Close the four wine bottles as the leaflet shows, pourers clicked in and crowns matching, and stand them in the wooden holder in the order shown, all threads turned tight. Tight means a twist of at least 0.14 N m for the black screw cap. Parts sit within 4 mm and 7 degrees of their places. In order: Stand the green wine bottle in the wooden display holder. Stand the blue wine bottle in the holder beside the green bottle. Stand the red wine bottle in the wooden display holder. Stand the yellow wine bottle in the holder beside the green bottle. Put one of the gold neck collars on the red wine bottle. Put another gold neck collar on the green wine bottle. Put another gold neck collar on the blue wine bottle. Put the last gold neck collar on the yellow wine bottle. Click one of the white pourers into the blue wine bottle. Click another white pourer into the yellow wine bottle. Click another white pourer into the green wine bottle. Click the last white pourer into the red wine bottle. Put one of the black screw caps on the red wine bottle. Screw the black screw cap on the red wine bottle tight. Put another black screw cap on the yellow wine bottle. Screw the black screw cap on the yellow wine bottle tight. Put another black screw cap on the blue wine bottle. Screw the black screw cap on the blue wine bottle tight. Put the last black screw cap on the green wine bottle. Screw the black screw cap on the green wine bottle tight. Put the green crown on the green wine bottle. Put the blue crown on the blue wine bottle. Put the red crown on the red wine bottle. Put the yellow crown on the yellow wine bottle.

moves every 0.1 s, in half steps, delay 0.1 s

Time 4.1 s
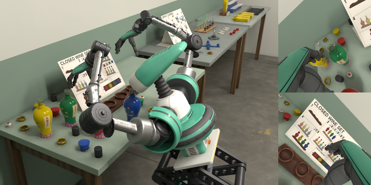C524 R482626656500600500406500533096t515488623i521606624m504606625r487607622l472604602e573619678 L436639575500600500594500467096t515512623i521394624m504394625r487393622l472396602e461634493

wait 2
R500502500 L500502500
Re506490503 Le503492494
Re508484503 Le505486491
Re512478504 Le508482489
R500504500e509478505 Le508482489
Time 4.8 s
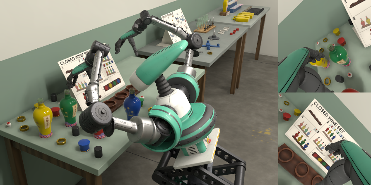C524 R482625656500600500406500533096t515488623i521606624m504606625r487607622l472604602e574617679 L435639575500600500594500467096t515512623i521394624m504394625r487393622l472396602e461632492

Re514474504 L498502500e510476487
Re514470504 L498504500e512474485
Re515466506 Le512472485
R502502500e515462506 Le514468486
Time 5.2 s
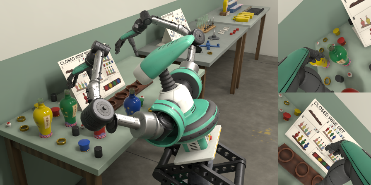C524 R482626656500600500406500533096t515488623i521606624m504606625r487607622l472604602e577612679 L435639575500600500594500467096t515512623i521394624m504394625r487393622l472396602e463627489

Re516460504 L502502500e514466486
Re514458504 Le514466486
Re514456502 Le516462486
Re514456502 Le516462488
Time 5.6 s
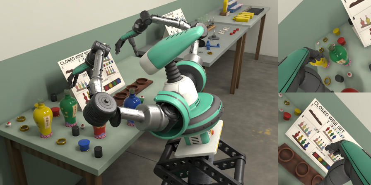C524 R482626656500600500406500533096t515488623i521606624m504606625r487607622l472604602e580603680 L436639575500600500594500467096t515512623i521394624m504394625r487393622l472396602e466620487

Re512456502 Le513466490
Re510454501 Le513464490
Re510452499 Le513462492
Re508452499 Le513462492
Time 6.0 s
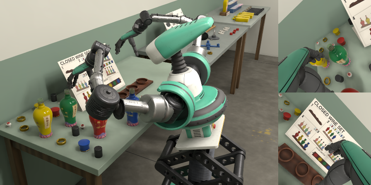C524 R482626656500600500406500533096t515488623i521606624m504606625r487607622l472604602e583593681 L436639575500600500594500466096t515512623i521394624m504394625r487393622l472396602e470612484

Re508454499 L502500498e513464494
Re506454499 Le511464493
Re504454499 Le511464495
R502498500e504458499 L500498500e508468497
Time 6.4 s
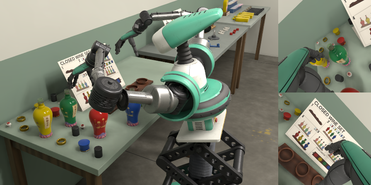C524 R482626656500600500406500533096t515488623i521606624m504606625r487607622l472604602e584583680 L436639575500600500594500466096t515512623i521394624m504394625r487393622l472396602e472604483

Re502464498 Le506474499
Re500470498 Le506478499
Re500474498 L500498500e506480499
R500498500e500478498 Le504484499
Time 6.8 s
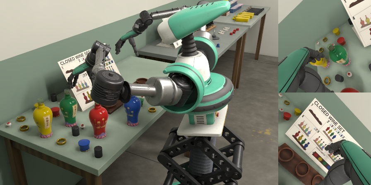C524 R482626656500600500406500533096t515488623i521606624m504606625r487607622l472604602e585575680 L436639575500600500594500467096t515512623i521394624m504394625r487393622l472396602e474598482

R500496498e500484498
Re500488498 L502496500
hold
hold
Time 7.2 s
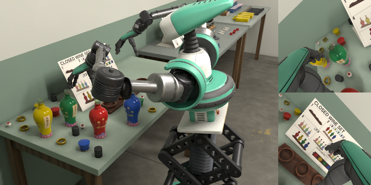C524 R482626655500600500406500533096t515488623i521606624m504606625r487607622l472604602e585571679 L436639575500600500594500467096t515512623i521394624m504394625r487393622l472396602e475595482

hold
hold
hold
B499504495
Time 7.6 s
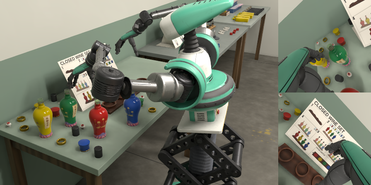C524 R482626655500600500406500533096t515488623i521606624m504606625r487607622l472604602e585571679 L436639575500600500594500467096t515512623i521394624m504394625r487393622l472396602e475595482

B496514484
B493526470
B492535460
B491539456
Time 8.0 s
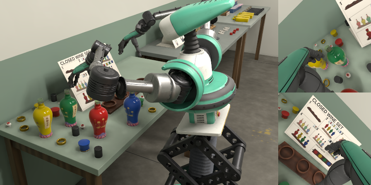C524 R488626654500600499408500539096t515488623i521606624m504606625r487607622l472604602e590571673 L436639576500600499592500461096t515512623i521394624m504394625r487393622l472396602e470595481

B491537458
L498500502 B493529467
B497516481
hold
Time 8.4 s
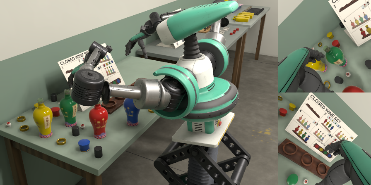C524 R496625646500600500413500549096t515488623i521606624m504606625r487607622l472604602e601571654 L436639574500600500587500451096t515512623i521394624m504394625r487393622l472396602e459595478

hold
hold
hold
hold
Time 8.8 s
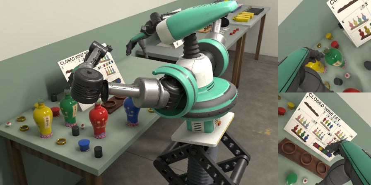C524 R496626648500600500413500549096t515488623i521606624m504606625r487607622l472604602e601571653 L436639577500600499587500450096t515512623i521394624m504394625r487393622l472396602e458595478

hold
hold
hold
hold
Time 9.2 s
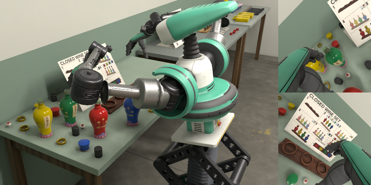C524 R496626647500600500413500549096t515488623i521606624m504606625r487607622l472604602e601571653 L436639576500600500587500451096t515512623i521394624m504394625r487393622l472396602e458595478

hold
hold
Ri501500500r500492501l500499501
Ri502500500m501500500r500462496l502480507
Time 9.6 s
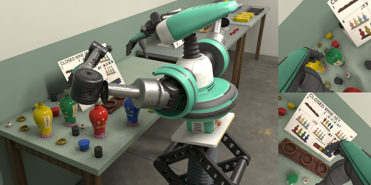C524 R496626647500600500413500549096t515488623i521606624m504606625r487606622l472604602e601571653 L436639576500600500587500451096t515512623i521394624m504394625r487393622l472396602e458595478

Rm502500500r502437471l505448498
Ri502500500m502500500r502447450l507438471
Rr502475452l505460452
Rl502487464
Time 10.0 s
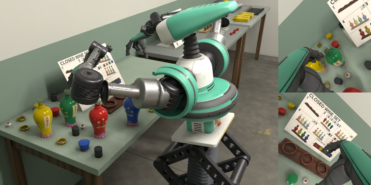C524 R496626647500600500413500549096t515488623i524605624m506606625r489540583l478542588e601571653 L436639576500600500587500451096t515512623i521394624m504394625r487393622l472396602e458595478

Rl500500483
Rr501500498
Rr501500498l500501497
R503496506500502502500r500500499l501501499
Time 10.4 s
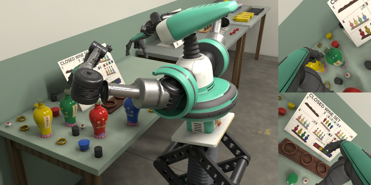C524 R496626647500600500413500549096t515488623i524605624m506606625r490540567l478538561e601571653 L436639576500600500587500451096t515512623i521394624m504394625r487393622l472396602e458595478

R508492517500504502500l501501499
R516490530497508504500
R521488539497512506500
R526486546497514508500
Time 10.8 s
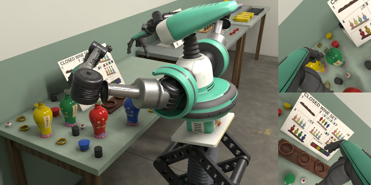C524 R498624652498600499415499553096t515488623i524605624m506606625r490540566l479539560e604574653 L436639576500600500587500451096t515512623i521394624m504394625r487393622l472396602e458595478

R530488550495514507500e537544509
R532492551493514507500e537552511
R530496548491512507500e530564514
R525504542489510509500e524576517
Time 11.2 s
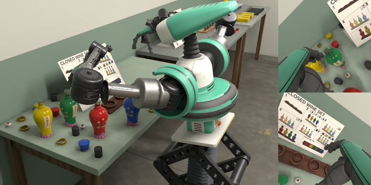C524 R504622662491599495421496561096t515488623i524605624m506606625r490540566l479539560e612584656 L436639576500600500587500451096t515512623i521394624m504394625r487393622l472396602e458595478

R516512532489508507500e511578520
R505516521489502507500e495580522
R493520507487498504500e485582524
R479520491490492503500e464580527
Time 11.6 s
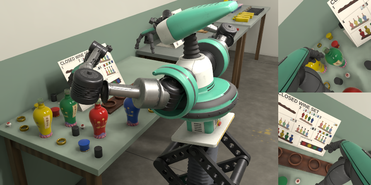C524 R506624668485598486424497564096t515488623i524605624m506606625r490540566l479539560e615601660 L436639576500600500587500451096t515512623i521394624m504394625r487393622l472396602e458595478

R467520477492488501500e448576527
R456514464494482499500e434564525
R448506453498478498500e420550524
R443500444504478497500e417534519
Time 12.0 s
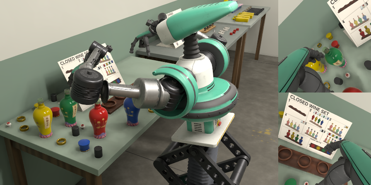C524 R499628662487597479417501556096t515488623i524605624m506606625r490540566l479539560e604617666 L436639576499600500587500451096t515512623i521394624m504394625r487393622l472396602e458595478

R444494438509476495500e413518515
R448488437511476495500e416504511
R454486437513478494500e418496507
R459484442517480494500e427488502
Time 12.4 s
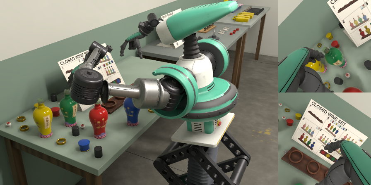C524 R487627649494598484409501541096t515488623i524605624m506606625r490540566l479539560e586621669 L436639576500600500587500451096t515512623i521394624m504394625r487393622l472396602e458595478

R467484447517482496500e438482498
R474484454515484496500e448482497
R481486463515488496500e456482496
R485490474512492498500e466484495
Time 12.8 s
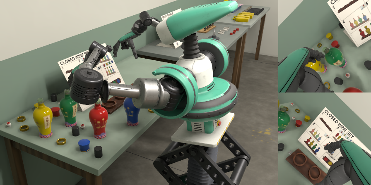C524 R481623639499600495404501529096t515488623i524605624m506606625r490540566l479539560e571618669 L436639576499600500587500451096t515512623i521394624m504394625r487393622l472396602e458595478

R492494483506494499500
R497496492
hold
hold
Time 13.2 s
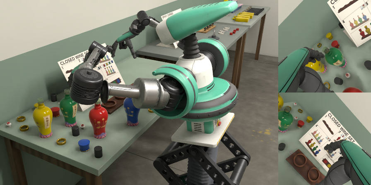C524 R479622636500600500403500526096t515488623i524605624m506606625r490540566l479539560e566616668 L436639576500600500587500451096t515512623i521394624m504394625r487393622l472396602e458595478

hold
R489504492 L492494487500502500500
R474510482502498500500 L482486469500504500500
R452516467502494500500 L469476445500508500500
R433522455500492500500 L456466425500510500500
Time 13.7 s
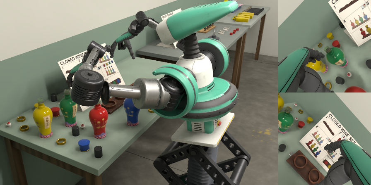C524 R476623635500600500403500525096t515488623i524605624m506606625r490540566l479539560e564616668 L434637573500600500586500449096t515512623i521394624m504394625r487393622l472396602e459596475

R422526447500492500500 L447462414500512500500
R418528447500490502500 L445460410500512500500
R416530446500490502500e432500467 L445460410500512500500
R418530447502492502500e433500461 L447460410500514500500
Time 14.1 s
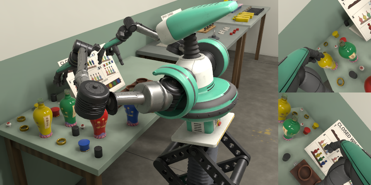C524 R461628624501600500402501518096t515488623i524605624m506606625r490540566l479539560e548618662 L424630556500600500582500442096t515512623i521394624m504394625r487393622l472396602e465600461

R419528445502492502500e431504454 L447460410500514500500
R417530444500490502500e434504451 L445462410500512500500
R416530446500490502500 L444468408500514500500
R416528446500490502500 L444474408500516500500
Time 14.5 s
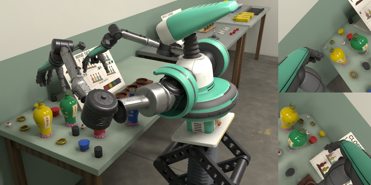C524 R443635612501600500401501512096t515488623i524605624m506606625r490540566l479539560e534618653 L412622536500600500576500435096t515512623i521394624m504394625r487393622l472396602e471603452

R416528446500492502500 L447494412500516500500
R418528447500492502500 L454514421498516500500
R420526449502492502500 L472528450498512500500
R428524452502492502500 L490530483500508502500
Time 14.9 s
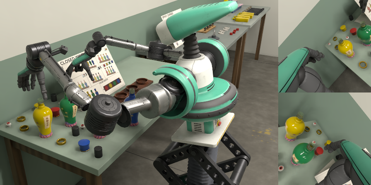C524 R425641601501600500400501505096t515488623i524605624m506606625r490540566l479539560e521618639 L401620517501600500567500426096t515512623i521394624m504394625r487393622l472396602e474605449

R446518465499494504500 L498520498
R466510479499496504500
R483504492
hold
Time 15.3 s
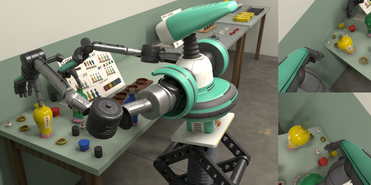C524 R413645593500600500400500500096t515488623i524605624m506606625r490540566l479539560e513617626 L399625515500600500565500424096t515512623i521394624m504394625r487393622l472396602e475606447

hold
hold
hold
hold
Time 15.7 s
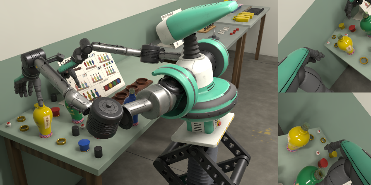C524 R412646593499600500400499500096t515488623i524605624m506606625r490540566l479539560e513617625 L400624515500600500565500424096t515512623i521394624m504394625r487393622l472396602e475606447

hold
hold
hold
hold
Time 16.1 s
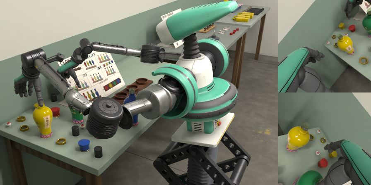C524 R412646593499600500400499500096t515488623i524605624m506606625r490540566l479539560e513617625 L400624515500600500565500424096t515512623i521394624m504394625r487393622l472396602e475606447

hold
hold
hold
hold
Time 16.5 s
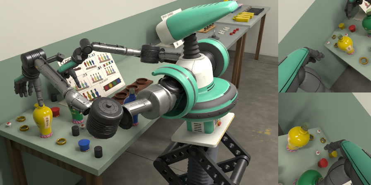C524 R412646593499600500400499500096t515488623i524605624m506606625r490540566l479539560e513617625 L400624515500600500565500424096t515512623i521394624m504394625r487393622l472396602e475606447

hold
R507498507500492500500
R514496516500484500500
R523496527500476500500 L502500500
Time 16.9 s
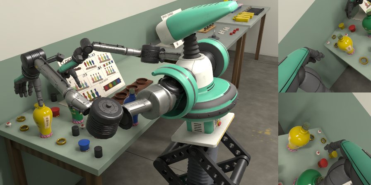C524 R413645594499600500400499496096t515488623i524605624m506606625r490540566l479539560e513618626 L400624515500600500565500424096t515512623i521394624m504394625r487393622l472396602e475606447

R530496534500470500500e522506543
R526496530498472500500
R519496521498480500500
R509498509500488498500
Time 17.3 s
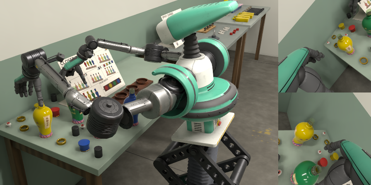C524 R418645600499600500403499477096t515488623i524605624m506606625r490540566l479539560e518619634 L400624515500600500565500424096t515512623i521394624m504394625r487393622l472396602e475606447

hold
R500498498500500500500
hold
hold
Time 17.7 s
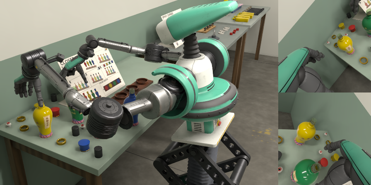C524 R419644600499600500403499474096t515488623i524605624m506606625r490540566l479539560e518619635 L400625515500600500565500424096t515512623i521394624m504394625r487393622l472396602e475606447

R502510500
R500522498
R500542498
R501556496
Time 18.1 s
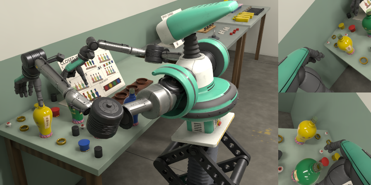C524 R419648600499600500403499474096t515488623i524605624m506606625r490540566l479539560e519621635 L400625515500600500565500424096t515512623i521394624m504394625r487393622l472396602e475606447

R500562498
R500558498
R502554500
R502548500t500503501i500494501m500497500
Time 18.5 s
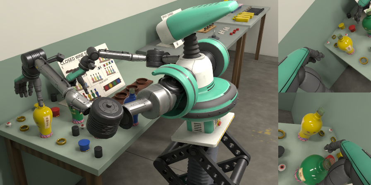C524 R419661600499600500403499474096t515488623i524605624m506606625r490540566l479539560e520627635 L400625515500600500565500424096t515512623i521394624m504394625r487393622l472396602e475606447

R500538500t500505501i500492501m500495500
R500526500i500493501m500495500
Rt500505501i500495500m500495500
R500502500t500506500i500495500m500495500
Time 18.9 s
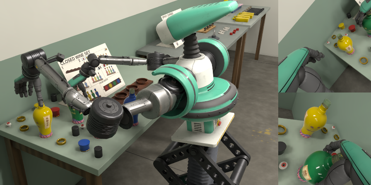C524 R419668600499600500403499474092t515493624i524597626m506601625r490540566l479539560e521631635 L400625515500600500565500424096t515512623i521394624m504394625r487393622l472396602e475606447

Rm500495500
Rt500504500i500501500m500495500
Rt500499500m500495500
R502498500m500495500
Rt500511501i499495501m500497500r500500499
Rt501529500i499486501m500488499r500500497l500500498
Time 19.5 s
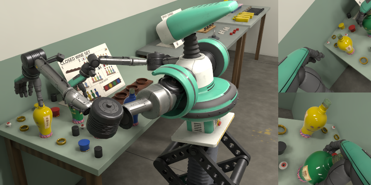C524 R419668600499600500403499474085t515496624i524596625m506594625r490540566l479539560e521632635 L400625515500600500565500424096t515512623i521394624m504394625r487393622l472396602e475606447

Rt502544496i499478500m500480498
Rt502546494i499477500m500477497r500500497l501500497
Rt502546494i498476500m500476497r500500497
Rr500500497l501500498
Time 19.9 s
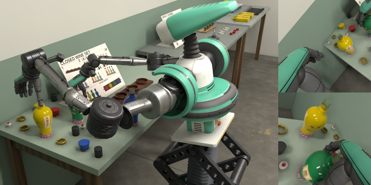C524 R419668600499600500403499474079t515500625i524594626m506594625r490540563l479539557e521632635 L400625515500600500565500424096t515512623i521394624m504394625r487393622l472396602e475606447

R500492500r500500497l500500498
R500486500r500500497l500500498e497488504
R500478500
R502478500500500500500r500501497l500501498
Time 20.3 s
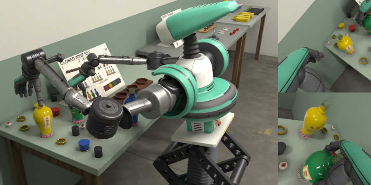C524 R418667600499600500403500474079t515500625i524594626m506594625r490540559l479540554e521631635 L400625515500600500565500424096t515512623i521394624m504394625r487393622l472396602e475606447

R502482498
hold
Rt503545494r500501499l500501498
R500496500
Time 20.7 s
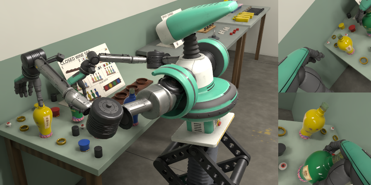C524 R419665600500600500403500474079t515500625i524594626m506594625r490541557l478541553e521629636 L400625515500600500565500424096t515512623i521394624m504394625r487393622l472396602e475606447

R500494500
R502482500r499502499
R507470507500504500500
R526462532500508500500
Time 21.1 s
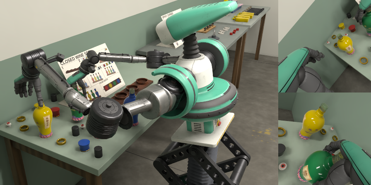C524 R419663600500600500403500474079t515500625i524594626m506594625r490542556l478541551e520629635 L400625515500600500565500424096t515512623i521394624m504394625r487393622l472396602e475606447

R545462558500512500500
R558470576500514500500
R564480583500514500500
R565486585500514500500e566500561
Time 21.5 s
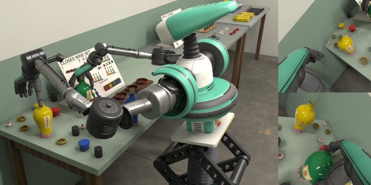C524 R428656612499600500401499483079t515500625i524594626m506594625r490543556l478541551e528628645 L400625515500600500565500424096t515512623i521394624m504394625r487393622l472396602e475606447

R565488585500514498500e569496558
R565492583500512498500e570498550
R565494583498512498500e573502544
R563492585500512500500e573498540
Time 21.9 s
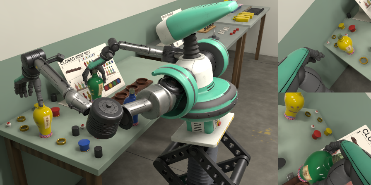C524 R442655631499600500400499493079t515500625i524594626m506594625r490543556l478541551e543629657 L400625515500600500565500424096t515512623i521394624m504394625r487393622l472396602e475607447

R565494585500512500500e574496534 Le500494500
R565494585500512498500e575494528
R565492583500514498500e571492524 L500496500500500500500
R564494583500514500500e572492520
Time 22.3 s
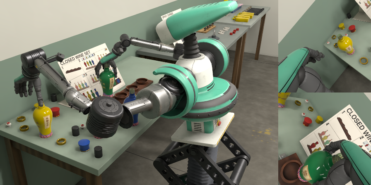C524 R456654649499600500400499502079t515500625i524594626m506594625r490543556l478541551e559628665 L400624515500600500565500424096t515512623i521394624m504394625r487393622l472396602e475606447

R564494583500512500500e571488516
R563492585500512500500e569486511
R565496583500512498500e565486509 L502500498
R565496583500514498500e564484505
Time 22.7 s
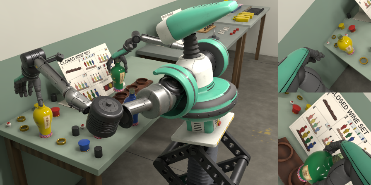C524 R470654667499600500401499512079t515500625i524594626m506594625r490543556l478541551e575626668 L400625515500600500565500424096t515512623i521394624m504394625r487393622l472396602e475606447

R564500583500514498500
R562502581500514500500
R557510572500512500500
R538516549500510500500
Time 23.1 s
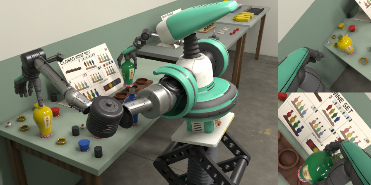C524 R483655685500600500402500522079t515500625i524594626m506594625r490543556l478541551e588623669 L400625515500600500565500424096t515512623i521394624m504394625r487393622l472396602e475606447

R519518525
R507510507
R502500500502502498500
R500496498
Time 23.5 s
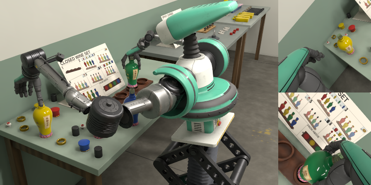C524 R487658690500600500403500525079t515500625i524594626m506594625r490543556l478541551e593622668 L400625515500600500565500424096t515512623i521394624m504394625r487393622l472396602e475606447

R500496498500500500500
hold
hold
hold
hold
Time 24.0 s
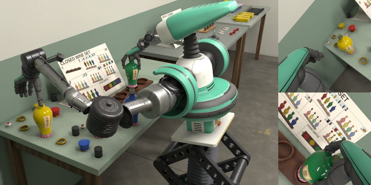C524 R487658690500600500403500526079t515500625i524594626m506594625r490543556l478541551e592622668 L400625515500600500565500424096t515512623i521394624m504394625r487393622l472396602e475606447

hold
R500494498
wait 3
R502502498
R504506499
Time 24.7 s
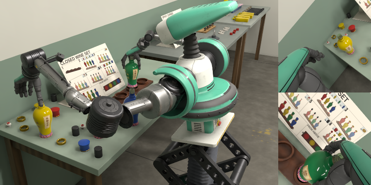C524 R487658690500600500403500526079t515500625i524594626m506594625r490543556l478541551e592622668 L400625515500600500565500424096t515512623i521394624m504394625r487393622l472396602e475606447

R502508500
R500506502
R500506500
R500506500
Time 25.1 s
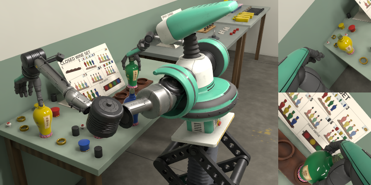C524 R487660690500600500403500526079t515500625i524594626m506594625r490543556l478541551e593622668 L400625515500600500565500424096t515512623i521394624m504394625r487393622l472396602e475606447

R500506500t504545494
R502508498
R502510498
R500512498
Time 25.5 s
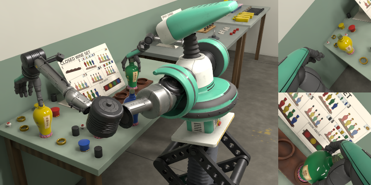C524 R487663690500600500403500526079t516500625i524594626m506594625r490543556l478541551e593623668 L400625515500600500565500424096t515512623i521394624m504394625r487393622l472396602e475606447

R500506498
hold
hold
R500498500t500523500i499488501m500488500
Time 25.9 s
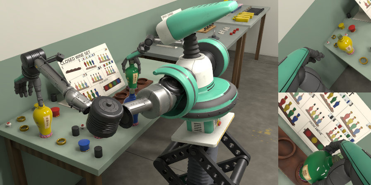C524 R487665690500600500403500526079t517500625i524594626m506594625r490543556l478541551e593623668 L400625515500600500565500424096t515512623i521394624m504394625r487393622l472396602e475606447

Rt500501500i500500501m500499500
Rt500499500i500501500m500501500
Rt500499500i500501500m500501500
Rt500499501i500502500m500502500
Rt500499501i500503500m500503500
Rt499493499i500508499m500509500r500499504l500499503
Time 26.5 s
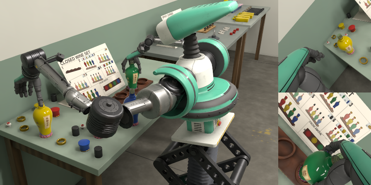C524 R487664690500600500403500526085t517496625i524596626m506596626r490543556l478541551e593623668 L400625515500600500565500424096t515512623i521394624m504394625r487393622l472396602e475606447

Rt499493498i499508499m500509500
Rt499494498r500498507l501498506
Rt499497499
Rm500501500r500501503l500500503
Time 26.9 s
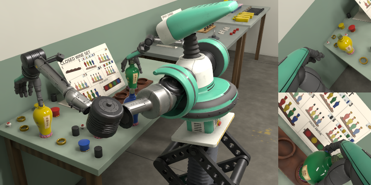C524 R487664690500600500403500526096t516489623i524604625m506605626r490541561l478540555e593623668 L400625515500600500565500424096t515512623i521394624m504394625r487393622l472396602e475606447

Ri500502499r500500502l500500502
Rr500500502
Rr500499502
Rl501500501
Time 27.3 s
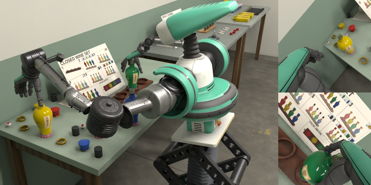C524 R487664690500600500403500526096t515488623i523602625m506606626r490541565l478539558e593623668 L400625515500600500565500424096t515512623i521394624m504394625r487393622l472396602e475606447

hold
R502496500
R502494500
R500492500
R500492500
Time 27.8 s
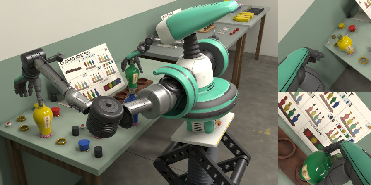C524 R487664690500600500403500526096t515488623i523602626m506606626r490541566l479539559e593623668 L400625515500600500565500424096t515512623i521394624m504394625r487393622l472396602e475606447

R500492500
hold
hold
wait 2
Re496512499
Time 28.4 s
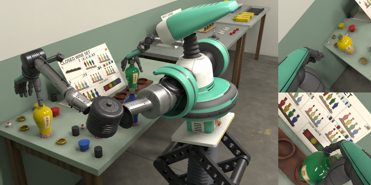C524 R487663690500600500403500526096t515488623i523602626m506606626r490541566l479539559e593623668 L400625515500600500565500424096t515512623i521394624m504394625r487393622l472396602e475606447

Re496524497
R500502498e497530496
Re493530495
Re491534493
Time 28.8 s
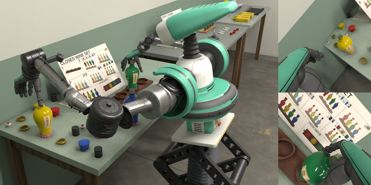C524 R487663690500600500403500526096t515488623i523602626m506606626r490541566l479539559e592627667 L400625515500600500565500424096t515512623i521394624m504394625r487393622l472396602e475606447

Re489538492
Re489538490
hold
hold
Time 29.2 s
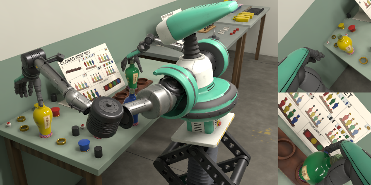C524 R487663690500600500403500526096t515488623i523602626m506606626r490541566l479539559e590635666 L400625515500600500565500424096t515512623i521394624m504394625r487393622l472396602e475606447

hold
hold
R500496500
R500482500
R500464498500498500500
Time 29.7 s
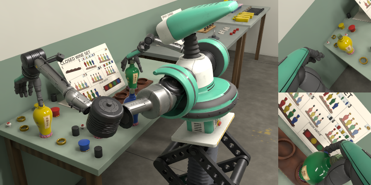C524 R487663690500600500403500526096t515488623i523602626m506606626r490541566l479539559e590635666 L400625515500600500565500424096t515512623i521394624m504394625r487393622l472396602e475606447

R500444486500490500500
R500434470500478500500
R501444444500468500500
R503462418498464500500
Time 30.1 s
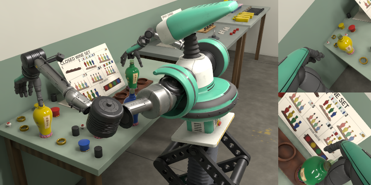C524 R487652687500600501402500518096t515488623i523602626m506606626r490541566l479539559e588633666 L400624515500600500565500424096t515512623i521394624m504394625r487393622l472396602e475606447

R503476404498462500500
R504480398500462500500
R504484392500460500500
R503486389498460500500
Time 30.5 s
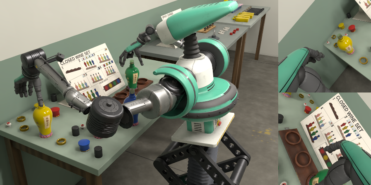C524 R488646668500600501400500490096t515488623i523602626m506606626r490541566l479539559e587633666 L400625515500600500565500424096t515512623i521394624m504394625r487393622l472396602e475606447

R503488387498462500500
R503490387498462500500
R503490387498460500500
R503488387498460500500
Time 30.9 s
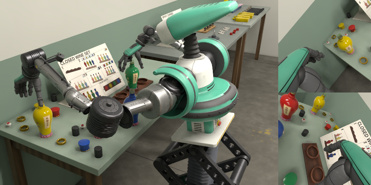C524 R489643644500600501407500462096t515488623i523602626m506606626r490541566l479539559e582636666 L400625515500600500565500424096t515512623i521394624m504394625r487393622l472396602e475606447

R503488387498462500500
R505490390498462500500
R504492392498462500500
R504494394498462500500
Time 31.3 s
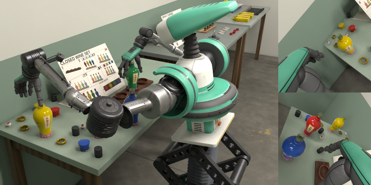C524 R489641620500600500422500437096t515488623i523602626m506606626r490541566l479539559e571639664 L400625515500600500565500424096t515512623i521394624m504394625r487393622l472396602e475606447

R503500402498462500500
R504508412498464500500
R502516440500472500500
R502518470500482502500
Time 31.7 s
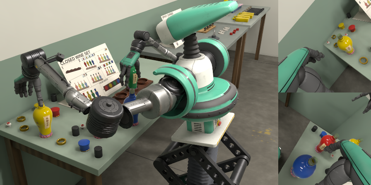C524 R490642598500600500443500418096t515488623i523602626m506606626r490541566l479539559e557642659 L400625515500600500565500424096t515512623i521394624m504394625r487393622l472396602e475606447

R501512490498490502500
hold
hold
R500500500
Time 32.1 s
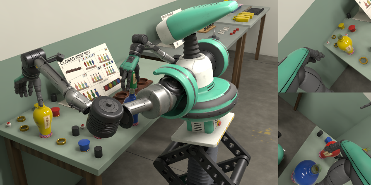C524 R490644594499600500451499413096t515488623i523602626m506606626r490541566l479539559e555644658 L400624515500600500565500424096t515512623i521394624m504394625r487393622l472396602e475606447

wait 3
R500500502
hold
hold
R502500500
hold
R500504500
R500514500
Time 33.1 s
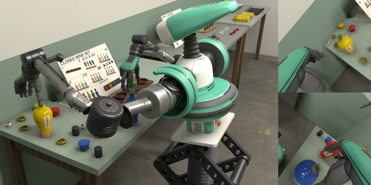C524 R490644594499600499450499413096t515488623i523602626m506606626r490541566l479539559e555644658 L400625515500600500565500424096t515512623i521394624m504394625r487393622l472396602e475606447

R500532498
R500550498
R502560500
R502560500
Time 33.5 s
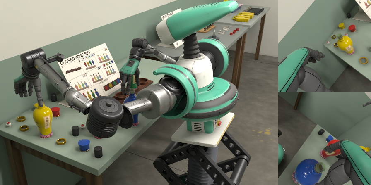C524 R490651594499600499450499413096t515488623i523602626m506606626r490541566l479539559e558647658 L400625515500600500565500424096t515512623i521394624m504394625r487393622l472396602e475606447

R502556498
R500552500
R500544500t500504502i501498500m500495500
R502532500
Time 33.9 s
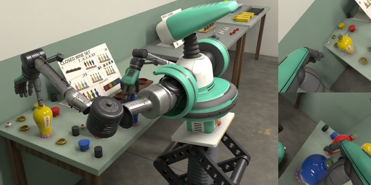C524 R490663594499600499450499413096t515488623i523602626m506606626r490541566l479539559e564651657 L400625515500600500565500424096t515512623i521394624m504394625r487393622l472396602e475606447

R502520500t500506501
Rt499506501m500496500
R500502500i500507498m500496500
Rt500501501m500496500
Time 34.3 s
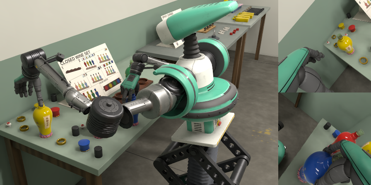C524 R490668594499600499450499413090t515494624i524596627m506601626r490541566l479539559e566653656 L400624515500600500565500424096t515512623i521394624m504394625r487393622l472396602e475606447

Rt500497500i500507498m500496500
Rm500496500
Rt500497499m500496500
Rm501500500
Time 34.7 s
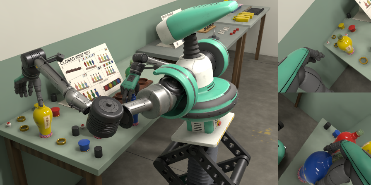C524 R490668594499600499450499413092t515493625i524603625m506596626r490541566l479539559e566653656 L400625515500600500565500424096t515512623i521394624m504394625r487393622l472396602e475606447

Rt500516503i500493502m500493500r500500499l500500499
Rt501534503i499484504m500485499r500500497l500500497
Rt502546499i499478504m500478497l501500497
Ri499483502m500477496r500500497
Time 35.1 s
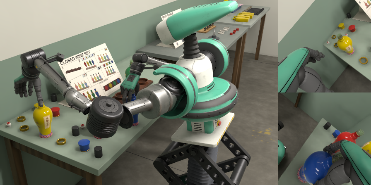C524 R490668594499600499450499413082t515499626i524597627m506594626r490541565l478539558e566653656 L400625515500600500565500424096t515512623i521394624m504394625r487393622l472396602e475606447

R500496500m500476497r500500497l501501498
R500490500l500500498
R500484500m500478497r500500497l500500498
R500478500t501544498l500500498
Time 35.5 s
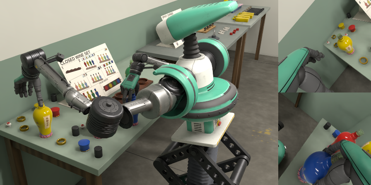C524 R490668594500600499450499413080t515498626i524594628m506592626r490540561l479540555e566652656 L400625515500600500565500424096t515512623i521394624m504394625r487393622l472396602e475606447

R500482498r500501497l500501498
R500486498
hold
R502496500r500501498l500501499
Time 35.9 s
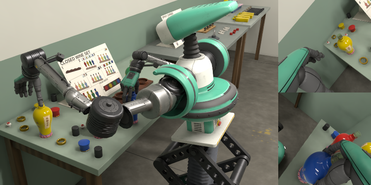C524 R490665594499600499450499413080t514498626i524593628m506592626r490541558l478540553e565652657 L400625515500600500565500424096t515512623i521394624m504394625r487393622l472396602e475606447

hold
Re497508496
Re491530479
Re489548462
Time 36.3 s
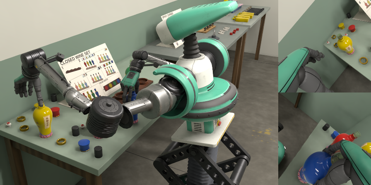C524 R490664594499600499450499413080t514498626i524593628m506592626r490542556l478541552e565652656 L400625515500600500565500424096t515512623i521394624m504394625r487393622l472396602e475606447

Re486552452
R500496498e487548450
Re489532464
R500498500502500498500t503544498r500501499l500501499
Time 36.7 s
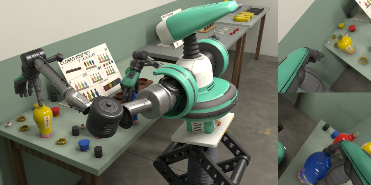C524 R490664594499600499450499413080t514498626i524593628m506592626r490542556l478541552e562663647 L400624515500600500565500424096t515512623i521394624m504394625r487393622l472396602e475606447

hold
hold
hold
R504480501500502500500
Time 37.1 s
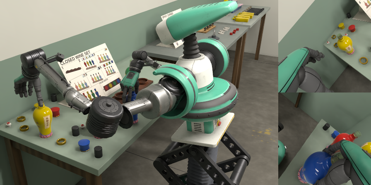C524 R490665594500600500450500413080t515498626i524593628m506592626r490543556l478542551e561664645 L400625515500600500565500424096t515512623i521394624m504394625r487393622l472396602e475606447

R507466507500506500500
R524460533500512502500
R546462561500520500500
R560468579500522500500
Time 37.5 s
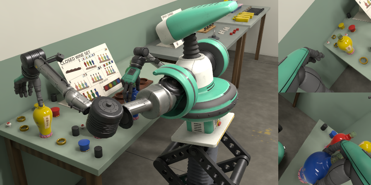C524 R492659597499600500446500416080t515498626i524593628m506592626r490543555l478542551e562663647 L399625515500600500565500424096t515512623i521394624m504394625r487393622l472396602e475606447

R565474585500522500500e588488524
R565482587500522498500e595492517
R565486587500520498500e599484513
R565490589500520498500e609470513
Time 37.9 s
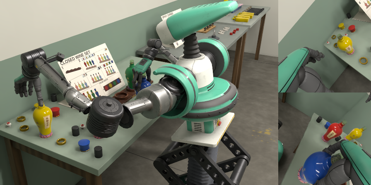C524 R506654615499600499433499426080t515498626i524593628m506592626r490543555l478542551e581660653 L400624515500600500565500424096t515512623i521394624m504394625r487393622l472396602e475606447

R562488591500520498500e597474501
R556488596502520498500e572490489
R547490599502522498500e562484490
R535490604500524498500t503544498i498487501e547480496
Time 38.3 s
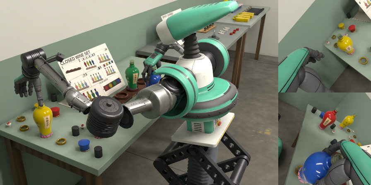C524 R519652634499600500423499437080t515498626i524593628m506592626r490543555l478542551e600656652 L400624515500600500565500424096t515512623i521394624m504394625r487393622l472396602e475606447

R524488608500524498500e524484503
R513490611502522498500e507484511
R501490611502522498500
R487488611502524498500
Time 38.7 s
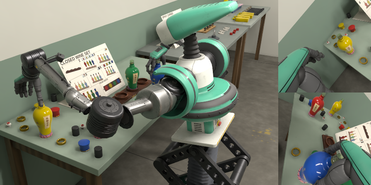C524 R524651657499600499413499451080t515498626i523594628m506592626r490543555l478542551e607653652 L400625515500600500565500424096t515512623i521394624m504394625r487393622l472396602e475606447

R477490608502524500500
R468490605502522500500
R458490603502520500500
R454492603502522500500
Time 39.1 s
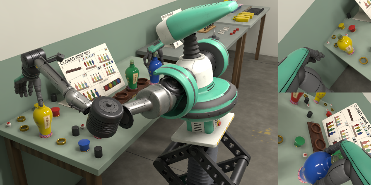C524 R520649680500600499406500466080t515498626i523594628m506592626r490543555l478542551e604645658 L400624515500600500565500424096t515512623i521394624m504394625r487393622l472396602e475606447

R454496601502524500500
R452502601502524500500
R452508599502524500500
R456524589502524500500e425506506
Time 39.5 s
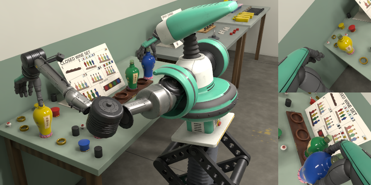C524 R510648701500600499402500482080t515498626i523594628m506592626r490543555l478542551e593636665 L400624515500600500565500424096t515512623i521394624m504394625r487393622l472396602e475606447

R464538574504524501500
R478542543504518501500t501544497
R492534517502510500500
R498520502502504500500
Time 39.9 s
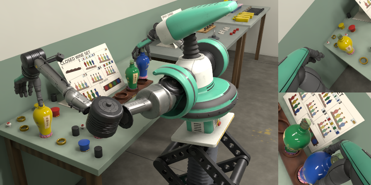C524 R502655717500600499400500498080t515498626i523594628m506592626r490543555l478542551e582637666 L399625515500600500565500424096t515512623i521394624m504394625r487393622l472396602e475606447

R500504498502502500500
hold
R500496500
R500498500
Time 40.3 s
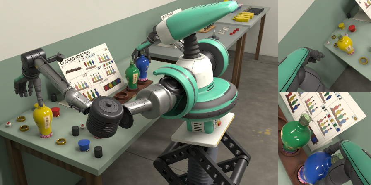C524 R502658717500600500400500500080t515498626i523594628m506592626r490543555l478542551e582639665 L400625515500600500565500424096t515512623i521394624m504394625r487393622l472396602e475606447

R498500500
R498504500498500502500
R498506502
R500506502
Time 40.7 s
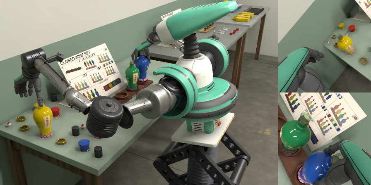C524 R502659717499600500400499500080t515498626i523594628m506592626r490543555l478542551e582639665 L400625515500600500565500424096t515512623i521394624m504394625r487393622l472396602e475606447

R500506500
R500506500
R500510500
R500516500
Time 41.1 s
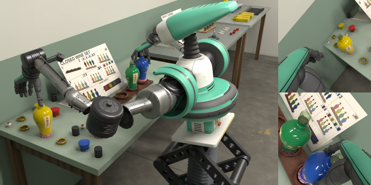C524 R502660717499600499400499500080t515498626i523593628m506592626r490543555l478542551e581639665 L400624515500600500565500424096t515512623i521394624m504394625r487393622l472396602e475606447

R500522500
R500528502
R499528504
Rt502545498i499486501m500481497
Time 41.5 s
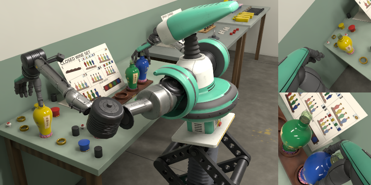C524 R502661717498600500400498500080t515497625i523593628m506591625r490543555l478542551e582640665 L400624514500600500565500424096t515512623i521394624m504394625r487393622l472396602e475606447

hold
hold
R499514506
R499502506
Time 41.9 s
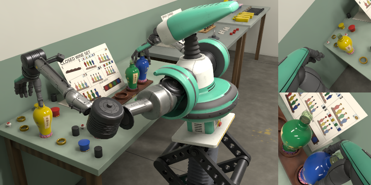C524 R502661717498600500400498500080t516497625i524592628m506591625r490543555l478542551e582640665 L400625514500600500565500424096t515512623i521394624m504394625r487393622l472396602e475606447

R499490506
R500480502
R500480498
hold
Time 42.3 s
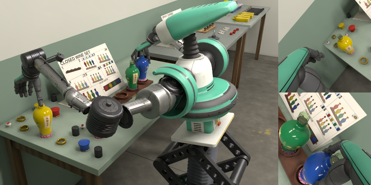C524 R501659718499600499400499500080t515497625i524592628m506591625r490543555l478542551e581639665 L399625516500600500565500424096t515512623i521394624m504394625r487393622l472396602e475606447

hold
hold
R502502500498500500500
R504508499496500499500
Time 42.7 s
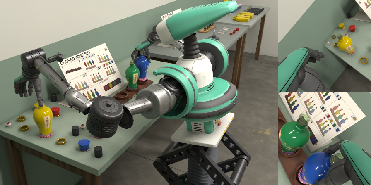C524 R501658717499600499400499500080t515497625i524592628m506591625r490543555l478542551e581638665 L400624515500600500565500424096t515512623i521394624m504394625r487393622l472396602e475606447

R502508498496500499500
R500506500
R498504500
R500506500
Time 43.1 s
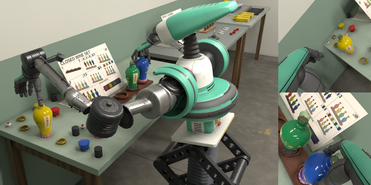C524 R502661718499600497400499500080t515497625i524592628m505591625r490543555l478542551e581639665 L400624515500600500565500424096t515512623i521394624m504394625r487393622l472396602e475606447

R500506500
R500508498
R502510498
R502512498
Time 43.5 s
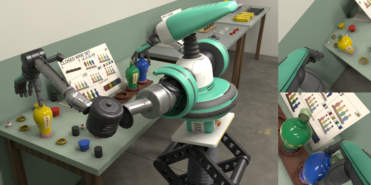C524 R502663717499600497400499500080t515497625i524592628m505591625r490543555l478542551e581640665 L400624515500600500565500424096t515512623i521394624m504394625r487393622l472396602e475606447

hold
R500502498t503545498
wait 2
Rt502523502i499493501m500490499
Rt499500500i500501500m500499500
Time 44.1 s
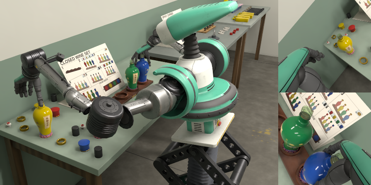C524 R502664717499600497400499500080t515497625i523592628m505591625r490543555l478542551e581640664 L400625515500600500565500424096t515512623i521394624m504394625r487393622l472396602e475606447

R500500498t500499500m500501500
Rt500499500i500502500m500502500
R500496500t501500500m500502500
R500494500t501499500m500503500
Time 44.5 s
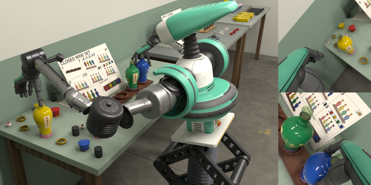C524 R502664717499600497400499500085t514493625i523593628m505593625r490543555l478542551e581640664 L400625515500600500565500424096t515512623i521394624m504394625r487393622l472396602e475606447

R500492500t501496499i501506499m501509500r500499504l501498503
R500490500t501495499i501509498m501512500l500499503
Ri500510497r500498507l500499503
Rr500499504l501497504
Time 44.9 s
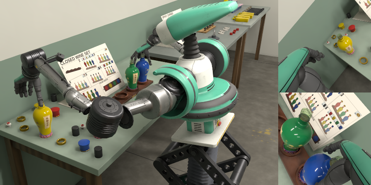C524 R502663717499600497400499500096t515489624i524600626m506604625r490542559l478541553e581640665 L400625515500600500565500424096t515512623i521394624m504394625r487393622l472396602e475606447

Rt500499500i500505499l501498504
Rr500500502
Rl500500502
Rr500500502
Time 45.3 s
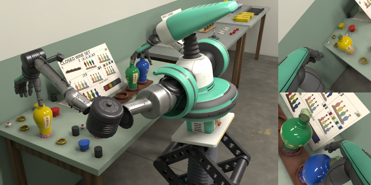C524 R502663717500600497400500500096t515488623i524605625m506606625r490541563l479539557e581640665 L400625515500600500565500424096t515512623i521394624m504394625r487393622l472396602e475606447

Ri500501500r500500502l500500502 Lr500502500
Li501500500m501500500r500520501l501508504
Li502500500r501551487l503537506
Li502500500m502500500r502562457l507561486
Lr502541448l506553460
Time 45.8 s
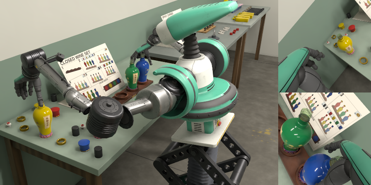C524 R502663717500600497400500500096t515488623i524606624m506606625r490541566l478539559e581640665 L400625515500600500565500424096t515512623i522395624m505394625r488433616l474421609e475606447

Lr502514463l505526456
Lr501501487
hold
R500496500 L502500502r500500498
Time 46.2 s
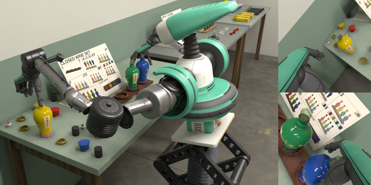C524 R502663717500600497400500500096t515488623i524606624m506606625r490541566l478539559e581640665 L400625515500600500565500424096t515512623i523394624m506394625r490460570l479462564e475606447

R500484500 L511504510l500500498
R502466500 L523508521500502500500r500500498
R504436499502504500500 L543516542500504500500r500500498l500500498
R509414493502510500500 L561524559500506500500
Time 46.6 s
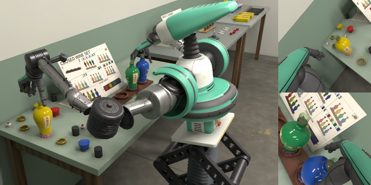C524 R502658717500600497400500500096t515488623i524606624m506606625r490541566l478539559e580639665 L403626518500600500564500423096t515512623i523394624m506394625r490460568l479462562e476606447

R520402489502514500500 L572528568500508500500
R530400484502514500500 L573526570500508500500l500499499
R535404480502514500500 L575528573500508498500
R535412478502514500500 L575528573500508498500
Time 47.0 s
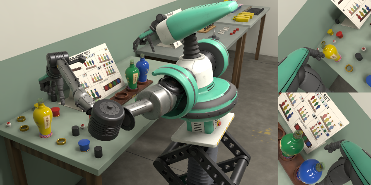C524 R507637715499600499400499510096t515488623i524606624m506606625r490541566l478539559e583633667 L418632533499600500560500420096t515512623i523394624m506394625r490460567l479461560e476607446

R528436484502512498500 L575530573500506498500e486494512
R517458490500508498500 L573528572502506500500e482490516
R509480495 L573528572502508500500e477488523
L573530572500508498500e472488531
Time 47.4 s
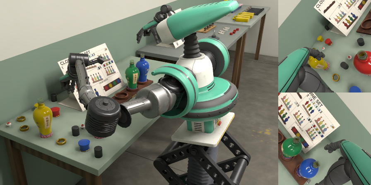C524 R512625711500600500402500517096t515488623i524606624m506606625r490541566l478539559e586628668 L434638549500600500556500417096t515512623i523394624m506394625r490460567l479461560e473606449

L571528570500508498500e469488536
L566524565500506500500e469488538
L550518549500504500500e475490533
L532510531502504500500e483492522
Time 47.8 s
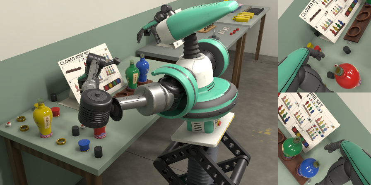C524 R512625711500600500402500517096t515488623i524606624m506606625r490541566l478539559e586628668 L448644563500600499551500414096t515512623i523394624m506394625r490460567l479461560e467604457

L516504514e495496509
L506502503
hold
hold
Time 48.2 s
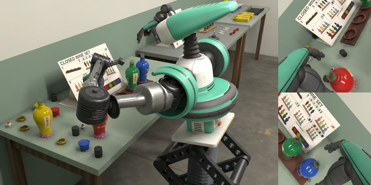C524 R512625711500600500401500517096t515488623i524606624m506606625r490541566l478539559e586628668 L451645566500600500550500414096t515512623i523394624m506394625r490460567l479461560e465603460

L498508500
L498522500
L498542498
L498556498
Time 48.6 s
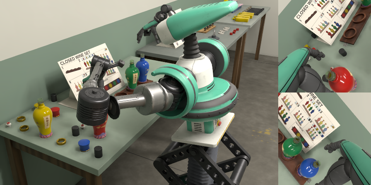C524 R512625711500600500401500517096t515488623i524606624m506606625r490541566l478539559e586628668 L451648566500600500550500414096t515512623i523394624m506394625r490460567l479461560e465603460

L500562498
L500558498
L500554500
L500548500t500497501i500506501m500503500
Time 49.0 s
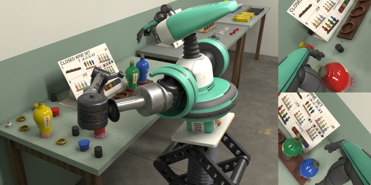C524 R512625711500600500401500517096t515488623i524606624m506606625r490541566l478539559e586628668 L451661566500600500550500414096t515512623i523394624m506394625r490460567l479461560e465607459

L500538500t500495501i500508501m500505500e497504504
L500526498i501507501m500505500
L500512500t500495501i501505500m500505500
L502504500t500494500i500505500m500505500
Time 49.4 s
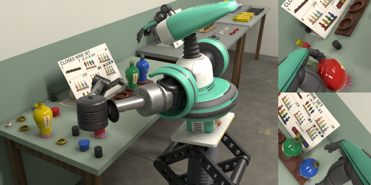C524 R512625711500600500401500517096t515488623i524606624m506606625r490541566l478539559e586628668 L451669566500600500550500414092t515507624i524403626m506399625r490460567l479461560e464609460

Li500502500m500505500
Lt500496500i500499500m500505500
Lt500501500m500505500
Lt500497500i500501500m500501500
Lt500480501i499510501m500508500r500499498l500500498
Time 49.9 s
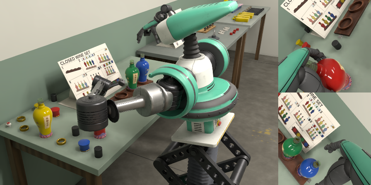C524 R512625711500600500401500517096t515488623i524606624m506606625r490541566l478539559e586628668 L451669566500600500550500414083t515503624i524404625m506405625r490460566l479461560e464609460

Lt501464499i499518501m500516499r500500497
Lt503453494i499523500m500523497r500500497l501500497
Lr500500497
Li498524500m500524497r500500497l501499497
Lr500500497
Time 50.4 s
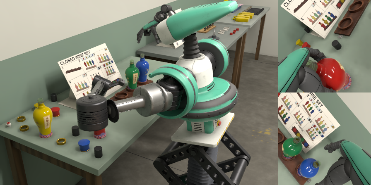C524 R512625711500600500401500517096t515488623i524606624m506606625r490541566l478539559e586628668 L451669566500600500550500414079t515499625i524405625m506405625r490460563l479461557e464609460

L500492498r500500497l500500498
L500486498r500500497l500500498
L500480500
L500480500r500499498l500499498
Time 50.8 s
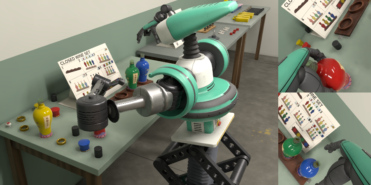C524 R512625711500600500401500517096t515488623i524606624m506606625r490541566l478539559e586628668 L451667566500600500550500414079t515499625i524406625m506405625r491460559l479460554e464609460

L500482500
hold
Lr499499499l500499499
hold
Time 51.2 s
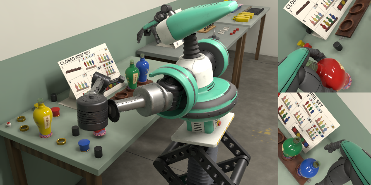C524 R512625711500600500401500517096t515488623i524606624m506606625r490541566l478539559e586628668 L451665566500600500550500414079t515499625i524406625m506405625r490459557l479459552e465608460

L502494500
L502480500r500499499
L501462506500498500500
L502444531500492500500
L504436559500488500500
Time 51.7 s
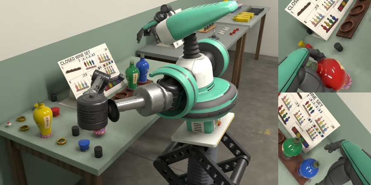C524 R512625711500600500401500517096t515488623i524606624m506606625r490541566l478539559e586628668 L451662566500600500551500414079t515499625i524406625m506405625r490458556l478458551e464607460

L506448588500488500500e459462593
L508468606500490500500e461462614
L509484612500490500500e468472621
L509494612500490502500e478482622
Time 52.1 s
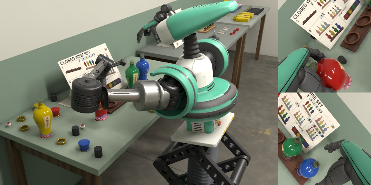C524 R512625711500600500402500517096t515488623i524606624m506606625r490541566l478539559e586628668 L452652583501600500558500418079t515499625i524406625m506405625r490458556l478458551e457600478

L509500612500490502500e488486619
L509504612502490500500e498492617
L509506612502490500500e508500618
L509508610502490502500e517506615
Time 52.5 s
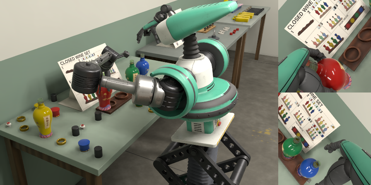C524 R512625711500600500401500517096t515488623i524606624m506606625r490541566l478539559e586628668 L454652608501600499564499423079t515499625i524406625m506405625r490458556l478458551e454597505

L508514608502490502500e526510610
L507520598502490502500e531516601
L505524569502492500500e525516570
L501524536502494500500
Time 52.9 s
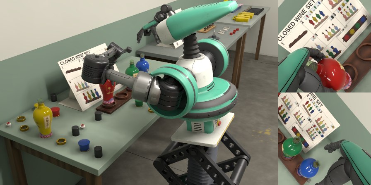C524 R512625712500600500402500517096t515488623i524606624m506606625r490541566l478539559e586628668 L456655631500600499569499428079t515499625i524406625m506405625r490458556l478458551e459599529

L498514512
hold
hold
hold
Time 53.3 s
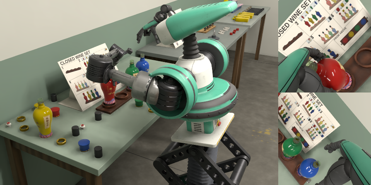C524 R512625711500600500401500517096t515488623i524606624m506606625r490541566l478539559e586628668 L456659636501600500571500430079t515499625i524406625m506405625r490458556l478458551e461601534

hold
hold
L500502500
L500508500
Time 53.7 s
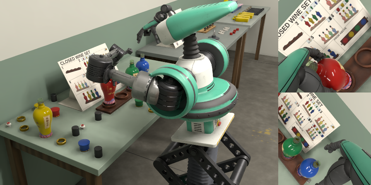C524 R512625712500600500402500517096t515488623i524606624m506606625r490541566l478539559e586628668 L456659636500600500571500430079t515499625i524406625m506405625r490458556l478458551e461601534

L500510500
L498508500
L498506500
L498506500
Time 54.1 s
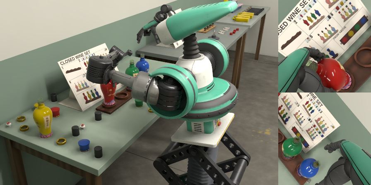C524 R512625711500600500401500517096t515488623i524606624m506606625r490541566l478539559e586628668 L456661636500600500571500429079t515499625i524406625m506405625r490458556l478458551e461603534

L500506498
L502508498
L502510498
L500512500
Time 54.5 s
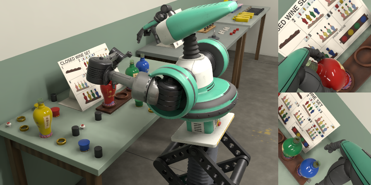C524 R512625711500600500401500517096t515488623i524606624m506606625r490541566l478539559e586628668 L456663636500600500571500430079t515499625i524406625m506405625r490458556l478458551e461604534

L500506500
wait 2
Lt502466497i498518500m500518498
Lt501488501i499506501m500506500
L502498498t500501500i500499500m500499500
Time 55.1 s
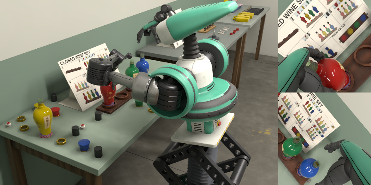C524 R512625711500600500401500517096t515488623i524606624m506606625r490541566l478539559e586628668 L455665636500600500571500430079t515500625i524406625m506405625r490458556l478458551e461605534

Lt500501500i500499500m500499500
L500496500t500501500i500498500m500498500
L500494500t500501500i500498500m500498500
L500490500t500505500i500495500m500494500r500501501l500501501
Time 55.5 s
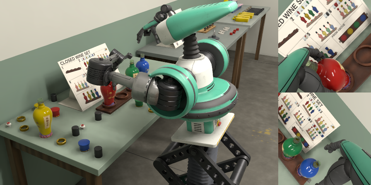C524 R512625711500600500401500517096t515488623i524606624m506606625r490541566l478539559e586628668 L456665636500600500571500429084t515503624i524404625m506403625r490458556l478458551e461605534

L500490498t500510498i500493499m500491500r500503503l500502504
Lt500508498i500493499r500501506l500501503
L500498500t500504499r500501505l501502503
L500498500l501501504
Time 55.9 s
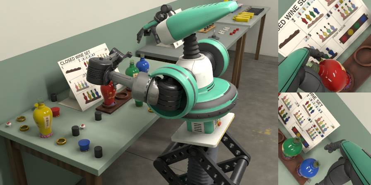C524 R512625711500600500401500517096t515488623i524606624m506606625r490541566l478539559e586628668 L456663636500600500571500429096t515511623i524396625m506395625r490460560l478460554e461604534

Lr500500502
Lr500500502l500499503
Lr500500502l500500502
L500492500r500500502
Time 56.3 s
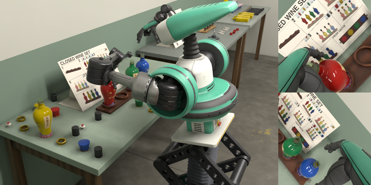C524 R512625711500600500401500517096t515488623i524606624m506606625r490541566l478539559e586628668 L456663636500600500571500429096t515512623i524394624m506394625r490460564l479461559e461604534

L500476500
L493456493500498500500
L482436481500496500500e497466479
L464434465500494500500e491466464
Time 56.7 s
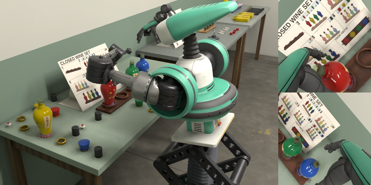C524 R512625711500600500401500517096t515488623i524606624m506606625r490541566l478539559e586628668 L455657635500600500572500430096t515512623i524394624m506394625r490460565l479461560e461602533

L445450444500494500500e483474447
L429470430500492500500
L423480425500492500500
L423484425500492500500
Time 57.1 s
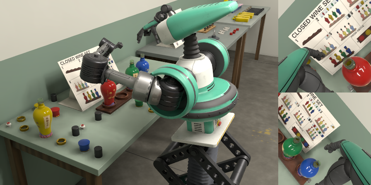C524 R512625711500600500401500517096t515488623i524606624m506606625r490541566l478539559e586628668 L442647623500600501575500434096t515512623i524394624m506394625r490460565l479461560e457597522

L423488425498492500500e487502434
L423488425498494500500e492496436
L423488425500494500500
L423490425500492500500
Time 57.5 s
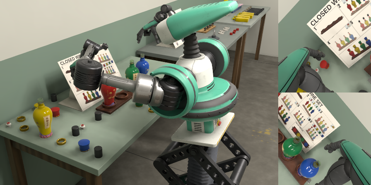C524 R512625711500600500402500517096t515488623i524606624m506606625r490541566l478539559e586628668 L425644607500600500578500438096t515512623i524394624m506394625r490460565l479461560e454597508

L424494423500492500500
L423490425500492500500
L423492425500492500500e502502456
L423492425500492500500e503502460
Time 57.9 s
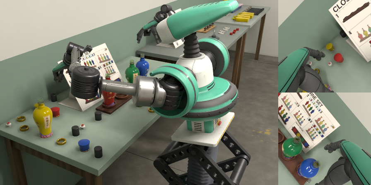C524 R512625711500600500401500517096t515488623i524606624m506606625r490541566l478539559e587628668 L409643590500600501582500443096t515512623i524394624m506394625r490460565l479461560e454599495

L423492425500492502500e503506466
L425496427500492502500e504506468
L427504428498492500500
L441510442500494500500
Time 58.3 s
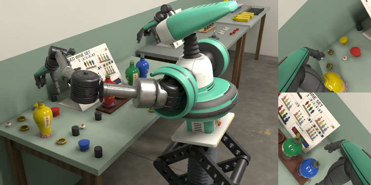C524 R512625711500600500401500517096t515488623i524606624m506606625r490541566l478539559e586628668 L393642574500600500585500448096t515512623i524394624m506394625r490460565l479461560e454600488

L464518465500496500500
L486516484500496502500
L497508496
hold
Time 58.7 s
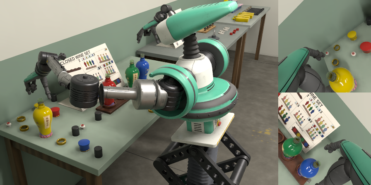C524 R512625711500600500401500517096t515488623i524606624m506606625r490541566l478539559e586628668 L386645568500600500587500450096t515512623i524394624m506394625r490460565l479461560e455602485

hold
hold
L500510500
L500522500
L500540498
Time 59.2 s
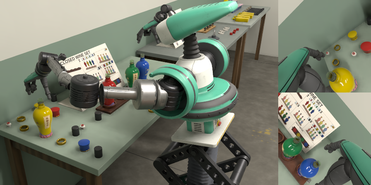C524 R512625711500600500401500517096t515488623i524606624m506606625r490541566l478539559e586628668 L386646568500600500587501450096t515512623i524394624m506394625r490460565l479461560e454603485

L498556498
L498562498
L500558498e498514500
L500552498
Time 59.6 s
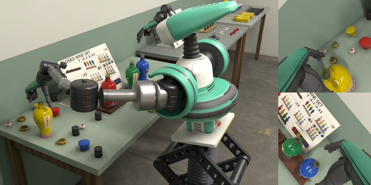C524 R512625711500600500401500517096t515488623i524606624m506606625r490541566l478539559e586628668 L385657567500600500587500450096t515512623i524394624m506394625r490460565l479461560e454607484

L500548500t500498501i500503501m501503500
L500538500t500496501i500505501m501505500
L500526500t500496501m500505500
Lt500494501i500506500m500505500
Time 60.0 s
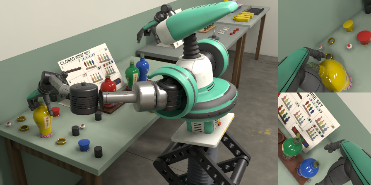C524 R512625711500600500401500517096t515488623i524606624m506606625r490541566l478539559e586628668 L385667567500600500587500450096t515510624i524397625m507397625r490460565l479461560e454610485

L502502500t500494500i500505500m500505500
Lt500495500i500505500m500505500
Lt500496500i500505500m500505500
Lt500501500i500505500m500505500
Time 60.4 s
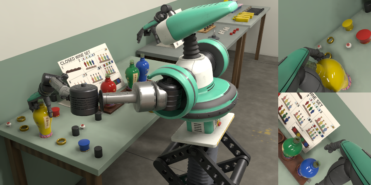C524 R512625711500600500401500517096t515488623i524606624m506606625r490541566l478539559e586628668 L385669567500600500587500450085t515503624i524404625m506403625r490460565l479461560e454610485

Lt500491501m500504500
Lt501473501i499511502m500511500r500499498l500499498
Lt502456496i498518501m500518498r500500497l501500497
Lt502452494i498522500m500521498r500500497l501499497
Li498523500m500522498r500500497l501499497
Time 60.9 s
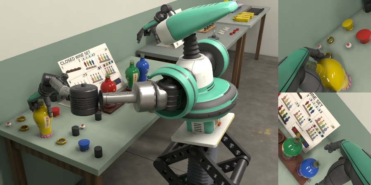C524 R512625711500600500401500517096t515488623i524606624m506606625r490541566l478539559e586628668 L385669567500600500587500451080t515500625i524406626m506405625r490460563l479461557e454610485

Lr500500497
Lr500500497l500500498
L500492500m500523497r500500497l500500498
L500486500
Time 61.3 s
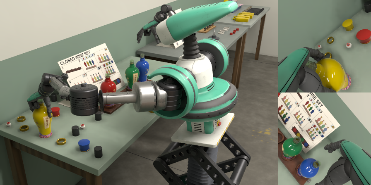C524 R512625711500600500401500517096t515488623i524606624m506606625r490541566l478539559e586628668 L385669567500600500587500451079t514500625i524406626m506405625r490460560l479460554e454610485

L500480500r500499498l500499498
L500478500
L502484500
L502488500t504455493r499499499l500499499
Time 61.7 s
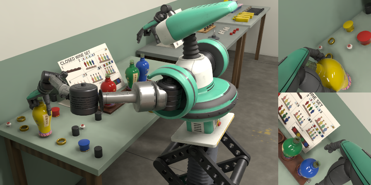C524 R512625711500600500401500517096t515488623i524606624m506606625r490541566l478539559e586628668 L385666567500600500587500451079t514500625i524406626m506405625r490459557l479459552e454610484

hold
hold
L500498498i498524499r500499499l500500499
hold
hold
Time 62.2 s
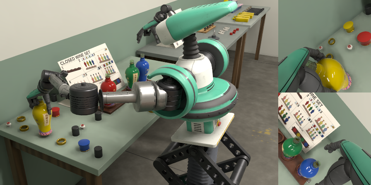C524 R512625711500600500401500517096t515488623i524606624m506606625r490541566l478539559e586628668 L385665567500600500587500450079t516500625i524406626m506405625r490458556l478458551e454609484

L502496498
hold
hold
hold
L500480500500502500500
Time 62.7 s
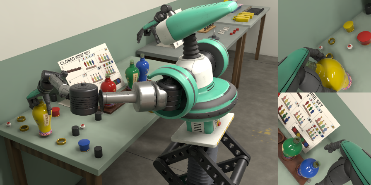C524 R512625711500600500401500517096t515488623i524606624m506606625r490541566l478539559e586628668 L385665567500600500587500451079t516500625i524406625m506405625r490458556l478458551e454609484

L500460500500504500500
L500428500500506500500e502474500
L502402500500508500500e504462501
L502388500500510500500
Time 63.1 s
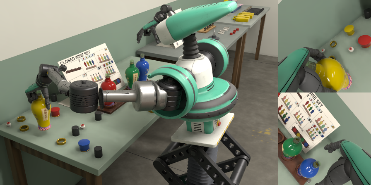C524 R512625711500600500401500517096t515488623i524606624m506606625r490541566l478539559e586628668 L385655567500600500585500448079t516500625i524406625m506405625r490458556l478458551e454607484

L504388503500510500500
L505386509500512500500
L510386517500512500500
L518392533500514500500e501460538
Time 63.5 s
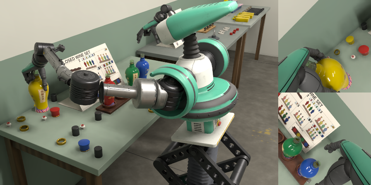C524 R512625711500600500401500517096t515488623i524606624m506606625r490541566l478539559e586628668 L386631568500600500580500441079t516500625i524406625m506405625r490458556l478458551e455600486

L526402548500514500500e506454549
L534418565500514500500
L540436578500514500500
L544452591500514502500
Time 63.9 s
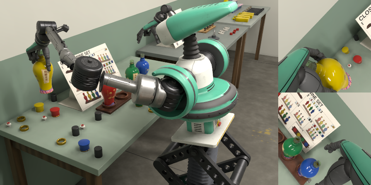C524 R512625711500600500401500517096t515488623i524606624m506606625r490541566l478539559e586628668 L392613580501600500574500433079t516500625i524406625m506405625r490458556l478458551e456591496

L550474593500512502500
L554490596500512500500e511490568
L554498596500512500500e515490569
L556502594500510500500e517494569
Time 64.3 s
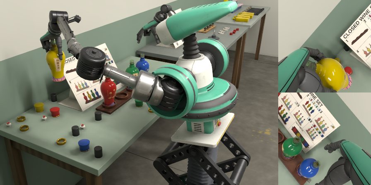C524 R512625711500600500402500517096t515488623i524606624m506606625r490541566l478539559e586628668 L402608600500600500567500426079t516500625i524406625m506405625r490458556l478458551e457588511

L560504593502510500500e520496561
L565502589502510500500t502455494i498524500r500499500
L569500584500510500500
L576500581500512500500
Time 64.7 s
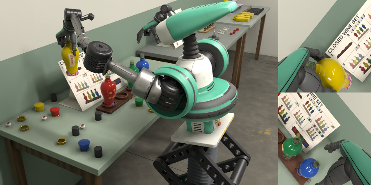C524 R512625711500600500401500517096t515488623i524606624m506606625r490541566l478539559e586628668 L415610620500600500561500421079t515500625i524406625m506405625r490457556l478458551e462587525

L580502577502512502500
L583500574502510500500
L585500570500510500500e536496547
L588502564500510500500e537490543
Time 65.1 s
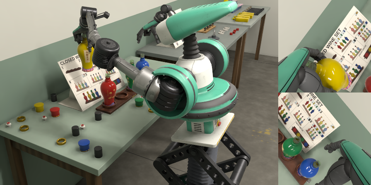C524 R512625711500600500401500517096t515488623i524606624m506606625r490541566l478539559e586628668 L432611637501600500554500416079t515500625i524406625m506405625r490457556l478458551e468587537

L591504561502512500500
L593512559502512500500
L591522557500512500500
L584540552500512500500
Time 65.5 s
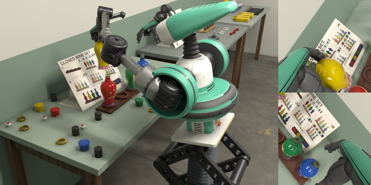C524 R512625711500600500401500517096t515488623i524606624m506606625r490541566l478539559e586628668 L452613650500600500547500412079t516500625i524406625m506405625r490457556l478458551e475587546

L575556546500514500500
L561574539500514500500e511528524
L551586529500514500500e502534514
L536596519502514500500e489542507
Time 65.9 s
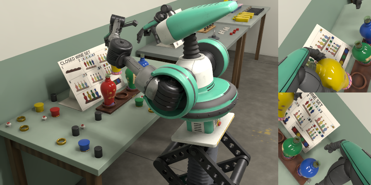C524 R512625712500600500402500517096t515488623i524606624m506606625r490541566l478539559e586628668 L467628660500600499538500407079t515500625i524406625m506405625r490457556l478458551e479592553

L523602511502514498500e484550502
L509604505500512498500e484560500
L506594503500510500500e488560498
L502572500e494542501
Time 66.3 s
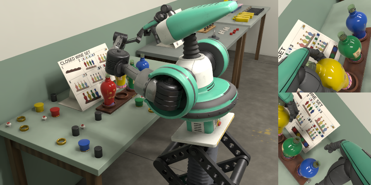C524 R512625711500600500401500517096t515488623i524606624m506606625r490541566l478539559e586628668 L471650663500600500529500404079t515500625i524406625m506405625r490457556l478458551e477602554

L502542498502504500500
L503518496
hold
hold
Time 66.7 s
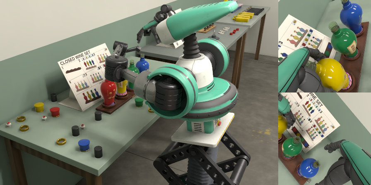C524 R512625711500600500401500517096t515488623i524606624m506606625r490541566l478539559e586628668 L471659663500600500526500403079t515500625i524406625m506405625r490457556l478458551e476609554

hold
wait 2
L500494500
hold
L500494500
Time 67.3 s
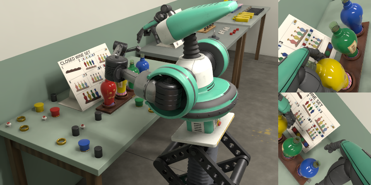C524 R512625711500600500401500517096t515488623i524606624m506606625r490541566l478539559e586628668 L471659663500600500526500404079t515500625i524406625m506405625r490457556l478458551e476609554

hold
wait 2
L502502498
L504508499
L502510500
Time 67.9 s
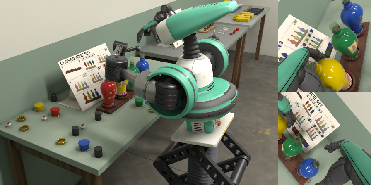C524 R512625711500600500401500517096t515488623i524606624m506606625r490541566l478539559e586628668 L471659663500600500526500404079t515500625i524406625m506405625r490457556l478458551e476609554

L500506500
L498504500e500514502
L498504500t501455494e500518500
L500508500
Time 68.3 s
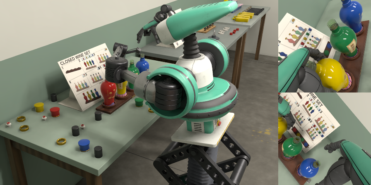C524 R512625712500600500401500517096t515488623i524606624m506606625r490541566l478539559e586628668 L471662663500600500526500404079t515500625i524406625m506405625r490457556l478458551e476611554

L502508498
L502512498
L500510498
L500506498
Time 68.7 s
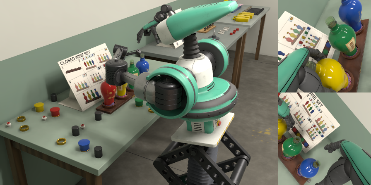C524 R512625711500600500401500517096t515488623i524606624m506606625r490541566l478539559e586628668 L471664663500600500526500404079t514500625i524406625m506405625r490457556l478458551e476614554

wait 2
Lt501477500i499512501m500512500
L500498500t500501500i500501500m500501500
L500496500i500499500m500499500
Lt500501500i500498500m500498500
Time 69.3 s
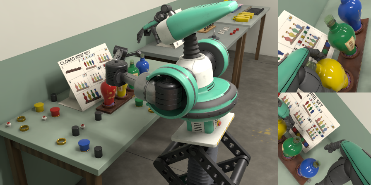C524 R512625711500600500401500517096t515488623i524606624m506606625r490541566l478539559e586628668 L471665663500600500526500404081t514501624i524406625m506405625r490457556l478458551e476614554

L500494500t500500501i500497500m500498500
L500494498t500501500i500497500m500497500
L500492498t500507499i500492500m500492500r500502503l500501503
L500492500t500509498m500492500r500503504
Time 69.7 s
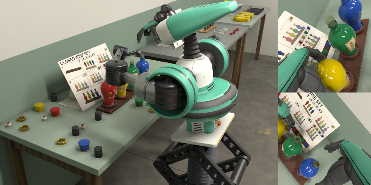C524 R512625711500600500401500517096t515488623i524606624m506606625r490541566l478539559e586628668 L471664663500600500526500404087t514504625i524402625m506402625r490457556l478458551e476614554

L500494500i499494499m500494500r500502507l501502506
Ll501501503
Lt501501500r500500504l500500503
Lr500500502l500500502
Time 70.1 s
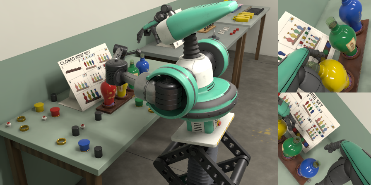C524 R512625711500600500401500517096t515488623i524606624m506606625r490541566l478539559e586628668 L471663663500600500526500404096t514512623i524394624m506394626r490460563l478460556e476613554

Lr500500502
Lr500500502
Ll501500501
L500500500
hold
Ll500501501
hold
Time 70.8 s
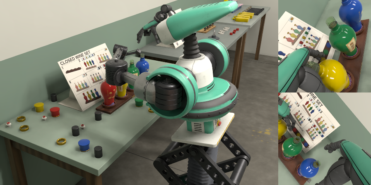C524 R512625711500600500401500517096t515488623i524606624m506606625r490541566l478539559e586628668 L471664663500600500526500404096t515513623i523394624m506394626r490460566l479461559e476613554

hold
L502482500
L500460500
L500430500500494500500
L499406496500488500500t500497501i500503501m500502500
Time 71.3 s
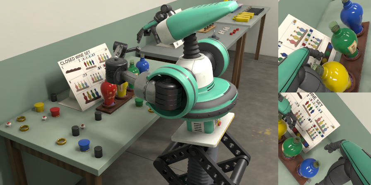C524 R512625711500600500401500517096t515488623i524606624m506606625r490541566l478539559e586628668 L471658663500600500527500404096t515513623i523394624m506394626r490460566l479461560e476612555

L494394485500482500500t500492501i500508501m500508499e501436496
L484400470498476500500t500488501i500511501m500511500
L467424443498470500500t500488500i500512500m500512500
L454456419500468500500t499488500i500511500m500513500
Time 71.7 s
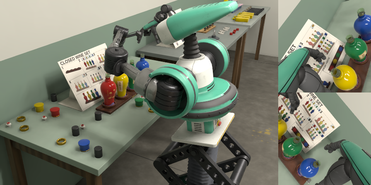C524 R512625711500600500401500517096t515488623i524606624m506606625r490541566l478539559e586628668 L469637659500600500541500409084t516502624i523404625m506403625r490460566l479461560e476600553

L448492406500470500500t499488500i500512500m500512500
L446520404498472500500t500493500i500505500m500505500e446494418
L448540406498476500500t500495500i500505500m500505500e452506421
L450548409498480500500t500495500i500502500e458510420
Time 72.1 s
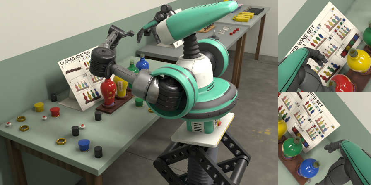C524 R512625711500600500401500517096t515488623i524606624m506606625r490541566l478539559e586628668 L457636639500600501560501420060t515490624i523416625m506415625r490460566l479461560e464596537

L451554411498482498500t501482498i500509499m500509498r500500498l500499498e464516421
L451554411498482498500t500496500i500502500m500502500r500500499l500499500e470518421
L449552410498480500500t500504500i500499500m500499500r500500501l500500501e476518422
L449550410498480500500r500500501e482518423
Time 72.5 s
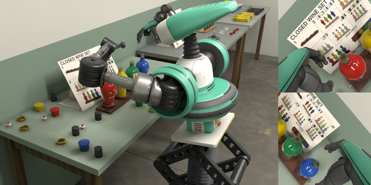C524 R512625711500600500401500517096t515488623i524606624m506606625r490541566l478539559e586628668 L447647620500600501571500430044t515480624i523421625m506421625r490460565l478460559e456599519

L451550411498482500500e486522421
L453552411500482500500e492522426
L453552413500480500500t500501500e496520425
L451548413498480500500e501518432
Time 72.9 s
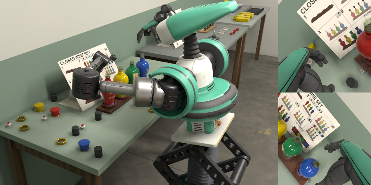C524 R512625711500600500401500517096t515488623i524606624m506606625r490541566l478539559e586628668 L436658601500600501580501441054t515487624i523419625m506419625r490460566l478461560e453603502

L451552411498480500500e503524430
R500498500 L451550413500482500500e507524430
L451554411498482500500e511522435
L449548412498480500500e514516441
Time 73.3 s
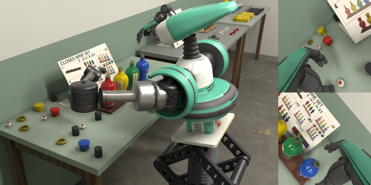C524 R512625711500600500401500517096t515488623i524606624m506606625r490541566l478539559e586629668 L426670582500600501588500453054t515488624i523419625m506419625r490460566l478461560e453608487

L451550411500480500500e518518442
L453550413500480500500e520520444
L453548415500482500500e519516452
L456548419500482500500
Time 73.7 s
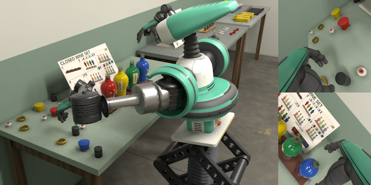C524 R512624711500600500402500517096t515488623i524606624m506606625r490541566l478539559e586628668 L415680563500600500594500466054t515488624i523419625m506419625r490460566l478461560e457612474

L466534439500486500500
L479520463500492500500
L490508483
L497502494498498502500
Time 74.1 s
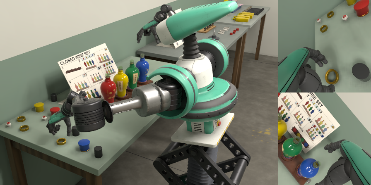C524 R512625711500600500401500517096t515488623i524606624m506606625r490541566l478539559e586628668 L409687551501600501597500474054t515488624i523419625m506419625r490460566l478461560e460615467

hold
hold
L500508500
L498518500
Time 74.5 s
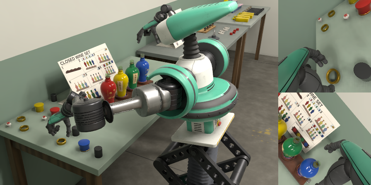C524 R512625711500600500401500517096t515488623i524606624m506606625r490541566l478539559e586628668 L409687551500600500597500475054t515488624i523419625m506419625r490460566l478461560e460615467

L498532498
L498540498t500497500i500503500m500502500
L498534500t500495500i500505500m500504500
L500524500t500495500m500504500
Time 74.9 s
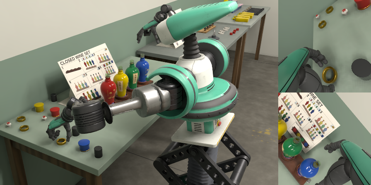C524 R512625711500600500401500517096t515488623i524606624m506606625r490541566l478539559e586628668 L408695551500600500597500475052t515487624i523420625m506420625r490460566l478461560e460617468

Lt500496500i500505500m500504500
L500502500t500496500i500505500m500504500
Lm500504500
Lt500496500i500505500m500504500
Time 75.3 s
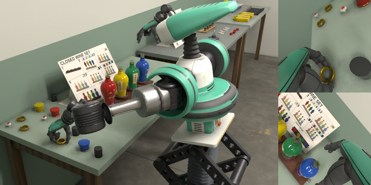C524 R512625711500600500401500517096t515488623i524606624m506606625r490541566l478539559e586628668 L408697551500600500597500475041t515482624i523426625m506425625r490460566l478461560e459618469

Lt500501500i501500500m500504500
Lt500499500m500499500
Lt501494499i500502499m500501499r500500499l501500499
Lt501487498i499505499m500503499r500500497l501500497
Lt501485498i499507499m500506499
Lt501487498i499507499m500506499r500500497l501500497
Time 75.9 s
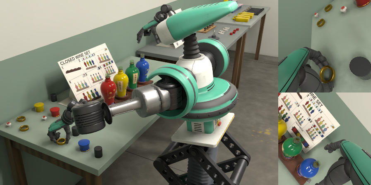C524 R512625711500600500401500517096t515488623i524606624m506606625r490541566l478539559e586628668 L408697551500600500597500475038t515480624i524427625m506426625r490460565l479461559e459618469

L500494500t501487498i499508499m500508499r500500497l501500497
L500486500m500508498r500500497
L500482500i499508499r500500497l500500498
L500484500t501486497m500507498r500500497l500500498e500488498
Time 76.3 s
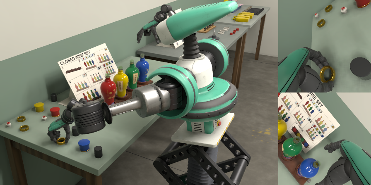C524 R512625711500600500401500517096t515488623i524606624m506606625r490541566l478539559e586628668 L408695551500600500597500475037t515480624i524428625m506427625r490460561l479461555e459618469

L500488500
L500494500m500506498r500499498l500499498
hold
hold
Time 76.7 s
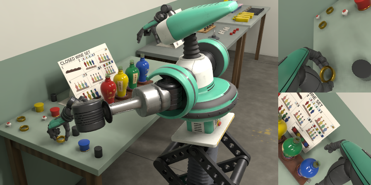C524 R512625711500600500401500517096t515488623i524606624m506606625r490541566l478539559e586628668 L408693551500600500597500475037t515480624i524428626m506428625r491460558l479460552e459617468

L502486500500502500500r499499499l500499499
L505468507500506500500
L515448526500510500500
L526436548500516500500r500499499l500499499
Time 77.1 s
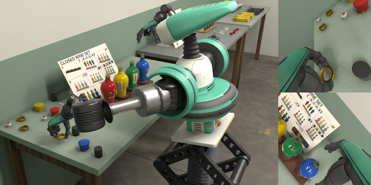C524 R512625711500600500401500517096t515488623i524606624m506606625r490541566l478539559e586628668 L409689552500600500596500472037t515479624i524428626m506427625r490459557l478459551e460616468

L536434565500520500500
L541436574500520500500e485474534
L544442579500518498500e482474546
L544444581500518500500e484474546
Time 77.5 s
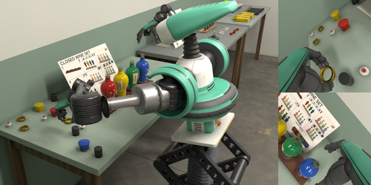C524 R512625711500600500402500517096t515488623i524606624m506606625r490541566l478539559e586628668 L416675566500600500591500459037t515479624i524428626m506427625r490458556l478458551e458612472

L546446579500518500500
L546442581500518500500
L546448581500518498500
L544446581502518500500e491474563
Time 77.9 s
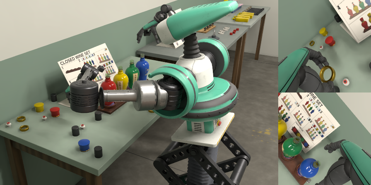C524 R512625711500600500401500517096t515488623i524606624m506606625r490541566l478539559e586628668 L426663584500600500585500447037t515479624i524428626m506427625r490458556l478458551e454607484

L544446581502518500500
L546446581500520500500
L546448581500520500500
L546448581502518500500
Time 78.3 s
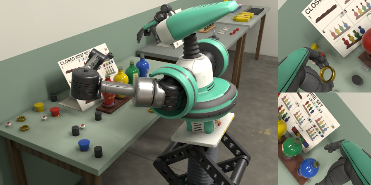C524 R512625711500600500401500517096t515488623i524606624m506606625r490541566l478539559e586628668 L436652601500600500576500435037t515479624i524428626m506427625r490458556l478458551e453602498

L546448581502518500500e511472572
L546448581500518500500
L547452583500520500500
L547462585502522500500
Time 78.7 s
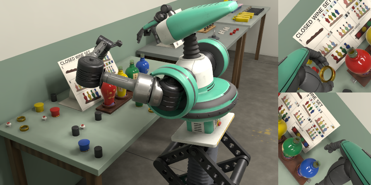C524 R512625711500600500401500517096t515488623i524606624m506606625r490541566l478539559e586628668 L446641619500600500567499426037t515479624i524428626m506427625r490458556l478458551e455597513

L544482581502524500500
L539502570502524500500e520506561
L524520544502518500500e512508534
L510528515502510500500
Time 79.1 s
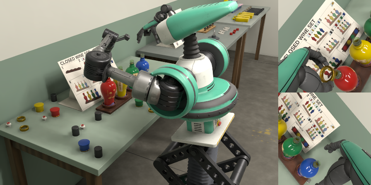C524 R512625712500600500401500517096t515488623i524606624m506606625r490541566l478539559e586628668 L455638635500600500553500415037t515479624i524428626m506427625r490458556l478458551e460597528

L500520500
L498506498502502500500
hold
L500500498500500500500
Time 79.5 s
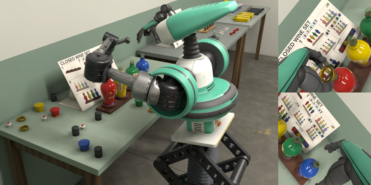C524 R512625711500600500401500517096t515488623i524606624m506606625r490541566l478539559e586628668 L455642636500600501550500413037t515479624i524428626m506427625r490458556l478458551e460598530

L500500498
hold
L502500500
L504504501
L504510499
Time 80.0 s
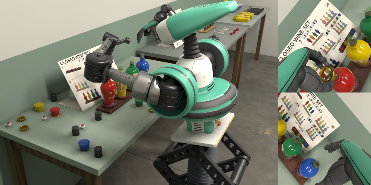C524 R512625711500600500401500517096t515488623i524606624m506606625r490541566l478539559e586628668 L455642636500600500550500414037t515479624i524428626m506427625r490458556l478458551e460598529

L502514498
L502518500
L502526500
L500536500
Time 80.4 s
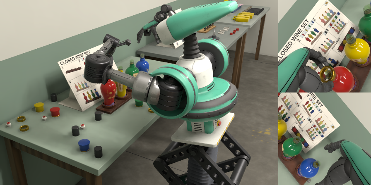C524 R512625711500600500401500517096t515488623i524606624m506606625r490541566l478539559e586628668 L456645636500600500550500414037t515479624i524428626m506427625r490458556l478458551e459600529

L500542498
L500540498
L500530500
L500518500
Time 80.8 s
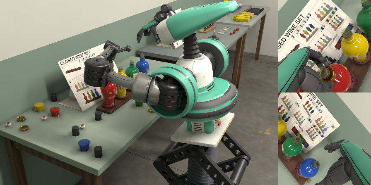C524 R512625711500600500401500517096t515488623i524606624m506606625r490541566l478539559e586628668 L456653636500600500550500414037t515480624i524428626m506428625r490458556l478458551e459604529

hold
hold
hold
L500502500t500493499i499504499m500503499
Lt500501500i500501500m500501500
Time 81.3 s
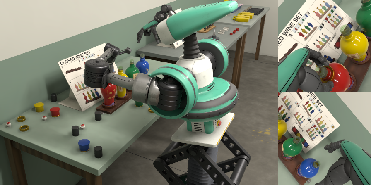C524 R512625711500600500401500517096t515488623i524606624m506606625r490541566l478539559e586628668 L456655636500600501550500414037t515480624i524428625m506427625r490458556l478458551e459605529

Li500499500m500499500
Lt500501500i500498500m500498500
Lt500501500i500497500m500497500
Lt500502500i500497500m500497500
Lt500507500i500492500m500493500r500500503l500501503
Lt500506500r500501504
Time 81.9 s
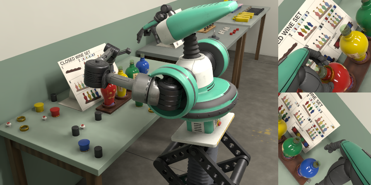C524 R512625711500600500401500517096t515488623i524606624m506606625r490541566l478539559e586628668 L456656636500600500550500414043t515482624i524425626m506424625r490458556l478458551e459605529

Lr500503505l501502506
Lr500501505l500501503
Lr500500504
Lr500499503l500500502
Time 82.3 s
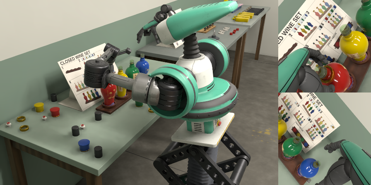C524 R512625711500600500401500517096t515488623i524606624m506606625r490541566l478539559e586628668 L456656636500600500550500414055t515488624i524418626m506418625r490460562l478460556e459605529

Lr500500502
Lr500500502
Ll501500502
L500492500
L500480500
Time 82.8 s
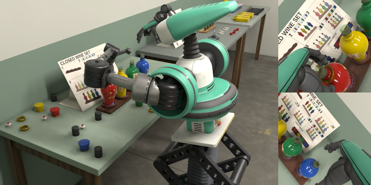C524 R512625711500600500401500517096t515488623i524606624m506606625r490541566l478539559e586628668 L456656636500600500550500414055t515488624i524418626m506418625r490459566l479460559e459605529

L489462494500498500500l500501501e501478494
L470448484500492500500
L445448472500490500500
L426462462500490500500
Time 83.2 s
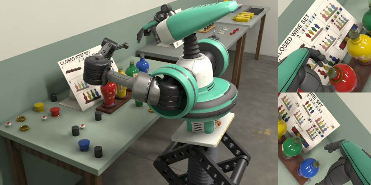C524 R512625712500600500401500517096t515488623i524606624m506606625r490541566l478539559e586628668 L452647634500600501553501415055t515488624i524418626m506418625r490459566l479461560e459601528

L418476453500488500500
L419482443500488500500e486496454
L431486430498488500500e488490442
L446486418498488500500
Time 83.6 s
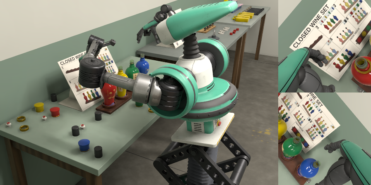C524 R512625711500600500401500517096t515488623i524606624m506606625r490541566l478539559e586628668 L434642623500600501560500420055t515488624i524418626m506418625r490459566l479461560e456600520

L464484408500488500500
L475486404500488500500
L484486405500490500500
L492488406498490500500e505492414
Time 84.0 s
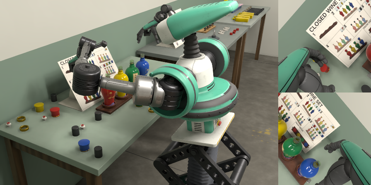C524 R512625711500600500401500517096t515488623i524606624m506606625r490541566l478539559e586628668 L427639603500600501567501426055t515488624i524418626m506418625r490459566l479461560e453599503

L498488423498492500500
L501492448
L502496472498498500500
L500498488
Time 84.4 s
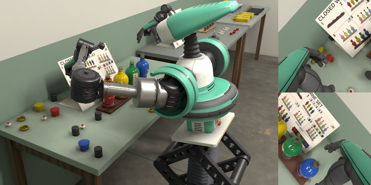C524 R512625711500600500401500517096t515488623i524606624m506606625r490541566l478539559e586628668 L426637589500600500571500429055t515488624i524418626m506418625r490459566l479461560e455599488

hold
hold
hold
B500500497
B502501487
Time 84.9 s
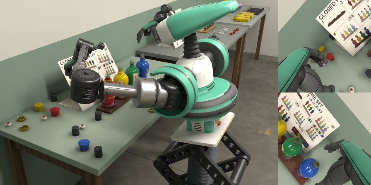C524 R512625711500600500401500517096t515488623i524606624m506606625r490541566l478539559e586628668 L426637588500600500571500429055t515488624i524418626m506418625r490459566l479461560e455599486

B504501473
B507502459
B509502448
B510502438
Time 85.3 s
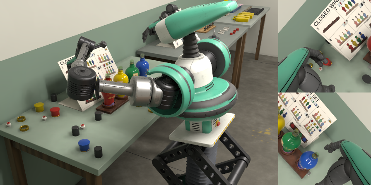C524 R523625715500600500403500524096t515488623i524606624m506606625r490541566l478539559e594628666 L429637598500600500565500424055t515488624i524418626m506418625r490459566l479461560e450599495

B511502431
B511502427
B512503425
B512503427
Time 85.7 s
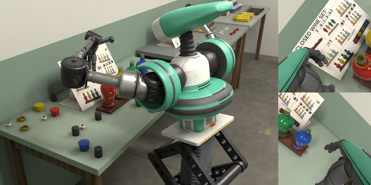C524 R554625722500600500410500543096t515488623i524606624m506606625r490541566l478539559e614628660 L438637626500600500549500413055t515488624i524418626m506418625r490459566l479461560e438599521

B511502432
L500500500 B509502440
B508502449
B506501461
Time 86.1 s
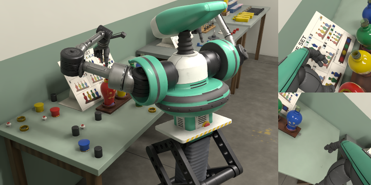C524 R586625722500600500420500561096t515488623i524606624m506606625r490541566l478539559e632628649 L453637652500600500530500405055t515488624i524418626m506418625r490459566l479461560e432599549

B504501474
hold
hold
hold
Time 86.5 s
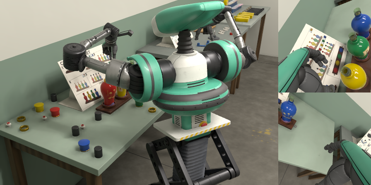C524 R600625720500600500426500567096t515488623i524606624m506606625r490541566l478539559e639628643 L462637662500600500522500403055t515488624i524418626m506418625r490459566l479461560e431599560

hold
hold
hold
hold
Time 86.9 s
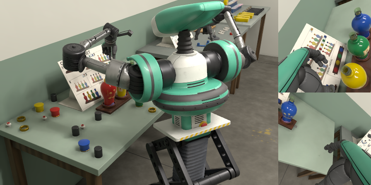C524 R599625720500600500426500567096t515488623i524606624m506606625r490541566l478539559e639628643 L461637661500600500522500403055t515488624i524418626m506418625r490459566l479461560e431599560

hold
L495488495500496500500
L485480488500492500500
L462488467500488500500
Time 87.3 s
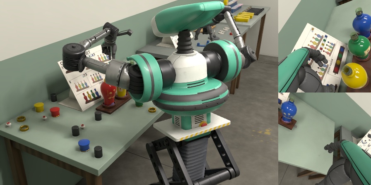C524 R599625720500600500426500567096t515488623i524606624m506606625r490541566l478539559e639628644 L460636660500600500524500403055t515488624i524418626m506418625r490459566l479461560e431598560

L439506445500484500500
L426522434500482500500
L422532431500480500500e482518423
L422538431500482500500e487516418
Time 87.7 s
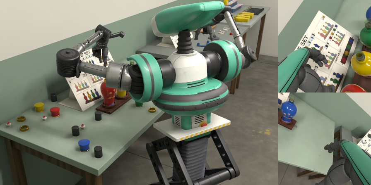C524 R599625720500600500426500567096t515488623i524606624m506606625r490541566l478539559e639628644 L447638649500600500536500407055t515488624i524418626m506418625r490459566l479461560e428601548

L424538433500484500500e492522422
L424540435498484500500
L422542435498482500500
L419542439500482500500
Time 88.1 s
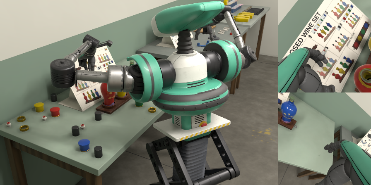C524 R599625720500600500426500567096t515488623i524606624m506606625r490541566l478539559e639628644 L431647635500600500548500412055t515488624i524418626m506418625r490459566l479461560e426605531

L419544443500484500500
L414544448500484502500
L414544450498482500500
L411542454498482500500
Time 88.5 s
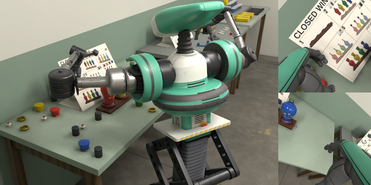C524 R599625720500600500426500567096t515488623i524606624m506606625r490541566l478539559e639628644 L413656623500600500558500419055t515488624i524418626m506418625r490459566l479461560e427610518

L409542459500482500500
L406542463500484502500
L406544465500484502500
L405542471500482502500
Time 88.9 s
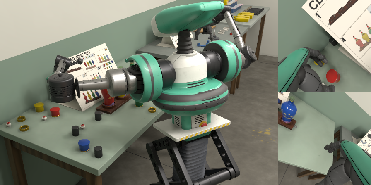C524 R599625720500600500426500567096t515488623i524606624m506606625r490541566l478539559e639628644 L393665614500600499568499427055t515488624i524418626m506418625r490459566l479461560e428612513

L404542475502482500500
L402542477502482500500e493500523
L402542479500484502500e491498535
L401538483500484502500
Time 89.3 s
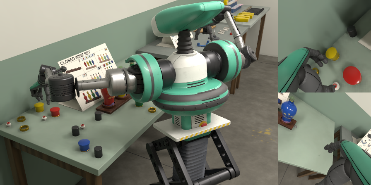C524 R599625720500600500426500567096t515488623i524606624m506606625r490541566l478539559e639628644 L372675608501600500577499436055t515488624i524418626m506418625r490459566l479461560e427613516

L403542483500482502500
L405540483500482502500
L411536484502486502500
L433526489502490502500
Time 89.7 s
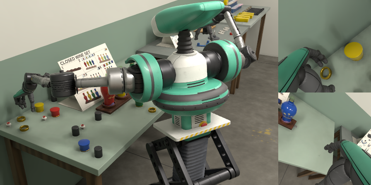C524 R599625720500600500426500567096t515488623i524606624m506606625r490541566l478539559e639628643 L351684604501600500584499446055t515488624i524418626m506418625r490459566l479461560e426615527

L459518492500492502500
L480508497
hold
hold
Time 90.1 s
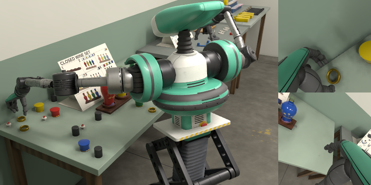C524 R599625720500600500426500567096t515488623i524606624m506606625r490541566l478539559e639628643 L343687603500600500587500450055t515488624i524418626m506418625r490459566l479461560e425618536

hold
hold
L500508500
L500518500
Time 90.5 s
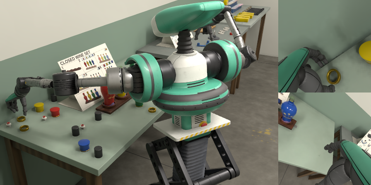C524 R599625720500600500426500567096t515488623i524606624m506606625r490541566l478539559e639628643 L343687603500600500587500450055t515488624i524418626m506418625r490459566l479461560e425618536

L500530500
L498538502t500497500i500503500m500502500
L498536500t500495500i500505500m500504500
L500524500t500495500i500505500m500504500
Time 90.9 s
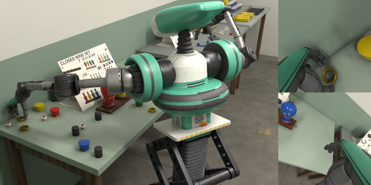C524 R599625720500600500426500567096t515488623i524606624m506606625r490541566l478539559e639628643 L343694603500600500587500450053t515487624i524419626m506419625r490459566l479461560e426621538

L502510500t500496500i500505500m500504500
Lt500496500i500505500m500504500
L500500498t500496500i500506500m500504501
Lt500496500i500506500m500504501
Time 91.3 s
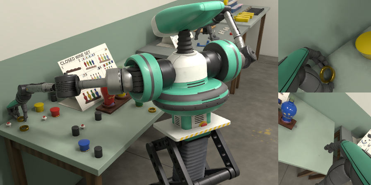C524 R599625720500600500426500567096t515488623i524606624m506606625r490541566l478539559e639628643 L343696603500600500587500450041t515482624i524426626m506425625r490459566l479461560e426623539

Lt500501500i500501500m500505500
Lm500506500
Lt500496499i499503499m500501499
Lt501489499i499506499m500502499r500500499l500499498
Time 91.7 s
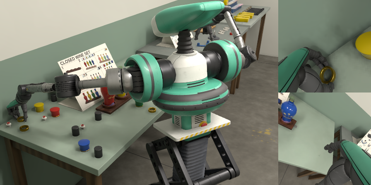C524 R599625720500600500426500567096t515488623i524606624m506606625r490541566l478539559e639628643 L343696603500600500587500450040t515483625i524428626m506429626r490459566l479461560e426623539

Lt501484497i499508498m500504498r500500497l501500497
L500498500t501486498i499507499l501499497
L498492500i499508499m500506499r500500497l501499497
L498486500t501487498r500500497
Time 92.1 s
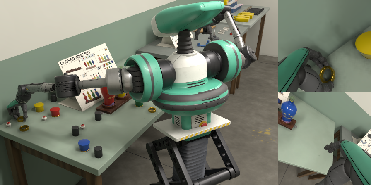C524 R599625720500600500426500567096t515488623i524606624m506606625r490541566l478539559e639628643 L343696603500600500587500450037t515480624i524429625m506428625r490459563l479461557e426623539

L500482500t501486497m500506498l500500498
L502482500i499508498r500500497l500500498
Ll500500498
L500496500t501485497r500499497l500499498
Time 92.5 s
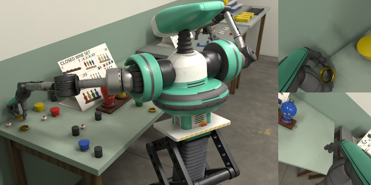C524 R599625720500600500426500567096t515488623i524606624m506606625r490541566l478539559e639628643 L343693603500600500587500450037t515481624i524429626m506428625r490460560l479460554e426621538

Ll500499498
hold
L500496500r499499498l500499498
L500482500
L502462500500502500500e498478488
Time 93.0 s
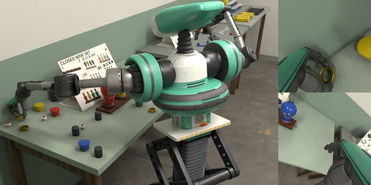C524 R599625720500600500426500567096t515488623i524606624m506606625r490541566l478539559e639628643 L343692603500600500587500450037t515481624i524430625m506428625r490458557l478458551e426621538

L512432504500506500500
L525410509500508500500
L550408517500510500500
L571420524500510498500
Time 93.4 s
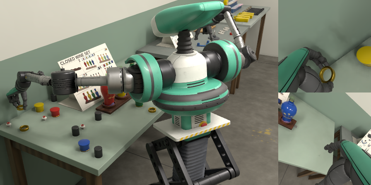C524 R599625720500600500426500567096t515488623i524606624m506606625r490541566l478539559e639628644 L347677604500600500584500446037t514481624i524430625m506428625r490458556l478458551e425615532

L587436530500510498500
L596450535500510498500
L602464538500510498500
L606470538500510500500
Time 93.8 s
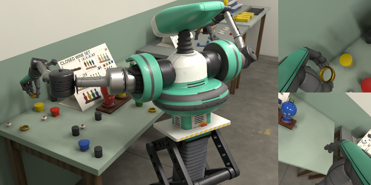C524 R599625720500600500426500567096t515488623i524606624m506606625r490541566l478539559e639628644 L366664611500600500580501440037t514481624i524430625m506428625r490458556l478458551e426612522

L608476537498510500500
L608478539498508498500e500490498
L606480540501508496500e499490508
L606480540500510498500e498492516
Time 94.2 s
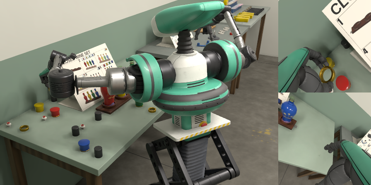C524 R599625720500600500426500567096t515488623i524606624m506606625r490541566l478539559e639628644 L388659619499600500576501435037t514481624i524430625m506428625r490458556l478458551e427611520

L605482542498510498500e495488526
L603480546498510498500
L600478550500508500500t503485497i499508498r500499500
L599476556500508500500
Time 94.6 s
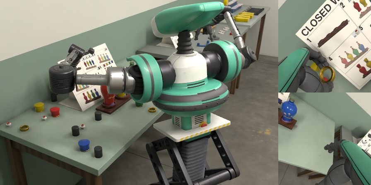C524 R599625720500600500426500567096t515488623i524606624m506606625r490541566l478539559e639628644 L411655628500600500572500430037t515481624i524430625m506428625r490458556l478458551e426608524

L597478557500510498500
L595480559500510498500
L592480563500508498500e508476578
L590478567500508500500
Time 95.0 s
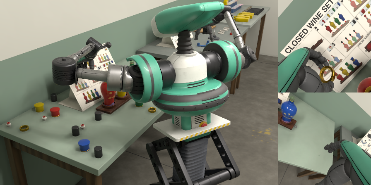C524 R599625720500600500426500567096t515488623i524606624m506606625r490541566l478539559e639628644 L431650641500600500567500426037t516480624i524429625m506428625r490457556l478458551e426605538

L587476570500508500500
L585480570500508500500
L585480574500510500500e533478587
L583480576500510500500
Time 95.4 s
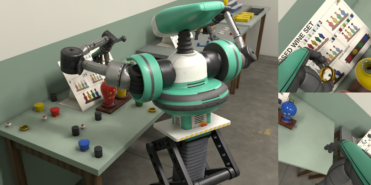C524 R599625720500600500426500567096t515488623i524606624m506606625r490541566l478539559e639628644 L450646656500600500562500422037t516480624i524429625m506428625r490457556l478458551e430601556

L581478575502508500500
L583480576502508498500t500485497
L583480576502508498500e560488581
L581482575502510500500e568488580
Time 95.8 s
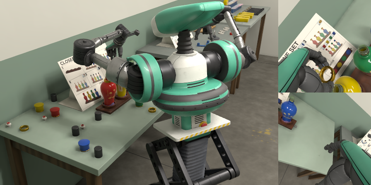C524 R599625720500600500426500567096t515488623i524606624m506606625r490541566l478539559e639628644 L468642673501600500557499418037t515480624i524429625m506428625r490457556l478458551e439598575

L581488575502510500500e571494572
L576496569502508500500
L554506550502506500500
L529516528502506500500
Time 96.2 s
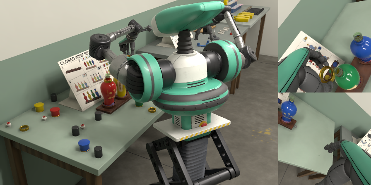C524 R599625720500600500426500567096t515488623i524606624m506606625r490541566l478539559e639628644 L485640688500600500552499414037t514480624i524429625m506428625r490457556l478458551e455596590

L509514509
hold
hold
hold
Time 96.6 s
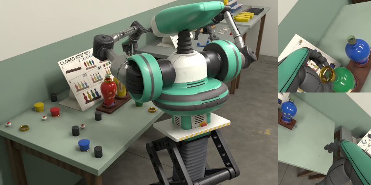C524 R599625720500600500426500567096t515488623i524606624m506606625r490541566l478539559e639628644 L487642690500600500550500413037t514480624i524429625m506428625r490457556l478458551e458598593

L498502500502500498500
L498506500504500499500
L498510498t503485497m499506499
L500514498
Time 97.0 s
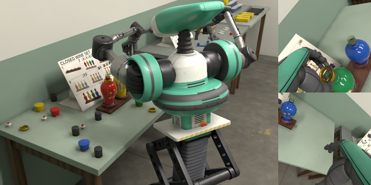C524 R599625720500600500426500567096t515488623i524606624m506606625r490541566l478539559e639628644 L487643691501600502550501413037t515480624i524429625m506428625r490457556l478458551e457598593

L500524500
L502532500
L500540500
L500542500e500510502
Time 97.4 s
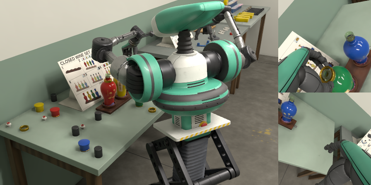C524 R599625720500600500426500567096t515488623i524606624m506606625r490541566l478539559e639628644 L487649691501600502550501413037t516480624i524429625m506428625r490457556l478458551e457601593

L500536498e498510500
L500522498t500485497i499509498e498508500
hold
L500502500
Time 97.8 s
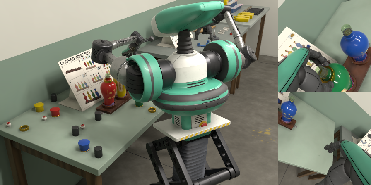C524 R599625720500600500426500567096t515488623i524606624m506606625r490541566l478539559e639628644 L487655690501600502550501413037t515480624i524429625m506428625r490457556l478458551e456603593

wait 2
Lt501489498i499507499m500504499
Lt500496500i500502500m500501500
Lt500501500i500499500m500499500
Lt500501500i500499500m500499500
Lt500501500i500498500m500498500
Lt500502500i500498500m500497500
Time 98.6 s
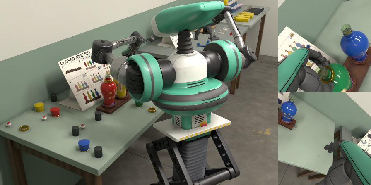C524 R599625720500600500426500567096t515488623i524606624m506606625r490541566l478539559e639628644 L487656691501600502550501413040t515483624i524428626m506427626r490457556l478458551e456603593

Lt500505500i500493500m500494500r500501501l500501501
Lt500507500i500491500m500492500r500503503
Lt500504500i500493500r500502506l501502505
Lm501497500r500500505l501501504
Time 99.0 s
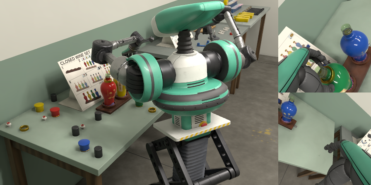C524 R599625720500600500426500567096t515488623i524606624m506606625r490541566l478539559e639628644 L487656691501600502550501413053t515488624i524420626m506420626r490460558l478459552e456603593

Lr500500503l501501506
Lr500500502
Lr500500502l500501503
Lr500500502l500500502
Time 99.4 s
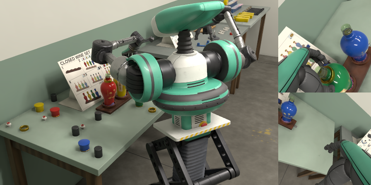C524 R599625720500600500426500567096t515488623i524606624m506606625r490541566l478539559e639628644 L487656691501600502550501413055t515489624i524418626m507418626r490460563l479461558e456603593

Lr500500502
Lr500500502
hold
R498500498 L500496498
R491506489500496500500 L500484498
R479514477500492500500t500502501i500497501m500497500 L494468497
R461528456500488500500t500508501i500492501m500491500 L469452490500502500500
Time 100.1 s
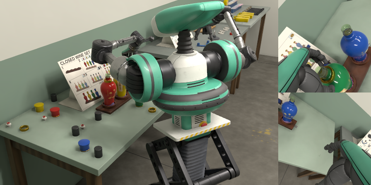C524 R598625719500600500425500566096t515488623i524606624m506606625r490541566l478539559e639628643 L487654690501600502550501413055t515489624i524418626m507418626r490460566l478461560e456603593

R446540438500482500500t500511501i500489501m500488500 L438444478500504500500
R437546427500478500500t500512500i500488500m500488500 L413452468500506500500
R433546424498476500500t499512500i500489500m500488500 L402464465498506500500e447486444
R431548426498476502500t499512500i500489500m500488500 L398474464498506500500
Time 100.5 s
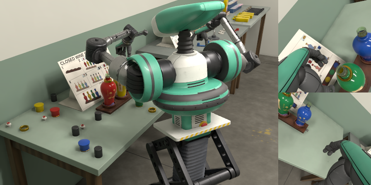C524 R588633707500600501417500556080t516499624i524594626m506594625r490541566l478539559e643634638 L475644686501600502548502412055t515489624i524418626m507418626r490460566l478461560e449600586

R433550426498476502500t500507500i500498500m500497500 L398478464
R433550424500478502500t501520499i500492500m500492499r500500498l501501498 L400480460500506500500
R433548424500478500500t500502500i500497500m500497500r500500501l501500500 L401480454500506500500e460502440
R433548424498476500500t501512499i500492499m500492499r500500499l500500499 L402478447500506500500e462498434
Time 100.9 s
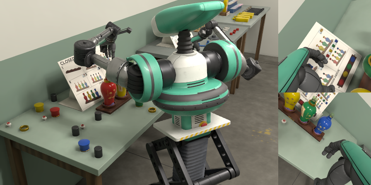C524 R574644692500600500409500541056t515513624i524585626m506584625r490541565l479539559e644642633 L454639678501600501544501410055t515489624i524418626m507418626r490460566l478461560e439600574

R433548424498476500500t500493500i500500499m500501500r500500501l500500501 L407478443
R433548426500476502500i500501500 L411480438498504500500
R433548426500476502500m500503501 L414480434498506502500
R435550425500478500500 L417480428498506502500
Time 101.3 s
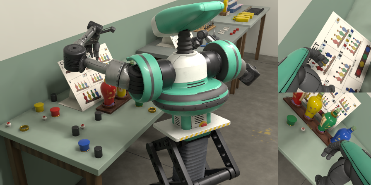C524 R559654675500600500403500525051t515515624i524580625m506581625r490541565l479539559e642649631 L433635666501600501541501409055t515489624i524418626m507418626r490460566l478461560e431600560

R435548425500478500500e474534495 L421480425500506500500e481502429
R433548424498476502500 L426480419500506500500
R433548426498476502500 L428480418
R433548426500478500500 L433482414498504500500
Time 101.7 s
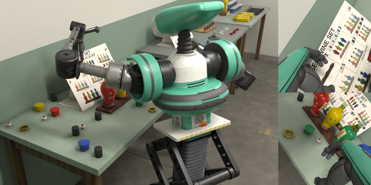C524 R545665659500600500400500508055t515512624i524581625m506582625r490541566l479539559e637656630 L416631650500600501536501407055t515489624i524418626m507418626r490460566l478461560e427601544

R433548424500478500500 L435480415498506500500
R433548424500476502500 L437480415498506500500
R435548425500476502500 L442482420500504500500
R437548427500478500500 L456486440
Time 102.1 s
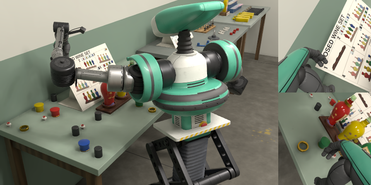C524 R530676643500600500400500490055t515512624i524581625m506582625r490541566l479539559e628662630 L402627632500600500533500405055t515489624i524418626m507418626r490460566l478461560e426604530

R442544434500480500500 L471492462498502500500
R456532452500484502500 L486496482
R472520468500490502500 L497498496
R486508484
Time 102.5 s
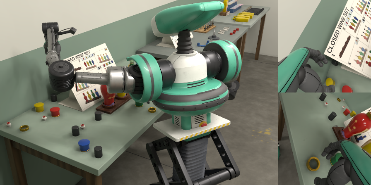C524 R518685630501600500403501476055t515512624i524581625m506582625r490541566l479539559e618668629 L395625622501600500531500405055t515489624i524418626m507418626r490460566l478461560e426605524

hold
hold
R502500500
hold
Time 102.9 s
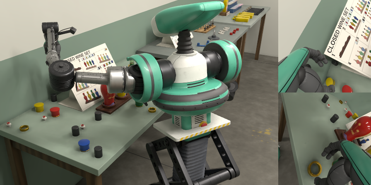C524 R516686628500600500403500474055t515512624i524581625m506582625r490541566l479539559e616669628 L395625622500600500531500405055t515489624i524418626m507418626r490460566l478461560e426605524

hold
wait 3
R500508500
R500518500
R500532498
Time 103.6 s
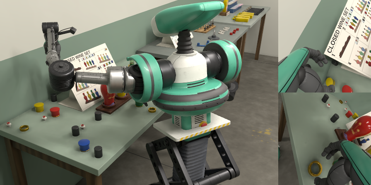C524 R516687628500600500403500474055t515512624i524581625m506582625r490541566l479539559e616669628 L395625622500600500531500405055t515489624i524418626m507418626r490460566l478461560e426605524

R501542496t500504500i500497500m500497500
R502536498t500506500i500495500m500495500
R502524500t500506500i500495500m500495500
R500512500t500504500i500495500m500495500
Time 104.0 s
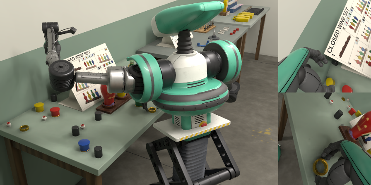C524 R516695628500600500403500474047t515516624i524578625m506578625r490541566l479539559e618670625 L395625622500600500531500405055t515489624i524418626m507418626r490460566l478461560e426605524

Rt500504500i500495500m500495500
Ri500495500m500495500
Rt500504500i500498500m500495500
Rt500499500i500501500m500495500
Rt500503500i500498500m500499500
Rt500509499i500495499m500497499r500500498l500500499
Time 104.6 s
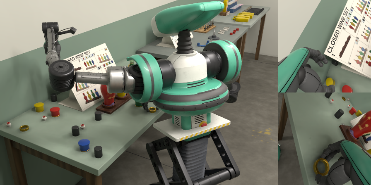C524 R516696628500600500403500474040t515518624i524574626m506572626r490541566l479539559e619671625 L395625622500600500531500405055t515489624i524418626m507418626r490460566l478461560e426605524

Rt500512498i499494499m500496498r500500497l500500497
Rt500509498i499496499m500497498l501500497
Rt501510498i499495499m500496498r500500497
R500492500r500500497l501501498
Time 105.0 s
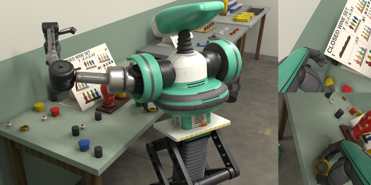C524 R516696628500600500403500474038t515520624i523573625m506572625r490541563l479539557e619671625 L395625622500600500531500405055t515489624i524418626m507418626r490460566l478461560e426605524

R500486500m500495499l500500498
R500482500r500500497l500500498
R500482500t501510498i500494499l500500498
Rt501511498r499501497l500501498
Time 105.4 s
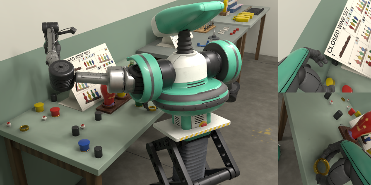C524 R516693628500600500403500474037t515520624i524573625m506572625r491540560l479540554e618670626 L395625622500600500531500405055t515489624i524418626m507418626r490460566l478461560e426605524

Rl500501498
Ri499494499
Rr500501498l500501499
R500496500t501512498i499493499m500494499l500501499
R500482502500502500500r500501499
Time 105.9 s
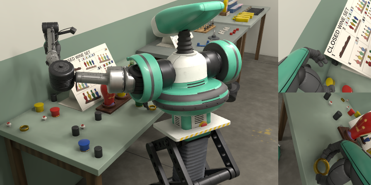C524 R516692628500600500403500474037t515520624i524572625m506572625r490542557l478541552e618670626 L395625622500600500531500405055t515489624i524418626m507418626r490460566l478461560e426605524

R499466508500504500500m500494498r500501499e489500505
R494446531500512500500t501513498
R490434559500518500500
R487430579500520500500 L500500502
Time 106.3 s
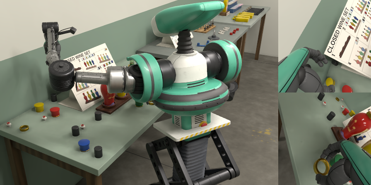C524 R516684632500600500402500480037t515520624i524572625m506571625r490543556l478542551e615670628 L395625622500600500531500405055t515489624i524418626m507418626r490460566l478461560e426605524

R486432587500520500500t502514497
R486436591500520500500
R486438593502520500500
R485440595502520500500
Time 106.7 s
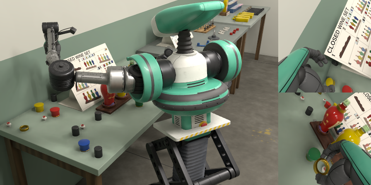C524 R513670651500600500400500495037t516520624i524572626m506572625r490543556l478542551e608664636 L395625622500600500531500405055t515489624i524418626m507418626r490460566l478461560e426605525

R483442595500520500500
R485442595500520498500
R485442595502522500500
R485442595502522500500
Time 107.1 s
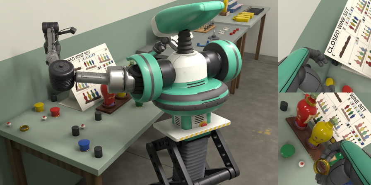C524 R509657672500600499400501510037t516520624i524572626m506572625r490543556l478542551e599656645 L395625622500600500531500405055t515489624i524418626m507418626r490460566l478461560e426605525

R485442595502520500500
R485442595502520500500
R485444595502522500500
R485448597502522500500
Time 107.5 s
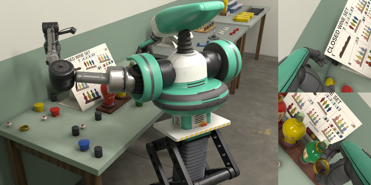C524 R506645692500600499403501525037t516520624i524572626m506572625r490543556l478542551e590645652 L395625622500600500531500405055t515489624i524418626m507418626r490460566l478461560e426605525

R485456599502524500500
R485474597504526501500
R486496589504528501500
R492518557502522500500t500513497i499492498
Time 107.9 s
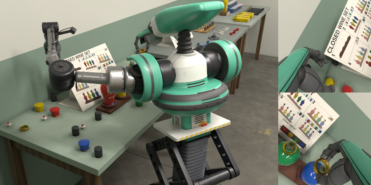C524 R503637713500600499409501542037t516520624i524572626m506572625r490543556l478542551e580630655 L395625622500600500531500405055t515489624i524418626m507418626r490460566l478461560e426605525

R497530522502512500500
R499522504504506501500
R502508500 L502498498
hold
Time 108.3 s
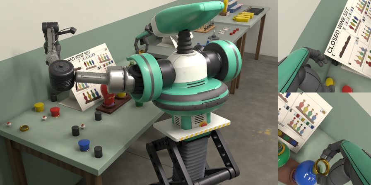C524 R502641718500600500413500550037t515520624i524572625m506571625r490543556l478542551e578629655 L395625622500600500531500405055t515489624i524418626m507418626r490460566l478461560e426605525

hold
R502502500498500500500
R504506501
R504510501498500502500
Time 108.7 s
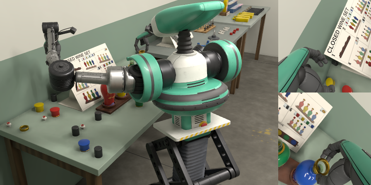C524 R502642718500600499413500550037t515520624i524572625m506571625r490543556l478542551e578630655 L395625622500600500531500405055t515489624i524418626m507418626r490460566l478461560e426605525

R502514500
R502522500
R500532500
R500540500
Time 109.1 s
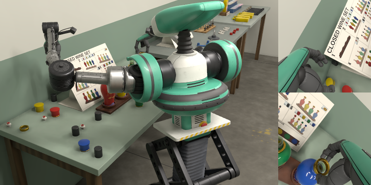C524 R503646718499600499413500550037t515520624i524572625m506571625r490543556l478542551e579632655 L395625622500600500531500405055t515489624i524418626m507418626r490460566l478461560e426605525

R500544498
R502534498
R502524500
R500510500
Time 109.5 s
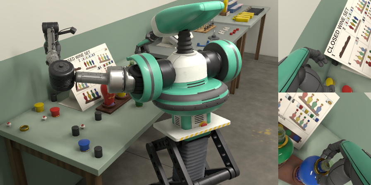C524 R503654718499600499414500550037t515520624i524572625m506572625r490543556l478542551e581636654 L395625622500600500531500405055t515489624i524418626m507418626r490460566l478461560e426605525

hold
Rt502514498i499493499m500495499
hold
hold
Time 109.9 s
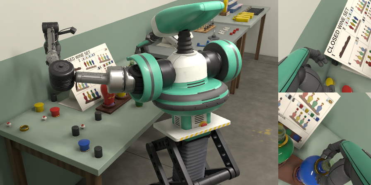C524 R503655718499600499414500550037t515520624i524572625m506571625r490543556l478542551e581637654 L395625622500600500531500405055t515489624i524418626m507418626r490460566l478461560e426605525

Rt502510498i499495499m500496499
Rt500503500i500498500m500498500
Rt500499500i500501500m500501500
Rt500499500i500501500
Rt500498500i500502500m500502500
Rt500498500i500502500m500503500
Rt500495500i500506500m500507500r500499502l500499501
Rt500495500i500507500m500507500r500497503l500500503
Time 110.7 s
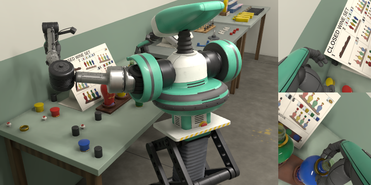C524 R503655718499600499414500550042t515517624i524574625m506574625r490543556l478542551e581637654 L395625622500600500531500405055t515489624i524418626m507418626r490460566l478461560e426605525

Rr500498506l500499503
Rm500503500r500499504l501498506
hold
Rr500501504l500500503
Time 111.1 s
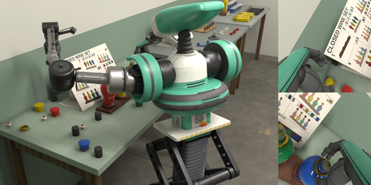C524 R503655718499600499414500550054t515512624i524581625m506581625r490540561l478540555e581637654 L395625622500600500531500405055t515489624i524418626m507418626r490460566l478461560e426605525

Rl500500502
hold
Rr500500502
hold
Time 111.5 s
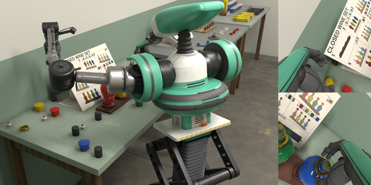C524 R503655718499600499414500550055t515512624i524581625m506582625r490541565l478539559e581637654 L395625622500600500531500405055t515489624i524418626m507418626r490460566l478461560e426605525

hold
R500484500 L495508493500494500500
R500462500 L488520486500486500500
R502430498500504500500 L477534475500476500500
R508406499500510500500 L470546468500468500500
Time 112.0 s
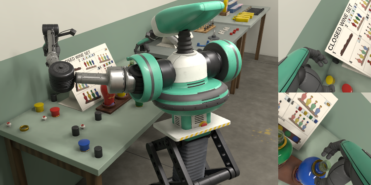C524 R503649718499600499414500550055t515512624i524581625m506582625r490541566l478539559e580635654 L393628621500600500538500407055t515489624i524418626m507418626r490460566l478461560e426606523

R524396501500512500500 L467552463500464500500
R542400502500514498500 L467554463500462502500
R566416503502514498500 L466552465500462502500
R586432504500514500500 L466552465500462500500
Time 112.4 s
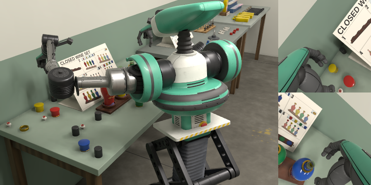C524 R509628718499600499419500558055t515512624i524581625m506582625r490541566l478539559e580626656 L386639613500600500561500421055t515489624i524418626m507418626r490460566l478461560e427609516

R600452505500514500500 L469554463500462500500
R606468506500514500500 L469552463500464500500
R610484505498512498500 L467552463500464500500
R612492505498510498500 L464554465500462500500
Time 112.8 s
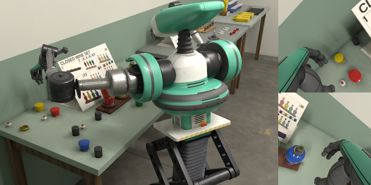C524 R531619719499600500425499567055t515512624i524581625m506582625r490541566l478539559e592625658 L379650605501600500581500441055t515489624i524418626m507418626r490460566l478461560e429611512

R612498505500510500500 L464554465500462502500
R612502505500510500500e576512490 L467552463500462502500
R612504505498510498500 L469552463500462500500
R610506505498512498500 L466552465500462500500
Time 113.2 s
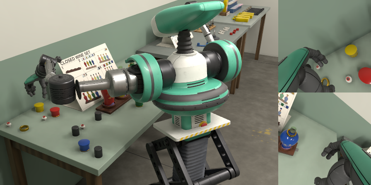C524 R555619720499600500431499572055t515512624i524581625m506582625r490541566l478539559e608629657 L371662597500600500594500466055t515489624i524418626m507418626r490460566l478461560e429612510

R606512504500512500500 L466554465498464500500
R598516503500510500500 L467554463498464500500
R570520503500508500500 L467552463500462500500
R538522501500506498500 L466552465500462500500e493500519
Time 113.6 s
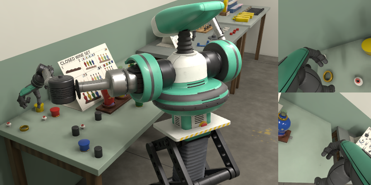C524 R577622721499600500437499578055t515512624i524581625m506582625r490541566l478539559e622631652 L364674590500600500600500493055t515488624i524418626m507418626r490460566l478461560e428614512

R512516500 L464554465500462500500
R502506500 L466550467500464502500
L475542472498472502500
L484526482500482500500
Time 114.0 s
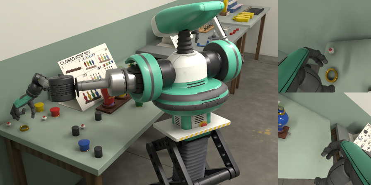C524 R580625721500600501438500579055t515512624i524581625m506582625r490541566l478539559e626633650 L357685582500600500598500520055t515488624i524418626m507418626r490460566l478461560e427615517

L491510491500492500500
hold
hold
hold
L500508498
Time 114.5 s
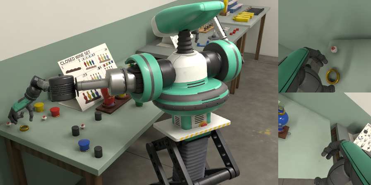C524 R580625721500600500438500579055t515512624i524581625m506582625r490541566l478539559e626633650 L355687581500600500597500526055t515488624i524418626m507418626r490460566l478461560e427616520

L501518496
L501532496
L499540496t500497500i500503500m500503500
L498536498t500495500i500505500m500505500
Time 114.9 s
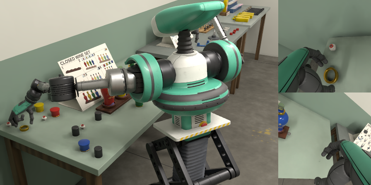C524 R580625721500600500438500579055t515512624i524581625m506582625r490541566l478539559e626633650 L355692580500600500597500526055t515488624i524418626m507418626r490460566l478461560e427616520

L500524500t500495500i500505500m500506500
L500510500t500496500i500505500m500506500
L500502498t500496500i500506500m500506500
Lt500496500i500506500m500506500
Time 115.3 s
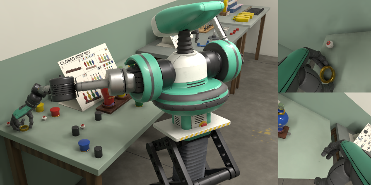C524 R580625721500600500438500579055t515512624i524581625m506582625r490541566l478539559e626633650 L355696580500600500597500526043t515483624i524425626m507425626r490460566l478461560e426618522

Lt500496500i500506500m500506500
Lt500501500i500506500m500500499
Lt500495499i499502499m500503499
Lt501488498i499504499m500505498r500500497l501500498
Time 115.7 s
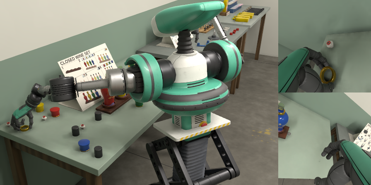C524 R580625721500600500438500579055t515512624i524581625m506582625r490541566l478539559e626633650 L355696580500600500597500526039t515483625i524430626m507428625r490460566l478461560e426618522

Lt501485498m499506499
Lt501489499m499505499r500500497l501500497
Lr500500497
L500494500l501500498
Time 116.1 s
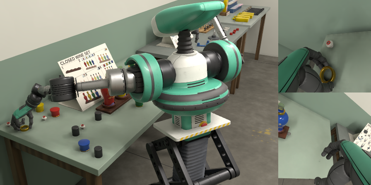C524 R580625721500600500438500579055t515512624i524581625m506582625r490541566l478539559e626633650 L355696580500600500597500526037t515481624i524429626m506428625r490460563l479461557e426618522

L500488500r500500497l500500498
L500482500
L500482500r500499497l500500498
L500488500
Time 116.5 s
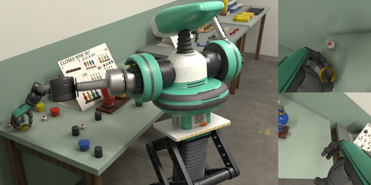C524 R580625721500600500438500579055t515512624i524581625m506582625r490541566l478539559e626633650 L355694580500600500597500526037t515481625i524429626m506428625r490460560l479461555e427617521

Lr500499498l500499498
hold
hold
L500482500500502500500t500491498r500499499l500499498
L504462503500508500500
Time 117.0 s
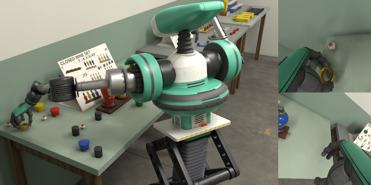C524 R580625721500600500438500579055t515512624i524581625m506582625r490541566l478539559e626633650 L355693580500600500597500526037t515481625i524429626m506428625r490459557l478460553e427617520

L518440513500518500500
L537424525500526500500r499499499l500499500
L557422542500530500500
L572432552500532500500t500488498i499506498m500506498
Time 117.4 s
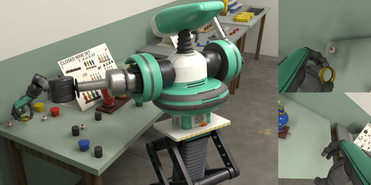C524 R580625721500600500438500579055t515512624i524581625m506582625r490541566l478539559e626633650 L359682583500600500599500514037t515481624i524429626m506428625r490458556l478459551e428615515

L581446557500532500500t500487498m500507498
L585454560500532498500t500486498i499507499
L587458562500532498500
L586462564500530498500
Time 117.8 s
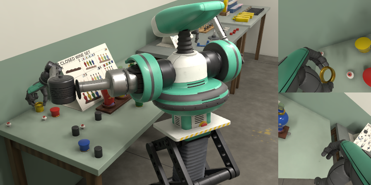C524 R580625721500600500438500579055t515512624i524581625m506582625r490541566l478539559e626633650 L375669595499600500600501490037t514481624i524430625m506428625r490457556l478458551e429613511

L588464564500528498500
L588464564500528498500t501488498i500505498m500506498e490488527
L588464564500530500500t501490499i500504499m501505499e492484531
L588462564500530500500
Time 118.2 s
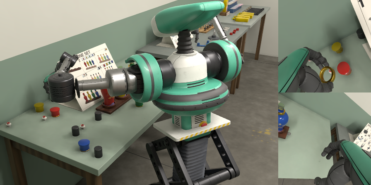C524 R580625721500600500438500579055t515512624i524581625m506582625r490541566l478539559e626633650 L394661608500600500595500469037t514481624i524430626m506428625r490457556l478458551e428612515

L589464562500530498500t501490498
L587464562500528498500
L587464562500528500500
L588464564500530500500
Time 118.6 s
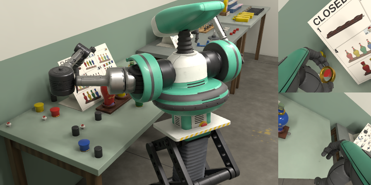C524 R580625721500600500438500579055t515512624i524581625m506582625r490541566l478539559e626633650 L413653622500600500586500449037t514481624i524429626m507428626r490457556l478458551e426609524

L588464564500530498500e498478558
L588464564500528498500e502474563
L589462562500528500500
L589464562500530500500
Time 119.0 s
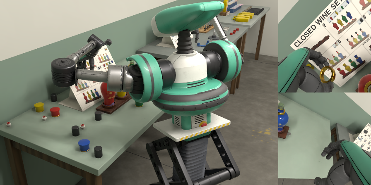C524 R580625721500600500438500579055t515512624i524581625m506582625r490541566l478539559e626633650 L432646636500600500573500432037t514481624i524429626m507428626r490457556l478458551e426605537

L587464562500530500500
L586468564502530498500e517478567
L590472565502532498500
L590480563500534500500
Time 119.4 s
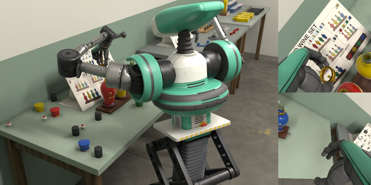C524 R580625721500600500438500579055t515512624i524581625m506582625r490541566l478539559e626633650 L451638650500600500556500417037t514481624i524429626m507428626r490457556l478458551e428601552

L583500558500536500500t501491499m499506498
L570518550502534498500t502489499i499505499
L540532530502526498500t502488498i499506498m499507497
L515532510502516500500t501486497i499507498e501510506
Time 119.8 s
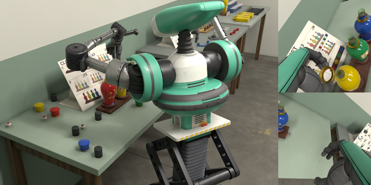C524 R580625721500600500438500579055t515512624i524581625m506582625r490541566l478539559e626633650 L469638662500600499533499406037t515481624i524430626m506428625r490457556l478458551e434601566

L500522500m500507498
L498506498t500490498i499504499m500504499
hold
Lm500505499
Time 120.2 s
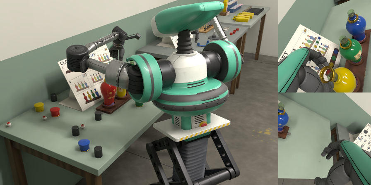C524 R580624721500600500438500579055t515512624i524581625m506582625r490541566l478539559e626633650 L470642664500600500526500403037t515481624i524430625m506429625r490457556l478458551e434602567

Lt500490499
L502502498
L504504497
L504510497
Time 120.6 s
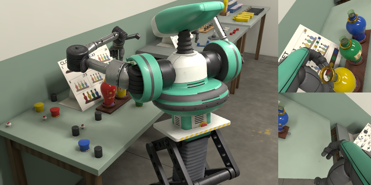C524 R580625721500600500438500579055t515512624i524581625m506582625r490541566l478539559e626633650 L471642664500600500526500404037t515481624i523430625m506429625r490457556l478458551e434602567

L502514498498500500500
L500522500
L498532500
L500540498
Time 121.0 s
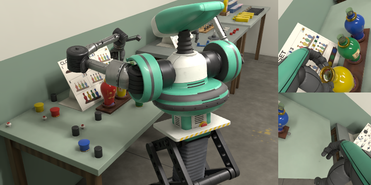C524 R580625721500600500438500579055t515512624i524581625m506582625r490541566l478539559e626633650 L471645663500600499526499404037t515481624i523430625m506429625r490457556l478458551e434603567

L500542498
L500534500
L500524500t499490498
hold
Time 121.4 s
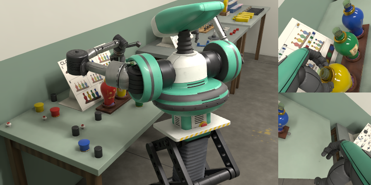C524 R580625721500600500438500579055t515512624i524581625m506582625r490541566l478539559e626633650 L471654663500600499526499404037t515481624i523430625m506429625r490457556l478458551e433607567

hold
hold
Lt500495499i500502500m500503499
Lt501500500i500501500m500501500
Lt500501500i500499500m500499500
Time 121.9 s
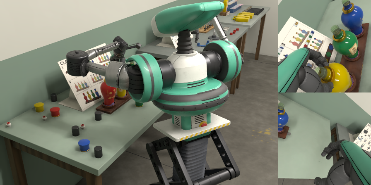C524 R580625721500600500438500579055t515512624i524581625m506582625r490541566l478539559e626633650 L471655663500600499526499404038t514482624i524429625m506428625r490457556l478458551e433608567

Lt500502500i500498500m500498500
Lt500502500i500498500m500498500
Lt500503500i500497500m500497500
Lt500506500i500492500m500492500r500501502l501502502
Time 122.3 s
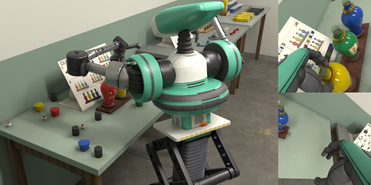C524 R580625721500600500438500579055t515512624i524581625m506582625r490541566l478539559e626633650 L471655663500600499526499404042t515484624i524427625m506426625r490457556l478458551e433608567

L500500500t500504500r500502506l500501503
Li500494500r500501505l501502505
Ll500501504
Lr500500502
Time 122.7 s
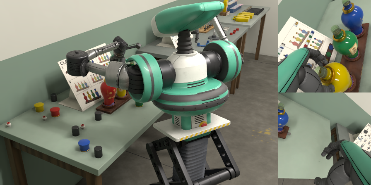C524 R580625721500600500438500579055t515512624i524581625m506582625r490541566l478539559e626633650 L471655663500600499526499404054t514488624i524419625m506418625r490459561l478460555e433608567

Lr500500502l500500502
hold
Lr500500502l501500502
hold
Lr500500502
Lr500501501l500500501
Rt500499500i499502500m500499500
Rt500494501i498508501m499490497 Lr500501501
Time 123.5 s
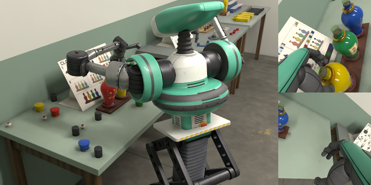C524 R580625721500600500438500579055t515512624i524581625m506582625r490541566l478539559e626633650 L471655663500600499526499404055t514488624i524418625m506418625r490459565l478461559e433608567

Rt500486501i495516501m499471480
Rt500480499i494520498m500465461
Rt500482498i493515497m501476457
Rm501491472
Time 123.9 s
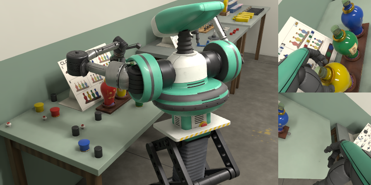C524 R580625721500600500438500579064t515495625i518601625m505548595r490541566l478539559e626633650 L471655663500600499526499404055t514488624i524418625m506418625r490460566l478461560e433608567

Rm501498488
Rm500499496
hold
R495504495 L500492498
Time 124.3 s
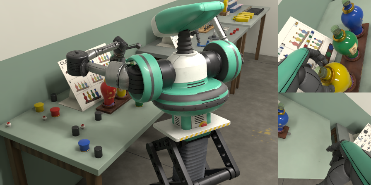C524 R580625721500600500438500579072t515488623i515606624m506543575r490541566l478539559e626633650 L471655663500600499526499404055t514488624i524418625m506418625r490460566l478461560e433608567

R483512488500496500500 L500476498e502484500
R467524473500492500500t500510502i500495502 L484458498
R447540459500488500500t500516502i500489502 L456444496
R432550449500484500500t500515501i500489501 L428444492500498498500
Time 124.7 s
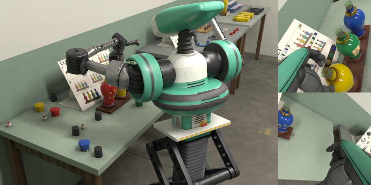C524 R575628717500600501435500576065t515493624i515603625m506543575r490541566l478539559e626636649 L469649663500600499526499404055t514488624i524418625m506418625r490460566l478461560e433605566

R425554444498482502500t500510500i500488500 L407454489
R423556441498482502500t500509500i500489500 L397466488500498500500
R423558441500480500500t500512500i500488500 L395472486e487494460
R425558442500480500500t500512500i500488500 L398474478
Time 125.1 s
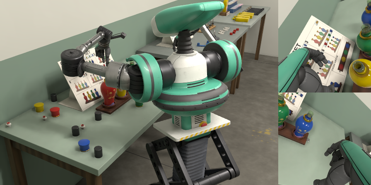C524 R559641705500600500426500567041t515508625i515586626m506543575r490541566l478539559e625644646 L449640661501600499527499404055t514488624i524418625m506418625r490460566l478461560e430604558

R425556444500482502500t500510500i500489500 L401474469502498500500
R425556444498482500500t500508500i500488500 L403476459
R423556441498482500500t500509500i500488500 L406474449500498502500
R425556442500482500500t500510500i500492500 L411476442
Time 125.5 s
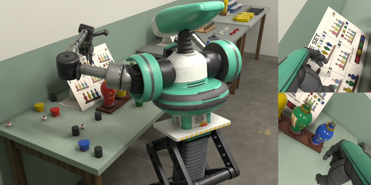C524 R543653693501600500417501556022t515521625i515572626m506543575r490541566l478539559e621652643 L428635653501600500528500404055t514488624i524418625m506418625r490460566l478461560e427604549

R427558442500482502500t500505500i500494500 L418474436500498500500e494500443
R425556442500482502500t500505500i500496500 L420474431e496496441
R425558442500482500500t500504499i500494499m500500499 L425474425500498500500
R425556444500482500500t500502500i500498500 L428476424
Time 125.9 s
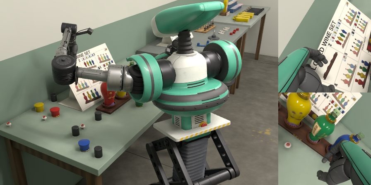C524 R526665681500600500410500545010t515529625i515564626m506543575r490541566l478539559e615659640 L410630639500600500529500404055t514488624i524418625m506418625r490460566l478461560e426604537

R425556444500482500500t500501500 L431476424500498500500
R427556444500482502500m500500501 L446480436
R429554444500482502500 L464486455500498502500
R442544454500486500500 L479492475
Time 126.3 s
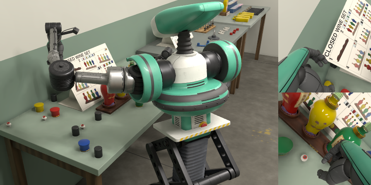C524 R510678669500600500405500532007t515530625i515563626m506543574r490541566l478539559e606664638 L397625625500600500530500405055t514488624i524418625m506418625r490460566l478461560e426606527

R460532468500490500500
R476516483
R491508493
hold
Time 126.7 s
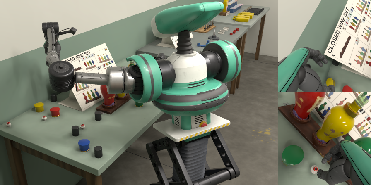C524 R502684663501600500403501526007t515531625i515563626m506543575r490541566l478539559e600667636 L395625623500600500531500405055t514488624i524418625m506418625r490460566l478461560e426606525

hold
R502498500
hold
hold
hold
R502498500 L500500498
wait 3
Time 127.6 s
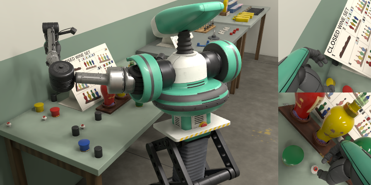C524 R502683663500600500403500526007t515531625i515563626m506543575r490541566l478539559e600667636 L395625622500600500531500405055t514488624i524418625m506418625r490460566l478461560e426606525

R500508500
R500518500 L500498500
R500534500
R502542500t500504500i500496500
R502536500t500507500i500494500
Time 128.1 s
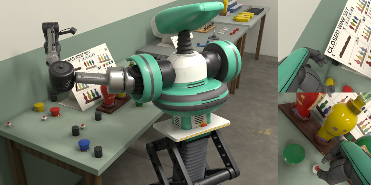C524 R502687663500600500404500526007t515531625i515563626m506543575r490541566l478539559e601668634 L395625622500600500531500405055t514488624i524418625m506418625r490460566l478461560e426606525

R500524500i501493500
R500512500t500506500i501493500
R502508498500498500500t501505498i501495498m500500499 L500500500
Rt501510496i501491496m500500497r500500498l501500499
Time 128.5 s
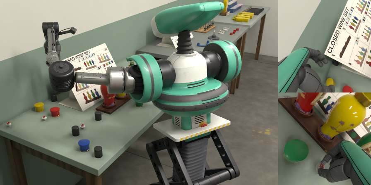C524 R502692663500600500404500526001t515535625i516558627m506543575r490541566l478539559e602669633 L395624622500600500531500405055t514488624i524418625m506418625r490460566l478461560e426606525

Rt502515494i502487494r500500497l501500497
Rm500500497
R502504500m500500497r500500497l501500497
R502496500m500500497r500500497
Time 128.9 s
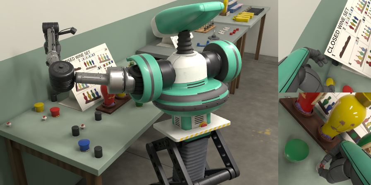C524 R502692663499600500403499525000t515536624i516557626m506543572r490541563l479539557e602669633 L395625622500600500531500405055t514488624i524418625m506418625r490460566l478461560e426606525

R500488500m500500497l500500498
R500480500t502513496m500500497r500500497l500500498
R500480500
R500488500m500500497r500501497l500501498
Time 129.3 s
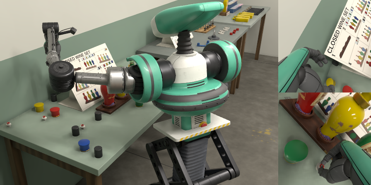C524 R502690663500600500403500525000t515536624i516558626m506544568r490540560l479539554e602669634 L395625623500600500531500405055t514488624i524418625m506418625r490460566l478461560e426606525

hold
Rm500500497l500501498
Rr499501498l500501499
hold
Rm500501498r499501499l500501499
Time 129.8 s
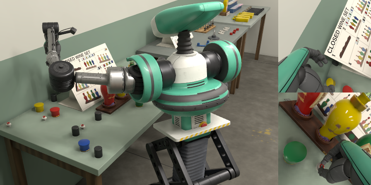C524 R502689663500600500403500525000t515536624i516557626m506544564r490542556l478541551e602668634 L395625622500600500531500405055t514488624i524418625m506418625r490460566l478461560e426606525

hold
R500500498
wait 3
R500484500500502500500
R500464502
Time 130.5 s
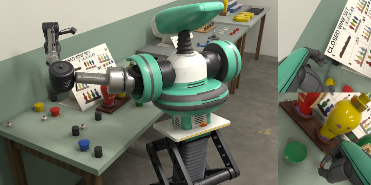C524 R502689663500600500403500526000t515536624i516557626m506545562r490542556l478542551e602668634 L395625622500600500531500405055t514488624i524418625m506418625r490460566l478461560e426606525

R499434504500504500500
R499410508500508500500
R500398518500510500500
R498396530500510500500
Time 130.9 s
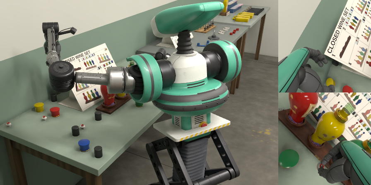C524 R502674664500600500405500530000t515536624i516557626m506545562r490542556l478542551e599665638 L395625622500600500531500405055t514488624i524418625m506418625r490460566l478461560e426606525

R500400546500510500500
R500410561500508500500
R500422575500510500500
R499432583500510500500
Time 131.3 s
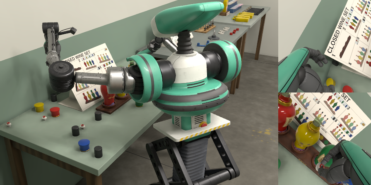C524 R502653675500600500407500536000t515536624i516557626m506545562r490542556l478542551e591656646 L395625622500600500531500405055t514488624i524418625m506418625r490460566l478461560e426606525

R500442591500508500500
R501450597502508500500
R501456601502510500500
R500462603502510500500
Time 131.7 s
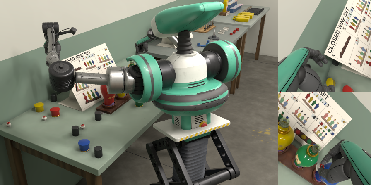C524 R502641695500600499409500542000t515536624i516557626m506545562r490542556l478542551e585644652 L395625622500600500531500405055t514488624i524418625m506418625r490460566l478461560e426606525

R501470601502510500500
R501478595502510500500
R501496569
R501510538504504501500
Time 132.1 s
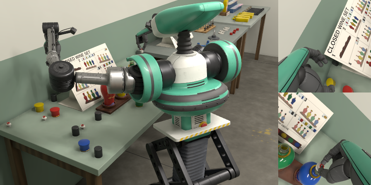C524 R502635715500600499412501548000t515536624i516557626m506545562r490542556l478542551e578629655 L395625622500600500531500405055t514488624i524418625m506418625r490460566l478461560e426606525

R500512516
R501506504502502500500
hold
hold
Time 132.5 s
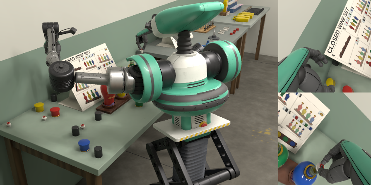C524 R502637718500600500413500550000t515536624i516557626m506545562r490542556l478542551e576627655 L395625622500600500531500405055t514488624i524418625m506418625r490460566l478461560e426606525

R504504497502500502500
R507510493
R506512497
R502508500
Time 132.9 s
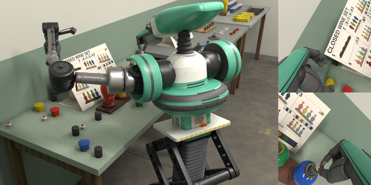C524 R503639718499600501413499550000t515536624i516557626m506545562r490542556l478542551e578630655 L395625622500600500531500405055t514488624i524418625m506418625r490460566l478461560e426606525

R499506504
R498508502
R500510500
R500510498
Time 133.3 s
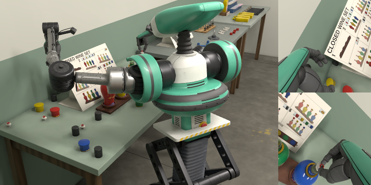C524 R503640718499600501413499550000t515536624i516557626m506545562r490542556l478542551e578631655 L395625622500600500531500405055t514488624i524418625m506418625r490460566l478461560e426606525

hold
R500502498
hold
hold
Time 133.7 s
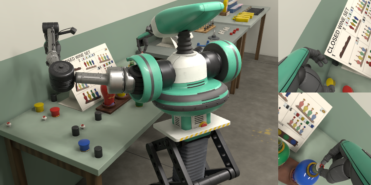C524 R503642718499600501413499550000t515536624i516558626m506545562r490542556l478542551e578632655 L395625622500600500531500405055t514488624i524418625m506418625r490460566l478461560e426606525

R500508500
R500518500
R500522500
R502530500500500500500
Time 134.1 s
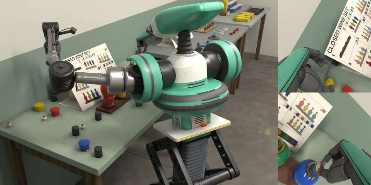C524 R503643718498600501413498550000t515536624i516557626m506545562r490542556l478542551e579632655 L395624622500600500531500405055t514488624i524418625m506418625r490460566l478461560e426606525

R502530500
R500530500
hold
hold
R500514500
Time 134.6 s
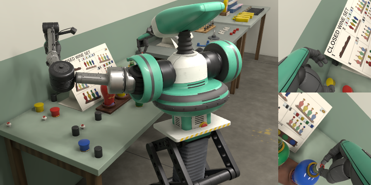C524 R503643718497600503413496550000t514536624i516558626m506545562r490542556l478542551e579634655 L395625622500600500531500405055t514488624i524418625m506418625r490460566l478461560e426606525

R500502502
R500498502
R500494500
hold
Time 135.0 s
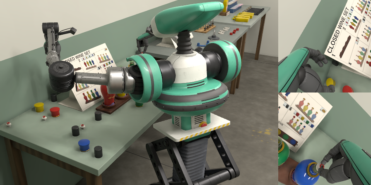C524 R503643718499600501413498550000t515536624i516558626m506545562r490542556l478542551e579633655 L395625623500600500531500405055t514488624i524418625m506418625r490460566l478461560e426606525

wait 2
R500498498
R500500498t501510497i502490497r500501500
Rt500503499i500496499
Rt500499500i500501500r500499500
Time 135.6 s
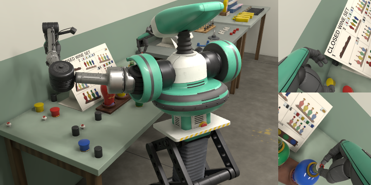C524 R503643718498600501413498550000t515536624i516558626m506545562r490542556l478542551e579633655 L395625623500600500531500405055t514488624i524418625m506418625r490460566l478461560e426606525

R500502500t500499500i500501500r500499500
Rt500498500i500502500
Rt500498500i499503500
Rt500494500i499507500m500500502r500500501l500499501
Ri499508500r500498503l500499503
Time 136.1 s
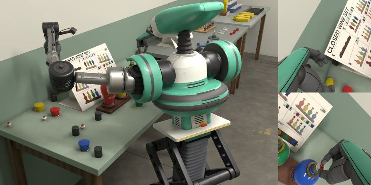C524 R503643718498600501413498550005t515533624i515560626m506545562r490542556l478542551e579633655 L395625622500600500531500405055t514488624i524418625m506418625r490460566l478461560e426606525

Ri499505500m500500505r500499506l500499503
Rt500499500i500501500m500499508l501499506
Rr500500503l501500504
Ri500498500m500501504r500500502l500500503
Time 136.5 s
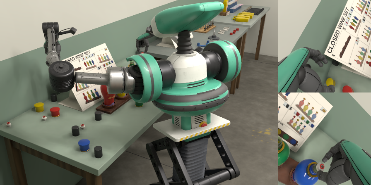C524 R503643718499600501413498550012t515528624i515567626m507544569r490541562l478540556e579633655 L395625622500600500531500405055t514488624i524418625m506418625r490460566l478461560e426606525

Rm500500502r500500502l500500502
Rm500500502r500500502
Rr500500502
Rm500500502r500500502
Rl501499501 Lt500502501i499496501m500505498
Lt501510501i497488501m499518489
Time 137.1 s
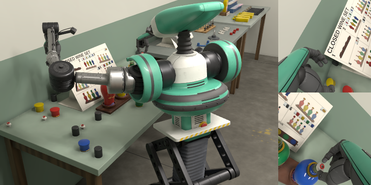C524 R503643718499600501413498550011t515528625i515565626m507544574r490540565l478540559e579633655 L395625622500600500531500405055t514488624i524418625m506418625r490460566l478461560e426606525

Lt501518500i494481500m499531472
Lt501520498i494482497m500531461
Lt500514498i494489497m502518463
hold
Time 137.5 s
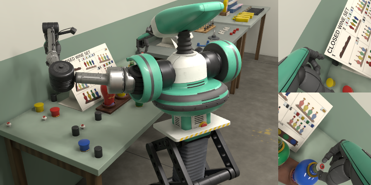C524 R503643718499600501413498550011t515528625i515565626m507544574r490540566l479539559e579633655 L395625622500600500531500405067t515508624i517398625m506454590r490460566l478461560e426606525

hold
Li500498499m500500497
R500496498 L500502498
R500484498 L495514495500496500500
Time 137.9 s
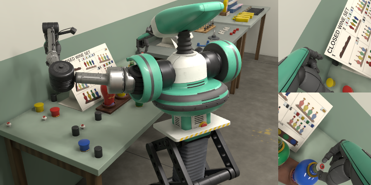C524 R503643718499600501413498550011t515528625i515565626m507544574r490540566l479539560e579633655 L395625622500600500531500405070t515512623i515397625m506456575r490460566l478461560e426606525

R506468501500502500500 L489530490500492500500t500498501i500502501
R530454502500508500500 L481558479500488498500t500492501i500507500
R558448502500512500500 L471582472500482500500t500489501i500511500
R584454503498514500500 L468594467500478500500t500487501i500510500
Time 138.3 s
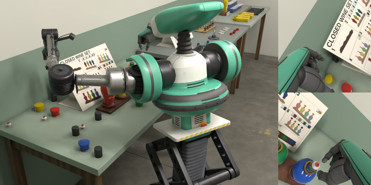C524 R507636718499600501415498553011t515528625i515565626m507544574r490540566l479539560e580630656 L392634620500600500538500407063t515508624i515404626m506456574r490460566l478461560e426608522

R598464505498514500500 L468598467500478500500i500510500
R604472506498514498500 L466600465500478500500i500511500
R604476506500514498500 L466600467500478500500t500497498i500510499
R604478504500512500500 L466600465500476500500t500492499i500511500
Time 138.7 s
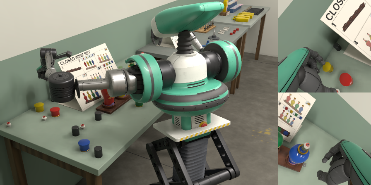C524 R528628719499600501421499562011t515528625i515565626m507544574r490540566l479539559e592632657 L384655613500600500553500415044t515496625i515418626m506456574r490460566l478461560e428612514

R604480504498512500500 L466600465500476500500t500490500i500512500
R606482504498514498500e566496493 L468598467500478502500t500489500i500511500
R606482506498514498500 L470590470500480502500t500489500i500508500
R606482506498512500500 L477566479500484500500t500490500i500505500
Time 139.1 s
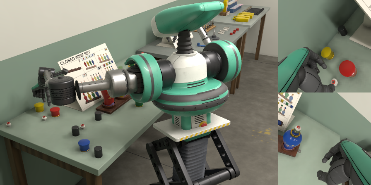C524 R551624720500600501428499569011t515528625i515565626m507544574r490540566l479539559e606633656 L377677606500600500566500425026t515485625i515432625m506456574r490460566l478461560e429615512

R604488504498512500500 L486544486500490500500t500490500i500504500
R602492504498514498500 L493518495t500490500
R594500505500514498500 Lt500497499i500506499m500500499r500500499
R564510503500510500500 Lt500499500i500501500m500501500r501500500
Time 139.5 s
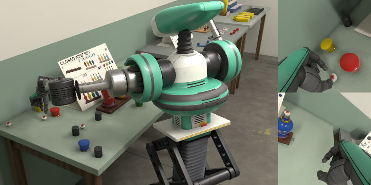C524 R573622721500600500435500576011t515528625i515565626m507544574r490540566l479539559e618632653 L374685603500600500571500429011t515473625i516436625m506456574r490460566l478461560e428616512

R534516501498506500500 Lt500499500
R512512500 L500500500t500494499i500504499m500500499r500500499l501500499
R502504500500502498500 Lt500498500i500499500m500499500r499500500l501500500
Lt500498500i500502500
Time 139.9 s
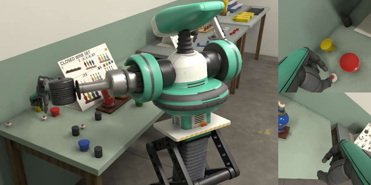C524 R580625721500600500438500579011t515528625i515565626m507544574r490540566l479539560e624634650 L374685603500600500571500429006t515470624i516440625m506457574r490460565l479461559e428616512

Li500497501m500500501r500500501
L500500498
L500508498
L498518498
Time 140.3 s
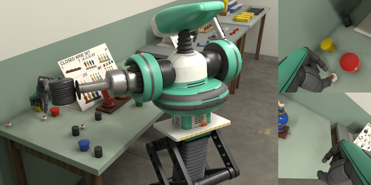C524 R580625721500600500439500579011t515528625i515565626m507544574r490540566l479539560e624634650 L374685603500600500571500429007t515469624i516438626m506456574r490460566l479461559e428616512

L498530498
L496540497t500498500i500504500
L498536498t500495500i500506500
L500522500i500506500
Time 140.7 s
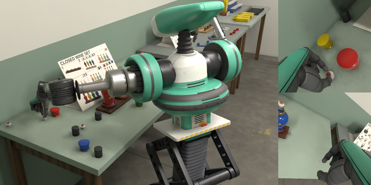C524 R580625721500600500438500579011t515528625i515565626m507544574r490540566l479539559e624634650 L374692602500600500571499429005t515468624i516439626m506456575r490460566l479461560e428617514

L500510500t500496500i501506500
Lt500497499i501504499
Lt500492498i501508497m500500498r500499498l500500498
Lt501487496i502512495m500500497r500500497
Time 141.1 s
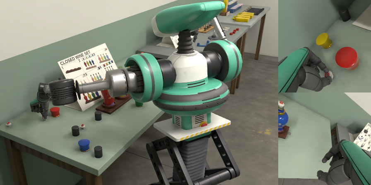C524 R580625721500600500438500579011t515528625i515565626m507544574r490540566l479539560e624634650 L374693603500600500571500429002t515467625i516443626m506456574r490460566l479461559e428617514

Lt502486495m500500497r500500497l501500497
Li502513495m500500497r500500497
L500496498m500500497r500500497l501500498
L500488498t501487496m500500497r500500497l500500498
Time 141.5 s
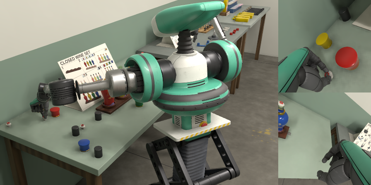C524 R580625721500600500438500579011t515528625i515565626m507544574r490540566l479539560e624634650 L374693603500600500571500429001t515466624i516444626m506456571r490460562l479460556e428617514

L500482500
L500480500m500500497r500500497l500500498
hold
Lm500500497r500499497l500499498
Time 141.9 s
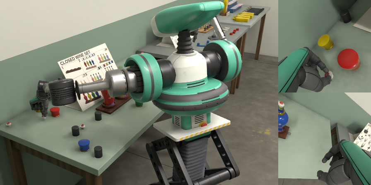C524 R580625721500600500438500579011t515528625i515565626m507544574r490540566l479539560e624634650 L374690602500600500571500429001t516465624i516444626m507456567r490460559l479460554e428617513

hold
Lm500500497l500499498
L500496500
L504482501m500499498r499499499l500499499
L509464505500502500500
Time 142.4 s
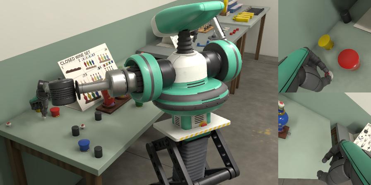C524 R580625721500600500438500579011t515528625i515565626m507544574r490540566l479539559e624634650 L374689602500600500571500429001t516465624i516444626m507456563r490459557l478459551e428617513

L534448521500508500500
L559438538500512500500r500498499
L578440549500514500500
L584444554500514500500
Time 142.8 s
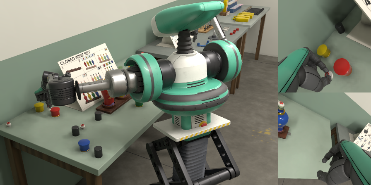C524 R580625721500600500438500579011t515528625i515565626m507544574r490540566l479539560e624634650 L382678608500600500566500425001t516465624i516444626m507455563r490457556l478458551e429615512

L587448556500514500500
L589452556500512498500
L589454556500512498500
L589454558500514500500
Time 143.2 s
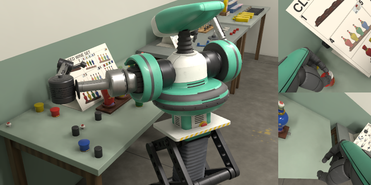C524 R580625721500600500438500579011t515528625i515565626m507544574r490540566l479539559e624634650 L401667620500600500559500419001t516465624i516444626m507455563r490457556l478458551e428615515

L589456556500514500500e490490545
L589456556500512498500
L587454556500512500500
L589454556498514500500
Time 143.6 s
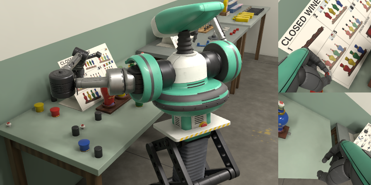C524 R580625721500600500438500579011t515528625i515565626m507544574r490540566l479539559e624634651 L421658632500600500551500414001t516465624i516444626m507455563r490457556l478458551e426613524

L589454556500512498500
L589454556500512498500
L589456556500514500500
L589456556500514500500
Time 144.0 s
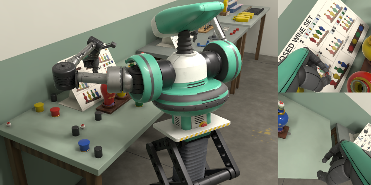C524 R580625721501600500438500579011t515528625i515565626m507544574r490540566l479539560e624634651 L440648644500600500542500409001t516465624i516444626m507455563r490457556l478458551e425611539

L591458557500512500500e517478581
L591458557500512500500e523476582
L589462556502514500500e528478578
L584474552502514500500e531484573
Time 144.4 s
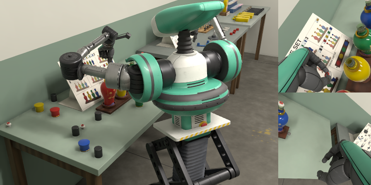C524 R580625721501600500438500579011t515528625i515565626m507544574r490540566l479539559e624634650 L459639657500600499533500406001t516465624i516444626m507455563r490457556l478458551e429607556

L559492538500510500500
L533506523500508498500
L513510508
hold
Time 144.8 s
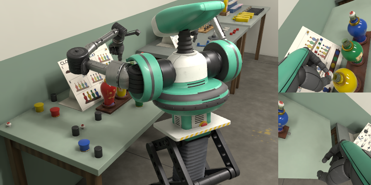C524 R580625721500600500438500579011t515528625i515565626m507544574r490540566l479539559e624634650 L471638664500600499526499403001t516465624i516444626m507455563r490457556l478458551e434605568

L500500498
hold
hold
L503504496
L505510495
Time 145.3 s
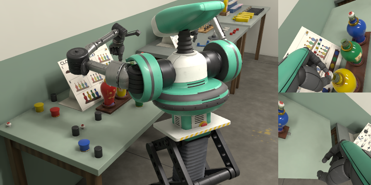C524 R580625721500600500438500579011t515528625i515565626m507544574r490540566l479539560e624634650 L471638664500600500526500403001t516465624i516444626m507455563r490457556l478458551e434606568

L503512496
L500508500
L498506502
L498508502
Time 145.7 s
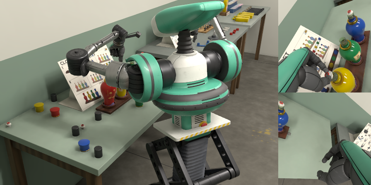C524 R580625721500600500438500579011t515528625i515565626m507544574r490540566l479539560e624634650 L471640663500600500526500403001t516465624i516444626m507455563r490457556l478458551e434607568

L500510500
L500510498
L500506498
hold
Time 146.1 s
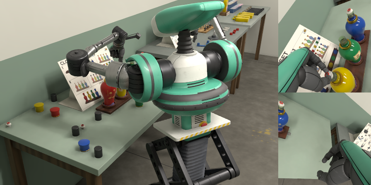C524 R580625721500600500438500579011t515528625i515565626m507544574r490540566l479539559e624634650 L471642664500600500526500403001t516465624i516444626m507455563r490457556l478458551e434608568

hold
hold
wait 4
L500508498
L500518498
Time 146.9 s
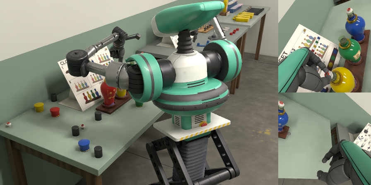C524 R580625721500600500438500579011t515528625i515565626m507544574r490540566l479539560e624634650 L471643664500600500526500403001t516465624i516444626m507455563r490457556l478458551e433608567

L500522498
L500530498
hold
L498530498
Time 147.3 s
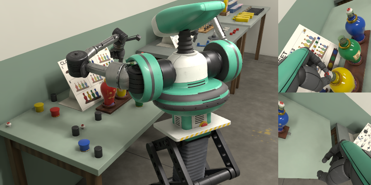C524 R580624721500600500438500579011t515528625i515565626m507544574r490540566l479539559e624634650 L471644664500600502526502404001t515465624i516443626m507455563r490457556l478458551e433609567

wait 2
L498514498
L498502498
L498498500
L500494500
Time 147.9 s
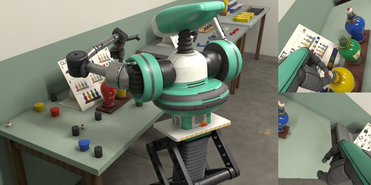C524 R580625721500600500438500579011t515528625i515565626m507544574r490540566l479539560e624634650 L471644664500600501526500403001t515465624i516443626m507455563r490457556l478458551e433609567

L500494498
hold
hold
hold
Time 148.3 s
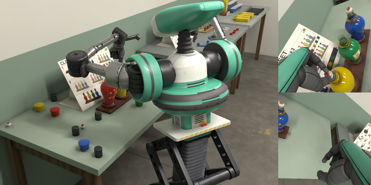C524 R580625721500600500438500579011t515528625i515565626m507544574r490540566l479539560e624634650 L471643663500600500526500403001t515466624i516443626m507455563r490457556l478458551e433609567

L500498500
L500502498t501490497i502511496
L500502498t500497499i500504499
Lt500501500i500499500e500492500
Lt500501500i500498500
Lt500502500i500498500
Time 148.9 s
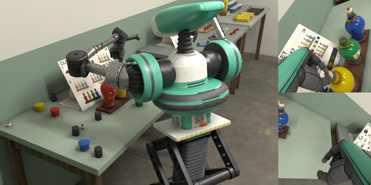C524 R580625721500600500438500579011t515528625i515565626m507544574r490540566l479539560e624634650 L471644663500600500526500403003t515467624i516443626m507455563r490457556l478458551e433608567

Lt500502500i500497500
Lt500505500i499492500m500500502r500501501l500501501
Lt500504500i499491500m500499504r500501502
Lt500502500i499492500m500500505r500502506l501502505
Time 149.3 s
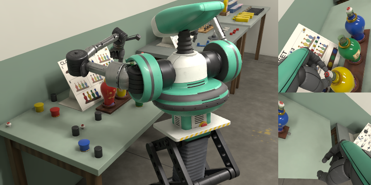C524 R580625721500600500438500579011t515528625i515565626m507544574r490540566l479539560e624634650 L471644663500600500526500403009t515471624i516438625m507455564r490458556l478459551e433608567

Li500498500m500502507r500501504l501501504
Li500501500r500501506
Lm500500502r500501505l501501503
Lm499500502
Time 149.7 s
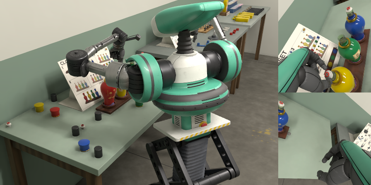C524 R580625721500600500438500579011t515528625i515565626m507544574r490540566l479539560e624634650 L471644663500600500526500403011t515472624i515434625m507457571r490459563l479460556e433608567

Ll500501502
Lm500500502r500500501l500500502
L500496500m500500502
L500484500
L494470497500498500500
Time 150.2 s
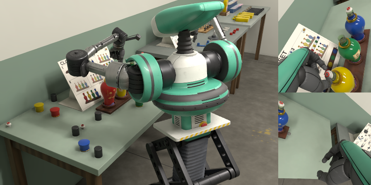C524 R580625721500600500438500579011t515528625i515565626m507544574r490540566l479539559e624634650 L471643663500600500526500403011t515472624i515434625m506457573r490460566l479461559e433608567

L468470482500488502500
L438478465500480502500t500498500i500503500
L416494452500478500500t500496499i500504499
L408512447500480498500t500499500i500502500
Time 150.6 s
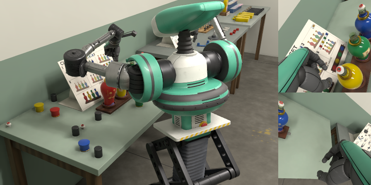C524 R580625721500600500438500579011t515528625i515565626m507544574r490540566l479539559e624634650 L462638659500600500535500406009t516471624i515436625m506457574r490460566l479461559e432606563

L406524447500480500500t500497499i500503499e478510426
L406526449500480500500t500493498i501507498m500500498r500500498l500499498e483506429
L408528449500480500500t499500500i500501500m500500501r499500500l500499500
L408532447498482500500t500498500i500503500m500500499r500500499l500500499
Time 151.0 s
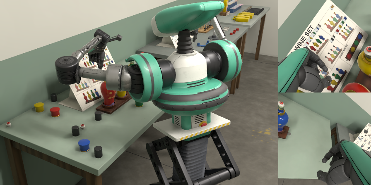C524 R580625721500600500438500579011t515528625i515565626m507544574r490540566l479539560e624634650 L442643647501600501549500413001t516465623i516441624m506457573r490460565l479461558e427608548

L408530447498482502500t500505501i499495501m500500501r500500501l500500501
L408530449500482502500t500503501i499497501
L408530449500482500500
L408530449500480500500
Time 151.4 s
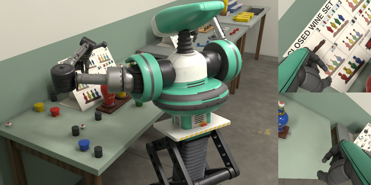C524 R580625721500600500438500579011t515528625i515565626m507544574r490540566l479539560e624634650 L422650636500600500560500420007t515469624i515438625m506457574r490460566l478461559e425611534

L408528449500480500500
L408530447500482502500
L408530447500482502500
L408530449500480500500
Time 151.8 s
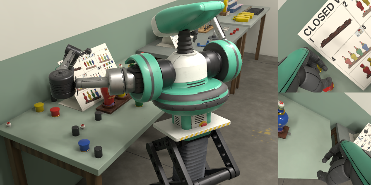C524 R580625721500600500438500579011t515528625i515565626m507544574r490540566l479539560e624634650 L402656625500600500571500430008t515470624i515437626m506457574r490460566l478461559e426613524

L408530449500480500500
L408530449500482500500
L408530447500482502500
L410530448500482502500e501496490
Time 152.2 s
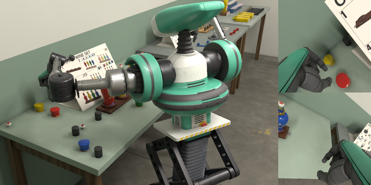C524 R580625721500600500438500579011t515528625i515565626m507544574r490540566l479539560e624634650 L382663614501600500580499440008t515470624i515437626m506457574r490460566l478461559e427614518

L408530449500480500500
L408528449500480500500
L410532450500482502500
L408532449500482502500
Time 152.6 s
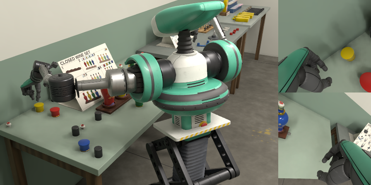C524 R580625721500600500438500579011t515528625i515565626m507544574r490540566l479539559e624634650 L362670603501600500588499452008t515470624i515437626m506457574r490460566l478461559e427614518

L408532449500480502500
L412534450500480502500
L415540454500480502500
L423542457500482502500
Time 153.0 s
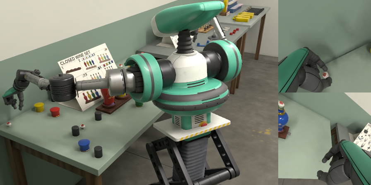C524 R580625721500600500438500579011t515528625i515565626m507544574r490540566l479539559e624634650 L343677592501600500594499465008t515470624i515437626m506457574r490460566l478461559e426617523

L449538473500486502500
L474530486502490502500
L490518497
L498504500500498500500
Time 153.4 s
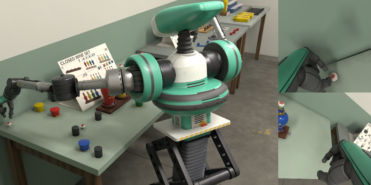C524 R580625721500600500438500579011t515528625i515565626m507544574r490540566l479539559e624634650 L333685587500600500597500474008t515470624i515437626m506457574r490460566l478461559e426621532

L502500500
hold
hold
L500508500
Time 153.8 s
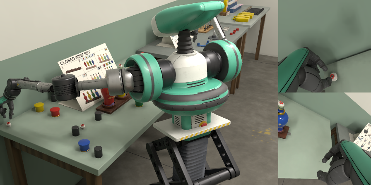C524 R580625721500600500438500579011t515528625i515565626m507544574r490540566l479539560e624634650 L333685587500600500597500474008t515470624i515437626m506457574r490460566l478461559e426621533

L500518500
L500530498
L498538498t500497500i501504500e502508514
L500534498t500495500i501506500
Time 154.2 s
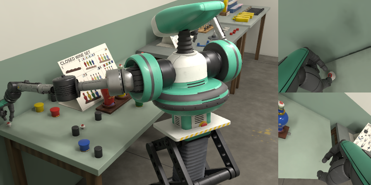C524 R580625721500600500438500579011t515528625i515565626m507544574r490540566l479539559e624634650 L333690586501600500597500474008t515470624i515437626m506457574r490460566l478461559e426623534

L500522500t500495500i501506500
L500512500t500495500i500506500
Lt500497499i500503499
L500508498t501492497i501507497m500500498r500500498l501500499
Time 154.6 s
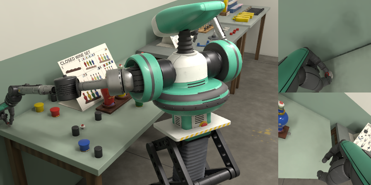C524 R580625721500600500438500579011t515528625i515565626m507544574r490540566l479539559e624634650 L333693587500600500597500474002t515467625i516443626m506457574r490460566l478461559e426624537

Lt501487495i502511495m500500497r500500497l501500497
Li502512496m500500497
L500506498t501487496i502512496m500500497r500500497l501500497
L500498498m500500497r500500497
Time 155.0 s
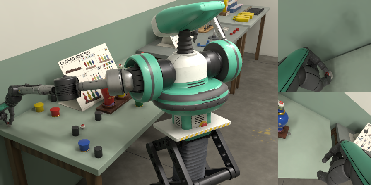C524 R580625721500600500438500579011t515528625i515565626m507544574r490540566l479539560e624634650 L333693587500600500597500474001t515465624i516443626m506457571r490460563l479461557e426624537

L500488498m500500497l500500498
L500482498m500500497r500500497l500500498
L500480500
Li502513495m500500497r500499497l500499498
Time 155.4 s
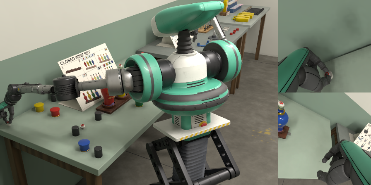C524 R580625721500600500438500579011t515528625i515565626m507544574r490540566l479539560e624634650 L333691586500600500597500474000t515465624i516443626m506456567r490460560l479460554e426623535

L500494500
Lm500500497l500499498
Lr500499499
L502498498
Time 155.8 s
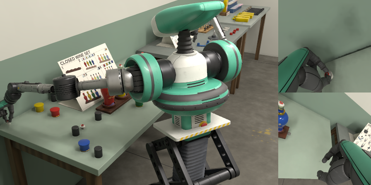C524 R580625721500600500438500579011t515528625i515565626m507544574r490540566l479539560e624634650 L333690587500600500597500474000t515465624i516443626m506456564r490459557l478459552e426622535

L504484501500502500500m500499499r499499499l500499499
L511466506500504500500
L540452517500508500500
L569446529500512500500r500498499
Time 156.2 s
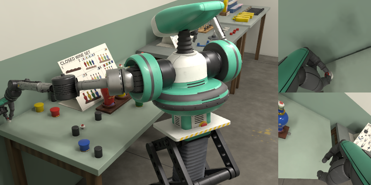C524 R580625721500600500438500579011t515528625i515565626m507544574r490540566l479539559e624634650 L335685587500600500596500472001t515465624i516443626m507455563r490458556l478458551e426621533

L590448536500512500500
L597454541500512498500
L601460544500514498500
L601466546500514498500
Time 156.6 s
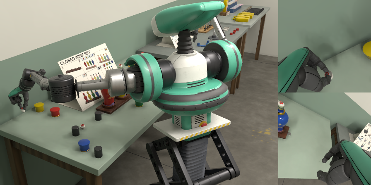C524 R580625721500600500438500579011t515528625i515565626m507544574r490540566l479539560e624634650 L354675595500600500593500464001t515465624i516443626m507455563r490457556l478458551e427616519

L603468546500512498500
L603468544500512498500
L603466544500512498500
L603466546498512498500
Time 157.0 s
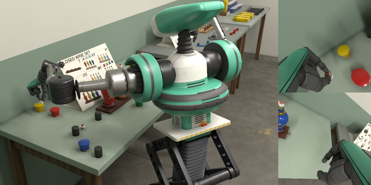C524 R580625721500600500438500579011t515528625i515565626m507544574r490540566l479539560e624634650 L375668605499600500590501456001t515465624i516443626m507455563r490457556l478458551e428614514

L603466548498514498500
L603468548500514498500e493490519
L600468550500512498500
L598466551500512498500
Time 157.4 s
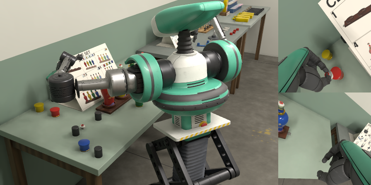C524 R580625721500600500438500579011t515528625i515565626m507544574r490540566l479539559e624634650 L397661615500600500585501448001t515465624i516443626m507455563r490457556l478458551e427613516

L597468555498512498500
L593468559498512500500
L591468561500514500500
L590466563500514500500
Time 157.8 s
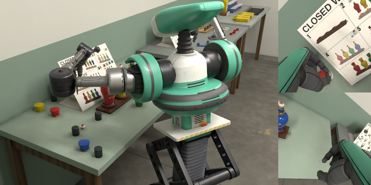C524 R580625721500600500438500579011t515528625i515565626m507544574r490540566l479539559e624634650 L418654627500600500580500440001t515465624i516443626m507455563r490457556l478458551e426612526

L588466566500512498500e500486577
L585466570500512498500
L583466572500512500500
L581468573500512500500
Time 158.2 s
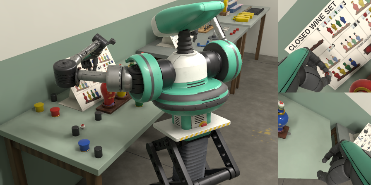C524 R580625721501600500438500579011t515528625i515565626m507544574r490540566l479539559e624634650 L436646642500600500574500433001t515465624i516443626m507455563r490457556l478458551e426610542

L579468575500512500500e525480588
L578466577502512500500
L578466577502512500500
L578468577500512500500
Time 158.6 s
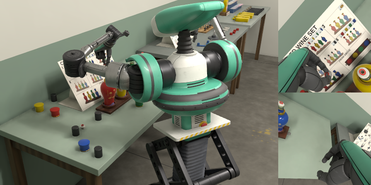C524 R580625721501600500438500579011t515528625i515565626m507544574r490540566l479539560e624634650 L453639658500600500568500427001t515465624i516443626m507455563r490457556l478458551e431606562

L578470577500512500500
L578470577502512500500e558478576
L578474577502514500500e565480573
L578480577502514500500e570484568
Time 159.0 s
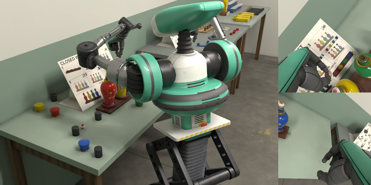C524 R580625721501600500438500579011t515528625i515565626m507544574r490540566l479539560e624634650 L470633675500600499561499421001t515465624i516443626m507455563r490457556l478458551e443603580

L575500575502514498500e570492562
L568518568502516500500
L543532542502512500500
L516536516502508500500
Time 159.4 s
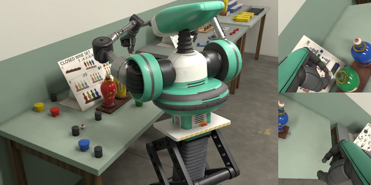C524 R580625721500600500438500579011t515528625i515565626m507544574r490540566l479539560e624634650 L486634690500600499552499414001t515465624i516443626m507455563r490457556l478458551e458601594

L498524502
L496508499
hold
hold
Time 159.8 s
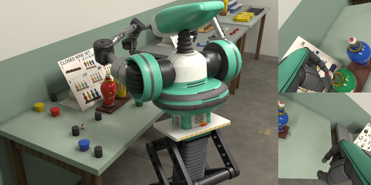C524 R580625721500600500438500579011t515528625i515565626m507544574r490540566l479539559e624634650 L486638691500600499550499413001t515465624i516443626m507455563r490457556l478458551e459603595

hold
hold
L501504496
L503510494
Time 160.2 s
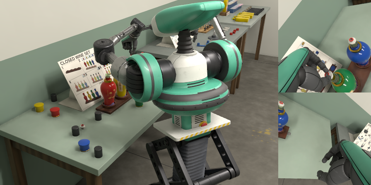C524 R580625721500600500438500579011t515528625i515565626m507544574r490540566l479539560e624634650 L487638691500600500550500413001t515465624i516443626m507455563r490457556l478458551e459603595

L501512496
L498508500
L498506502
L498508502
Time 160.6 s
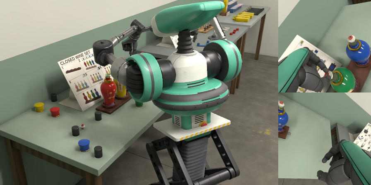C524 R580625721500600500438500579011t515528625i515565626m507544574r490540566l479539559e624634650 L487640690500600500550500413001t515465624i516443626m507455563r490457556l478458551e458604595

L500510500
L500510498
hold
hold
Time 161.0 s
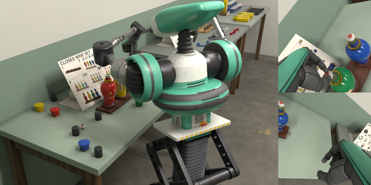C524 R580625721500600500438500579011t515528625i515565626m507544574r490540566l479539560e624634650 L486643691500600500550500413001t515465624i516443626m507455563r490457556l478458551e458606595

hold
L502508498
L502518498
L500524500
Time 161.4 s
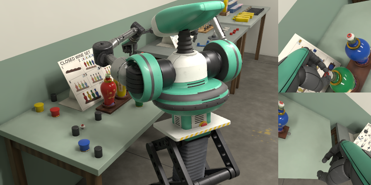C524 R580625721500600500438500579011t515528625i515565626m507544574r490540566l479539560e624634650 L487643691500600500550500413001t515465624i516443626m507455563r490457556l478458551e458606595

L498530500
L498530500
hold
hold
L500514500
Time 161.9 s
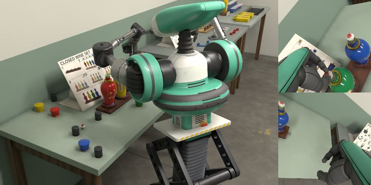C524 R580624721500600500438500579011t515528625i515565626m507544574r490540566l479539560e624634650 L487644691500600501550501413001t515465624i516443625m507455563r490457556l478458551e458607594

L500502500
L498496500
L500494498
L500494498
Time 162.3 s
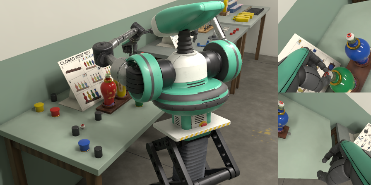C524 R580625721500600500438500579011t515528625i515565626m507544574r490540566l479539560e624634650 L487644691500600500550500413001t515465624i516443625m507455563r490457556l478458551e458607595

hold
hold
hold
L500498500
L500502498t501491497i502510496
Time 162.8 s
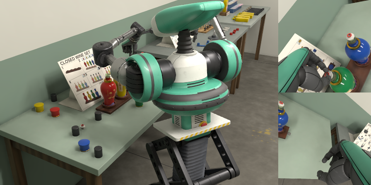C524 R580625721500600500438500579011t515528625i515565626m507544574r490540566l479539559e624634650 L487643691500600500550500413001t515465624i516443625m507455563r490457556l478458551e458606595

Lt500497499i500503499
Lt500501500i500499500
Lt500501500i500499500
Lt500502500i500498500
Lt500502500i500497500
Lt500506500i499492500m500500502r500501501l500501501
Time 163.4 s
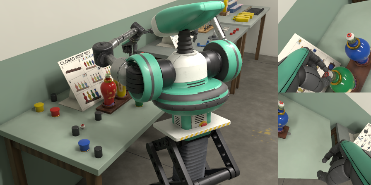C524 R580625721500600500438500579011t515528625i515565626m507544574r490540566l479539559e624634650 L487644690500600500550500413004t515468624i516442625m507455563r490457556l478458551e458607595

Lt500504500i499490500m500501505r500501502
Lt500503500i499491500m500501503r500502506l500501504
Li500498500m500502505r500501504l501503505
Li500501500m500502504r500501506l501501506
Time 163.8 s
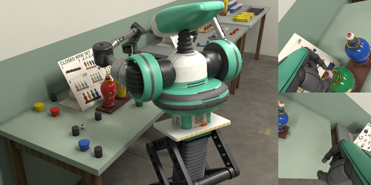C524 R580625721500600500438500579011t515528625i515565626m507544574r490540566l479539559e624634650 L487644690500600499550500413013t515472624i515432625m507456567r490459560l478460553e458607595

Li500502500m500502504r500501505
Lm500500502r500502503l500499503
Lm500500502r500500502
Lm500499502r500500501
L500496500l501501501
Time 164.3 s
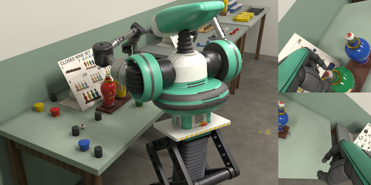C524 R580625721500600500438500579011t515528625i515565626m507544574r490540566l479539559e624634650 L487644690500600500550500413012t515472624i515433625m507458572r490460565l478460559e458607595

L500484500
L498470498500506500500m499499501
L483468490500518500500e476484481
L466476479500530500500t500498500i500502500m500499501
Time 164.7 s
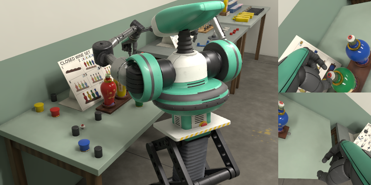C524 R580625721500600500438500579011t515528625i515565626m507544574r490540566l479539559e624634650 L486640690500600499547500412012t515472624i515433625m506457573r490460566l479461560e458605594

L449490471500536500500
L440506464500538498500t500494499i500506499m500499499r500500499l500499498
L433516461500538498500t500501500i500501500m500500501r500500501l500499500
L431520458500540500500t500497499i500504499m499500500r500499500l500500499
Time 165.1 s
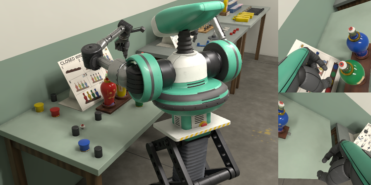C524 R580625721500600500438500579011t515528625i515565626m507544574r490540566l479539560e624634650 L475639684500600500522500402007t515469624i515437625m506456573r490460565l479461559e447606586

L429524458500540500500t500501501i500500501m500500501r500500501l500500501
L427528458500538500500t500498500i500502500r500500499e458522438
L427530456500538500500t501493498i501507498m500500497r500500498l500500498e465520443
L427528456500538500500t500501500i500499500m500500501r499500500l500501500e472522450
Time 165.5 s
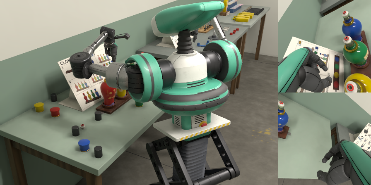C524 R580625721500600500438500579011t515528625i515565626m507544574r490540566l479539560e624634650 L460644675500600500493500400006t515468624i516438625m506456574r490460566l479461559e436612572

L427530456500538500500m500500501r500500501l500500501e478524455
L429532454500538500500e483524461
L434530453500538500500e487520464
L438530449500538500500e488516468
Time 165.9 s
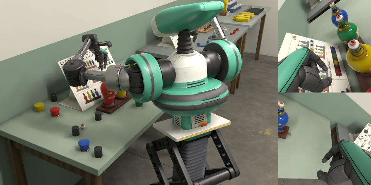C524 R580625721500600500438500579011t515528625i515565626m507544574r490540566l479539560e624634650 L444651665500600500465500406008t515469624i516437625m506456574r490460566l478461560e431617562

L445530444500540500500e490514470
L451530443500540500500
L458528440500538500500
L464532435498538500500
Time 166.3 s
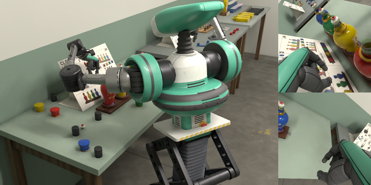C524 R580625721500600500438500579011t515528625i515565626m507544574r490540566l479539560e624634650 L433658653500600501440500420008t515470624i516437625m506456574r490460566l478461560e429620555

L471530432498538500500
L477530430500538500500
L482530427500540502500
L488530424498540502500
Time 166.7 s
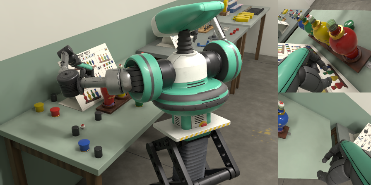C524 R580625721500600500438500579011t515528625i515565626m507544574r490540566l479539560e624634650 L427664638500600501420500440008t515470624i516437625m506456574r490460566l478461560e427623548

L495530421498538500500
L499530417500538500500
L504530414500538500500e496496451
L505530414498538500500e498492451
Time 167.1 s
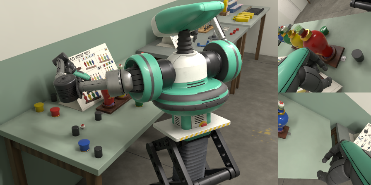C524 R580625721500600500438500579011t515528625i515565626m507544574r490540566l479539560e624634650 L426671621499600501406500465008t515470624i516437625m506456574r490460566l478461560e426625539

L505530414498538500500
L505532414498540500500
L504530414498540500500
L503530416498538500500
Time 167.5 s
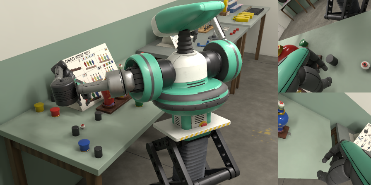C524 R580625721500600500438500579011t515528625i515565626m507544574r490540566l479539559e624634650 L427677603500600500400500494008t515470624i516437625m506456574r490460566l478461560e426623528

L505530416500538500500
L507528420500536500500
L504520440498526500500
L501514462498516500500
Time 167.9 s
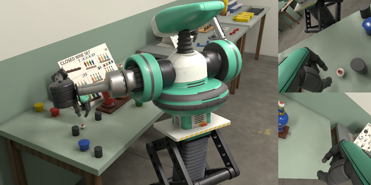C524 R580625721500600500438500579011t515528625i515565626m507544574r490540566l479539560e624634650 L428683585499600501402499520008t515470624i516437625m506456574r490460566l478461560e427621518

L500508482498508500500
L501502494
hold
hold
hold
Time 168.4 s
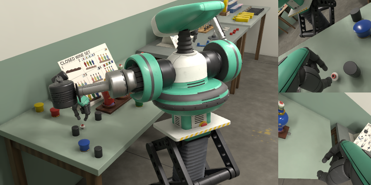C524 R580625721500600500438500579011t515528625i515565626m507544574r490540566l479539560e624634650 L428685582500600500403500526008t515470624i516437625m506456574r490460566l478461560e428620515

hold
L500508498
L498518498
L498530498
L500538498t500498500i500502500
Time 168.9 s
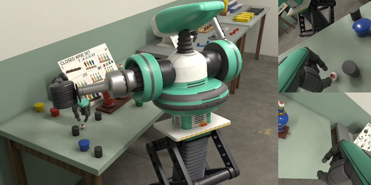C524 R580625721500600500438500579011t515528625i515565626m507544574r490540566l479539560e624634650 L428688582500600500403500525008t515470624i516437625m506456574r490460566l478461560e428621515

L500534498t500496500i500504500
L500524498t500496500i500505500
L500512500t500496500i500505500
Lt500496500i501505500
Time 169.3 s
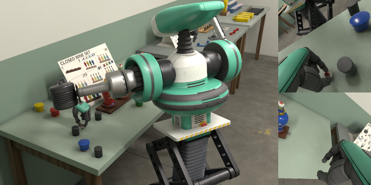C524 R580625721500600500438500579011t515528625i515565626m507544574r490540566l479539560e624634650 L428693581500600500403500525003t515467624i516440626m506456574r490460566l478461560e428623516

Lt500501500i501506500
Li501507500
Lt500498499i501507499
L498506500t500492498i501507497m500500499r500500499l501500499
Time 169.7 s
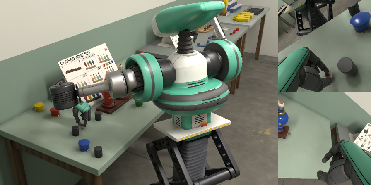C524 R580625721500600500438500579011t515528625i515565626m507544574r490540566l479539560e624634650 L428693581500600500403500525003t515468625i516444627m506456574r490460566l478461560e428623516

L496498499t501486497i502510496m500500497r500500497l501500497
L498488500t502482495i502512495
L500480500t502484495m500500497r500500497l501500497
L500480500i502514495m500500497r500500497l501500498
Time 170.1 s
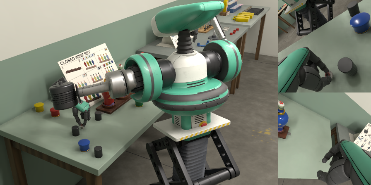C524 R580625721500600500438500579011t515528625i515565626m507544574r490540566l479539560e624634650 L428692581500600500403500525001t515466624i516444626m506456572r490460563l479461557e428622516

L500488500t502486496m500500497r500500497l500500498
Lm500500497r500500497l500500498
hold
Lm500500497r500499497l500499498
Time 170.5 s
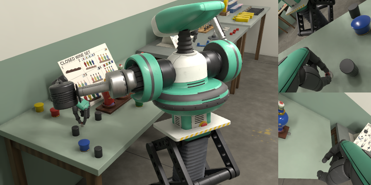C524 R580625721500600500438500579011t515528625i515565626m507544574r490540566l479539560e624634650 L428690581500600500403500525000t515466624i517444626m506456568r490460560l479460554e428622516

L500498498
L502486500500498500500m500500497l500499498
L503470504500492500500m500500497r499499498l500499498
L510450517500480500500
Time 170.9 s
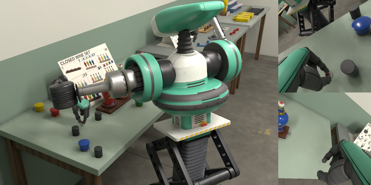C524 R580625721500600500438500579011t515528625i515565626m507544574r490540566l479539560e624634650 L428688581500600500403500524000t515466625i517444626m506456565r490459557l479459552e428621515

L516434534500470500500
L524428550500466498500t503486495m500499499r500498499
L527428556500464498500
L530428561500464500500
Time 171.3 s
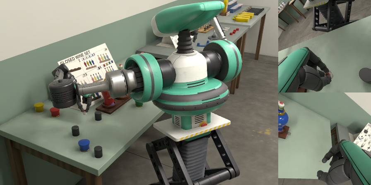C524 R580625721500600500438500579011t515528625i515565626m507544574r490540566l479539560e624634650 L432674589500600500400500502001t515465624i517444626m506456563r490458556l478459551e428619515

L532430563500464500500e493490521
L532432565500462500500e495494524
L533430567502462500500e494496527
L533432567502462500500
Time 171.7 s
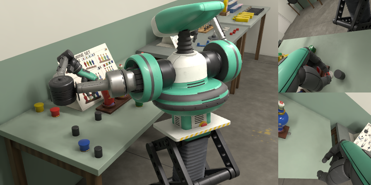C524 R580624721500600500438500579011t515528625i515565626m507544574r490540566l479539560e624634650 L439659603500600499403500475001t515466624i517444626m506455563r490457556l478459551e427618519

L533434567500464500500
L533432567500464498500
L534434565500462498500
L532440563500462500500
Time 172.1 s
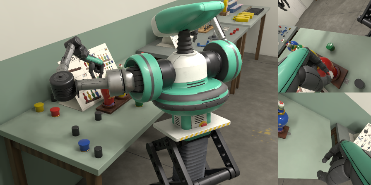C524 R580625721500600500438500579011t515528625i515565626m507544574r490540566l479539560e624634650 L446645618500600499413500450001t515466624i517444626m506455563r490457556l478459551e426617528

L530448559502464500500
L529456556502464500500
L525468552500464500500
L522488543500462500500
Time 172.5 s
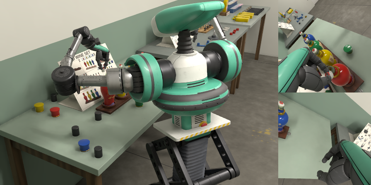C524 R580625721500600500438500579011t515528625i515565626m507544574r490540566l479539560e624634650 L452634631500600500430500428001t515466624i517444626m506455563r490457556l478459551e425616537

L518508535502464500500e501492508
L510522519502474500500
L503526504500484500500t504486496
L500518498500492500500
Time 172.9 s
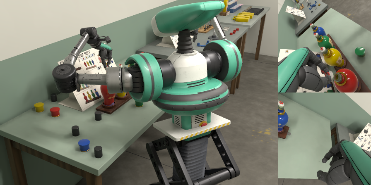C524 R580625721500600500438500579011t515528625i515565626m507544574r490540566l479539560e624634650 L455636637500600500448500415001t515466624i517444626m506455563r490457556l478459551e426614540

hold
L500500500
hold
L502500500
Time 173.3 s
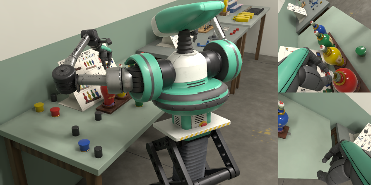C524 R580625721500600500438500579011t515528625i515565626m507544574r490540566l479539560e624634650 L455638637500600500450500413001t517466625i517444626m506455563r490457556l478459551e425615539

L504508497500500502500
L507514495
L504514499
L500510502
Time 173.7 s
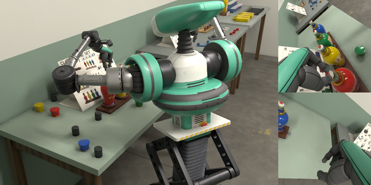C524 R580625721500600500438500579011t515528625i515565626m507544574r490540566l479539560e624634650 L456640636499600500450499413001t517466625i517444626m506455563r490457556l478459551e425615539

L500508502
L500506502t501486496
L500508500
L500510498
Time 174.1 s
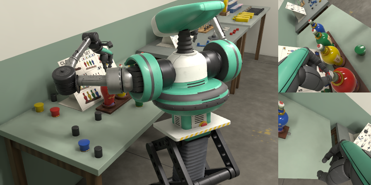C524 R580625721500600500438500579011t515528625i515565626m507544574r490540566l479539560e624634650 L456642637499600500450499413001t517466625i517444626m506455563r490457556l478459551e425616539

hold
L500502500
hold
hold
L500508500
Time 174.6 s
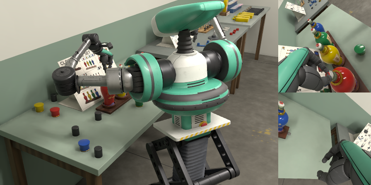C524 R580625721500600500438500579011t515528625i515565626m507544574r490540566l479539560e624634650 L456643637499600500450499413001t516466625i517444626m506455563r490457556l478459551e425617538

L500518500
L500524498
L500532498
L500532500t500486495i502514494
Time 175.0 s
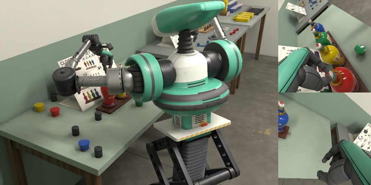C524 R580624721500600500438500579011t515528625i515565626m507544574r490540566l479539560e624634650 L456644637499600501450500413001t516466625i516444626m506455563r490457556l478459551e425617538

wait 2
L498530500
L498528500
L498516500
L498502500
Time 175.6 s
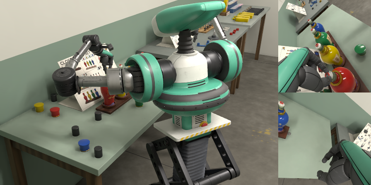C524 R580624721500600500438500579011t515528625i515565626m507544574r490540566l479539560e624634650 L456644637499600501450500413002t515467624i516445625m506455563r490457556l478459551e425617538

L498498500496500499500
L498496500
hold
L500496500
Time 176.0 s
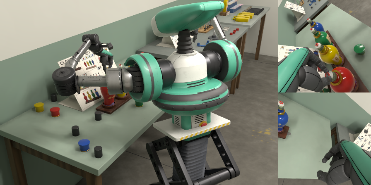C524 R580625721500600500438500579011t515528625i515565626m507544574r490540566l479539560e624634650 L456644637499600499450499413002t515467624i516445626m506455563r490457556l478459551e425617539

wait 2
L500500500
L502502498t501489497i502511496
L500502498t500496499i500504499
Lt500501500i500499500
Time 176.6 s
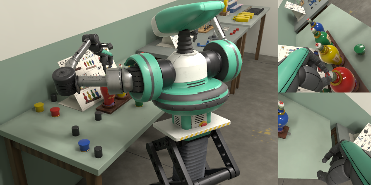C524 R580625721500600500438500579011t515528625i515565626m507544574r490540566l479539560e624634650 L456644637499600499450499413002t515467624i516445626m506455563r490457556l478459551e425617539

Lt500501500i500498500
Lt500502500i500498500
L500502500t500502500i500497500
Lt500506500i499492500m500500502r500501501l500501501
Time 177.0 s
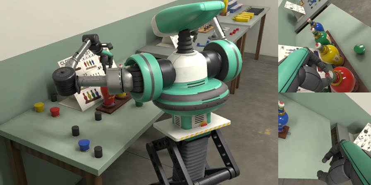C524 R580625721500600500438500579011t515528625i515565626m507544574r490540566l479539560e624634650 L456644637499600499450499413004t515469625i516443625m506455563r490457556l478459551e426617539

Lt500506500i499490500r500501502l501502503
Lt500503500i498490500m500501507r500502506l501502505
Lt500499500i499497500m500501504r500501504l500501503
Li500501500m500501507r500503504l500500502
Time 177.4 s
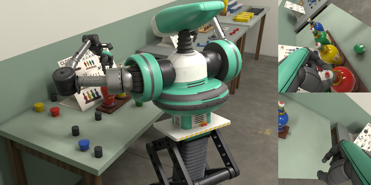C524 R580625721500600500438500579011t515528625i515565626m507544574r490540566l479539560e624634650 L456644637499600499450499413014t515474625i515433625m507456567r490459560l479461555e425617539

Lt500498500m500500505r500502503l500500502
Lm500500505r500501503
hold
Lr500500502l501500502
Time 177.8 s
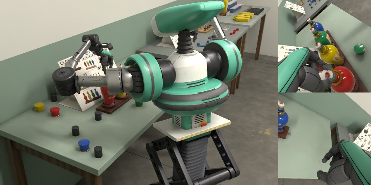C524 R580625721500600500438500579011t515528625i515565626m507544574r490540566l479539560e624634650 L456644637499600499450499413011t515472625i515434625m507457574r490461564l478461557e425617539

L500498500r500500502
L500486500r500499501l500500502
L498472500500496500500r500499501l500500501
L489466494500484500500
L475470491500474500500
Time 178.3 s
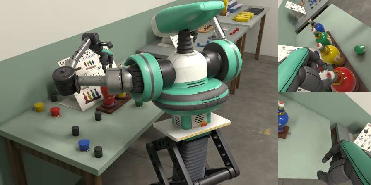C524 R580625721500600500438500579011t515528625i515565626m507544574r490540566l479539560e624634650 L456641637499600499451499413011t515472625i515435625m507457574r490460566l479461559e425616539

L457488486500468500500
L444506480500464500500
L434522477500464500500
L431530477500466500500
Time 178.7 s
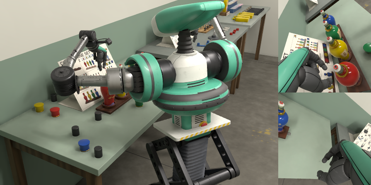C524 R580625721500600500438500579011t515528625i515565626m507544574r490540566l479539560e624634650 L447638634499600499472499404011t515472625i515435625m507457574r490460566l479461559e425615533

L431536477500466500500
L432540477500464502500
L438544480500466502500
L448544483500468500500
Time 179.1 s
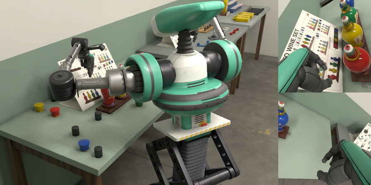C524 R580625721500600500438500579011t515528625i515565626m507544574r490540566l479539560e624634650 L433646629500600499498499400011t515472625i515435625m507457574r490460566l479461559e426615523

L467538490500476500500
L487528494500484502500
L498514498500492502500
hold
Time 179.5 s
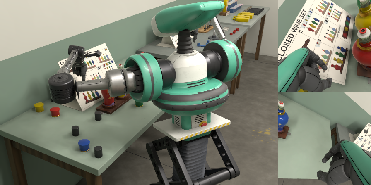C524 R580625721500600500438500579011t515528625i515565626m507544574r490540566l479539560e624634650 L425654626500600499516499401011t515472625i515435625m507457574r490460566l479461559e427616519

L500500500
hold
B500500499
B502496489
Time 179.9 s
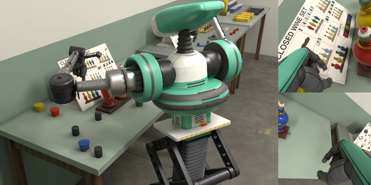C524 R580625721500600500438500579011t515528625i515565626m507544574r490540566l479539560e624634650 L425655626500600499517499402011t515472625i515435625m507457574r490460566l479461559e427616519

B506490472
B509485455
B511481445
B511480443
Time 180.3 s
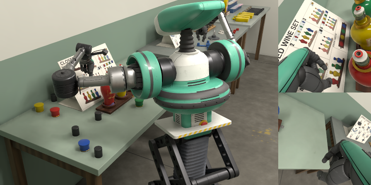C524 R599624722501600500446500584011t515528625i515565626m507544574r490540566l479539560e634634648 L435655643500600499508499400011t515472625i515435625m507457574r490460566l479461559e427616532

B510483450
B506489465
hold
hold
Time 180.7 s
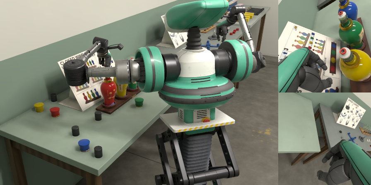C524 R626625722500600500458500591011t515528625i515565626m507544574r490540566l479539560e652634642 L454655664499600498495498400011t515472625i515435625m507457574r490460566l479461559e431616558

hold
hold
hold
hold
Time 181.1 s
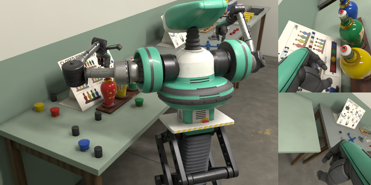C524 R624624721501600500457500590011t515528625i515565626m507544574r490540566l479539560e652634642 L452655663499600499495499400011t515472625i515435625m507457574r490460566l479461559e431616558

hold
hold
hold
hold
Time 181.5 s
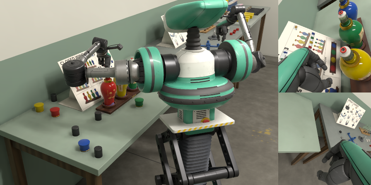C524 R625625721500600500457500590011t515528625i515565626m507544574r490540566l479539560e652634642 L453655663499600499495499400011t515472625i515435625m507457574r490460566l479461559e431616558

hold
Lt500504501i500494502m499500505
Lt499516502i500481502m499497520
Lt500530501i502470501m498477542
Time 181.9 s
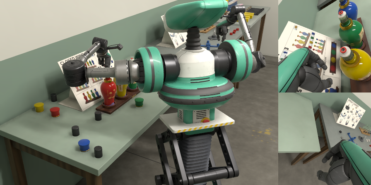C524 R625625721500600500457500590011t515528625i515565626m507544574r490540566l479539560e652634642 L453655663499600499495499400015t515474625i515431627m506457577r490460566l479461559e431616558

Lt500534498i506470498m499445544
Lt500525496i506479496m500447528
Lt500513497i506490498m502461508
Lm502483500
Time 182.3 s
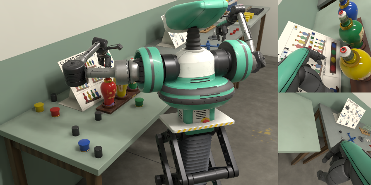C524 R625625721500600500457500590011t515528625i515565626m507544574r490540566l479539560e652634642 L453655663499600499495499400093t515509624i521398626m505405626r490460566l479461559e431616558

Li502497499
L498498500
L490490503502504502500
L475480507501506506500t500498501i500506501m500503500
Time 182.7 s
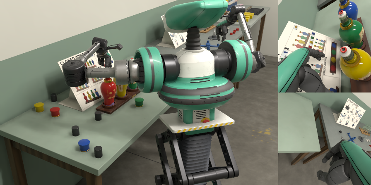C524 R625625721500600500457500590011t515528625i515565626m507544574r490540566l479539560e652634642 L452654663499600499495499400096t515512623i524394624m507394625r490460566l479461559e431616558

L456464512503512510500t500492501i500512501m500508500
L441452518504516515500t500489501i500514501m500512500
L435448520506518515500t500487501i500512500m500512500
L433448519508518515500i500512500m500512500
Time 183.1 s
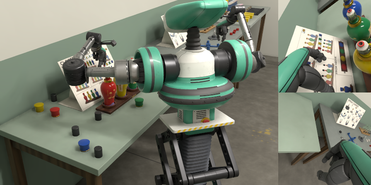C524 R625625721500600500457500590011t515528625i515565626m507544574r490540566l479539560e652634642 L442646666491600502485500401083t515504624i523408626m506404625r490460566l479461559e431615560

L431446519508518517500t500495499i500504500m500512500
L431446519508518517500t500497498i500505500m500505500
L431448517508518515500t500492499i500503500m500505500
L429450517508518515500t500499500i500502500m500502500
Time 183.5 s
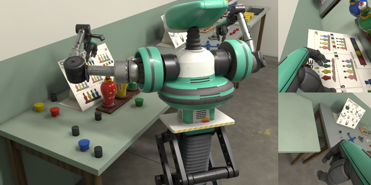C524 R625625721500600500457500590011t515528625i515565626m507544574r490540566l479539560e652634642 L427635670480598509472503404064t515495624i523416625m506415625r490460566l479461559e431614564

L425454516510516517500t500494500i500505499m500506499r500500498l500500499
L425462516510516515500t500496500i500501500m500502500r499500500l501500500
L421482514506512513500t500495500i500501500m500501500
L420502507503510510500t500498500i500498500m500499500r500500501l500500501
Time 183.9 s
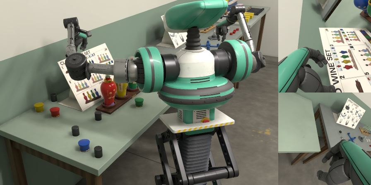C524 R625625721500600500457500590011t515528625i515565626m507544574r490540566l479539560e652634642 L410626674472594518459506409054t515489624i523420625m506420625r490460565l479461559e432613570

L420520491501508504500m500499500e504498513
L421530475502508498500e502498502
L426542468507504495500
L434556469513500496500
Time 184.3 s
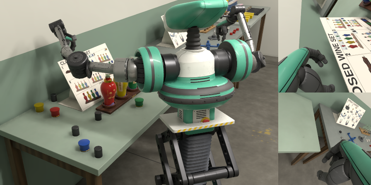C524 R625625721500600500457500590011t515528625i515565626m507544574r490540566l479539560e652634642 L393631672472594522454507412054t515487624i523418625m506419625r490460566l478461560e433613574

L439564472517496496500
L445568474517494496500
L449572475518492498500
L455574478518492498500
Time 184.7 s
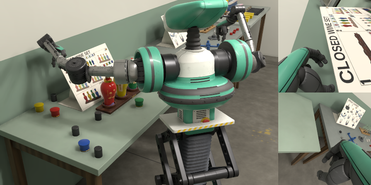C524 R625625721500600500457500590011t515528625i515565626m507544574r490540566l479539560e652634642 L381645667474591532457519412054t515487624i523418625m506419625r490460566l478461560e432617569

L465578477510496501500
L479582479501500504500
L497584479490502511500
L509584479482504516500e499506480
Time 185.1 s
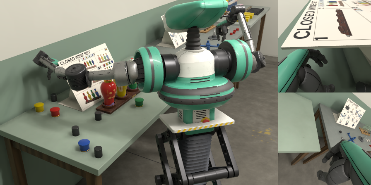C524 R625625721500600500457500590011t515528625i515565626m507544574r490540566l479539560e652634642 L374662662472589536458523412054t515487624i523418625m506419625r490460566l478461560e432623565

L517584478477506519500
L517578478479508519500
L515562482486508516500
L508540489494506511500
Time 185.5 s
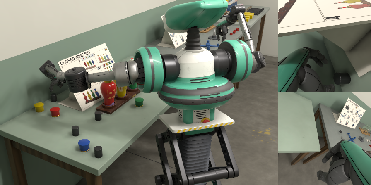C524 R625625721500600500457500590011t515528625i515565626m507544574r490540566l479539560e652634642 L377679657461589524452503412054t515487624i523418625m506419625r490460566l478461560e432625561

L505520495
L502506498500502502500
hold
hold
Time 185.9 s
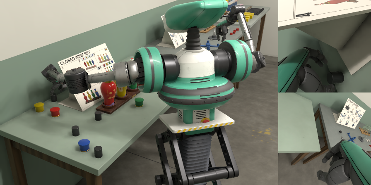C524 R625625721500600500457500590011t515528625i515565626m507544574r490540566l479539560e652634642 L378683656458587524450500413054t515487624i523418625m506419625r490460566l478461560e432626559

hold
hold
L494508503
L487520506
L483530508
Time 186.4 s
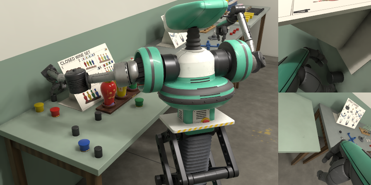C524 R625625721500600500457500590011t515528625i515565626m507544574r490540566l479539560e652634642 L377684657458587524450500413054t515487624i523418625m506419625r490460566l478461560e432626560

L483532508
L485528508
L487522506
L494514503
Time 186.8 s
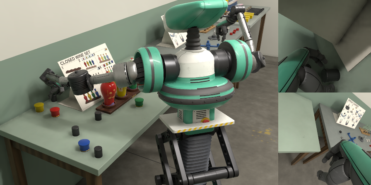C524 R625625721500600500457500590011t515528625i515565626m507544574r490540566l479539560e652634642 L373691659458588524450500413054t515487624i523418625m506419625r490460566l478461560e434630567

hold
hold
Lt500497500i500503500m500503500
Lt500495500i500505500m500505500
Lm500505500
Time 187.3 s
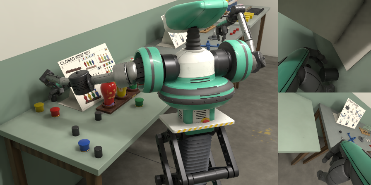C524 R625625721500600500457500590011t515528625i515565626m507544574r490540566l479539560e652634642 L373692659458587524450500413053t515487624i523419625m506419625r490460566l478461560e435632569

Lt500496500i500504500m500505500
Lt500496500i500504500m500505500
Lt500496500i500504500m500505500
Lt500496500i500504500m500505500
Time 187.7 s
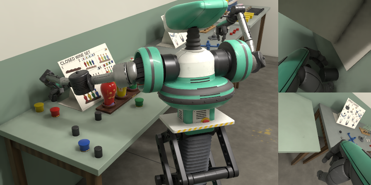C524 R625625721500600500457500590011t515528625i515565626m507544574r490540566l479539560e652634642 L373692659458587524450500413041t515482624i523425625m506426625r490460566l478461560e435632569

Lt500496500i500504500m500505500
Lt500496500i500504500m500505500
Lt500495500i500504500m500505500
Lt500501500i500504500m500500499
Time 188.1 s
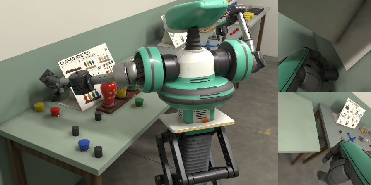C524 R625625721500600500457500590011t515528625i515565626m507544574r490540566l479539560e652634642 L373692659458587524450500413032t515477625i523430625m506432625r490460566l478461560e435632569

Lt500501500i500504501m500499500
Li500504500
Lt501489498i500501499m500505499r500500499l500500499
Lt501482496i500503498m500508497r500500497l501500497
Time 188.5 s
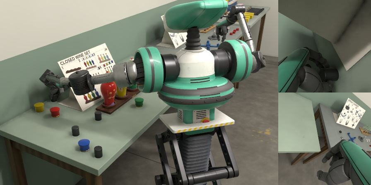C524 R625625721500600500457500590011t515528625i515565626m507544574r490540566l479539560e652634642 L373692659458587524450500413031t515479625i523434626m506431626r490460566l478461560e435632569

Lt501487497i500502499m500505498
Lt500488497i499505499m500506498r500500497l501499497
Lt501487497i499506499m499508498r500500497l501500497
Lt501485496i499507498m499509497r500500497l500500498
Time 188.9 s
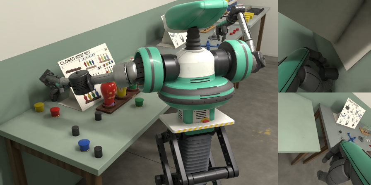C524 R625625721500600500457500590011t515528625i515565626m507544574r490540566l479539560e652634642 L373692659458587524450500413028t516475624i524432625m507432625r490460563l479461557e435632569

Li499507498r500500497l500500498
Li499507498r500500497l500500498
Lt501484496l500499498
Li499507498r500499498l500499498
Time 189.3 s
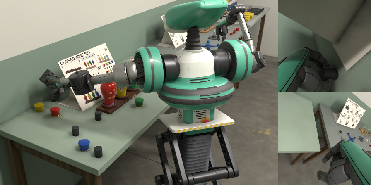C524 R625625721500600500457500590011t515528625i515565626m507544574r490540566l479539560e652634642 L373692659458587524450500413027t516475624i524433625m506433625r490460559l479460553e435632569

Lt501483496i499508498m500509497
Ll500499499
Lr499499499l500499499
L500498500t501482495
L500492500m500510497r500499499
L500486500t501481495i499509498r500498499
L500482500
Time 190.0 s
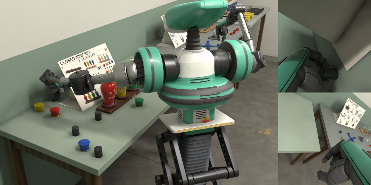C524 R625625721500600500457500590011t515528625i515565626m507544574r490540566l479539560e652634642 L373692659458587524450500413027t516475624i524433625m506433625r490459557l478458551e434631569

L500482500m500510496
L498482500t501480494
L498484498i498509497m500511496
L500490498t501479494
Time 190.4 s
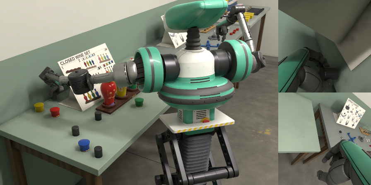C524 R625625721500600500457500590011t515528625i515565626m507544574r490540566l479539560e652634642 L373688659458587524450500413027t516475624i524433625m506433625r490457556l478458551e434630568

hold
hold
hold
hold
Le502508500
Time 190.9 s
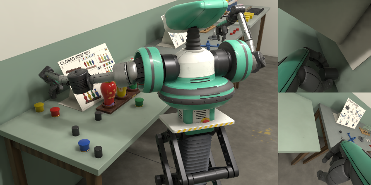C524 R625625721500600500457500590011t515528625i515565626m507544574r490540566l479539560e652634642 L373687659458587524450500413027t515475624i523433625m506433625r490457556l478458551e434630568

Le504516501
L502498502e506522503
L500498502e508522503
Le509524505
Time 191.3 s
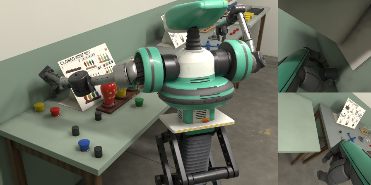C524 R625625721500600500457500590011t515528625i515565626m507544574r490540566l479539560e652634642 L373687659458587524450500413027t515475624i523433625m506433625r490457556l478458551e434632568

Le509524505
Le511524506
Le511524508
Le513524510
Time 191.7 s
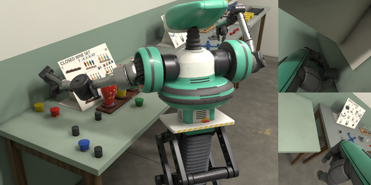C524 R625625721500600500457500590011t515528625i515565626m507544574r490540566l479539560e652634642 L373687659458587524450500413027t515475624i523433625m506433625r490457556l478458551e436638569

Le513522512
hold
hold
hold
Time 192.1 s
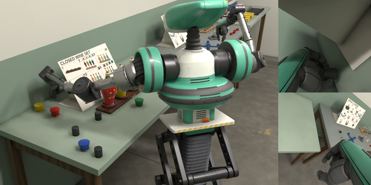C524 R625625721500600500457500590011t515528625i515565626m507544574r490540566l479539560e652634642 L373687659458588524450500413027t515475624i523433625m506433625r490457556l478458551e438642571

L500482498500498500500
L497466490500494500500
L490460456500490500500
L482464421500486500500
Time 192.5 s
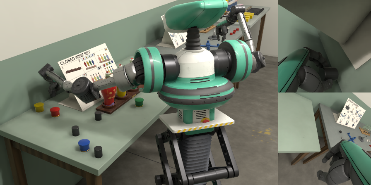C524 R625625721500600500457500590011t515528625i515565626m507544574r490540566l479539560e652634642 L372682657457587523453500412027t515475624i523433625m506433625r490457556l478458551e438641569

L477472402500486500500
L479484398500486500500e498486409
L485492399500488498500e513510421
L491496398498488498500e524526427
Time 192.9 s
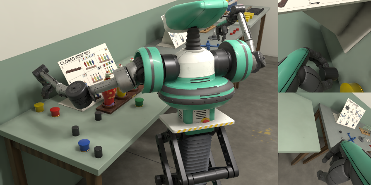C524 R625624721500600500457500590011t515528625i515565626m507544574r490540566l479539560e652634642 L368677637455587519462500408027t515475624i523433625m506433625r490457556l478458551e436637550

L504498396498486500500e534538424
L517498391498484500500
L531498389498484500500
L547496393498484500500
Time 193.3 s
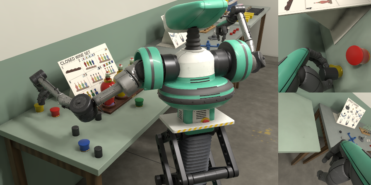C524 R625625721500600500457500590011t515528625i515565626m507544574r490540566l479539560e652634642 L370676615453587514471500404027t515475624i523433625m506433625r490457556l478458551e443645533

L558500401498484498500
L563508406498484498500
L562528415498482498500
L554550429498482500500
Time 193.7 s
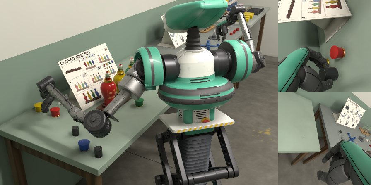C524 R625625721500600500457500590011t515528625i515565626m507544574r490540566l479539560e652634642 L382676594452587509482500402027t515475624i523433625m506433625r490457556l478458551e458655518

L536556454498486498500
L517548480500492498500
L505532495500496498500
hold
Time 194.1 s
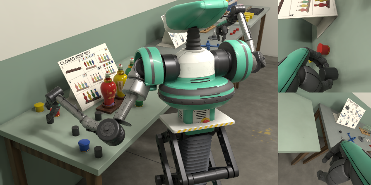C524 R625625721500600500457500590011t515528625i515565626m507544574r490540566l479539560e652634642 L388686586451587505491500400027t515475624i523433625m506433625r490457556l478458551e472661512

hold
hold
hold
L498510502498500498500
L496518503499500496500t500480495
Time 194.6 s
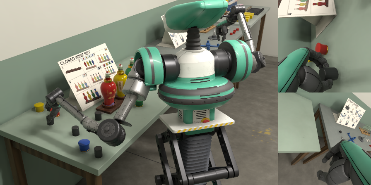C524 R625625721500600500457500590011t515528625i515565626m507544574r490540566l479539560e652634642 L388687586452588504491500400027t515475624i523433625m506433625r490457556l478458551e472661512

L495522505
L497520504501500496500
L500516502
L500512500
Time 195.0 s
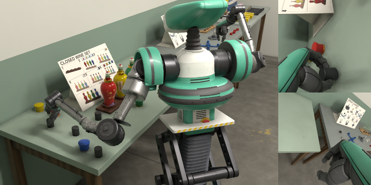C524 R625625721500600500457500590011t515528625i515565626m507544574r490540566l479539560e652634642 L387692586455589504491500400027t514475624i523433625m506433625r490457556l478458551e471662513

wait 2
Lt502479494
hold
Lt502484496i499506499m500508497
Lt501495499i500502500m500503499
Lt500501500i500499500m500499500
Lt500501500i500499500m500499500
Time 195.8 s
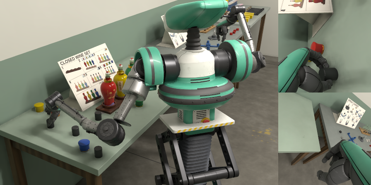C524 R625625721500600500457500590011t515528625i515565626m507544574r490540566l479539560e652634642 L387693587454589504491500400028t514475624i523433625m506432625r490457556l478458551e471662513

Lt500501500i500498500m500498500
Lt500502500i500498500m500498500
Lt500506500i500494500m500494500r500501501l500501501
Lt501510500i500488500m500489500r500501502l500500503
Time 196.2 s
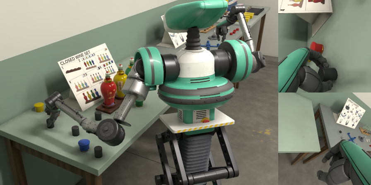C524 R625625721500600500457500590011t515528625i515565626m507544574r490540566l479539560e652634642 L387693586455589504491500400032t514478625i523431625m506430625r490457556l478458551e471662513

Lt501509500m500490500r500502506l500501503
Lr500501504l501502506
Lr500503504
Lr500502503l500500503
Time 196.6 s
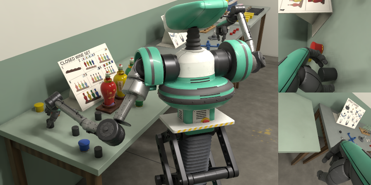C524 R625625721500600500457500590011t515528625i515565626m507544574r490540566l479539560e652634642 L387693586455589504491500400053t514487625i523420625m506419625r490459561l478460555e471662513

Lr500501503l500500502
hold
hold
L504488499r500499501
L512474498r500499501
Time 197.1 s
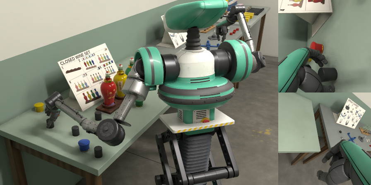C524 R625625721500600500457500590011t515528625i515565626m507544574r490540566l479539560e652634642 L387693586455589504491500400054t515488625i523419625m506419625r490461564l478461559e471662513

L518460498499502494500r500499501
L520452499498504486500
L512452500497508477500
L502460500496512471500
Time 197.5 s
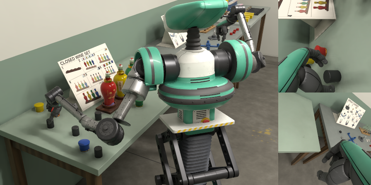C524 R625625721500600500457500590011t515528625i515565626m507544574r490540566l479539560e652634642 L391686586459591504490500400054t515488625i523419625m506419625r490460566l478461559e470660512

L484470502496512467500
L471480502496512467500
L469496504494512469500
L473512502494510471500t500497500i500503501m500503500
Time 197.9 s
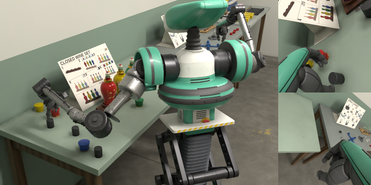C524 R625625721500600500457500590011t515528625i515565626m507544574r490540566l479539560e652634642 L390679586481598504481500402054t515488625i523419625m506419625r490460566l478461559e457653517

L484518502493508477500i500501501m500502500
L494518501496506483500t501493499i500503500m500503499r500500498l501500499e476478517
L498512500t501500500i500501500m500501500r500500501l501500501
L500504498498500498500t500496500i500503500m500503500r499500500l501500500
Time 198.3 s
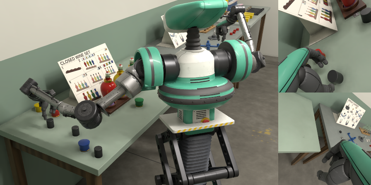C524 R625625721500600500457500590011t515528625i515565626m507544574r490540566l479539560e652634642 L386682587499600500475500403049t515485624i523421626m506421625r490460565l479461559e448646523

Lt499500500i500501500m500501500r500500501l500500501
hold
Lt500501500
hold
L500504500
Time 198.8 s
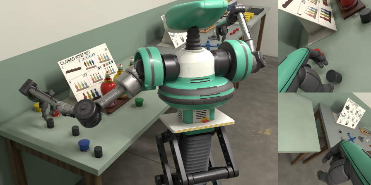C524 R625625721500600500457500590011t515528625i515565626m507544574r490540566l479539560e652634642 L386683587500600500475500403046t515483624i523423625m506423625r490460566l479461560e448646523

L500510500
L500522498
L500534498
L500536498t500495500i500505500m500504500
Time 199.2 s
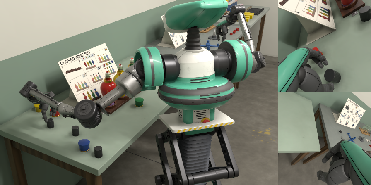C524 R625625721500600500457500590011t515528625i515565626m507544574r490540566l479539560e652634642 L387686586500600500475500403046t515484624i523423625m506423625r490460566l479461560e448646523

L500528500
L500516500t500495500i500505500m500504500
L500506500t500496500i500505500m500504500
Lt500496500i500505500m500504500
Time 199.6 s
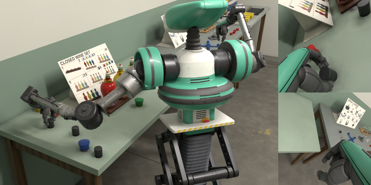C524 R625625721500600500457500590011t515528625i515565626m507544574r490540566l479539560e652634642 L386692586500600500475500403036t515479624i523428626m506427625r490460566l479461560e449648524

Lt500496500i500505500m500504500
Lt500496500i500505500m500504500
Lt500501500i500501500m500504500
Lt500498499i500502499m499500500
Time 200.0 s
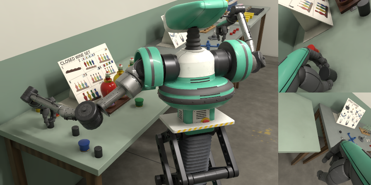C524 R625625721500600500457500590011t515528625i515565626m507544574r490540566l479539560e652634642 L386692586500600500475500403029t515477625i524433626m506431625r490460566l479461560e449648524

Lt501491498i500504499m500502499r500500499l500500499
L500496500t501483496i499507498m500504498r500500497l500500497
L500490500t502481496i499509498m500507498l501500497
L500484500t502483496r500500497
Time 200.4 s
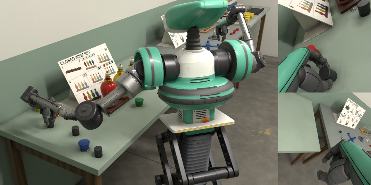C524 R625625721500600500457500590011t515528625i515565626m507544574r490540566l479539560e652634642 L386691586500600500475500403027t515475624i524433626m506432625r490460564l479461558e449648524

L500482500i499510497m500508497r500500497l501499498
L500484500l501500498
Lr500500497l500500498
Lr500500497l500500498
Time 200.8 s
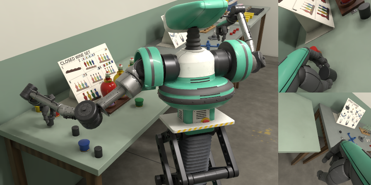C524 R625625721500600500457500590011t515528625i515565626m507544574r490540566l479539560e652634642 L386688586500600500475500403027t515474624i524433625m506432625r490460561l479460555e449647523

hold
Lr500499498l500499498
L500494500
L502482500500496500500
L509470505500486500500r499499499l500499499
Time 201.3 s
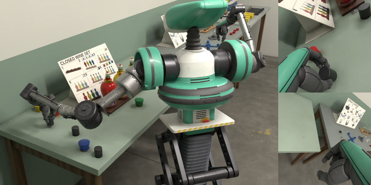C524 R625625721500600500457500590011t515528625i515565626m507544574r490540566l479539560e652634642 L386688586500600500475500403027t515474624i524434625m506432625r491459558l479460552e449647523

L524464515500476500500
L541464528500470500500
L552468535500466500500r500499499l500499499
L557472538502466500500e532514474
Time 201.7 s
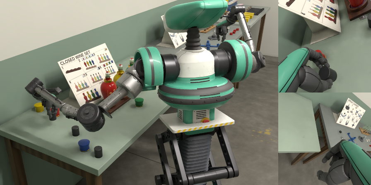C524 R625625721500600500457500590011t515528625i515565626m507544574r490540566l479539560e652634642 L391681590500600499490499401027t515474624i524434625m506432625r490459557l478459552e452649520

L561478540502466500500
L563480543500466498500
L565482545500466498500
L565484545500466498500
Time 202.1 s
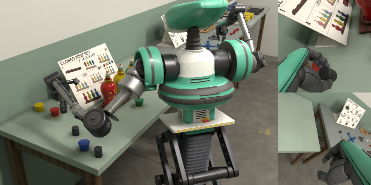C524 R625625721500600500457500590011t515528625i515565626m507544574r490540566l479539560e652634642 L404676598500600500516500401027t515474624i524434625m506432625r490458556l478458551e459652515

L563484543500468498500
L552486535502474498500
L537490523502482500500
L520496513500490500500
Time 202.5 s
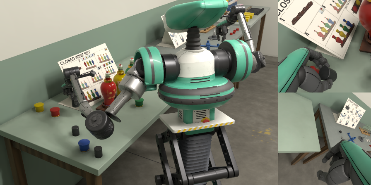C524 R625625721500600500457500590011t515528625i515565626m507544574r490540566l479539560e652634642 L417673607500600500538500407027t515474624i524434625m506432625r490458556l478458551e461654514

hold
L500500500500498498500
L500500500
L500500500500500500500
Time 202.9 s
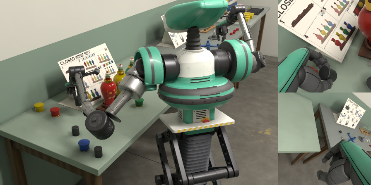C524 R625625721500600500457500590011t515528625i515565626m507544574r490540566l479539560e652634642 L420672609500600500542500409027t515474624i524434625m506432625r490458556l478458551e461654514

R500500500
R500502500 L500502500e499490496
Re501494494 Le501484494
Re501490490 Le503482494
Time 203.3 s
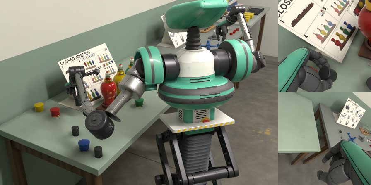C524 R625625721500600500457500590011t515528625i515565626m507544574r490540566l479539560e652634642 L420672609500600500542500409027t515474624i524434625m506432625r490458556l478458551e461653514

Re504486486 Le505480495
Re504482482 L500502498t503483496i498510498r500499500e507476495
R500502500e505480480 Le509472495
Re503478480 Le509468493
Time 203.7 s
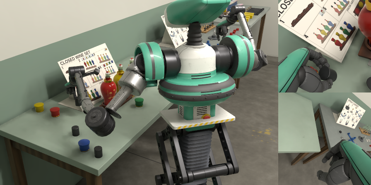C524 R625625721500600500457500590011t515528625i515565626m507544574r490540566l479539560e653631639 L420672609500600500542500409027t515474624i524433626m506432625r490458556l478458551e462649513

Re503476478 Le507466495
Re503474478 Le509466495
Re503474478 Le509466495
Re503474480 L502500500e508466497
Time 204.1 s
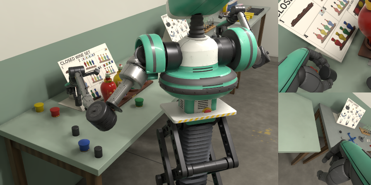C524 R625625721500600500457500590011t515528625i515565626m507544574r490540566l479539560e654625635 L420672609500600500542500409027t516474624i524433626m506432625r490457556l478458551e463642512

R500502498e503474480 Le508468497
Re500474482 Le508468499
Re500474484 Le506468499
Re500476486 Le506472499
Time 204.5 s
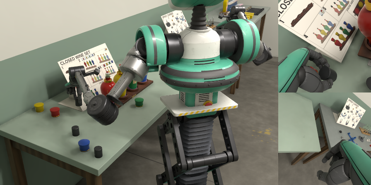C524 R625625721500600500457500590011t515528625i515565626m507544574r490540566l479539560e654620631 L420672609500600500542500409027t516474624i524433626m506432625r490457556l478458551e465635511

R500500500e500480488 Le506476501
Re501482490 L500498500e504480501
Re501486492 Le502484500
L500498500
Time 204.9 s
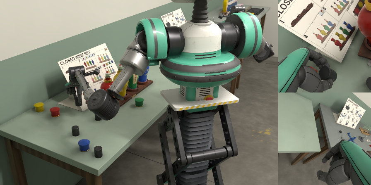C524 R625625721500600500457500590011t515528625i515565626m507544574r490540566l479539560e654615628 L420672609500600500542500409027t516474624i524433626m506432625r490457556l478458551e466629511

R500496500
R500498500
hold
hold
B501499503
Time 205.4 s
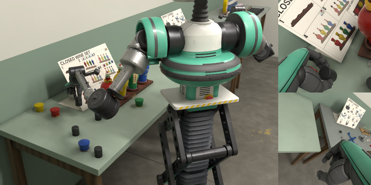C524 R625625721500600500457500591011t515528625i515565626m507544574r490540566l479539560e654614628 L420672609500600500542500409027t516474624i524433626m506432625r490457556l478458551e466628511

B503496510
L500498500 B506492522
B510487534
B514483545
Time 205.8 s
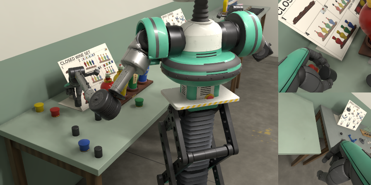C524 R620624724500600500455500589011t515528625i515565626m507544574r490540566l479539560e653614632 L419672606500600500545500411027t516474624i524433626m506432625r490457556l478458551e469628510

B517480554
B520478562
B522476568
Lt501483495m500506498 B523474574
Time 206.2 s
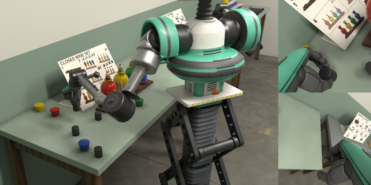C524 R600625741500600500441500581011t515528625i515565626m507544574r490540566l479539560e646614655 L420672592500600500559500419027t516474624i524433626m506432625r490457556l478458551e483628505

B524472578
B525472579
B525472578
B525473576
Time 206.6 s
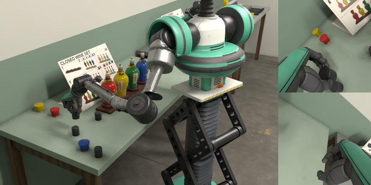C524 R565625758500600500424500566011t515528625i515565626m507544574r490540566l479539560e630614685 L423672573500600500575500434027t515474624i524433626m506432625r490457556l478458551e505628502

B523474572
B521476567
B518479560
R503496496 B516482551
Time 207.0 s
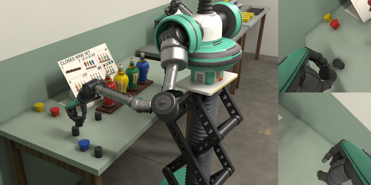C524 R529625768500600500412500548011t515528625i515565626m507544574r490540566l479539560e608614710 L431672556500600500588500452027t515474624i524433626m506432625r490457556l478458551e526628504

B513485540
B509489530
B505493518
B502497507
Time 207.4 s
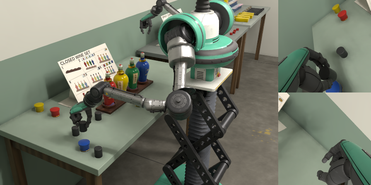C524 R507625770500600500407500536011t515528625i515565626m507544574r490540566l479539560e593614722 L437672547500600500593500464027t515474624i524433626m506432625r490457556l478458551e538628508

hold
Li498511497m500507498
hold
hold
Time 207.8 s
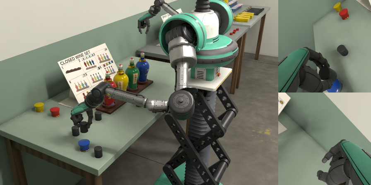C524 R506624769500600500406500535011t515528625i515565626m507544574r490540566l479539560e592614723 L438672545500600500594500465027t515474624i524433626m506432625r490457556l478458551e539628508

hold
Rt500499500i500503500m499500501
Rt500489502i500513502m499501512r500500504l500499502
Rt500475501i501525501m498516536r499503529l502496514
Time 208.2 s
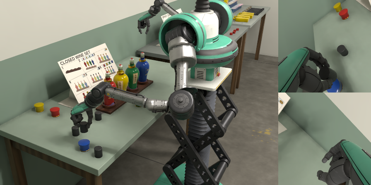C524 R505625769500600500406500535012t515528625i515566626m506544574r490540566l479539560e592614723 L437672546500600500594500465027t515474624i524433626m507432625r490457556l478458551e539628508

Rt500466499i504532499m498546547r497531552l499512540
Rt501471497i503525497m498558535r497556549l494545545
Ri505516497m500539515r499562524l491566525
Rm500522501r500537504l494548504
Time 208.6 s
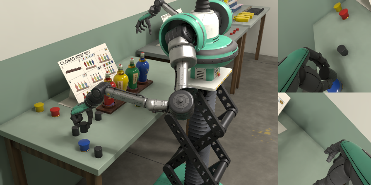C524 R505625769500600500406500535082t515495625i518600626m504584624r488568619l478551601e592614723 L437672546500600500594500465027t515474624i524433626m507432625r490457556l478458551e539628508

Rm500509499r500516498l498525493
hold
R497500490502498500500t500499500r500502499l500505498
R495502475504494499500
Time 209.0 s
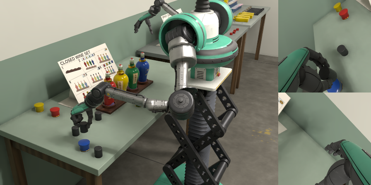C524 R505625769500600500406500535096t515488623i521606624m504606625r487606622l472602603e592614723 L437672545500600500594500465027t515474624i524433626m507432625r490457556l478458551e539628508

R489504450511488495500
R480508421517480494500
R475510398519476494500
R475510388521474497500
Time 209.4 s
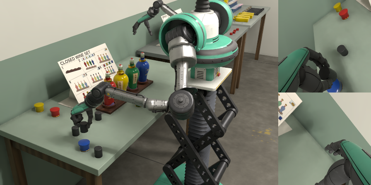C524 R503626759502600508404500527096t515488623i521606624m504606625r487606622l471604602e594617722 L437672546500600500594500465027t515474624i524433626m507432625r490457556l478458551e539628508

R475512386523472497500
R475512388523472497500 Lt503484496
R477512388522472499500
R477512386522472499500
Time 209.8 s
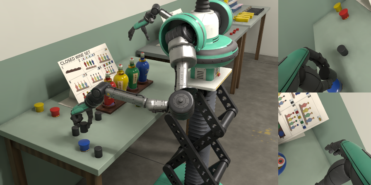C524 R498628736502597526400500507096t515488623i521606624m504606625r487606622l471604602e595621719 L437672545500600500594500465027t515474624i524433626m507432625r490457556l478458551e539628508

R477512386522474501500
R475512388522474503500
R477512388522472503500
R477512388522472503500
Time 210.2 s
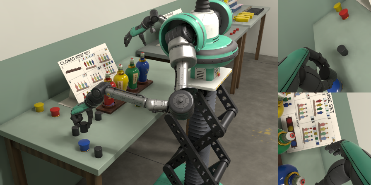C524 R492631712494591542401500487096t515488623i521606624m504606625r487607622l471604602e590625716 L437672545500600500594500465027t516474624i524433626m507432625r490457556l478458551e539628508

R477512388522472505500 L501496508
R479512388521472507500 L505488521
R479514388521472509500 L509476542
R479514388521472511500 L513464566500498500500
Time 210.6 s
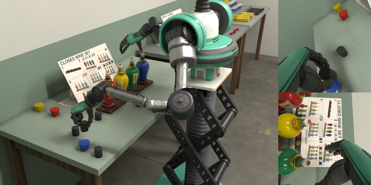C524 R487633688482582554405500467096t515488623i521606624m504606625r487607622l471604602e582629711 L438671547500600500594500465027t516474624i524433626m507432625r490457556l478458551e539629508

R478514390521472511500 L517454583
R478514390521474511500 L518450591500498500500
R480516390518472513500 L518450591500498498500
R480518390518472515500 L518450591500498498500
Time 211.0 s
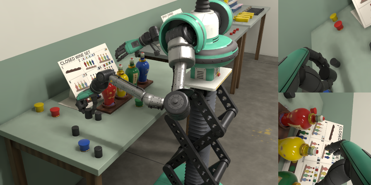C524 R481636664464570561414500449096t515488623i521606624m504606625r487607622l471604602e573633703 L441662564500600500594500466027t516474624i524433626m507432625r490457556l478458551e534630510

R480524396520470515500 L518448591500498500500
R481532403520470517500 L518448591500498500500t501484496
R485542413518470519500 L518450591502498500500
R488554424516470518500 L520450593502498500500
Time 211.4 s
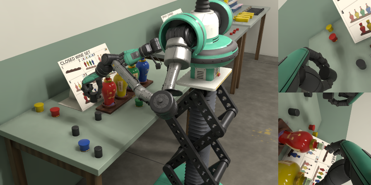C524 R476640642444556561426500432096t515488623i521606624m504606625r487607622l471604602e567636695 L445651583500600500595500468027t516474624i524433626m507432625r490457556l478458551e521631515

R490566442514470518500e510506499 L520448593500498500500
R495580461514472518500e519504509 L518448593500498498500
R498576482510476515500 L518450593
R501558496507484511500 L520452593500498500500
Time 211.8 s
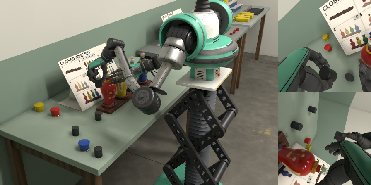C524 R473653628425540553442500418096t515488623i521606624m504606625r487607622l471604602e568637693 L449641603500600500596500471027t515474624i524433626m507432625r490457556l478458551e505632527

R502534502503492504500 L519454595
R502514502500496502500 L519458597502498500500
L520474593502498500500
L518494589502496500500
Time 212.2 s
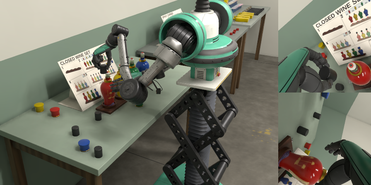C524 R473661627419534548449500414096t515488623i521606624m504606625r487607622l471604602e571638694 L453631623500600500596500472027t515474624i524433626m507432625r490457556l478458551e493632549

L514514564
L506526531
L501524506500500500500
L500512498
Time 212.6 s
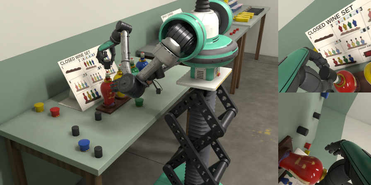C524 R473661627419534548449500414096t515488623i521606624m504606625r487607622l471604602e572638694 L456633637500600500597500474027t515474624i524433626m507432625r490457556l478458551e491633561

hold
hold
hold
Le483484488
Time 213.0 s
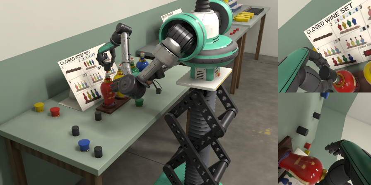C524 R473661627419534548449500414096t515488623i521606624m504606625r487607622l471604602e572638694 L456635637500600500597500474027t515474624i524433626m507432625r490457556l478458551e492633560

Le462460469
Le451442461
L500500500e453434461
Le458430466
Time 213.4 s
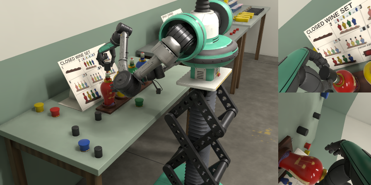C524 R473661627419534548449500414096t515488623i521606624m504606625r487607622l471604602e572638694 L456635637499600500597500474027t515474624i524433626m507432625r490457556l478458551e485626555

Le462428471
Le465428473
Le471428478
Le476428483
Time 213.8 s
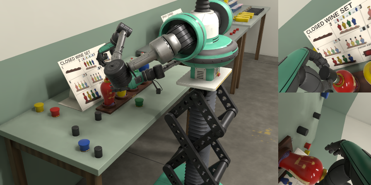C524 R473661627419534548449500414096t515488623i521606624m504606625r487607622l471604602e572638694 L456635637499600500597501474027t515474624i524433626m507432625r490457556l478458551e477611549

Le480430487
L502500498e483430490
Le487432494
Le489428494
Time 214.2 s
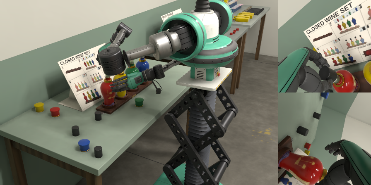C524 R473661627419534548449500414096t515488623i521606624m504606625r487607622l471604602e572638694 L456635637499600500597500474027t515474624i524433626m507432625r490457556l478458551e472596546

Le492432501
Le496432503
Le497434504
hold
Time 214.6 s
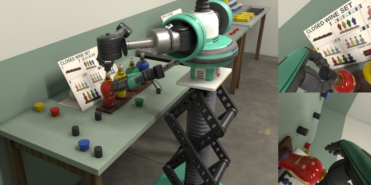C524 R473661627419534548449500414096t515488623i521606624m504606625r487607622l471604602e572638694 L456635637500600500597500474027t515474624i524433626m507432625r490457556l478458551e470581545

L500500498
hold
hold
hold
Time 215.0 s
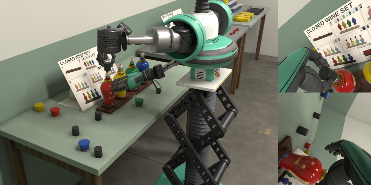C524 R473661627419534548449500414096t515488623i521606624m504606625r487607622l471604602e571639694 L456635637500600500597500474027t515474624i524433626m507432625r490457556l478458551e470577545

R495502505e500488498 L502500498502500500500e503494496
R485506510 L503504494504500501500
R472510516 L501510494
R461520521 L501520496
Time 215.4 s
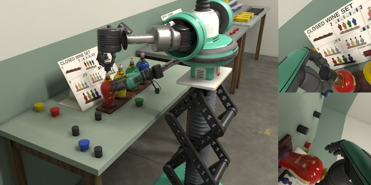C524 R470662628419534548449500414096t515488623i521606624m504606625r487607622l471604602e571637694 L456635636499600502597501474027t515474624i524433626m507432625r490457556l478458551e471576544

R454518526 L498514500
R454518528 L498510500
R456518526 L498506500
R461516523t500504501i500493501m500497500r500497500l501499501 L498506498
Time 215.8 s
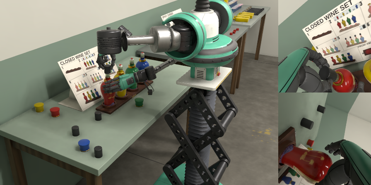C524 R461666634419534548449500414096t515488623i521606624m504606625r487607622l471604602e568636694 L456638636500600502597501474027t515474624i524433626m507432625r490457556l478458551e471577544

R472512516t500507501i500491501m500495500r500495500l501497502 L500508498
R482508512i500492501m500495500r500495500 L502512500
R491504507t500503501i500499500m500495500r500495500l500496502 L502518502498500500500
Rt500502501m500495500r500495500 L502524502496500499500
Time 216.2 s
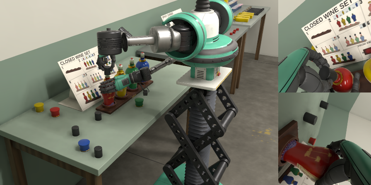C524 R455668637419534548449500414096t515490623i521600625m504601625r487601622l472601604e566636693 L456640636499600502597501474027t515474624i524433626m507432625r490457556l478458551e471578544

Rm500495500r500495500 L502518500
Rm500495500r500495500 L502508500498500498500
Rt500502501m500495500r500495500
Rt500504501i500495501m500499500l500496502 L502502498
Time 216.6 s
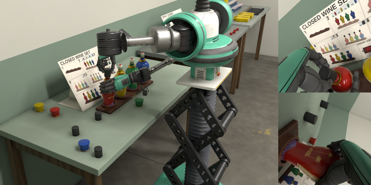C524 R455668637419534548449499414091t515492624i521600625m504596625r488595622l472599605e566635693 L456643636500600500597500474027t515474624i524433626m507432625r490457556l478458551e471579545

Rt500508502i500494501m500499500l500495503 L500502498498508500500t501481494i498513495m500508497
L500504498498546500500t502471490i497518494m499513495
Rt500508501i500494501m500497500r500498500l500496501 L502504498500586500500t502469489i497518494e521492432
Rt500507501 L503502494500602498500t503467487i498519493m499514494
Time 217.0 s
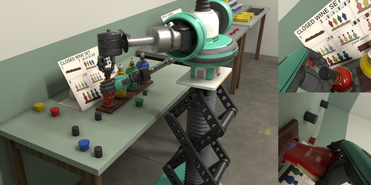C524 R455668638419534548449499414087t515494625i521598625m504596625r488592622l472592608e566635693 L456643636500600499588500453026t515474624i523434625m506432625r490457556l478458551e471579542

L503502494500602498500m500515494e521474450
Rt500504501i500494501 L499502496502592500500e511460477
L498502498502582500500t504468488m500514495
L496502499502574500500t503470489i496518494m500513496
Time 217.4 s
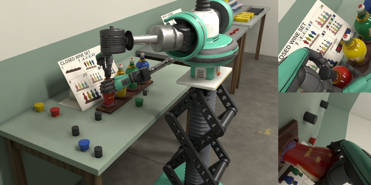C524 R455668637419534548449500414085t515496625i521597625m504594625r488591622l473588609e566635693 L456643636499600499537500407025t514473624i525434625m506432624r490457556l478458551e475574533

L496502497500574500500t503474491i496516495m500511497
L496502497500576500500t503477493i497515496m500510497
L498502498500578498500t502480494i498513496m500509497
L500502500500590498500t502482495i498512496m500508497e481522550
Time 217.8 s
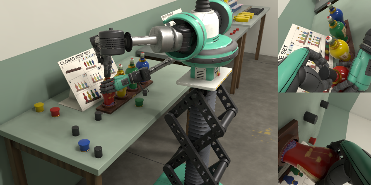C524 R455668637419534548449500414085t514496625i521597625m504595625r488591622l473588609e566636693 L456643636499600499483499402026t515474624i523433626m507432625r490457556l478458551e474576534

L500504500500604500500t501483495
L498504500500612500500t502481494i498513496
L498502500500614498500t502473491i498517495m500512496e482514601
L500502500500614498500t503468488i498520494m499515495
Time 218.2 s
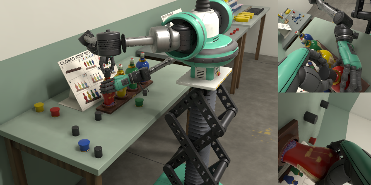C524 R455668637419534548449500414085t514496625i521597625m504595625r488591622l473588609e566635693 L456643636499600500419500441026t515474624i523433625m507432625r490457556l478458551e470581548

L500502500498614500500t503467487i498520493e497502611
Rt502505501i499494501 L500502500498614502500m499515494
L498502500498612502500t504470489i498517494m500513495e509496596
L500502500498582500500t502486497i499508498m500506498
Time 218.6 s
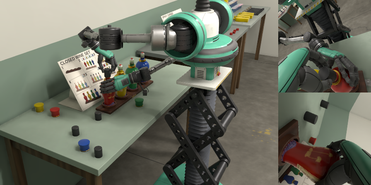C524 R455668638419534548449500414085t515495625i521597625m504594625r488591622l473588609e566635693 L456644636500600501402500520025t514474624i523434625m506432625r490457556l478458551e469582570

L500502498498538500500t501500500i500499500m501500500
Lt500501500m500499500
Lt500501500i500498500m500498500
L498502498500468500500t500501500i500498500m500498500
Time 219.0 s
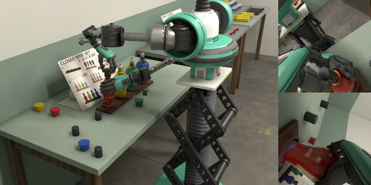C524 R455668637419534548449500414085t515495625i521596625m504594625r488591622l473589609e566635693 L456644636500600500411500545030t514476624i523433625m506431625r490457556l478458551e470581578

R500500500500500500500 L500500500500422500500t500503500i500496500m500496500e491502446
Rt499506501 L500498498500394500500t501506500i500492500m500493500r500501502l501502502
L500496498500386500500m500495500r500502506l501503504e495496398
L500498498500386500500t501503500i500496500m500498500r500501504l500501504
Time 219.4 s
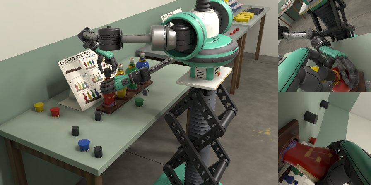C524 R455669638419534548449500414085t515495625i521596625m504594625r488591622l473589609e566635693 L456644636499600500401499490040t515481624i523427625m506425625r490458557l478459552e469582568

L500498498500386500500r500501503l500501503e511490388
L502498500502386498500r500500502
L502496500502386498500l500500502
L502496500502396500500r500500502l500500502e525474421
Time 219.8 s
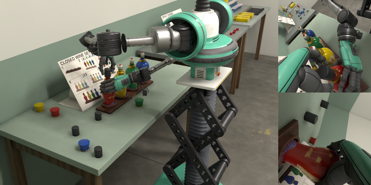C524 R455669638419534548449500414085t515495625i521596625m504594625r488591622l473589609e566635693 L456644635500600499441499419043t515482624i523424625m506424625r490459562l478461556e470580546

L502496500502410500500r500500502e519458450
L504496501502418500500r500500502l501500502
L504498501502424500500r500500502
L502498502502430500500e507470495
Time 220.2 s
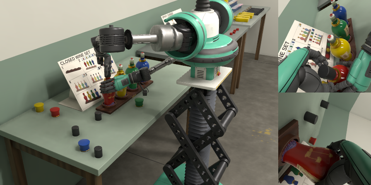C524 R455669637419534548449500414085t515495625i521596626m504594625r488591622l473589609e566635693 L456644635500600499503499400043t515482624i523424625m506424625r490459564l479461558e474573534

L502500500500432500500r500501501l500500501
L502500500498430500500
L500500502500422500500
L497498504500416500500e485500534
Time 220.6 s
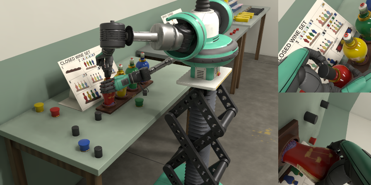C524 R455669637419534548449500414085t515495625i521596626m504594625r488591622l473589609e566635693 L456644635500600499552499415043t515482624i523424625m506424625r490460566l479460559e475569534

Re496496503 L499498504500406500500e480494558
L500498502500394500500
L498502502498388502500e477500598
L498498502498386502500
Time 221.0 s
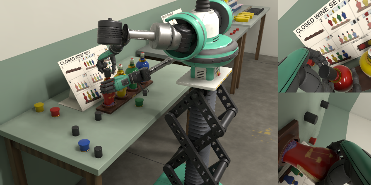C524 R455669637419534548449500414085t515495625i520596626m504594625r488591622l473590609e565635693 L456644636501600501596500471043t515482624i523424625m506424625r490460566l479460559e471569545

L500500502498386500500e489510610
L500500500498388500500
L502500500498424500500
L502500500498468498500
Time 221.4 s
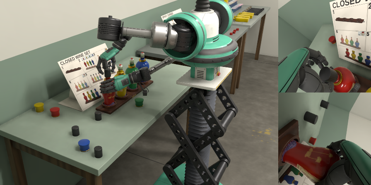C524 R455669638419534548449500414085t515495625i521596626m504594625r488591622l473590609e565635693 L456644636499600501588500548043t515482624i523424625m506424625r490460566l479460559e469571565

L500500498
L500500498498500500500
hold
Lt500498500i500502500m500501500
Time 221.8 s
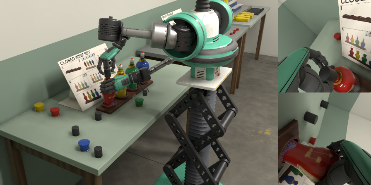C524 R455669637419534548449500414085t515495625i521596626m504594625r488591622l473590609e565635693 L456644636500600500584500554043t515482624i523424625m506424625r490460566l479460559e469572569

L502500500t500492500i500507500m500507500
Rt499506501i501496500 L504500499500502500500t500498500i500502500m500502500
Lt501488498i500506499m500505499r500500499l500500499
L502498500500504500500t500498500i500504500m500503500r500500501l500501500
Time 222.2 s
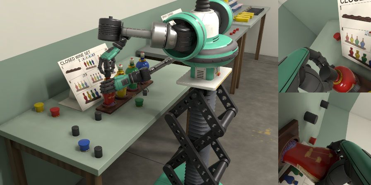C524 R455669638419534548449500414084t515496625i521596625m504594625r488591622l472590609e565635693 L456644636500600500585500553035t515478624i523428625m506428625r490460566l479460559e469572569

L502498500500506500500t499500500i500505500m500504500r500500501
L500500500500510500500t499503500i500499500m500504500
L500500500500542500500t500490498i500504499m500503499r500500499l501500500e500484470
L500500498500582498500t502477494i499511497m500508497r500500497l501499498
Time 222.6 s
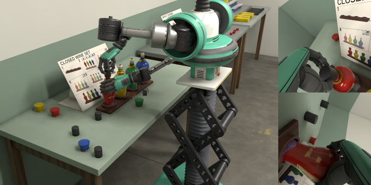C524 R455669638419534548449500414084t515496625i521595625m504594625r488591622l472590609e565635693 L456644636500600499589500546031t515477624i524430626m506433625r490460566l478461559e469572568

L501498496502604498500t503469489i498516495m500512495e507484406
L501498496502610500500t502475492i498515496m500511496r500500497l501500497
L500498498502612500500t503473490i498517495m500512495r500500497l501500498e520498396
L500498500502612500500t503470488i497519494m499514494r500500497l500500498
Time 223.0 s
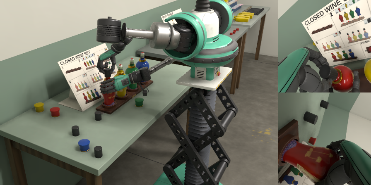C524 R455669637419534548449500414084t515495625i521595625m504594625r488591622l472590609e565635693 L456644635500600499596500472025t515472624i524431625m506434624r490460563l479461557e470569551

L500498502502602500500r500500497l500500498e523498431
L500498502502590498500r500500497l500500498
L500498500500582498500i498519494l500499498e513482478
Re498498500 L500498500500576500500r500499497l500499498
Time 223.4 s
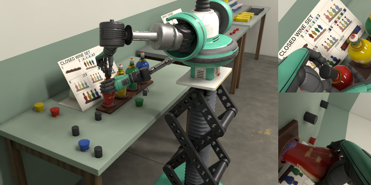C524 R455668637419534548449499414084t515496625i521596625m504594625r488591622l472590609e565635693 L456644636500600499553499415025t515472624i523431625m505434624r491460559l479461554e475568536

L498498502502570500500e501508494
L498498502502566500500t503472489i498518495m501512495l500499498e495536495
L500502500500570500500t502476491i498516495m501511496r499499499
L500498500500576500500m501510496
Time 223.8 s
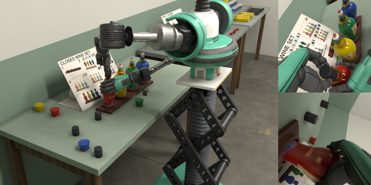C524 R455669637419534548449500414084t515496625i522596625m504594625r488591622l472590609e565635693 L455644636500600500505500400025t515472624i524431625m506434624r491459557l479459552e475570534

L502500502500582500500t501482494i498513496m500508497r499499499l500499499
L502498502500594500500t502479493i498514496m500509497r500498499
L502500502500606500500t502475491i498516495m500511496e477524578
L502500502500612500500t503471489i498518495m500512495
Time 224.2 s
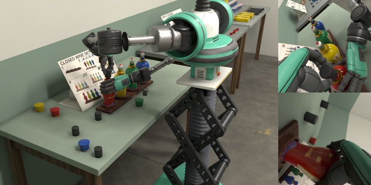C524 R455669637419534548449500414084t514496625i522596625m504594625r488591622l472590609e565635693 L455644636500600500443499418025t515472624i524431625m506434624r490458556l478458551e472577542

Rt500504501i499495501 L502500502500612500500t503470488e486510603
L502500500500612500500t503473490i498517495
L502498498500612500500t503477492i498515496m500510496e500500609
L502498498498612500500t502481494i498513496m500508497
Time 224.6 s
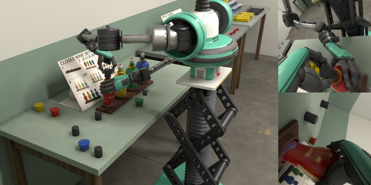C524 R455669637419534548449500414085t514496625i522596625m504594625r488591622l472590609e565635693 L456644637500600501401500486025t514472623i524431625m506434624r490457556l478458550e468580563

L502500498498604502500t502485496i498510498m500506498
Rt502504501 L502498498498566502500t501495499i499504499m500502499
L502498498498526500500t500500499i500499500m500499500
L500498498500506500500t500501500
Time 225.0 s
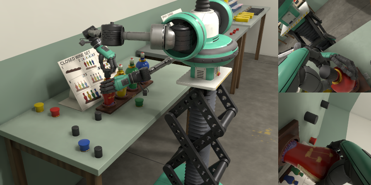C524 R455669637419534548449500414085t514496625i522597625m504595625r488591622l472590609e565635693 L456644637500600500411500545027t514474624i524431625m506434624r490457556l478458550e470580579

R500498500 L498500498500492500500i500498500m500498500
L498500498500452500500t500501500i500498500m500498500e494496469
L498500498500412500500t501506500i500494500m500494500r500501501l500501501
L498498498500392500500t502508500m501491500r500501502l501503503e490498410
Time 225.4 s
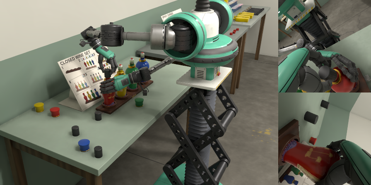C524 R455669638419534548449500414085t515496625i522596625m504594625r488591622l472590609e565635693 L456644637500600500403500524032t514476624i524428625m506430625r490457556l478458551e470580577

L501498496500386500500t501506500i500497500r500502506l500501504
L501498496500384500500m501498501r500501504l501502504e503494385
L502498498502384500500t500500501l501501505
L502496500502386500500r500502503e518482397
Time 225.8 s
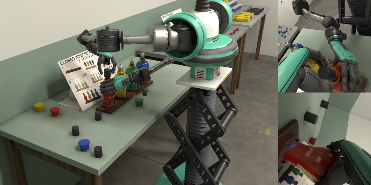C524 R455669637419534548449500414085t515495625i522596625m504594625r488591622l472590609e565635693 L455645636499600499417499445044t515483624i524424625m507423625r490459561l479461555e469580557

L502496500502388498500t500499500r500502503
L502498500502400498500r500501503l500500502e521464434
L502498500502416500500
L502496500502424500500r500499501
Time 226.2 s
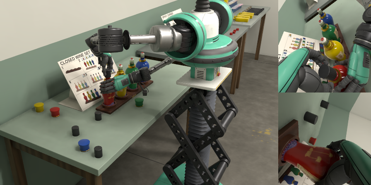C524 R455669637419534548449500414085t516495625i522596625m504594625r488591622l472590609e565635693 L455645636500600499478499402043t515482624i524424625m507424626r490461564l479461559e473574539

L504496501502428500500r500499501
L506498499502432500500r500499501e508480489
L504500499500434500500
L502500500500430500500r500500501
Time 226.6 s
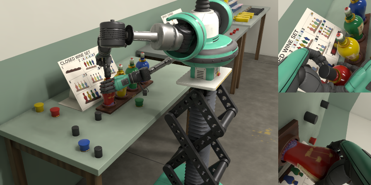C524 R455668637419534548449500414085t516495625i521596625m504594625r488591622l472590609e565635693 L456644635500600500530500405043t515482624i524424625m507424626r490460565l479461559e475568534

L502502502500422500500
L500498502500416500500
L500498502500404500500e480498556
L500498502498394500500
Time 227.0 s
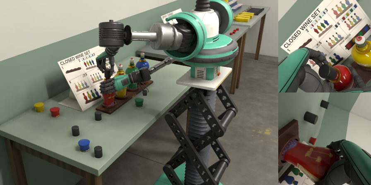C524 R455669637419534548449500414085t516495625i521596625m504594625r488591622l472590609e565635693 L456644635501600500578500437043t515482624i524424625m507424626r490460566l479461559e474569537

Rt498505501i498495501m501498500 L500498502498388502500e477500600
L502500502498386502500e481502608
L502500502498386500500
L502500502498390500500e497516598
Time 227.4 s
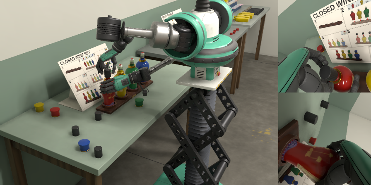C524 R455669637419534548449500414085t515495625i521597625m504594625r488591622l472590609e565635693 L456644636500600501599500514043t515482624i524424625m507424626r490460566l479461559e470569556

L504498501496428499500
L504498501498472500500
hold
hold
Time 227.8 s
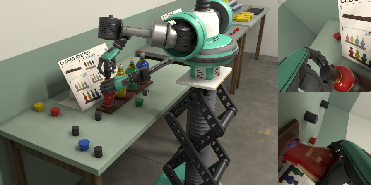C524 R455669638419534548449500414085t515495625i521596625m504594625r488591622l472590609e565635693 L456644636500600500584500554043t515482624i524424625m507424626r490460566l479461559e469571569

L500500502t500499500i500502500m500503500
L499500504498502500500t500493500i500508500m500505500
L501500504498504500500t500490500i500510500m500505500
L500498502500504500500t500496500i500505500m500506500
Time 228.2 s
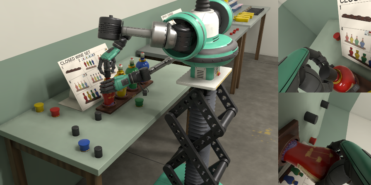C524 R455669637419534548449500414085t515495625i521596625m504594625r488591622l472590609e565635693 L456644636500600500585500553035t515478624i524429626m507428626r490460566l479461559e469571570

L500498500502506500500t500497500i500501500m500506500
L500500498500514500500t500495499i499505499m500503499
L500500498500550500500t502481495i498511497m499507497r500500498l500499498
L500500498500588498500t502475492i498514496m499509495r500500497l501500497
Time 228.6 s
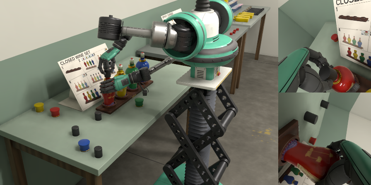C524 R455669637419534548449500414085t515495625i520596625m504594625r488591622l472590609e565635693 L456644636500600500590500544028t515475624i524431626m507432625r490460566l479461559e469571568

L501498496500606498500t502475492i498514496m499510496l501500497e509484404
Rt500505501i500494501m500498500 L501498496502612500500t502473490i498516495m500511495r500500497l501499497
L502498498502612500500t503470488i498518494m500512495r500500497l500500498e520496396
L502498498502610500500t503468488i498519494m500513495l500500498
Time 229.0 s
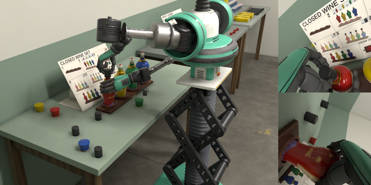C524 R455669637419534548449500414085t515495625i521596625m504594625r488591622l472590609e565635693 L456645636500600499595499468026t515473624i523432625m506433624r491460562l479460555e470569550

L500498500502600500500r500500497l500500498e523496432
Re500500500 L500498500502590500500t502469488l500499498e517486460
L500498500502582498500t502471489i498518495m499511496r500499497l500499498
L498498500502572498500t502473490i498517495l500499498
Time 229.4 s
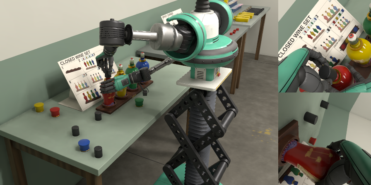C524 R455668637419534548449500414085t516495625i521596625m504594625r488591622l472590609e565636694 L456645636500600499551499414025t515473624i524432625m506433624r491460559l479460553e474568536

L496500501502566500500t502475491i498516495m500510496r499499498
L496498501500566500500t502476492i498515496r499499499l500499499e494532499
L498498502500570500500t502477493m500509497
L498498500500574500500t502478493i498514496r500498499
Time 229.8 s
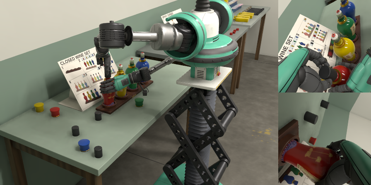C524 R455669637419534548449500414085t515495625i521596625m504594625r488591622l472590609e565635693 L456645636500600499503499400026t515473624i524432626m506433625r490459557l478459551e475569535

L500498500502578500500
L502498502502592500500t502479493m500508497e480524556
L502498502500606500500
L502498502500610500500t502475491i498516495m500510496
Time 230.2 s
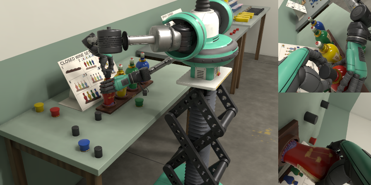C524 R455669637419534548449500414085t515495625i521596625m504594625r488591622l472590609e565635693 L455645636500600500443500418026t515473624i524431626m506433625r490457556l478458551e471577542

L502498502500612500500t503473490i497517495m499512496e486514603
L502500502500612500500t503472489i497518494m499512495
L502498500500612500500e502502607
L502498498500612502500
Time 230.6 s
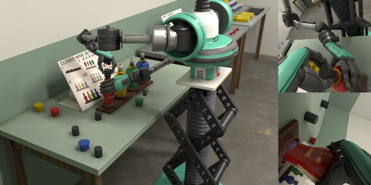C524 R455669637419534548449500414085t515495625i521596625m504594625r488591622l472590609e565635693 L456645637500600501401501486025t514473624i524431626m506433625r490457556l478458551e468580563

L502498498498604502500t502478493i499514496m500509497e513492582
L502498500498568502500t501492498i500505499m500503499
L500498500498528502500t500501500i500499500m500499500
Lt500501500i499498500m500499500
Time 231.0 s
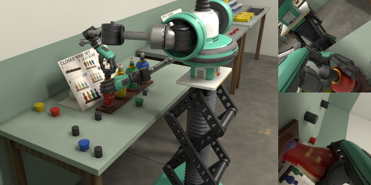C524 R455669638419534548449500414085t515495625i521596625m504594625r488591622l472590609e565635693 L456645637501600500411500545027t514474624i524431626m506433625r490457556l478458551e470580580

L501498496500492500500t500501500i499498500m500498500
L501498496500454500500t500501500i500498500m500498500
L500500498500412502500t500505500i500495500m500494500r500501501l500501501e489500432
L498500498500390500500t501507500r500503503l501502503
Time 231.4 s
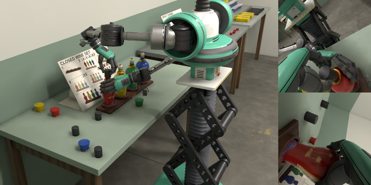C524 R455669638419534548449500414085t515495625i521596625m504594625r488591622l472590609e565635693 L456645637500600500403500525033t514477624i524428626m506430625r490457556l478459551e470580577

L499498496500386500500m500496500r500502506l500502505
L501498496500384500500t501503500r500501504l500501503e503490387
L500498498502384500500r500500503l500500502
L500498498502386498500m501499500r500500502l501500502
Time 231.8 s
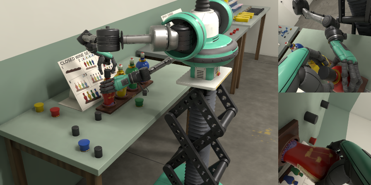C524 R455669637419534548449500414085t515495625i521596625m504594625r488591622l472590609e565635693 L455645636499600499417499445043t515483624i523424626m506425625r490460561l478461555e469579557

L502500498502388498500r500500502e522476410
L502498498502400500500r500500502
Re500502500 L502498498502416500500r500500502l500500502e518458456
L502498500502424500500r500500502
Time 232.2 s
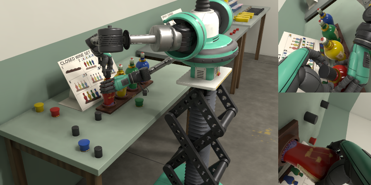C524 R455669637419534548449500414085t515495625i521596625m504594625r488591622l472590609e565635693 L455645636500600499478499402044t515483624i523424626m507424625r490460564l479461557e473574539

L504498501500430500500r500500502l500500502
L506498501500434500500e508482487
L504500501500436500500
L500502498500430500500
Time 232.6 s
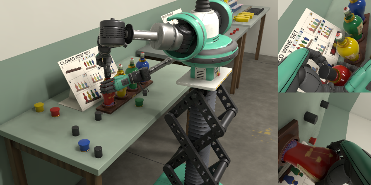C524 R455669637419534548449500414085t515495625i521596625m504594625r488591622l472590609e565635693 L456645636500600499529499404044t515483624i523424626m507424625r490460566l479461559e475567535

L500496500500424500500
L502498502500418500500
L502498502500406500500
L500500502500394500500e477496582
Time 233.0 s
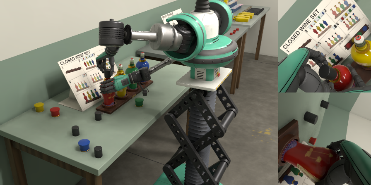C524 R455669637419534548449500414085t515495625i521596625m504594625r488591622l472590609e565636694 L456645636501600500576499435044t515483624i523424626m507424625r490460566l479461560e474568538

L500500502498388502500
L501500504498386502500
L504504503498386500500e489512610
Ri500495501m499498500 L502500502498388500500
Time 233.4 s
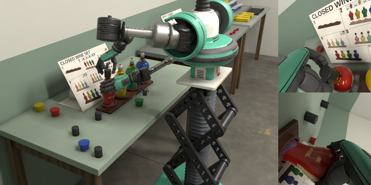C524 R455669637419534548449500414085t515495625i521596625m504594625r488591622l472590609e565635693 L456645636500600501599500512044t515483624i523424626m507424625r490460566l479461560e470569556

L502498500498424500500
L504502499496468497500
L502500498
hold
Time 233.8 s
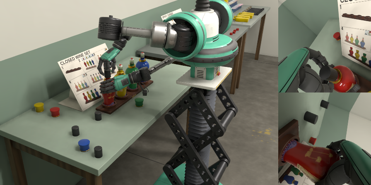C524 R455669637419534548449500414085t515495625i521596625m504594625r488591622l472590609e565635693 L456645636500600500584500554044t515483624i523424626m507424625r490460566l479461560e469571569

L502500500500500500500t500499501i500502500m500502500
Lt500493501i500506500m500507500
L502500502500502500500t500489500m500510500
L500498502500504500500t500494500i500506500m500505500
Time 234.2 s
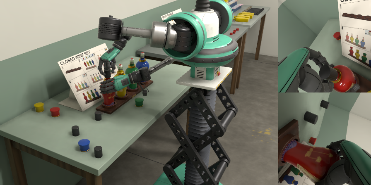C524 R455669637419534548449500414085t515495625i521596626m504594625r488591622l472590609e565635693 L456645636500600500584500554036t515479625i523428626m507428625r490460566l479461560e469571570

L500498500500504500500t500495500i500503500m500504500
L500498500500506500500t501490497i500506498m499504498r500500499l500500499
L502500500500510500500t502477493i499512497m499510496r500500497l500500497
L500500500500542500500t503466486i498518494m499515493l501500497
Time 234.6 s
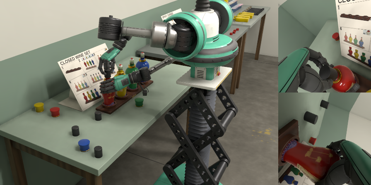C524 R455669637419534548449500414085t515495625i521596626m503594625r488591622l472590609e565635693 L456645636500600500587500550027t515474624i524431625m506433625r490460565l478461559e469571569

L500498498502582500500r500500497e501480436
L501498496502604500500t503467487i498520494m500516494r500500497l501499498
L501498496500610500500l501499498e511492401
L500498498500612500500t503468487i497519494r500500497l500500498
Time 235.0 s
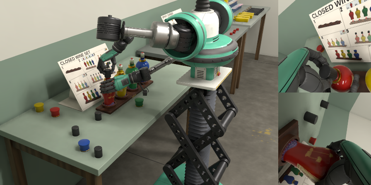C524 R455669637419534548449500414085t515495625i521596626m503594625r488591622l472590609e565635693 L456645636500600500600500493025t515472624i525431625m506434625r490460561l479460556e469569557

L500498500502612498500t503471489i497516495m499513495r500500497l500500498e524498408
L500498500502602498500t502476492i498514496m499511496l500500498
L502500500502590498500t502479494i498512497m499509497r500499497l500499498e518488456
L500500500502582498500t502481494l500499498
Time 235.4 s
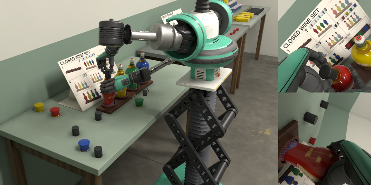C524 R455668637419534548449500414085t516494625i521596626m503594625r488591622l472590609e565636694 L456645636500600499566499425025t515473624i524431625m506434625r491460558l479460553e473568538

L498500500502574500500t502482494i498511497m500508497
Rt497506501m501499500 L498498502502566500500t501483495r499499499l500499499
L498498502500564500500t502479494i499513497m500509497e497524496
L498498502500566500500t502471489i498517495m500513495r499498499
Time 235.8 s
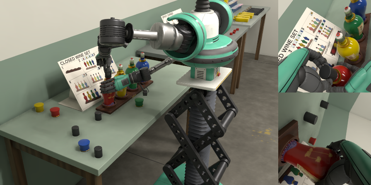C524 R455668637419534548449500414085t515495625i521596626m504594625r488591622l472590609e565635693 L456645636500600499519499402026t515473624i523431625m506434625r490459556l478459551e475566535

L500498500500572500500t503468487i498518494m500514494
L502498500502578500500t503469488
L502498502502588500500i498518495
L502498502500602500500t502471489i498517495m499514495e478522574
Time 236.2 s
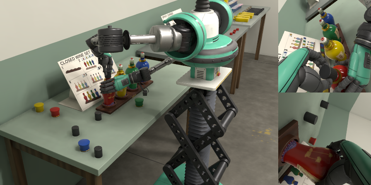C524 R455669637419534548449500414085t514495625i521596626m504594625r488591622l472590609e565635693 L455645636500600500465500406025t515473624i524431625m507434625r490457556l478458551e473575538

L502500502500610500500t502473491i498516496m499512496
L502500502500612500500t502476492i498515496m499511496
Rt500505501 L504500501500612500500t501479494i499513497m500510497e492510606
L504500501500612500500t501482495i499512497m500508497
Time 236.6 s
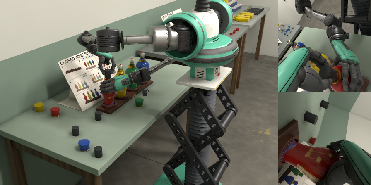C524 R455669637419534548449500414085t514495625i522596626m504594625r488591622l472590609e565635693 L455645637500600500408500460025t515473624i523431626m506434625r490457556l478458551e469580556

L502500498500612502500t501484496i499510498m500507498e504500603
L502500498498610502500t501486497i499508498m500506498
L502498498498580502500t501494499i499504499m500503499
L500498498498536500500t500499500i500499500m500499500
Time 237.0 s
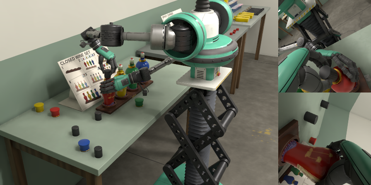C524 R455669637419534548449500414085t514495625i522596626m504594625r488591622l472590609e565635693 L456645637500600501407500538026t514474625i524432626m507434625r490457556l478458551e470580577

Lt500500499
Rt501505501 Lt500501500i500498500m500498500
L500500498500470502500t500501500i500498500m500498500e494496485
L500500500500430502500t500503500i500496500m500496500
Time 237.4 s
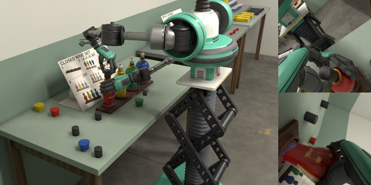C524 R455669637419534548449500414085t515495625i522596626m504594625r488591622l472590609e565635693 L456645637500600500410500543031t514477625i524430626m506432625r490457556l478458551e470580580

L498500498500404500500t501508500i500493500m500492500r500502504l500502504e488500428
L499498496500396498500i500496500m500494500r500501504l500501503
L498498498502396500500t501503500r500502507l501502506
L500498500502396500500l501501504e503494400
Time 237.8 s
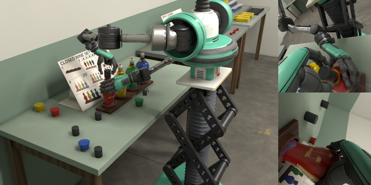C524 R455669638419534548449500414085t515495625i522596626m504594625r488591622l472590609e565635693 L456646636500600499403500477044t515484625i524424626m506425626r490459559l478460554e469580567

L500496500502396500500r500500504l501501504
L500496498502396498500t500499500r500500502e516480407
L502498498502396498500r500500502l500500502
L502498498502398500500
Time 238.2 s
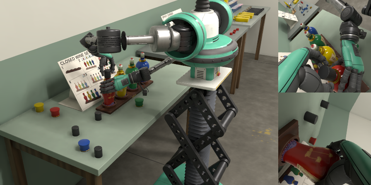C524 R455669637419534548449500414085t515495625i522596626m504594625r488591622l472590609e565635693 L455646636500600499445499416043t515483625i524424626m506424626r490459565l479461559e470578546

L502498498502410500500r500500501e519466450
L502496500502424500500
L504498501500432500500e509482481
Re500500502 L506500501500432498500e507510481
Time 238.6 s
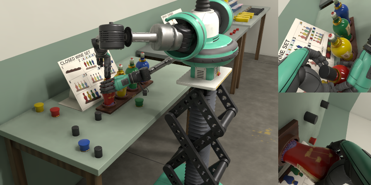C524 R455669637419534548449500414085t515495625i522596626m504594625r488591622l472590609e565635693 L455645636500600499505499400043t515482625i524424626m506424626r490460566l478461560e474571536

Re500500502 L504500501500430500500e504530484
L500498500500426500500
L500498502500418502500
L500498502500406502500
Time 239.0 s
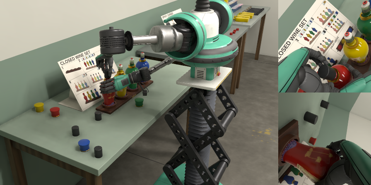C524 R455669637419534548449500414085t515495625i522596626m504594625r488591622l472590609e565635693 L456645636501600499555499417043t515482625i524424626m506424626r490460566l478461560e475574533

L500498502500398502500
L500500502500396500500
L502500502498398500500e477506594
L502500502498398500500
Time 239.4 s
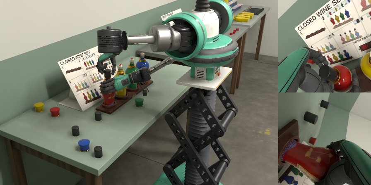C524 R455669637419534548449500414085t515495625i522596626m504594625r488591622l472590609e565635693 L456645636501600501597500476043t515482625i524424626m506424626r490460566l478461560e471577544

L502498502498426502500
hold
L500500498498494500500
hold
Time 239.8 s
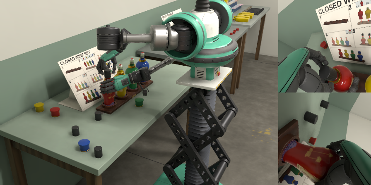C524 R455669638419534548449500414085t515495625i522596626m504594625r488591622l472590609e565635693 L456645636499600501598500517043t515482625i524424626m506424626r490460566l478461560e469578558

hold
hold
Lt500495500i500505500m500504500
L500500500500502500500t500494500i500506500m500506500
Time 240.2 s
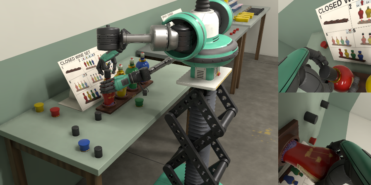C524 R455669637419534548449500414085t515495625i522596626m504594625r488591622l472590609e565635693 L456645636500600500599500517043t515482625i524424626m506424626r490460566l478461560e469578558

Li500507500
L500498500500504500500t500495500i500507500m500506500
L502498500500506500500t500495500i500502500m500505500
L502500500500514500500t500498499i500503499m500501499
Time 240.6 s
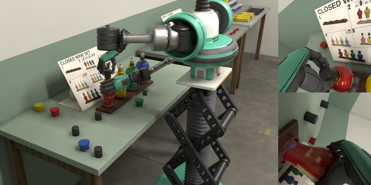C524 R455669637419534548449500414085t516495625i521596626m504594625r488591622l472590609e565635693 L456645636500600500599500515030t515476625i524431626m506432626r490460566l478461560e469578558

L500500500500546500500t501487496i499509497m500505497r500500499l501500499e505488462
L500500498500580500500t502475492i498516495m499511495r500500497l501500497
L500500498500598500500t503466487i497520494m499515494
L500498498500602498500r500500497l501500497e523496416
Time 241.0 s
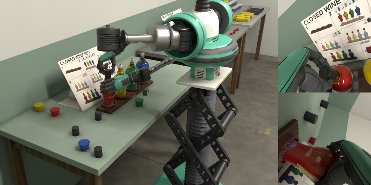C524 R455668637419534548449500414085t516495625i521596626m504594625r488591622l472590609e565635693 L456646636500600499597500474026t516474624i524432625m506434624r490460564l479461558e470577549

L500498498502600498500t503467487i497520494m500514495r500500497l501499497
L500498500502596500500e522490444
Re498502502 L500498500502588500500t503468488r500500497l500500498e514482470
L500498500502578498500t502472490i498517495m499512495l500500498
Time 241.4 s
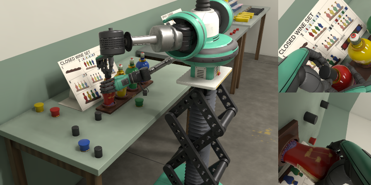C524 R455668637419534548449500414085t516495625i521596626m504594625r488591622l472590609e566634693 L456646636500600499555499417025t515473624i524432626m506434625r490460560l479460555e474576534

L498500500502572498500t502476492i498515495m499510496r500499497l500500498
L498498502502572500500t501480494i498513496m500508497l500499498
L498498502502572500500t501483495i499511497m500506498r500499498e491506519
L500498500500576500500t501485496r500499499l500499499
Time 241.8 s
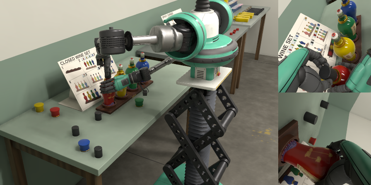C524 R455669637419534548449500414085t515495625i521596626m504594625r488591622l472590609e565635693 L456646636500600500504500400026t515474624i524432626m506434625r490459557l479460552e475575533

L500498502500586500500t501483495i499512497m500507498r500499499l500499499
L500500502500594500500t502476492i498516495m500510496
L500500502502598500500t502472490i497518494m500512495r499499499e481520570
L502500502502600500500t503470489i497519494m500513495
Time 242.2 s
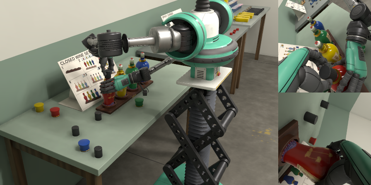C524 R455669637419534548449500414085t515496625i522596626m504594625r488591622l472590609e565635693 L455646636500600500444500417026t515473624i525432626m506434625r490458556l478459551e471579542

L502498500500602500500t502475491i497516495m500511496
L502498500500598500500t502479493i498514496m500509497e491504596
L502498500500584500500t502480494
L502498500498572502500t502479494
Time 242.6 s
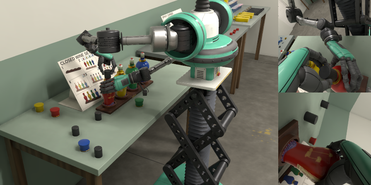C524 R455669637419534548449500414085t515496625i522596626m504594625r488591622l472590609e565635693 L455646637500600501403501475026t516474624i524432626m506434625r489457556l478458551e469582561

L502498498498568502500t501476492i498516495m499509496
L502500498500566500500t499473491i498518495m499510496e506498557
L500500498500566500500t498471490
L500498498500558502500t497470489i498519494
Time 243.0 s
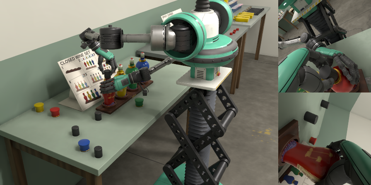C524 R455669637420534549448500414085t515496625i522596626m504594625r488591622l472590609e565635693 L456646637501600501403500524025t520474624i524432626m505436624r489457556l478458551e469582574

L502500498498534502500t495472490i497519494
Lt493475491i497519494m501508497
L498500498500504500500t491477492i498518495m502506498
L498500498500502500500t490478493i498517495m502505498
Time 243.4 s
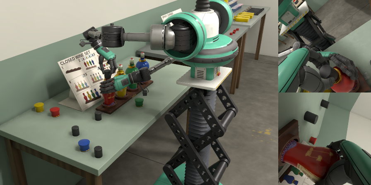C524 R455669637420534549448500415085t515496625i522597625m504595625r488591622l472590609e565635693 L456646637500600500410500544024t522473624i524431626m505436624r489457556l478458551e470582579

Lt489480493i498516495
Rt500503501i499496501 Lt493487497i499510498m501503499
Rt500501500i500499500m500499500l500501500 L500500500500502500500t498497500i500503500m500501500
Rt500499500i500501500m500501500r500501500 L500500500500504500500t501500500i500499500m499500500
Ri500501500m500502500r500502500l500501499 Lt500501500i500499500m500499500
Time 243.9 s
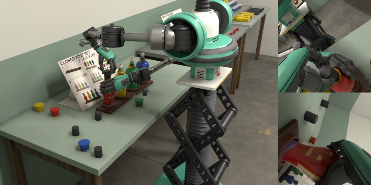C524 R455669637420534549448500415087t515494625i521598625m504595625r488591622l472591609e565635693 L456646637501600500410500544026t521474624i524431626m505436625r489457556l478458551e470582580

Rt500498500i500501500m500502500r500503500l500502499 L500500498500488502500t500501500i500498500m500498500
Rt500498500i500501501m500503500r500503500l500503499 L500500498500446502500t499502500i500498500m500497500e493494461
R503498496t500496499i500504500m500509500r500509500l500508497 L498500498500408500500t498506500i500494500m500492500r500501502l500501501
R511494491t500496499i500506499m500509500r500511500l500510495 L498498498502392498500t495510499i500493499m501488500r501503503l501503503
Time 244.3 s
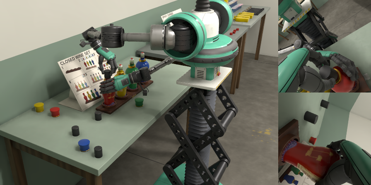C524 R455668638419534548449500414093t515491624i522601625m504597626r488593622l472593608e565635693 L456646637499600500405500530031t522476625i524428626m505433625r489457556l478458551e470582577

R524490483l500509495 L498498498502390498500t494507499i500495499r500502506l501502505e496500397
R540482475i500502499r500506500 L500498498500390500500t496503500i500498499m501496500r500501504l501501503
R552478471i500501500 L502496500500390500500t498500500r500500503l500500502e510486396
R559476468 L502498500502390500500r500500502l500499503
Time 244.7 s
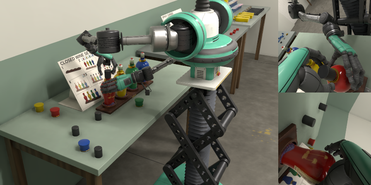C524 R460666634419534548449500414096t515487623i521605625m504606626r487605622l473600604e567635694 L455646636499600499412499453048t516485624i524422625m506422625r490460561l479461555e469582557

R555476469t500501500 L502496498502392498500t499499500r500500502
R537484479 L502498498502402498500r500500502e522474428
R522490487 L500498500502414500500r500500502l500500501e516458456
R513494492 L500498500502422500500r500500502
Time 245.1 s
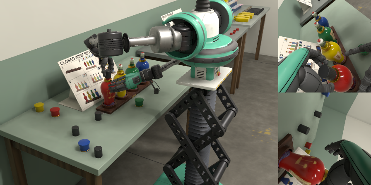C524 R471662628419534548449500414096t515488623i522606624m504606626r487607622l473601604e571637694 L456646636500600499470499405047t515484624i524422625m506422625r490460564l478460558e473577539

L502498500502428500500
Re500498500 L504498501500430500500l501501501e508488487
Re500496500 L506500501500430500500i500501500e503516490
Re500496500 L502500500500422500500e499540496
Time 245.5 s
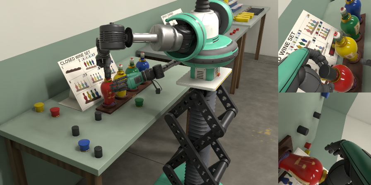C524 R472661627419534548449500414096t515488623i522606624m504606626r487607622l473601604e572638694 L456646636500600499524499403046t515484624i524422625m506422625r490460566l478461559e475571534

L498498500500416500500
L498498502502440502500
L497498504502474502500
hold
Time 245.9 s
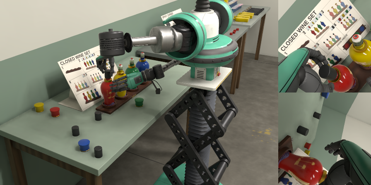C524 R472661627419534548449500414096t515488623i522606624m504606626r487607622l473601604e572638694 L456646636500600500569500428046t515484624i524423625m506422625r490460566l479461559e474577535

hold
hold
hold
hold
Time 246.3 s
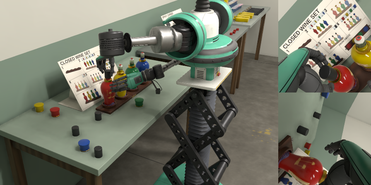C524 R472661627419534548449500414096t515488623i522606624m504606626r487607622l473601604e572638694 L456646636500600500571501430046t515484624i524423625m506422625r490460566l479461559e474577535

hold
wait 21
L502484500
L500466498
L494444487
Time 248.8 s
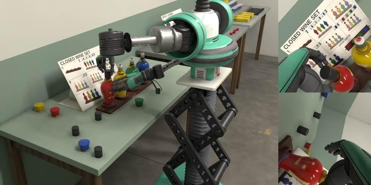C524 R472661627419534548449500414096t515488623i522606624m504606626r487607622l473602603e572638694 L456644636500600500571501430046t515484624i524423625m506422625r490460566l479461559e474577535

L485434474
L473462448
L460502424
L455532413
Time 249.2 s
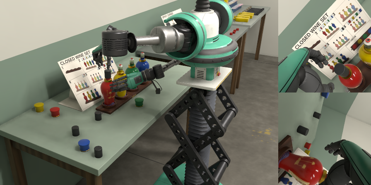C524 R472661627419534548449500414096t515488623i522606624m504606626r487607622l473603603e572638694 L452634628499600500571501430046t515484624i524423625m506422625r490460566l479461559e477574528

L453544415
L457550417
L458552420
L458554422
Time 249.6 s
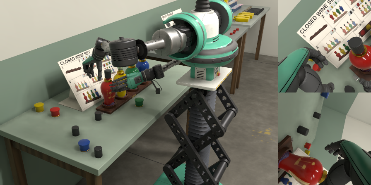C524 R472661627419534548449500414096t515488623i522606624m504606626r487607622l472603603e572638694 L442644610500600500571500430046t515484624i524423625m506422625r490460566l479461559e486579515

L458556422
L458556422
L458556422
L458554422
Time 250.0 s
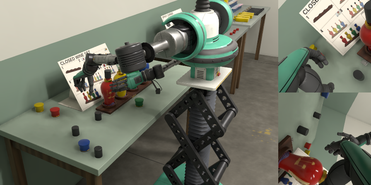C524 R472661627419534548449500414096t515488623i522606624m504606626r487607622l472603603e572638694 L433656593500600500571500429046t515484624i524423625m506422625r490460566l479461559e493581508

L458554422
L460552424
L461548430
L471536448
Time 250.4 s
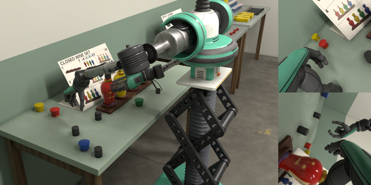C524 R472661627419534548449500414096t515488623i522606624m504606626r487607622l472603603e572638694 L424668576500600500571500429046t515484624i524423625m506422625r490460566l479461559e495583506

L482524467
L492510485
hold
hold
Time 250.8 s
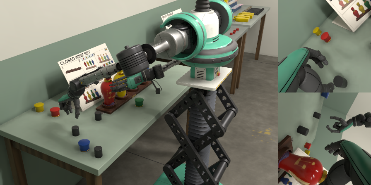C524 R472661627419534548449500414096t515488623i522606624m504606626r487607622l472603603e572638694 L420672570500600500571500429046t515484624i524423625m506422625r490460566l479461559e495584507

L500500500
L500500500
hold
B500497500
B500488500
B500476500
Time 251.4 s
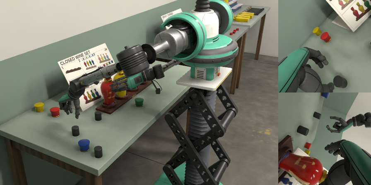C524 R472661628419534548449500414096t515488623i522606624m504606626r487607622l472603603e572638694 L421672570500600500571500429046t515484624i524423625m506422625r490460566l479461559e495584507

B500463500
B501453500
B501447500
B501444500
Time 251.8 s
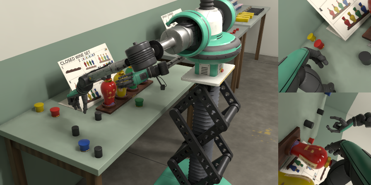C524 R481661642419534548449500414096t515488623i522606624m504606626r487607622l472603603e579638707 L429672585500600500571500429046t515484624i524423625m506422625r490460566l479461559e502584520

B501444500
B501447500
B500453500
B500462500
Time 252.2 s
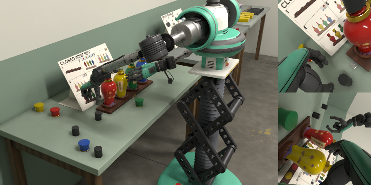C524 R493661663419534548449500414096t515488623i522606624m504606626r487607622l472603603e591638728 L441672606500600500571500429046t515484624i524423625m506422625r490460566l479461559e513584540

B500474500
B500486500
hold
hold
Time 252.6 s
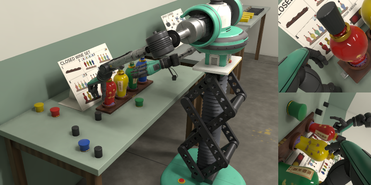C524 R498661672419534548449499414096t515488623i522606624m504606626r487607622l472603603e597638738 L446672615500600500571500429046t515484624i524423625m506422625r490460566l479461559e520584551

hold
hold
hold
hold
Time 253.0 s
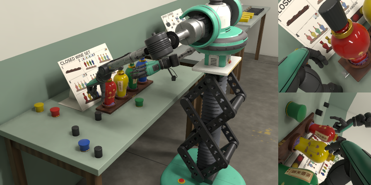C524 R497661671419534548449500414096t515488623i522606624m504606626r487607622l472603603e597638738 L445672614500600500571500429046t515484624i524423625m506422625r490460566l479461559e520584551

hold
hold
hold
hold
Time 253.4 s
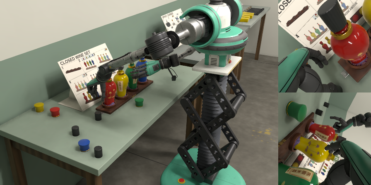C524 R497661671419534548449500414096t515488623i522606624m504606626r487607622l472603603e597638738 L446672614500600500571500429046t515484624i524423625m506422625r490460566l479461559e520584551

hold
hold
L494502487500496500500
L486506470500490500500
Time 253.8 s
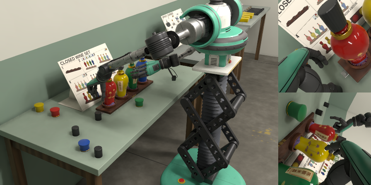C524 R497661672419534548449500414096t515488623i522606624m504606626r487607622l472603603e597638738 L446672614500600500571500430046t515484624i524423625m506422625r490460566l479461559e520584551

L473512446500482500500
L461516426500476500500
L453518411500470500500
L452520407500468500500
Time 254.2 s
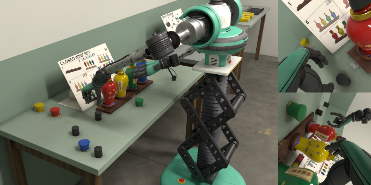C524 R497661671419534548449500414096t515488623i522606624m504606626r487607622l472603603e597638738 L439675601500600500580500441046t515484624i524423625m506422625r490460566l479461559e520584551

L450520405498468502500
L450520405498468502500
L454520409500470500500
L457520416500472500500
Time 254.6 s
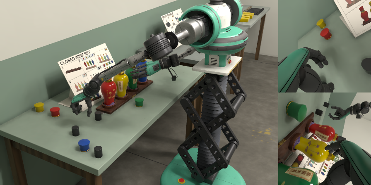C524 R497661671419534548449500414096t515488623i522606624m504606626r487607622l472603603e597638738 L428679581500600500592500462046t515484624i524423625m506422625r490460566l479461559e519585552

L468514437498480502500
L479508461498488502500
L490504481
L497500496500498500500
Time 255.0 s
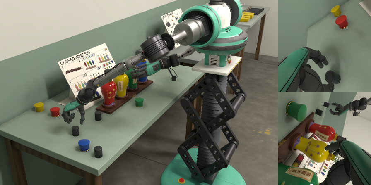C524 R497661671419534548449500414096t515488623i522606624m504606626r487607622l472603603e597638738 L422682569500600500597500474046t515484624i524423625m506422625r490460566l479461559e516588555

hold
hold
L502500500
hold
hold
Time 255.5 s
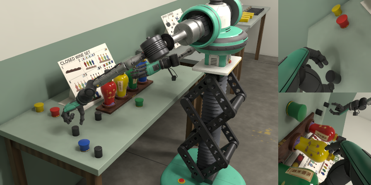C524 R497661671419534548449500414096t515488623i522606624m504606626r487607622l472603603e597638738 L422682569500600500597500474046t515484624i524423625m506422625r490460566l479461559e515589556

R500498498
hold
hold
R500500500
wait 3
L500508500
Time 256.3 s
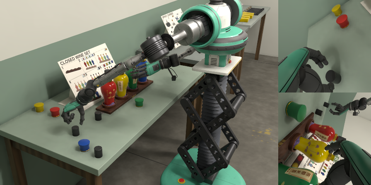C524 R497661671419534548449500414096t515488623i522606624m504606626r487607622l472603603e597638738 L422682569500600500597500474046t515484624i524423625m506422625r490460566l479461559e515589556

L498518498
L499532496
L499540496t500498500i500502500m500502500
L498536498t500495500i500505500m500504500
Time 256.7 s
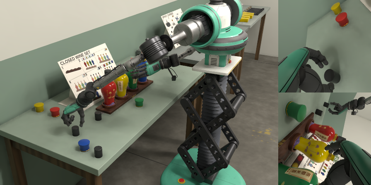C524 R497661671419534548449500414096t515488623i522606624m504606626r487607622l472603603e597638738 L422686568500600500597500474046t515484624i524423625m506422625r490460566l479461559e514591557

L500524500m500504500
L502510500t500496500i500504500m500504500e493500507
L502502500t500496500i500504500m500504500e496496503
Li500504500m500504500
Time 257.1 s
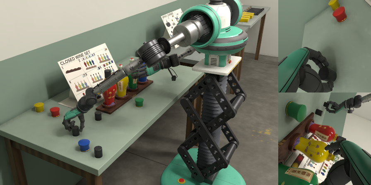C524 R497661671419534548449500414096t515488623i522606624m504606626r487607622l472603603e597638738 L422692568500600500597500474037t515479624i524428625m506427625r490460566l479461559e513594560

L500500498t500496500i500504500m500504500
Lt500496500i500504500m500504500
Lt500501500i500504500m500504500
Lt500496499i499501500m500501500
Lt500489498i499503499m500503499r500499498l500499498
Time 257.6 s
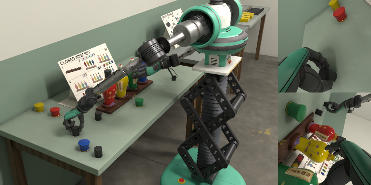C524 R497661671419534548449500414096t515488623i522606624m504606626r487607622l472603603e597638738 L422692568500600500597500474029t515477625i524433625m506432625r490460566l479461559e512594560

L500492500t501481495i499505498m500505497r500500497l501500497
L500486500i499507498m500507497r500500497l501500497
L500482500i499509498m500509497r500500497l501500498
L500484502r500500497l500500498
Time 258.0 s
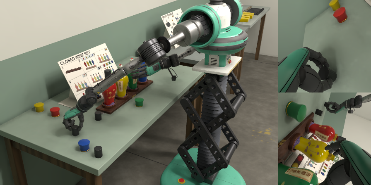C524 R497661671419534548449500414096t515488623i522606624m504606626r487607622l472603603e597638738 L422690568500600500597500474027t515474624i524432625m506431625r490460563l479461557e513593560

L500488500r500500497l500500498
Lr500500497l500500498
hold
Lt502484496r500499498l500499498
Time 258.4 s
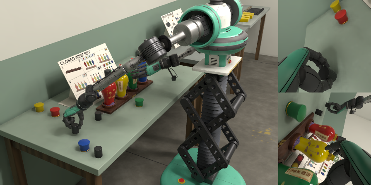C524 R497661671419534548449500414096t515488623i522606624m504606626r487607622l472603603e597638738 L422688568500600500597500474027t515474624i524433625m506432625r490460560l479461554e513592559

hold
hold
Lr500499498l500499499
hold
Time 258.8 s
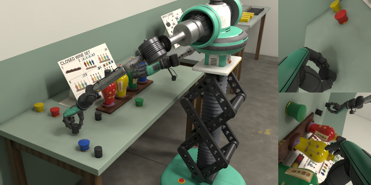C524 R497661671419534548449500414096t515488623i522606624m504606626r487607622l472603603e597638738 L422688568500600500597500474027t516474624i524433625m506432625r490459557l478459552e513592559

hold
Lr499498499l500499499
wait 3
R495498491 L500482502
R489494480502500502500 L499462506500498500500
R479490461501500504500 L497436524500496500500
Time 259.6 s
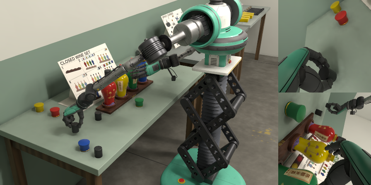C524 R496661670419534548449500414096t515488623i522606624m504606626r487607622l472603603e596638737 L422686568500600500597500474027t516474624i524433625m506432625r490457556l478458551e514591558

R471490444503500504500 L494422548500494500500
R468496437503500506500 L490422573500494500500
R470504439503500506500 L488434589500494500500
R481512461 L487446599500494500500
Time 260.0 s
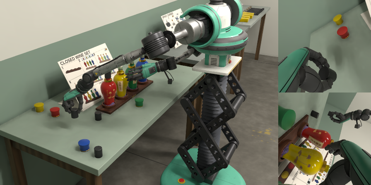C524 R490660658418530549448500414096t515488623i522606624m504606626r487607622l472603603e590640727 L421671580500600500598500478027t516474624i524433625m506432625r490457556l478458551e516584554

R492518485502498502500 L486454605500494500500
R498514498e496498499 L488458607500494500500
L491460610500494500500e464482540
L500462609500494498500e466480542
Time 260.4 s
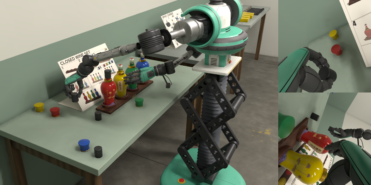C524 R488662655417528549449500414096t515488623i522606624m504606626r487607622l472603603e587641722 L418661603500600500599500483027t516474624i524433625m506432625r490457556l478458551e512582559

L508460606500494498500e471486538
L521460602500494500500
L533458599500494500500
L548456595500494500500
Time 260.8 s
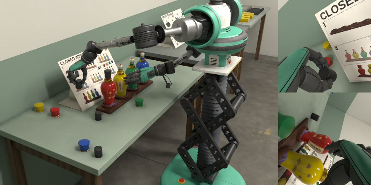C524 R488662655417528549449500414096t515488623i522606624m504606626r487607622l472603603e587641722 L420652625500600500599500487027t516474624i524433625m506432625r490457556l478458551e506579567

L561458589500494500500
L574460577500494500500e495482509
L581460569500496498500
L589462560500496498500
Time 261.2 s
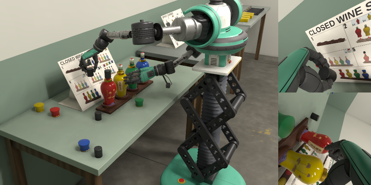C524 R488662655417528549449500414096t515488623i522606624m504606626r487607622l472603603e587641722 L434643643499600500600501492027t516474624i524433625m506432625r490457556l478458551e504576570

L594466555500494498500
L596466551500494498500
L598470551498494498500e487482522
L596474551498494498500e488478531
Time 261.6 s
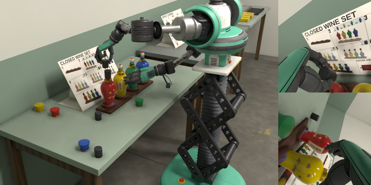C524 R488662655417528549449500414096t515488623i522606624m504606626r487607622l472603603e587641722 L454636655499600500600501496027t516474624i524433625m506432625r490457556l478458551e503574572

L590482548498496498500e483484536
L566502533498496498500e486496530
L538510519e491498523
L517514506500498498500e496502512
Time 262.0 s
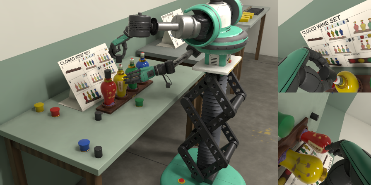C524 R488662655417528549449500414096t515488623i522606624m504606626r487607622l472603603e587640722 L470633664499600499600501500027t516474624i524433625m506432625r490457556l478458551e500570579

hold
L500500500
hold
hold
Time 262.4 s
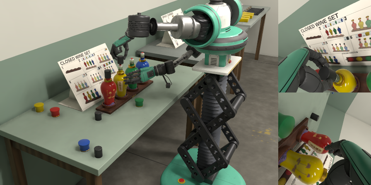C524 R488662655417528549449500414096t515488623i522606624m504606626r487607622l472603603e587640722 L472635664500600500600500501027t516474624i524433625m506432625r490457556l478458551e499571580

L500500500
hold
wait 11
R494502503 L504500503495500509500
R485504510 L507502505492500517500
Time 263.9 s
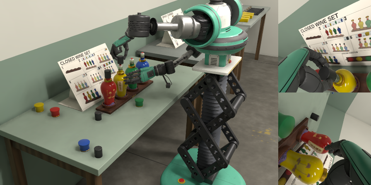C524 R488662655417528549449500414096t515488623i522606624m504606626r487607622l472603603e587640722 L472635664499600499600501501027t516474624i524433625m506432625r490457556l478458551e499571580

R473508521 L507508505
R464512527 L502512502497500504500
R458516529 L498512498
R456516526 L499510496
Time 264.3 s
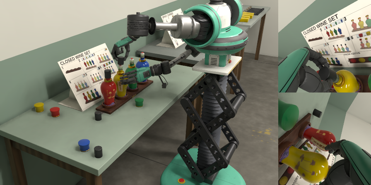C524 R482665659417528549449500414096t515488623i522606624m504606626r487607622l472603603e586639722 L472636665492600495600508500027t516474624i524433625m506432625r490457556l478458551e498571583

R456514526 L499508496
R460512525t500508502i499493502m500497500r500497500l500497502 L498508498
R469510518t500511502i499491502m500495500r500495500l500496502 L500508500
R480506511i500497501l500496502 L502512500500500498500
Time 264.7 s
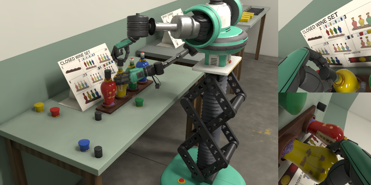C524 R473667664417528549449500414096t515492624i521604625m504605625r488605622l473601604e583637722 L472638664492600495600508500027t516474624i524433625m506432625r490457556l478458551e498572583

R491504509m500496500r500496500l500495502 L500518500505500491500
Rt500503500m500495500r500496500l500495502 L498522500508500485500
Rt500498500r500496500l499495502 L500516500506500489500
Ri500497501m500495500r500496500l499494501
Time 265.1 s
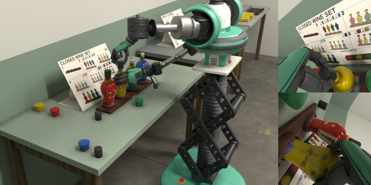C524 R471668665417528549449500414088t515499625i521605624m504598625r488599622l473591608e582637721 L472642664499600499600501501027t516474624i524433625m506432625r490457556l478458551e498574582

R499500504m500495500r500496500l499496500 L502500500
Rm500495500r500496500
Rt500503500i500496501m499500500r500498500l499511496 L500498500500508500500t501480495i499510497m499510496
Rt500508501i500494502m500499500 L500500498500544500500t502470489i498515495m499516494e515494460
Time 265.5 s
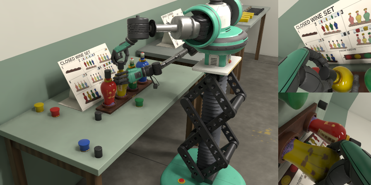C524 R471668665417528548449500414088t515496625i521604625m504595625r488594622l473583611e582637721 L472643664500600499600500500027t516474624i524433625m506432625r490457556l478458551e498574581

Re496496503 L502500498500582500500t502467487i498517494m499517493
Ri500494502m500498500 L504498499502600498500t502467487i497518494
Rt500505501 L502498498502602498500m500517493
Ri499493502 L500500498502594500500i497517494
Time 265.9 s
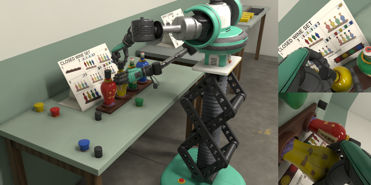C524 R471668665417528549449500414087t516498625i522604625m504595625r488594622l473592608e581636722 L472643664501600499583499445025t516473624i524434625m505432625r490457556l478458551e504573570

Rt499506501 L500498498502584500500t501470489i498516495m500516494
L500498498502580500500t501473491i498515496m500514495
L500498498502578500500t500475492i498514496m500513495
L498498498502576500500t500478493i498513496
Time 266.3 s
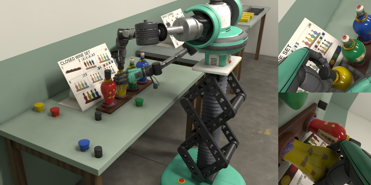C524 R471668665417528549449500414087t515498625i521604625m504595625r488594622l473592608e581636722 L472643664500600499535499406025t516473624i524433625m506432625r490457556l478458551e507575564

L498498500502580500500t500481494i499511496m500511496e485520522
L500498500502590500500t500482495i499511497
L500498500500600500500t500481494
L500498500500604500500t501475492i498514496m499514495
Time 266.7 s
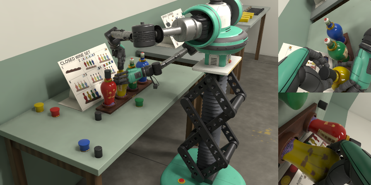C524 R471668665417528549449500414087t515498625i521604625m504595625r488594622l473592608e581636722 L472643663499600500474499403026t516474624i524433625m506432625r490457556l478458551e504578569

L500500500500606498500t501472490i498515495m499516494
L500500500500606498500
L500498500500606500500t502472490
L502500500500606500500i497513496e479494596
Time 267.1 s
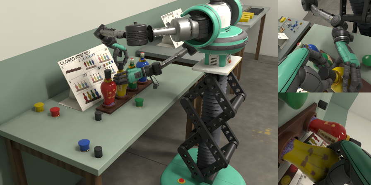C524 R471668665417528549449500414087t515498625i521604625m504595625r488594622l473592608e581636722 L472643663500600500413500450025t515473624i525435625m505432625r490457556l478458551e497582586

L502498500500590500500t501483495i498508498m501509497
L500498500498552500500t500497500i500501500m500501500
L500500500498518502500t500501500i500499500m500499500
L500500498t500501500i500498500m500498500
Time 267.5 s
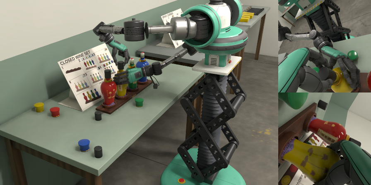C524 R471668665417528548449499414087t515497625i521604625m504595625r488594622l473592608e581637722 L472643664501600501400501500027t515475624i525435625m505431626r490457556l478458551e494581601

L502500498500484500500t500501500i500498500m500498500
L502500500500440500500t500501500i500497500m500497500e504496452
L500500500500402500500t501506500i500492500m500494500r500502502l500501502
L500498500500388500500t501507499i499493500m501495499r500501504
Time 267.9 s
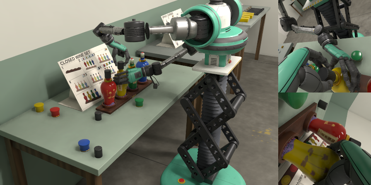C524 R471668665417528549449499414087t516497625i521604625m504595625r488594622l473592608e581636722 L472643664500600500404499472032t514477625i525431625m505428626r490457556l478458551e494581597

L502498498500386500500t500505500i499495500m501497500r500503505l501502506e532492395
L502498500502386500500t500501500i499498500m501499500r500501506l501501503
L502498502502390500500r500500504l501502503
L501496504502400500500r500500504l501501503
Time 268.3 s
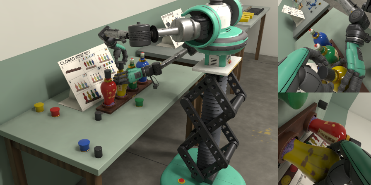C524 R471668665417528549449500414087t515497625i521604625m504595625r488594622l473592608e581637722 L472644663499600499456499410043t515483624i524425625m506424625r490460562l478460556e500580577

L502498502502408500500r500500502e531482448
L502498502502414500500r500500502
L504498503502420500500l500500501
L504498503500422500500r500500501l500500501
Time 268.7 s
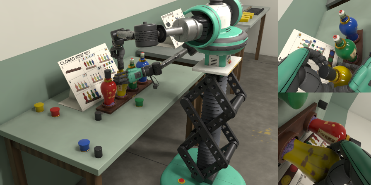C524 R471668665417528549449500414087t515497625i521604625m504595625r488594622l473593608e581637722 L472643664500600499521499402043t515482624i524425625m506424625r490460565l479461559e507577565

L502500502500420500500
L499500504500416500500
L497498504500410500500
L496498501498400500500
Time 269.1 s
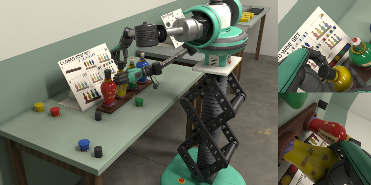C524 R471668665417528549449500414087t515497625i521604625m504595625r488594622l473593608e581637722 L473643664500600500573500431043t515482624i524425625m506424625r490460566l479461559e507577565

L498500502498390500500
L497500504498386502500
L498500502498386502500e458498601
L498500500498386500500
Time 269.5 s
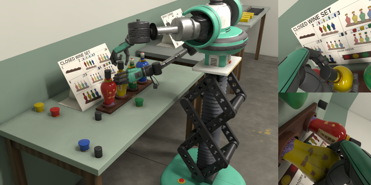C524 R471668665417528549449500414087t515497625i521604625m504595625r488594622l473593608e581637722 L472643664500600501600500504043t515482624i524425625m506424625r490460566l479461559e499577578

L498500500496386499500
Rt498507501i501494502m501499500 L500502500496386497500e483498599
L502502500496400497500e493476586
L502496500498440500500
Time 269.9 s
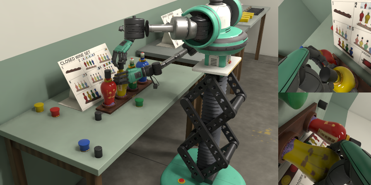C524 R471668665417528549449499414087t515497625i521604625m504595625r488594622l472593608e581637722 L471644664500600501564500576043t515482624i524425625m506424625r490460566l479461559e494578599

hold
hold
hold
Rt500504500i500496501l500501500
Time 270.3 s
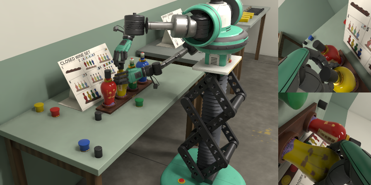C524 R471668665417528549449499414087t515497625i521604625m504595625r488594622l472594608e581636721 L472643664500600500551500586043t515482624i524425625m506424625r490460566l479461559e494576605

Rt500501500i500499500m500499500 L500500502
Rt500499500i500501500m500501500r500501500
Rt500499501m500502500r500502500l500501500
Rt500499501i501501500m500503500r500503500l500502499
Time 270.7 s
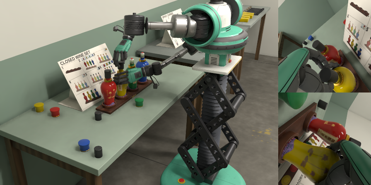C524 R471668665417528549449499414090t515495624i520604625m504595625r488594622l472594607e581636721 L472643664500600500551500586043t515482624i524425625m506424625r490460566l479461559e494576605

Rt500499500m500503500r500503500l500502499
Rm500503500
Rt501500500
Rm500501500r500501500
Ri500498501
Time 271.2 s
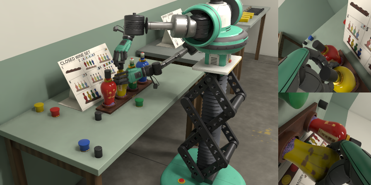C524 R471668665417528549449500414095t515493625i521607624m504599625r488598622l473594607e581636721 L472643664500600500551500586043t515482624i524425625m506424625r490460566l479461559e494576605

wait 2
Ri500498501
Rt500503500i500499500m500497500r500497500l500495502
Rt500499500m500495500r500496500
Rt500499500r500496500l500495502
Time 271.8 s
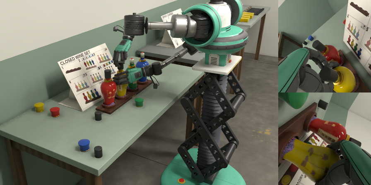C524 R471668665417528549449500414094t515494625i521605624m504599625r488598622l473594608e581636721 L472643664500600500551500586043t515482624i524425625m506424625r490460566l479461559e494576605

Rt500501500i500496501m499500500l500499500
Rt500507501i500493502m500499500l500505498
Rt500509501i500492502
Rt500507501
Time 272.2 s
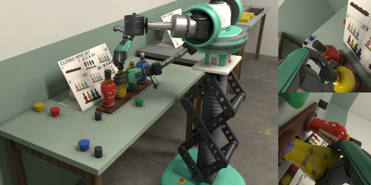C524 R471668666417528549449500414089t515496625i521603625m504597625r488594622l473588609e581636721 L472643664500600500551500586043t515482624i524425625m506424625r490460566l479461559e494576605

Ri500494501m500497500
hold
hold
Rt500505501i500496501
Ri500497501
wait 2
L502500502t500496500i500503500m500504500e499490504
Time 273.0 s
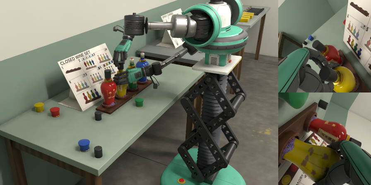C524 R471668666417528549449500414085t515498625i521601625m504596625r488594622l473593608e581636721 L472643664500600500551500586043t515482624i524425625m506424625r490460566l479461559e494576605

L501500504500502500500t500490500i500509500m500510500e501480508
L501498504500504500500t500496499i500502500m500502499e501482508
L500494502500504500500t501485497i499507499m500507498r500500498l500500498e501482504
L502502498498506498500t500501500i500503500m500504500r500501500l500500501e500496500
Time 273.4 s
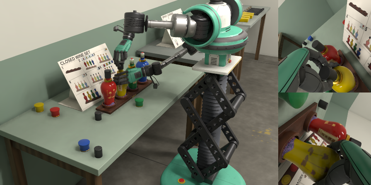C524 R471668666417528549449500414086t516498625i521601625m504596625r488594622l473593608e581636722 L472643665500600500552500585031t515476624i524430625m506431625r490460566l479461559e494572606

L500498500500514500500t501494499i499504499m500504499r500500499l501500500
L500500500500550500500t502481495i499510498m500509497r500499498l500499498
L500500498500588500500t503467488i498515495m500513494r500500497l501500497
L501500496502606500500t502468488m500513495r500500497l501500497
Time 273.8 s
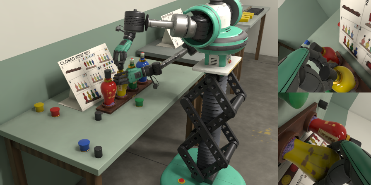C524 R471668666417528549449500414085t515498625i521601625m504596625r488594622l473593608e581636722 L472643665500600499566500575028t516475624i523431625m506432624r490460565l479461558e494571603

L501500496502610500500t502467487i498518495m500515494r500500497l501499498
L500498498502612500500r500500497l500500498
L500498500500612500500r500500497l500500498e538504398
L500498500502612500500l500500498
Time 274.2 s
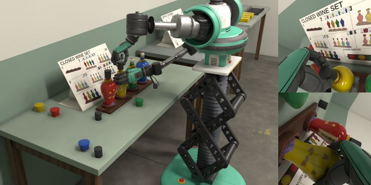C524 R471668665417528549449500414085t515498625i521601625m504596625r488594622l473593608e581636722 L472643664500600499600500504026t516473624i524432625m507433624r490460561l479460555e498571583

L500500500502610500500t502468487r500499497l500499498
Re498500500 L498500498502598500500t502469488i497517495m499515495l500499498e534506444
L498500498502586500500
L498498500502578498500t502471489i498516495m499514495r500499499l500499499
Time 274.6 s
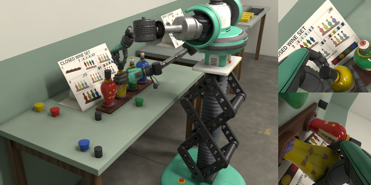C524 R471668665417528549449500414085t516498625i521601625m504596625r488594622l473593608e581637722 L472644664500600499573499432026t516473624i524432625m507433624r490459558l479460552e506572567

L498498502502576498500t502472490m499513495l500499499
L496500501502574500500t501473490i498515495r500499499
Re500500500 L496498501502576500500t501474491i498514496m500512495r499499499e488526515
L498498502500584500500r499499499e483542524
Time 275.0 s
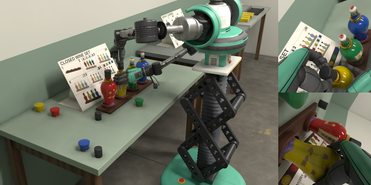C524 R471668665417528549449500414085t515498625i521601625m504596625r488594622l473593608e581636722 L471644664500600499525499403026t516473624i524432625m506433625r490458557l478458551e507573566

L500498502500590500500t501473490
L500498502502598500500i498515496
L500500502502608500500r500499500
L502500502500612500500
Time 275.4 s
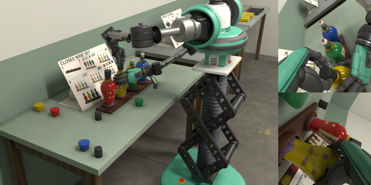C524 R471668665417528549449500414085t515498625i521601625m504596625r488594622l473593608e581636722 L471644664499600500461500408026t516473624i524431625m506433625r490458556l478458551e502580574

L502500502500612500500
L502500502498612500500e473500607
L502500502498610502500t501477492i499513496m500511496e482488603
L502498502498576502500t500490498i499505499m500505499
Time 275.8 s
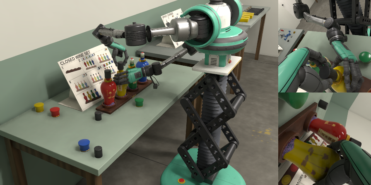C524 R471668665417528549449500414085t515498625i521601625m504596625r488594622l473593608e581637722 L471644664500600501406501466026t516473624i524432625m506433625r490457556l478458551e495583594

L500498500498534500500t500501500i500499500m500499500
Lt500501500
L498500498498498502500t500501500i500498500m500498500
L500500498498462502500t500501500i500498500m500498500
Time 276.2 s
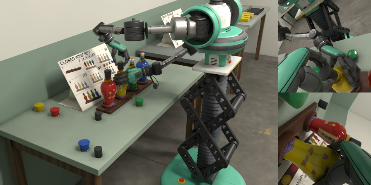C524 R471668666417528549449500414085t516498625i521601625m504596625r488594622l473593608e581637722 L471644665501600501400501500030t516475624i524430626m506431625r490457556l478458551e494582603

L500500498500418502500t500504500i500496500m500496500e508496426
L501500496500394500500t499508500i500495500m500494500r500500503l500501501
L501498496500386500500t499506500r500502506l501502505
L500498498502386500500r500504505l500501504e534490396
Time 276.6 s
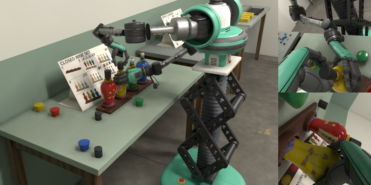C524 R471668666417528549449500414085t515498625i521601625m504596625r488594622l473593608e581636722 L471644664499600500412499453038t516479624i524426626m506427625r490457557l478459551e495581591

L500498498502386500500r500502505l500501503
L502498500502392500500r500501504l501502503
L502498500502402500500r500499503l501501503
L502498498502410500500r500500502
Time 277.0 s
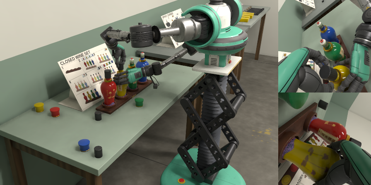C524 R471668665417528549449500414085t515498625i521601625m504596625r488594622l473593608e581637722 L471644664499600499474499403044t515483624i524424626m506424625r490460564l478461556e503579571

L504498501502418500500l500500501e520486470
L504498501500422500500t500499500r500500501l500500501
L504498503500420498500l500500501
L504500501500416500500
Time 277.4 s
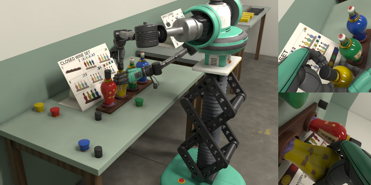C524 R471668665417528549449500414085t515498625i521601625m504596625r488594622l473593608e581636722 L471644664500600499536499407044t515483624i524424626m506424625r490460566l478462558e507577564

L502500502500414500500
L500500502500404500500
L498500502500392500500
L500500502498386502500e454498587
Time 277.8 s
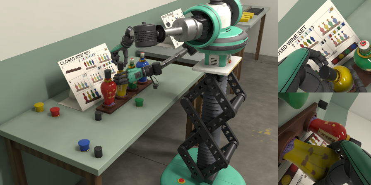C524 R471668665417528549449500414085t515498625i521601625m504596625r488594622l473593608e581636722 L472644664501600500585499447043t515482624i524424626m506424625r490460566l478461559e505577568

L500500502496386501500
L500500502496386499500e461502608
L502500502498386500500
L502500502498386500500e480508600
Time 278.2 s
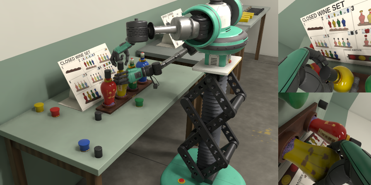C524 R471668665417528549449500414085t515498625i521601625m504596625r488594622l473593608e581636722 L472644664500600501596500527043t515482624i524424626m506424625r490460566l478461559e496578587

L504500501496390497500e488486593
L502498500496424497500e495474566
L502498502498468498500
hold
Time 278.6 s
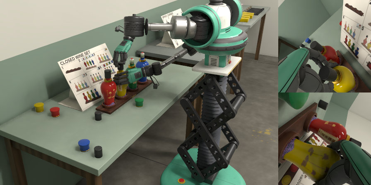C524 R471668665417528549449500414085t515498625i521601625m504596625r488594622l473593608e581637722 L472644664500600500554500584043t515482624i524424626m506424625r490460566l478461559e494576604

hold
L500500498498500500500
hold
L500500502500500500500t500496500i500505500m500505500
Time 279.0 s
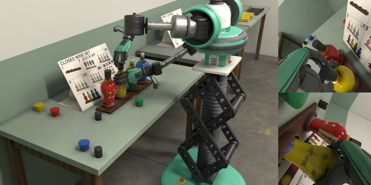C524 R471668665417528549449500414085t515498625i521601625m504596625r488594622l473593608e581636722 L472644664500600500551500586043t515482624i524424626m506424625r490460566l478461559e494576605

Lt500490500i500511500m500510500
L500498500500502500500t500494499i499504499m500503499e500490500
L500498500500504500500t500501500i500502500m500501500e501480504
L500500502500506500500t500502500i500501500m500504500e501482504
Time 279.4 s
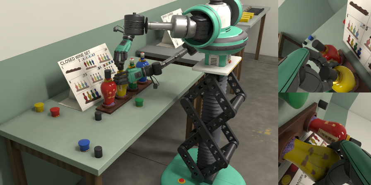C524 R471668665417528549449500414085t515498625i521601625m504596625r488594622l473593608e581637722 L472644664500600500551500586030t515476624i524431626m506431625r490460566l478461559e494575605

L500498502500506500500t501488498i499508499m500507499r500500499l501499499e500492498
Rt498505500i499496501e500504500 L502504500500522500500t502474492i498514496m499512495r500500497l501499498e500498486
L500498500500562500500t504466487i498518494m499515493l501499497
L498498498500596500500t503468488r500500497
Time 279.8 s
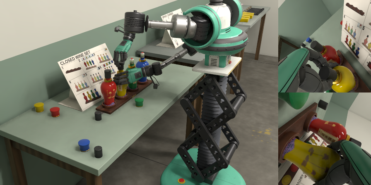C524 R471668665417528549449500414085t515498625i520601625m504596625r488594622l473593608e581637722 L472644664500600500559500581027t515474624i524432625m506433625r490460565l479461558e494573605

L501500496500610500500i498519494m500515494r500500497l500500498
L503498496502612500500r500500497l500500498
L500498498502612500500t502468488r500500497l500500498
L500498500502612500500e538508398
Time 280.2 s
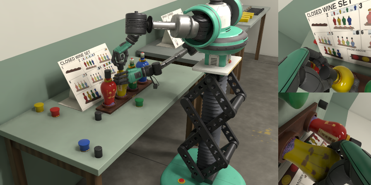C524 R471668665417528549449500414084t515499625i520601625m504596625r488594622l473593608e581636722 L472644664500600499598500519025t516474624i525433625m506434624r490460561l479460555e497571587

L500498500502612500500t501471489i497516495m500513495r500499497l500499498
L500498500502608500500t501473491i497515496m500512496l500499498
L500498498502596500500t501475492i497514496m500511496r500499498l500499498
Re500502500 L498498500502584500500t501477493i497513496m500510496r500499498e520498472
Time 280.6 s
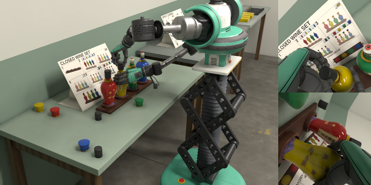C524 R471668665417528549449500414084t515499625i520601625m504596625r488594622l473593608e581636722 L472644664501600499581499442025t516474624i525433625m506434625r490459558l478459553e505573569

L496498499502578500500t500479493m500510496l500499499
L496498499502576500500t500480494i498512496m500509496r500499499
L496498499502574500500t500479493i498513496m500510496r500499499
Rt500504501i500496501e498500502 L498496502502578500500t501473491i498516495m500512495e488526517
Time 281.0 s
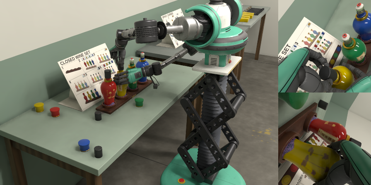C524 R471668665417528549449500414084t515499625i521601625m504596625r488594622l473593608e581637722 L472644664500600499534499406026t516474624i524432625m506434625r490458556l478458551e507573565

L498496502502586500500t501469488i498518494m500514494
L498498502502594498500i498519494m500515494
L497498504502602498500t501469488i497519494
L499498504500608500500
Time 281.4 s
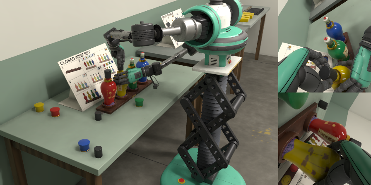C524 R471668665417528549449500414085t515499625i521601625m504596625r488594622l473593608e581637722 L471644664499600499473499404025t516473624i525433625m506434625r490457556l478458551e503578572

L502498502500612500500
L502498502500612498500t501471489i497517494m499514494
L502498502500612498500t501474491i497516495m500513495e478504604
L502498502500602500500t501482495i498511497m500509497e485490595
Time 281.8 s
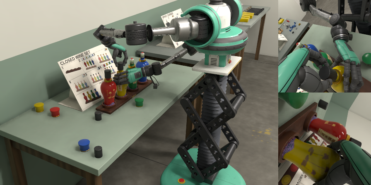C524 R471668665417528549449500414085t515499625i521601625m504596625r488594622l473593608e581637722 L471644664499600501412500453025t515473624i524433625m506434625r490457556l478458551e496582590

L502498502498564500500t500495499i500503499m500503499
L500498500498524500500t500501500i501500500m500499500
L500498498498506500500t500501500i500499500m500499500
L500498498500490500500t500501500i500498500m500498500
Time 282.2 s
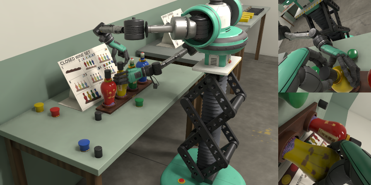C524 R471668666417528549449500414085t515499625i521601625m504596625r488594622l473593608e581637722 L471644665500600501400500500028t515475624i525431625m506433625r490457556l478458551e494581603

L500498500500450500500t500502500i500498500m500498500
L500498498500408500500t500506500i500494500m500494500r500501502l500501501e509498420
L501498496500390500500t500506500i499494500m500493500r500501504l501502503
L501498496500386500500i499496500m500495500l501502506e528490395
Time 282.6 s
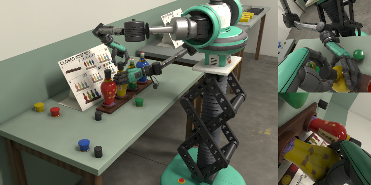C524 R471668666417528549449500414085t515499625i521601625m504596625r488594622l473593608e581637722 L471644665499600500406500466035t515478624i525428626m506429625r490458556l478458551e495581595

L500498498502386500500r500501506l500500504
L500498500502388500500l500501502
L502498500502398498500r500501505l500500502e536486428
L502498500502408500500r500500502
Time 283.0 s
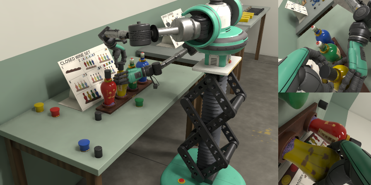C524 R471668665417528549449500414085t515499625i521601625m504596625r488594622l473593608e581637722 L471644664499600499462499408043t515482624i524424626m506424625r490459563l478460556e501579574

L504498501502414500500r500500502
L504496503502420500500l500500502
L504498501500424500500
L502500500500424500500
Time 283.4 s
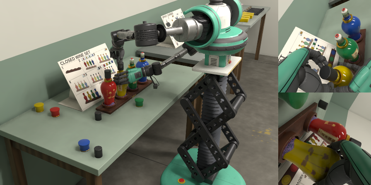C524 R471668665417528549449500414085t515499625i521601625m504596625r488594622l473593608e581637722 L471644664500600499525500403043t515482624i524424626m506424625r490460566l478460558e507576565

L502500502500422500500l501501501
L500498502500420500500
L500500502500410500500
L500500502500396500500
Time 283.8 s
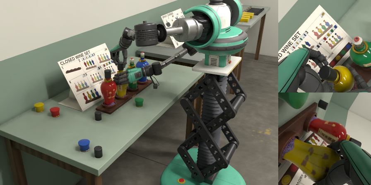C524 R471668665417528549449500414085t515499625i521601625m504596625r488594622l473593608e581637722 L472644664500600499573500432043t515482624i524424626m506424625r490460566l479461560e506576566

L500500502498388500500e456494587
Re500496498 L500500502498386500500
Rt501504501 L499498504498386502500e461496610
R502502498500500500500 L502504502496386499500
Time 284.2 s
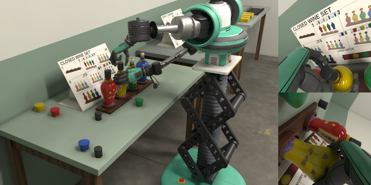C524 R471668666417528549449500414085t516498625i521601625m504596625r488594622l473593608e581635721 L471644664500600501600500504043t515482624i524424626m506424625r490460566l479461560e498576581

L500496502496386499500e480510602
L502502500498388498500e488498591
R500500500 L504500503498420498500e495484566
L502500500498464498500
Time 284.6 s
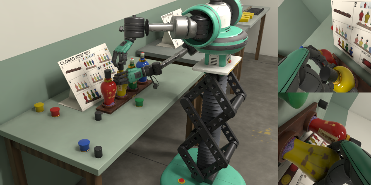C524 R471668666417528549449500414086t516498625i521601625m504596625r488594622l473593608e581637722 L472644664500600501564500577043t515482624i524424626m506424625r490460566l479461560e494576602

L500494500
hold
Lt500499500i500502500m500501500
L500500502t500494500i500507500m500507500
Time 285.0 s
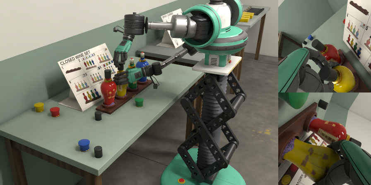C524 R471668665417528549449500414086t516498625i521601625m504596625r488594622l473593608e581637722 L472644664500600500551500586043t515482624i524424626m506424625r490460566l479461560e494575605

L499500504t500492500i500505500m500508500
L499500504500502500500t501490499i500505499m500505499r500500499l500500499
L500500502500504500500t500500501i500503500m500502500r499500500
L500500500500506500500t500501500i500502500
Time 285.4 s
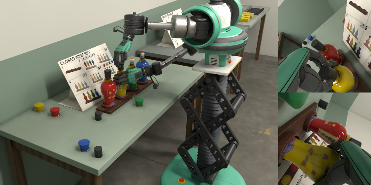C524 R471668665417528549449500414086t515498625i521601625m504596625r488594622l473593608e581637722 L472644665501600500551500586030t515475624i524430625m506431625r490460566l479461560e494575606

L500498500500508500500t501487497i499508499m500508498r500500499l500499499
L500500500500538500500t502473491i498513496m500513495r500500497l501500497
L500500500500578500500t502477493m500511496l501500497e505480448
L500498498500604500500t501477493i499513497m500512496r500500497l501500497
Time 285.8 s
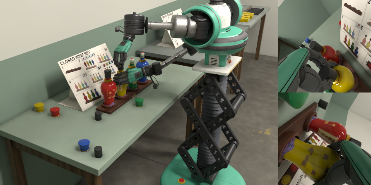C524 R471668666417528549449500414086t516498625i521601625m504596625r488594622l473593608e581637722 L472644665501600500563500578026t516474624i524432625m506433625r490460564l479461558e494575603

L501498496502610500500t502475491i499514496m500513495r500500497l501500498
L501500496502612500500t502471489i498516495m500515494l500500498e526490399
L500500498502612500500t503467487i497517494m499516493r500500497l500500498
L500498500502610500500l500500498
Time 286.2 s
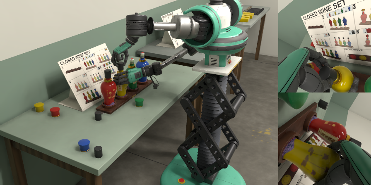C524 R471668665417528549449500414086t515498625i521601625m504596625r488594622l473593608e581637722 L472644664501600499599499510025t516473624i524433625m506433625r490460561l479461555e497572585

L500498500502610500500r500499497l500499498
L498498500502602500500t502469488i498517495m500516494l500499498e535506436
Rt499505501i500497501 L498498500502588500500t502471489i498516495m501515494
L498498500502580500500t501473491i498514496m501513495r500499499l500499499
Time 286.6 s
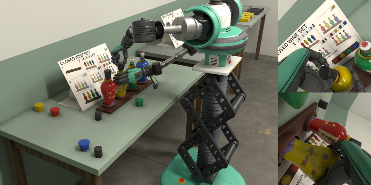C524 R471668665417528549449500414086t516498625i521601625m504596625r488594622l473593608e581636722 L472645664500600499577499436025t516473624i524433625m505433625r490459558l479460552e505574568

L496498499502576500500t501476492i498513496m500512495
L496498501502572500500t500477493i498512497m500512496r500499499l500499499
L496498501502572500500t500480494i499511497m500510496r499499499
L498498502500580500500e485530522
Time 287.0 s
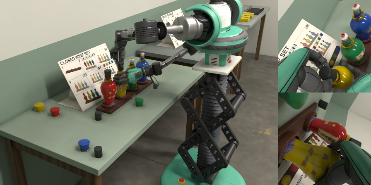C524 R471668665417528549449500414086t515498625i521602625m504596625r488594622l473593608e581636721 L471645664500600499530499405026t516473624i524432625m506433625r490459557l478459551e507574566

L498498502500588500500t500480494r500499499e477542533
L500498502502596500500t500476492i498513496m500512495
L500498502502604500500t501473490i497514495m500514494r500499500
L499498504500610500500t501470489i497516495m500515494
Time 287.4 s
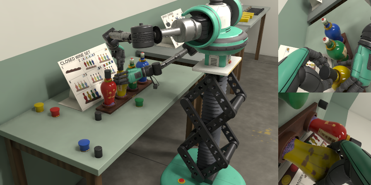C524 R471668665417528549449500414086t514498625i521602625m504596625r488594622l473593608e581637722 L471645664499600500468500405026t516474624i524433625m506433625r490458556l478458551e502580572

L501500504498612500500t502469488e464508604
L504500503498614500500t502468487i498517494m499516493
L504500501498614500500t502469488i498516495e480496606
L502500500498592500500t501482495i498509498m500509497
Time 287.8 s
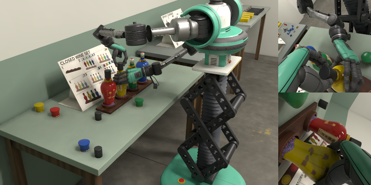C524 R471668666417528549449500414086t515497625i521601625m504596625r488594622l473593608e581636722 L471645665499600501409500458025t516473624i524433625m506433625r490457556l478458551e495583592

L500498500498550500500t500499500i499501500m501501500
L500498500498518500500t500501500i500499500m501499500
Lt499501500i500499500m500498500
L500500498498480500500t499501500i500498500m500498500e499494490
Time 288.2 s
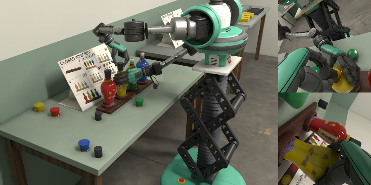C524 R471668666417528549449500414086t515497625i521601625m504596625r488594622l473593608e581637722 L471645665500600501400500500029t517475624i524431626m506432626r490457556l478458551e494582603

L500500498498438500500t499502500i500498500m500498500
L500498498498406500500t499507500i499493500m500493500r500501502l500501501
L501500496500394500500r500501504l501502505e519494402
Rt501505501 L501498496500390500500i500497500r500503505l500501504
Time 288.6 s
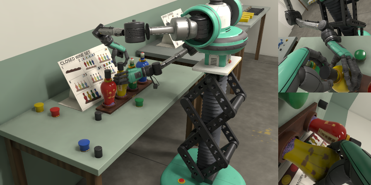C524 R471668666417528549449500414086t515497625i521601625m504596625r488594622l473593608e581637722 L471645665500600500407500462035t516478624i524427626m506428626r490457556l478459551e495582594

L501498496500390500500t500501500r500502506l501502504
L502498498500394500500r500500504l501501504
L502498500502402500500r500500504l501500504e536484430
L502498500502408500500r500500502
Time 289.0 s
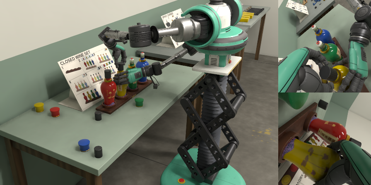C524 R471668665417528549449500414086t515497625i521601625m504596625r488594622l473593608e581637722 L471645664500600499462499407043t515482624i524424626m506424626r490460563l479461557e501580574

L502500500500416500500r500500502
L502500500500422500500r500500501l500500501
L502498500500424500500
L504500501500422500500
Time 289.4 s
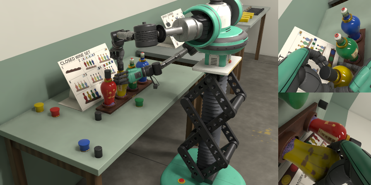C524 R471668665417528549449500414086t515497625i521601625m504596625r488594622l473593608e581636722 L471645664500600499525499403043t515482624i524424626m506424626r490460566l479461559e507577565

L502500500500422500500
L500500502500418500500
L500500502500408500500
L500498502500398502500
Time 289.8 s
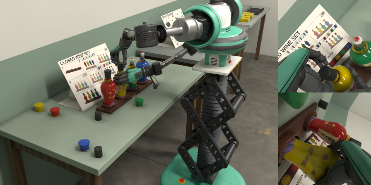C524 R471668665417528549449500414086t515497625i521601625m504596625r488594622l473593608e581636722 L472645664501600499574499433043t515482624i524424626m506424626r490460566l479461560e506577566

L500498502498394502500e457492581
L500500502498392500500
L500500502498390500500
L500500502496390499500e470510603
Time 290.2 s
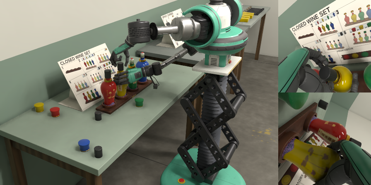C524 R471668665417528549449500414086t515497625i521601625m504596625r488594622l473593608e581637722 L472645664500600501600500503043t515482624i524424626m506424626r490460566l479461560e498577581

L502500502496392497500
L502500502496408497500e488506577
L502500500498448500500
L502498500
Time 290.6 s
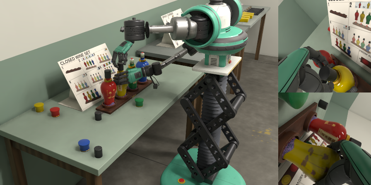C524 R471668665417528549449500414086t515497625i521601625m504596625r488594622l473593608e581637722 L472645664500600500571500571043t515482624i524424626m506424626r490460566l479461560e494579599

hold
hold
Lt500496500i500505500m500505500
L498500502500502500500t500490500i500506500m500511500
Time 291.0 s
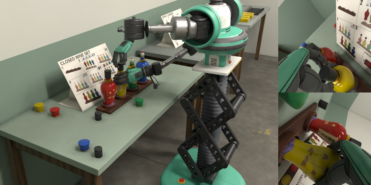C524 R471668665417528549449500414086t515497625i521601625m504596625r488594622l473593608e581637722 L472645664500600500566500576043t515482624i524424626m506424626r490460566l479461560e494579601

L498500502500504500500t500495500i500506500m500506500
L500500500500504500500t500496500i500506500m500506500
L500500500500506500500t500495499i499504499m500504498
L500500500500514500500t501481495i498509497m500510496r500500498l500500498
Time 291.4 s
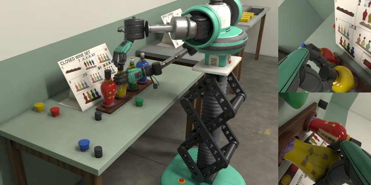C524 R471668665417528549449500414086t515497625i521601625m504596625r488594622l473593608e581637722 L472645664500600500567500574030t515476625i524431626m506431626r490460566l479461560e494579601

L500500500500548500500t503469488i498514495m499515493r500500497l501500497
L500498500500586500500t503466487i498516495m499516493e511480435
L500498498500604500500i498517495m499517493r500500497l501499497
L501498496500608500500r500500497
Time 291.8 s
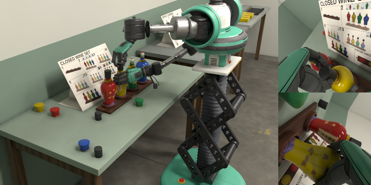C524 R471668666417528549449500414086t515497625i521601625m504596625r488594622l473593608e581637722 L471645664500600500588500547026t516474624i524432625m506433625r490460563l479461557e495577594

L500498498500608500500l500500498e536498400
L500498500502608500500m500516494r500500497l500500498
L500498500502606500500t501469488i498516495m500515494l500500498
L500498500502604500500t500472490i499515496m500514495r500499497l500499498e537500436
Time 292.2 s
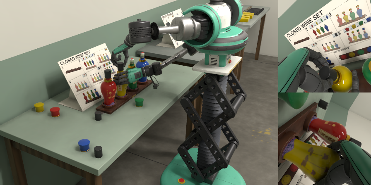C524 R471668665417528549449500414086t516497625i521601625m504596625r488594622l473593608e581636722 L471645664500600499595500470026t516474624i523432625m506434625r490460560l479460554e502577574

L498498500502594498500t500473491i499514496m500513495l500499498
L498498500502582498500t500475491
L498498500502578500500t500476492i498512496m500512495r499499499l500499499
L496498501502576500500t500478493i498512497m500512496l500499499
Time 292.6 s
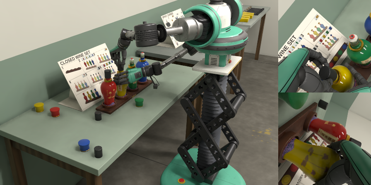C524 R471668665417528549449500414086t515497625i521601625m504596625r488594622l473593608e581636721 L472645664500600498553499415026t516474624i524432625m506433625r490459557l478459552e507577565

L496498501502574500500m500511496r500499499
L498498502502576498500t500477493m500512496r500499499
L498498502500588498500t500476492i498513496m500513495e474528541
L497498504500600498500t500475491i498514496r500499499
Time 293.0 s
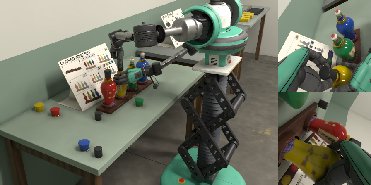C524 R471668665417528549449500414086t515498625i521602625m504596625r488594622l473593608e581636721 L471645664499600499500499400026t516474624i524432625m506433625r490458556l478458551e505578567

L499498504500606498500
L499498504500604498500t500473490m499514494
L502498502500590498500t501471490i498515496m499515494
L502498502500574498500e478502574
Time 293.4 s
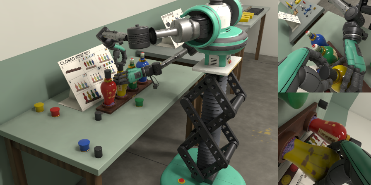C524 R471668665418528549449500414086t515498625i521602625m504596625r488594622l473593608e581637722 L471645664499600500432500427026t515474624i524432625m507433625r490457556l478458551e498583582

L502498502500568500500t500471489i498516495
L502498502500566500500t499472490i498516495
L502498500498566500500t496475491i498515496m500513495e490492563
L502498500498560500500t495476492i498514496m500511495
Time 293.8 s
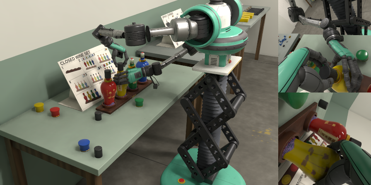C524 R471668665418528550448500414086t515498625i521602625m504596625r488594622l473593608e581637721 L471645665500600501404500471025t519473624i524432625m506434625r490457556l478458551e495584596

L500498502500538500500t493477492i498513496m500510496
Lt492478492
hold
Lt491476491i499515496m500511495
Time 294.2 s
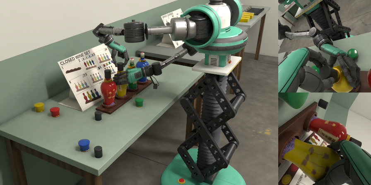C524 R471668666418528550448500414086t516498625i521602625m504596625r488594622l473593608e581637721 L471645665501600501400501499025t520473624i523431625m505434625r490457556l478458551e494583603

Rt499503500i500497501m500499500l500501500 Lt494482494i499511497m500509496
Rt500501500i500499500 L502498500498502502500t498495499i500503499m500503499
Rt500499500i500501500m500501500r500501500 L500498500500504502500t500501500i500499500m500499500
Rt500498500i500501500m500502500r500502500l500501500 L500498500500504500500t500501500i500499500m501498500
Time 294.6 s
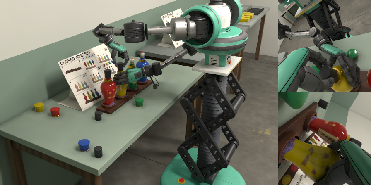C524 R471668665418528550448500414087t516498625i521602625m504596625r488594622l473594607e581637721 L471645665500600500400500498026t521473624i524431625m505434625r490457556l478458551e494583603

Rt500498500i500501500m500502500r500503500l500502499 L500498500500492500500t499502500i499498500m500498500
Rt500498500i500501500m500503500r500503500l500502499 L500500500500452500500t500502500i499498500m500498500
R502498500t500495499i500501500m500508500r500508500l500506497 L500500498500414500500t499506500i500494500m500493500r500501502l500501501e508496426
R511496493t500494498r500508500l500508496 L501498496500398500500t497508500i500493500m501491500r500501504l500502504
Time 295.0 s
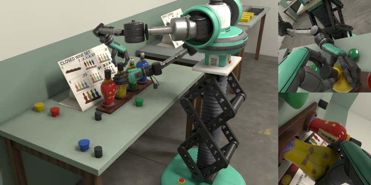C524 R471668666417528549449500414094t515494625i521607624m504599625r488597622l473594607e581637722 L471645665500600500401500485031t521476624i523428625m505431625r490457556l478458551e494583600

R524492487t500494498m500505500r500508500 L501498496500394500500t496507500i500496500r500502507l501503504
R541486477t500497499i500499501l499507496 L502498498502392498500t496504500l501501505e534492400
R553480469l498506497 L502498498502394500500r500500502
R555480467 L502498500502398500500r500500502l500500503
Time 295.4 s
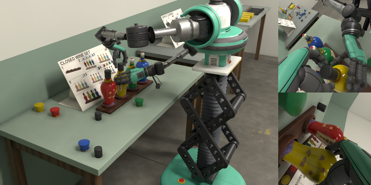C524 R476667663417528549449500414096t515488623i521606624m504606626r487606622l473599605e583638722 L471645664500600499439499421046t517483624i523422626m506423625r490459562l479461555e499582580

R553482469e516510500 L502500498502402500500t499500500r500500502
R539486477e510506501 L502498498502410500500l500500502
R524490485 L504498501502418500500r500500502
R515494490 L504500503500424498500
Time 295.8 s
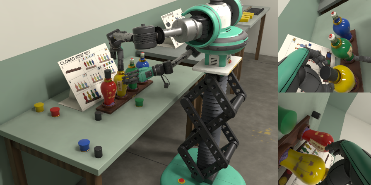C524 R486663657417528549449500414096t515488623i521606624m504606626r487607622l472604602e587640723 L471645664499600499506499400047t515484624i523422626m506423625r490459564l478461559e506579566

R509496495 L504500503500424498500
L502500500500422500500
L500500500500436502500e497518504
L498498502500464502500
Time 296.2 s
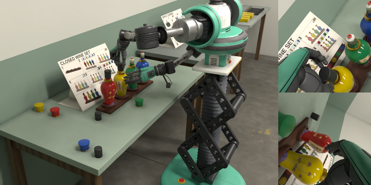C524 R489662655417528549449500414096t515488623i521606624m504606626r487607622l472604602e588641722 L472645664500600499559499419047t515484624i523422626m506423625r490459566l478460559e507579564

L498500500500488500500
L500500500
hold
hold
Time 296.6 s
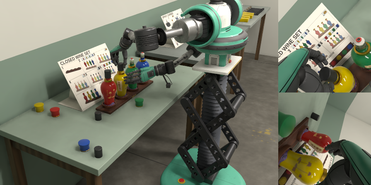C524 R488662655417528549449500414096t515488623i521606624m504606626r487607622l472604602e588640722 L471645664500600500571500430047t515484624i523422626m506423625r490459566l478460559e507581565

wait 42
Le503516496
Le505530495
Le507536493
Le506534497
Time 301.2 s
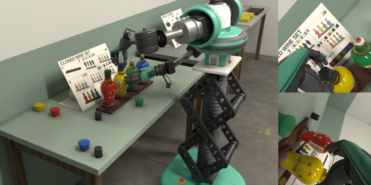C524 R489663655417528549449500414096t515488623i521606624m504606626r487607622l472604602e588641722 L472645664500600500571500430047t515484624i523422626m506423625r490459566l478460559e507584564

Le506532499
Le506532501
Le508536499
Le510542499
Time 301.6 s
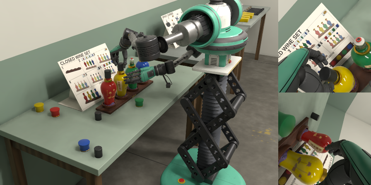C524 R488662655417528549449500414096t515488623i521606624m504606626r487607622l472604602e588640722 L471645664500600499571500430047t515484624i523422626m506423625r490459566l478460559e509591564

Le510540503
Le512542504
Le513546506
L500500502e515550508
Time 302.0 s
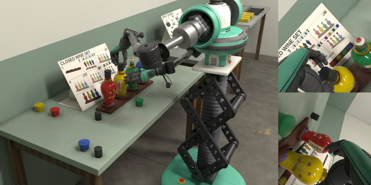C524 R488662655417528549449500414096t515488623i521606624m504606626r487607622l472604602e588640722 L471645664500600500571500430047t515484624i523422626m506423625r490459566l478460559e511600564

Le517554512
Le520560517
Le525566522
L500498500e529570528
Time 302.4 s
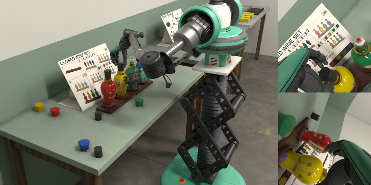C524 R489662655417528549449500414096t515488623i521606624m504606626r487607622l472604602e588641722 L471645664500600500571500430047t515484624i523422626m506423625r490459566l478460559e515612567

Le532572535
Le537572543
Le539570552
Le534556547
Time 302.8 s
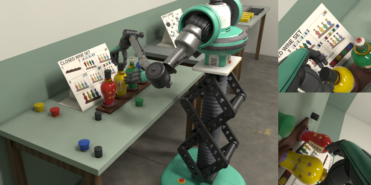C524 R488662655417528549449500414096t515488623i521606624m504606626r487607622l472604602e588641722 L471645664500600500571500430047t515484624i523422626m506423625r490459566l478460559e522627575

hold
hold
hold
hold
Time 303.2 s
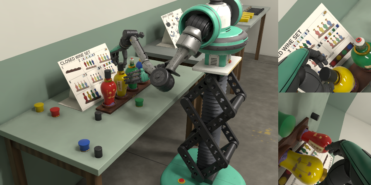C524 R489662655417528549449500414096t515488623i521606624m504606626r487607622l472604602e588640722 L471645664500600499571500430047t515484624i523422626m506423625r490459566l478460559e526634581

L500482500
L500464498
L502440484500498500500
L505430464500496500500
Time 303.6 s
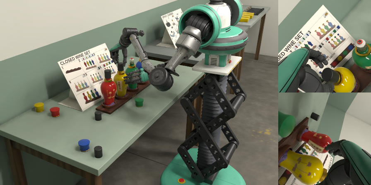C524 R488662655417528549449500414096t515488623i521606624m504606626r487607622l472604602e588640722 L471641664500600499571500430047t515484624i523422626m506423625r490459566l478460559e524633581

L509452431500494500500e513490461
L513490403500492500500e547500436
L514516393500492500500e573504425
L514528393500494500500e586508433
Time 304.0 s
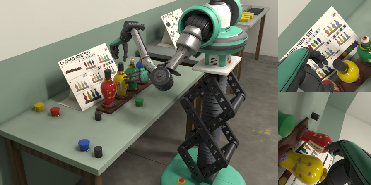C524 R488662655417528549449500414096t515488623i521606624m504606626r487607622l472604602e588641722 L473632650499600500574500433046t515484624i523422626m506422625r490459566l478460559e527631573

L512536393498496500500e596512446
L512542395498496498500
L510542396498494500500
L508544394498494500500
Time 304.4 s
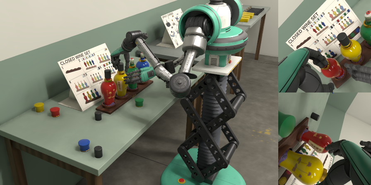C524 R488662655417528549449500414096t515488623i521606624m504606626r487607622l472604602e588640722 L476639628500600500576501435046t515484624i523422626m506422625r490459566l478460559e547633562

L506544394498494500500
L502544395498494500500
L498544397498494500500
L492544396
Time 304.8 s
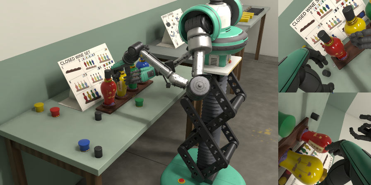C524 R489662655417528549449500414096t515488623i521606624m504606626r487607622l472604602e588640722 L477648606499600500579501439046t515484624i523422626m506422625r490459566l478460559e565635559

R500500500 L488544397500496500500
L483544399500494500500
L481542401498494500500
L477542400498494500500
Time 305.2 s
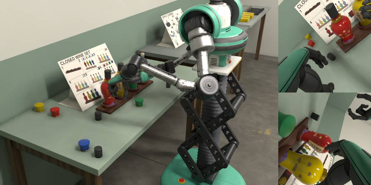C524 R489662655417528549449500414096t515488623i521606624m504606626r487607622l472604602e588641722 L475658583500600500581501441046t515484624i523422626m506422625r490459566l478460559e572634559

L471542401498494500500
L467540403498494500500
L466540405
L464542404500494502500
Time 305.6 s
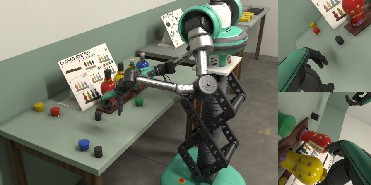C524 R489662655417528549449500414096t515488623i521606624m504606626r487607622l472604602e588641722 L469667562500600500583500445046t515484624i523422626m506422625r490459566l478460559e569633557

L462540404500494502500
L464540404498494500500
L464540406
L467538413498496502500
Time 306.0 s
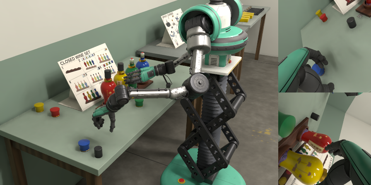C524 R489662655417528549449500414096t515488623i521606624m504606626r487607622l472604602e588641722 L461676541500600501585500448046t515484624i523422626m506422625r490459566l478460559e558630555

L475528434498496502500
L484518457
L492506481498498500500
hold
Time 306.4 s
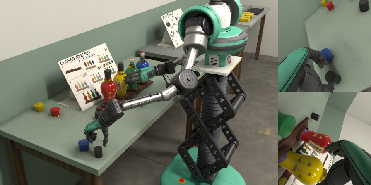C524 R488662655417528549449500414096t515488623i521606624m504606626r487607622l472604602e588641722 L455682527500600500586500450046t515484624i523422626m506422625r490459566l478460559e546625553

hold
L500500500
hold
hold
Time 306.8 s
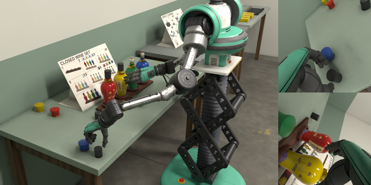C524 R489662655417528549449500414096t515488623i521606624m504606626r487607622l472604602e588641722 L455682526500600500587500450046t515484624i523422626m506422625r490459566l478460559e545624553

hold
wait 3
L500508502
L499518504
L499532504
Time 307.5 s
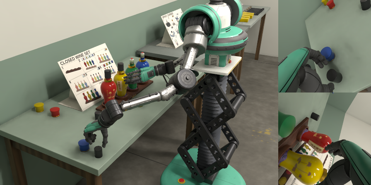C524 R489662655417528549449500414096t515488623i521606624m504606626r487607622l472604602e588641722 L455683526500600500587500450046t515484624i523422626m506422625r490459566l478460559e545624554

L500538502t500497500i500503500m500503500
L500534500t500495500i500505500m500505500
L500524500i500505500m500505500
L500512500t500496500i500505500m500505500
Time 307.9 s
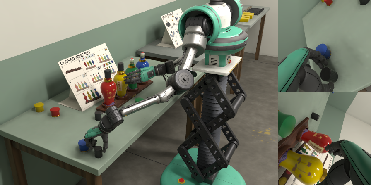C524 R488662655417528549449500414096t515488623i521606624m504606626r487607622l472604602e588641722 L455690527500600500587500450042t515482624i523425626m506425625r490459566l478460559e543625556

Lt500497500i500505500m500505500
Lt500497500i500505500m500505500
L500498500t500497500i500506500m500505500
Lt500496500i500506500m500503500
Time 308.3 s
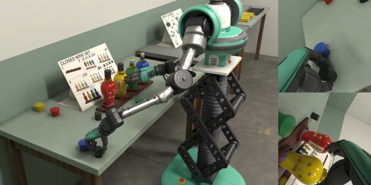C524 R489662655417528549449500414096t515488623i521606624m504606626r487607622l472604602e588641722 L455692527500600500587500450031t515478624i523431626m506431626r490459566l478460559e542626556

Lt500501500i500506500m500500499
Lt500495499i500502499m500503499
Lt501488498i500504498m500506498r500500498l501500498
L500492500t501488498i500503499m500505499r500500497
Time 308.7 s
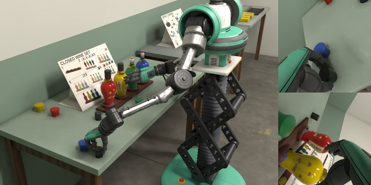C524 R489662655417528549449500414096t515488623i521606624m504606626r487607622l472604602e588641722 L455692527500600500587500450029t515479625i524435626m506433625r490459566l478460559e542626556

L500486500t501488497i499504498m500505498l501500497
L500482500t501488497i499505498m500506498r500500497
L500482500i499506498r500500497l500500498
Ll500500498
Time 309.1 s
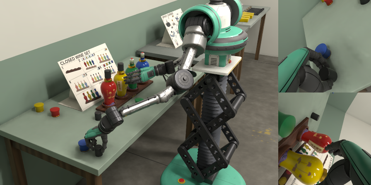C524 R488662655417528549449500414096t515488623i521606624m504606626r487607622l472604602e588641722 L455689527500600500587500450027t516476624i524434625m506433625r490459562l479460556e543625555

L500496500t501487498m500507498r500500497l500500498
Ll500499498
Lt501487497r500499497l500499498
Lt501486496m500507497l500499498
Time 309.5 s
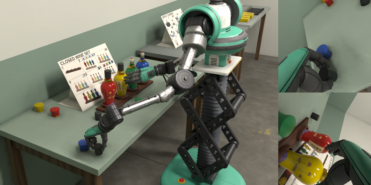C524 R489662655417528549449500414096t515488623i521606624m504606626r487607622l472604602e588641722 L455688527500600500587500450027t516476624i524435625m506433625r491460559l479460554e543625555

Ll500499498
Li499507499m500508497r499499499
Ll500499499
Lt501485496i499507498r499499499
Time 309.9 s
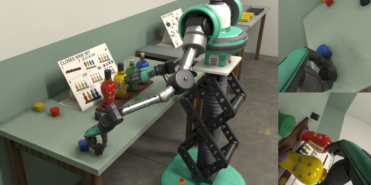C524 R489662655417528549449500414096t515488623i521606624m504606626r487607622l472604602e588641722 L455688526500600500587500450027t516476624i524434625m506433625r490459557l478459551e543625555

hold
Lt501484496r500499499
Li498507498
Lm499509497
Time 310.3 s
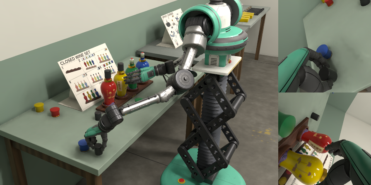C524 R489662655417528549449500414096t515488623i521606624m504606626r487607622l472604602e588641722 L455688526500600500587500450027t516476624i524435625m507433625r490458556l478458551e543625555

Li499508498
hold
hold
hold
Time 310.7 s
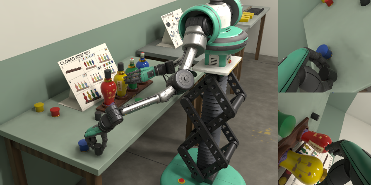C524 R489662655417528549449500414096t515488623i521606624m504606626r487607622l472604602e588641722 L455688526500600500587500450027t516476624i524435625m506434625r490457556l478458551e543625555

hold
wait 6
R508498513 L501484504
R518496531 L502466512500502500500
R531494555 L511452542500506500500
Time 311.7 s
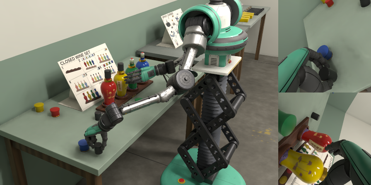C524 R490662657417528549449500414096t515488623i521606624m504606626r487607622l472604602e588641723 L455686527500600500587500450027t516476624i524435625m506434625r490457556l478458551e544625555

R542492576 L519446571500508500500
R551492590e553482584 L524450592500508500500
R552490594e559474585 L525454602500508500500
R552490594e566470579 L526462606502508500500
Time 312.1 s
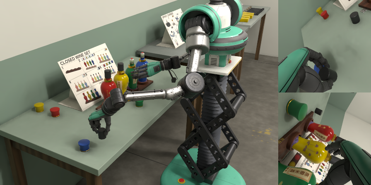C524 R499661673417528549449500414096t515488623i521606624m504606626r487607622l472604602e598639737 L459676543500600499584500446027t516476624i524435625m506434625r490457556l478458551e554629554

R552492594e571464574 L524466606502508500500
R552494594e576458569 L524468606502508498500
R552496594e579452561 L526466606502508498500
R550502591e578450551 L526468606502508500500
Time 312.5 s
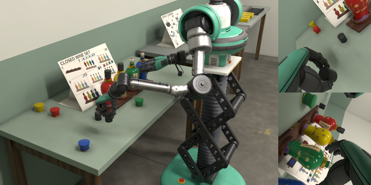C524 R510659693417528549449500414096t515488623i521606624m504606626r487607622l472604602e613631754 L464668565500600499581500441027t516476624i524435625m506434625r490457556l478458551e563632557

R545508583e571452540 L524468606502508500500
R533516557 L524468606502508498500
R516518530 L526468604502508498500
R505514511 L524470604500508500500
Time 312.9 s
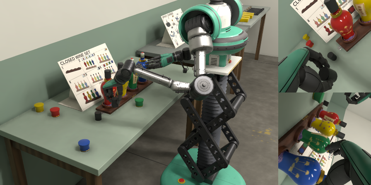C524 R519661708417527549449500414096t515488623i521606624m504606626r487607622l472604602e627621762 L470661588500600499577500436027t516476624i524435625m506434625r490457556l478458551e567634559

R502506502 L524470604500508500500
L524468606502508500500
L526466606502508500500
L526466606500508500500
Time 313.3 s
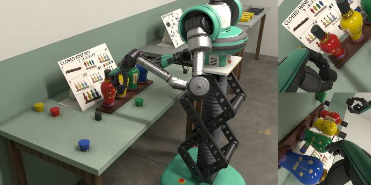C524 R519662709417527549449500414096t515488623i521606624m504606626r487607622l472604602e629621762 L475655611499600499574500432027t516476624i524435625m506434625r490457556l478458551e564635560

L524468604500508498500
L524468604502508498500
L524468606502508500500
L526468606502508500500
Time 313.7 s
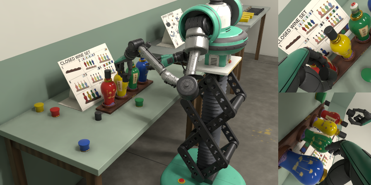C524 R519662709417527549449500414096t515488623i521606624m504606626r487607622l472604602e629621762 L481648634500600499570500428026t516476624i524435625m506434625r490457556l478458551e553636563

L526468606502508500500e429508549
L526468606502508500500e431510563
L526468606500508500500e433508576
L526468604500508500500e436506584
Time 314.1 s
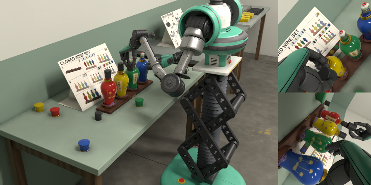C524 R519662709417527549449500414096t515488623i521606624m504606626r487607622l472604602e629621762 L486641656499600499565500424026t516476624i524435625m506434625r490457556l478458551e538637573

L526468606502508500500e443504591
L526468606502508498500e453500597
L526466606502508500500e460492602
L526468606502508500500t502484496i498508498m500509496
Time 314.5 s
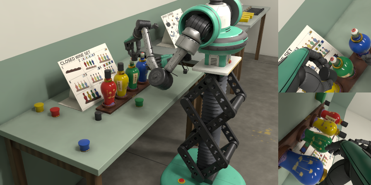C524 R519662709417527549449500414096t515488623i521606624m504606626r487607622l472604602e629621762 L492634679500600499561500421026t516476624i524435625m506434625r490457556l478458551e525638593

L528472605502508500500
L528476607502508500500
L526484606500510500500
L525500602500510500500e481470566
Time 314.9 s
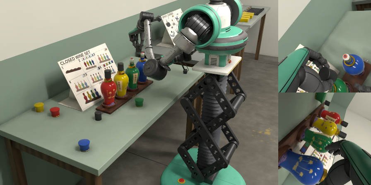C524 R519662709417527549449500414096t515488623i521606624m504606626r487607622l472604602e629621762 L498629702500600499556500417027t517476624i523435625m506434625r490457556l478458551e519634614

L522518592502510500500e476468541
L515532556e481478510
L505536521502504498500
L500524500
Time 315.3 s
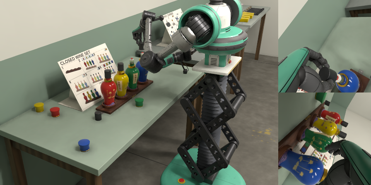C524 R519662709417527549449500414096t515488623i521606624m504606626r487607622l472604602e629621762 L501633718499600499551499414027t517476624i523435625m506434625r490457556l478458551e515628625

L501510496502502500500
hold
Lt500483496m500508497
hold
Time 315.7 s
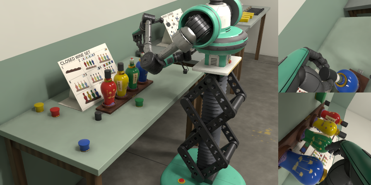C524 R519662709417527549449500414096t515488623i521606624m504606626r487607622l472604602e629621762 L502635718499600500550500413027t517476624i523435625m506434625r490457556l478458551e515629623

hold
L498498500
hold
hold
L500500498
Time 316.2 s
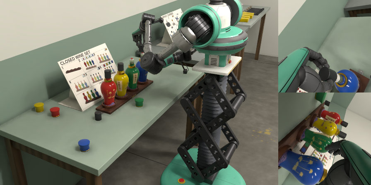C524 R519662709417527549449500414096t515488623i521606624m504606626r487607622l472604602e629621762 L501635718499600500550500413027t516476624i523435625m506434625r490457556l478458551e515629623

hold
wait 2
Le485486492
Le460460479
Le447440473
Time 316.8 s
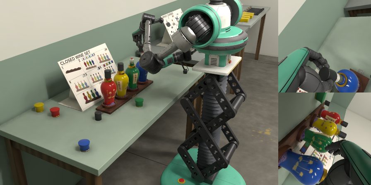C524 R519662709417527549449500414096t515488623i521606624m504606626r487607622l472604602e629621762 L501635718499600500550500414027t516476624i523435625m506434625r490457556l478458551e514628622

Le447432473
L500500500e451428475
Le456426480
Le462424483
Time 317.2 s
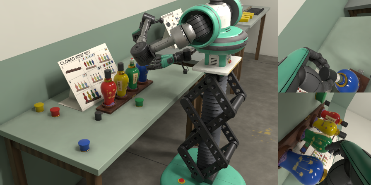C524 R519663709417527549449500414096t515488623i521606624m504606626r487607622l472604602e629621762 L501635718499600500550500414027t516476624i523435625m506434625r490457556l478458551e503614617

R500498500 Lt499483496e470422486
Le475420491
Le480420495
L500500498e484418496
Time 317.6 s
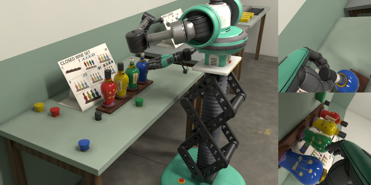C524 R519662709417527549449500414096t515488623i521606624m504606626r487607622l472604602e629621762 L501635718499600500550501414027t514476624i523435625m506434625r490457556l478458551e496597614

Le490416499
Le496420503
L500500500e501428508
Lt502483496i499507498
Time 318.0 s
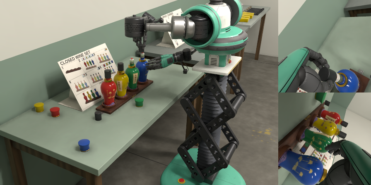C524 R519662709417527549449500414096t515488623i521606624m504606626r487607622l472604602e629621762 L501635718499600500550501414027t514476624i523435625m506434625r490457556l478458551e494580614

hold
hold
hold
hold
hold
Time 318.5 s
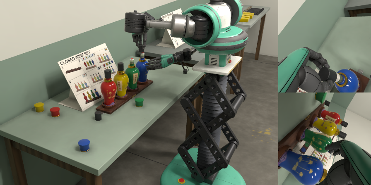C524 R519662709417527549449500414096t515488623i521606624m504606626r487607622l472604602e629621762 L501635718499600500550501414027t515476624i523435625m506434625r490457556l478458551e494575614

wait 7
Lt503483496
hold
hold
hold
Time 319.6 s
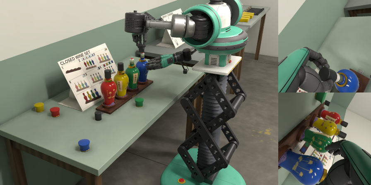C524 R519662709417527549449500414096t515488623i521606624m504606626r487607622l472604602e629621762 L501635718499600500550501414027t516476624i523435625m506434625r490457556l478458551e494575614

hold
R500500500 L502498498
R494502503 L510500499
R485504506 L516502500
R472508512 L514508500498500500500
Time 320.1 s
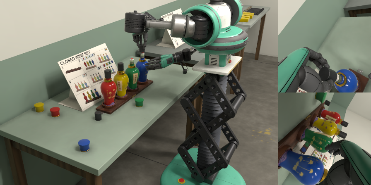C524 R518663709417527549449500414096t515488623i521606624m504606626r487607622l472604602e629621762 L502635718499600500550501414027t516476624i523435625m506434625r490457556l478458551e494575614

R461512519 L504512501
R456514524 L498512500
R454514524 L496510499
R456514524 L496508499
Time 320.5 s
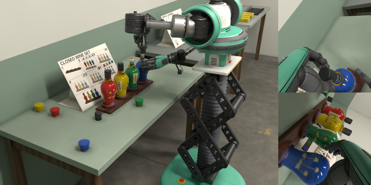C524 R510665714417527549449500414096t515488623i521606624m504606626r487607622l472604602e624623761 L503638718499600500550500414027t516476624i523435625m506434625r490457556l478458551e494576615

R461512521t500507501i500493501m500498499r500497500l500498501 L498508500
R472508516t500510501i500490501m500495499r500495500l501497502 L500510500t500483496
R482504512i500492501m500495500 L502512500
Rt500501500i500494500m500494500r500496499l500499501 L502518500
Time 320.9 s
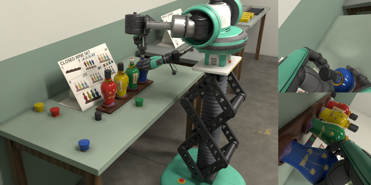C524 R502668718417527549449500414090t515495624i521597625m504602625r488603622l472602604e620624760 L503640718500600499550500414027t516476624i523435625m506434625r490457556l478458551e494577615

Ri500499500m500494500r500496500l500498501 L502522500
Rm500495500r500496500l500497502 L502516498
R500500500m500494500r500495500l500496502
Rm500494500l500496502
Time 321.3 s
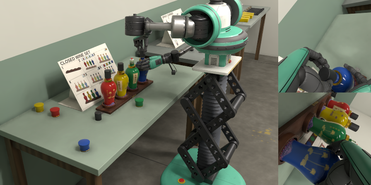C524 R502668718417527549449500414087t515494624i521596625m504596625r488598622l472598605e620624760 L503643718499600500550500414027t515476624i523435625m506434625r490457556l478458551e494579616

Rm500495500r500496500
Rt500506501i500497500m500499500r500493500l500494502 L500500500500506500500t502479494i499509497m500510496
Rt500511502i500494501m500499500 L500500500500536500500t503468489i498515495m500515494e498492484
R500500500t500511502m500498500l500497501 L500502498500566498500t504466487i498516494m500516493e497482475
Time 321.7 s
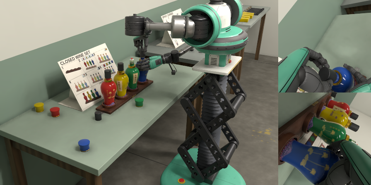C524 R502668718417527549449500414084t515495624i521595625m504593625r488591622l472592608e620624760 L503643718499600499546500411026t515476624i523435625m506434624r490457556l478458551e494579615

Rt500510501i500495501m500496500l500499501 L498502498500580498500t504465486i498517494m499517493
L498500500502580500500m499517493
L500500500502578500500t503466487
L500500500502580500500t502469489i497516495m500516494
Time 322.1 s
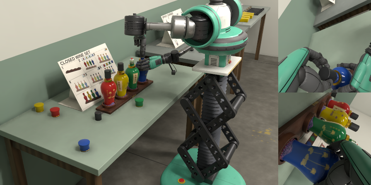C524 R502668718417527549449500414082t515497624i521595625m504594625r488589622l472590609e619624761 L503643718499600500491500400025t516475624i524435625m506434624r490457556l478458551e494578612

L502500500502584500500t502473491i497514496m500513495e506566527
L500500500500590500500t501479494i497511497m500511496
L500500498500598500500t501483496i498509498m500509497
L500502500502602500500t500487497i499507498m500507498
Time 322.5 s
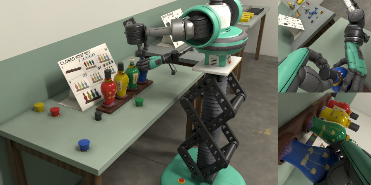C524 R502668718417527549449500414082t515497624i521595625m504594625r488589622l473589609e619624760 L503644718500600500433500425026t516475624i523435626m506434625r490457556l478458551e495589618

R502498500498500500500 L500502500502604500500t500489497i499506498m500506498
L500502500500604502500t500486497i499507498m500507498e541482613
R502500500500500500500 L500502500500604502500t500479494i498510497m500511496
L498500500500582502500t500489498i499505499m500505498
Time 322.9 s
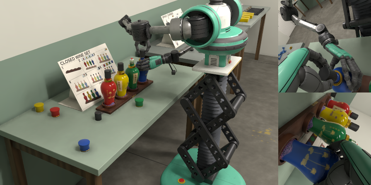C524 R502668718417528549449500414082t515497624i521595625m504594625r488589622l473589609e619624760 L503644718501600501400501492027t516476624i523435625m506434625r490457556l478458551e501590638

R500500500 L500500500498544502500t500501500i501500500m500499500
L498500500497514504500i500499500
Lt500502500i500498500m500498500
L498502500500476502500t499502500i500498500m500498500
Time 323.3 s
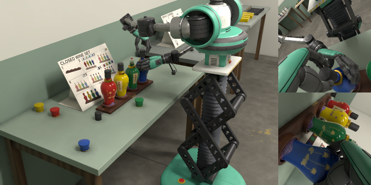C524 R502668718417528549449500414082t515497624i521595625m504594625r488589622l473589609e619624760 L503644718501600501402501521030t517478624i524433626m506432625r490457556l478458551e509589650

L500502500500430502500t499503500i500497500m500497500e452502425
L498500500500398500500t499506500i500492500m500493500r500501504l500501503
L498496498500388500500t499503500
L500496498500386500500r500502507l501502506e461496384
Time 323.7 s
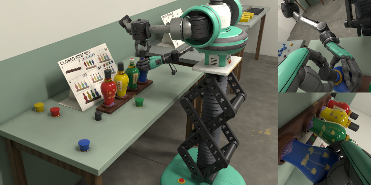C524 R502668718417528549449500414082t515497624i521595625m504594625r488589622l473589609e619624760 L503644718499600500405499468040t516482624i524427626m506427625r490458558l478459552e501589637

L502496500502386498500l500501503
L504498503502394498500r500500503l500500503e481460417
L504498503502408500500r500500502l500500502
L502498500500418500500r500500502
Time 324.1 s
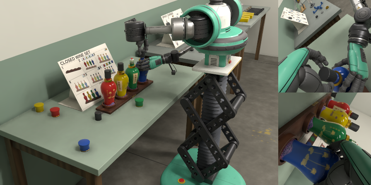C524 R502668718417528549449500414082t515497624i521595625m504594625r488589622l473589609e619624760 L503644718499600499457499410043t515483624i524424626m506425625r490459563l478460557e494586617

L502500500500424500500e500442488
L502500500500426500500r500500502l501500501
L502498500500426498500e503464508
L502500500500422498500l500501501
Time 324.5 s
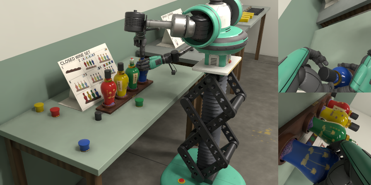C524 R502668718417528549449500414082t515497624i521595625m504594625r488589622l473589609e619624760 L503644718499600499511499401043t515483624i524424626m506425625r490459566l479460559e494574613

L500500502500412500500l500501501
L497498504500402502500e509500556
L497498504500392502500
L498498502500388502500e523504588
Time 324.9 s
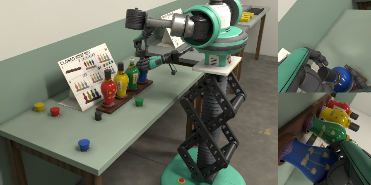C524 R502668718417528549449500414082t515497624i521595625m504594625r488589622l473589609e619624760 L503644718500600500570500429043t515483624i524424626m506425625r490459566l479461560e495573620

L500500502498386500500
L498498502498386500500
L500502498498386500500e542528592
L502500498498400500500
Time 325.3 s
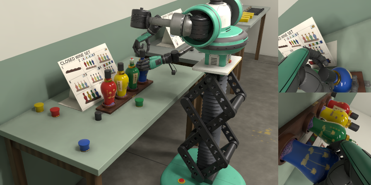C524 R502668718417528549449500414082t515497624i521595625m504594625r488589622l473589609e619624760 L502644718500600501600500504043t515483624i524424626m506425625r490459566l479461560e501576638

L502500498496442499500
L502500498496480499500
hold
hold
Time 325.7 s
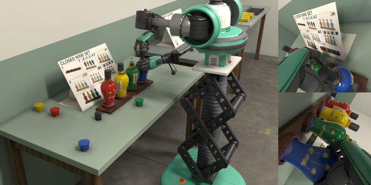C524 R502668718417528549449500414082t515497624i521595625m504594625r488589622l473589609e619624760 L502644718500600499592501540043t515483624i524424626m506425625r490459566l479461560e506579648

hold
hold
L502500502
hold
hold
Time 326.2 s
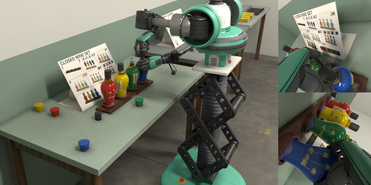C524 R502668718417528549449500414082t515497624i521595625m504594625r488589622l473589609e619624760 L503644718500600499592500540043t515483624i524424626m506425625r490459566l479461560e506579648

Rt502508501i499494500m501496500 L503500496t500499500i500502500m500501500
L505500493500502500500t500493500i500506500m500505500
L503498494500504500500t500489500
L500498498502504500500t499496500i500506500m500505500
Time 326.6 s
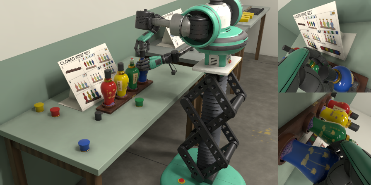C524 R502668718417528549449500414082t516497624i521594625m504594625r488589622l473589609e619624760 L503644718500600499592500539039t516481624i524427626m506426625r490459566l479461560e506579648

L500500500500504500500t499497500i500506500m500505500
L500500500500514500500t500501500i500502500m500502500
L500500500500550500500t501489497i499505498m500504498r500500498l500500499
Rt500509501 L498500498500588500500t502479494i499509497m500507497r500500497l501500497e466472437
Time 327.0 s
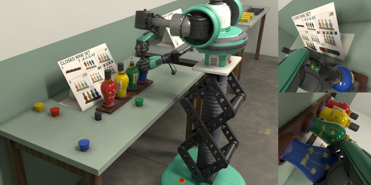C524 R502668718417528549449500414082t516497624i520594625m504593625r488589622l473589609e619624760 L503644717500600500594500534030t515476625i524431626m506432625r490459566l479461560e505579646

R500500500 L498500498500606498500t502474492i499512496m500510496
L500498498500610498500t502473491i498515496m500511496r500500497l501499497e466476411
L500498498502612500500t502471489i498516495m500513495r500500497l501500497
L500498500502612500500t502468487i497518494m499515494r500500497l500500498e478490410
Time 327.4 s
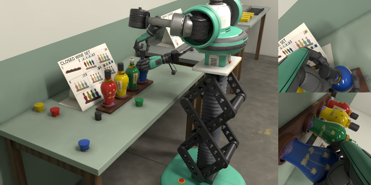C524 R502668718418528549449500414082t516497624i520595625m504593625r488589622l473589609e619624760 L503644717500600499593500464026t516473624i524431625m506432625r490460563l479461557e498574631

Re496494503 L500498500502606498500r500500497l500500498
L500500500502600498500r500500497l500500498e493484445
L498498500502588498500l500499498
L498498502502576500500r500499498l500499498
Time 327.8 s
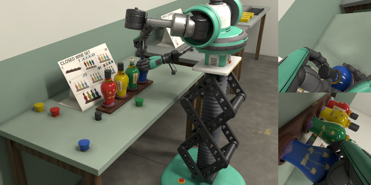C524 R502668718417528549449500414082t516497624i521595625m504593625r488589622l473589609e619623761 L503644717499600499540499408025t515472624i523431625m505432625r490460559l479461554e494571616

L498498502502570500500t503470488r500499498
L497498504502570500500
L497498504500572500500t502474490i499516495m501512495r499499499l500499499e497560504
L500498502500574500500t502471489i499517495m501513495
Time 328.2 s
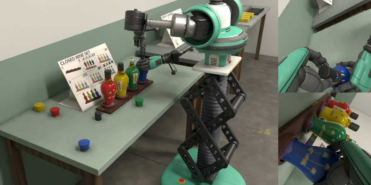C524 R502668718417528549449500414082t516497624i520595625m504593625r488589622l473589609e619624761 L503644717499600500487499401025t515472624i523431625m505433625r490459557l479460552e494574613

Rt499508501i500494501 L500498500502584498500r500499499l500499499
L502498502502598500500t502472489r500498499
L502498502502608500500t502473490i497516495e522528590
L504498503500612500500
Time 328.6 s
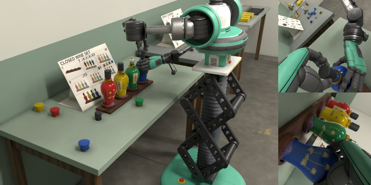C524 R502668718418528549449500414082t515497624i521594625m504593625r488589622l473589609e619624761 L502644718499600500432500427025t515472624i525431625m506432625r490458556l478458551e495587621

L504498503500612500500t503475491i497515496m499512495
L504498503500612500500
L502498500500588502500t501487496i499508498m500506498e555486598
L502498500500546502500t499500500i501500500m501500500
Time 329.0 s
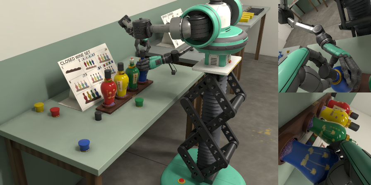C524 R502668718418528549449500414082t515496624i521594625m504593625r488589622l473589609e619623761 L503644718501600501400501500026t515472624i524431625m506432625r490457556l478458551e505589645

Rt501509502i500495501 L500498498t499501500i500499500m501499500
L498498498498504502500t500501500i500498500m500498500
L498500498498476502500t500501500i500498500m500498500
L500500500500430502500t500502500i500497500m500497500
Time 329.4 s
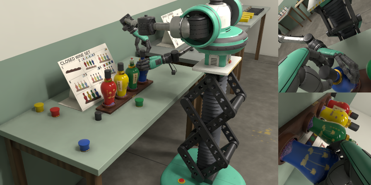C524 R502668718417528549449500414083t515496624i521594625m504593625r488589622l473589609e619624761 L503644718501600501402501521030t515475624i524430626m506431625r490457556l478458551e509587651

L498500498500398500500t500508500i500494500m500494500r500502503l500501503e437504387
L497498496500388500500t500507500i499496500r500501503
L499498496500386500500t500504500r500502506l501502506
L500498498502386500500l501501503e470476393
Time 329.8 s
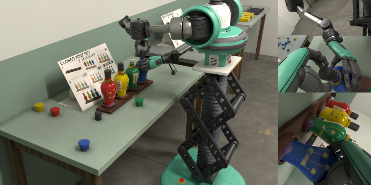C524 R502668718417528549449500414083t515496624i521594625m504593625r488589622l473589609e619624761 L502644718499600500409499459042t515481624i524424626m506425625r490458558l478459553e498588632

L502498498502394498500e481452417
L502498498502410498500r500500502l500500502
L502498498502422500500r500500502e498436473
L502500498500428500500r500500502
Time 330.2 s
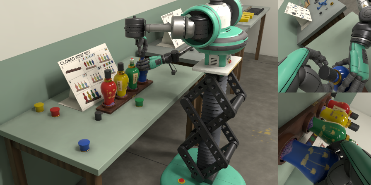C524 R502668718417528549449500414083t516496624i521594625m504593625r488589622l473589609e619623761 L502644718499600499463499407043t515482624i524424626m506424625r490459563l478460556e494580615

L502498498500432498500r500500502l500500502e506434503
L504500499500434498500
L502500500500432500500l501500501
L502500500500422500500r500501501
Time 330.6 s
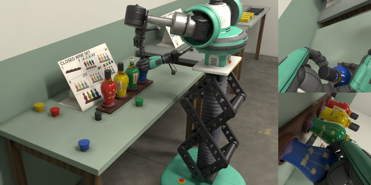C524 R502668718417528549449500414083t515496624i521595625m504593625r488589622l473589609e619624761 L503644717500600500513500401043t515482624i524424626m506424625r490459565l478461559e495567615

L500498502500410500500e506502543
L500498502500400500500
L502500502498392502500e518504579
L502500502498388502500
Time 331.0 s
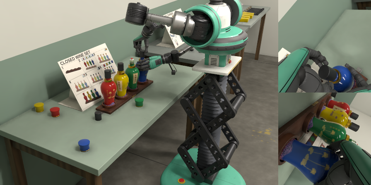C524 R502668718417528549449500414083t515496624i521595625m504593625r488589622l473589609e619624761 L503644717500600500569500428043t515482624i524424626m506424625r490460566l479460559e496567622

L502500502498386500500e534514595
L502500500498386500500
L504500501498386500500
L504500499498414500500
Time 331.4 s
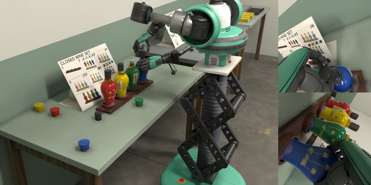C524 R502668718417528549449500414083t515496624i521595625m504593625r488589622l473589609e619623761 L503644718500600501600500502043t515482624i524424626m506424625r490460566l479460559e503570641

L504500499498460500500
Rt502509501m499496500
hold
hold
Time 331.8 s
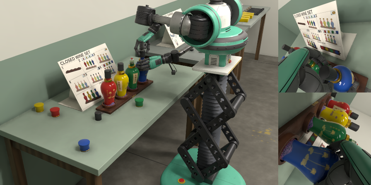C524 R502668718417528549449500414083t515496624i521595625m504593625r488589622l473589609e619623761 L503644718500600500592500540043t515482624i524424626m506424625r490460566l479460559e507574648

hold
L496500501t500497500i500504500m500503500
L492500503500502500500t500492500i500506500m500509500
L494500501500504500500t500490500m500510500
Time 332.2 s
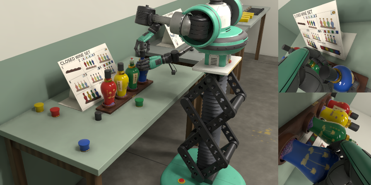C524 R502668718417528549449500414083t516497624i521595625m503593625r488589622l473589609e619623761 L503644718500600500592500540042t515482624i524425626m506425625r490460566l479460559e507574648

L498500500500504500500t500496500i500506500m500505500e500492500
L500498500500504500500t500501500i500501500m500500499
L500498500500514500500t501488497i499506498m500505498r500500498l500500499
L500500500500550500500t502474492i499512496m500511495r500500497l500500497
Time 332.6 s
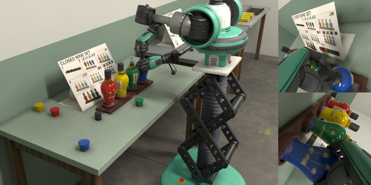C524 R502668718417528549449500414083t516497624i521595625m504594625r488589622l473589609e619624761 L502644718500600500593500537030t515477624i524432626m506432625r490460566l479460559e506573648

L500500498500588500500t503466488i498516495m499516494r500500497e470472441
L501500496500608500500r500500497l501500498
L499500496500612500500t502467488i498516495m499516494r500500497l501499498e465476413
Rt500508501i499493501m500496500r500499500 L501498496500612500500r500500497l501499498
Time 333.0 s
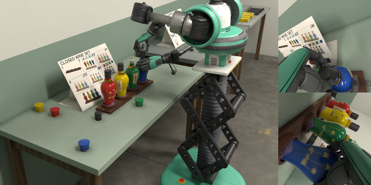C524 R502668718418528549449500414083t516497624i521595625m504594625r488589622l473589609e619623761 L502644718500600499599500483025t516474624i523434625m505434624r490460563l479460556e501569637

L500500498502610500500r500500497l500500498e477492414
L498498500502604498500t502468487r500500497l500500498
L498500498500598498500t501470489i498515496m501515494l500500498e493482445
L498500498502588498500t501472490i498514496m501514495r500499498l500499498
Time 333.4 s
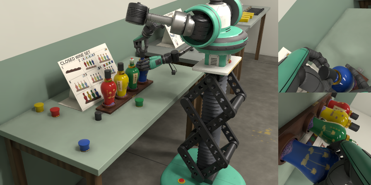C524 R502668718418528549449500414082t515497624i521595625m504594625r488589622l473589609e619623761 L502645718500600499557499418025t516474624i524434625m505434625r490460559l479460554e496567620

L498498500502574500500t501474491
L496498501502566500500t500476492i498512496m499512495l500499499
L496498501502566500500t500480494i498510497m499510496r499499499l500499499e490556485
L498498502502572500500t499482494i498509497e489590488
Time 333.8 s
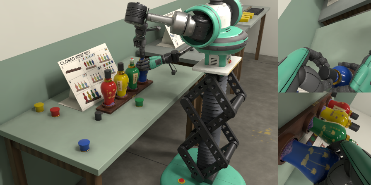C524 R502668718418528549449500414082t515497624i521595625m504594625r488589622l473589609e619624761 L502645718499600499503499400026t516474624i524433625m506433625r490459557l478459552e495566615

L498498500500576498500t499483495r500499499e496602501
L498498500500582498500t500480494i498511497m500511496r500498499e506594527
L500500502500596498500t501472490i498515496m500515494
L502500502500606500500t501468488i498516495m500517493
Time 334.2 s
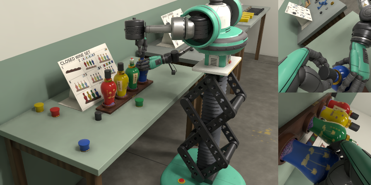C524 R502668718418528549449500414082t515497624i521594625m504594625r488589622l473589609e619624761 L502645718499600500449499414026t516474624i524433625m506433625r490458556l478458551e494585616

L502500502500610500500t502467487i497518494m500518492
L502500502500612500500e543496619
L500500502500612500500i497517495e558480627
L500498502500596502500t501480494i499511497m499511496
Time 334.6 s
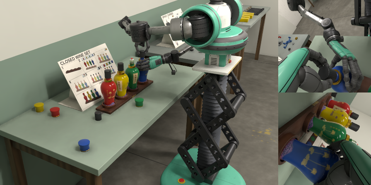C524 R502668718418528549449500414082t515497624i521594625m504594625r487588622l473589609e619623761 L502645718500600501403500476025t515474624i524434625m506433625r490457556l478458551e501590637

Rt502509501 L500498500500554502500t500497500i500502500m500502500
L500500500500518502500t500501500i500499500m500499500
L498500498t500501500i500498500m500498500
L498500498498484502500t500501499i500498499m500498499
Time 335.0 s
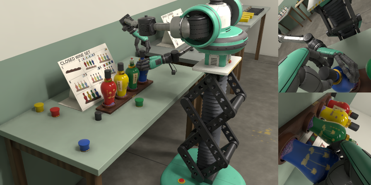C524 R502668718417528549449500414082t516497624i520594625m504593625r487588622l473589609e619624761 L502645718501600501402501521028t515476624i524432625m506432626r490457556l478458551e509588652

L500500500498440502500t500502500i500498500m500498500e458504436
L500500500500402500500t500506500i500493500m500493500r500501502l500501502
L499498496502388500500i499492500m500494500r500501504e438498375
L499498496502386498500i499495500r500503505l501502505
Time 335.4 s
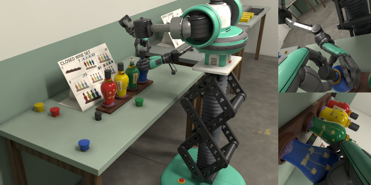C524 R502668718417528549449500414082t516496624i520594625m504593625r488588622l473589609e619623761 L502645718499600500402499482035t515478624i524428625m506428625r490457556l478458551e502589640

L501498496502386498500i500499500r500501506l500501503
L502496500502392498500r500500504e479460412
L504498501502406498500r500500504l501502503
Rt500509501i500495500m501497500r500499500 L504498499500418500500r500500502e496436469
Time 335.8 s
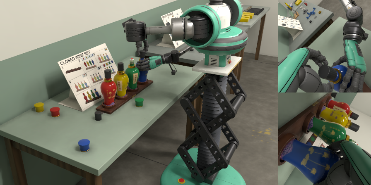C524 R502668718417528549449500414082t516496624i520594625m504593625r488588622l473589609e619624761 L502645718499600500446499416043t515482624i524424625m506424625r490459563l478460556e494584617

L502500498500426500500r500500502l501501503
L502498500502430500500r500500501e504434501
L504502499500432498500
L502500498498430498500
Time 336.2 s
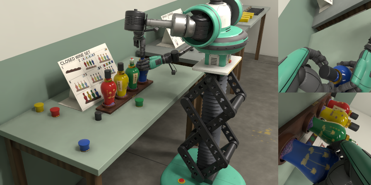C524 R502668718417528549449500414082t516497624i521595625m504593625r487588622l473589609e619624761 L502645718499600500500500400043t515482624i524424625m506424625r490459566l479462559e494571614

L500496500500418500500
L502498502500406500500e508500543
L502500502500396500500
L502500502500390502500e519504583
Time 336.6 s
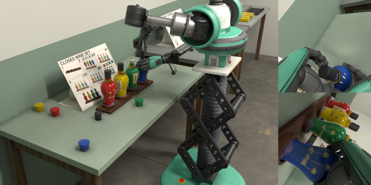C524 R502668718417528549449500414082t516497624i521595625m504594625r487588622l473589609e619624761 L502645717500600500556500417043t515482624i524424625m506424625r490460566l479462559e495568619

L502502502498388502500
L500500502498386500500e534516595
L502500502498386500500
L504500501498388500500
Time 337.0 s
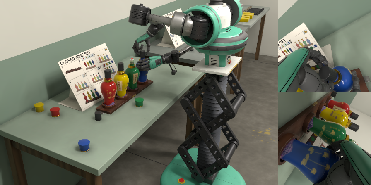C524 R502668718417528549449500414082t516497624i521595625m504594625r487588622l473589609e619624761 L502645718500600501599500484043t515482624i524424625m506424625r490460566l479461559e500571636

Rt499508501i500494501m500496500 L504500499498420500500
L504500499498464500500
hold
hold
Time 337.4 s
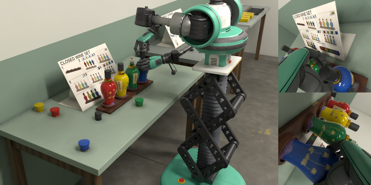C524 R502668718417528549449500414082t516497624i521595625m504594625r487588622l473589609e619624761 L503644718500600500592500540043t515482624i524424625m506424625r490460566l479462559e506576648

L502500498t500499500i500501500m500501500
L504500499t500494500i500506500m500506500
L502500500500504500500t500493500i500508500m500508500e500492500
L502500500500506500500t500491499i499504500m500503499r500500499l500499500
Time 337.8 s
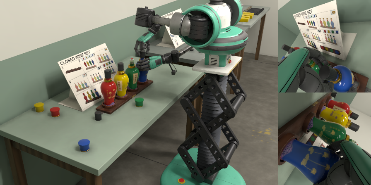C524 R502668718417528549449500414082t515497624i521595625m504594625r487588622l473589609e619624761 L503645717500600500592500540040t515481624i524426625m506426625r490460566l479461559e506576648

L502500500500506500500t501481495i499508498m500507497r500500497l500499498
L500500500500514498500t502473491i498513497m500511496l501500497
L498500500500550498500t502481494i499511497m500508497r500500497l501500497
L498498498500588500500t501481494i498514496m500510497r500500497l501500498e468474439
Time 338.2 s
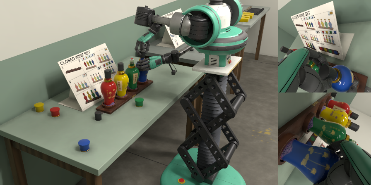C524 R502668718417528549449500414082t515497624i521595625m504593625r487588622l473589609e619624761 L503645718500600500594500534026t516472623i524429625m506432624r490460564l479461557e506575647

L499500496500606500500r500500497l500500498
L498500498500610500500t502477492i498515496m500511497r500500497l500500498e467474415
L498500500502612500500t502473490i498516496m500512496r500500497l500500498
L500500500502610498500t503470488i498518495m499513495l500499498e477490414
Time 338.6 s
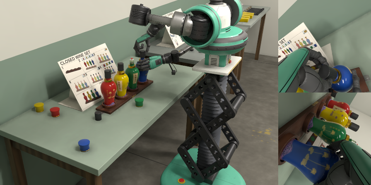C524 R502668718417528549449500414082t515497624i521594625m504593625r487588622l473589609e619624761 L503645717500600499593500463026t516472623i524430625m506432624r490460560l479461554e499570632

L500500500502602498500r500499498l500499498
L500500500500596498500e495482449
L500500500500586500500r500499498l500499499
L498500502502574500500
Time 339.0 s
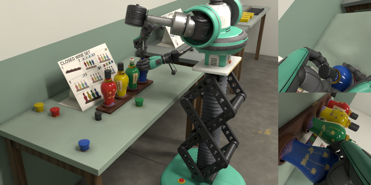C524 R502668718417528549449500414082t516496624i521594625m504593625r487588622l473589609e619624761 L503645717500600499541499409025t516472623i524430625m505433624r490459558l479460552e495567617

L498500502502568498500
L498500502502566500500t502471488m501513495r499498499l500499499
L499498504502570500500e493574495
L500498502500574500500t502472489e496592503
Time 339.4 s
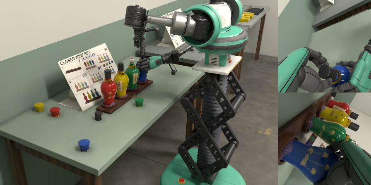C524 R502668718417528549449500414082t516496624i521594625m504593625r487588622l473589609e619623760 L503645717499600500490500400025t516472623i524430625m505433624r490458556l478459551e495570614

L500500500500580500500t501479493i498513497m500509497
L502500502502592500500t501476491i498515496m500511496
L502500502502606500500t502473489i498517495m500512495
L502500502500612500500t502471489i498518495m500514495e531518603
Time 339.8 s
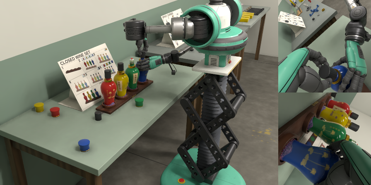C524 R502668718417528549449500414082t515496624i521594625m504593625r487588622l473589609e619624761 L502645718499600500436500423026t515472623i524430625m506432624r490457556l478458551e495586620

L504500503500612500500
L504500503500612502500
L502500500500600502500t502480494i498511497m500509497
L502498500498560502500t500495499i499503499m500502499
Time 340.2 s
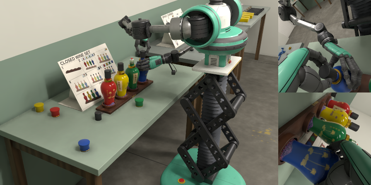C524 R502668718418528549449500414082t515496624i521594625m504593625r487588622l473589609e619624761 L503645718501600501400501494025t515472623i524431625m506433624r490457556l478458551e503589643

Rt501509502i499495501m500497500 Lt500501500i500499500m500499500
L498500498i500498500m500498500
L498500498500488502500t500501500i500498500m500498500e490492487
L498500498500446502500t500501500i500498500m500497500
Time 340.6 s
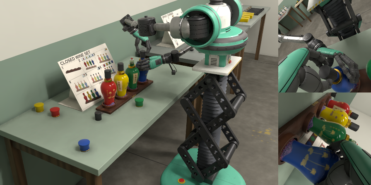C524 R502668718417528549449500414083t515496624i521594625m504593625r487588622l473589609e619624761 L503645718501600501402501520030t515474624i524429625m506431625r490457556l478458551e509588651

L496500497500406500500t500507500i500494500m500494500r500501502l500501501
L496498497500388500500t500509500i500496500r501503503l501503503e442500379
L498498498500386500500t500506500i500498500r500502506l500501504
L501498496500386498500r500501504l500501503
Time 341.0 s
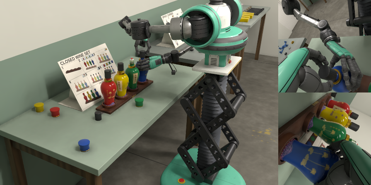C524 R502668718417528549449500414083t515496624i521594625m504593625r487588622l473589609e619624761 L502645718499600500407499464041t515480624i524424625m506425625r490459557l478460552e499588634

L502498498502390498500m500500501l501501506e478460410
L502496500502406500500t500500501r500500502
L502498500502420500500i499500500r500500502e495438463
L502500500502426500500r500500502
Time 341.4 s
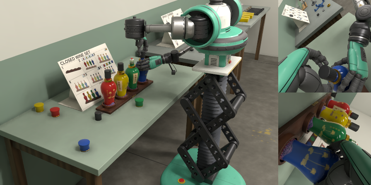C524 R502668718417528549449500414083t515496624i521595625m504593625r487588622l473589609e619624761 L502645718499600499459499409043t515483624i524424625m506424625r490460562l479461558e494581616

L500498498500430500500r500500502e506430501
L502496498500434500500r500500502
L502498498500434500500r500500502
L504502499500426498500e505488523
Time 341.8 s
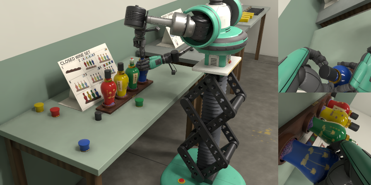C524 R502668718417528549449500414083t516496624i521595625m504593625r487588622l473589609e619624761 L502645717499600499509500400043t515482625i523424625m506424626r490460565l479461559e495568615

L502500502500414500500
L500500502500404500500
L500498502500394500500e514506573
L502498502498388502500
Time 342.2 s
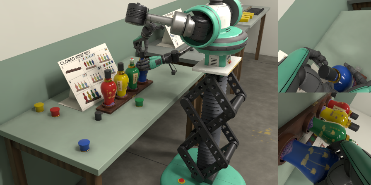C524 R502668718417528549449500414083t515496624i521595625m504593625r487588622l473589609e619624761 L503645717500600500565500424043t515482625i523424625m506425626r490460566l479461559e496567621

L502498502498386502500e532512595
L502500502498386500500
L502500500498386500500
L504502499498402500500e537530570
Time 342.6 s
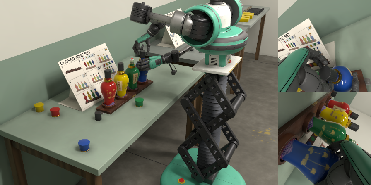C524 R502668718417528549449500414083t516496624i521595625m504593625r487588622l473589609e619623761 L502645718500600501600500496043t515482625i523424625m506425626r490460566l479461559e502570640

L504500501498446500500
L502500500
L502500498
hold
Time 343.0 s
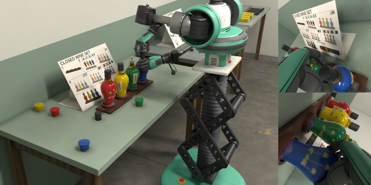C524 R502668718417528549449500414083t515496624i520595625m504593625r487588622l473589609e619624761 L503645718500600500592500540043t515482625i523424625m506425626r490460566l479461559e507574649

hold
Lt500498500i500502500m500502500
Lt500494500i500507500m500506500
L500500498500502500500i500510500
L500500498500504500500t500494500i500505500m500506500
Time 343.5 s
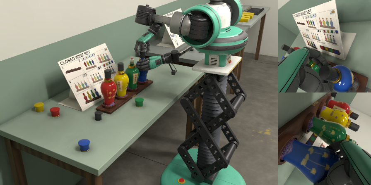C524 R502668718417528549449500414083t515496624i521595625m504593625r487588622l473589609e619624761 L503645718500600500592500539039t515480625i523426625m506427626r490460566l479461559e507574649

L500498500500506500500t500495500i500501500m500505500
L500498500500514500500t500499499i500502499m500501499
L500500500500550500500t501487497i499509498m500505498r500500499l500499499
L498500500500588500500t502474491i499516496m499511495r500500497l500500498e468472439
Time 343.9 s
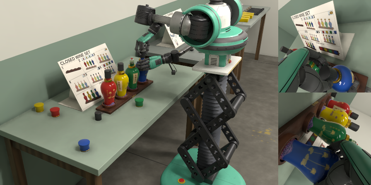C524 R502668718417528549449500414083t515496624i520595625m504593625r487588622l473589609e619624761 L503645717500600500594500534030t515476625i523430626m506433626r490460566l479461559e506573648

L498498498500608500500t503466487i498519495m499515494l501500497
L500498498500612498500i498518494r500500497l501500497e465476413
L500498498502612498500t503467487i497520494m500515494r500500497
L500498498502610498500r500500497l500500498e477488412
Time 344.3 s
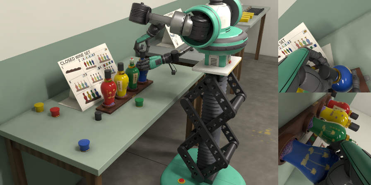C524 R502668718418528549449500414083t515496624i521595625m504593625r487588622l473589609e619624761 L503645717500600499593500463025t516473624i524432625m505434624r490460563l479461556e499568633

L500498500502604500500t502469488i497519494r500500497l500500498
L500500500502596500500t501473490i497516495m500513495l500500498e494482451
L500500500500586498500t501478493i498514496m500510496r500499497l500499498
L498498500500574498500t501481494i498512496m500508497l500499498
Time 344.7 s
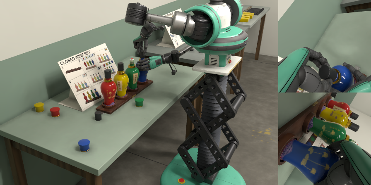C524 R502668718417528549449500414083t515496624i521595625m504593625r487588622l473589609e619624761 L503646717499600499541500409025t515473624i524432626m506434625r490460559l479461554e496565618

L498498502502564498500t501483496i498511497m500507498
L497498504502562498500t500485496r499499499l500499499e490550485
L497498504500568500500t501483495i498512497m500508497e489586488
L500498502500572500500t501481495i498513497m500509497r500499499l500499499e494602499
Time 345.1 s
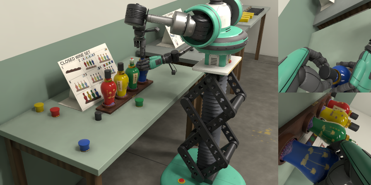C524 R502668718418528549449500414083t515496624i521595625m504594625r487588622l473589609e619624761 L503646718499600500491500400026t515474624i524432626m506434625r490459557l479460552e495569615

L500498500502578498500t502477493i498515496m500511496r500499499l500499499e504592519
L500500500500592498500t502473491i498517495m500512495
L500498502500604500500t502474491i498516495r500499499
L502498502502610500500t502475492
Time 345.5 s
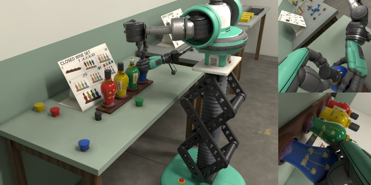C524 R502668718418528549449500414083t515496624i521595625m504594625r487588622l473589609e619624761 L502646717500600500437500422026t515474624i524432626m506434625r490458556l478458551e495588619

L502498502502612500500t501476493i498515496m500511496
L502500500500612502500t501477493m500510496e554486624
L502498500500602502500t501484495i498510497m500507497
L500498498500564502500t501495499i499503499m500502499
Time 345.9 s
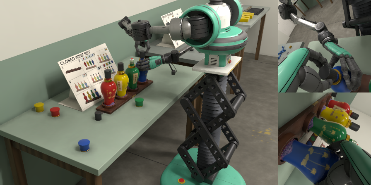C524 R502668718418528549449500414083t515496624i521595625m504594625r487588622l473589609e619624761 L503646718501600501400501492026t514474624i525433626m506434625r490457556l478458551e503590642

L500498498t501500500i500499500m500499500
Lt500501500i500498500m500499500
L496498497498492502500t500501500i500498500m500498500
L498500498498452502500t500502500i500498500m500498500e466498449
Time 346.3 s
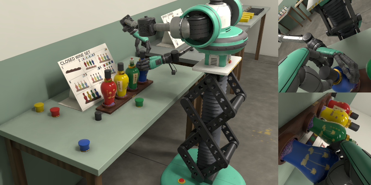C524 R502668718418528549449500414083t515496624i521595625m504594625r487588622l473589609e619624761 L503646718501600501402500520030t515476624i524431626m506432625r490457556l478458551e509589651

L500500500500412500500t500505500i500495500m500494500r500501502l500501501
L499498496500394500500t500506500i499494500m500493500r500501504l500502504e439502381
L499498496500390500500r500502507l501502506
L499498496502390500500t500502500i500498500l500500504e465486388
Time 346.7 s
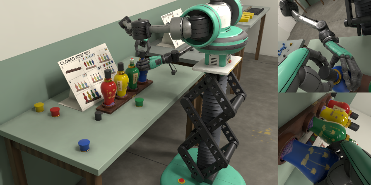C524 R502668718417528549449500414083t515496624i521595625m504594625r487588622l473589609e619624761 L502646718499600500405499468039t515480624i524426626m506427625r490458558l478459552e500589635

L500498498502394498500r500500502l501500502
L504498501502404498500r500500502l500500502e485454431
L504500501502416500500r500500502e491436458
L502498498502422500500r500501503l500500502
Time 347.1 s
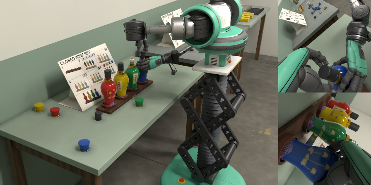C524 R502668718417528549449500414083t515496624i521595625m504594625r487588622l473589609e619624761 L502646718500600499454499411043t515482624i524424626m506424625r490459563l478460557e494583616

L502498498500426498500r500500502
L504500499500430498500e501486494
L504500499500428500500l501500501e498534498
L500500500500414500500e499560506
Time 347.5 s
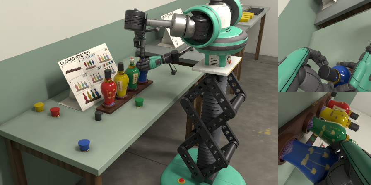C524 R502668718417528549449500414083t515496624i521595625m504594625r487588622l473589609e619624761 L503646717500600499506500400044t515482624i524424626m506424625r490460566l478460559e494573613

L498500502500410500500l500501501
L498496502502442502500
L500498502500478502500
hold
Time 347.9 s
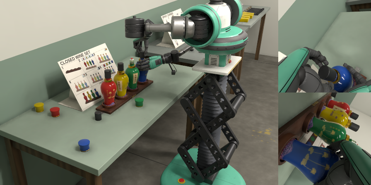C524 R502668718417528549449500414083t515496624i521595625m504594625r487588622l473589609e619624761 L503645717500600501558501418044t515482624i524424626m506424625r490459566l478461560e494582616

hold
hold
Lt500499500i500502500m500501500
L500500502500502500500t500494500i500507500m500506500
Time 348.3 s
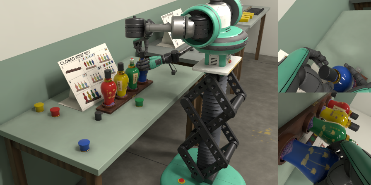C524 R502668718417528549449500414083t515496624i521595625m504594625r487588622l473589609e619624761 L503646717499600500559500419044t515482624i524424626m506424625r490459566l478461560e494582616

Lt500489500m500510500
L500500502500504500500t500495500i500507500m500505500
L500500500500504500500t500496500i500505500m500505500
L500500500500504500500t501494499i499505499m500503499
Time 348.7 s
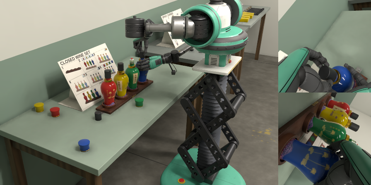C524 R502668718417528549449500414083t516496624i521595625m504594625r487588622l473589609e619624761 L502646718499600500558500418030t515476625i524431626m506431626r490459566l478461560e494582616

L500500500500512500500t502479494i498510497m499509496r500500498l501499498
L500500500500542500500t503467488i498516495m499514494r500500497
L500500500500574500500t503466486i498517494m499515493l501499497e497482475
L498500498500584500500t503466487i498519494m500516494r500500497
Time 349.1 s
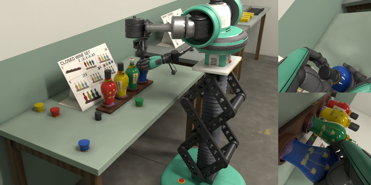C524 R502668718417528549449500414083t516496624i520595625m504594625r487588622l473589609e619624761 L503646718499600500545500411026t515474624i524432626m506433625r490459564l479460558e494582614

L498498500502580500500r500500497l500500498
L498498502502578498500t503468487l500500498
L499498504500582500500t502471490i497516495m499514495r500500497l500500498e504546517
L500498502500586500500t502477493i497513496m499511496l500499498e508566529
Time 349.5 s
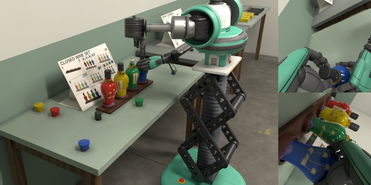C524 R502668718417528549449500414083t515496624i521595625m504594625r487588622l473589609e619624761 L502646718500600500487500401026t515473624i525433626m507433625r490459561l479460555e494581612

L500498500502590500500t501482495i498511497m500509497r500499497l500499498
L500498500502600500500t500486496i499509498m500507498l500499498
L502498502502600500500t500487497m500506498r499499498l500499498
L502498502500586500500l500499498
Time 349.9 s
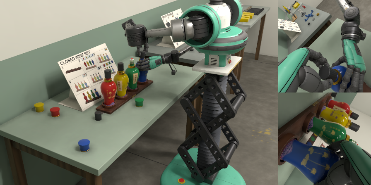C524 R502668718418528549449500414083t515496624i521595625m504594625r487588622l473589609e619624761 L502646718499600500428500431027t515474624i524432626m506433625r491459558l478459553e496592622

L502498502500574500500t500483495i498511497m500508497r499499499
L502498500500568502500t498479494i498513497m500509497e530486577
L502498498500566502500t496477493i498514496r500499499
L500500498500566502500t495476492i498515496m500509496e538478576
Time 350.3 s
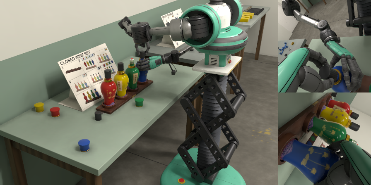C524 R502668718418528550448500414083t515496624i521595625m504594625r487588622l473589609e619624761 L503646718501600501402501482026t520474624i524432626m506435625r490458556l478458551e502592639

L500498500500558500500t494478493
L500498500500532500500t493479493i498514496m500508497
Lt490479493m501507497
L498498498500502502500
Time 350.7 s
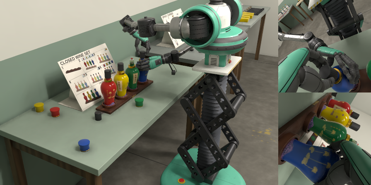C524 R502668719418528550448500415083t516497625i521595625m504593625r487588622l473589609e619624761 L503646719501600501402501519025t522473624i523431626m505435625r490457556l478458551e509589651

hold
Rt500505500i500496500m500498500 L500498498t493487497i500509498m501504499
Rt500501500i500499500m500499500l500501500 L500498500500504502500t499498500i500502500m500501500
Rt500499500i500501500m500501500r500501500 Lt500501500i500499500m500499500
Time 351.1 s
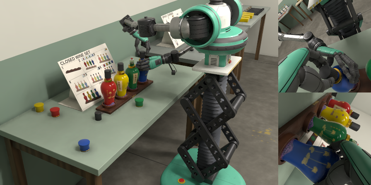C524 R502668718418528550448500415083t516497624i521595625m504593625r487588622l473589609e619624761 L503646718501600500402500519025t521473624i523431626m505435625r490457556l478458551e509589651

Rt500498500i500502500m500502500r500502500l500502499 L500500498500504500500t500502500i499499500m500499500
Rt500498500i500502500m500503500r500503500l500502499 L500500498500488500500t499502500i499499500m500498500
Rt500497500i500502500m500503500r500503500l500503499 L500500498500448500500t499502500i500498500m500497500
R504498497t500494499i500505500m500509500r500511500l500509496 L498500498500416500500t498507500i500494499m500491500r500501502l500501502
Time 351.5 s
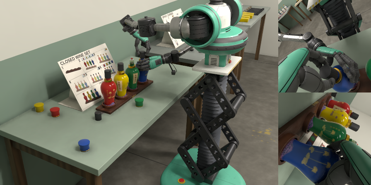C524 R502668718418528549449500414087t516494624i521598625m504595625r487590622l472590609e619624761 L503646718500600500401500517030t522476625i523428626m505433625r490457556l478458551e509589651

R511496491i500507499m500510500r500515500l500512494 L499500496500402498500t496507500i500493499m500490500r500501504l500501503e446508390
R524490483l500508496 L501498496500400498500t495506500i500496499m501493500r500503505l501502506
R544484476r500507500l499507496 L503496496502400500500r500501506l500501503
R557482469t500499500i500501500l499505497 L502498498502400500500t497501500e474486406
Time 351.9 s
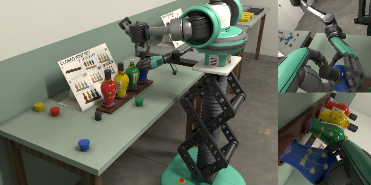C524 R504667716417528549449500414096t515489623i521605624m504606626r487604622l473599605e621623761 L502646718499600499412499452045t518482625i523422625m506423625r490459560l478459554e498591630

R557480467 L502498500502404498500r500499503l500500502
R550482470 L502498498502410498500r500500502
R535486478 L502498498502416498500r500500502e493456463
R524492485 L502500498502422498500l501500501e497468479
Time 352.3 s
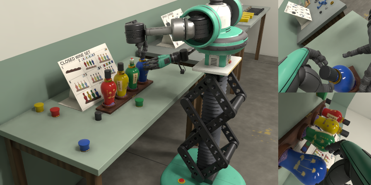C524 R516663710417528549449500414096t515488623i521606624m504606626r487607622l473601604e627622762 L502646718499600499464499407046t515484625i523422625m506423625r490459564l478460557e494586614

R513496492 L504500499500422498500r500500501e500508486
R506498497 L504500501498416500500l500500501e502532500
L500500500498408500500l500501501
L500498502500404500500
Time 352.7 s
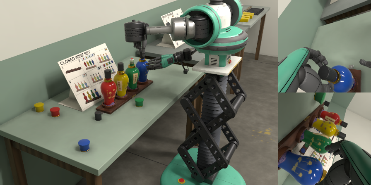C524 R520662708417528549449500414096t515488623i521606624m504606626r487607622l473601604e629622762 L503646717500600499522499403046t515484625i523422625m506423625r490460566l479460558e494586611

L500500502500416502500
L500500502500452502500
hold
L500500498
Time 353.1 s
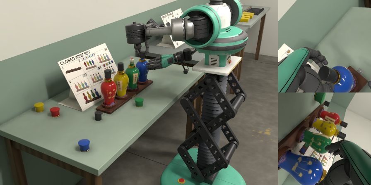C524 R520662708417528549449500414096t515488623i521606624m504606626r487607622l473601604e629622762 L503646718500600500570501429046t515484625i523422625m506423625r490460566l478461559e495589618

hold
hold
hold
Le503520496
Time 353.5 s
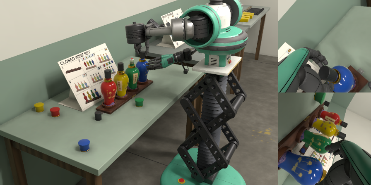C524 R520662708417528549449500414096t515488623i521606624m504606626r487607622l473601604e629622762 L503646717500600500571500429046t515484625i523422625m506423625r490460566l478461559e495589618

Le509552495
L500500500e517574496
Le523578497
Le526576499
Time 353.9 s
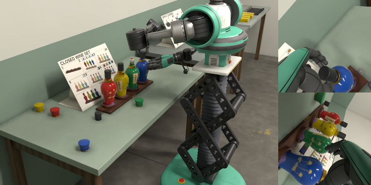C524 R520662708417528549449500414096t515488623i521606624m504606626r487607622l473601604e629622762 L503646718500600500571500429046t515484625i523422625m506423625r490460566l478461559e497598618

L500500500e532576500
Le538576505
Le541572508
L500500500e545570510
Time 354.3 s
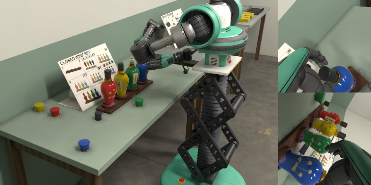C524 R520662708417528549449500414096t515488623i521606624m504606626r487607622l473601604e629622762 L503646718500600500571500429046t515484625i523422625m506423625r490460566l478461559e504614618

Le550564515
Le556560518
L500500500e541540512
R500500500 Le518518504
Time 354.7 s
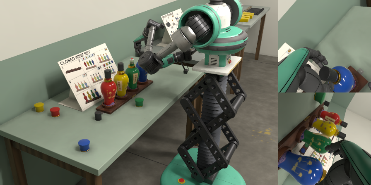C524 R520662708417528549449500414096t515488623i521606624m504606626r487607622l473601604e629622762 L503646718500600500571500429046t515484625i523422625m506423625r490460566l478461559e514628621

hold
hold
hold
L502484500
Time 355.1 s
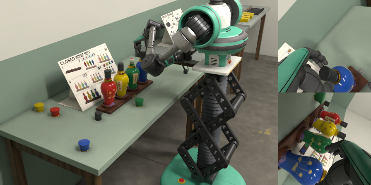C524 R520662708417528549449500414096t515488623i521606624m504606626r487607622l473601604e629622762 L503646717500600499571500429046t515484625i523422625m506423625r490460566l478461559e517631622

L499466496
L482450481
L463444463500502500500
L445460440500504500500
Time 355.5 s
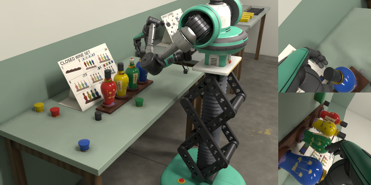C524 R520662708417528549449500414096t515488623i521606624m504606626r487607622l473601604e629622762 L501640716500600500571500429046t515484625i523422625m506423625r490460566l478461559e515629622

L431480426500506500500
L426492419500506500500
L424498417500504500500
L426502419500504500500
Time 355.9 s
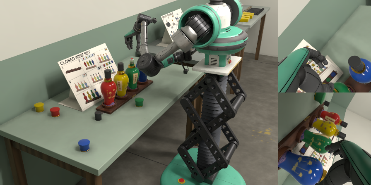C524 R520662708417528549449500414096t515488623i521606624m504606626r487607622l473601604e629622762 L488634701500600500568500427046t515484625i523422625m506423625r490460566l478461559e511627609

L428502420500504500500
L431504416500504500500
L435504411500504500500
L440504407500504500500
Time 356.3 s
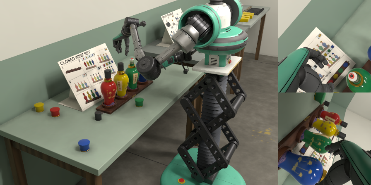C524 R520662708417528549449500414096t515488623i521606624m504606626r487607622l473601604e629622762 L472634684500600500566500425046t515484625i523422625m506423625r490460566l478461559e511624593

L444504406500504500500e512474423
L450504405500504500500
L455502401500504500500
L459504398500504500500
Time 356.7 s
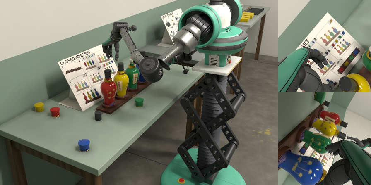C524 R520662708417528549449500414096t515488623i521606624m504606626r487607622l473601604e629622762 L460635663500600500563500422046t515484625i523422625m506423625r490460566l478461559e514619577

L463504396498504500500
L470504395498504500500
L474506394500504500500
L478516394500506500500e539480451
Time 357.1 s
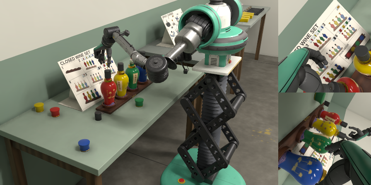C524 R520662708417528549449500414096t515488623i521606624m504606626r487607622l473601604e629622762 L452636641500600500560500420046t515484625i523422625m506423625r490460566l478461559e520613562

L480526396e539494465
L481544405498504500500
L481560415498506500500
L485578429498506500500
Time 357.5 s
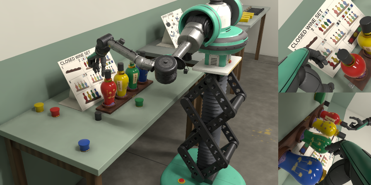C524 R520662708417528549449500414096t515488623i521606624m504606626r487607622l473601604e629622762 L448641619499600500557501418046t515484625i523422625m506423625r490460566l478461559e528611553

L489590446498506500500
L493600463500506500500
L495604477500506500500
L498604488
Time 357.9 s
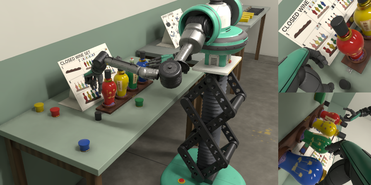C524 R520662708417528549449500414096t515488623i521606624m504606626r487607622l473601604e629622762 L445660607500600500553500415046t515484625i523422625m506423625r490460566l478461559e533617554

L499598496498504502500
L500574498
L502546500
L502522500
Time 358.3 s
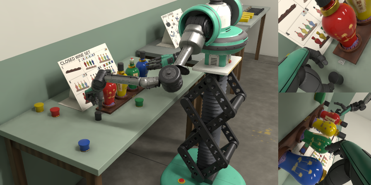C524 R520662708417528549449500414096t515488623i521606624m504606626r487607622l473601604e629622762 L444680605500600500551500414046t515484625i523422625m506423625r490460566l478461559e534623559

hold
hold
hold
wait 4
L498506498
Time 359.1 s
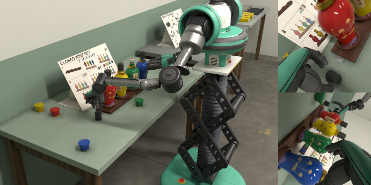C524 R520662708417528549449500414096t515488623i521606624m504606626r487607622l473601604e629622762 L445683605499600500551500414046t515484625i523422625m506423625r490460566l478461559e534624560

L499514496
L501526496
L502534498t500497500i501502500m500503500
L502530498t500495500i501504500m500505500
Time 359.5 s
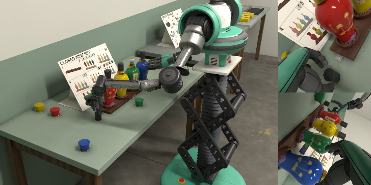C524 R520662708417528549449500414096t515488623i521606624m504606626r487607622l473601604e629622762 L444687604500600500551500414046t515483625i523422625m506423625r490460566l478461559e534625561

L500520500t500495500i500505500m500505500
Lt500495500i500505500m500505500
Lt500495500i500505500m500505500
Lt500496500i500504500m500505500
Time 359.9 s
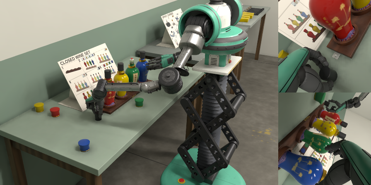C524 R520662708417528549449500414096t515488623i521606624m504606626r487607622l473601604e629622762 L444691604500600500551500414034t515478625i524428625m506429625r490460566l478461559e534627563

Lt500495500i500505500m500505500
Lt500500499i500505500m500500499
Li500505500m500500499
Lt500493499i500501500m500504499
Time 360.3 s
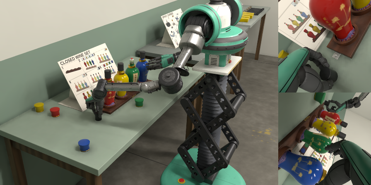C524 R520662708417528549449500414096t515488623i521606624m504606626r487607622l473601604e629622762 L445691604499600500551500414030t515477625i524433626m506431625r490460566l478461559e534627562

Lt501485498i499502499m500507499r500500498l501500498
L500494500t501486498m500506499r500500497
L500486500t501487497i499505499m500507498l501499497
L500482500t501487497i499506498m500508497r500500497
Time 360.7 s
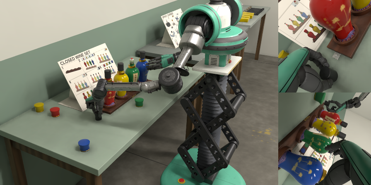C524 R520662708417528549449500414096t515488623i521606624m504606626r487607622l473601604e629622762 L444690604499600500551500414027t515474625i524432625m506432626r490460564l479461557e534627562

L500484500r500500497l501500498
L500490500r500500497l500500498
Lr500500497l500500498
L500498500
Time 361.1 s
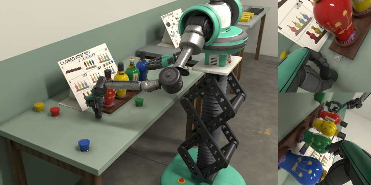C524 R520662708417528549449500414096t515488623i521606624m504606626r487607622l473601604e629622762 L445688604500600500551500414027t515474625i524432625m506432626r490460561l479460554e534626561

Lt501486496i499506499m499508497r500499497l500499498
R498498498 L500496500t501485496m499509497
R495498489 L500484500i499507499l500499498
R489496478 L500466500500498500500m500509497r500499499
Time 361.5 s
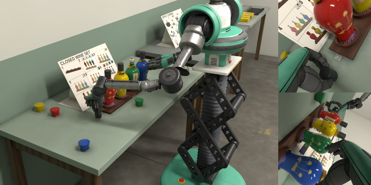C524 R519662707417528549449500414096t515488623i521606624m504606626r487607622l473601604e629622762 L445687604500600500551500414027t515474625i524432625m506432625r490459558l479459552e534626561

R475492458e459522486 L500436498500496500500t501485496i499507498l500499499
R464488439 L500412498500492500500t501484496r499499499
R457486428 L500398500500490498500t501483496i499508498r499499499
R454488421 L500392502500490498500t501482495m500510496
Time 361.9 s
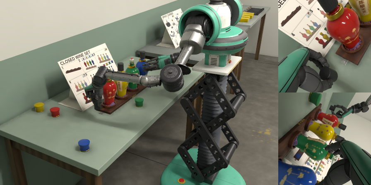C524 R513660697418528549449500414096t515488623i521606624m504606626r487607622l473601604e621627758 L445672604499600499555500416027t515474625i524433625m506432625r490458556l478458551e535621557

R456496423 L503392508502490500500r500499499
R463502432e442530452 L508394517502490500500
R476512454e462518467 L516398530500488498500
R489516478 L520402543500488498500
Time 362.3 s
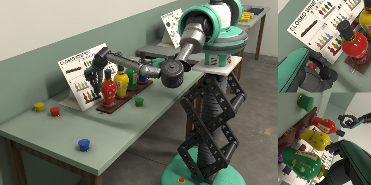C524 R504660682418528549449500414096t515488623i521606624m504606626r487607622l473601604e607635748 L446649607499600500561501421026t515474625i524433625m506433625r490457556l478458551e534614552

R497512496 L529414558500488498500
L535426569500488498500
L542442580500488500500e476464497
L543456588500488500500
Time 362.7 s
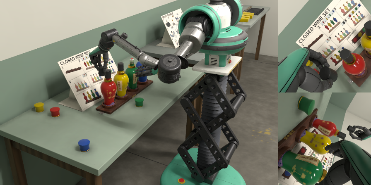C524 R504662681418528549449500414096t515488623i521606624m504606626r487607622l473601604e605636745 L452632620500600500568500427026t515474625i524433625m506433625r490457556l478458551e531608550

L546470593500488498500
L548480595502490498500e461476521
L549488597502490500500e458514541
L549490599502490500500
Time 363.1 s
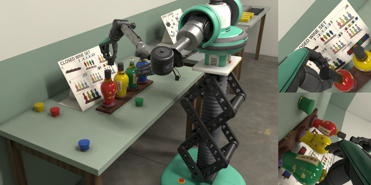C524 R503662681418528549449500414096t515488623i521606624m504606626r487607622l473601604e605636745 L462626640500600499574499433026t515474625i524433625m506433625r490457556l478458551e523600552

L549490599502490498500
L549490599502492500500
L549492599500492500500
L549494597500490500500
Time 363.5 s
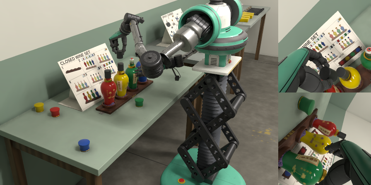C524 R503662681418528549449500414096t515488623i521606624m504606626r487607622l473601604e605636745 L473624661500600500579500438026t515474625i524433625m506433625r490457556l478458551e513610568

L549500597500490500500
L548510595500490500500
L545526587500488500500
L539538574502488500500
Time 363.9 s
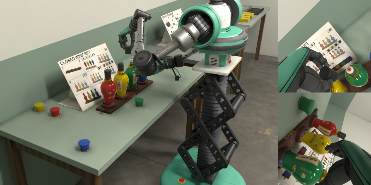C524 R504662681418528549449500414096t515488623i521606624m504606626r487607622l473601604e605636745 L483625681500600500584500445026t515474625i524433625m506433625r490457556l478458551e506617590

L522542543502492500500
L510536515500496500500
L502522502500498500500
R500500498
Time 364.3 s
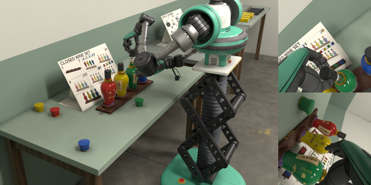C524 R504662681418528549449500414096t515488623i521606624m504606626r487607622l473601604e605636745 L487634690500600500586500450026t515474625i524433625m506433625r490457556l478458551e507621600

hold
hold
Le489484490
Le474456480
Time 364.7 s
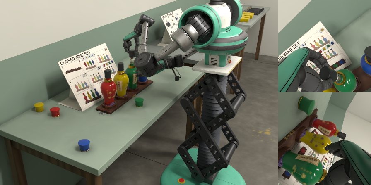C524 R504662681418528549449500414096t515488623i521606624m504606626r487607622l473601604e605636745 L487634690500600500587500450026t515474625i524433625m506433625r490457556l478458551e508622600

Le467438477
Le467432477
Le470434480
Le476434485
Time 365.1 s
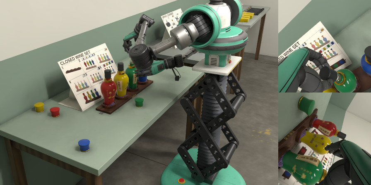C524 R504662681418528549449500414096t515488623i521606624m504606626r487607622l473601604e605636745 L487634690499600500587501450026t515474625i524433625m506433625r490457556l478458551e502610595

Lt500483495m500510496e480432487
Le483432490
L502500498e487434492
Le489434494
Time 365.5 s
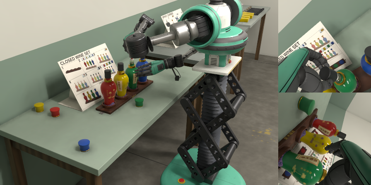C524 R504662681418528549449500414096t515488623i521606624m504606626r487607622l473601604e605636745 L487634690500600500587501450026t515474624i524433625m506433625r490457556l478458551e497596593

Le492436501
Le494436499
Le497436504
L498500498e500454502
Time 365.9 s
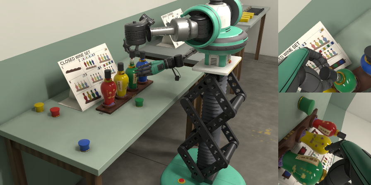C524 R504662681418528549449500414096t515488623i521606624m504606626r487607622l473601604e605636745 L487634690500600501587501450026t514474624i524433625m506433625r490457556l478458551e495582592

hold
L500500500
hold
hold
R494502503 L500502500500500498500
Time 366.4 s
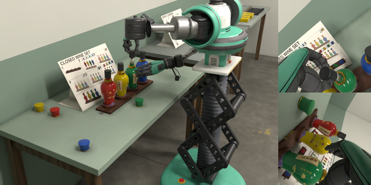C524 R504662681418528549449500414096t515488623i521606624m504606626r487607622l473601604e605636745 L487634690500600501587500450026t514474624i524433625m506433625r490457556l478458551e495576592

R485504508 L498506502503500496500
R470508514 L496512501
R459512521 L498516500
R452514526 L498514500t502482496
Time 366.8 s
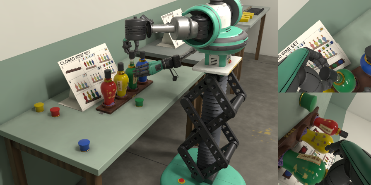C524 R499664683418528549449500414096t515488623i521606624m504606626r487607622l473601604e604636745 L487636690501600502587500450026t514474624i524433625m506433625r490457556l478458551e495577592

R454514526 L498510500
R456514524 L498508500
R461514523t500502501i500498501m500497500r500497500l500496502e478492499 L498508498
R469510518t500504501i500495501m500495500r500495500l500495503 L500510498
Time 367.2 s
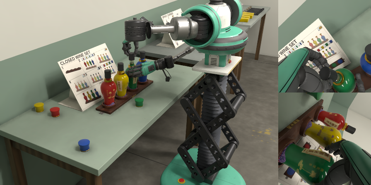C524 R489667688418528549449500414096t515488623i521606624m504606626r487607622l473601604e600635744 L486638690501600502586500450026t515474625i524433625m506433625r490457556l478458551e495578592

R480506511t500505501l500495503 L502512500
R491502505t500501501i500494501m500496500r500496500l500496502 L502518500500500502500
Ri500495500m500496500r500496500l500496502 L502522500497500504500
R498500500i500495500m500495500r500496500l500495502 L502516500
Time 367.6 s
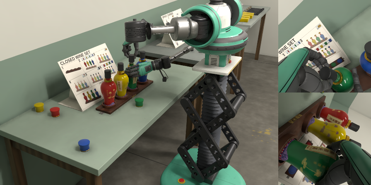C524 R486668691418528549449500414095t515490624i521599626m504601625r487601622l473593608e598634744 L486642690500600501587500450026t515474625i524433625m506433625r490457556l478458551e495580592

Ri500496500m500495500r500496500l500495501
Ri500496500m500495500r500496500l500495501
Ri500496500m500495500r500496500l500496500 L500504498
Ri500501500m500495500r500496500l500496500 L500504498498506500500t502481494i498509497m500511496
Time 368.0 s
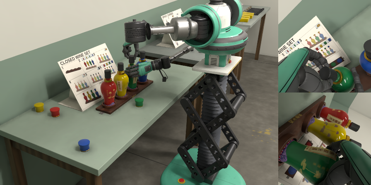C524 R485668691417528549449500414089t515490623i521594625m504594625r487596622l473586609e597634744 L486642690500600501587501450026t515474625i524433625m506433625r490457556l478458551e495580593

Rm500495500r500496500l500496500 L498504498498544500500t502480494e506490469
Rm500495500r500496500l500496500 L498504498500582498500t501479494
Rt500506502i500499500m500500499r500495500l499503500 L499504496500594498500t501473491i498513496m500514494e514488453
Rt500511502i500496500m500499499l500508500 L501504496500590500500t501467487i498516495m499517493e509466477
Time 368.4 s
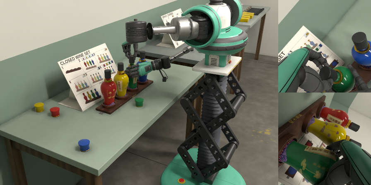C524 R485668691417528549449500414088t515489623i521595626m504590626r487591622l473581609e597634744 L486643690500600500561499421026t517474625i523433625m506433625r490457556l478458551e496579588

Rt500513503i500495501 L498504498502582500500t502466487i498517495e503462492
Rt499511502m500496500e497506504 L496504499502576500500t502466486m500518493
Rt499508501 L496504499502574500500t502466487
L498502498500578498500t501468488i498516495m500517493
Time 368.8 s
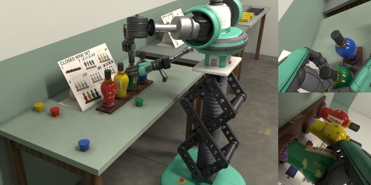C524 R486668691418528549449500414084t515494624i521595626m504592625r487588622l473590609e597635744 L486643690499600499505499400025t516473624i524433625m506433625r490457556l478458551e497574585

L498504498500586498500t501471489i498515495m499516493
L500504498500594500500t500477492i498511497m499513495
L500504500500600500500t500479494i498510498m500512496
L500504500500604498500t500480494i498509498m500511496e488520589
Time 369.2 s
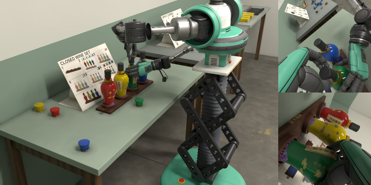C524 R485668690418528549449500414083t515495624i521594626m504592625r487588622l473590609e597634744 L486643690499600500444499417026t516474624i524433625m506433625r490457556l478458551e495580592

L500504500500608498500
L500504500500608500500t499481494
L500504500498608502500t500478493i499511497m500512495e507504610
L500504498498608502500t500474491i499513496m500514494
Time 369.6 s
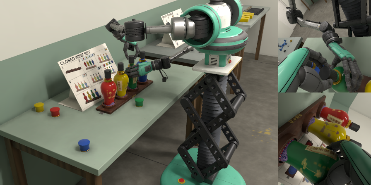C524 R485668691418528549449500414083t515495624i521594626m504592625r487588622l473590609e597634744 L486643690500600501402500480026t515474624i523433625m506433625r490457556l478458551e494584611

L500504498498606500500t502468488i498516495m500517493e519494595
L500504500498590500500t501480494i498509497m500510496
L500502500498552502500t501497500i499501500m500502500
L500502498498520502500t501501500i500499500m499499500
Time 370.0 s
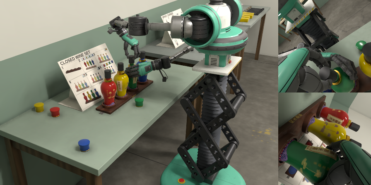C524 R486668691418528549449500414083t516494624i521594626m504591625r487588622l473590609e597634744 L487643690500600501412500547026t515474624i524434625m507433624r490457556l478458551e497583630

Lt501501500i500498500m500498500
L498502498500484500500t500501500i500497500m500498500
L498502498500440500500t500502500i500497500m500498500
L498502498500402500500t500507499i500493500m500493500r500502502l500501502e480504425
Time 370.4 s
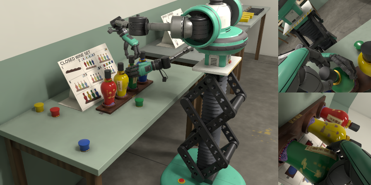C524 R485668691418528549449500414083t516494624i521594626m504591625r487588622l473590609e597634744 L486643690500600500409500542031t515477625i524430625m506430625r490457556l478458551e498583631

L500498498500388500500t500506499r500501504l500501503
L500496498500386500500t500504500m500496500r500503505l501502506
L500496498502386498500r500501506l500501504e493494386
L500496498502386498500r500500504l500500503
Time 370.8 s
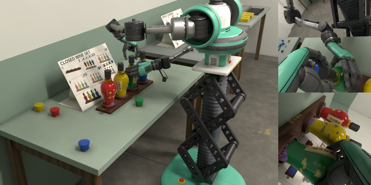C524 R485668691417528549449500414083t516494624i521594626m504591625r487588622l473590609e597634744 L486644690499600499407499463044t515483624i524424625m506424625r490460561l478460555e494584613

L500496498502386500500t500499500r500499503l500500502
L502498500502392500500r500500502e513472415
L502496500502404498500r500500502
L502496500502416500500l501500501e511454463
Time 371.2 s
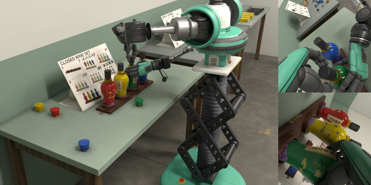C524 R485668691417528549449500414083t516494624i521594626m504591625r487588622l473590609e597634744 L486644690500600499463499407043t515482624i524424625m506424625r490460565l478460558e495580592

L502498500500424500500r500500501
L502498500500428500500e507454491
L504500499500432500500l500501501
L504498501500430500500
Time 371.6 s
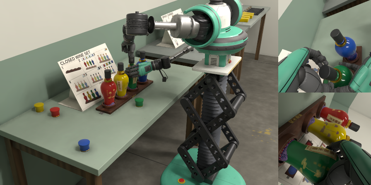C524 R485668691417528549449500414083t516494624i521594626m504591625r487588622l473590609e597634744 L486644690500600499518499402043t515482624i524424625m506424625r490460566l479460559e497571586

L502500500500422500500e496492516
L498498502500416500500
L498498502500408500500
L500500502500396502500e486500575
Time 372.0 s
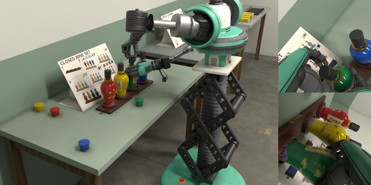C524 R485668691417528549449500414083t516494624i521594626m504591625r487588622l473590609e597634744 L486644689501600500569499428043t515482624i524424625m506424625r490460566l478461560e497568589

L500500502498388502500
L500498502498386502500e492502602
L500500500498386500500
L500500500498386500500e505522598
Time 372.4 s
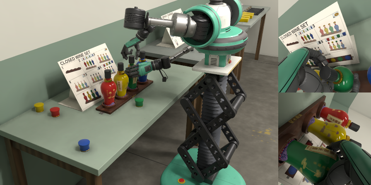C524 R485668691418528549449500414083t516494624i521594626m504591625r487588622l473590609e597634744 L486643690500600501600500500043t515482624i524424625m506424625r490460566l478461560e494569607

L504502499498410500500
L504500501498456500500
hold
hold
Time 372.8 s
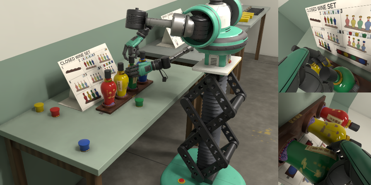C524 R485668691417528549449500414083t516494624i521594626m504591625r487588622l473590609e597634744 L486643690499600501587500549043t515482624i524424625m506424625r490460566l478461560e495573621

Rt498506501i499496500m501496500 L500500498498500500500
hold
L502500500t500495500i500505500m500505500
L504498503t500490500i500511500m500510500
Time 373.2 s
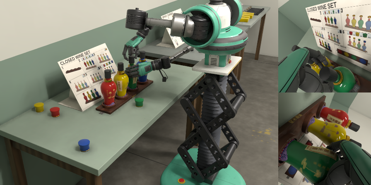C524 R485668691417528549449500414083t516494624i521594626m504591625r487588622l473590609e597634744 L486644690500600500587501549043t515482624i524424625m506425625r490460566l478461560e495573622

L504498503500502500500t500492499i500503500m500503500l500500499
L502500502500504500500t500501500i500500501l501500500
L500500500500506500500t500495499i499503499m500503499
L500498500500506500500t501482495i499511497m500510497r500500498l500499498
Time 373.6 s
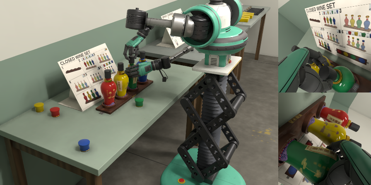C524 R485668691417528549449500414083t516494624i521593626m504591625r487588622l473590609e597634744 L487644690500600500588501547032t515476624i524429626m506429625r490460566l479461559e495573622

L500498500500530498500t503469489i498517495m500516495r500500497l500500497
L500500498502572498500t503468487i498517495m499516494l501500497e494480443
L499500496502600500500r500500497l501499498
L501498496502610500500t503469488r500500497l501499498e499482401
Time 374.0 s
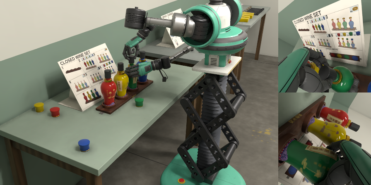C524 R485668691417528549449499414083t515494624i521593626m504591625r487588622l473590609e597634744 L486644690500600500599500513025t515473623i524432625m505433624r490460563l479461556e495571616

L500498498500612500500i498517495l500500498
L500500498500612500500r500500497l500500498e511496403
L500500500502604500500
L500498500502594498500r500499497l500499498e514490441
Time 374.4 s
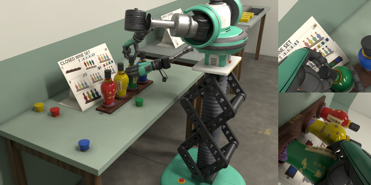C524 R485668690418528549449500414083t516494624i521593626m505591625r487588622l473590609e597634744 L486644690500600499577499437025t516473624i524432625m505433624r490460560l479460554e495569596

L498498500502586498500e512478467
L496498499502576498500
L498498502502568500500m501515494r500499499l500499499
L496498501502566500500e498508500
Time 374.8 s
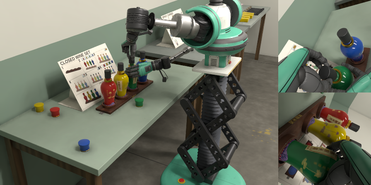C524 R486668690417528549449500414083t515494624i521594626m504591625r487588622l473590609e597635745 L486644690500600499527499404025t516473624i524432625m505433624r490459557l479459552e497566588

L496498501500568500500
L498498500500572500500t502469488r499499499l500500499
L502500500500576500500
L502498502502584500500t502471489i497516496m499514495e489536539
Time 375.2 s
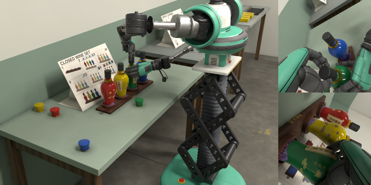C524 R485668690418528549449500414083t515494624i521594626m505591625r487588622l473590609e597634744 L486644690500600499477499403025t516473624i525432625m506433624r490458556l478458551e496571589

L500500502500598500500
L500498502500608500500t502472490i497515496
L502500502500612500500t502474490i497514495m500513495e494520602
L502500502500614500500t501475492i498514496m500512496
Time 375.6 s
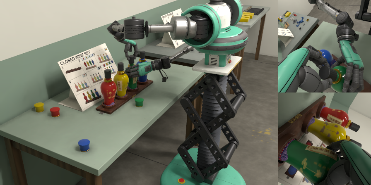C524 R485668691418528549449500414083t515494624i521594626m505591625r487588622l473590609e597634744 L486644690500600500418500443026t515473624i524432625m506433625r490458556l478458551e494579601

L502500502500614502500t501476492i498513496m500511496
Rt500506501m499496500 L504500503500612502500m500512495e518500607
L502500500498612502500
L500498500497588504500t501487497i499507498m500506498
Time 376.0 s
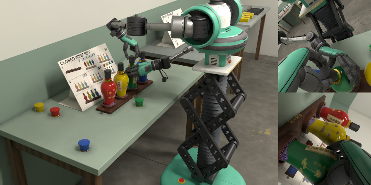C524 R485668691418528549449500414083t516494624i521593626m504591625r487588622l473590609e597634744 L486644691501600501402501522026t515473624i524432625m506433625r490458556l478458551e496581624

L500498500497546504500t500500501i501500500m500500501
Lt500501500i500499500m500499500
Lt500501499i500498500m500498500
L498500498500476502500t500501499i500498500m500498499e494498487
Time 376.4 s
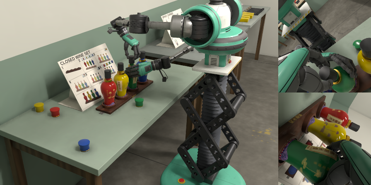C524 R485668691418528549449500414083t516494624i521593626m504591625r487588622l473590609e597634744 L486644691500600500414500550030t516476624i524431625m506431625r490458556l478458551e498581633

L498500500500432500500t500502500i500497500m500497500
Rt498506502 L498500498500398500500t500507500i500493500m500493500r500500503l500501503e476500422
L499500496500386500500r500501504
L499498496500386500500t500504500i500497500m500497500r501503504l501502506e484494391
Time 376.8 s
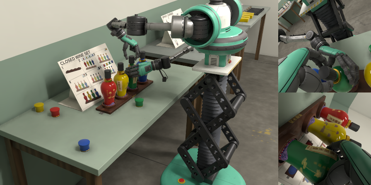C524 R485668691417528549449500414084t516493624i521594626m504591625r487588622l473590609e597634744 L486644691499600499400499499040t515480624i524425625m506426625r490458558l478459552e496581624

L500498498502386498500r500501505
L500498500502386500500r500501505l500500503e503480389
L500498498502386500500r500500504l500500502
L502496498502394500500e512462423
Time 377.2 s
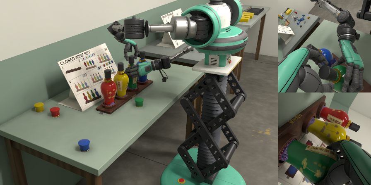C524 R485668691418528549449500414085t515493624i521594625m504592626r487588622l473590609e597634744 L486644690499600499434499425044t515483624i524424625m506424625r490460564l478460557e494579601

L502498498502410500500l501500501e513450449
L502498498502422500500r500500501l501500501
L502496500502428500500
L504500499500434498500e508458497
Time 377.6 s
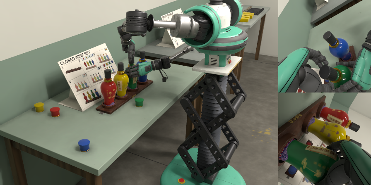C524 R485668691417528549449500414085t515493624i521594625m504592626r487588622l473590609e597634744 L486644690499600499493499400043t515482624i524424625m506424625r490460566l479461559e497569589

L504498499500438498500l500500501e504482497
L502500500500438500500e501504496
L502502500500432500500
L500500500500422500500
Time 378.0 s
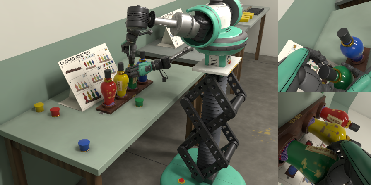C524 R485668690417528549449500414085t515493624i521594625m504592626r487588622l473590609e597634744 L486644689500600500539499408043t515482624i524424625m506424625r490460566l479461560e498564588

L500494502500414502500
L500498502500402502500
L500500502500392500500e488498589
L500500502498386500500
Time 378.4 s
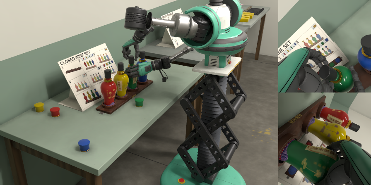C524 R485668691417528549449500414085t515493624i521594625m504592626r487588622l473590609e597635745 L486644690500600501588500452043t515482624i524424625m506424625r490460566l479461560e496567595

L502498502498386500500
L504502501498386500500e504518603
L502500500498396500500
L502500500496438499500
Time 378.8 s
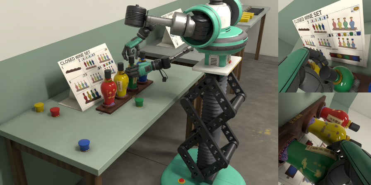C524 R485668691417528549449500414085t515493624i521594625m504592626r487588622l473590609e597634744 L486644690500600501595500532043t515482624i524424625m506424625r490460566l479461560e495568616

L502502500496478499500
hold
hold
Lt500497500i500503500m501503500
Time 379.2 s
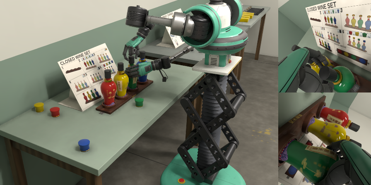C524 R485668691417528549449500414085t515493624i521594625m504592626r487588622l473590609e597634744 L487644690499600500587501549043t515482624i524424625m506424625r490460566l479461560e496570623

L502500502500502498500t500491500i500509500m501508500
L502500502500504498500t500497500i499502500m500501500
L500500500500504500500t501486498i499506499m500506499r500500498l500500498
L500500500500506500500t499499500i500504500m499500500r499500500l500501500
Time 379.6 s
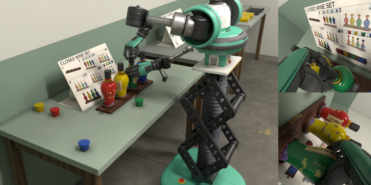C524 R485668691417528549449500414085t515493624i521594625m504592626r487588622l473590609e597634744 L487644690500600500588500547033t516477624i524429625m506428625r490460566l479461560e496570623

Rt500508502i500495501 L500498500500514500500t499502500m500499500r500500501
L500498500502550500500t500492498i499505499m500505499r500499500l501500500
L500500498502588500500t502476493i498510497m500511496r500500497l501499498e491480428
L499500496500608500500t503467488i498516495m499516494
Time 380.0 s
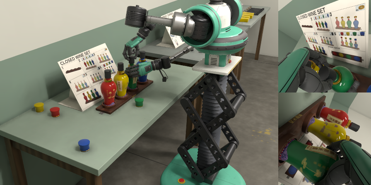C524 R486668691417528549449500414087t515492624i521595626m504592626r487588622l473590609e597634744 L487644691500600500597500523029t516474624i523431625m506431625r490460566l479461559e495570619

L501500496500612500500r500500497l501500497e500486397
L501500496502612500500t502469488i498518494m500516494r500500497l501500498
L500498498502610500500l500500498e512496409
L498500500502600500500t501469488r500500497l500500498
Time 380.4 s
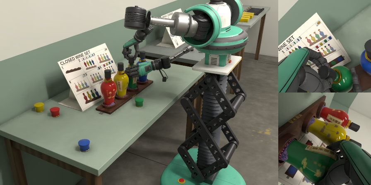C524 R485668691418528549449500414087t515492624i521595626m504592626r487588622l473590609e597634744 L486644690500600499583500445026t517472624i524432625m506432624r490460562l479461556e495567599

L498500500502590498500l500500498e512486455
L498498500502580498500
L496498499502572500500i498517495r500499497l500499498
L496498501502566500500
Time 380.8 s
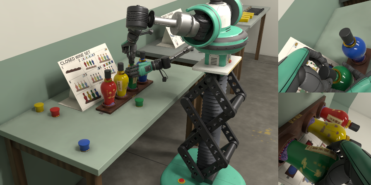C524 R486668691418528549449500414087t515492624i521595626m504592626r487588622l473590609e598634744 L486644690500600499533499406026t516473624i524432625m506432624r490460559l479460554e497564589

L496498501502564500500e494540497
L498498502502568500500r500499499l500499499
L498498502502572500500
L500498502502578500500
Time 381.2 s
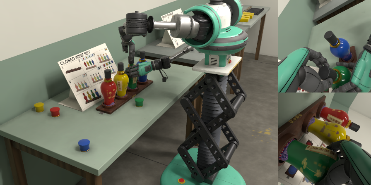C524 R485668691418528549449500414087t515492624i521595626m504592626r487588622l473590609e597634744 L486644690500600499485499401026t516473624i524432625m506432624r490459557l478459552e497571588

L502500502500590500500r499499499l500499499e487536555
L502500502500604500500
L501500504500612500500e491524598
L501500504500614500500
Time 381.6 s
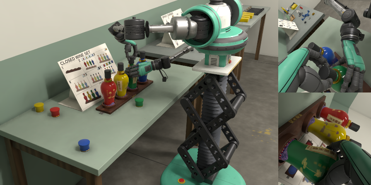C524 R485668691418528549449500414087t515492624i521595626m504592626r487588622l473590609e597634744 L486644690500600500426500433026t516473624i524432625m506432624r490458556l478458551e494579598

L502500502500614500500e505512616
L504500503500612500500
L504500503498612502500e522498606
L504500501498608502500t500475491i498513496m500512496r500499500
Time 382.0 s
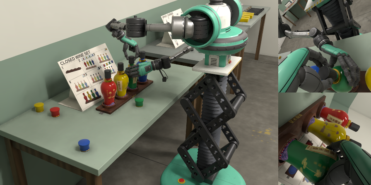C524 R486668691418528549449500414087t515491624i521594626m503592626r487588622l473590609e597634745 L486645691501600501400500509026t516473624i524432625m506432624r490458556l478458551e495582621

L502498500498574502500t500490498i499505499m500505499
L502498500498532502500t500501500i500499500m500499500r500501500
Li500499500r500501500
L498500498498496502500t499501500i500499500m500498500
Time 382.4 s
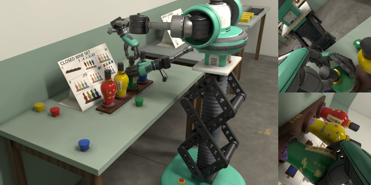C524 R486668691417528549449500414087t516491624i521594626m503592626r487588622l473590609e598634744 L487644691501600501414500550029t518475624i524431625m506431625r490458556l478458551e498582633

L498500500498458502500t499501500i500498500m500498500e491498477
L498500500498414502500t499505500i500496500m500495500r500500501l500500501
L499498496500392500500t499508500i499493500m500494500r500500503l501502503e476500408
L499498494500388498500t499506500i499495500m500496500r500501503l501502505
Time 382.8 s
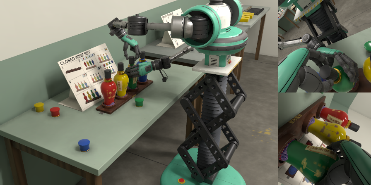C524 R486668691417528549449500414087t515491624i521594626m504592626r487588622l473590609e597634744 L486645691500600500401500512036t516478624i524427625m506427625r490458557l478458551e496582627

L499498496500386500500t499503500i499499500r500501507l500501503e489490388
L500500498500386500500i500501500r500501505l501502503
L500498498500386500500r500500504l501502503e504480394
L500498498502388500500r500500502l501501504
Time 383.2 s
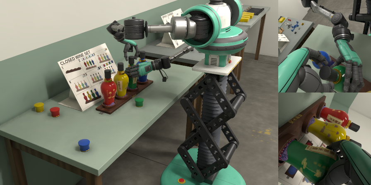C524 R485668691417528549449500414087t515491624i521594626m504592626r487588622l473590609e597634744 L486645690500600499424499434043t515483624i524424626m506424625r490460563l478461556e494580605

L500498498502400500500r500500502e513458431
L500498498502414500500
L502498498502424500500r500500501e513440478
L504500499500430500500e509448491
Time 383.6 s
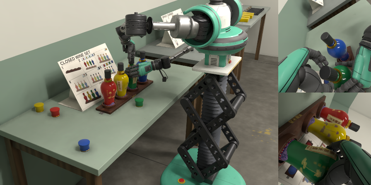C524 R485668691417528549449500414087t515491624i521594626m504592626r487588622l473590609e597634744 L486645690500600499485499401043t515483624i524424626m506424625r490460566l479461559e496572590

Rt501509502i498495500m501496500 L504498499500434498500e507468495
L502498498500438498500
L502504498500434500500
L500498500500426502500
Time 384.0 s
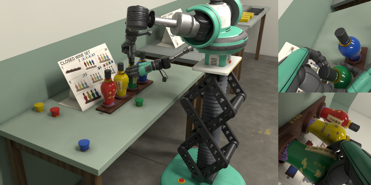C524 R486668691418528549449500414086t515493624i520594625m504592626r487588622l473590609e597634744 L486645690501600500533499406043t515483624i524424626m506424625r490460566l479461559e497564588

L500498502500418500500
L500498502500408500500e489506553
L500500502498396500500
L500500502498388502500e489504595
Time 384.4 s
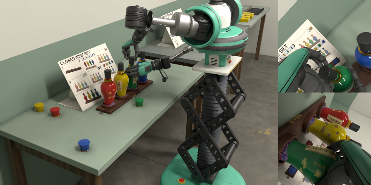C524 R485668691418528549449500414085t516493624i520594625m504592626r487588622l473590609e597634744 L486644690501600500582500443043t515483624i524424626m506424625r490460566l479461559e496565594

L500500500498386502500e496508606
L502500500498386500500
L502500500498386500500e507522598
L502500500498416500500
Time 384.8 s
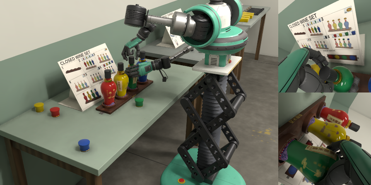C524 R486668691417528549449500414085t516493624i520594625m504592626r487588622l473590609e597634744 L486644690500600501597500523043t515483624i524424626m506424625r490460566l479461559e495568614

L504500501498460500500
hold
hold
hold
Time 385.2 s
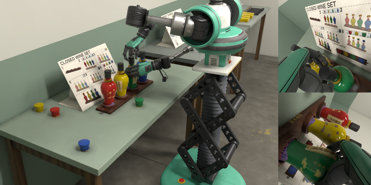C524 R485668691417528549449500414085t516493624i520594625m504592626r487588622l473590609e597634744 L487644690499600501587500549043t515483624i524424626m506424625r490460566l479461559e496570623

Rt500508501i500495501m500496500
Lt500497500i500504500m500503500
L498500502t500491500i500509500m500508500
L497500504500502500500t500490500i500505500m500510500
L500498502500504500500t500496500i500506500m500504500
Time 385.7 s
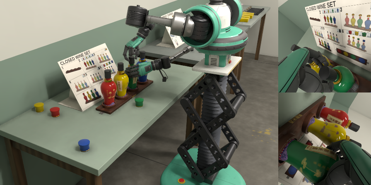C524 R485668691417528549449500414084t516494624i521594626m504592626r487588622l473590609e597634744 L487645690500600500587500549036t515479624i524428626m506428625r490460566l479461559e496570623

L500498500500504500500t500501500i500501500m499500500
L500500500500506500500t501487497i499508498m500506498r500500499l500499499
L500500500500516500500t502474492i498512496m500512495r500500497l501500497
L500500500500554500500t502476493l501500497e495482461
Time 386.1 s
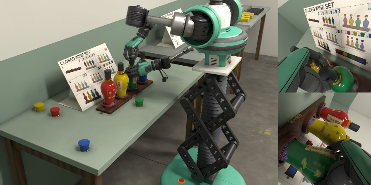C524 R485668691417528549449500414084t516494624i521594626m504592626r487588622l473590609e597634744 L486645691500600500589500546029t516475624i524432625m506431625r490460566l479461559e496570623

L500500498500592500500t501476493i498513497m499512496r500500497l501500497
L501498496500608500500r500500497l501500497e495480404
L501500496500612500500t501473490i498514496m500513495
L500500498502612498500t502470488i498515495m500514494r500500497l500500498e506496396
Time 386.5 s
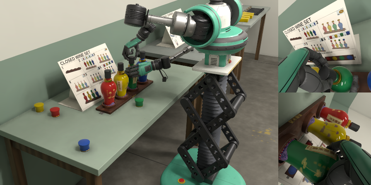C524 R485668691417528549449500414083t516494624i521594626m504592626r487588622l473590609e597634744 L486645690500600500600500491026t516474624i523434625m505433625r490460562l479461555e495566610

L498498498502608498500t502468487i498517494m500516493l500500498
Rt498506502 L498500498502598500500t502469488m500515494r500499497l500499498e513492433
L500500500502590500500
L498500500502580500500t501472490i498515496m500514495l500499499e509482481
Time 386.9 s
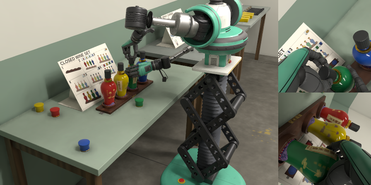C524 R485668690418528549449500414084t515494624i521594626m504592626r487588622l473590609e597634744 L486645690500600499564499423025t516473624i524434625m506433625r490460559l479461553e496565592

L496498501502570500500t500476492i498512496m499512496r500499499l500499499
L496498501500562500500t500479493i498511497m500510496e499512494
L496498501500560500500t500483495i499509497m500509497r499499499l500499499
Rt501509502 L498500500500566498500t500484496m500508497r499499499
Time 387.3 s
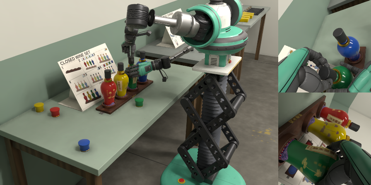C524 R485668691418528549449500414087t514492624i521595626m504593626r487588622l473590609e597634744 L486645690500600499516499401026t516474624i524433625m506432625r490458557l479459551e497564589

L498500502502574500500t500482495m500509497
L500498502502580500500t501476492i498512497m500512496r500499499
R500500500 L500500502500590500500t501470489i497514496m500514494
L500500502500604500500t502467487i497516495m499516493e488532575
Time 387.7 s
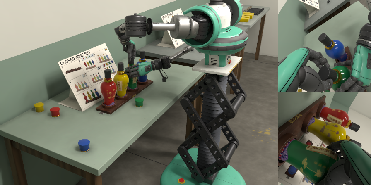C524 R485668691418528549449500414086t515493624i521595626m504593626r487588622l473590609e597634744 L486645690500600500464500407026t516474624i525434625m506433625r490458556l478458551e495575591

L501500504500612500500t502468488
L501500504500612500500m499515494
L502500502500612500500t501470489i498515495m500514494e505510616
L502500502498614502500t501473491i498513496m500512495
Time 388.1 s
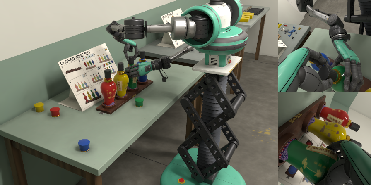C524 R485668691418528549449500414086t515493624i521594626m504592626r487588622l473590609e597634744 L486645691500600501409500459025t516474624i524434625m506433625r490457556l478458551e494581610

L502500502498614502500t500476492i498512496
L502500502498608502500t500482495i498509498m500509497e526496590
L502500500498572502500t500493498i499504499m500503499
L502498500498530502500t500501500i501500500m500499500
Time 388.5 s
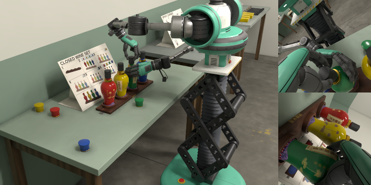C524 R485668691418528549449500414086t515492624i520594626m504592626r487588622l473590609e597634744 L486645691501600501408500538026t516474624i524434625m506433625r490457556l478458551e498582631

L500500500498508502500i500499500m500499500
L498500500498498502500t499501500i500498500m500498500
L500500500500460502500t499501500i500498500m500498500
L500500500500418502500t499505500i500496500m500495500r500500501l500500501e480502439
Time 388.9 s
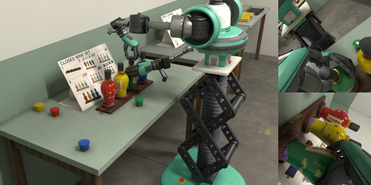C524 R485668691417528549449500414086t515492624i521594626m504592626r487588622l473590609e597634744 L486645691501600500413500550030t517476624i525431626m506431625r490457556l478458551e499581634

L497500496500396500500t499507500i499493499m500494500r500500503l500501504
L497498496500392500500t499505500i499494500r500501503l500501503e479496402
L499498496500392498500i499497500r500502506l501502505
L500498498500392498500r500501504l500500503e497486389
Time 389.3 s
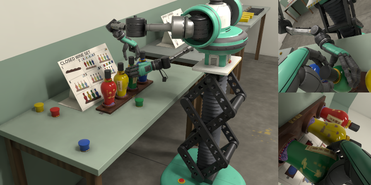C524 R485668691417528549449500414086t515492624i521594626m504592626r487588622l473590609e597634744 L486645691499600500401499484042t515482624i524425625m506425625r490458559l478459554e494581617

L498498498500390500500r500500504l500500503
L498498498500392500500r500500502l500500502e509474406
L501500496502400500500r500500502
L502498498502410500500r500500502l501500501e513450447
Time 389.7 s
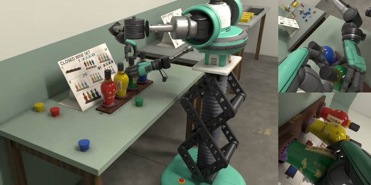C524 R485668691417528549449500414086t515492624i521594626m504592626r487588622l473590609e597634744 L486645690500600499443499418043t515483624i524424625m506425625r490459564l478460557e494578597

L500496500502420500500r500500502l501500501
L502498498500430500500r500501501
L504504497500438500500r500501501l500501501
L504500499500440500500e504480497
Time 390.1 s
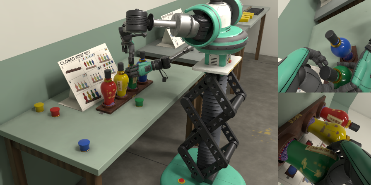C524 R485668691417528549449500414086t515492624i521594626m504592626r487588622l473590609e598634744 L486645690500600500500500400043t515483624i524424625m506425625r490459566l479460559e497567589

L502500500498436498500e499516496
L500500500500428500500e493546493
L498500500500422500500
L498496502500410502500
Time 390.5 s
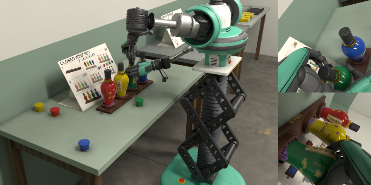C524 R485668691417528549449500414086t515493624i521594626m504592626r487588622l473590609e597634744 L487645690501600499545499411043t515483624i524424625m506425625r490460566l478461560e497569588

L500498502500398502500
L502500502500392502500e487504585
L502500502498390500500
L502500502498390500500e498508607
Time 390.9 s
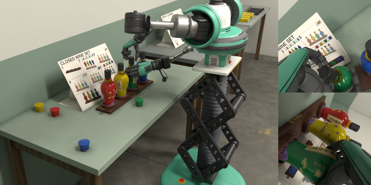C524 R485668691417528549449500414086t515493624i521594626m504592626r487588622l473590609e597634744 L486645690500600501593500463043t515483624i524424625m506425625r490460566l478461560e494572599

L502502500498396500500e505504600
L502500500498432500500
hold
L500502498498494500500
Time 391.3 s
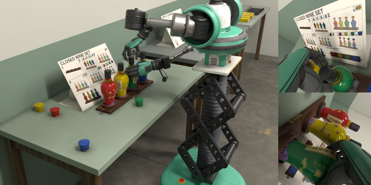C524 R485668691417528549449500414086t515493624i521594626m504592626r487588622l473590609e597634744 L487645690499600501595500530043t515483624i524424625m506425625r490460566l478461560e495573617

hold
hold
hold
hold
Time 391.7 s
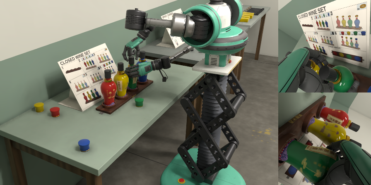C524 R485668691418528549449500414086t515493624i521594626m504592626r487588622l473590609e597634744 L487645690499600500595500533043t515483624i524424625m506425625r490460566l478461560e495573618

L498498502500502500500t500495500i500505500m500505500
Lt500489500i500511500m500510500
L498500502500504500500t500495500i500502500m500502500
Lt501484497i499507499m500507498r500500498l501499498
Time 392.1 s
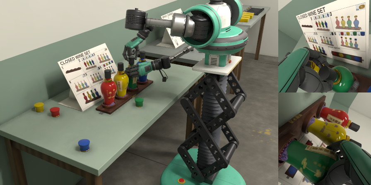C524 R485668691418528549449500414086t515492624i521594626m504592626r487588622l473590609e597634744 L486645690499600500595500532030t515476624i524431626m506431625r490460566l478461560e495573618

L500500500500506500500t502474491i499512496m500512495r500500497
L500500500500514500500t503467487i498517495m500516494r500500497l501500497
L500500500500548500500t503469488r500500497l501500498
L500500498500586498500t502472489m499516494r500500497l500500498e496482425
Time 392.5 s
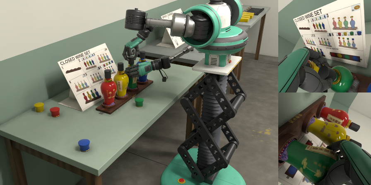C524 R485668691418528549449500414086t515493624i521594626m504592626r487588622l473590609e597634744 L486645691500600500598500522026t516472624i524432625m506431625r490460563l479461557e495573617

L499500496500604498500t502477492i499513496m499513495r500500497l500500498
L499500496502608500500t502473491i499515496m500515495r500500497l500500498e505492400
L500500498502610500500t502470488i498516495m500516494r500500497l500499498
L500500500502606500500t502468487i498516495l500499498e516492423
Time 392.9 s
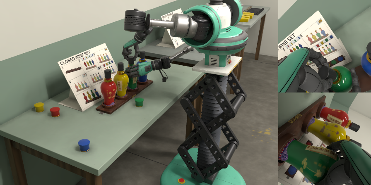C524 R485668691418528549449500414086t515493624i521594626m504592626r487588622l473590609e597634744 L486645690500600500586500449026t516473624i524432625m506432625r490460560l479460554e494570600

L498500500502592500500r500499498l500499498
L498498500502578500500i498516495l500499498e510482473
L498498500502572498500r500499498
L496498501502568498500
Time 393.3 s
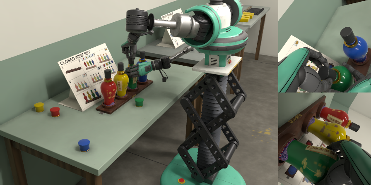C524 R485668691418528549449500414086t515493624i521594626m504592626r487588622l473590609e597634744 L486645690500600499537499407026t516473624i524432625m505432625r490459557l478459552e497568589

Re500502500 L496498501502564500500e497508504
L496498501500562500500t502469488r499498499
L498500502500568500500
L498500502502580500500
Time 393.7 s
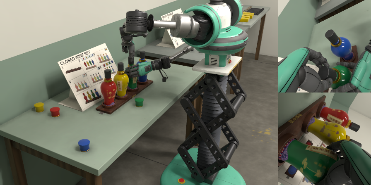C524 R485668691418528549449500414086t515493624i521594626m504592626r487588622l473590609e597634744 L486645690500600499490499401026t516473624i524432625m505432625r490458556l478459551e497569589

L500500502502590498500t502470489i498515496e488542545
L499500504500600498500
Rt502508501m499496499 L501500504500606500500
L501500504500608500500t501472490m500514495e497518600
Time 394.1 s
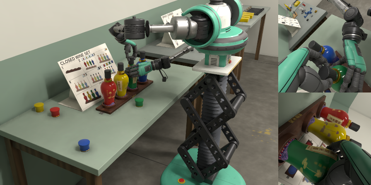C524 R485668691418528549449500414085t515493624i521594626m504592626r487588622l473590609e597634744 L485645690500600500429500429026t516473624i524432625m505432625r490457556l478459551e494578598

L502500502498606500500i498514496
L502500502498590500500t501473491i498513496
L502500502498576500500t501474491m500513495
L502500500498568500500t500475491e513500570
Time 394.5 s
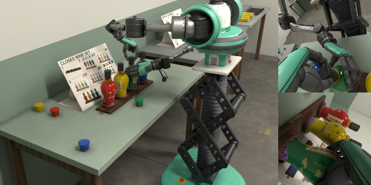C524 R485668691418528549449500414083t516494624i520593626m503591625r487588622l473590609e597634744 L486645691500600501400500492026t517473624i524432625m506432625r490457556l478459551e494582618

L502500500498566502500
L502500500498568502500t497474491
L500500500498562502500t497470489i497517495m500514495
Rt499507501i501496500m501497500 L500498500498538500500t496469487m500514494e512490530
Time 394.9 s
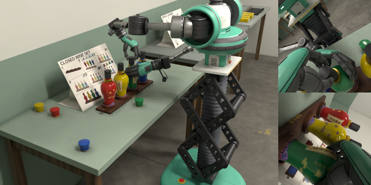C524 R485668691418528549449500414083t516494624i520593626m503591625r487588622l473590609e597634744 L486645691500600500408500540025t520473624i524431625m505433625r490457556l478459551e497582630

Lt495469487i498518494
Lt494469487i498518494
hold
Lt495478492i498513496m501510496
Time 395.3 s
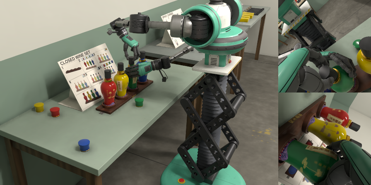C524 R485668691418528550448500414083t516495624i521593625m504591625r487588622l473590609e597634744 L486645691501600500413501549025t521472624i524431625m505433625r490457556l478459551e499581634

L502500500500502502500t498493498i500504499m500503499
L502500500500504502500t500501500i500499500m500499500
L500498500t500501500i500499500m500498500
L500500500500492500500t499502500i500499500m500498500
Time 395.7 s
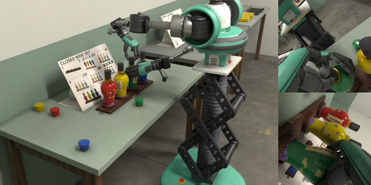C524 R485668691418528549448500414083t515495624i521593625m504591625r487588622l473590609e597634744 L486645691500600500413500550028t522474624i524429625m505433625r490457556l478459551e499581634

L500500500500452500500t499502500i500498500m500498500
L498500498500412500500t498507500i500494500m500494500r500501502l500500502
L499498496502392500500t496508500i500493500m501494500r500501504e475500404
L499498496502388498500t496506500i500497500l501502505
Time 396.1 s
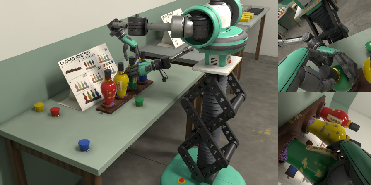C524 R485668691417528549449500414083t515495624i521593625m504591625r487588622l473590609e598634744 L486646691499600499400499509037t520479624i524425625m505428625r490458557l478459552e496582627

L498498498502390498500t496502500i500501500r500501506l500501503e489490390
L500498500500400498500l501503504
L502496500500438498500m501499500r500499503l501501503
Lr500500502
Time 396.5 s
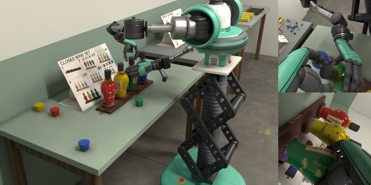C524 R485668690417528549449500414083t515495624i522593625m504591625r487588622l473590609e598634744 L486645690500600499421500439043t516482624i524424625m506425625r490459563l478461557e494580606

L500500500502496500500r500500502l500500502
hold
L500500500r500501501l500500501
Lt500497500i500504500m500503500r500501501
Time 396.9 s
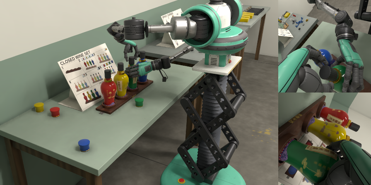C524 R485668691417528549449500414083t515495624i522593625m504591625r487588622l473590609e598634744 L486645691500600500423500436043t515482624i524424625m506424625r490459565l478462559e494580602

L503500496500502500500t500492500i500509500m500508500
L503500494500504500500t500497500i500502500m500501500
L503500496500504500500t501485497i499507498m500506498r500500498l501499498
L502500498500504500500t502475492i498512496m499510496r500500497
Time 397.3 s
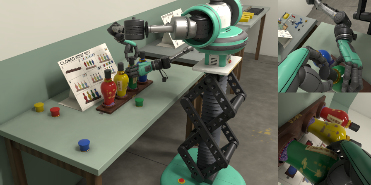C524 R485668691417528549449500414083t515495624i522593625m504591625r487588622l473590609e598634744 L486645690500600500422500437033t516477624i524429625m506428625r490460566l478461559e494580602

L500498500500506500500t503468488i498517495m499516495r500500497l501500497
L500498502500510500500r500500497l501500497
L502498502500524500500t502474491i498515496m500513496r500500497
L502498502500538500500t501480494i499511497m500509497r500500497l500500498e499500538
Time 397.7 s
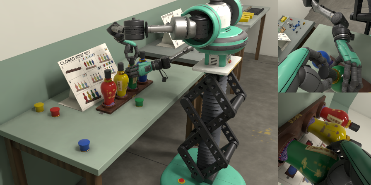C524 R485668691417528549449500414083t516495624i522593625m504591625r487588622l473590609e598634744 L486646690500600500418500443025t516472623i524432625m506432624r490460562l479461556e494581603

L502498502500544500500t500478493i499512497m500509497r500500497l500500498
L500498502500546500500t498474491i499514496m500510496l500500498
L500498500500548500500t496472489i498516496m500511496r500499497l500499498
Rt500506502i499496501 L502500500500544500500t495471488i498518495m501512495l500499498
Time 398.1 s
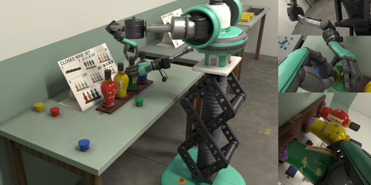C524 R485668691418528550448500414082t516495624i522593625m504591625r487588622l473590609e597634744 L486645690500600500404500472025t521472623i524431625m505433624r490460559l479460553e494582612

L502500498498526500500t494471488
Lt492471488r500499499l500499499
L500500498
Lt489471489r500499499l500499499
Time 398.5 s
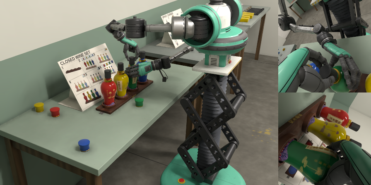C524 R485668691418528550448500415085t515493624i521594626m504591626r487588622l473590609e597635744 L486645690501600500401501486024t523471623i524431625m505433624r490459557l478459551e494582617

Rt500505501i499496500m501498500 Lt493480493i499513496m500508497
Rt500502500i500499500m500499500 L500500500500504500500t497494498i500504499m500502499
Rt500499500i500501500m500501500r500501500l500501500 Lt500501500i500499500m500499500r500501501l500501501
Rt500498500i500502500m500501500r500502500l500502500 Lt500501500i500499500m500498500
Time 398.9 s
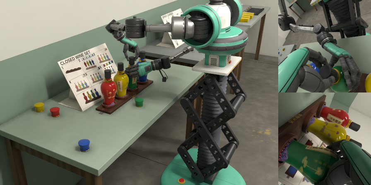C524 R485668691418528550448500415085t515493624i521594626m504592626r487588622l473590609e597635744 L486645690501600500401501487026t524472623i524430625m505433624r490458556l478458551e494582618

Rt500498500i500502500m500502500r500503500l500502499 L500500498500494502500t499501500i500498500m500498500e499492494
Rt500499500i500503500m500503500r500503500l500503499 L500500500500456502500t499501500i500497500m500498500e496488457
R503498496t500498500i500507500m500508500r500508500l500507497 L498498502500420500500t498507500i500494500m501493500r500500502l501500501
R511496491i500508499m500512500r500514500l500511495 L498498498502402498500t495510501i500494500m501492501l501501504
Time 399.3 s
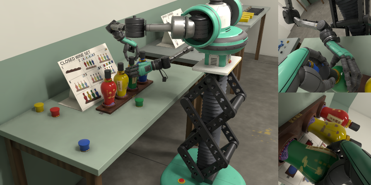C524 R485668691418528549449500414093t515488623i521598626m504595626r487591622l473593608e597634744 L486646691499600499406499467032t523475624i524427625m505430624r490459557l478459552e494581614

R522492485r500511500 L499498496502398500500t493509501i500497500m501494501r500499504l500501503e505480402
R539486477r500509499l499508496 L500496498500398500500t494504501i500499500r500500504l500501505
R552482471i500501500 L502496500502402500500r500500502
R552484471e516508500 L504498501502414500500r499500502l501500504e513456451
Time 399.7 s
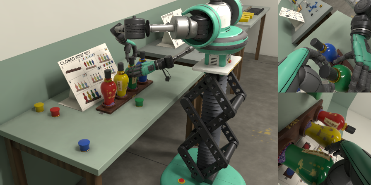C524 R491666687417528549449500414096t515487623i521605624m504606626r487605622l472603603e600634744 L486646690500600499453499412046t516484625i524423625m506423625r491459562l478461557e494577596

R544484476e514506504 L502498500502424500500r499500502e511438477
R537486479e512506502 L500498500500430500500
R526492483 L502498500500436498500r500500502e508454499
R517494490 L504498499500438498500e503494490
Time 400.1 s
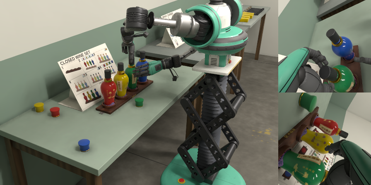C524 R501663681417528549449500414096t515487623i521604625m504606626r487607621l472604602e604636745 L486645690500600499507499400046t516484625i524423625m506423625r490459564l479461560e497566590

R513494494 L502500498500436500500e498528488
R507496495e502502500 L500500500500426500500r500501501e494544497
L498500502500414500500
R500500500 L498498502502436502500
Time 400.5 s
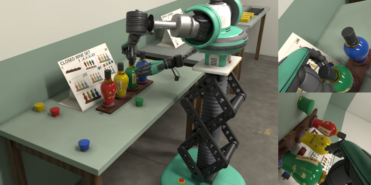C524 R503662680417528549449500414096t515487623i521604625m504606626r487607621l472604602e605636745 L487646690501600500555499416046t516484625i524423625m506423625r490460566l479461560e497569588

L497496504502472502500
hold
hold
L500500498
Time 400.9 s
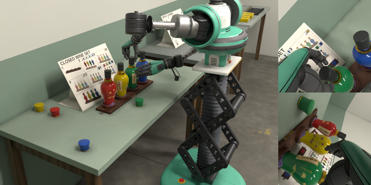C524 R503662680417528549449500414096t515487623i521604625m504606626r487607621l472604602e605636745 L486645690500600501571501430046t516484625i524423625m506423625r490460566l479461560e496571591

hold
hold
L502502500
hold
L500500498498500500500
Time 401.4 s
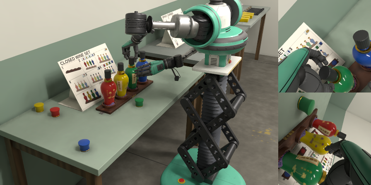C524 R503662680418528549449500414096t515487623i521604625m504606626r487607621l472604602e605636745 L486646690500600501571500429046t516484625i524423625m506423625r490460566l479461560e496571591

hold
hold
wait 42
Re507504495
Re524520483
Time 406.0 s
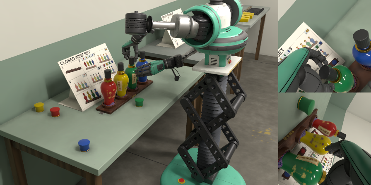C524 R503662680418528549449500414096t515487623i521604625m504606626r487607621l472604602e605636745 L486646690500600500571500429046t516484625i524423625m506423625r490460566l479461560e496571591

R500500498e542532469
Re550536460 L502500500
R502498498e548532456
Re547530454
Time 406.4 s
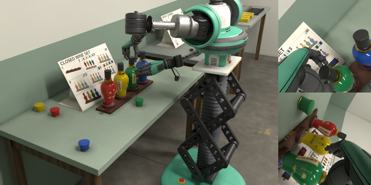C524 R503662680418528549449500414096t515487623i521604625m504606626r487607621l472604602e612642739 L486646690500600500571500429046t516484625i524423625m506423625r490460566l479461560e496571591

Re545528450
Re543524447
Re532516460
hold
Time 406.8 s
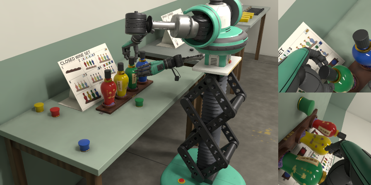C524 R503662680418528549449500414096t515487623i521604625m504606626r487607621l472604602e622648729 L486646690500600500571500429046t516484625i524423625m506423625r490460566l479461560e496571591

hold
hold
hold
R508498513 L500482500
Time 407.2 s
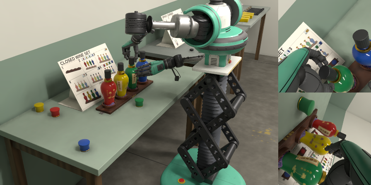C524 R503662680418528549449500414096t515487623i521604625m504606626r487607621l472604602e623649727 L486646690500600500571500429046t516484625i524423625m506423625r490460566l479461560e496571591

R518498533498502498500 L500464500500502500500t499502499i500497500m500497500
R534498559498504498500 L501444496500514500500t499508499i500491500m500491500
R548494581496506497500 L504434488500526500500
R554494594496506497500 L508448471502534500500t500506500
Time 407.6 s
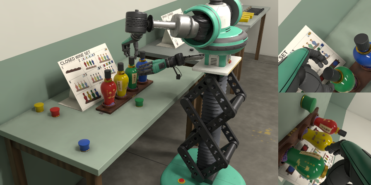C524 R507662687419529550447500415096t515487623i521604625m504606626r487607621l472604602e628646731 L486639689500600500568500426052t515487624i524419625m506419625r490460566l479461560e497569589

R553494598496506497500 L512474455502536500500
R553494598496508497500 L514496439500538500500
R555494598497508496500 L518514430500538500500
R555494600497508496500 L521528422500538500500
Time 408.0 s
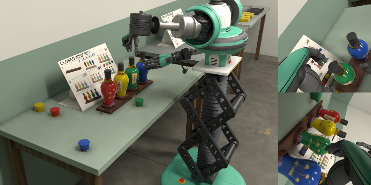C524 R519661708421533552444498417096t515487623i521604625m504606626r487607621l472604602e643636744 L489632681500600500546500411063t515493624i524414625m506414625r490460566l479461560e502569575

R553494600497510496500 L521538418500540500500
R549492601495514495500 L521546418500540500500
R543490603493516495500 L519554422498538500500
R538488606489522492500 L518560430498538500500
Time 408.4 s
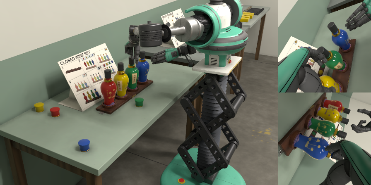C524 R530660729426537556439497421096t515487623i521604625m504606626r487607621l472604602e656620753 L493640663500600501519501402063t515493624i524414625m506414625r490460566l479461560e512576558

R534486607485526490500e517414539 L514566437500540500500
R524484606481528489500e503414541 L511572447500540500500
R517484601479532489500 L508576455498540500500
R510484592479534489500 L507582467498540500500
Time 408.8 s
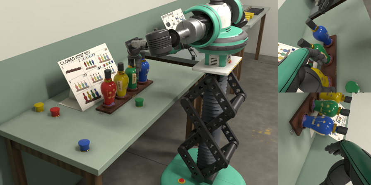C524 R538657751438548562427493432096t515487623i521604625m504606626r487607621l472604602e660602761 L497654650500600501491501400063t515493624i524414625m506414625r490460566l479461560e519581551

R503482583479532491500 L505588474500540502500
R498482574477532493500 L504590484500538502500
R493482568476532495500 L503586490500534500500
R490482563476532497500 L501566496500526500500
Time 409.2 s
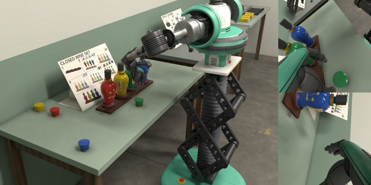C524 R540654769457563565413489453096t515487623i521604625m504606626r487607621l472604602e656590767 L498672644500600500463500407063t515493624i524414625m506414625r490460566l479461560e514583556

R488482559476530499500 L500544498500518502500
R485482552476530499500 L500520500
R483484548474530501500
R480484546473530502500
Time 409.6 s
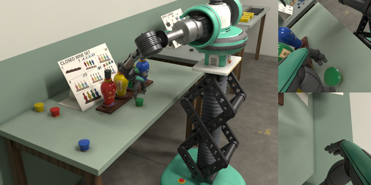C524 R538651782473575560404484476096t515487623i521604625m504606626r487607621l472604602e655593767 L498683643500600500450500413063t515493624i524414625m506414625r490460566l479461560e509586562

R480484546475530505500
R478484545475528507500
R479484548477528507500
R479484548477530509500
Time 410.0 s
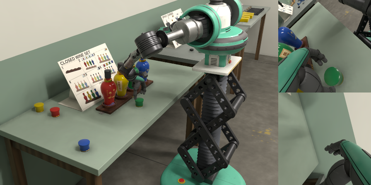C524 R534648792482585549402479501096t515487623i521604625m504606626r487607621l472604602e650601767 L498683643500600500450500413063t515493624i524414625m506414625r490460566l479461560e509586562

R481484548476530511500
R481484548478528513500
R481484550480528515500
R479484550480528515500
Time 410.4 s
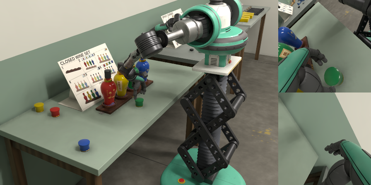C524 R530645802485592536407474526096t515487623i521604625m504606626r487607621l472604602e644609766 L498683643500600500450500413063t515493624i524414625m506414625r490460566l479461560e509586562

R481484550480530517500
R481482548481530520500
R482484546483528518500
R485488538488522515500
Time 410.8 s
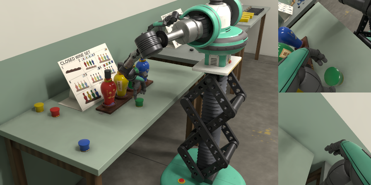C524 R525642812479595525419469550096t515487623i521604625m504606626r487607621l472604602e637615765 L498683643500600500450500413063t515493624i524414625m506414625r490460566l479461560e509586562

R490492527492514511500
R496496514497508508500
hold
hold
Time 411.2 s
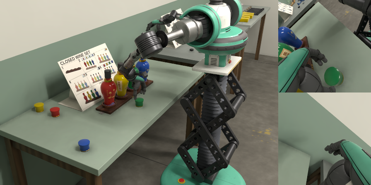C524 R523640818474594521428466561096t515487623i521604625m504606626r487607621l472604602e632617765 L498683643500600500450500413063t515493624i524414625m506414625r490460566l479461560e509586562

hold
hold
hold
L500510500
L500524500
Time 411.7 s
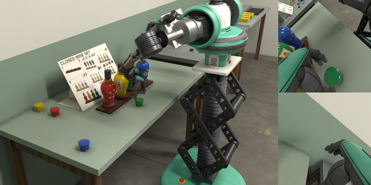C524 R523640818474594522429466561096t515487623i521604625m504606626r487607621l472604602e632617765 L498683643500600500450500413063t515493624i524414625m506414625r490460566l479461560e509586562

L502538500e487510518
L500546498t500495500i500503500m500503500e485512524
L500540498t500493500i500505500m500505500
L500530500i500505500
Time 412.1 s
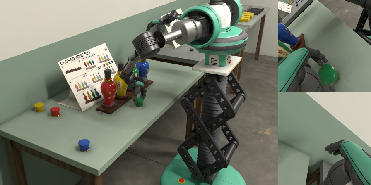C524 R523640818474594522429466561096t515487623i521604625m504606626r487607621l472604602e632617764 L498692643500600500450500413060t515490624i524416625m506416625r490460566l479461560e507588566

L500514500t500495500i500505500m500505500
Lt500496500i500505500m500505500
Lt500496500i500505500m500505500
L500500500t500497500i500505500m500505500
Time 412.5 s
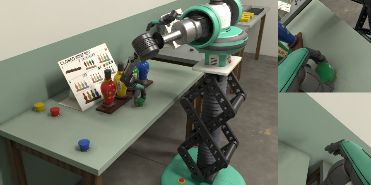C524 R523640818474594522429466561096t515487623i521604625m504606626r487607621l472604602e632617765 L498694643500600500450500413047t515484624i524422625m506422625r490460566l479461560e506590567

Lt500496500i500505500m500504500
Li500505500m500504500
Lt500501500i500505500m500501500
Lt500497500i500501500m500501500
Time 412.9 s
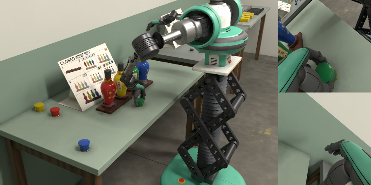C524 R523640818474594522429466561096t515487623i521604625m504606626r487607621l472604602e632617764 L498694643500600500450500413040t515482624i524427625m506426625r490460566l479461560e506590567

Lt501491499i499502499m500502499r500499498l500500498
L500498500t501486498i499503499m500504499r500500497
L500492500t501490498r500500497l501500497
L500486500i499506499m500506499r500500497
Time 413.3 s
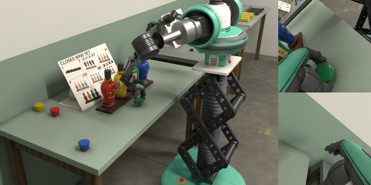C524 R523640818474594522429466561096t515487623i521604625m504606626r487607621l472604602e632617764 L498694643500600500450500413039t515480624i524427625m506426625r490460564l479461558e506590567

L500482500t500491499r500500497l501499498
L502484500r500500497l500500498
L502490500t500490498r500500497l500500498
L500496500t500489498l500500498
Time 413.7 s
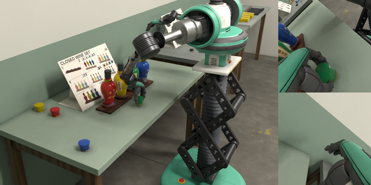C524 R523640818474594522429466561096t515487623i521604625m504606626r487607621l472604602e632617765 L498691643500600500450500413039t515481624i523428625m506427625r490460560l479460555e507589566

Lr500499497l500499498
Lt501489498l500499498
Ll500499498
hold
Lr500499499l500499499
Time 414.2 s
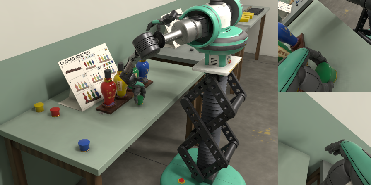C524 R523640818474594522429466561096t515487623i521604625m504606626r487607621l472604602e632617764 L498691643500600500450500413038t515480624i523427625m506427625r490459557l478459552e507589566

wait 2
L500488500500498500500t500489498i500506499r499498499
L500470500500496500500
L500442502500490500500
L499414504500482498500
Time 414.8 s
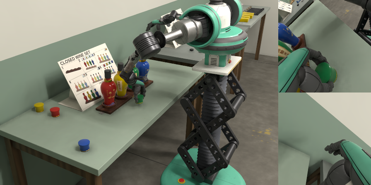C524 R523640818474594522429466561096t515487623i521604625m504606626r487607621l472604602e632617764 L498688643500600500451500413038t515480624i524428625m506427625r490457556l478458551e508587564

L498398512500476498500
L495392522500474500500
L491394535500474500500
L490398547500474500500
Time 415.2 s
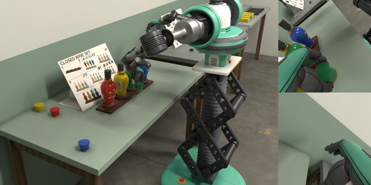C524 R523640818473594522429466561096t515487623i521604625m504606626r487607621l472604602e632617764 L498668646500600500466500406038t515480624i524428625m506427625r490457556l478458551e515582555

L488406561500472498500
L486414571500472498500
L483422578500474500500
L482428586500474500500
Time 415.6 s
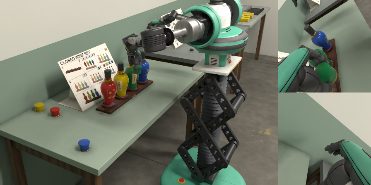C524 R523640818474594522429466561096t515487623i521604625m504606626r487607621l472604602e632617764 L495647658500600500486500401038t515480624i524428625m506427625r490457556l478458551e513579557

L482436590500474500500
L479442594500472500500e455464577
L480462592500468500500e459464581
L482486586502466500500e467468580
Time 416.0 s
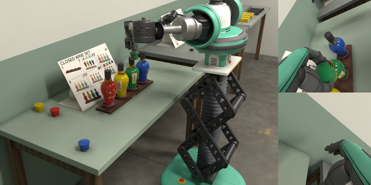C524 R523640818474594522429466561096t515487623i521604625m504606626r487607621l472604602e632617764 L491633677500600500505500400038t515480624i524428625m506427625r490457556l478458551e503572571

L490512559502472500500e478486558
L495530526500482500500
L497524504
L501510496502498500500
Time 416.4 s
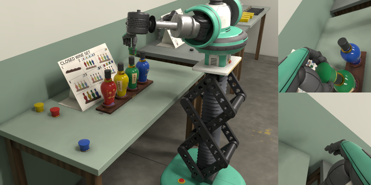C524 R523640818474594522429466561096t515487623i521604625m504606626r487607621l472604602e632617765 L488634691500600499525499403038t515480624i524428625m506427625r490457556l478458551e498569584

hold
hold
hold
Lt502489498m500506498
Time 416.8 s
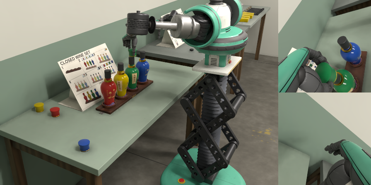C524 R523640818474594522429466561096t515487623i521604625m504606626r487607621l472604602e632617765 L488635690500600500526500403038t515480624i524428625m506427625r490457556l478458551e498569584

L500500500
hold
L500500500
hold
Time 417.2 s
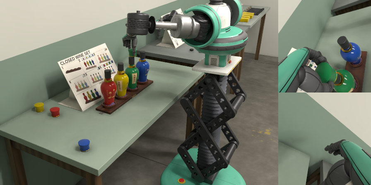C524 R523640818474594522429466561096t515487623i521604625m504606626r487607621l472604602e632617765 L488635690500600500525500403038t516481624i524428625m506427625r490457556l478458551e498569584

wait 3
L498502498
L497506496498500500500
L496508497t499489498
L498506502
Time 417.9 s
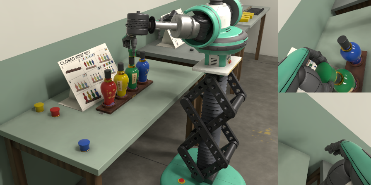C524 R523640818474594522429466561096t515487623i521604625m504606626r487607621l472604602e632617765 L488636690500600500526500403038t516481624i524428625m506427625r490457556l478458551e498570584

L496506501
L496508501
L500510500
L502512498
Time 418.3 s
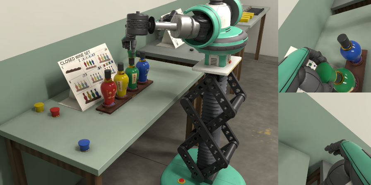C524 R523640818474594522429466561096t515487623i521604625m504606626r487607621l472604602e632617765 L487638690500600499525499403038t515481624i524428625m506427625r490457556l478458551e498570585

L500524498
L500534498
L500540500t502488498i499504499m500505499
L500530500
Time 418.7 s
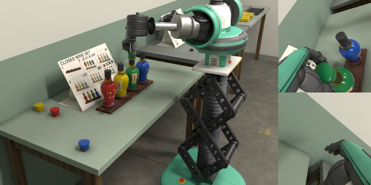C524 R523640818473594522429466561096t515487623i521604625m504606626r487607621l472604602e632617765 L487642690500600499525499403038t514481624i524428625m506427625r490457556l478458551e497572585

L502518498
hold
hold
L500500500
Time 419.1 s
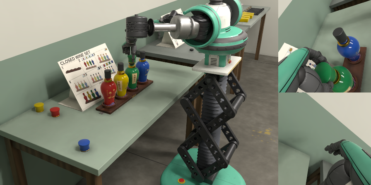C524 R523640818474594522429466561096t515487623i521604625m504606626r487607621l472604602e632617765 L487646690500600499526499403038t515480624i524427625m506427625r490457556l478458551e497574586

hold
Lt501491499m500505499
Lt500497500i500502500m500502500
Lt500501500i500499500m500499500
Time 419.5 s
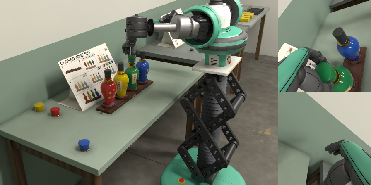C524 R523640818474594522429466561096t515487623i521604625m504606626r487607621l472604602e632617765 L487646690500600499526499403038t515480624i524427625m506427625r490457556l478458551e497574586

Lt500501500m500499500
Lt500502500i500498500m500498500
Lt500502500i500498500m500498500
Lt500505500i500494500m500495500r500501501l500500501
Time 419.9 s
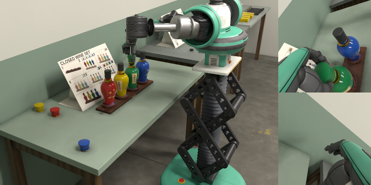C524 R523640818474594522429466561096t515487623i521604625m504606626r487607621l472604602e632617765 L487646690500600499526499403043t515482624i525425625m506424625r490457556l478458551e497574586

Lt500510500i499489500m500489500r500502504l501502503
Ll501503504
Lm501494500r500501506l500501504
Li500498500l500500503
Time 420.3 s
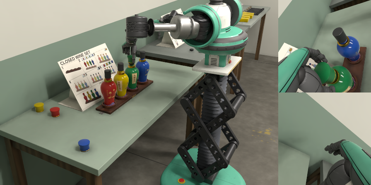C524 R523640818474594522429466561096t515487623i521604625m504606626r487607621l472604602e632617765 L487646690500600499525499403062t515491624i524415625m506414625r490459560l478460555e497574586

Lr500500502l500500503
Lr500500502
Lr500500502l501500502
hold
Lr500500502l501500501
hold
Lr500501501l500501501
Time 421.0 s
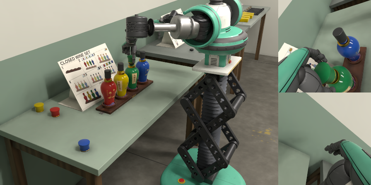C524 R523640818474594522429466561096t515487623i521604625m504606626r487607621l472604602e632617765 L487646690500600499526499403064t515493624i524414625m507413625r490459565l479460559e497574586

hold
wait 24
Le501514496
Le501540490
L502500500e504558486
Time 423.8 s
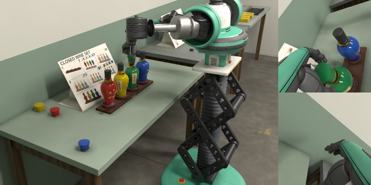C524 R523640818474594522429466561096t515487623i521604625m504606626r487607621l472604602e632617765 L487646690500600499525499403064t515493624i524414625m507413625r490460566l478461560e497575586

Le506560489
Le507556491
Le509558493
Le511556495
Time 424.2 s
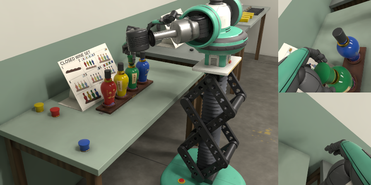C524 R523640818474594522429466561096t515487623i521604625m504606626r487607621l472604602e632617765 L487646690500600499526499403064t515493624i524414625m507413625r490460566l478461560e498587583

Le512556498
Le516560500
Le518560504
Le519560507
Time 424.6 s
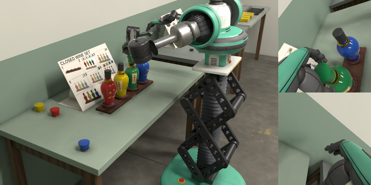C524 R523640818473594522429466561096t515487623i521604625m504606626r487607621l472604602e632617765 L487646690500600499526499403064t515493624i524414625m507413625r490460566l478461560e501599583

L500498502e523562511
Le526564514
Le530566518
Le533568523
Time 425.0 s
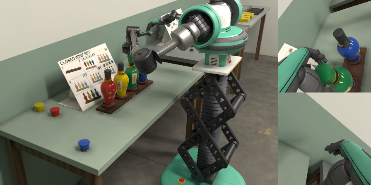C524 R523640818474594522429466561096t515487623i521604625m504606626r487607621l472604602e632617764 L487646690500600499525499403064t515493624i524414625m507413625r490460566l478461560e506613585

Le539566527
Le542566534
L500500500e542558536
Le527536524
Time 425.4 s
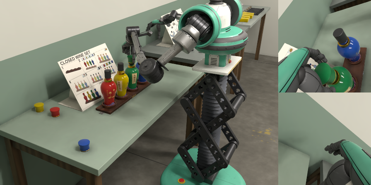C524 R523640818474594522429466561096t515487623i521604625m504606626r487607621l472604602e632617764 L487646690500600499525499403064t515493624i524414625m507413625r490460566l478461560e514627591

hold
hold
hold
L500482500
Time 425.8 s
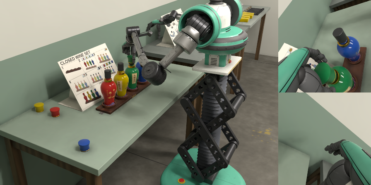C524 R523640818474594522429466561096t515487623i521604625m504606626r487607621l472604602e632617764 L487646690500600499526499403064t515493624i524414625m507413625r490460566l478461560e517631594

L500462498502498500500
L499434492502492500500
L497418475500486500500m500501500
L494436441498482500500
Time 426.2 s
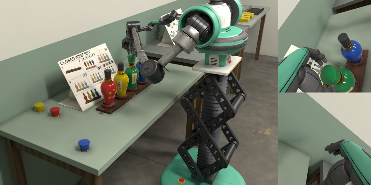C524 R523640818474594522429466561096t515487623i521604625m504606626r487607621l472604602e632617764 L487636689500600500529500404064t515493624i524414625m507413625r490460566l478461560e515629595

L490468408500478500500
L491496390500478500500
L491514386500480498500
L489524388498482498500e560492399
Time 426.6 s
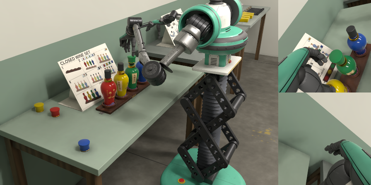C524 R523640818473594522429466561096t515487623i521604625m504606626r487607621l472604602e632617764 L485630669500600500544500410064t515493624i524414625m507414625r490460566l478461560e517626582

L489528390498482500500e569492406
L490532392498482500500e580494418
L488534391498482500500e587502435
L486532391498482500500e593510454
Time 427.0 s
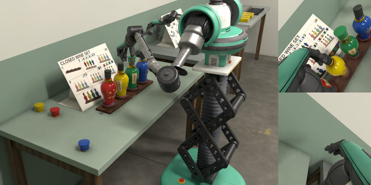C524 R523640818473594521429466561096t515487623i521604625m504606626r487607621l472604602e632617764 L483636646500600500555500417064t515493624i524414625m507414625r490460566l478461560e531625562

L484534391498482500500e591516470
L480534390498482500500
L476536390498482500500
L472534391498482500500
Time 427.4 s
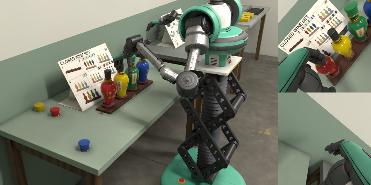C524 R523640818473594522429466561096t515487623i521604625m504606626r487607621l472604602e632617764 L479643623500600501566500425064t515493624i524414625m507414625r490460566l478461560e551628555

L468534393498482500500
L463534396498482500500
L461536398498482500500
L457536399498482500500
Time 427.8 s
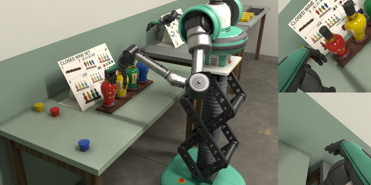C524 R523640818473594522429466561096t515487623i521604625m504606626r487607621l472604602e632617764 L472650601500600500575500434064t515493624i524414625m507414625r490460566l478461560e561630554

L455532401500482500500
L451530403500482500500
L448532404498482502500
L446532406498482502500
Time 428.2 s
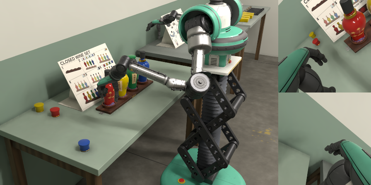C524 R523640818473594522429466561096t515487623i521604625m504606626r487607621l472604602e632617764 L462657580501600501583500444064t515493624i524414625m507414625r490460566l478461560e561630554

L446532406498482502500
L446534406498482500500
L446536408498482500500
L445542410498482502500
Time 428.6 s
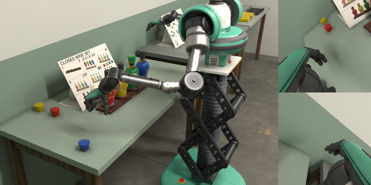C524 R523640818473594522429466561096t515487623i521604625m504606626r487607621l472604602e632617764 L450664559501600501590499456064t515493624i524414625m507414625r490460566l478461560e554628554

L449548414498482502500
L456558423498480502500
L462566436498480502500
L477560463498486502500
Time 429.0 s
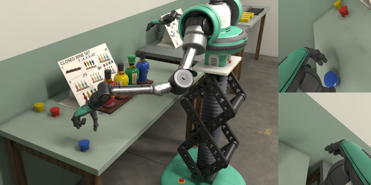C524 R523640818474594522429466561096t515487623i521604625m504606626r487607621l472604602e632617764 L440675542501600501595500469064t515493624i524414625m507414625r490460566l478461560e543625555

L490542487498492502500
L498522500
hold
L500500500
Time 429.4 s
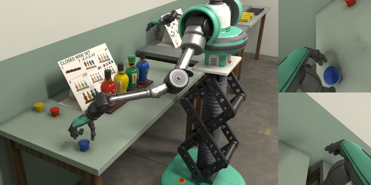C524 R523640818474594522429466561096t515487623i521604625m504606626r487607621l472604602e632617765 L438683538500600500596500474064t515493624i524414625m507414625r490460566l478461560e539625557

hold
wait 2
L500510502
L498522502
L498536500
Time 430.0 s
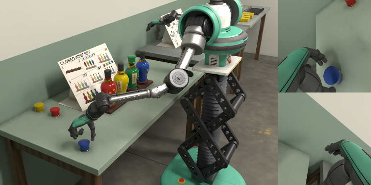C524 R523640818474594522429466561096t515487623i521604625m504606626r487607621l472604602e632617765 L438684538500600500596500474064t515493624i524414625m507414625r490460566l478461560e539626558

L498544500t500496500i500503500m500503500
L498540502t500494500i500505500m500505500
L500528502t500494500i500505500m500505500
L500514500t500495500i500505500m500505500
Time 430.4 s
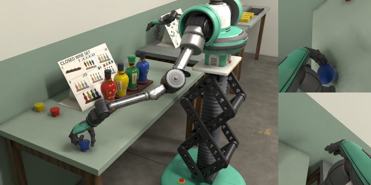C524 R523640818474594522429466561096t515487623i521604625m504606626r487607621l472604602e632617764 L437692539500600500596500474058t515490624i524417625m507417625r490460566l478461560e536627561

L500504498500498500500t500496500i500505500m500505500
Lt500496500i500505500m500505500
L500498500500500500500t500496500i500505500m500505500
Lt500496500i500505500m500505500
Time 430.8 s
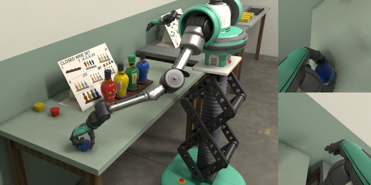C524 R523640818474594522429466561096t515487623i521604625m504606626r487607621l472604602e632617765 L437694539500600500597500474046t515484624i524423625m507423625r490460566l478461560e535627561

Lt500497500i500505500m500505500
Lt500501500i500505500m500501500
Lt500498500i500501500m500501499
Lt500492500i499501500m500503499r500499499l501499498
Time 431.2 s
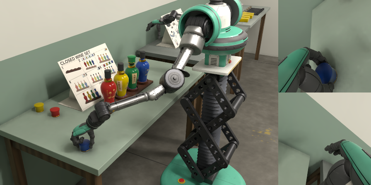C524 R523640818474594522429466561096t515487623i521604625m504606626r487607621l472604602e632617764 L437694539500600500597500474041t515484624i524428626m507427626r490460566l478461560e535627561

Lt501487498i499503499m500505498r500500497
L500492500i499504499l501499497
L500486500t501488498i500507499m500508498r500500497
L500482500r500500497l501500498
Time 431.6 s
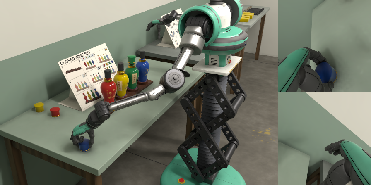C524 R523640818474594522429466561096t515487623i521604625m504606626r487607621l472604602e632617764 L437693539500600500597500474039t515481624i523427625m507427625r490460563l479460557e535627561

L502484500r500500497l500500498
L500490500r500500497l500500498
hold
L500498500m499506499r500499497l500499498
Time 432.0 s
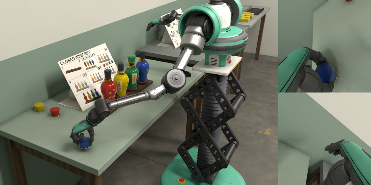C524 R523640818474594522429466561096t515487623i521604625m504606626r487607621l472604602e632617765 L437691539500600500597500474038t515481624i524428626m507428625r490460560l479460555e536627560

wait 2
Lr500499498l500499498
hold
L500500500
Lr500498499
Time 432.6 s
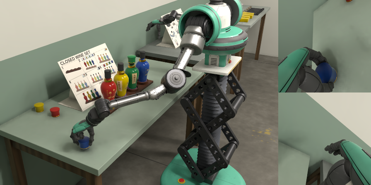C524 R523640818474594522429466561096t515487623i521604625m504606626r487607621l472604602e632617764 L437691539500600500597500474038t515481624i524428626m506428626r490458556l478458551e536626560

hold
L500498500
L502486502500502500500
L503470506500504500500
L516454528500510500500
L533446553500516500500
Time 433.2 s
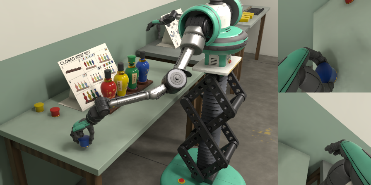C524 R523640818474594522429466561096t515487623i521604625m504606626r487607621l472604602e632617765 L438688539500600500596500473038t515481624i524428626m506428626r490457556l478458551e538626559

L545446573500518500500
L549450583502518500500
L551456588502518498500
L553460590502520498500
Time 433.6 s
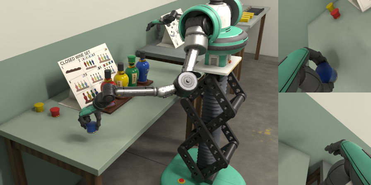C524 R523640818474594522429466561096t515487623i521604625m504606626r487607621l472604602e632617764 L446676553499600499592500461038t515481624i524428626m506428626r490457556l478458551e550629556

L553462590502520498500
L553462590502518498500
L553462590502518498500
L552462592502518498500e529500496
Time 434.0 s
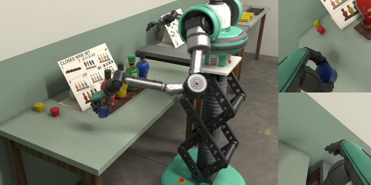C524 R523640818474594522429466561096t515487623i521604625m504606626r487607621l472604602e632617765 L457668572500600500586500449038t515481624i524428626m506428626r490457556l478458551e560631556

L552464592502518498500
L552464592500518500500
L550462591500518500500
L550462591502518498500
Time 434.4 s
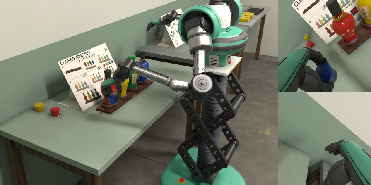C524 R523640818474594522429466561096t515487623i521604625m504606626r487607621l472604602e632617765 L469660592499600499579500438038t515481624i524428626m506428626r490457556l478458551e565631555

L546462593502518498500
L544464595502518498500
L542464596502518498500
L538462596502520500500
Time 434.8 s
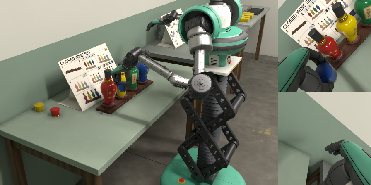C524 R523640818474594522429466561096t515487623i521604625m504606626r487607621l472604602e632617765 L479652611500600500570500428038t515481624i524428626m506428626r490457556l478458551e564631555

L533462597500520500500
L531462597500518498500
L529462599502518498500
L527462600502518500500
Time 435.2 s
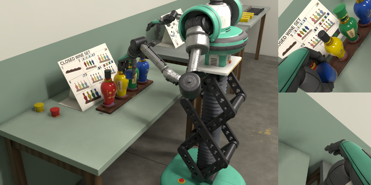C524 R523640818474594522429466561096t515487623i521604625m504606626r487607621l472604602e632617765 L487645632500600499559499419038t515481624i524428626m506428626r490457556l478458551e552629556

L523462602502518500500
L521462602502518500500e408494556
L518462603502518498500e415504577
L516462605502518498500e421508592
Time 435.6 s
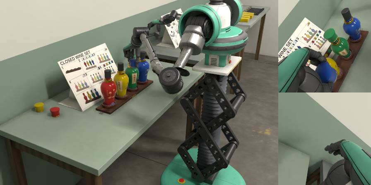C524 R523640818474594522429466561096t515487623i521604625m504606626r487607621l472604602e632617765 L492637654500600499548499412038t515481624i524428626m506428626r490457556l478458551e532627563

L516462605502518500500e432508604
L516462603502518500500
L518460603502518500500
L518464603502518500500
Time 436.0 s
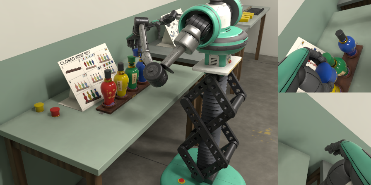C524 R523640818474594522429466561096t515487623i521604625m504606626r487607621l472604602e632617764 L496629676500600499536499407038t515481624i524428626m506428626r490457556l478458551e517628585

L518468603502518500500t500488498i498506499m501506498
L518474605502520500500
L518486605502522500500
L516504603502524500500
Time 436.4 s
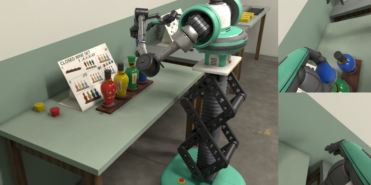C524 R523640818474594522429466561096t515487623i521604625m504606626r487607621l472604602e632617764 L499622698500600499523499403038t515481624i523428626m507428626r490457556l478458551e509624608

L513536584502526500500
L510562560502524500500
L504562529502516500500
L501548508504510501500
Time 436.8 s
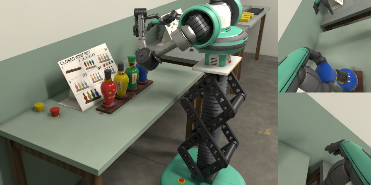C524 R523640818474594522429466561096t515487623i521604625m504606626r487607621l472604602e632617764 L503629716500600499504499400038t515481624i523428626m507428625r490457556l478458551e510623621

L500526498
L498510498
hold
hold
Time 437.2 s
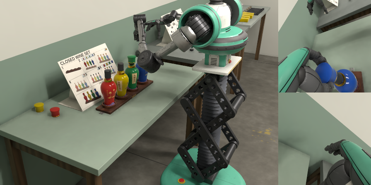C524 R523640818474594522429466561096t515487623i521604625m504606626r487607621l472604602e632617764 L503635718500600500500500400038t515481624i523428626m507428625r490457556l478458551e512625620

hold
hold
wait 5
L504500497
L509502493
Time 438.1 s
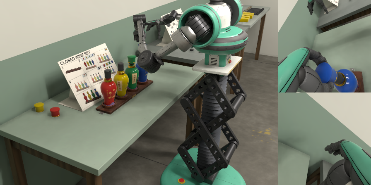C524 R523640818474594522429466561096t515487623i521604625m504606626r487607621l472604602e632617764 L503635718500600500500500400038t515481624i523428626m507428625r490457556l478458551e512626620

L507506495
L500506500
L497506504
L497508504
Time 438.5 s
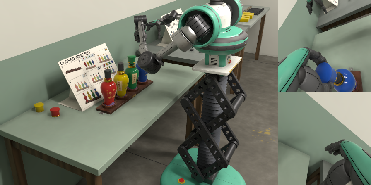C524 R523640818474594522429466561096t515487623i521604625m504606626r487607621l472604602e632617764 L504637717500600500500500400038t515481624i523428626m507428625r490457556l478458551e512626619

L500510500
L502512498
L502520498
L500532498
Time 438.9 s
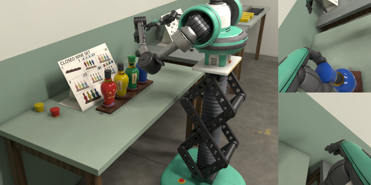C524 R523640818474594522429466561096t515487623i521604625m504606626r487607621l472604602e632617764 L503638717500600501500501400038t515481624i523428626m507428625r490457556l478458551e513627619

L500540498
L500532500
L502518500
hold
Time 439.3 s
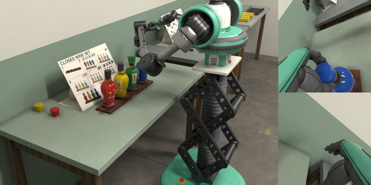C524 R523640818474594522429466561096t515487623i521604625m504606626r487607621l472604602e632617764 L503645717500600500500500400039t515482624i523428626m507428625r490457556l478458551e514629617

hold
hold
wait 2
L500498500t501487498i501506499m499506499
hold
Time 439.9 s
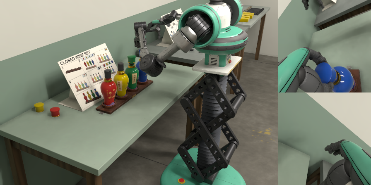C524 R523640818474594522429466561096t515487623i521604625m504606626r487607621l472604602e632617764 L503646717500600500500500400039t515482624i523428626m507428625r490457556l478458551e514629617

L500498500
L500498500
hold
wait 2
Lt501493499i499503499m500504499
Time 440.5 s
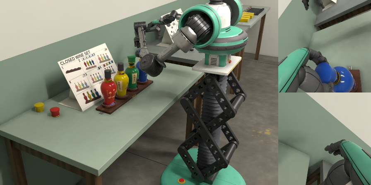C524 R523640818474594522429466561096t515487623i521604625m504606626r487607621l472604602e632617764 L503646717500600500500500400038t515481624i524428626m506428626r490457556l478458551e514629617

Lt500499500i500501500m500501500
Lt500501500i500499500m500499500
Lt500502500i500499500m500498500
Lt500502500i500498500m500498500
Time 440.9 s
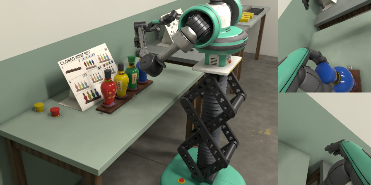C524 R523640818474594522429466561096t515487623i521604625m504606626r487607621l472604602e632617764 L503646717500600500500500400041t514483624i524427626m506426626r490457556l478458551e514629617

Lt500503500i500497500m500497500
Lt500507500i500491500m500491499r500501502l500501501
Lt500509500i500489500m500489499r500502506l500500503
Lt501506500r500502504l500501503
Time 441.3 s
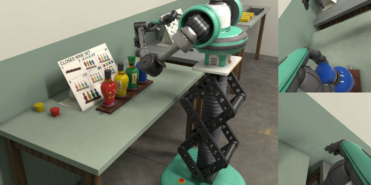C524 R523640818474594522429466561096t515487623i521604625m504606626r487607621l472604602e632617764 L503645717500600500500500400053t514488624i524420626m506420626r490457557l478459552e514629617

Lm500497500r500503504l501502506
Lr500502504
Li499500500l500500503
Ll500500502
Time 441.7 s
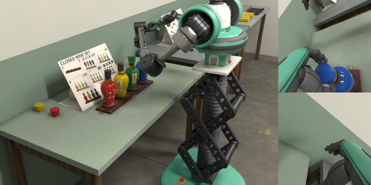C524 R523640818474594522429466561096t515487623i521604625m504606626r487607621l472604602e632617764 L503646717500600500500500400063t515492624i524414626m506414625r490461563l479461558e514629617

Lr500500502
hold
Lr500499501
Lr500499501
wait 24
L500484500
L498464498
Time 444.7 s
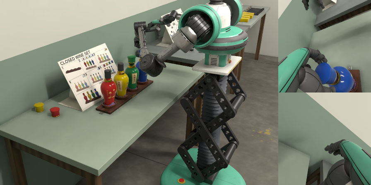C524 R523640818474594522429466561096t515487623i521604625m504606626r487607621l472604602e632617764 L503646717500600500500500400063t515492624i523414626m506414625r490460566l478461559e514629617

L490442485500494500500
L480430469500486500500
L463440445498480500500
L448458422498476500500
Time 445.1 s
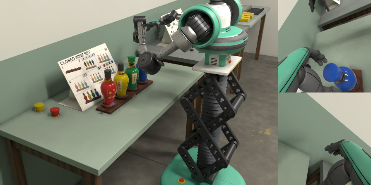C524 R523640818473594522429466561096t515487623i521604625m504606626r487607621l472604602e632617764 L501634714500600501505501400063t515492624i523414626m506414625r490460566l478461559e511626617

L441472411500476500500
L440480409500476500500
L440482409498478498500
L439484411498478498500
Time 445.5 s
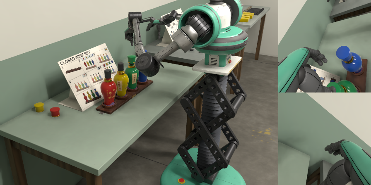C524 R523640818473594522429466561096t515487623i521604625m504606626r487607621l472604602e632617764 L489627696500600501523501403063t515492624i523414626m506414625r490460566l478461559e509624603

L439486411500478500500e506494438
L438488409498478500500
L440486409498478500500
L439486411500478500500
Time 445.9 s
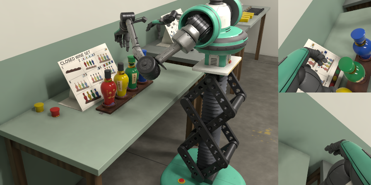C524 R523640818474594522429466561096t515487623i521604625m504606626r487607621l472604602e632617765 L476624677500600500538500408063t515492624i523414626m506414625r490460566l478461559e510623589

L439488411500478500500
L440492409498478500500
L441498411498478502500
L446504420498478500500
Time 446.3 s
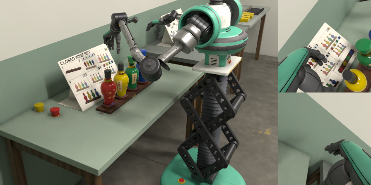C524 R523640818473594522429466561096t515487623i521604625m504606626r487607621l472604602e632617765 L463622657500600501553500415063t515492624i523414626m506414625r490460566l478461559e513619577

L463512447500482500500
L480518471500488500500
L493514489498494502500
hold
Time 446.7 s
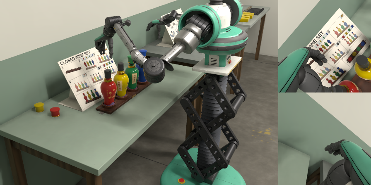C524 R523640818474594522429466561096t515487623i521604625m504606626r487607621l472604602e632617765 L455624645500600501564500423063t515492624i523414626m506414625r490460566l478461559e516618571

hold
L500500500500500500500
hold
R500498500 L500498500
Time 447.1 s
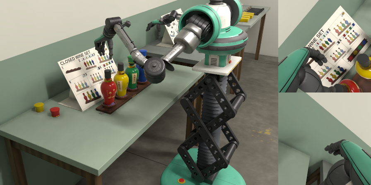C524 R523640818474594522429466561096t515487623i521604625m504606626r487607621l472604602e632617765 L454625645500600500564500423063t515492624i523414626m506414625r490460566l478461559e517618570

Le499506506
R500498500e501502504 Le495510507
R500498500e501506506 Le493512505
R500498500e499514506 L500498500e489514505
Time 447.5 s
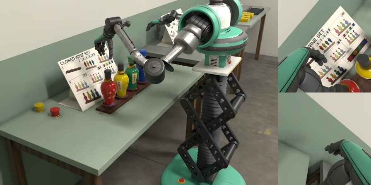C524 R523640818474594522429466561096t515487623i521604625m504606626r487607621l472604602e632617765 L455625645500600500564500423063t515492624i523414626m506414625r490460566l478461559e516619571

R500494500e499518508 Le485516504
Re499520510 Le483520506
Re498524512 L500496500e481522508
Re496526512 Le479524507
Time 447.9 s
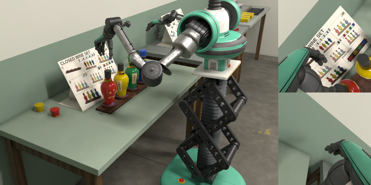C524 R523640818474594522429466561096t515487623i521604625m504606626r487607621l472604602e632621766 L455625645500600500564500423063t515492624i523414626m506414625r490460566l478461559e514623572

R500496502e496528512 Le477526509
Re494528513 Le476526511
Re494528513 Le476526511
Re494528513 Le476526511
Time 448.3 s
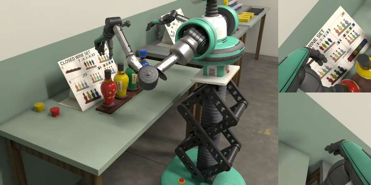C524 R523639818474594522429466561096t515487623i521604625m504606626r487607621l472604602e631627769 L454624645500600500564500423063t515492624i523414626m506414625r490460566l478461559e509628574

Re492528513 Le474526513
Re492530513 L500498500e474526513
Re492528511 Le476524513
Re490526511 Le478520511
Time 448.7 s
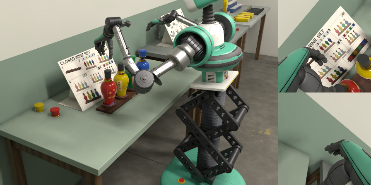C524 R523639818474594522429466561096t515487623i521604625m504606626r487607621l472604602e630633772 L455624645500600500564500423063t515492624i523414626m506414625r490460566l478461559e504634576

R500500500e493522509 L500500500e483516510
Re493518507 Le485516508
R500500500e495514505 Le489512507
Re496510503
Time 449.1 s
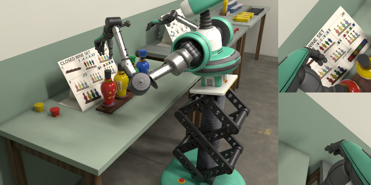C524 R523639818474594522428466561096t515487623i521604625m504606626r487607621l472604602e628638774 L454624645500600500564500423063t515492624i523414626m506414625r490460566l478461559e500638578

L500502500
hold
hold
hold
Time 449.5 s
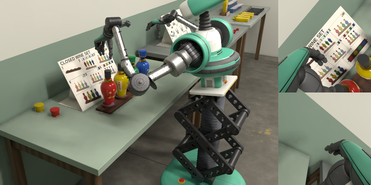C524 R523639818474594522429466561096t515487623i521604625m504606626r487607621l472604602e628639774 L454624645500600500564500423063t515492624i523414626m506414625r490460566l478461559e499639579

hold
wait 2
B499502499
B498506495
L500500498 B495512489
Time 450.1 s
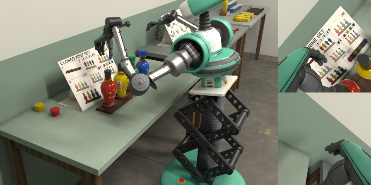C524 R523640818474594522429466561096t515487623i521604625m504606626r487607621l472604602e628639774 L454625645500600500564500423063t515492624i523414626m506414625r490460566l478461559e499639579

B492518483
B489525477
B487530471
B485536466
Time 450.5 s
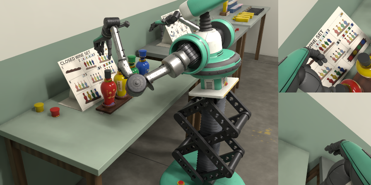C524 R530640814475594523431466564096t515487623i521604625m504606626r487607621l472604602e632639765 L453625644500600500561500420063t515492624i523414626m506414625r490460566l478461559e494639576

B484540462
B482544459
B481547456
B480549454
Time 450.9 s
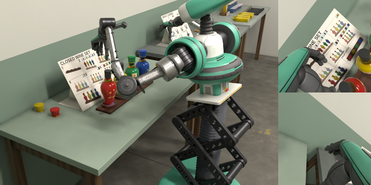C524 R545640802477594526439466572096t515487623i521604625m504606626r487607621l472604602e642639742 L450625642500600500551500414063t515492624i523414626m506414625r490460566l478461559e484639570

B479551452
B479552451
B480551452
B480550453
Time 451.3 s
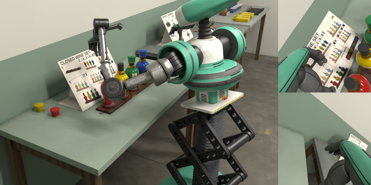C524 R563640785481594529450466580096t515487623i521604625m504606626r487607621l472604602e650639712 L447624640500600500539500408063t515492624i523414626m506414625r490460566l478461559e469639564

B480548455
B482545458
B483540461
B485536465
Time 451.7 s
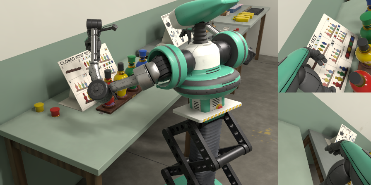C524 R578639766485594531461466585096t515487623i521604625m504606626r487607621l472604602e654639683 L443625638500600500526500403063t515492624i523414626m506414625r490460566l478461559e455639560

B487531470
B489526476
B491520481
B494514487
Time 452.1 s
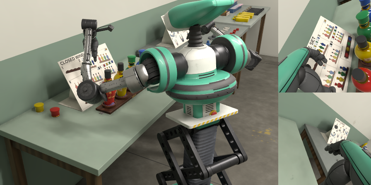C524 R586639753488594532469466589096t515487623i521604625m504606626r487607621l472604602e655639662 L440625638500600500517500401063t515492624i523414626m506414625r490460566l478461559e445639559

B497507494
hold
hold
hold
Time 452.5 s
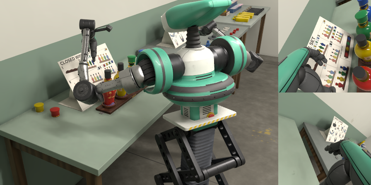C524 R588639749489594533471466589096t515487623i521604625m504606626r487607621l472604602e654639657 L439625638500600500514500401063t515492624i523414626m506414625r490460566l478461559e442639559

hold
hold
hold
hold
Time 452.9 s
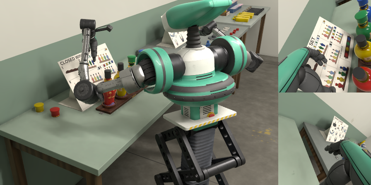C524 R588640750489594532471466589096t515487623i521604625m504606626r487607621l472604602e654639657 L439625638500600500514500401063t515492624i523414626m506414625r490460566l478461559e442639559

hold
hold
hold
hold
L489506494500498500500e497492479
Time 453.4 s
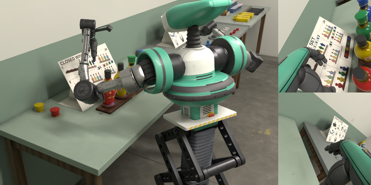C524 R588640750489594532471466589096t515487623i521604625m504606626r487607621l472604602e654639657 L439625638500600500515500401063t515492624i523414626m506414625r490460566l478461559e442639559

L475518489500494500500e496490457
L453534477500486500500e500496443
L433546471500482500500
L422554465500480500500
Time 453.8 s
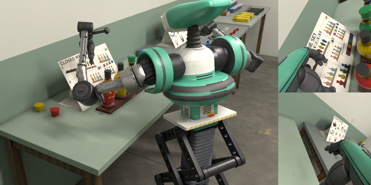C524 R588640750489594532471466589096t515487623i521604625m504606626r487607621l472604602e654639657 L434629636500600500520500402063t515492624i523414626m506414625r490460566l478461559e442638551

L418558465500478500500
L416558465500478500500
L418558463500478502500
L420560463500476502500
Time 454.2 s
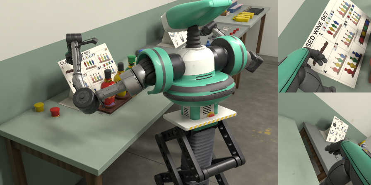C524 R588640750489594532471466589096t515487623i521604625m504606626r487607621l472604602e654639657 L416641629501600500534500406063t515492624i523414626m506414625r490460566l478461559e444641541

L422564465500476502500
L424568468500476500500
L427572470498476500500
L435580473498476502500
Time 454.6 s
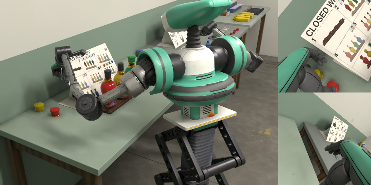C524 R588640750489594532471466589096t515487623i521604625m504606626r487607621l472604602e654639657 L399654621501600501550500414063t515492624i523414626m506414625r490460566l478461559e448646536

L445586476500476502500
L460590483500476502500
L475588489500478502500
L491570495500484502500
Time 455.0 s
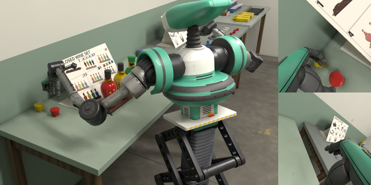C524 R588640750489594532471466589096t515487623i521604625m504606626r487607621l472604602e654639657 L387672616500600500565500424063t515492624i523414626m506414625r490460566l478461559e452652535

L498544500500490500500
L500518502
L502506502
hold
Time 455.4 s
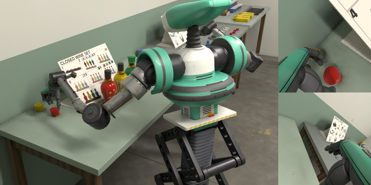C524 R588640750489594532471466589096t515487623i521604625m504606626r487607621l472604602e654639657 L385683615500600500571500430063t515492624i523414626m506414625r490460566l478461559e454656535

hold
hold
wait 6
L500510500
L498522500
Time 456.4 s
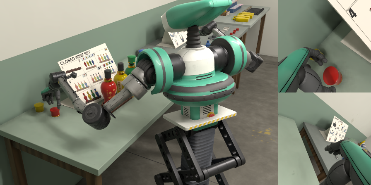C524 R588640750489594532471466589096t515487623i521604625m504606626r487607621l472604602e654639657 L386683615500600500571500429063t515492624i523414626m506414625r490460566l478461559e455656535

L496536499
L496544499t500497500i500501500m500503500
L500540500t500495500i500503500m500505500
L500528500t500495500m500505500
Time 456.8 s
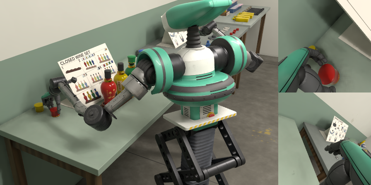C524 R588640750489594532471466589096t515487623i521604625m504606626r487607621l472604602e654639657 L385691615500600500571500429061t515491624i523415626m506416625r490460566l478461559e456658535

L500514500t500495500i500504500m500505500
Lt500496500i500504500m500505500
Lt500496500i500504500m500505500
Lt499496500i500505500m500505500
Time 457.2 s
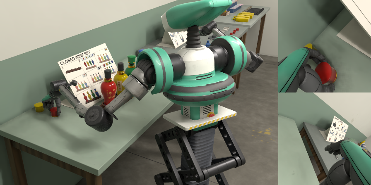C524 R588640750489594532471466589096t515487623i521604625m504606626r487607621l472604602e654639657 L385694616500600500571500429049t516485624i523420626m506422625r490460566l478461559e457659535

Lt499496500i500505500m500505500
Lt500496500i500506500m500505500
Lt500501500i500506500m500501500
Li500506500
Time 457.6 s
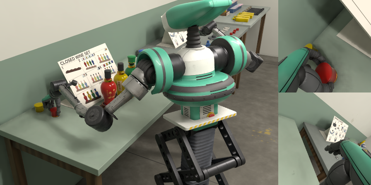C524 R588640750489594532471466589096t515487623i521604625m504606626r487607621l472604602e654639657 L385694616500600500571500429041t515482625i523426626m506427626r490460566l478461559e457659535

Lt500499500i500502500m500502500
L500498500t501492499i500502499m500504499r500500499
L500492500t501488499i500503499m500505499r500500497l501500497
L500486500t501491499i500503499m500503499
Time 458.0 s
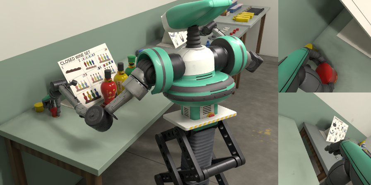C524 R588640750489594532471466589096t515487623i521604625m504606626r487607621l472604602e654639657 L385694616500600500571500429040t515483624i524428626m506428626r490460565l478461559e457659535

L500482500t500491499i500504499m500504499r500500497
L500482500r500500497l501500498
Ll500500498
Lm500505498r500500497l500500498
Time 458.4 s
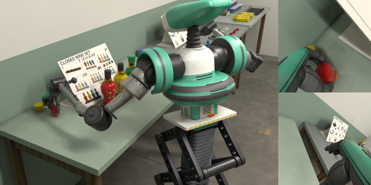C524 R588640750489594532471466589096t515487623i521604625m504606626r487607621l472604602e654639657 L385691616500600500571500429039t515482624i524428625m506428626r491460561l479461556e456658535

Ll500500498
Lt501490498r499500497l500499498
Li499505499r499499498l500499498
Lr500499498
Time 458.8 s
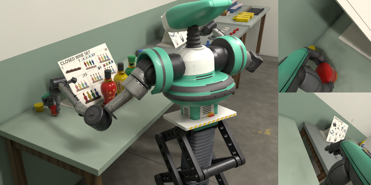C524 R588640750489594532471466589096t515487623i521604625m504606626r487607621l472604602e654639657 L385691616500600500571500429039t515482624i524428625m507428625r490460558l479460553e456658535

Ll500499499
L500494500r500499499l500499499
L500478500500502500500t501489499
L506456501500504500500r499499499l500499499
L522430505500510500500r500499499
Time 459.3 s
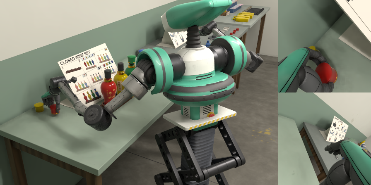C524 R588640750489594532471466589096t515487623i521604625m504606626r487607621l472604602e654639657 L385689616500600500570500429039t515482624i524428625m507428625r490459557l478459551e456657535

L539412511500514500500m500506498r500498499
L556410518500516500500t501488498i499506499
L570414521500516500500
L580420523500516500500
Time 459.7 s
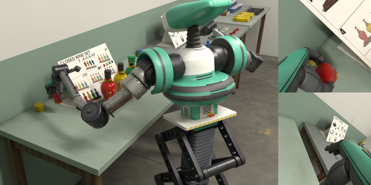C524 R588640750489594532471466589096t515487623i521604625m504606626r487607621l472604602e654639657 L393672618500600500564500423038t515482624i524428625m507428625r490457556l478458551e453653534

L584424523500516498500
L585428526500514498500
L589432526500514498500
L589434526500516498500
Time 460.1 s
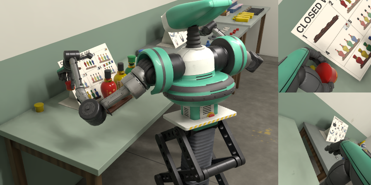C524 R588640750489594532471466589096t515487623i521604625m504606626r487607621l472604602e654639657 L410656623499600500555500416038t515482624i524428625m507428625r490457556l478458551e451650535

L591434528500516498500
L591434528500514498500
L591436526500514498500
L593438527500516498500
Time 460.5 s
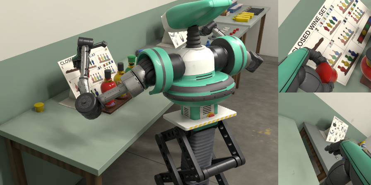C524 R588640750489594532471466589096t515487623i521604625m504606626r487607621l472604602e654639657 L430642629499600500546500411038t515482624i524428625m507428625r490457556l478458551e446644539

L595446529500520500500e477462539
L595466529500522498500e483468540
L583488525500520498500
L550512515500514498500
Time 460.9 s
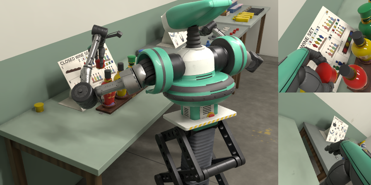C524 R588640750489594532471466589096t515487623i521604625m504606626r487607621l472604602e654640657 L450632634499600499533500406038t515482624i524428625m507428625r490457556l478458551e442637548

L519526507502508498500
L502520500
hold
hold
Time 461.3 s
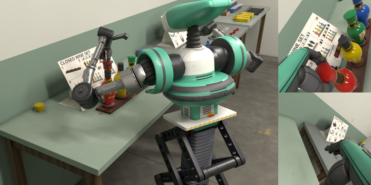C524 R588640750489594532471466589096t515487623i521604625m504606626r487607621l472604602e654640657 L456635636500600500526500404038t515482624i524428625m507428625r490457556l478458551e442639549

hold
hold
hold
hold
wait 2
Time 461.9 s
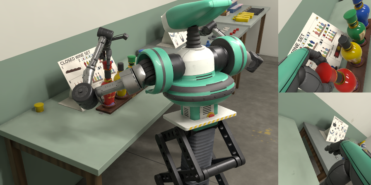C524 R588640750489594532471466589096t515487623i521604625m504606626r487607621l472604602e654640657 L456635636500600500526500404038t515482624i524428625m507428625r490457556l478458551e442639548

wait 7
L504504503498500502500
L505508507496500501500
L501508506
L498508502
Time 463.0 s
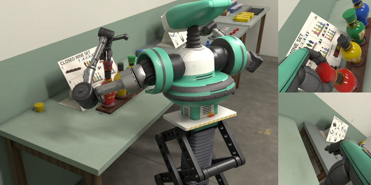C524 R588640750489594532471466589096t515487623i521604625m504606626r487607621l472604602e654640657 L457636637499600499526499404038t515482624i524428625m507428625r490457556l478458551e442639550

L496508499
L496506501
L498508500
L502512500
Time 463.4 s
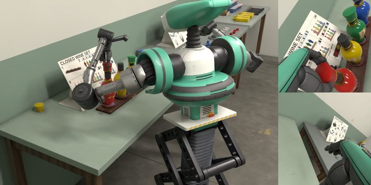C524 R588640750489594532471466589096t515487623i521604625m504606626r487607621l472604602e654640657 L456638637499600499526499404038t515482624i524428625m507428625r490457556l478458551e442639549

L502520498
L502526498m500505499
L500530498
L500528500
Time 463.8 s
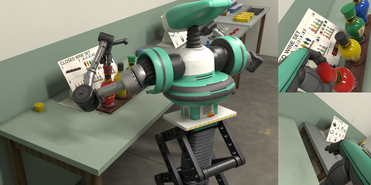C524 R588640750489594532471466589096t515487623i521604625m504606626r487607621l472604602e654640657 L456643637499600498526499404038t515481624i524428625m507428625r490457556l478458551e443640547

L500518500
hold
hold
L500502500
Lt501491498i499504499m500504499
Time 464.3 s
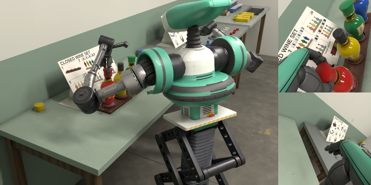C524 R588640750489594532471466589096t515487623i521604625m504606626r487607621l472604602e654640657 L456646637499600499526499404039t515481624i524428625m507428625r490457556l478458551e444641544

Lt500497500i500502500m500501500
Lt500501500i500499500m500499500
Lt500501500i500499500m500499500
Lt500502500i500498500m500498500
Lt500502500i500497500m500497500
Lt500505500i500494500m500493500r500501501l500501501
Lt500510500i500489500m500489500r500501502
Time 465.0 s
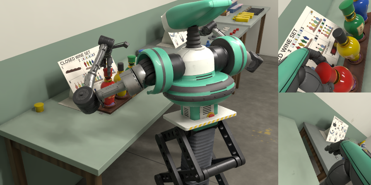C524 R588640750489594532471466589096t515487623i521604625m504606626r487607621l472604602e654640657 L456646637499600498526499404044t515484624i524425625m507425625r490457556l478458551e444641544

Lt500507500r500502506l501502505
Lr500501504l501501503
Lr500503504l501501506
Lr500501505
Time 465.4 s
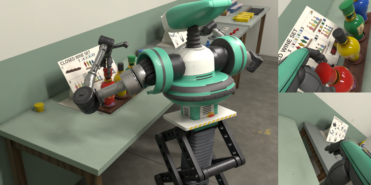C524 R588640750489594532471466589096t515487623i521604625m504606626r487607621l472604602e654640657 L456646637499600498526499404062t515492624i524415625m507415625r490459561l478460555e444641544

Ll500501504
hold
hold
Lr500500501
hold
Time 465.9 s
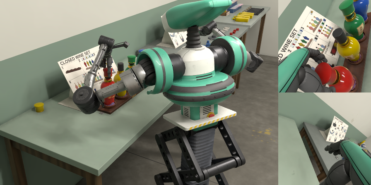C524 R588640750489594532471466589096t515487623i521604625m504606626r487607621l472604602e654640657 L456646637499600498526499404063t515492624i524415625m507414625r490460566l478461559e444641544

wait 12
L500484500
L498468498
L485452492500496500500
L466450485500490500500
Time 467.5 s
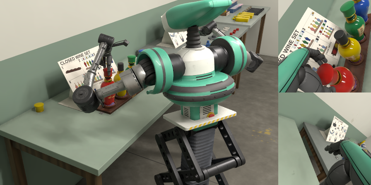C524 R588640750489594532471466589096t515487623i521604625m504606626r487607621l472604602e654640657 L456643637499600499526499404063t515492624i524415625m507414625r490460566l478461559e443640546

L439478472500486500500
L417516461500484500500
L409538458500486500500e520518438
L411544458500486500500e528538457
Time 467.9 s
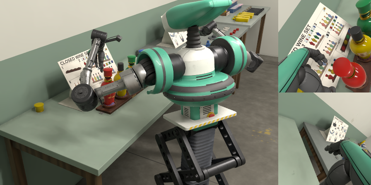C524 R588640750489594532471466589096t515487623i521604625m504606626r487607621l472604602e654640657 L444639632500600499535499406063t515492624i524415625m507414625r490460566l478461559e443637540

L412548462500486500500
L411550468500486502500
L409552474500486502500
L408552482500486502500
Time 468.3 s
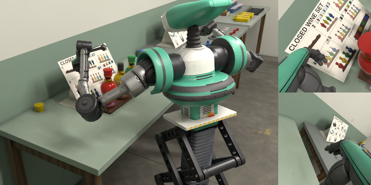C524 R588640750489594532471466589096t515487623i521604625m504606626r487607621l472604602e654639657 L425648624500600499544499410063t515492624i524415625m507414625r490460566l478461559e449645532

L407552488500486502500
L406552493500486500500
L407552502500486500500
L406550508500486502500
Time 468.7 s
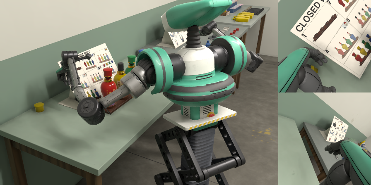C524 R588640750489594532471466589096t515487623i521604625m504606626r487607621l472604602e654639657 L405660621501600499553499415063t515492624i524415625m507414625r490460566l478461559e450647532

L407550514502486502500
L407550520502486502500
L408550524502486502500
L408548526502486502500
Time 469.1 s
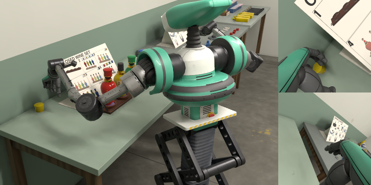C524 R588640750489594532471466589096t515487623i521604625m504606626r487607621l472604602e654639657 L385671623501600499562499421063t515492624i524415625m507414625r490460566l478461559e447646539

L411546528501486504500
L418540527499488504500
L439530522500492502500
L462516515
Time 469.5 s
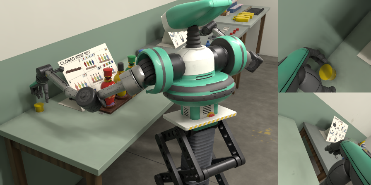C524 R588640750489594532471466589096t515487623i521604625m504606626r487607621l472604602e654639657 L366681627501600500569499428063t515492624i524415625m507414625r490460566l478461559e445645556

L483506510501498504500
L495500505
hold
hold
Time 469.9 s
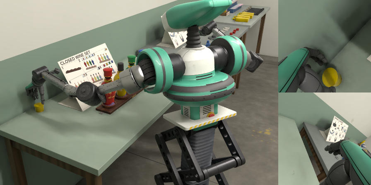C524 R588640750489594532471466589096t515487623i521604625m504606626r487607621l472604602e654639657 L360683630500600500571500429063t515492624i524415625m507414625r490460566l478461559e444643563

hold
hold
L498508498
L495520493
L495534493
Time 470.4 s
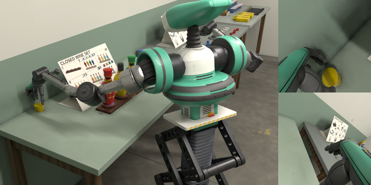C524 R588640750489594532471466589096t515487623i521604625m504606626r487607621l472604602e654639657 L360685629500600500571500429063t515492624i524415625m507414625r490460566l478461559e444643563

L496544497t500497500i500503500m500503500
L500540500t500495500i500505500m500505500
L502528500t500495500i500505500m500505500
L500512498t500495500i500505500m500505500
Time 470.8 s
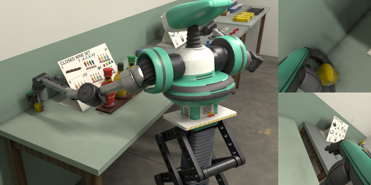C524 R588640750489594532471466589096t515487623i521604625m504606626r487607621l472604602e654639657 L360693629500600500571500429056t515489624i524418625m507418625r490460566l478461559e445645564

Lt500496500i500505500m500505500
Lt500496500i500505500m500505500
L500500500t500496500i500505500m500505500
Lt500496500i500505500m500505500
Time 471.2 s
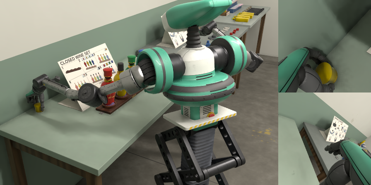C524 R588640750489594532471466589096t515487623i521604625m504606626r487607621l472604602e654639657 L359694629500600500571500429045t515484624i524424625m507424625r490460566l478461559e446645564

Lt500496500i500505500m500505500
Lt500501500i500502500m500505500
Lt500497499m500501499
Lt500491499i499503499m500502499r500500498l501500498
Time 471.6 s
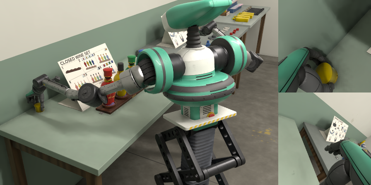C524 R588640750489594532471466589096t515487623i521604625m504606626r487607621l472604602e654639657 L359694629500600500571500429041t515484625i524428626m507428626r490460566l478461559e446645564

L500498500t501486498i499505499m500503498r500500497
L500492500m500505499l501499497
L500484500i499507498m499506498r500500497
L500482500i499507499r500500497l501500497
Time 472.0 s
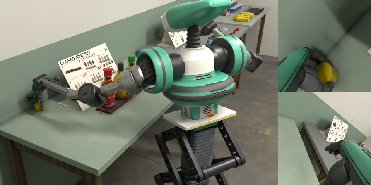C524 R588640750489594532471466589096t515487623i521604625m504606626r487607621l472604602e654639657 L359693629500600500571500429038t515481624i524428625m507428625r490460563l479461557e445645564

L500482500r500500497l500500498
hold
Lr500500497l500500498
hold
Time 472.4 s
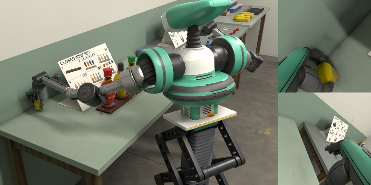C524 R588640750489594532471466589096t515487623i521604625m504606626r487607621l472604602e654639657 L359691629500600500571500429038t515481624i523428626m506428625r491460560l479460554e445645563

L500498500
Lt500488498r499499498l500499498
hold
hold
Lr500498499l500499499
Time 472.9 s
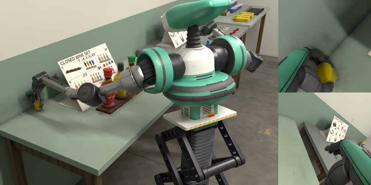C524 R588640750489594532471466589096t515487623i521604625m504606626r487607621l472604602e654639657 L359690629500600500571500429038t515481624i523428626m506428625r490460557l479459551e445644564

L500492500
L500476500
L500450500500504500500
L500422500500510500500
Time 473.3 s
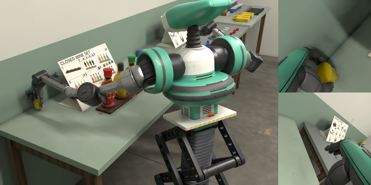C524 R588640750489594532471466589096t515487623i521604625m504606626r487607621l472604602e654639657 L359687629500600500571500429038t515481624i523428626m506428625r490458556l478459551e445644563

L500402500500512500500
L500392500500512500500
L506392499498514500500
L512392500498516500500
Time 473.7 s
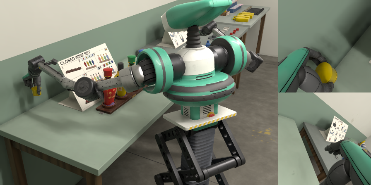C524 R588640750489594532471466589096t515487623i521604625m504606626r487607621l472604602e654639657 L360666629500600500564500423038t515481624i523428626m506428625r490458556l478459551e442637564

L522394501500516500500
L534398501500516498500
L550408501500518498500
L568420501500518500500
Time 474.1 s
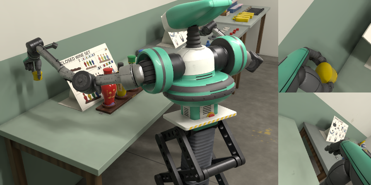C524 R588640750489594532471466589096t515487623i521604625m504606626r487607621l472604602e654639657 L365644629500600500554500416038t515481624i523428626m506428625r490458556l478459551e440630565

L585438501500518500500
L597456501500516498500
L605476500500516498500
L609490502500514498500e506526458
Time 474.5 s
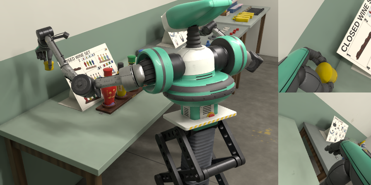C524 R588640750489594532471466589096t515487623i521604625m504606626r487607621l472604602e654639657 L384632629499600500543501410038t515481624i523428626m506428625r490458556l478459551e440632559

L608496506501514496500
L609498513501514496500
L608500519500514498500
L608500523500514498500
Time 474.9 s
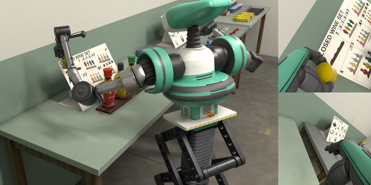C524 R588640750489594532471466589096t515487623i521604625m504606626r487607621l472604602e654639657 L407631631499600500534501406038t515481624i523428626m506428625r490458556l478459551e441637552

L605498530500514498500
L604500536499514496500
L601498544500514498500e501500526
L599498548500514498500e496490528
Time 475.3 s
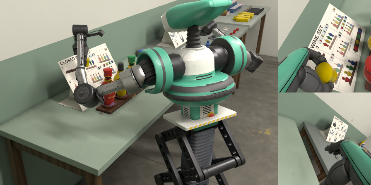C524 R588640750489594532471466589096t515487623i521604625m504606626r487607621l472604602e654639657 L429631638499600500524500403038t515481624i523428626m506428625r490458556l478459551e443641554

L596498551500514498500
L593500557500514498500
L591498561500514498500
L591500561502514498500
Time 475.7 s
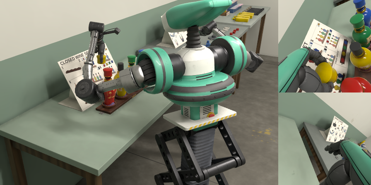C524 R588640750489594532471466589096t515487623i521604625m504606626r487607621l472604602e654640657 L450630649500600499514500401038t515481624i523428626m506428625r490458556l478459551e443640563

L589504558502514500500
L585510556500514500500t500488498m501505499r500499500
L567518545500512498500
L539524527500508498500
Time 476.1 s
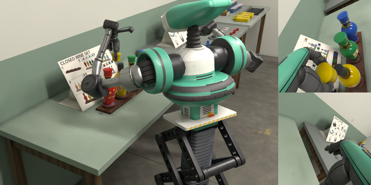C524 R588640750489594532471466589096t515487623i521604625m504606626r487607621l472604602e654639657 L468632662500600499503499400038t514481624i523428626m506428625r490457556l478459551e447641578

L517520510502504500500
L504508501502502500500
L500502498
hold
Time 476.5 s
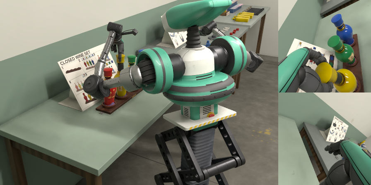C524 R588640750489594532471466589096t515487623i521604625m504606626r487607621l472604602e654639657 L472635664500600500501500400038t514481624i523428626m507428625r490457556l478459551e449643581

hold
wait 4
Lt502489498m499506499
hold
hold
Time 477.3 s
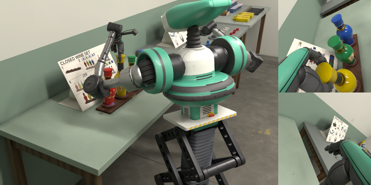C524 R588640750489594532471466589096t515487623i521604625m504606626r487607621l472604602e654639657 L472635664500600500501500400038t515481624i523428626m506428625r490457556l478459551e449643581

hold
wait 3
L500504500
L502508500
L500508502
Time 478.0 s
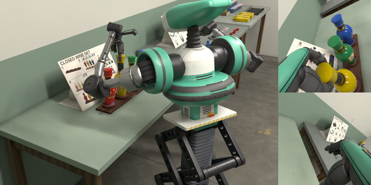C524 R588640750489594532471466589096t515487623i521604625m504606626r487607621l472604602e654639657 L472636664500600500501500400038t515481624i523428626m506428626r490457556l478459551e449643581

L498506502
L498508502
L498508502
L500510500
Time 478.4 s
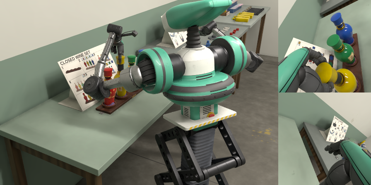C524 R588640750489594532471466589096t515487623i521604625m504606626r487607621l472604602e654639657 L471638664500600500501500400038t515481624i523428626m506428626r490457556l478459551e449644580

L500512498
L500520498
L500526500
L500530500t500488498
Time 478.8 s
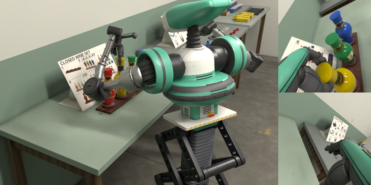C524 R588640750489594532471466589096t515487623i521604625m504606626r487607621l472604602e654639657 L471641664500600500501500400038t515481624i523428626m506428626r490457556l478459551e449645578

L500528500
L500518500
hold
hold
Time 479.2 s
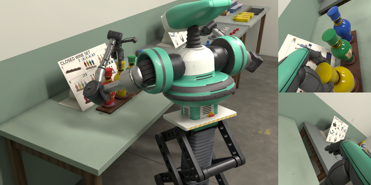C524 R588640750489594532471466589096t515487623i521604625m504606626r487607621l472604602e654639657 L471646664500600500501500400038t515481624i523428626m506429625r490457556l478459551e449648576

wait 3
Lt500493499i500504499m500503499
Lt500499500i500501500m500501500
Lt500501500i500499500m500499500
Lt500501500i500498500m500498500
Lt500502500i500497500m500497500
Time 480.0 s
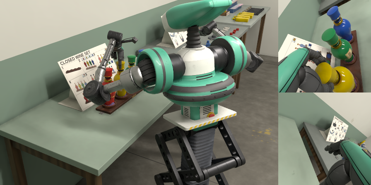C524 R588640750489594532471466589096t515487623i521604625m504606626r487607621l472604602e654640657 L471646665500600500501500400041t515483624i524427626m506428626r490457556l478459551e450648576

Lt500502500i500497500m500497500
Lt500507500i500491500m500491500r500502502l500501502
Lt500509500i500489500m500489500r500501504l500502505
Lt500506500r500503505
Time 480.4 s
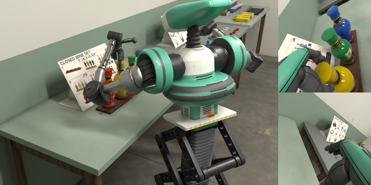C524 R588640750489594532471466589096t515487623i521604625m504606626r487607621l472604602e654640657 L471646665500600500501500400052t515488624i524420626m506421626r490458557l478459552e450648576

Lr500501506
Ll501500502
Lr500499503
Lr500500502l500500502
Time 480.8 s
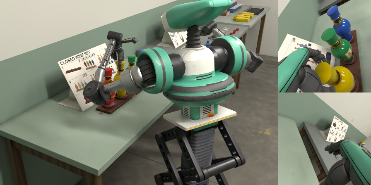C524 R588640750489594532471466589096t515487623i521604625m504606626r487607621l472604602e654639657 L471646665500600500501500400063t515492624i524414626m506415625r490459564l479461557e450648576

Lr500500502l500500502
hold
Ll500500502
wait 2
Ll501500500
hold
L500494498
L500480498
L496462497
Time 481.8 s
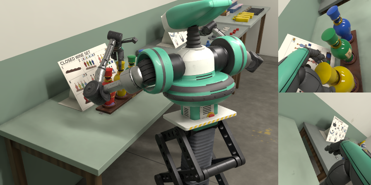C524 R588640750489594532471466589096t515487623i521604625m504606626r487607621l472604602e654639657 L471646664500600500501500400063t515492624i524414626m506414625r490459566l479461559e449648576

L481440491500498500500
L460432481500496500500
L434444465500494500500
L413464454500494500500
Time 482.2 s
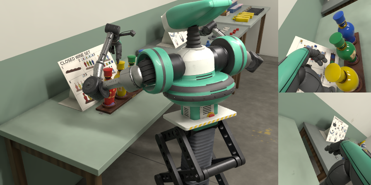C524 R588640750489594532471466589096t515487623i521604625m504606626r487607621l472604602e654639657 L467635662500600500502500400063t515492624i524414626m506414625r490459566l479461559e448643578

L402478450500494500500
L402482450500494500500
L404486451498494500500
L404486451500494500500
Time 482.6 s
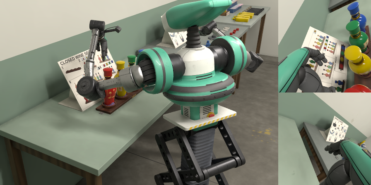C524 R588640750489594532471466589096t515487623i521604625m504606626r487607621l472604602e654640657 L447629652500600501507501400063t515492624i524414625m506414625r490459566l479461559e443639568

L402488450500494500500
L404488451500494502500
L406490451500494502500
L415490456500494502500
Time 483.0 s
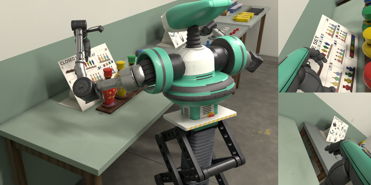C524 R588640750489594532471466589096t515487623i521604625m504606626r487607621l472604602e654640657 L427626642500600500511500401063t515492624i524414625m506414625r490459566l479461559e441636559

L438492467
L462494481500498500500
L485498492
hold
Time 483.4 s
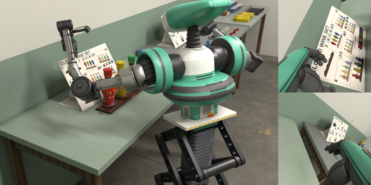C524 R588640750489594532471466589096t515487623i521604625m504606626r487607621l472604602e654639657 L413625634500600501513501401063t515492624i524414625m506414625r490459566l479461559e440633555

hold
hold
hold
hold
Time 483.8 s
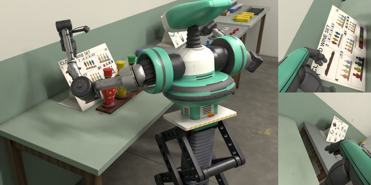C524 R588640750489594532471466589096t515487623i521604625m504606626r487607621l472604602e654639657 L412625634500600500514500401063t515492624i524414625m506414625r490459566l479461559e440633555

hold
hold
hold
hold
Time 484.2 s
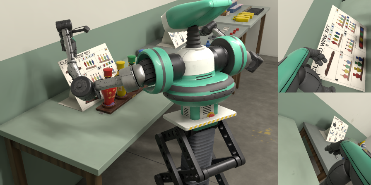C524 R588640750489594532471466589096t515487623i521604625m504606626r487607621l472604602e654639657 L412625634500600500514500401063t515492624i524414625m506414625r490459566l479461559e440633555

hold
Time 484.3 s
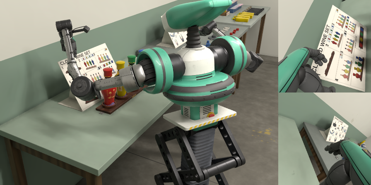C524 R588640750489594532471466589096t515487623i521604625m504606626r487607621l472604602e654639657 L412625634500600500514500401063t515492624i524414625m506414625r490459566l479461559e440633555

hold
hold
hold
hold
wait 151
done
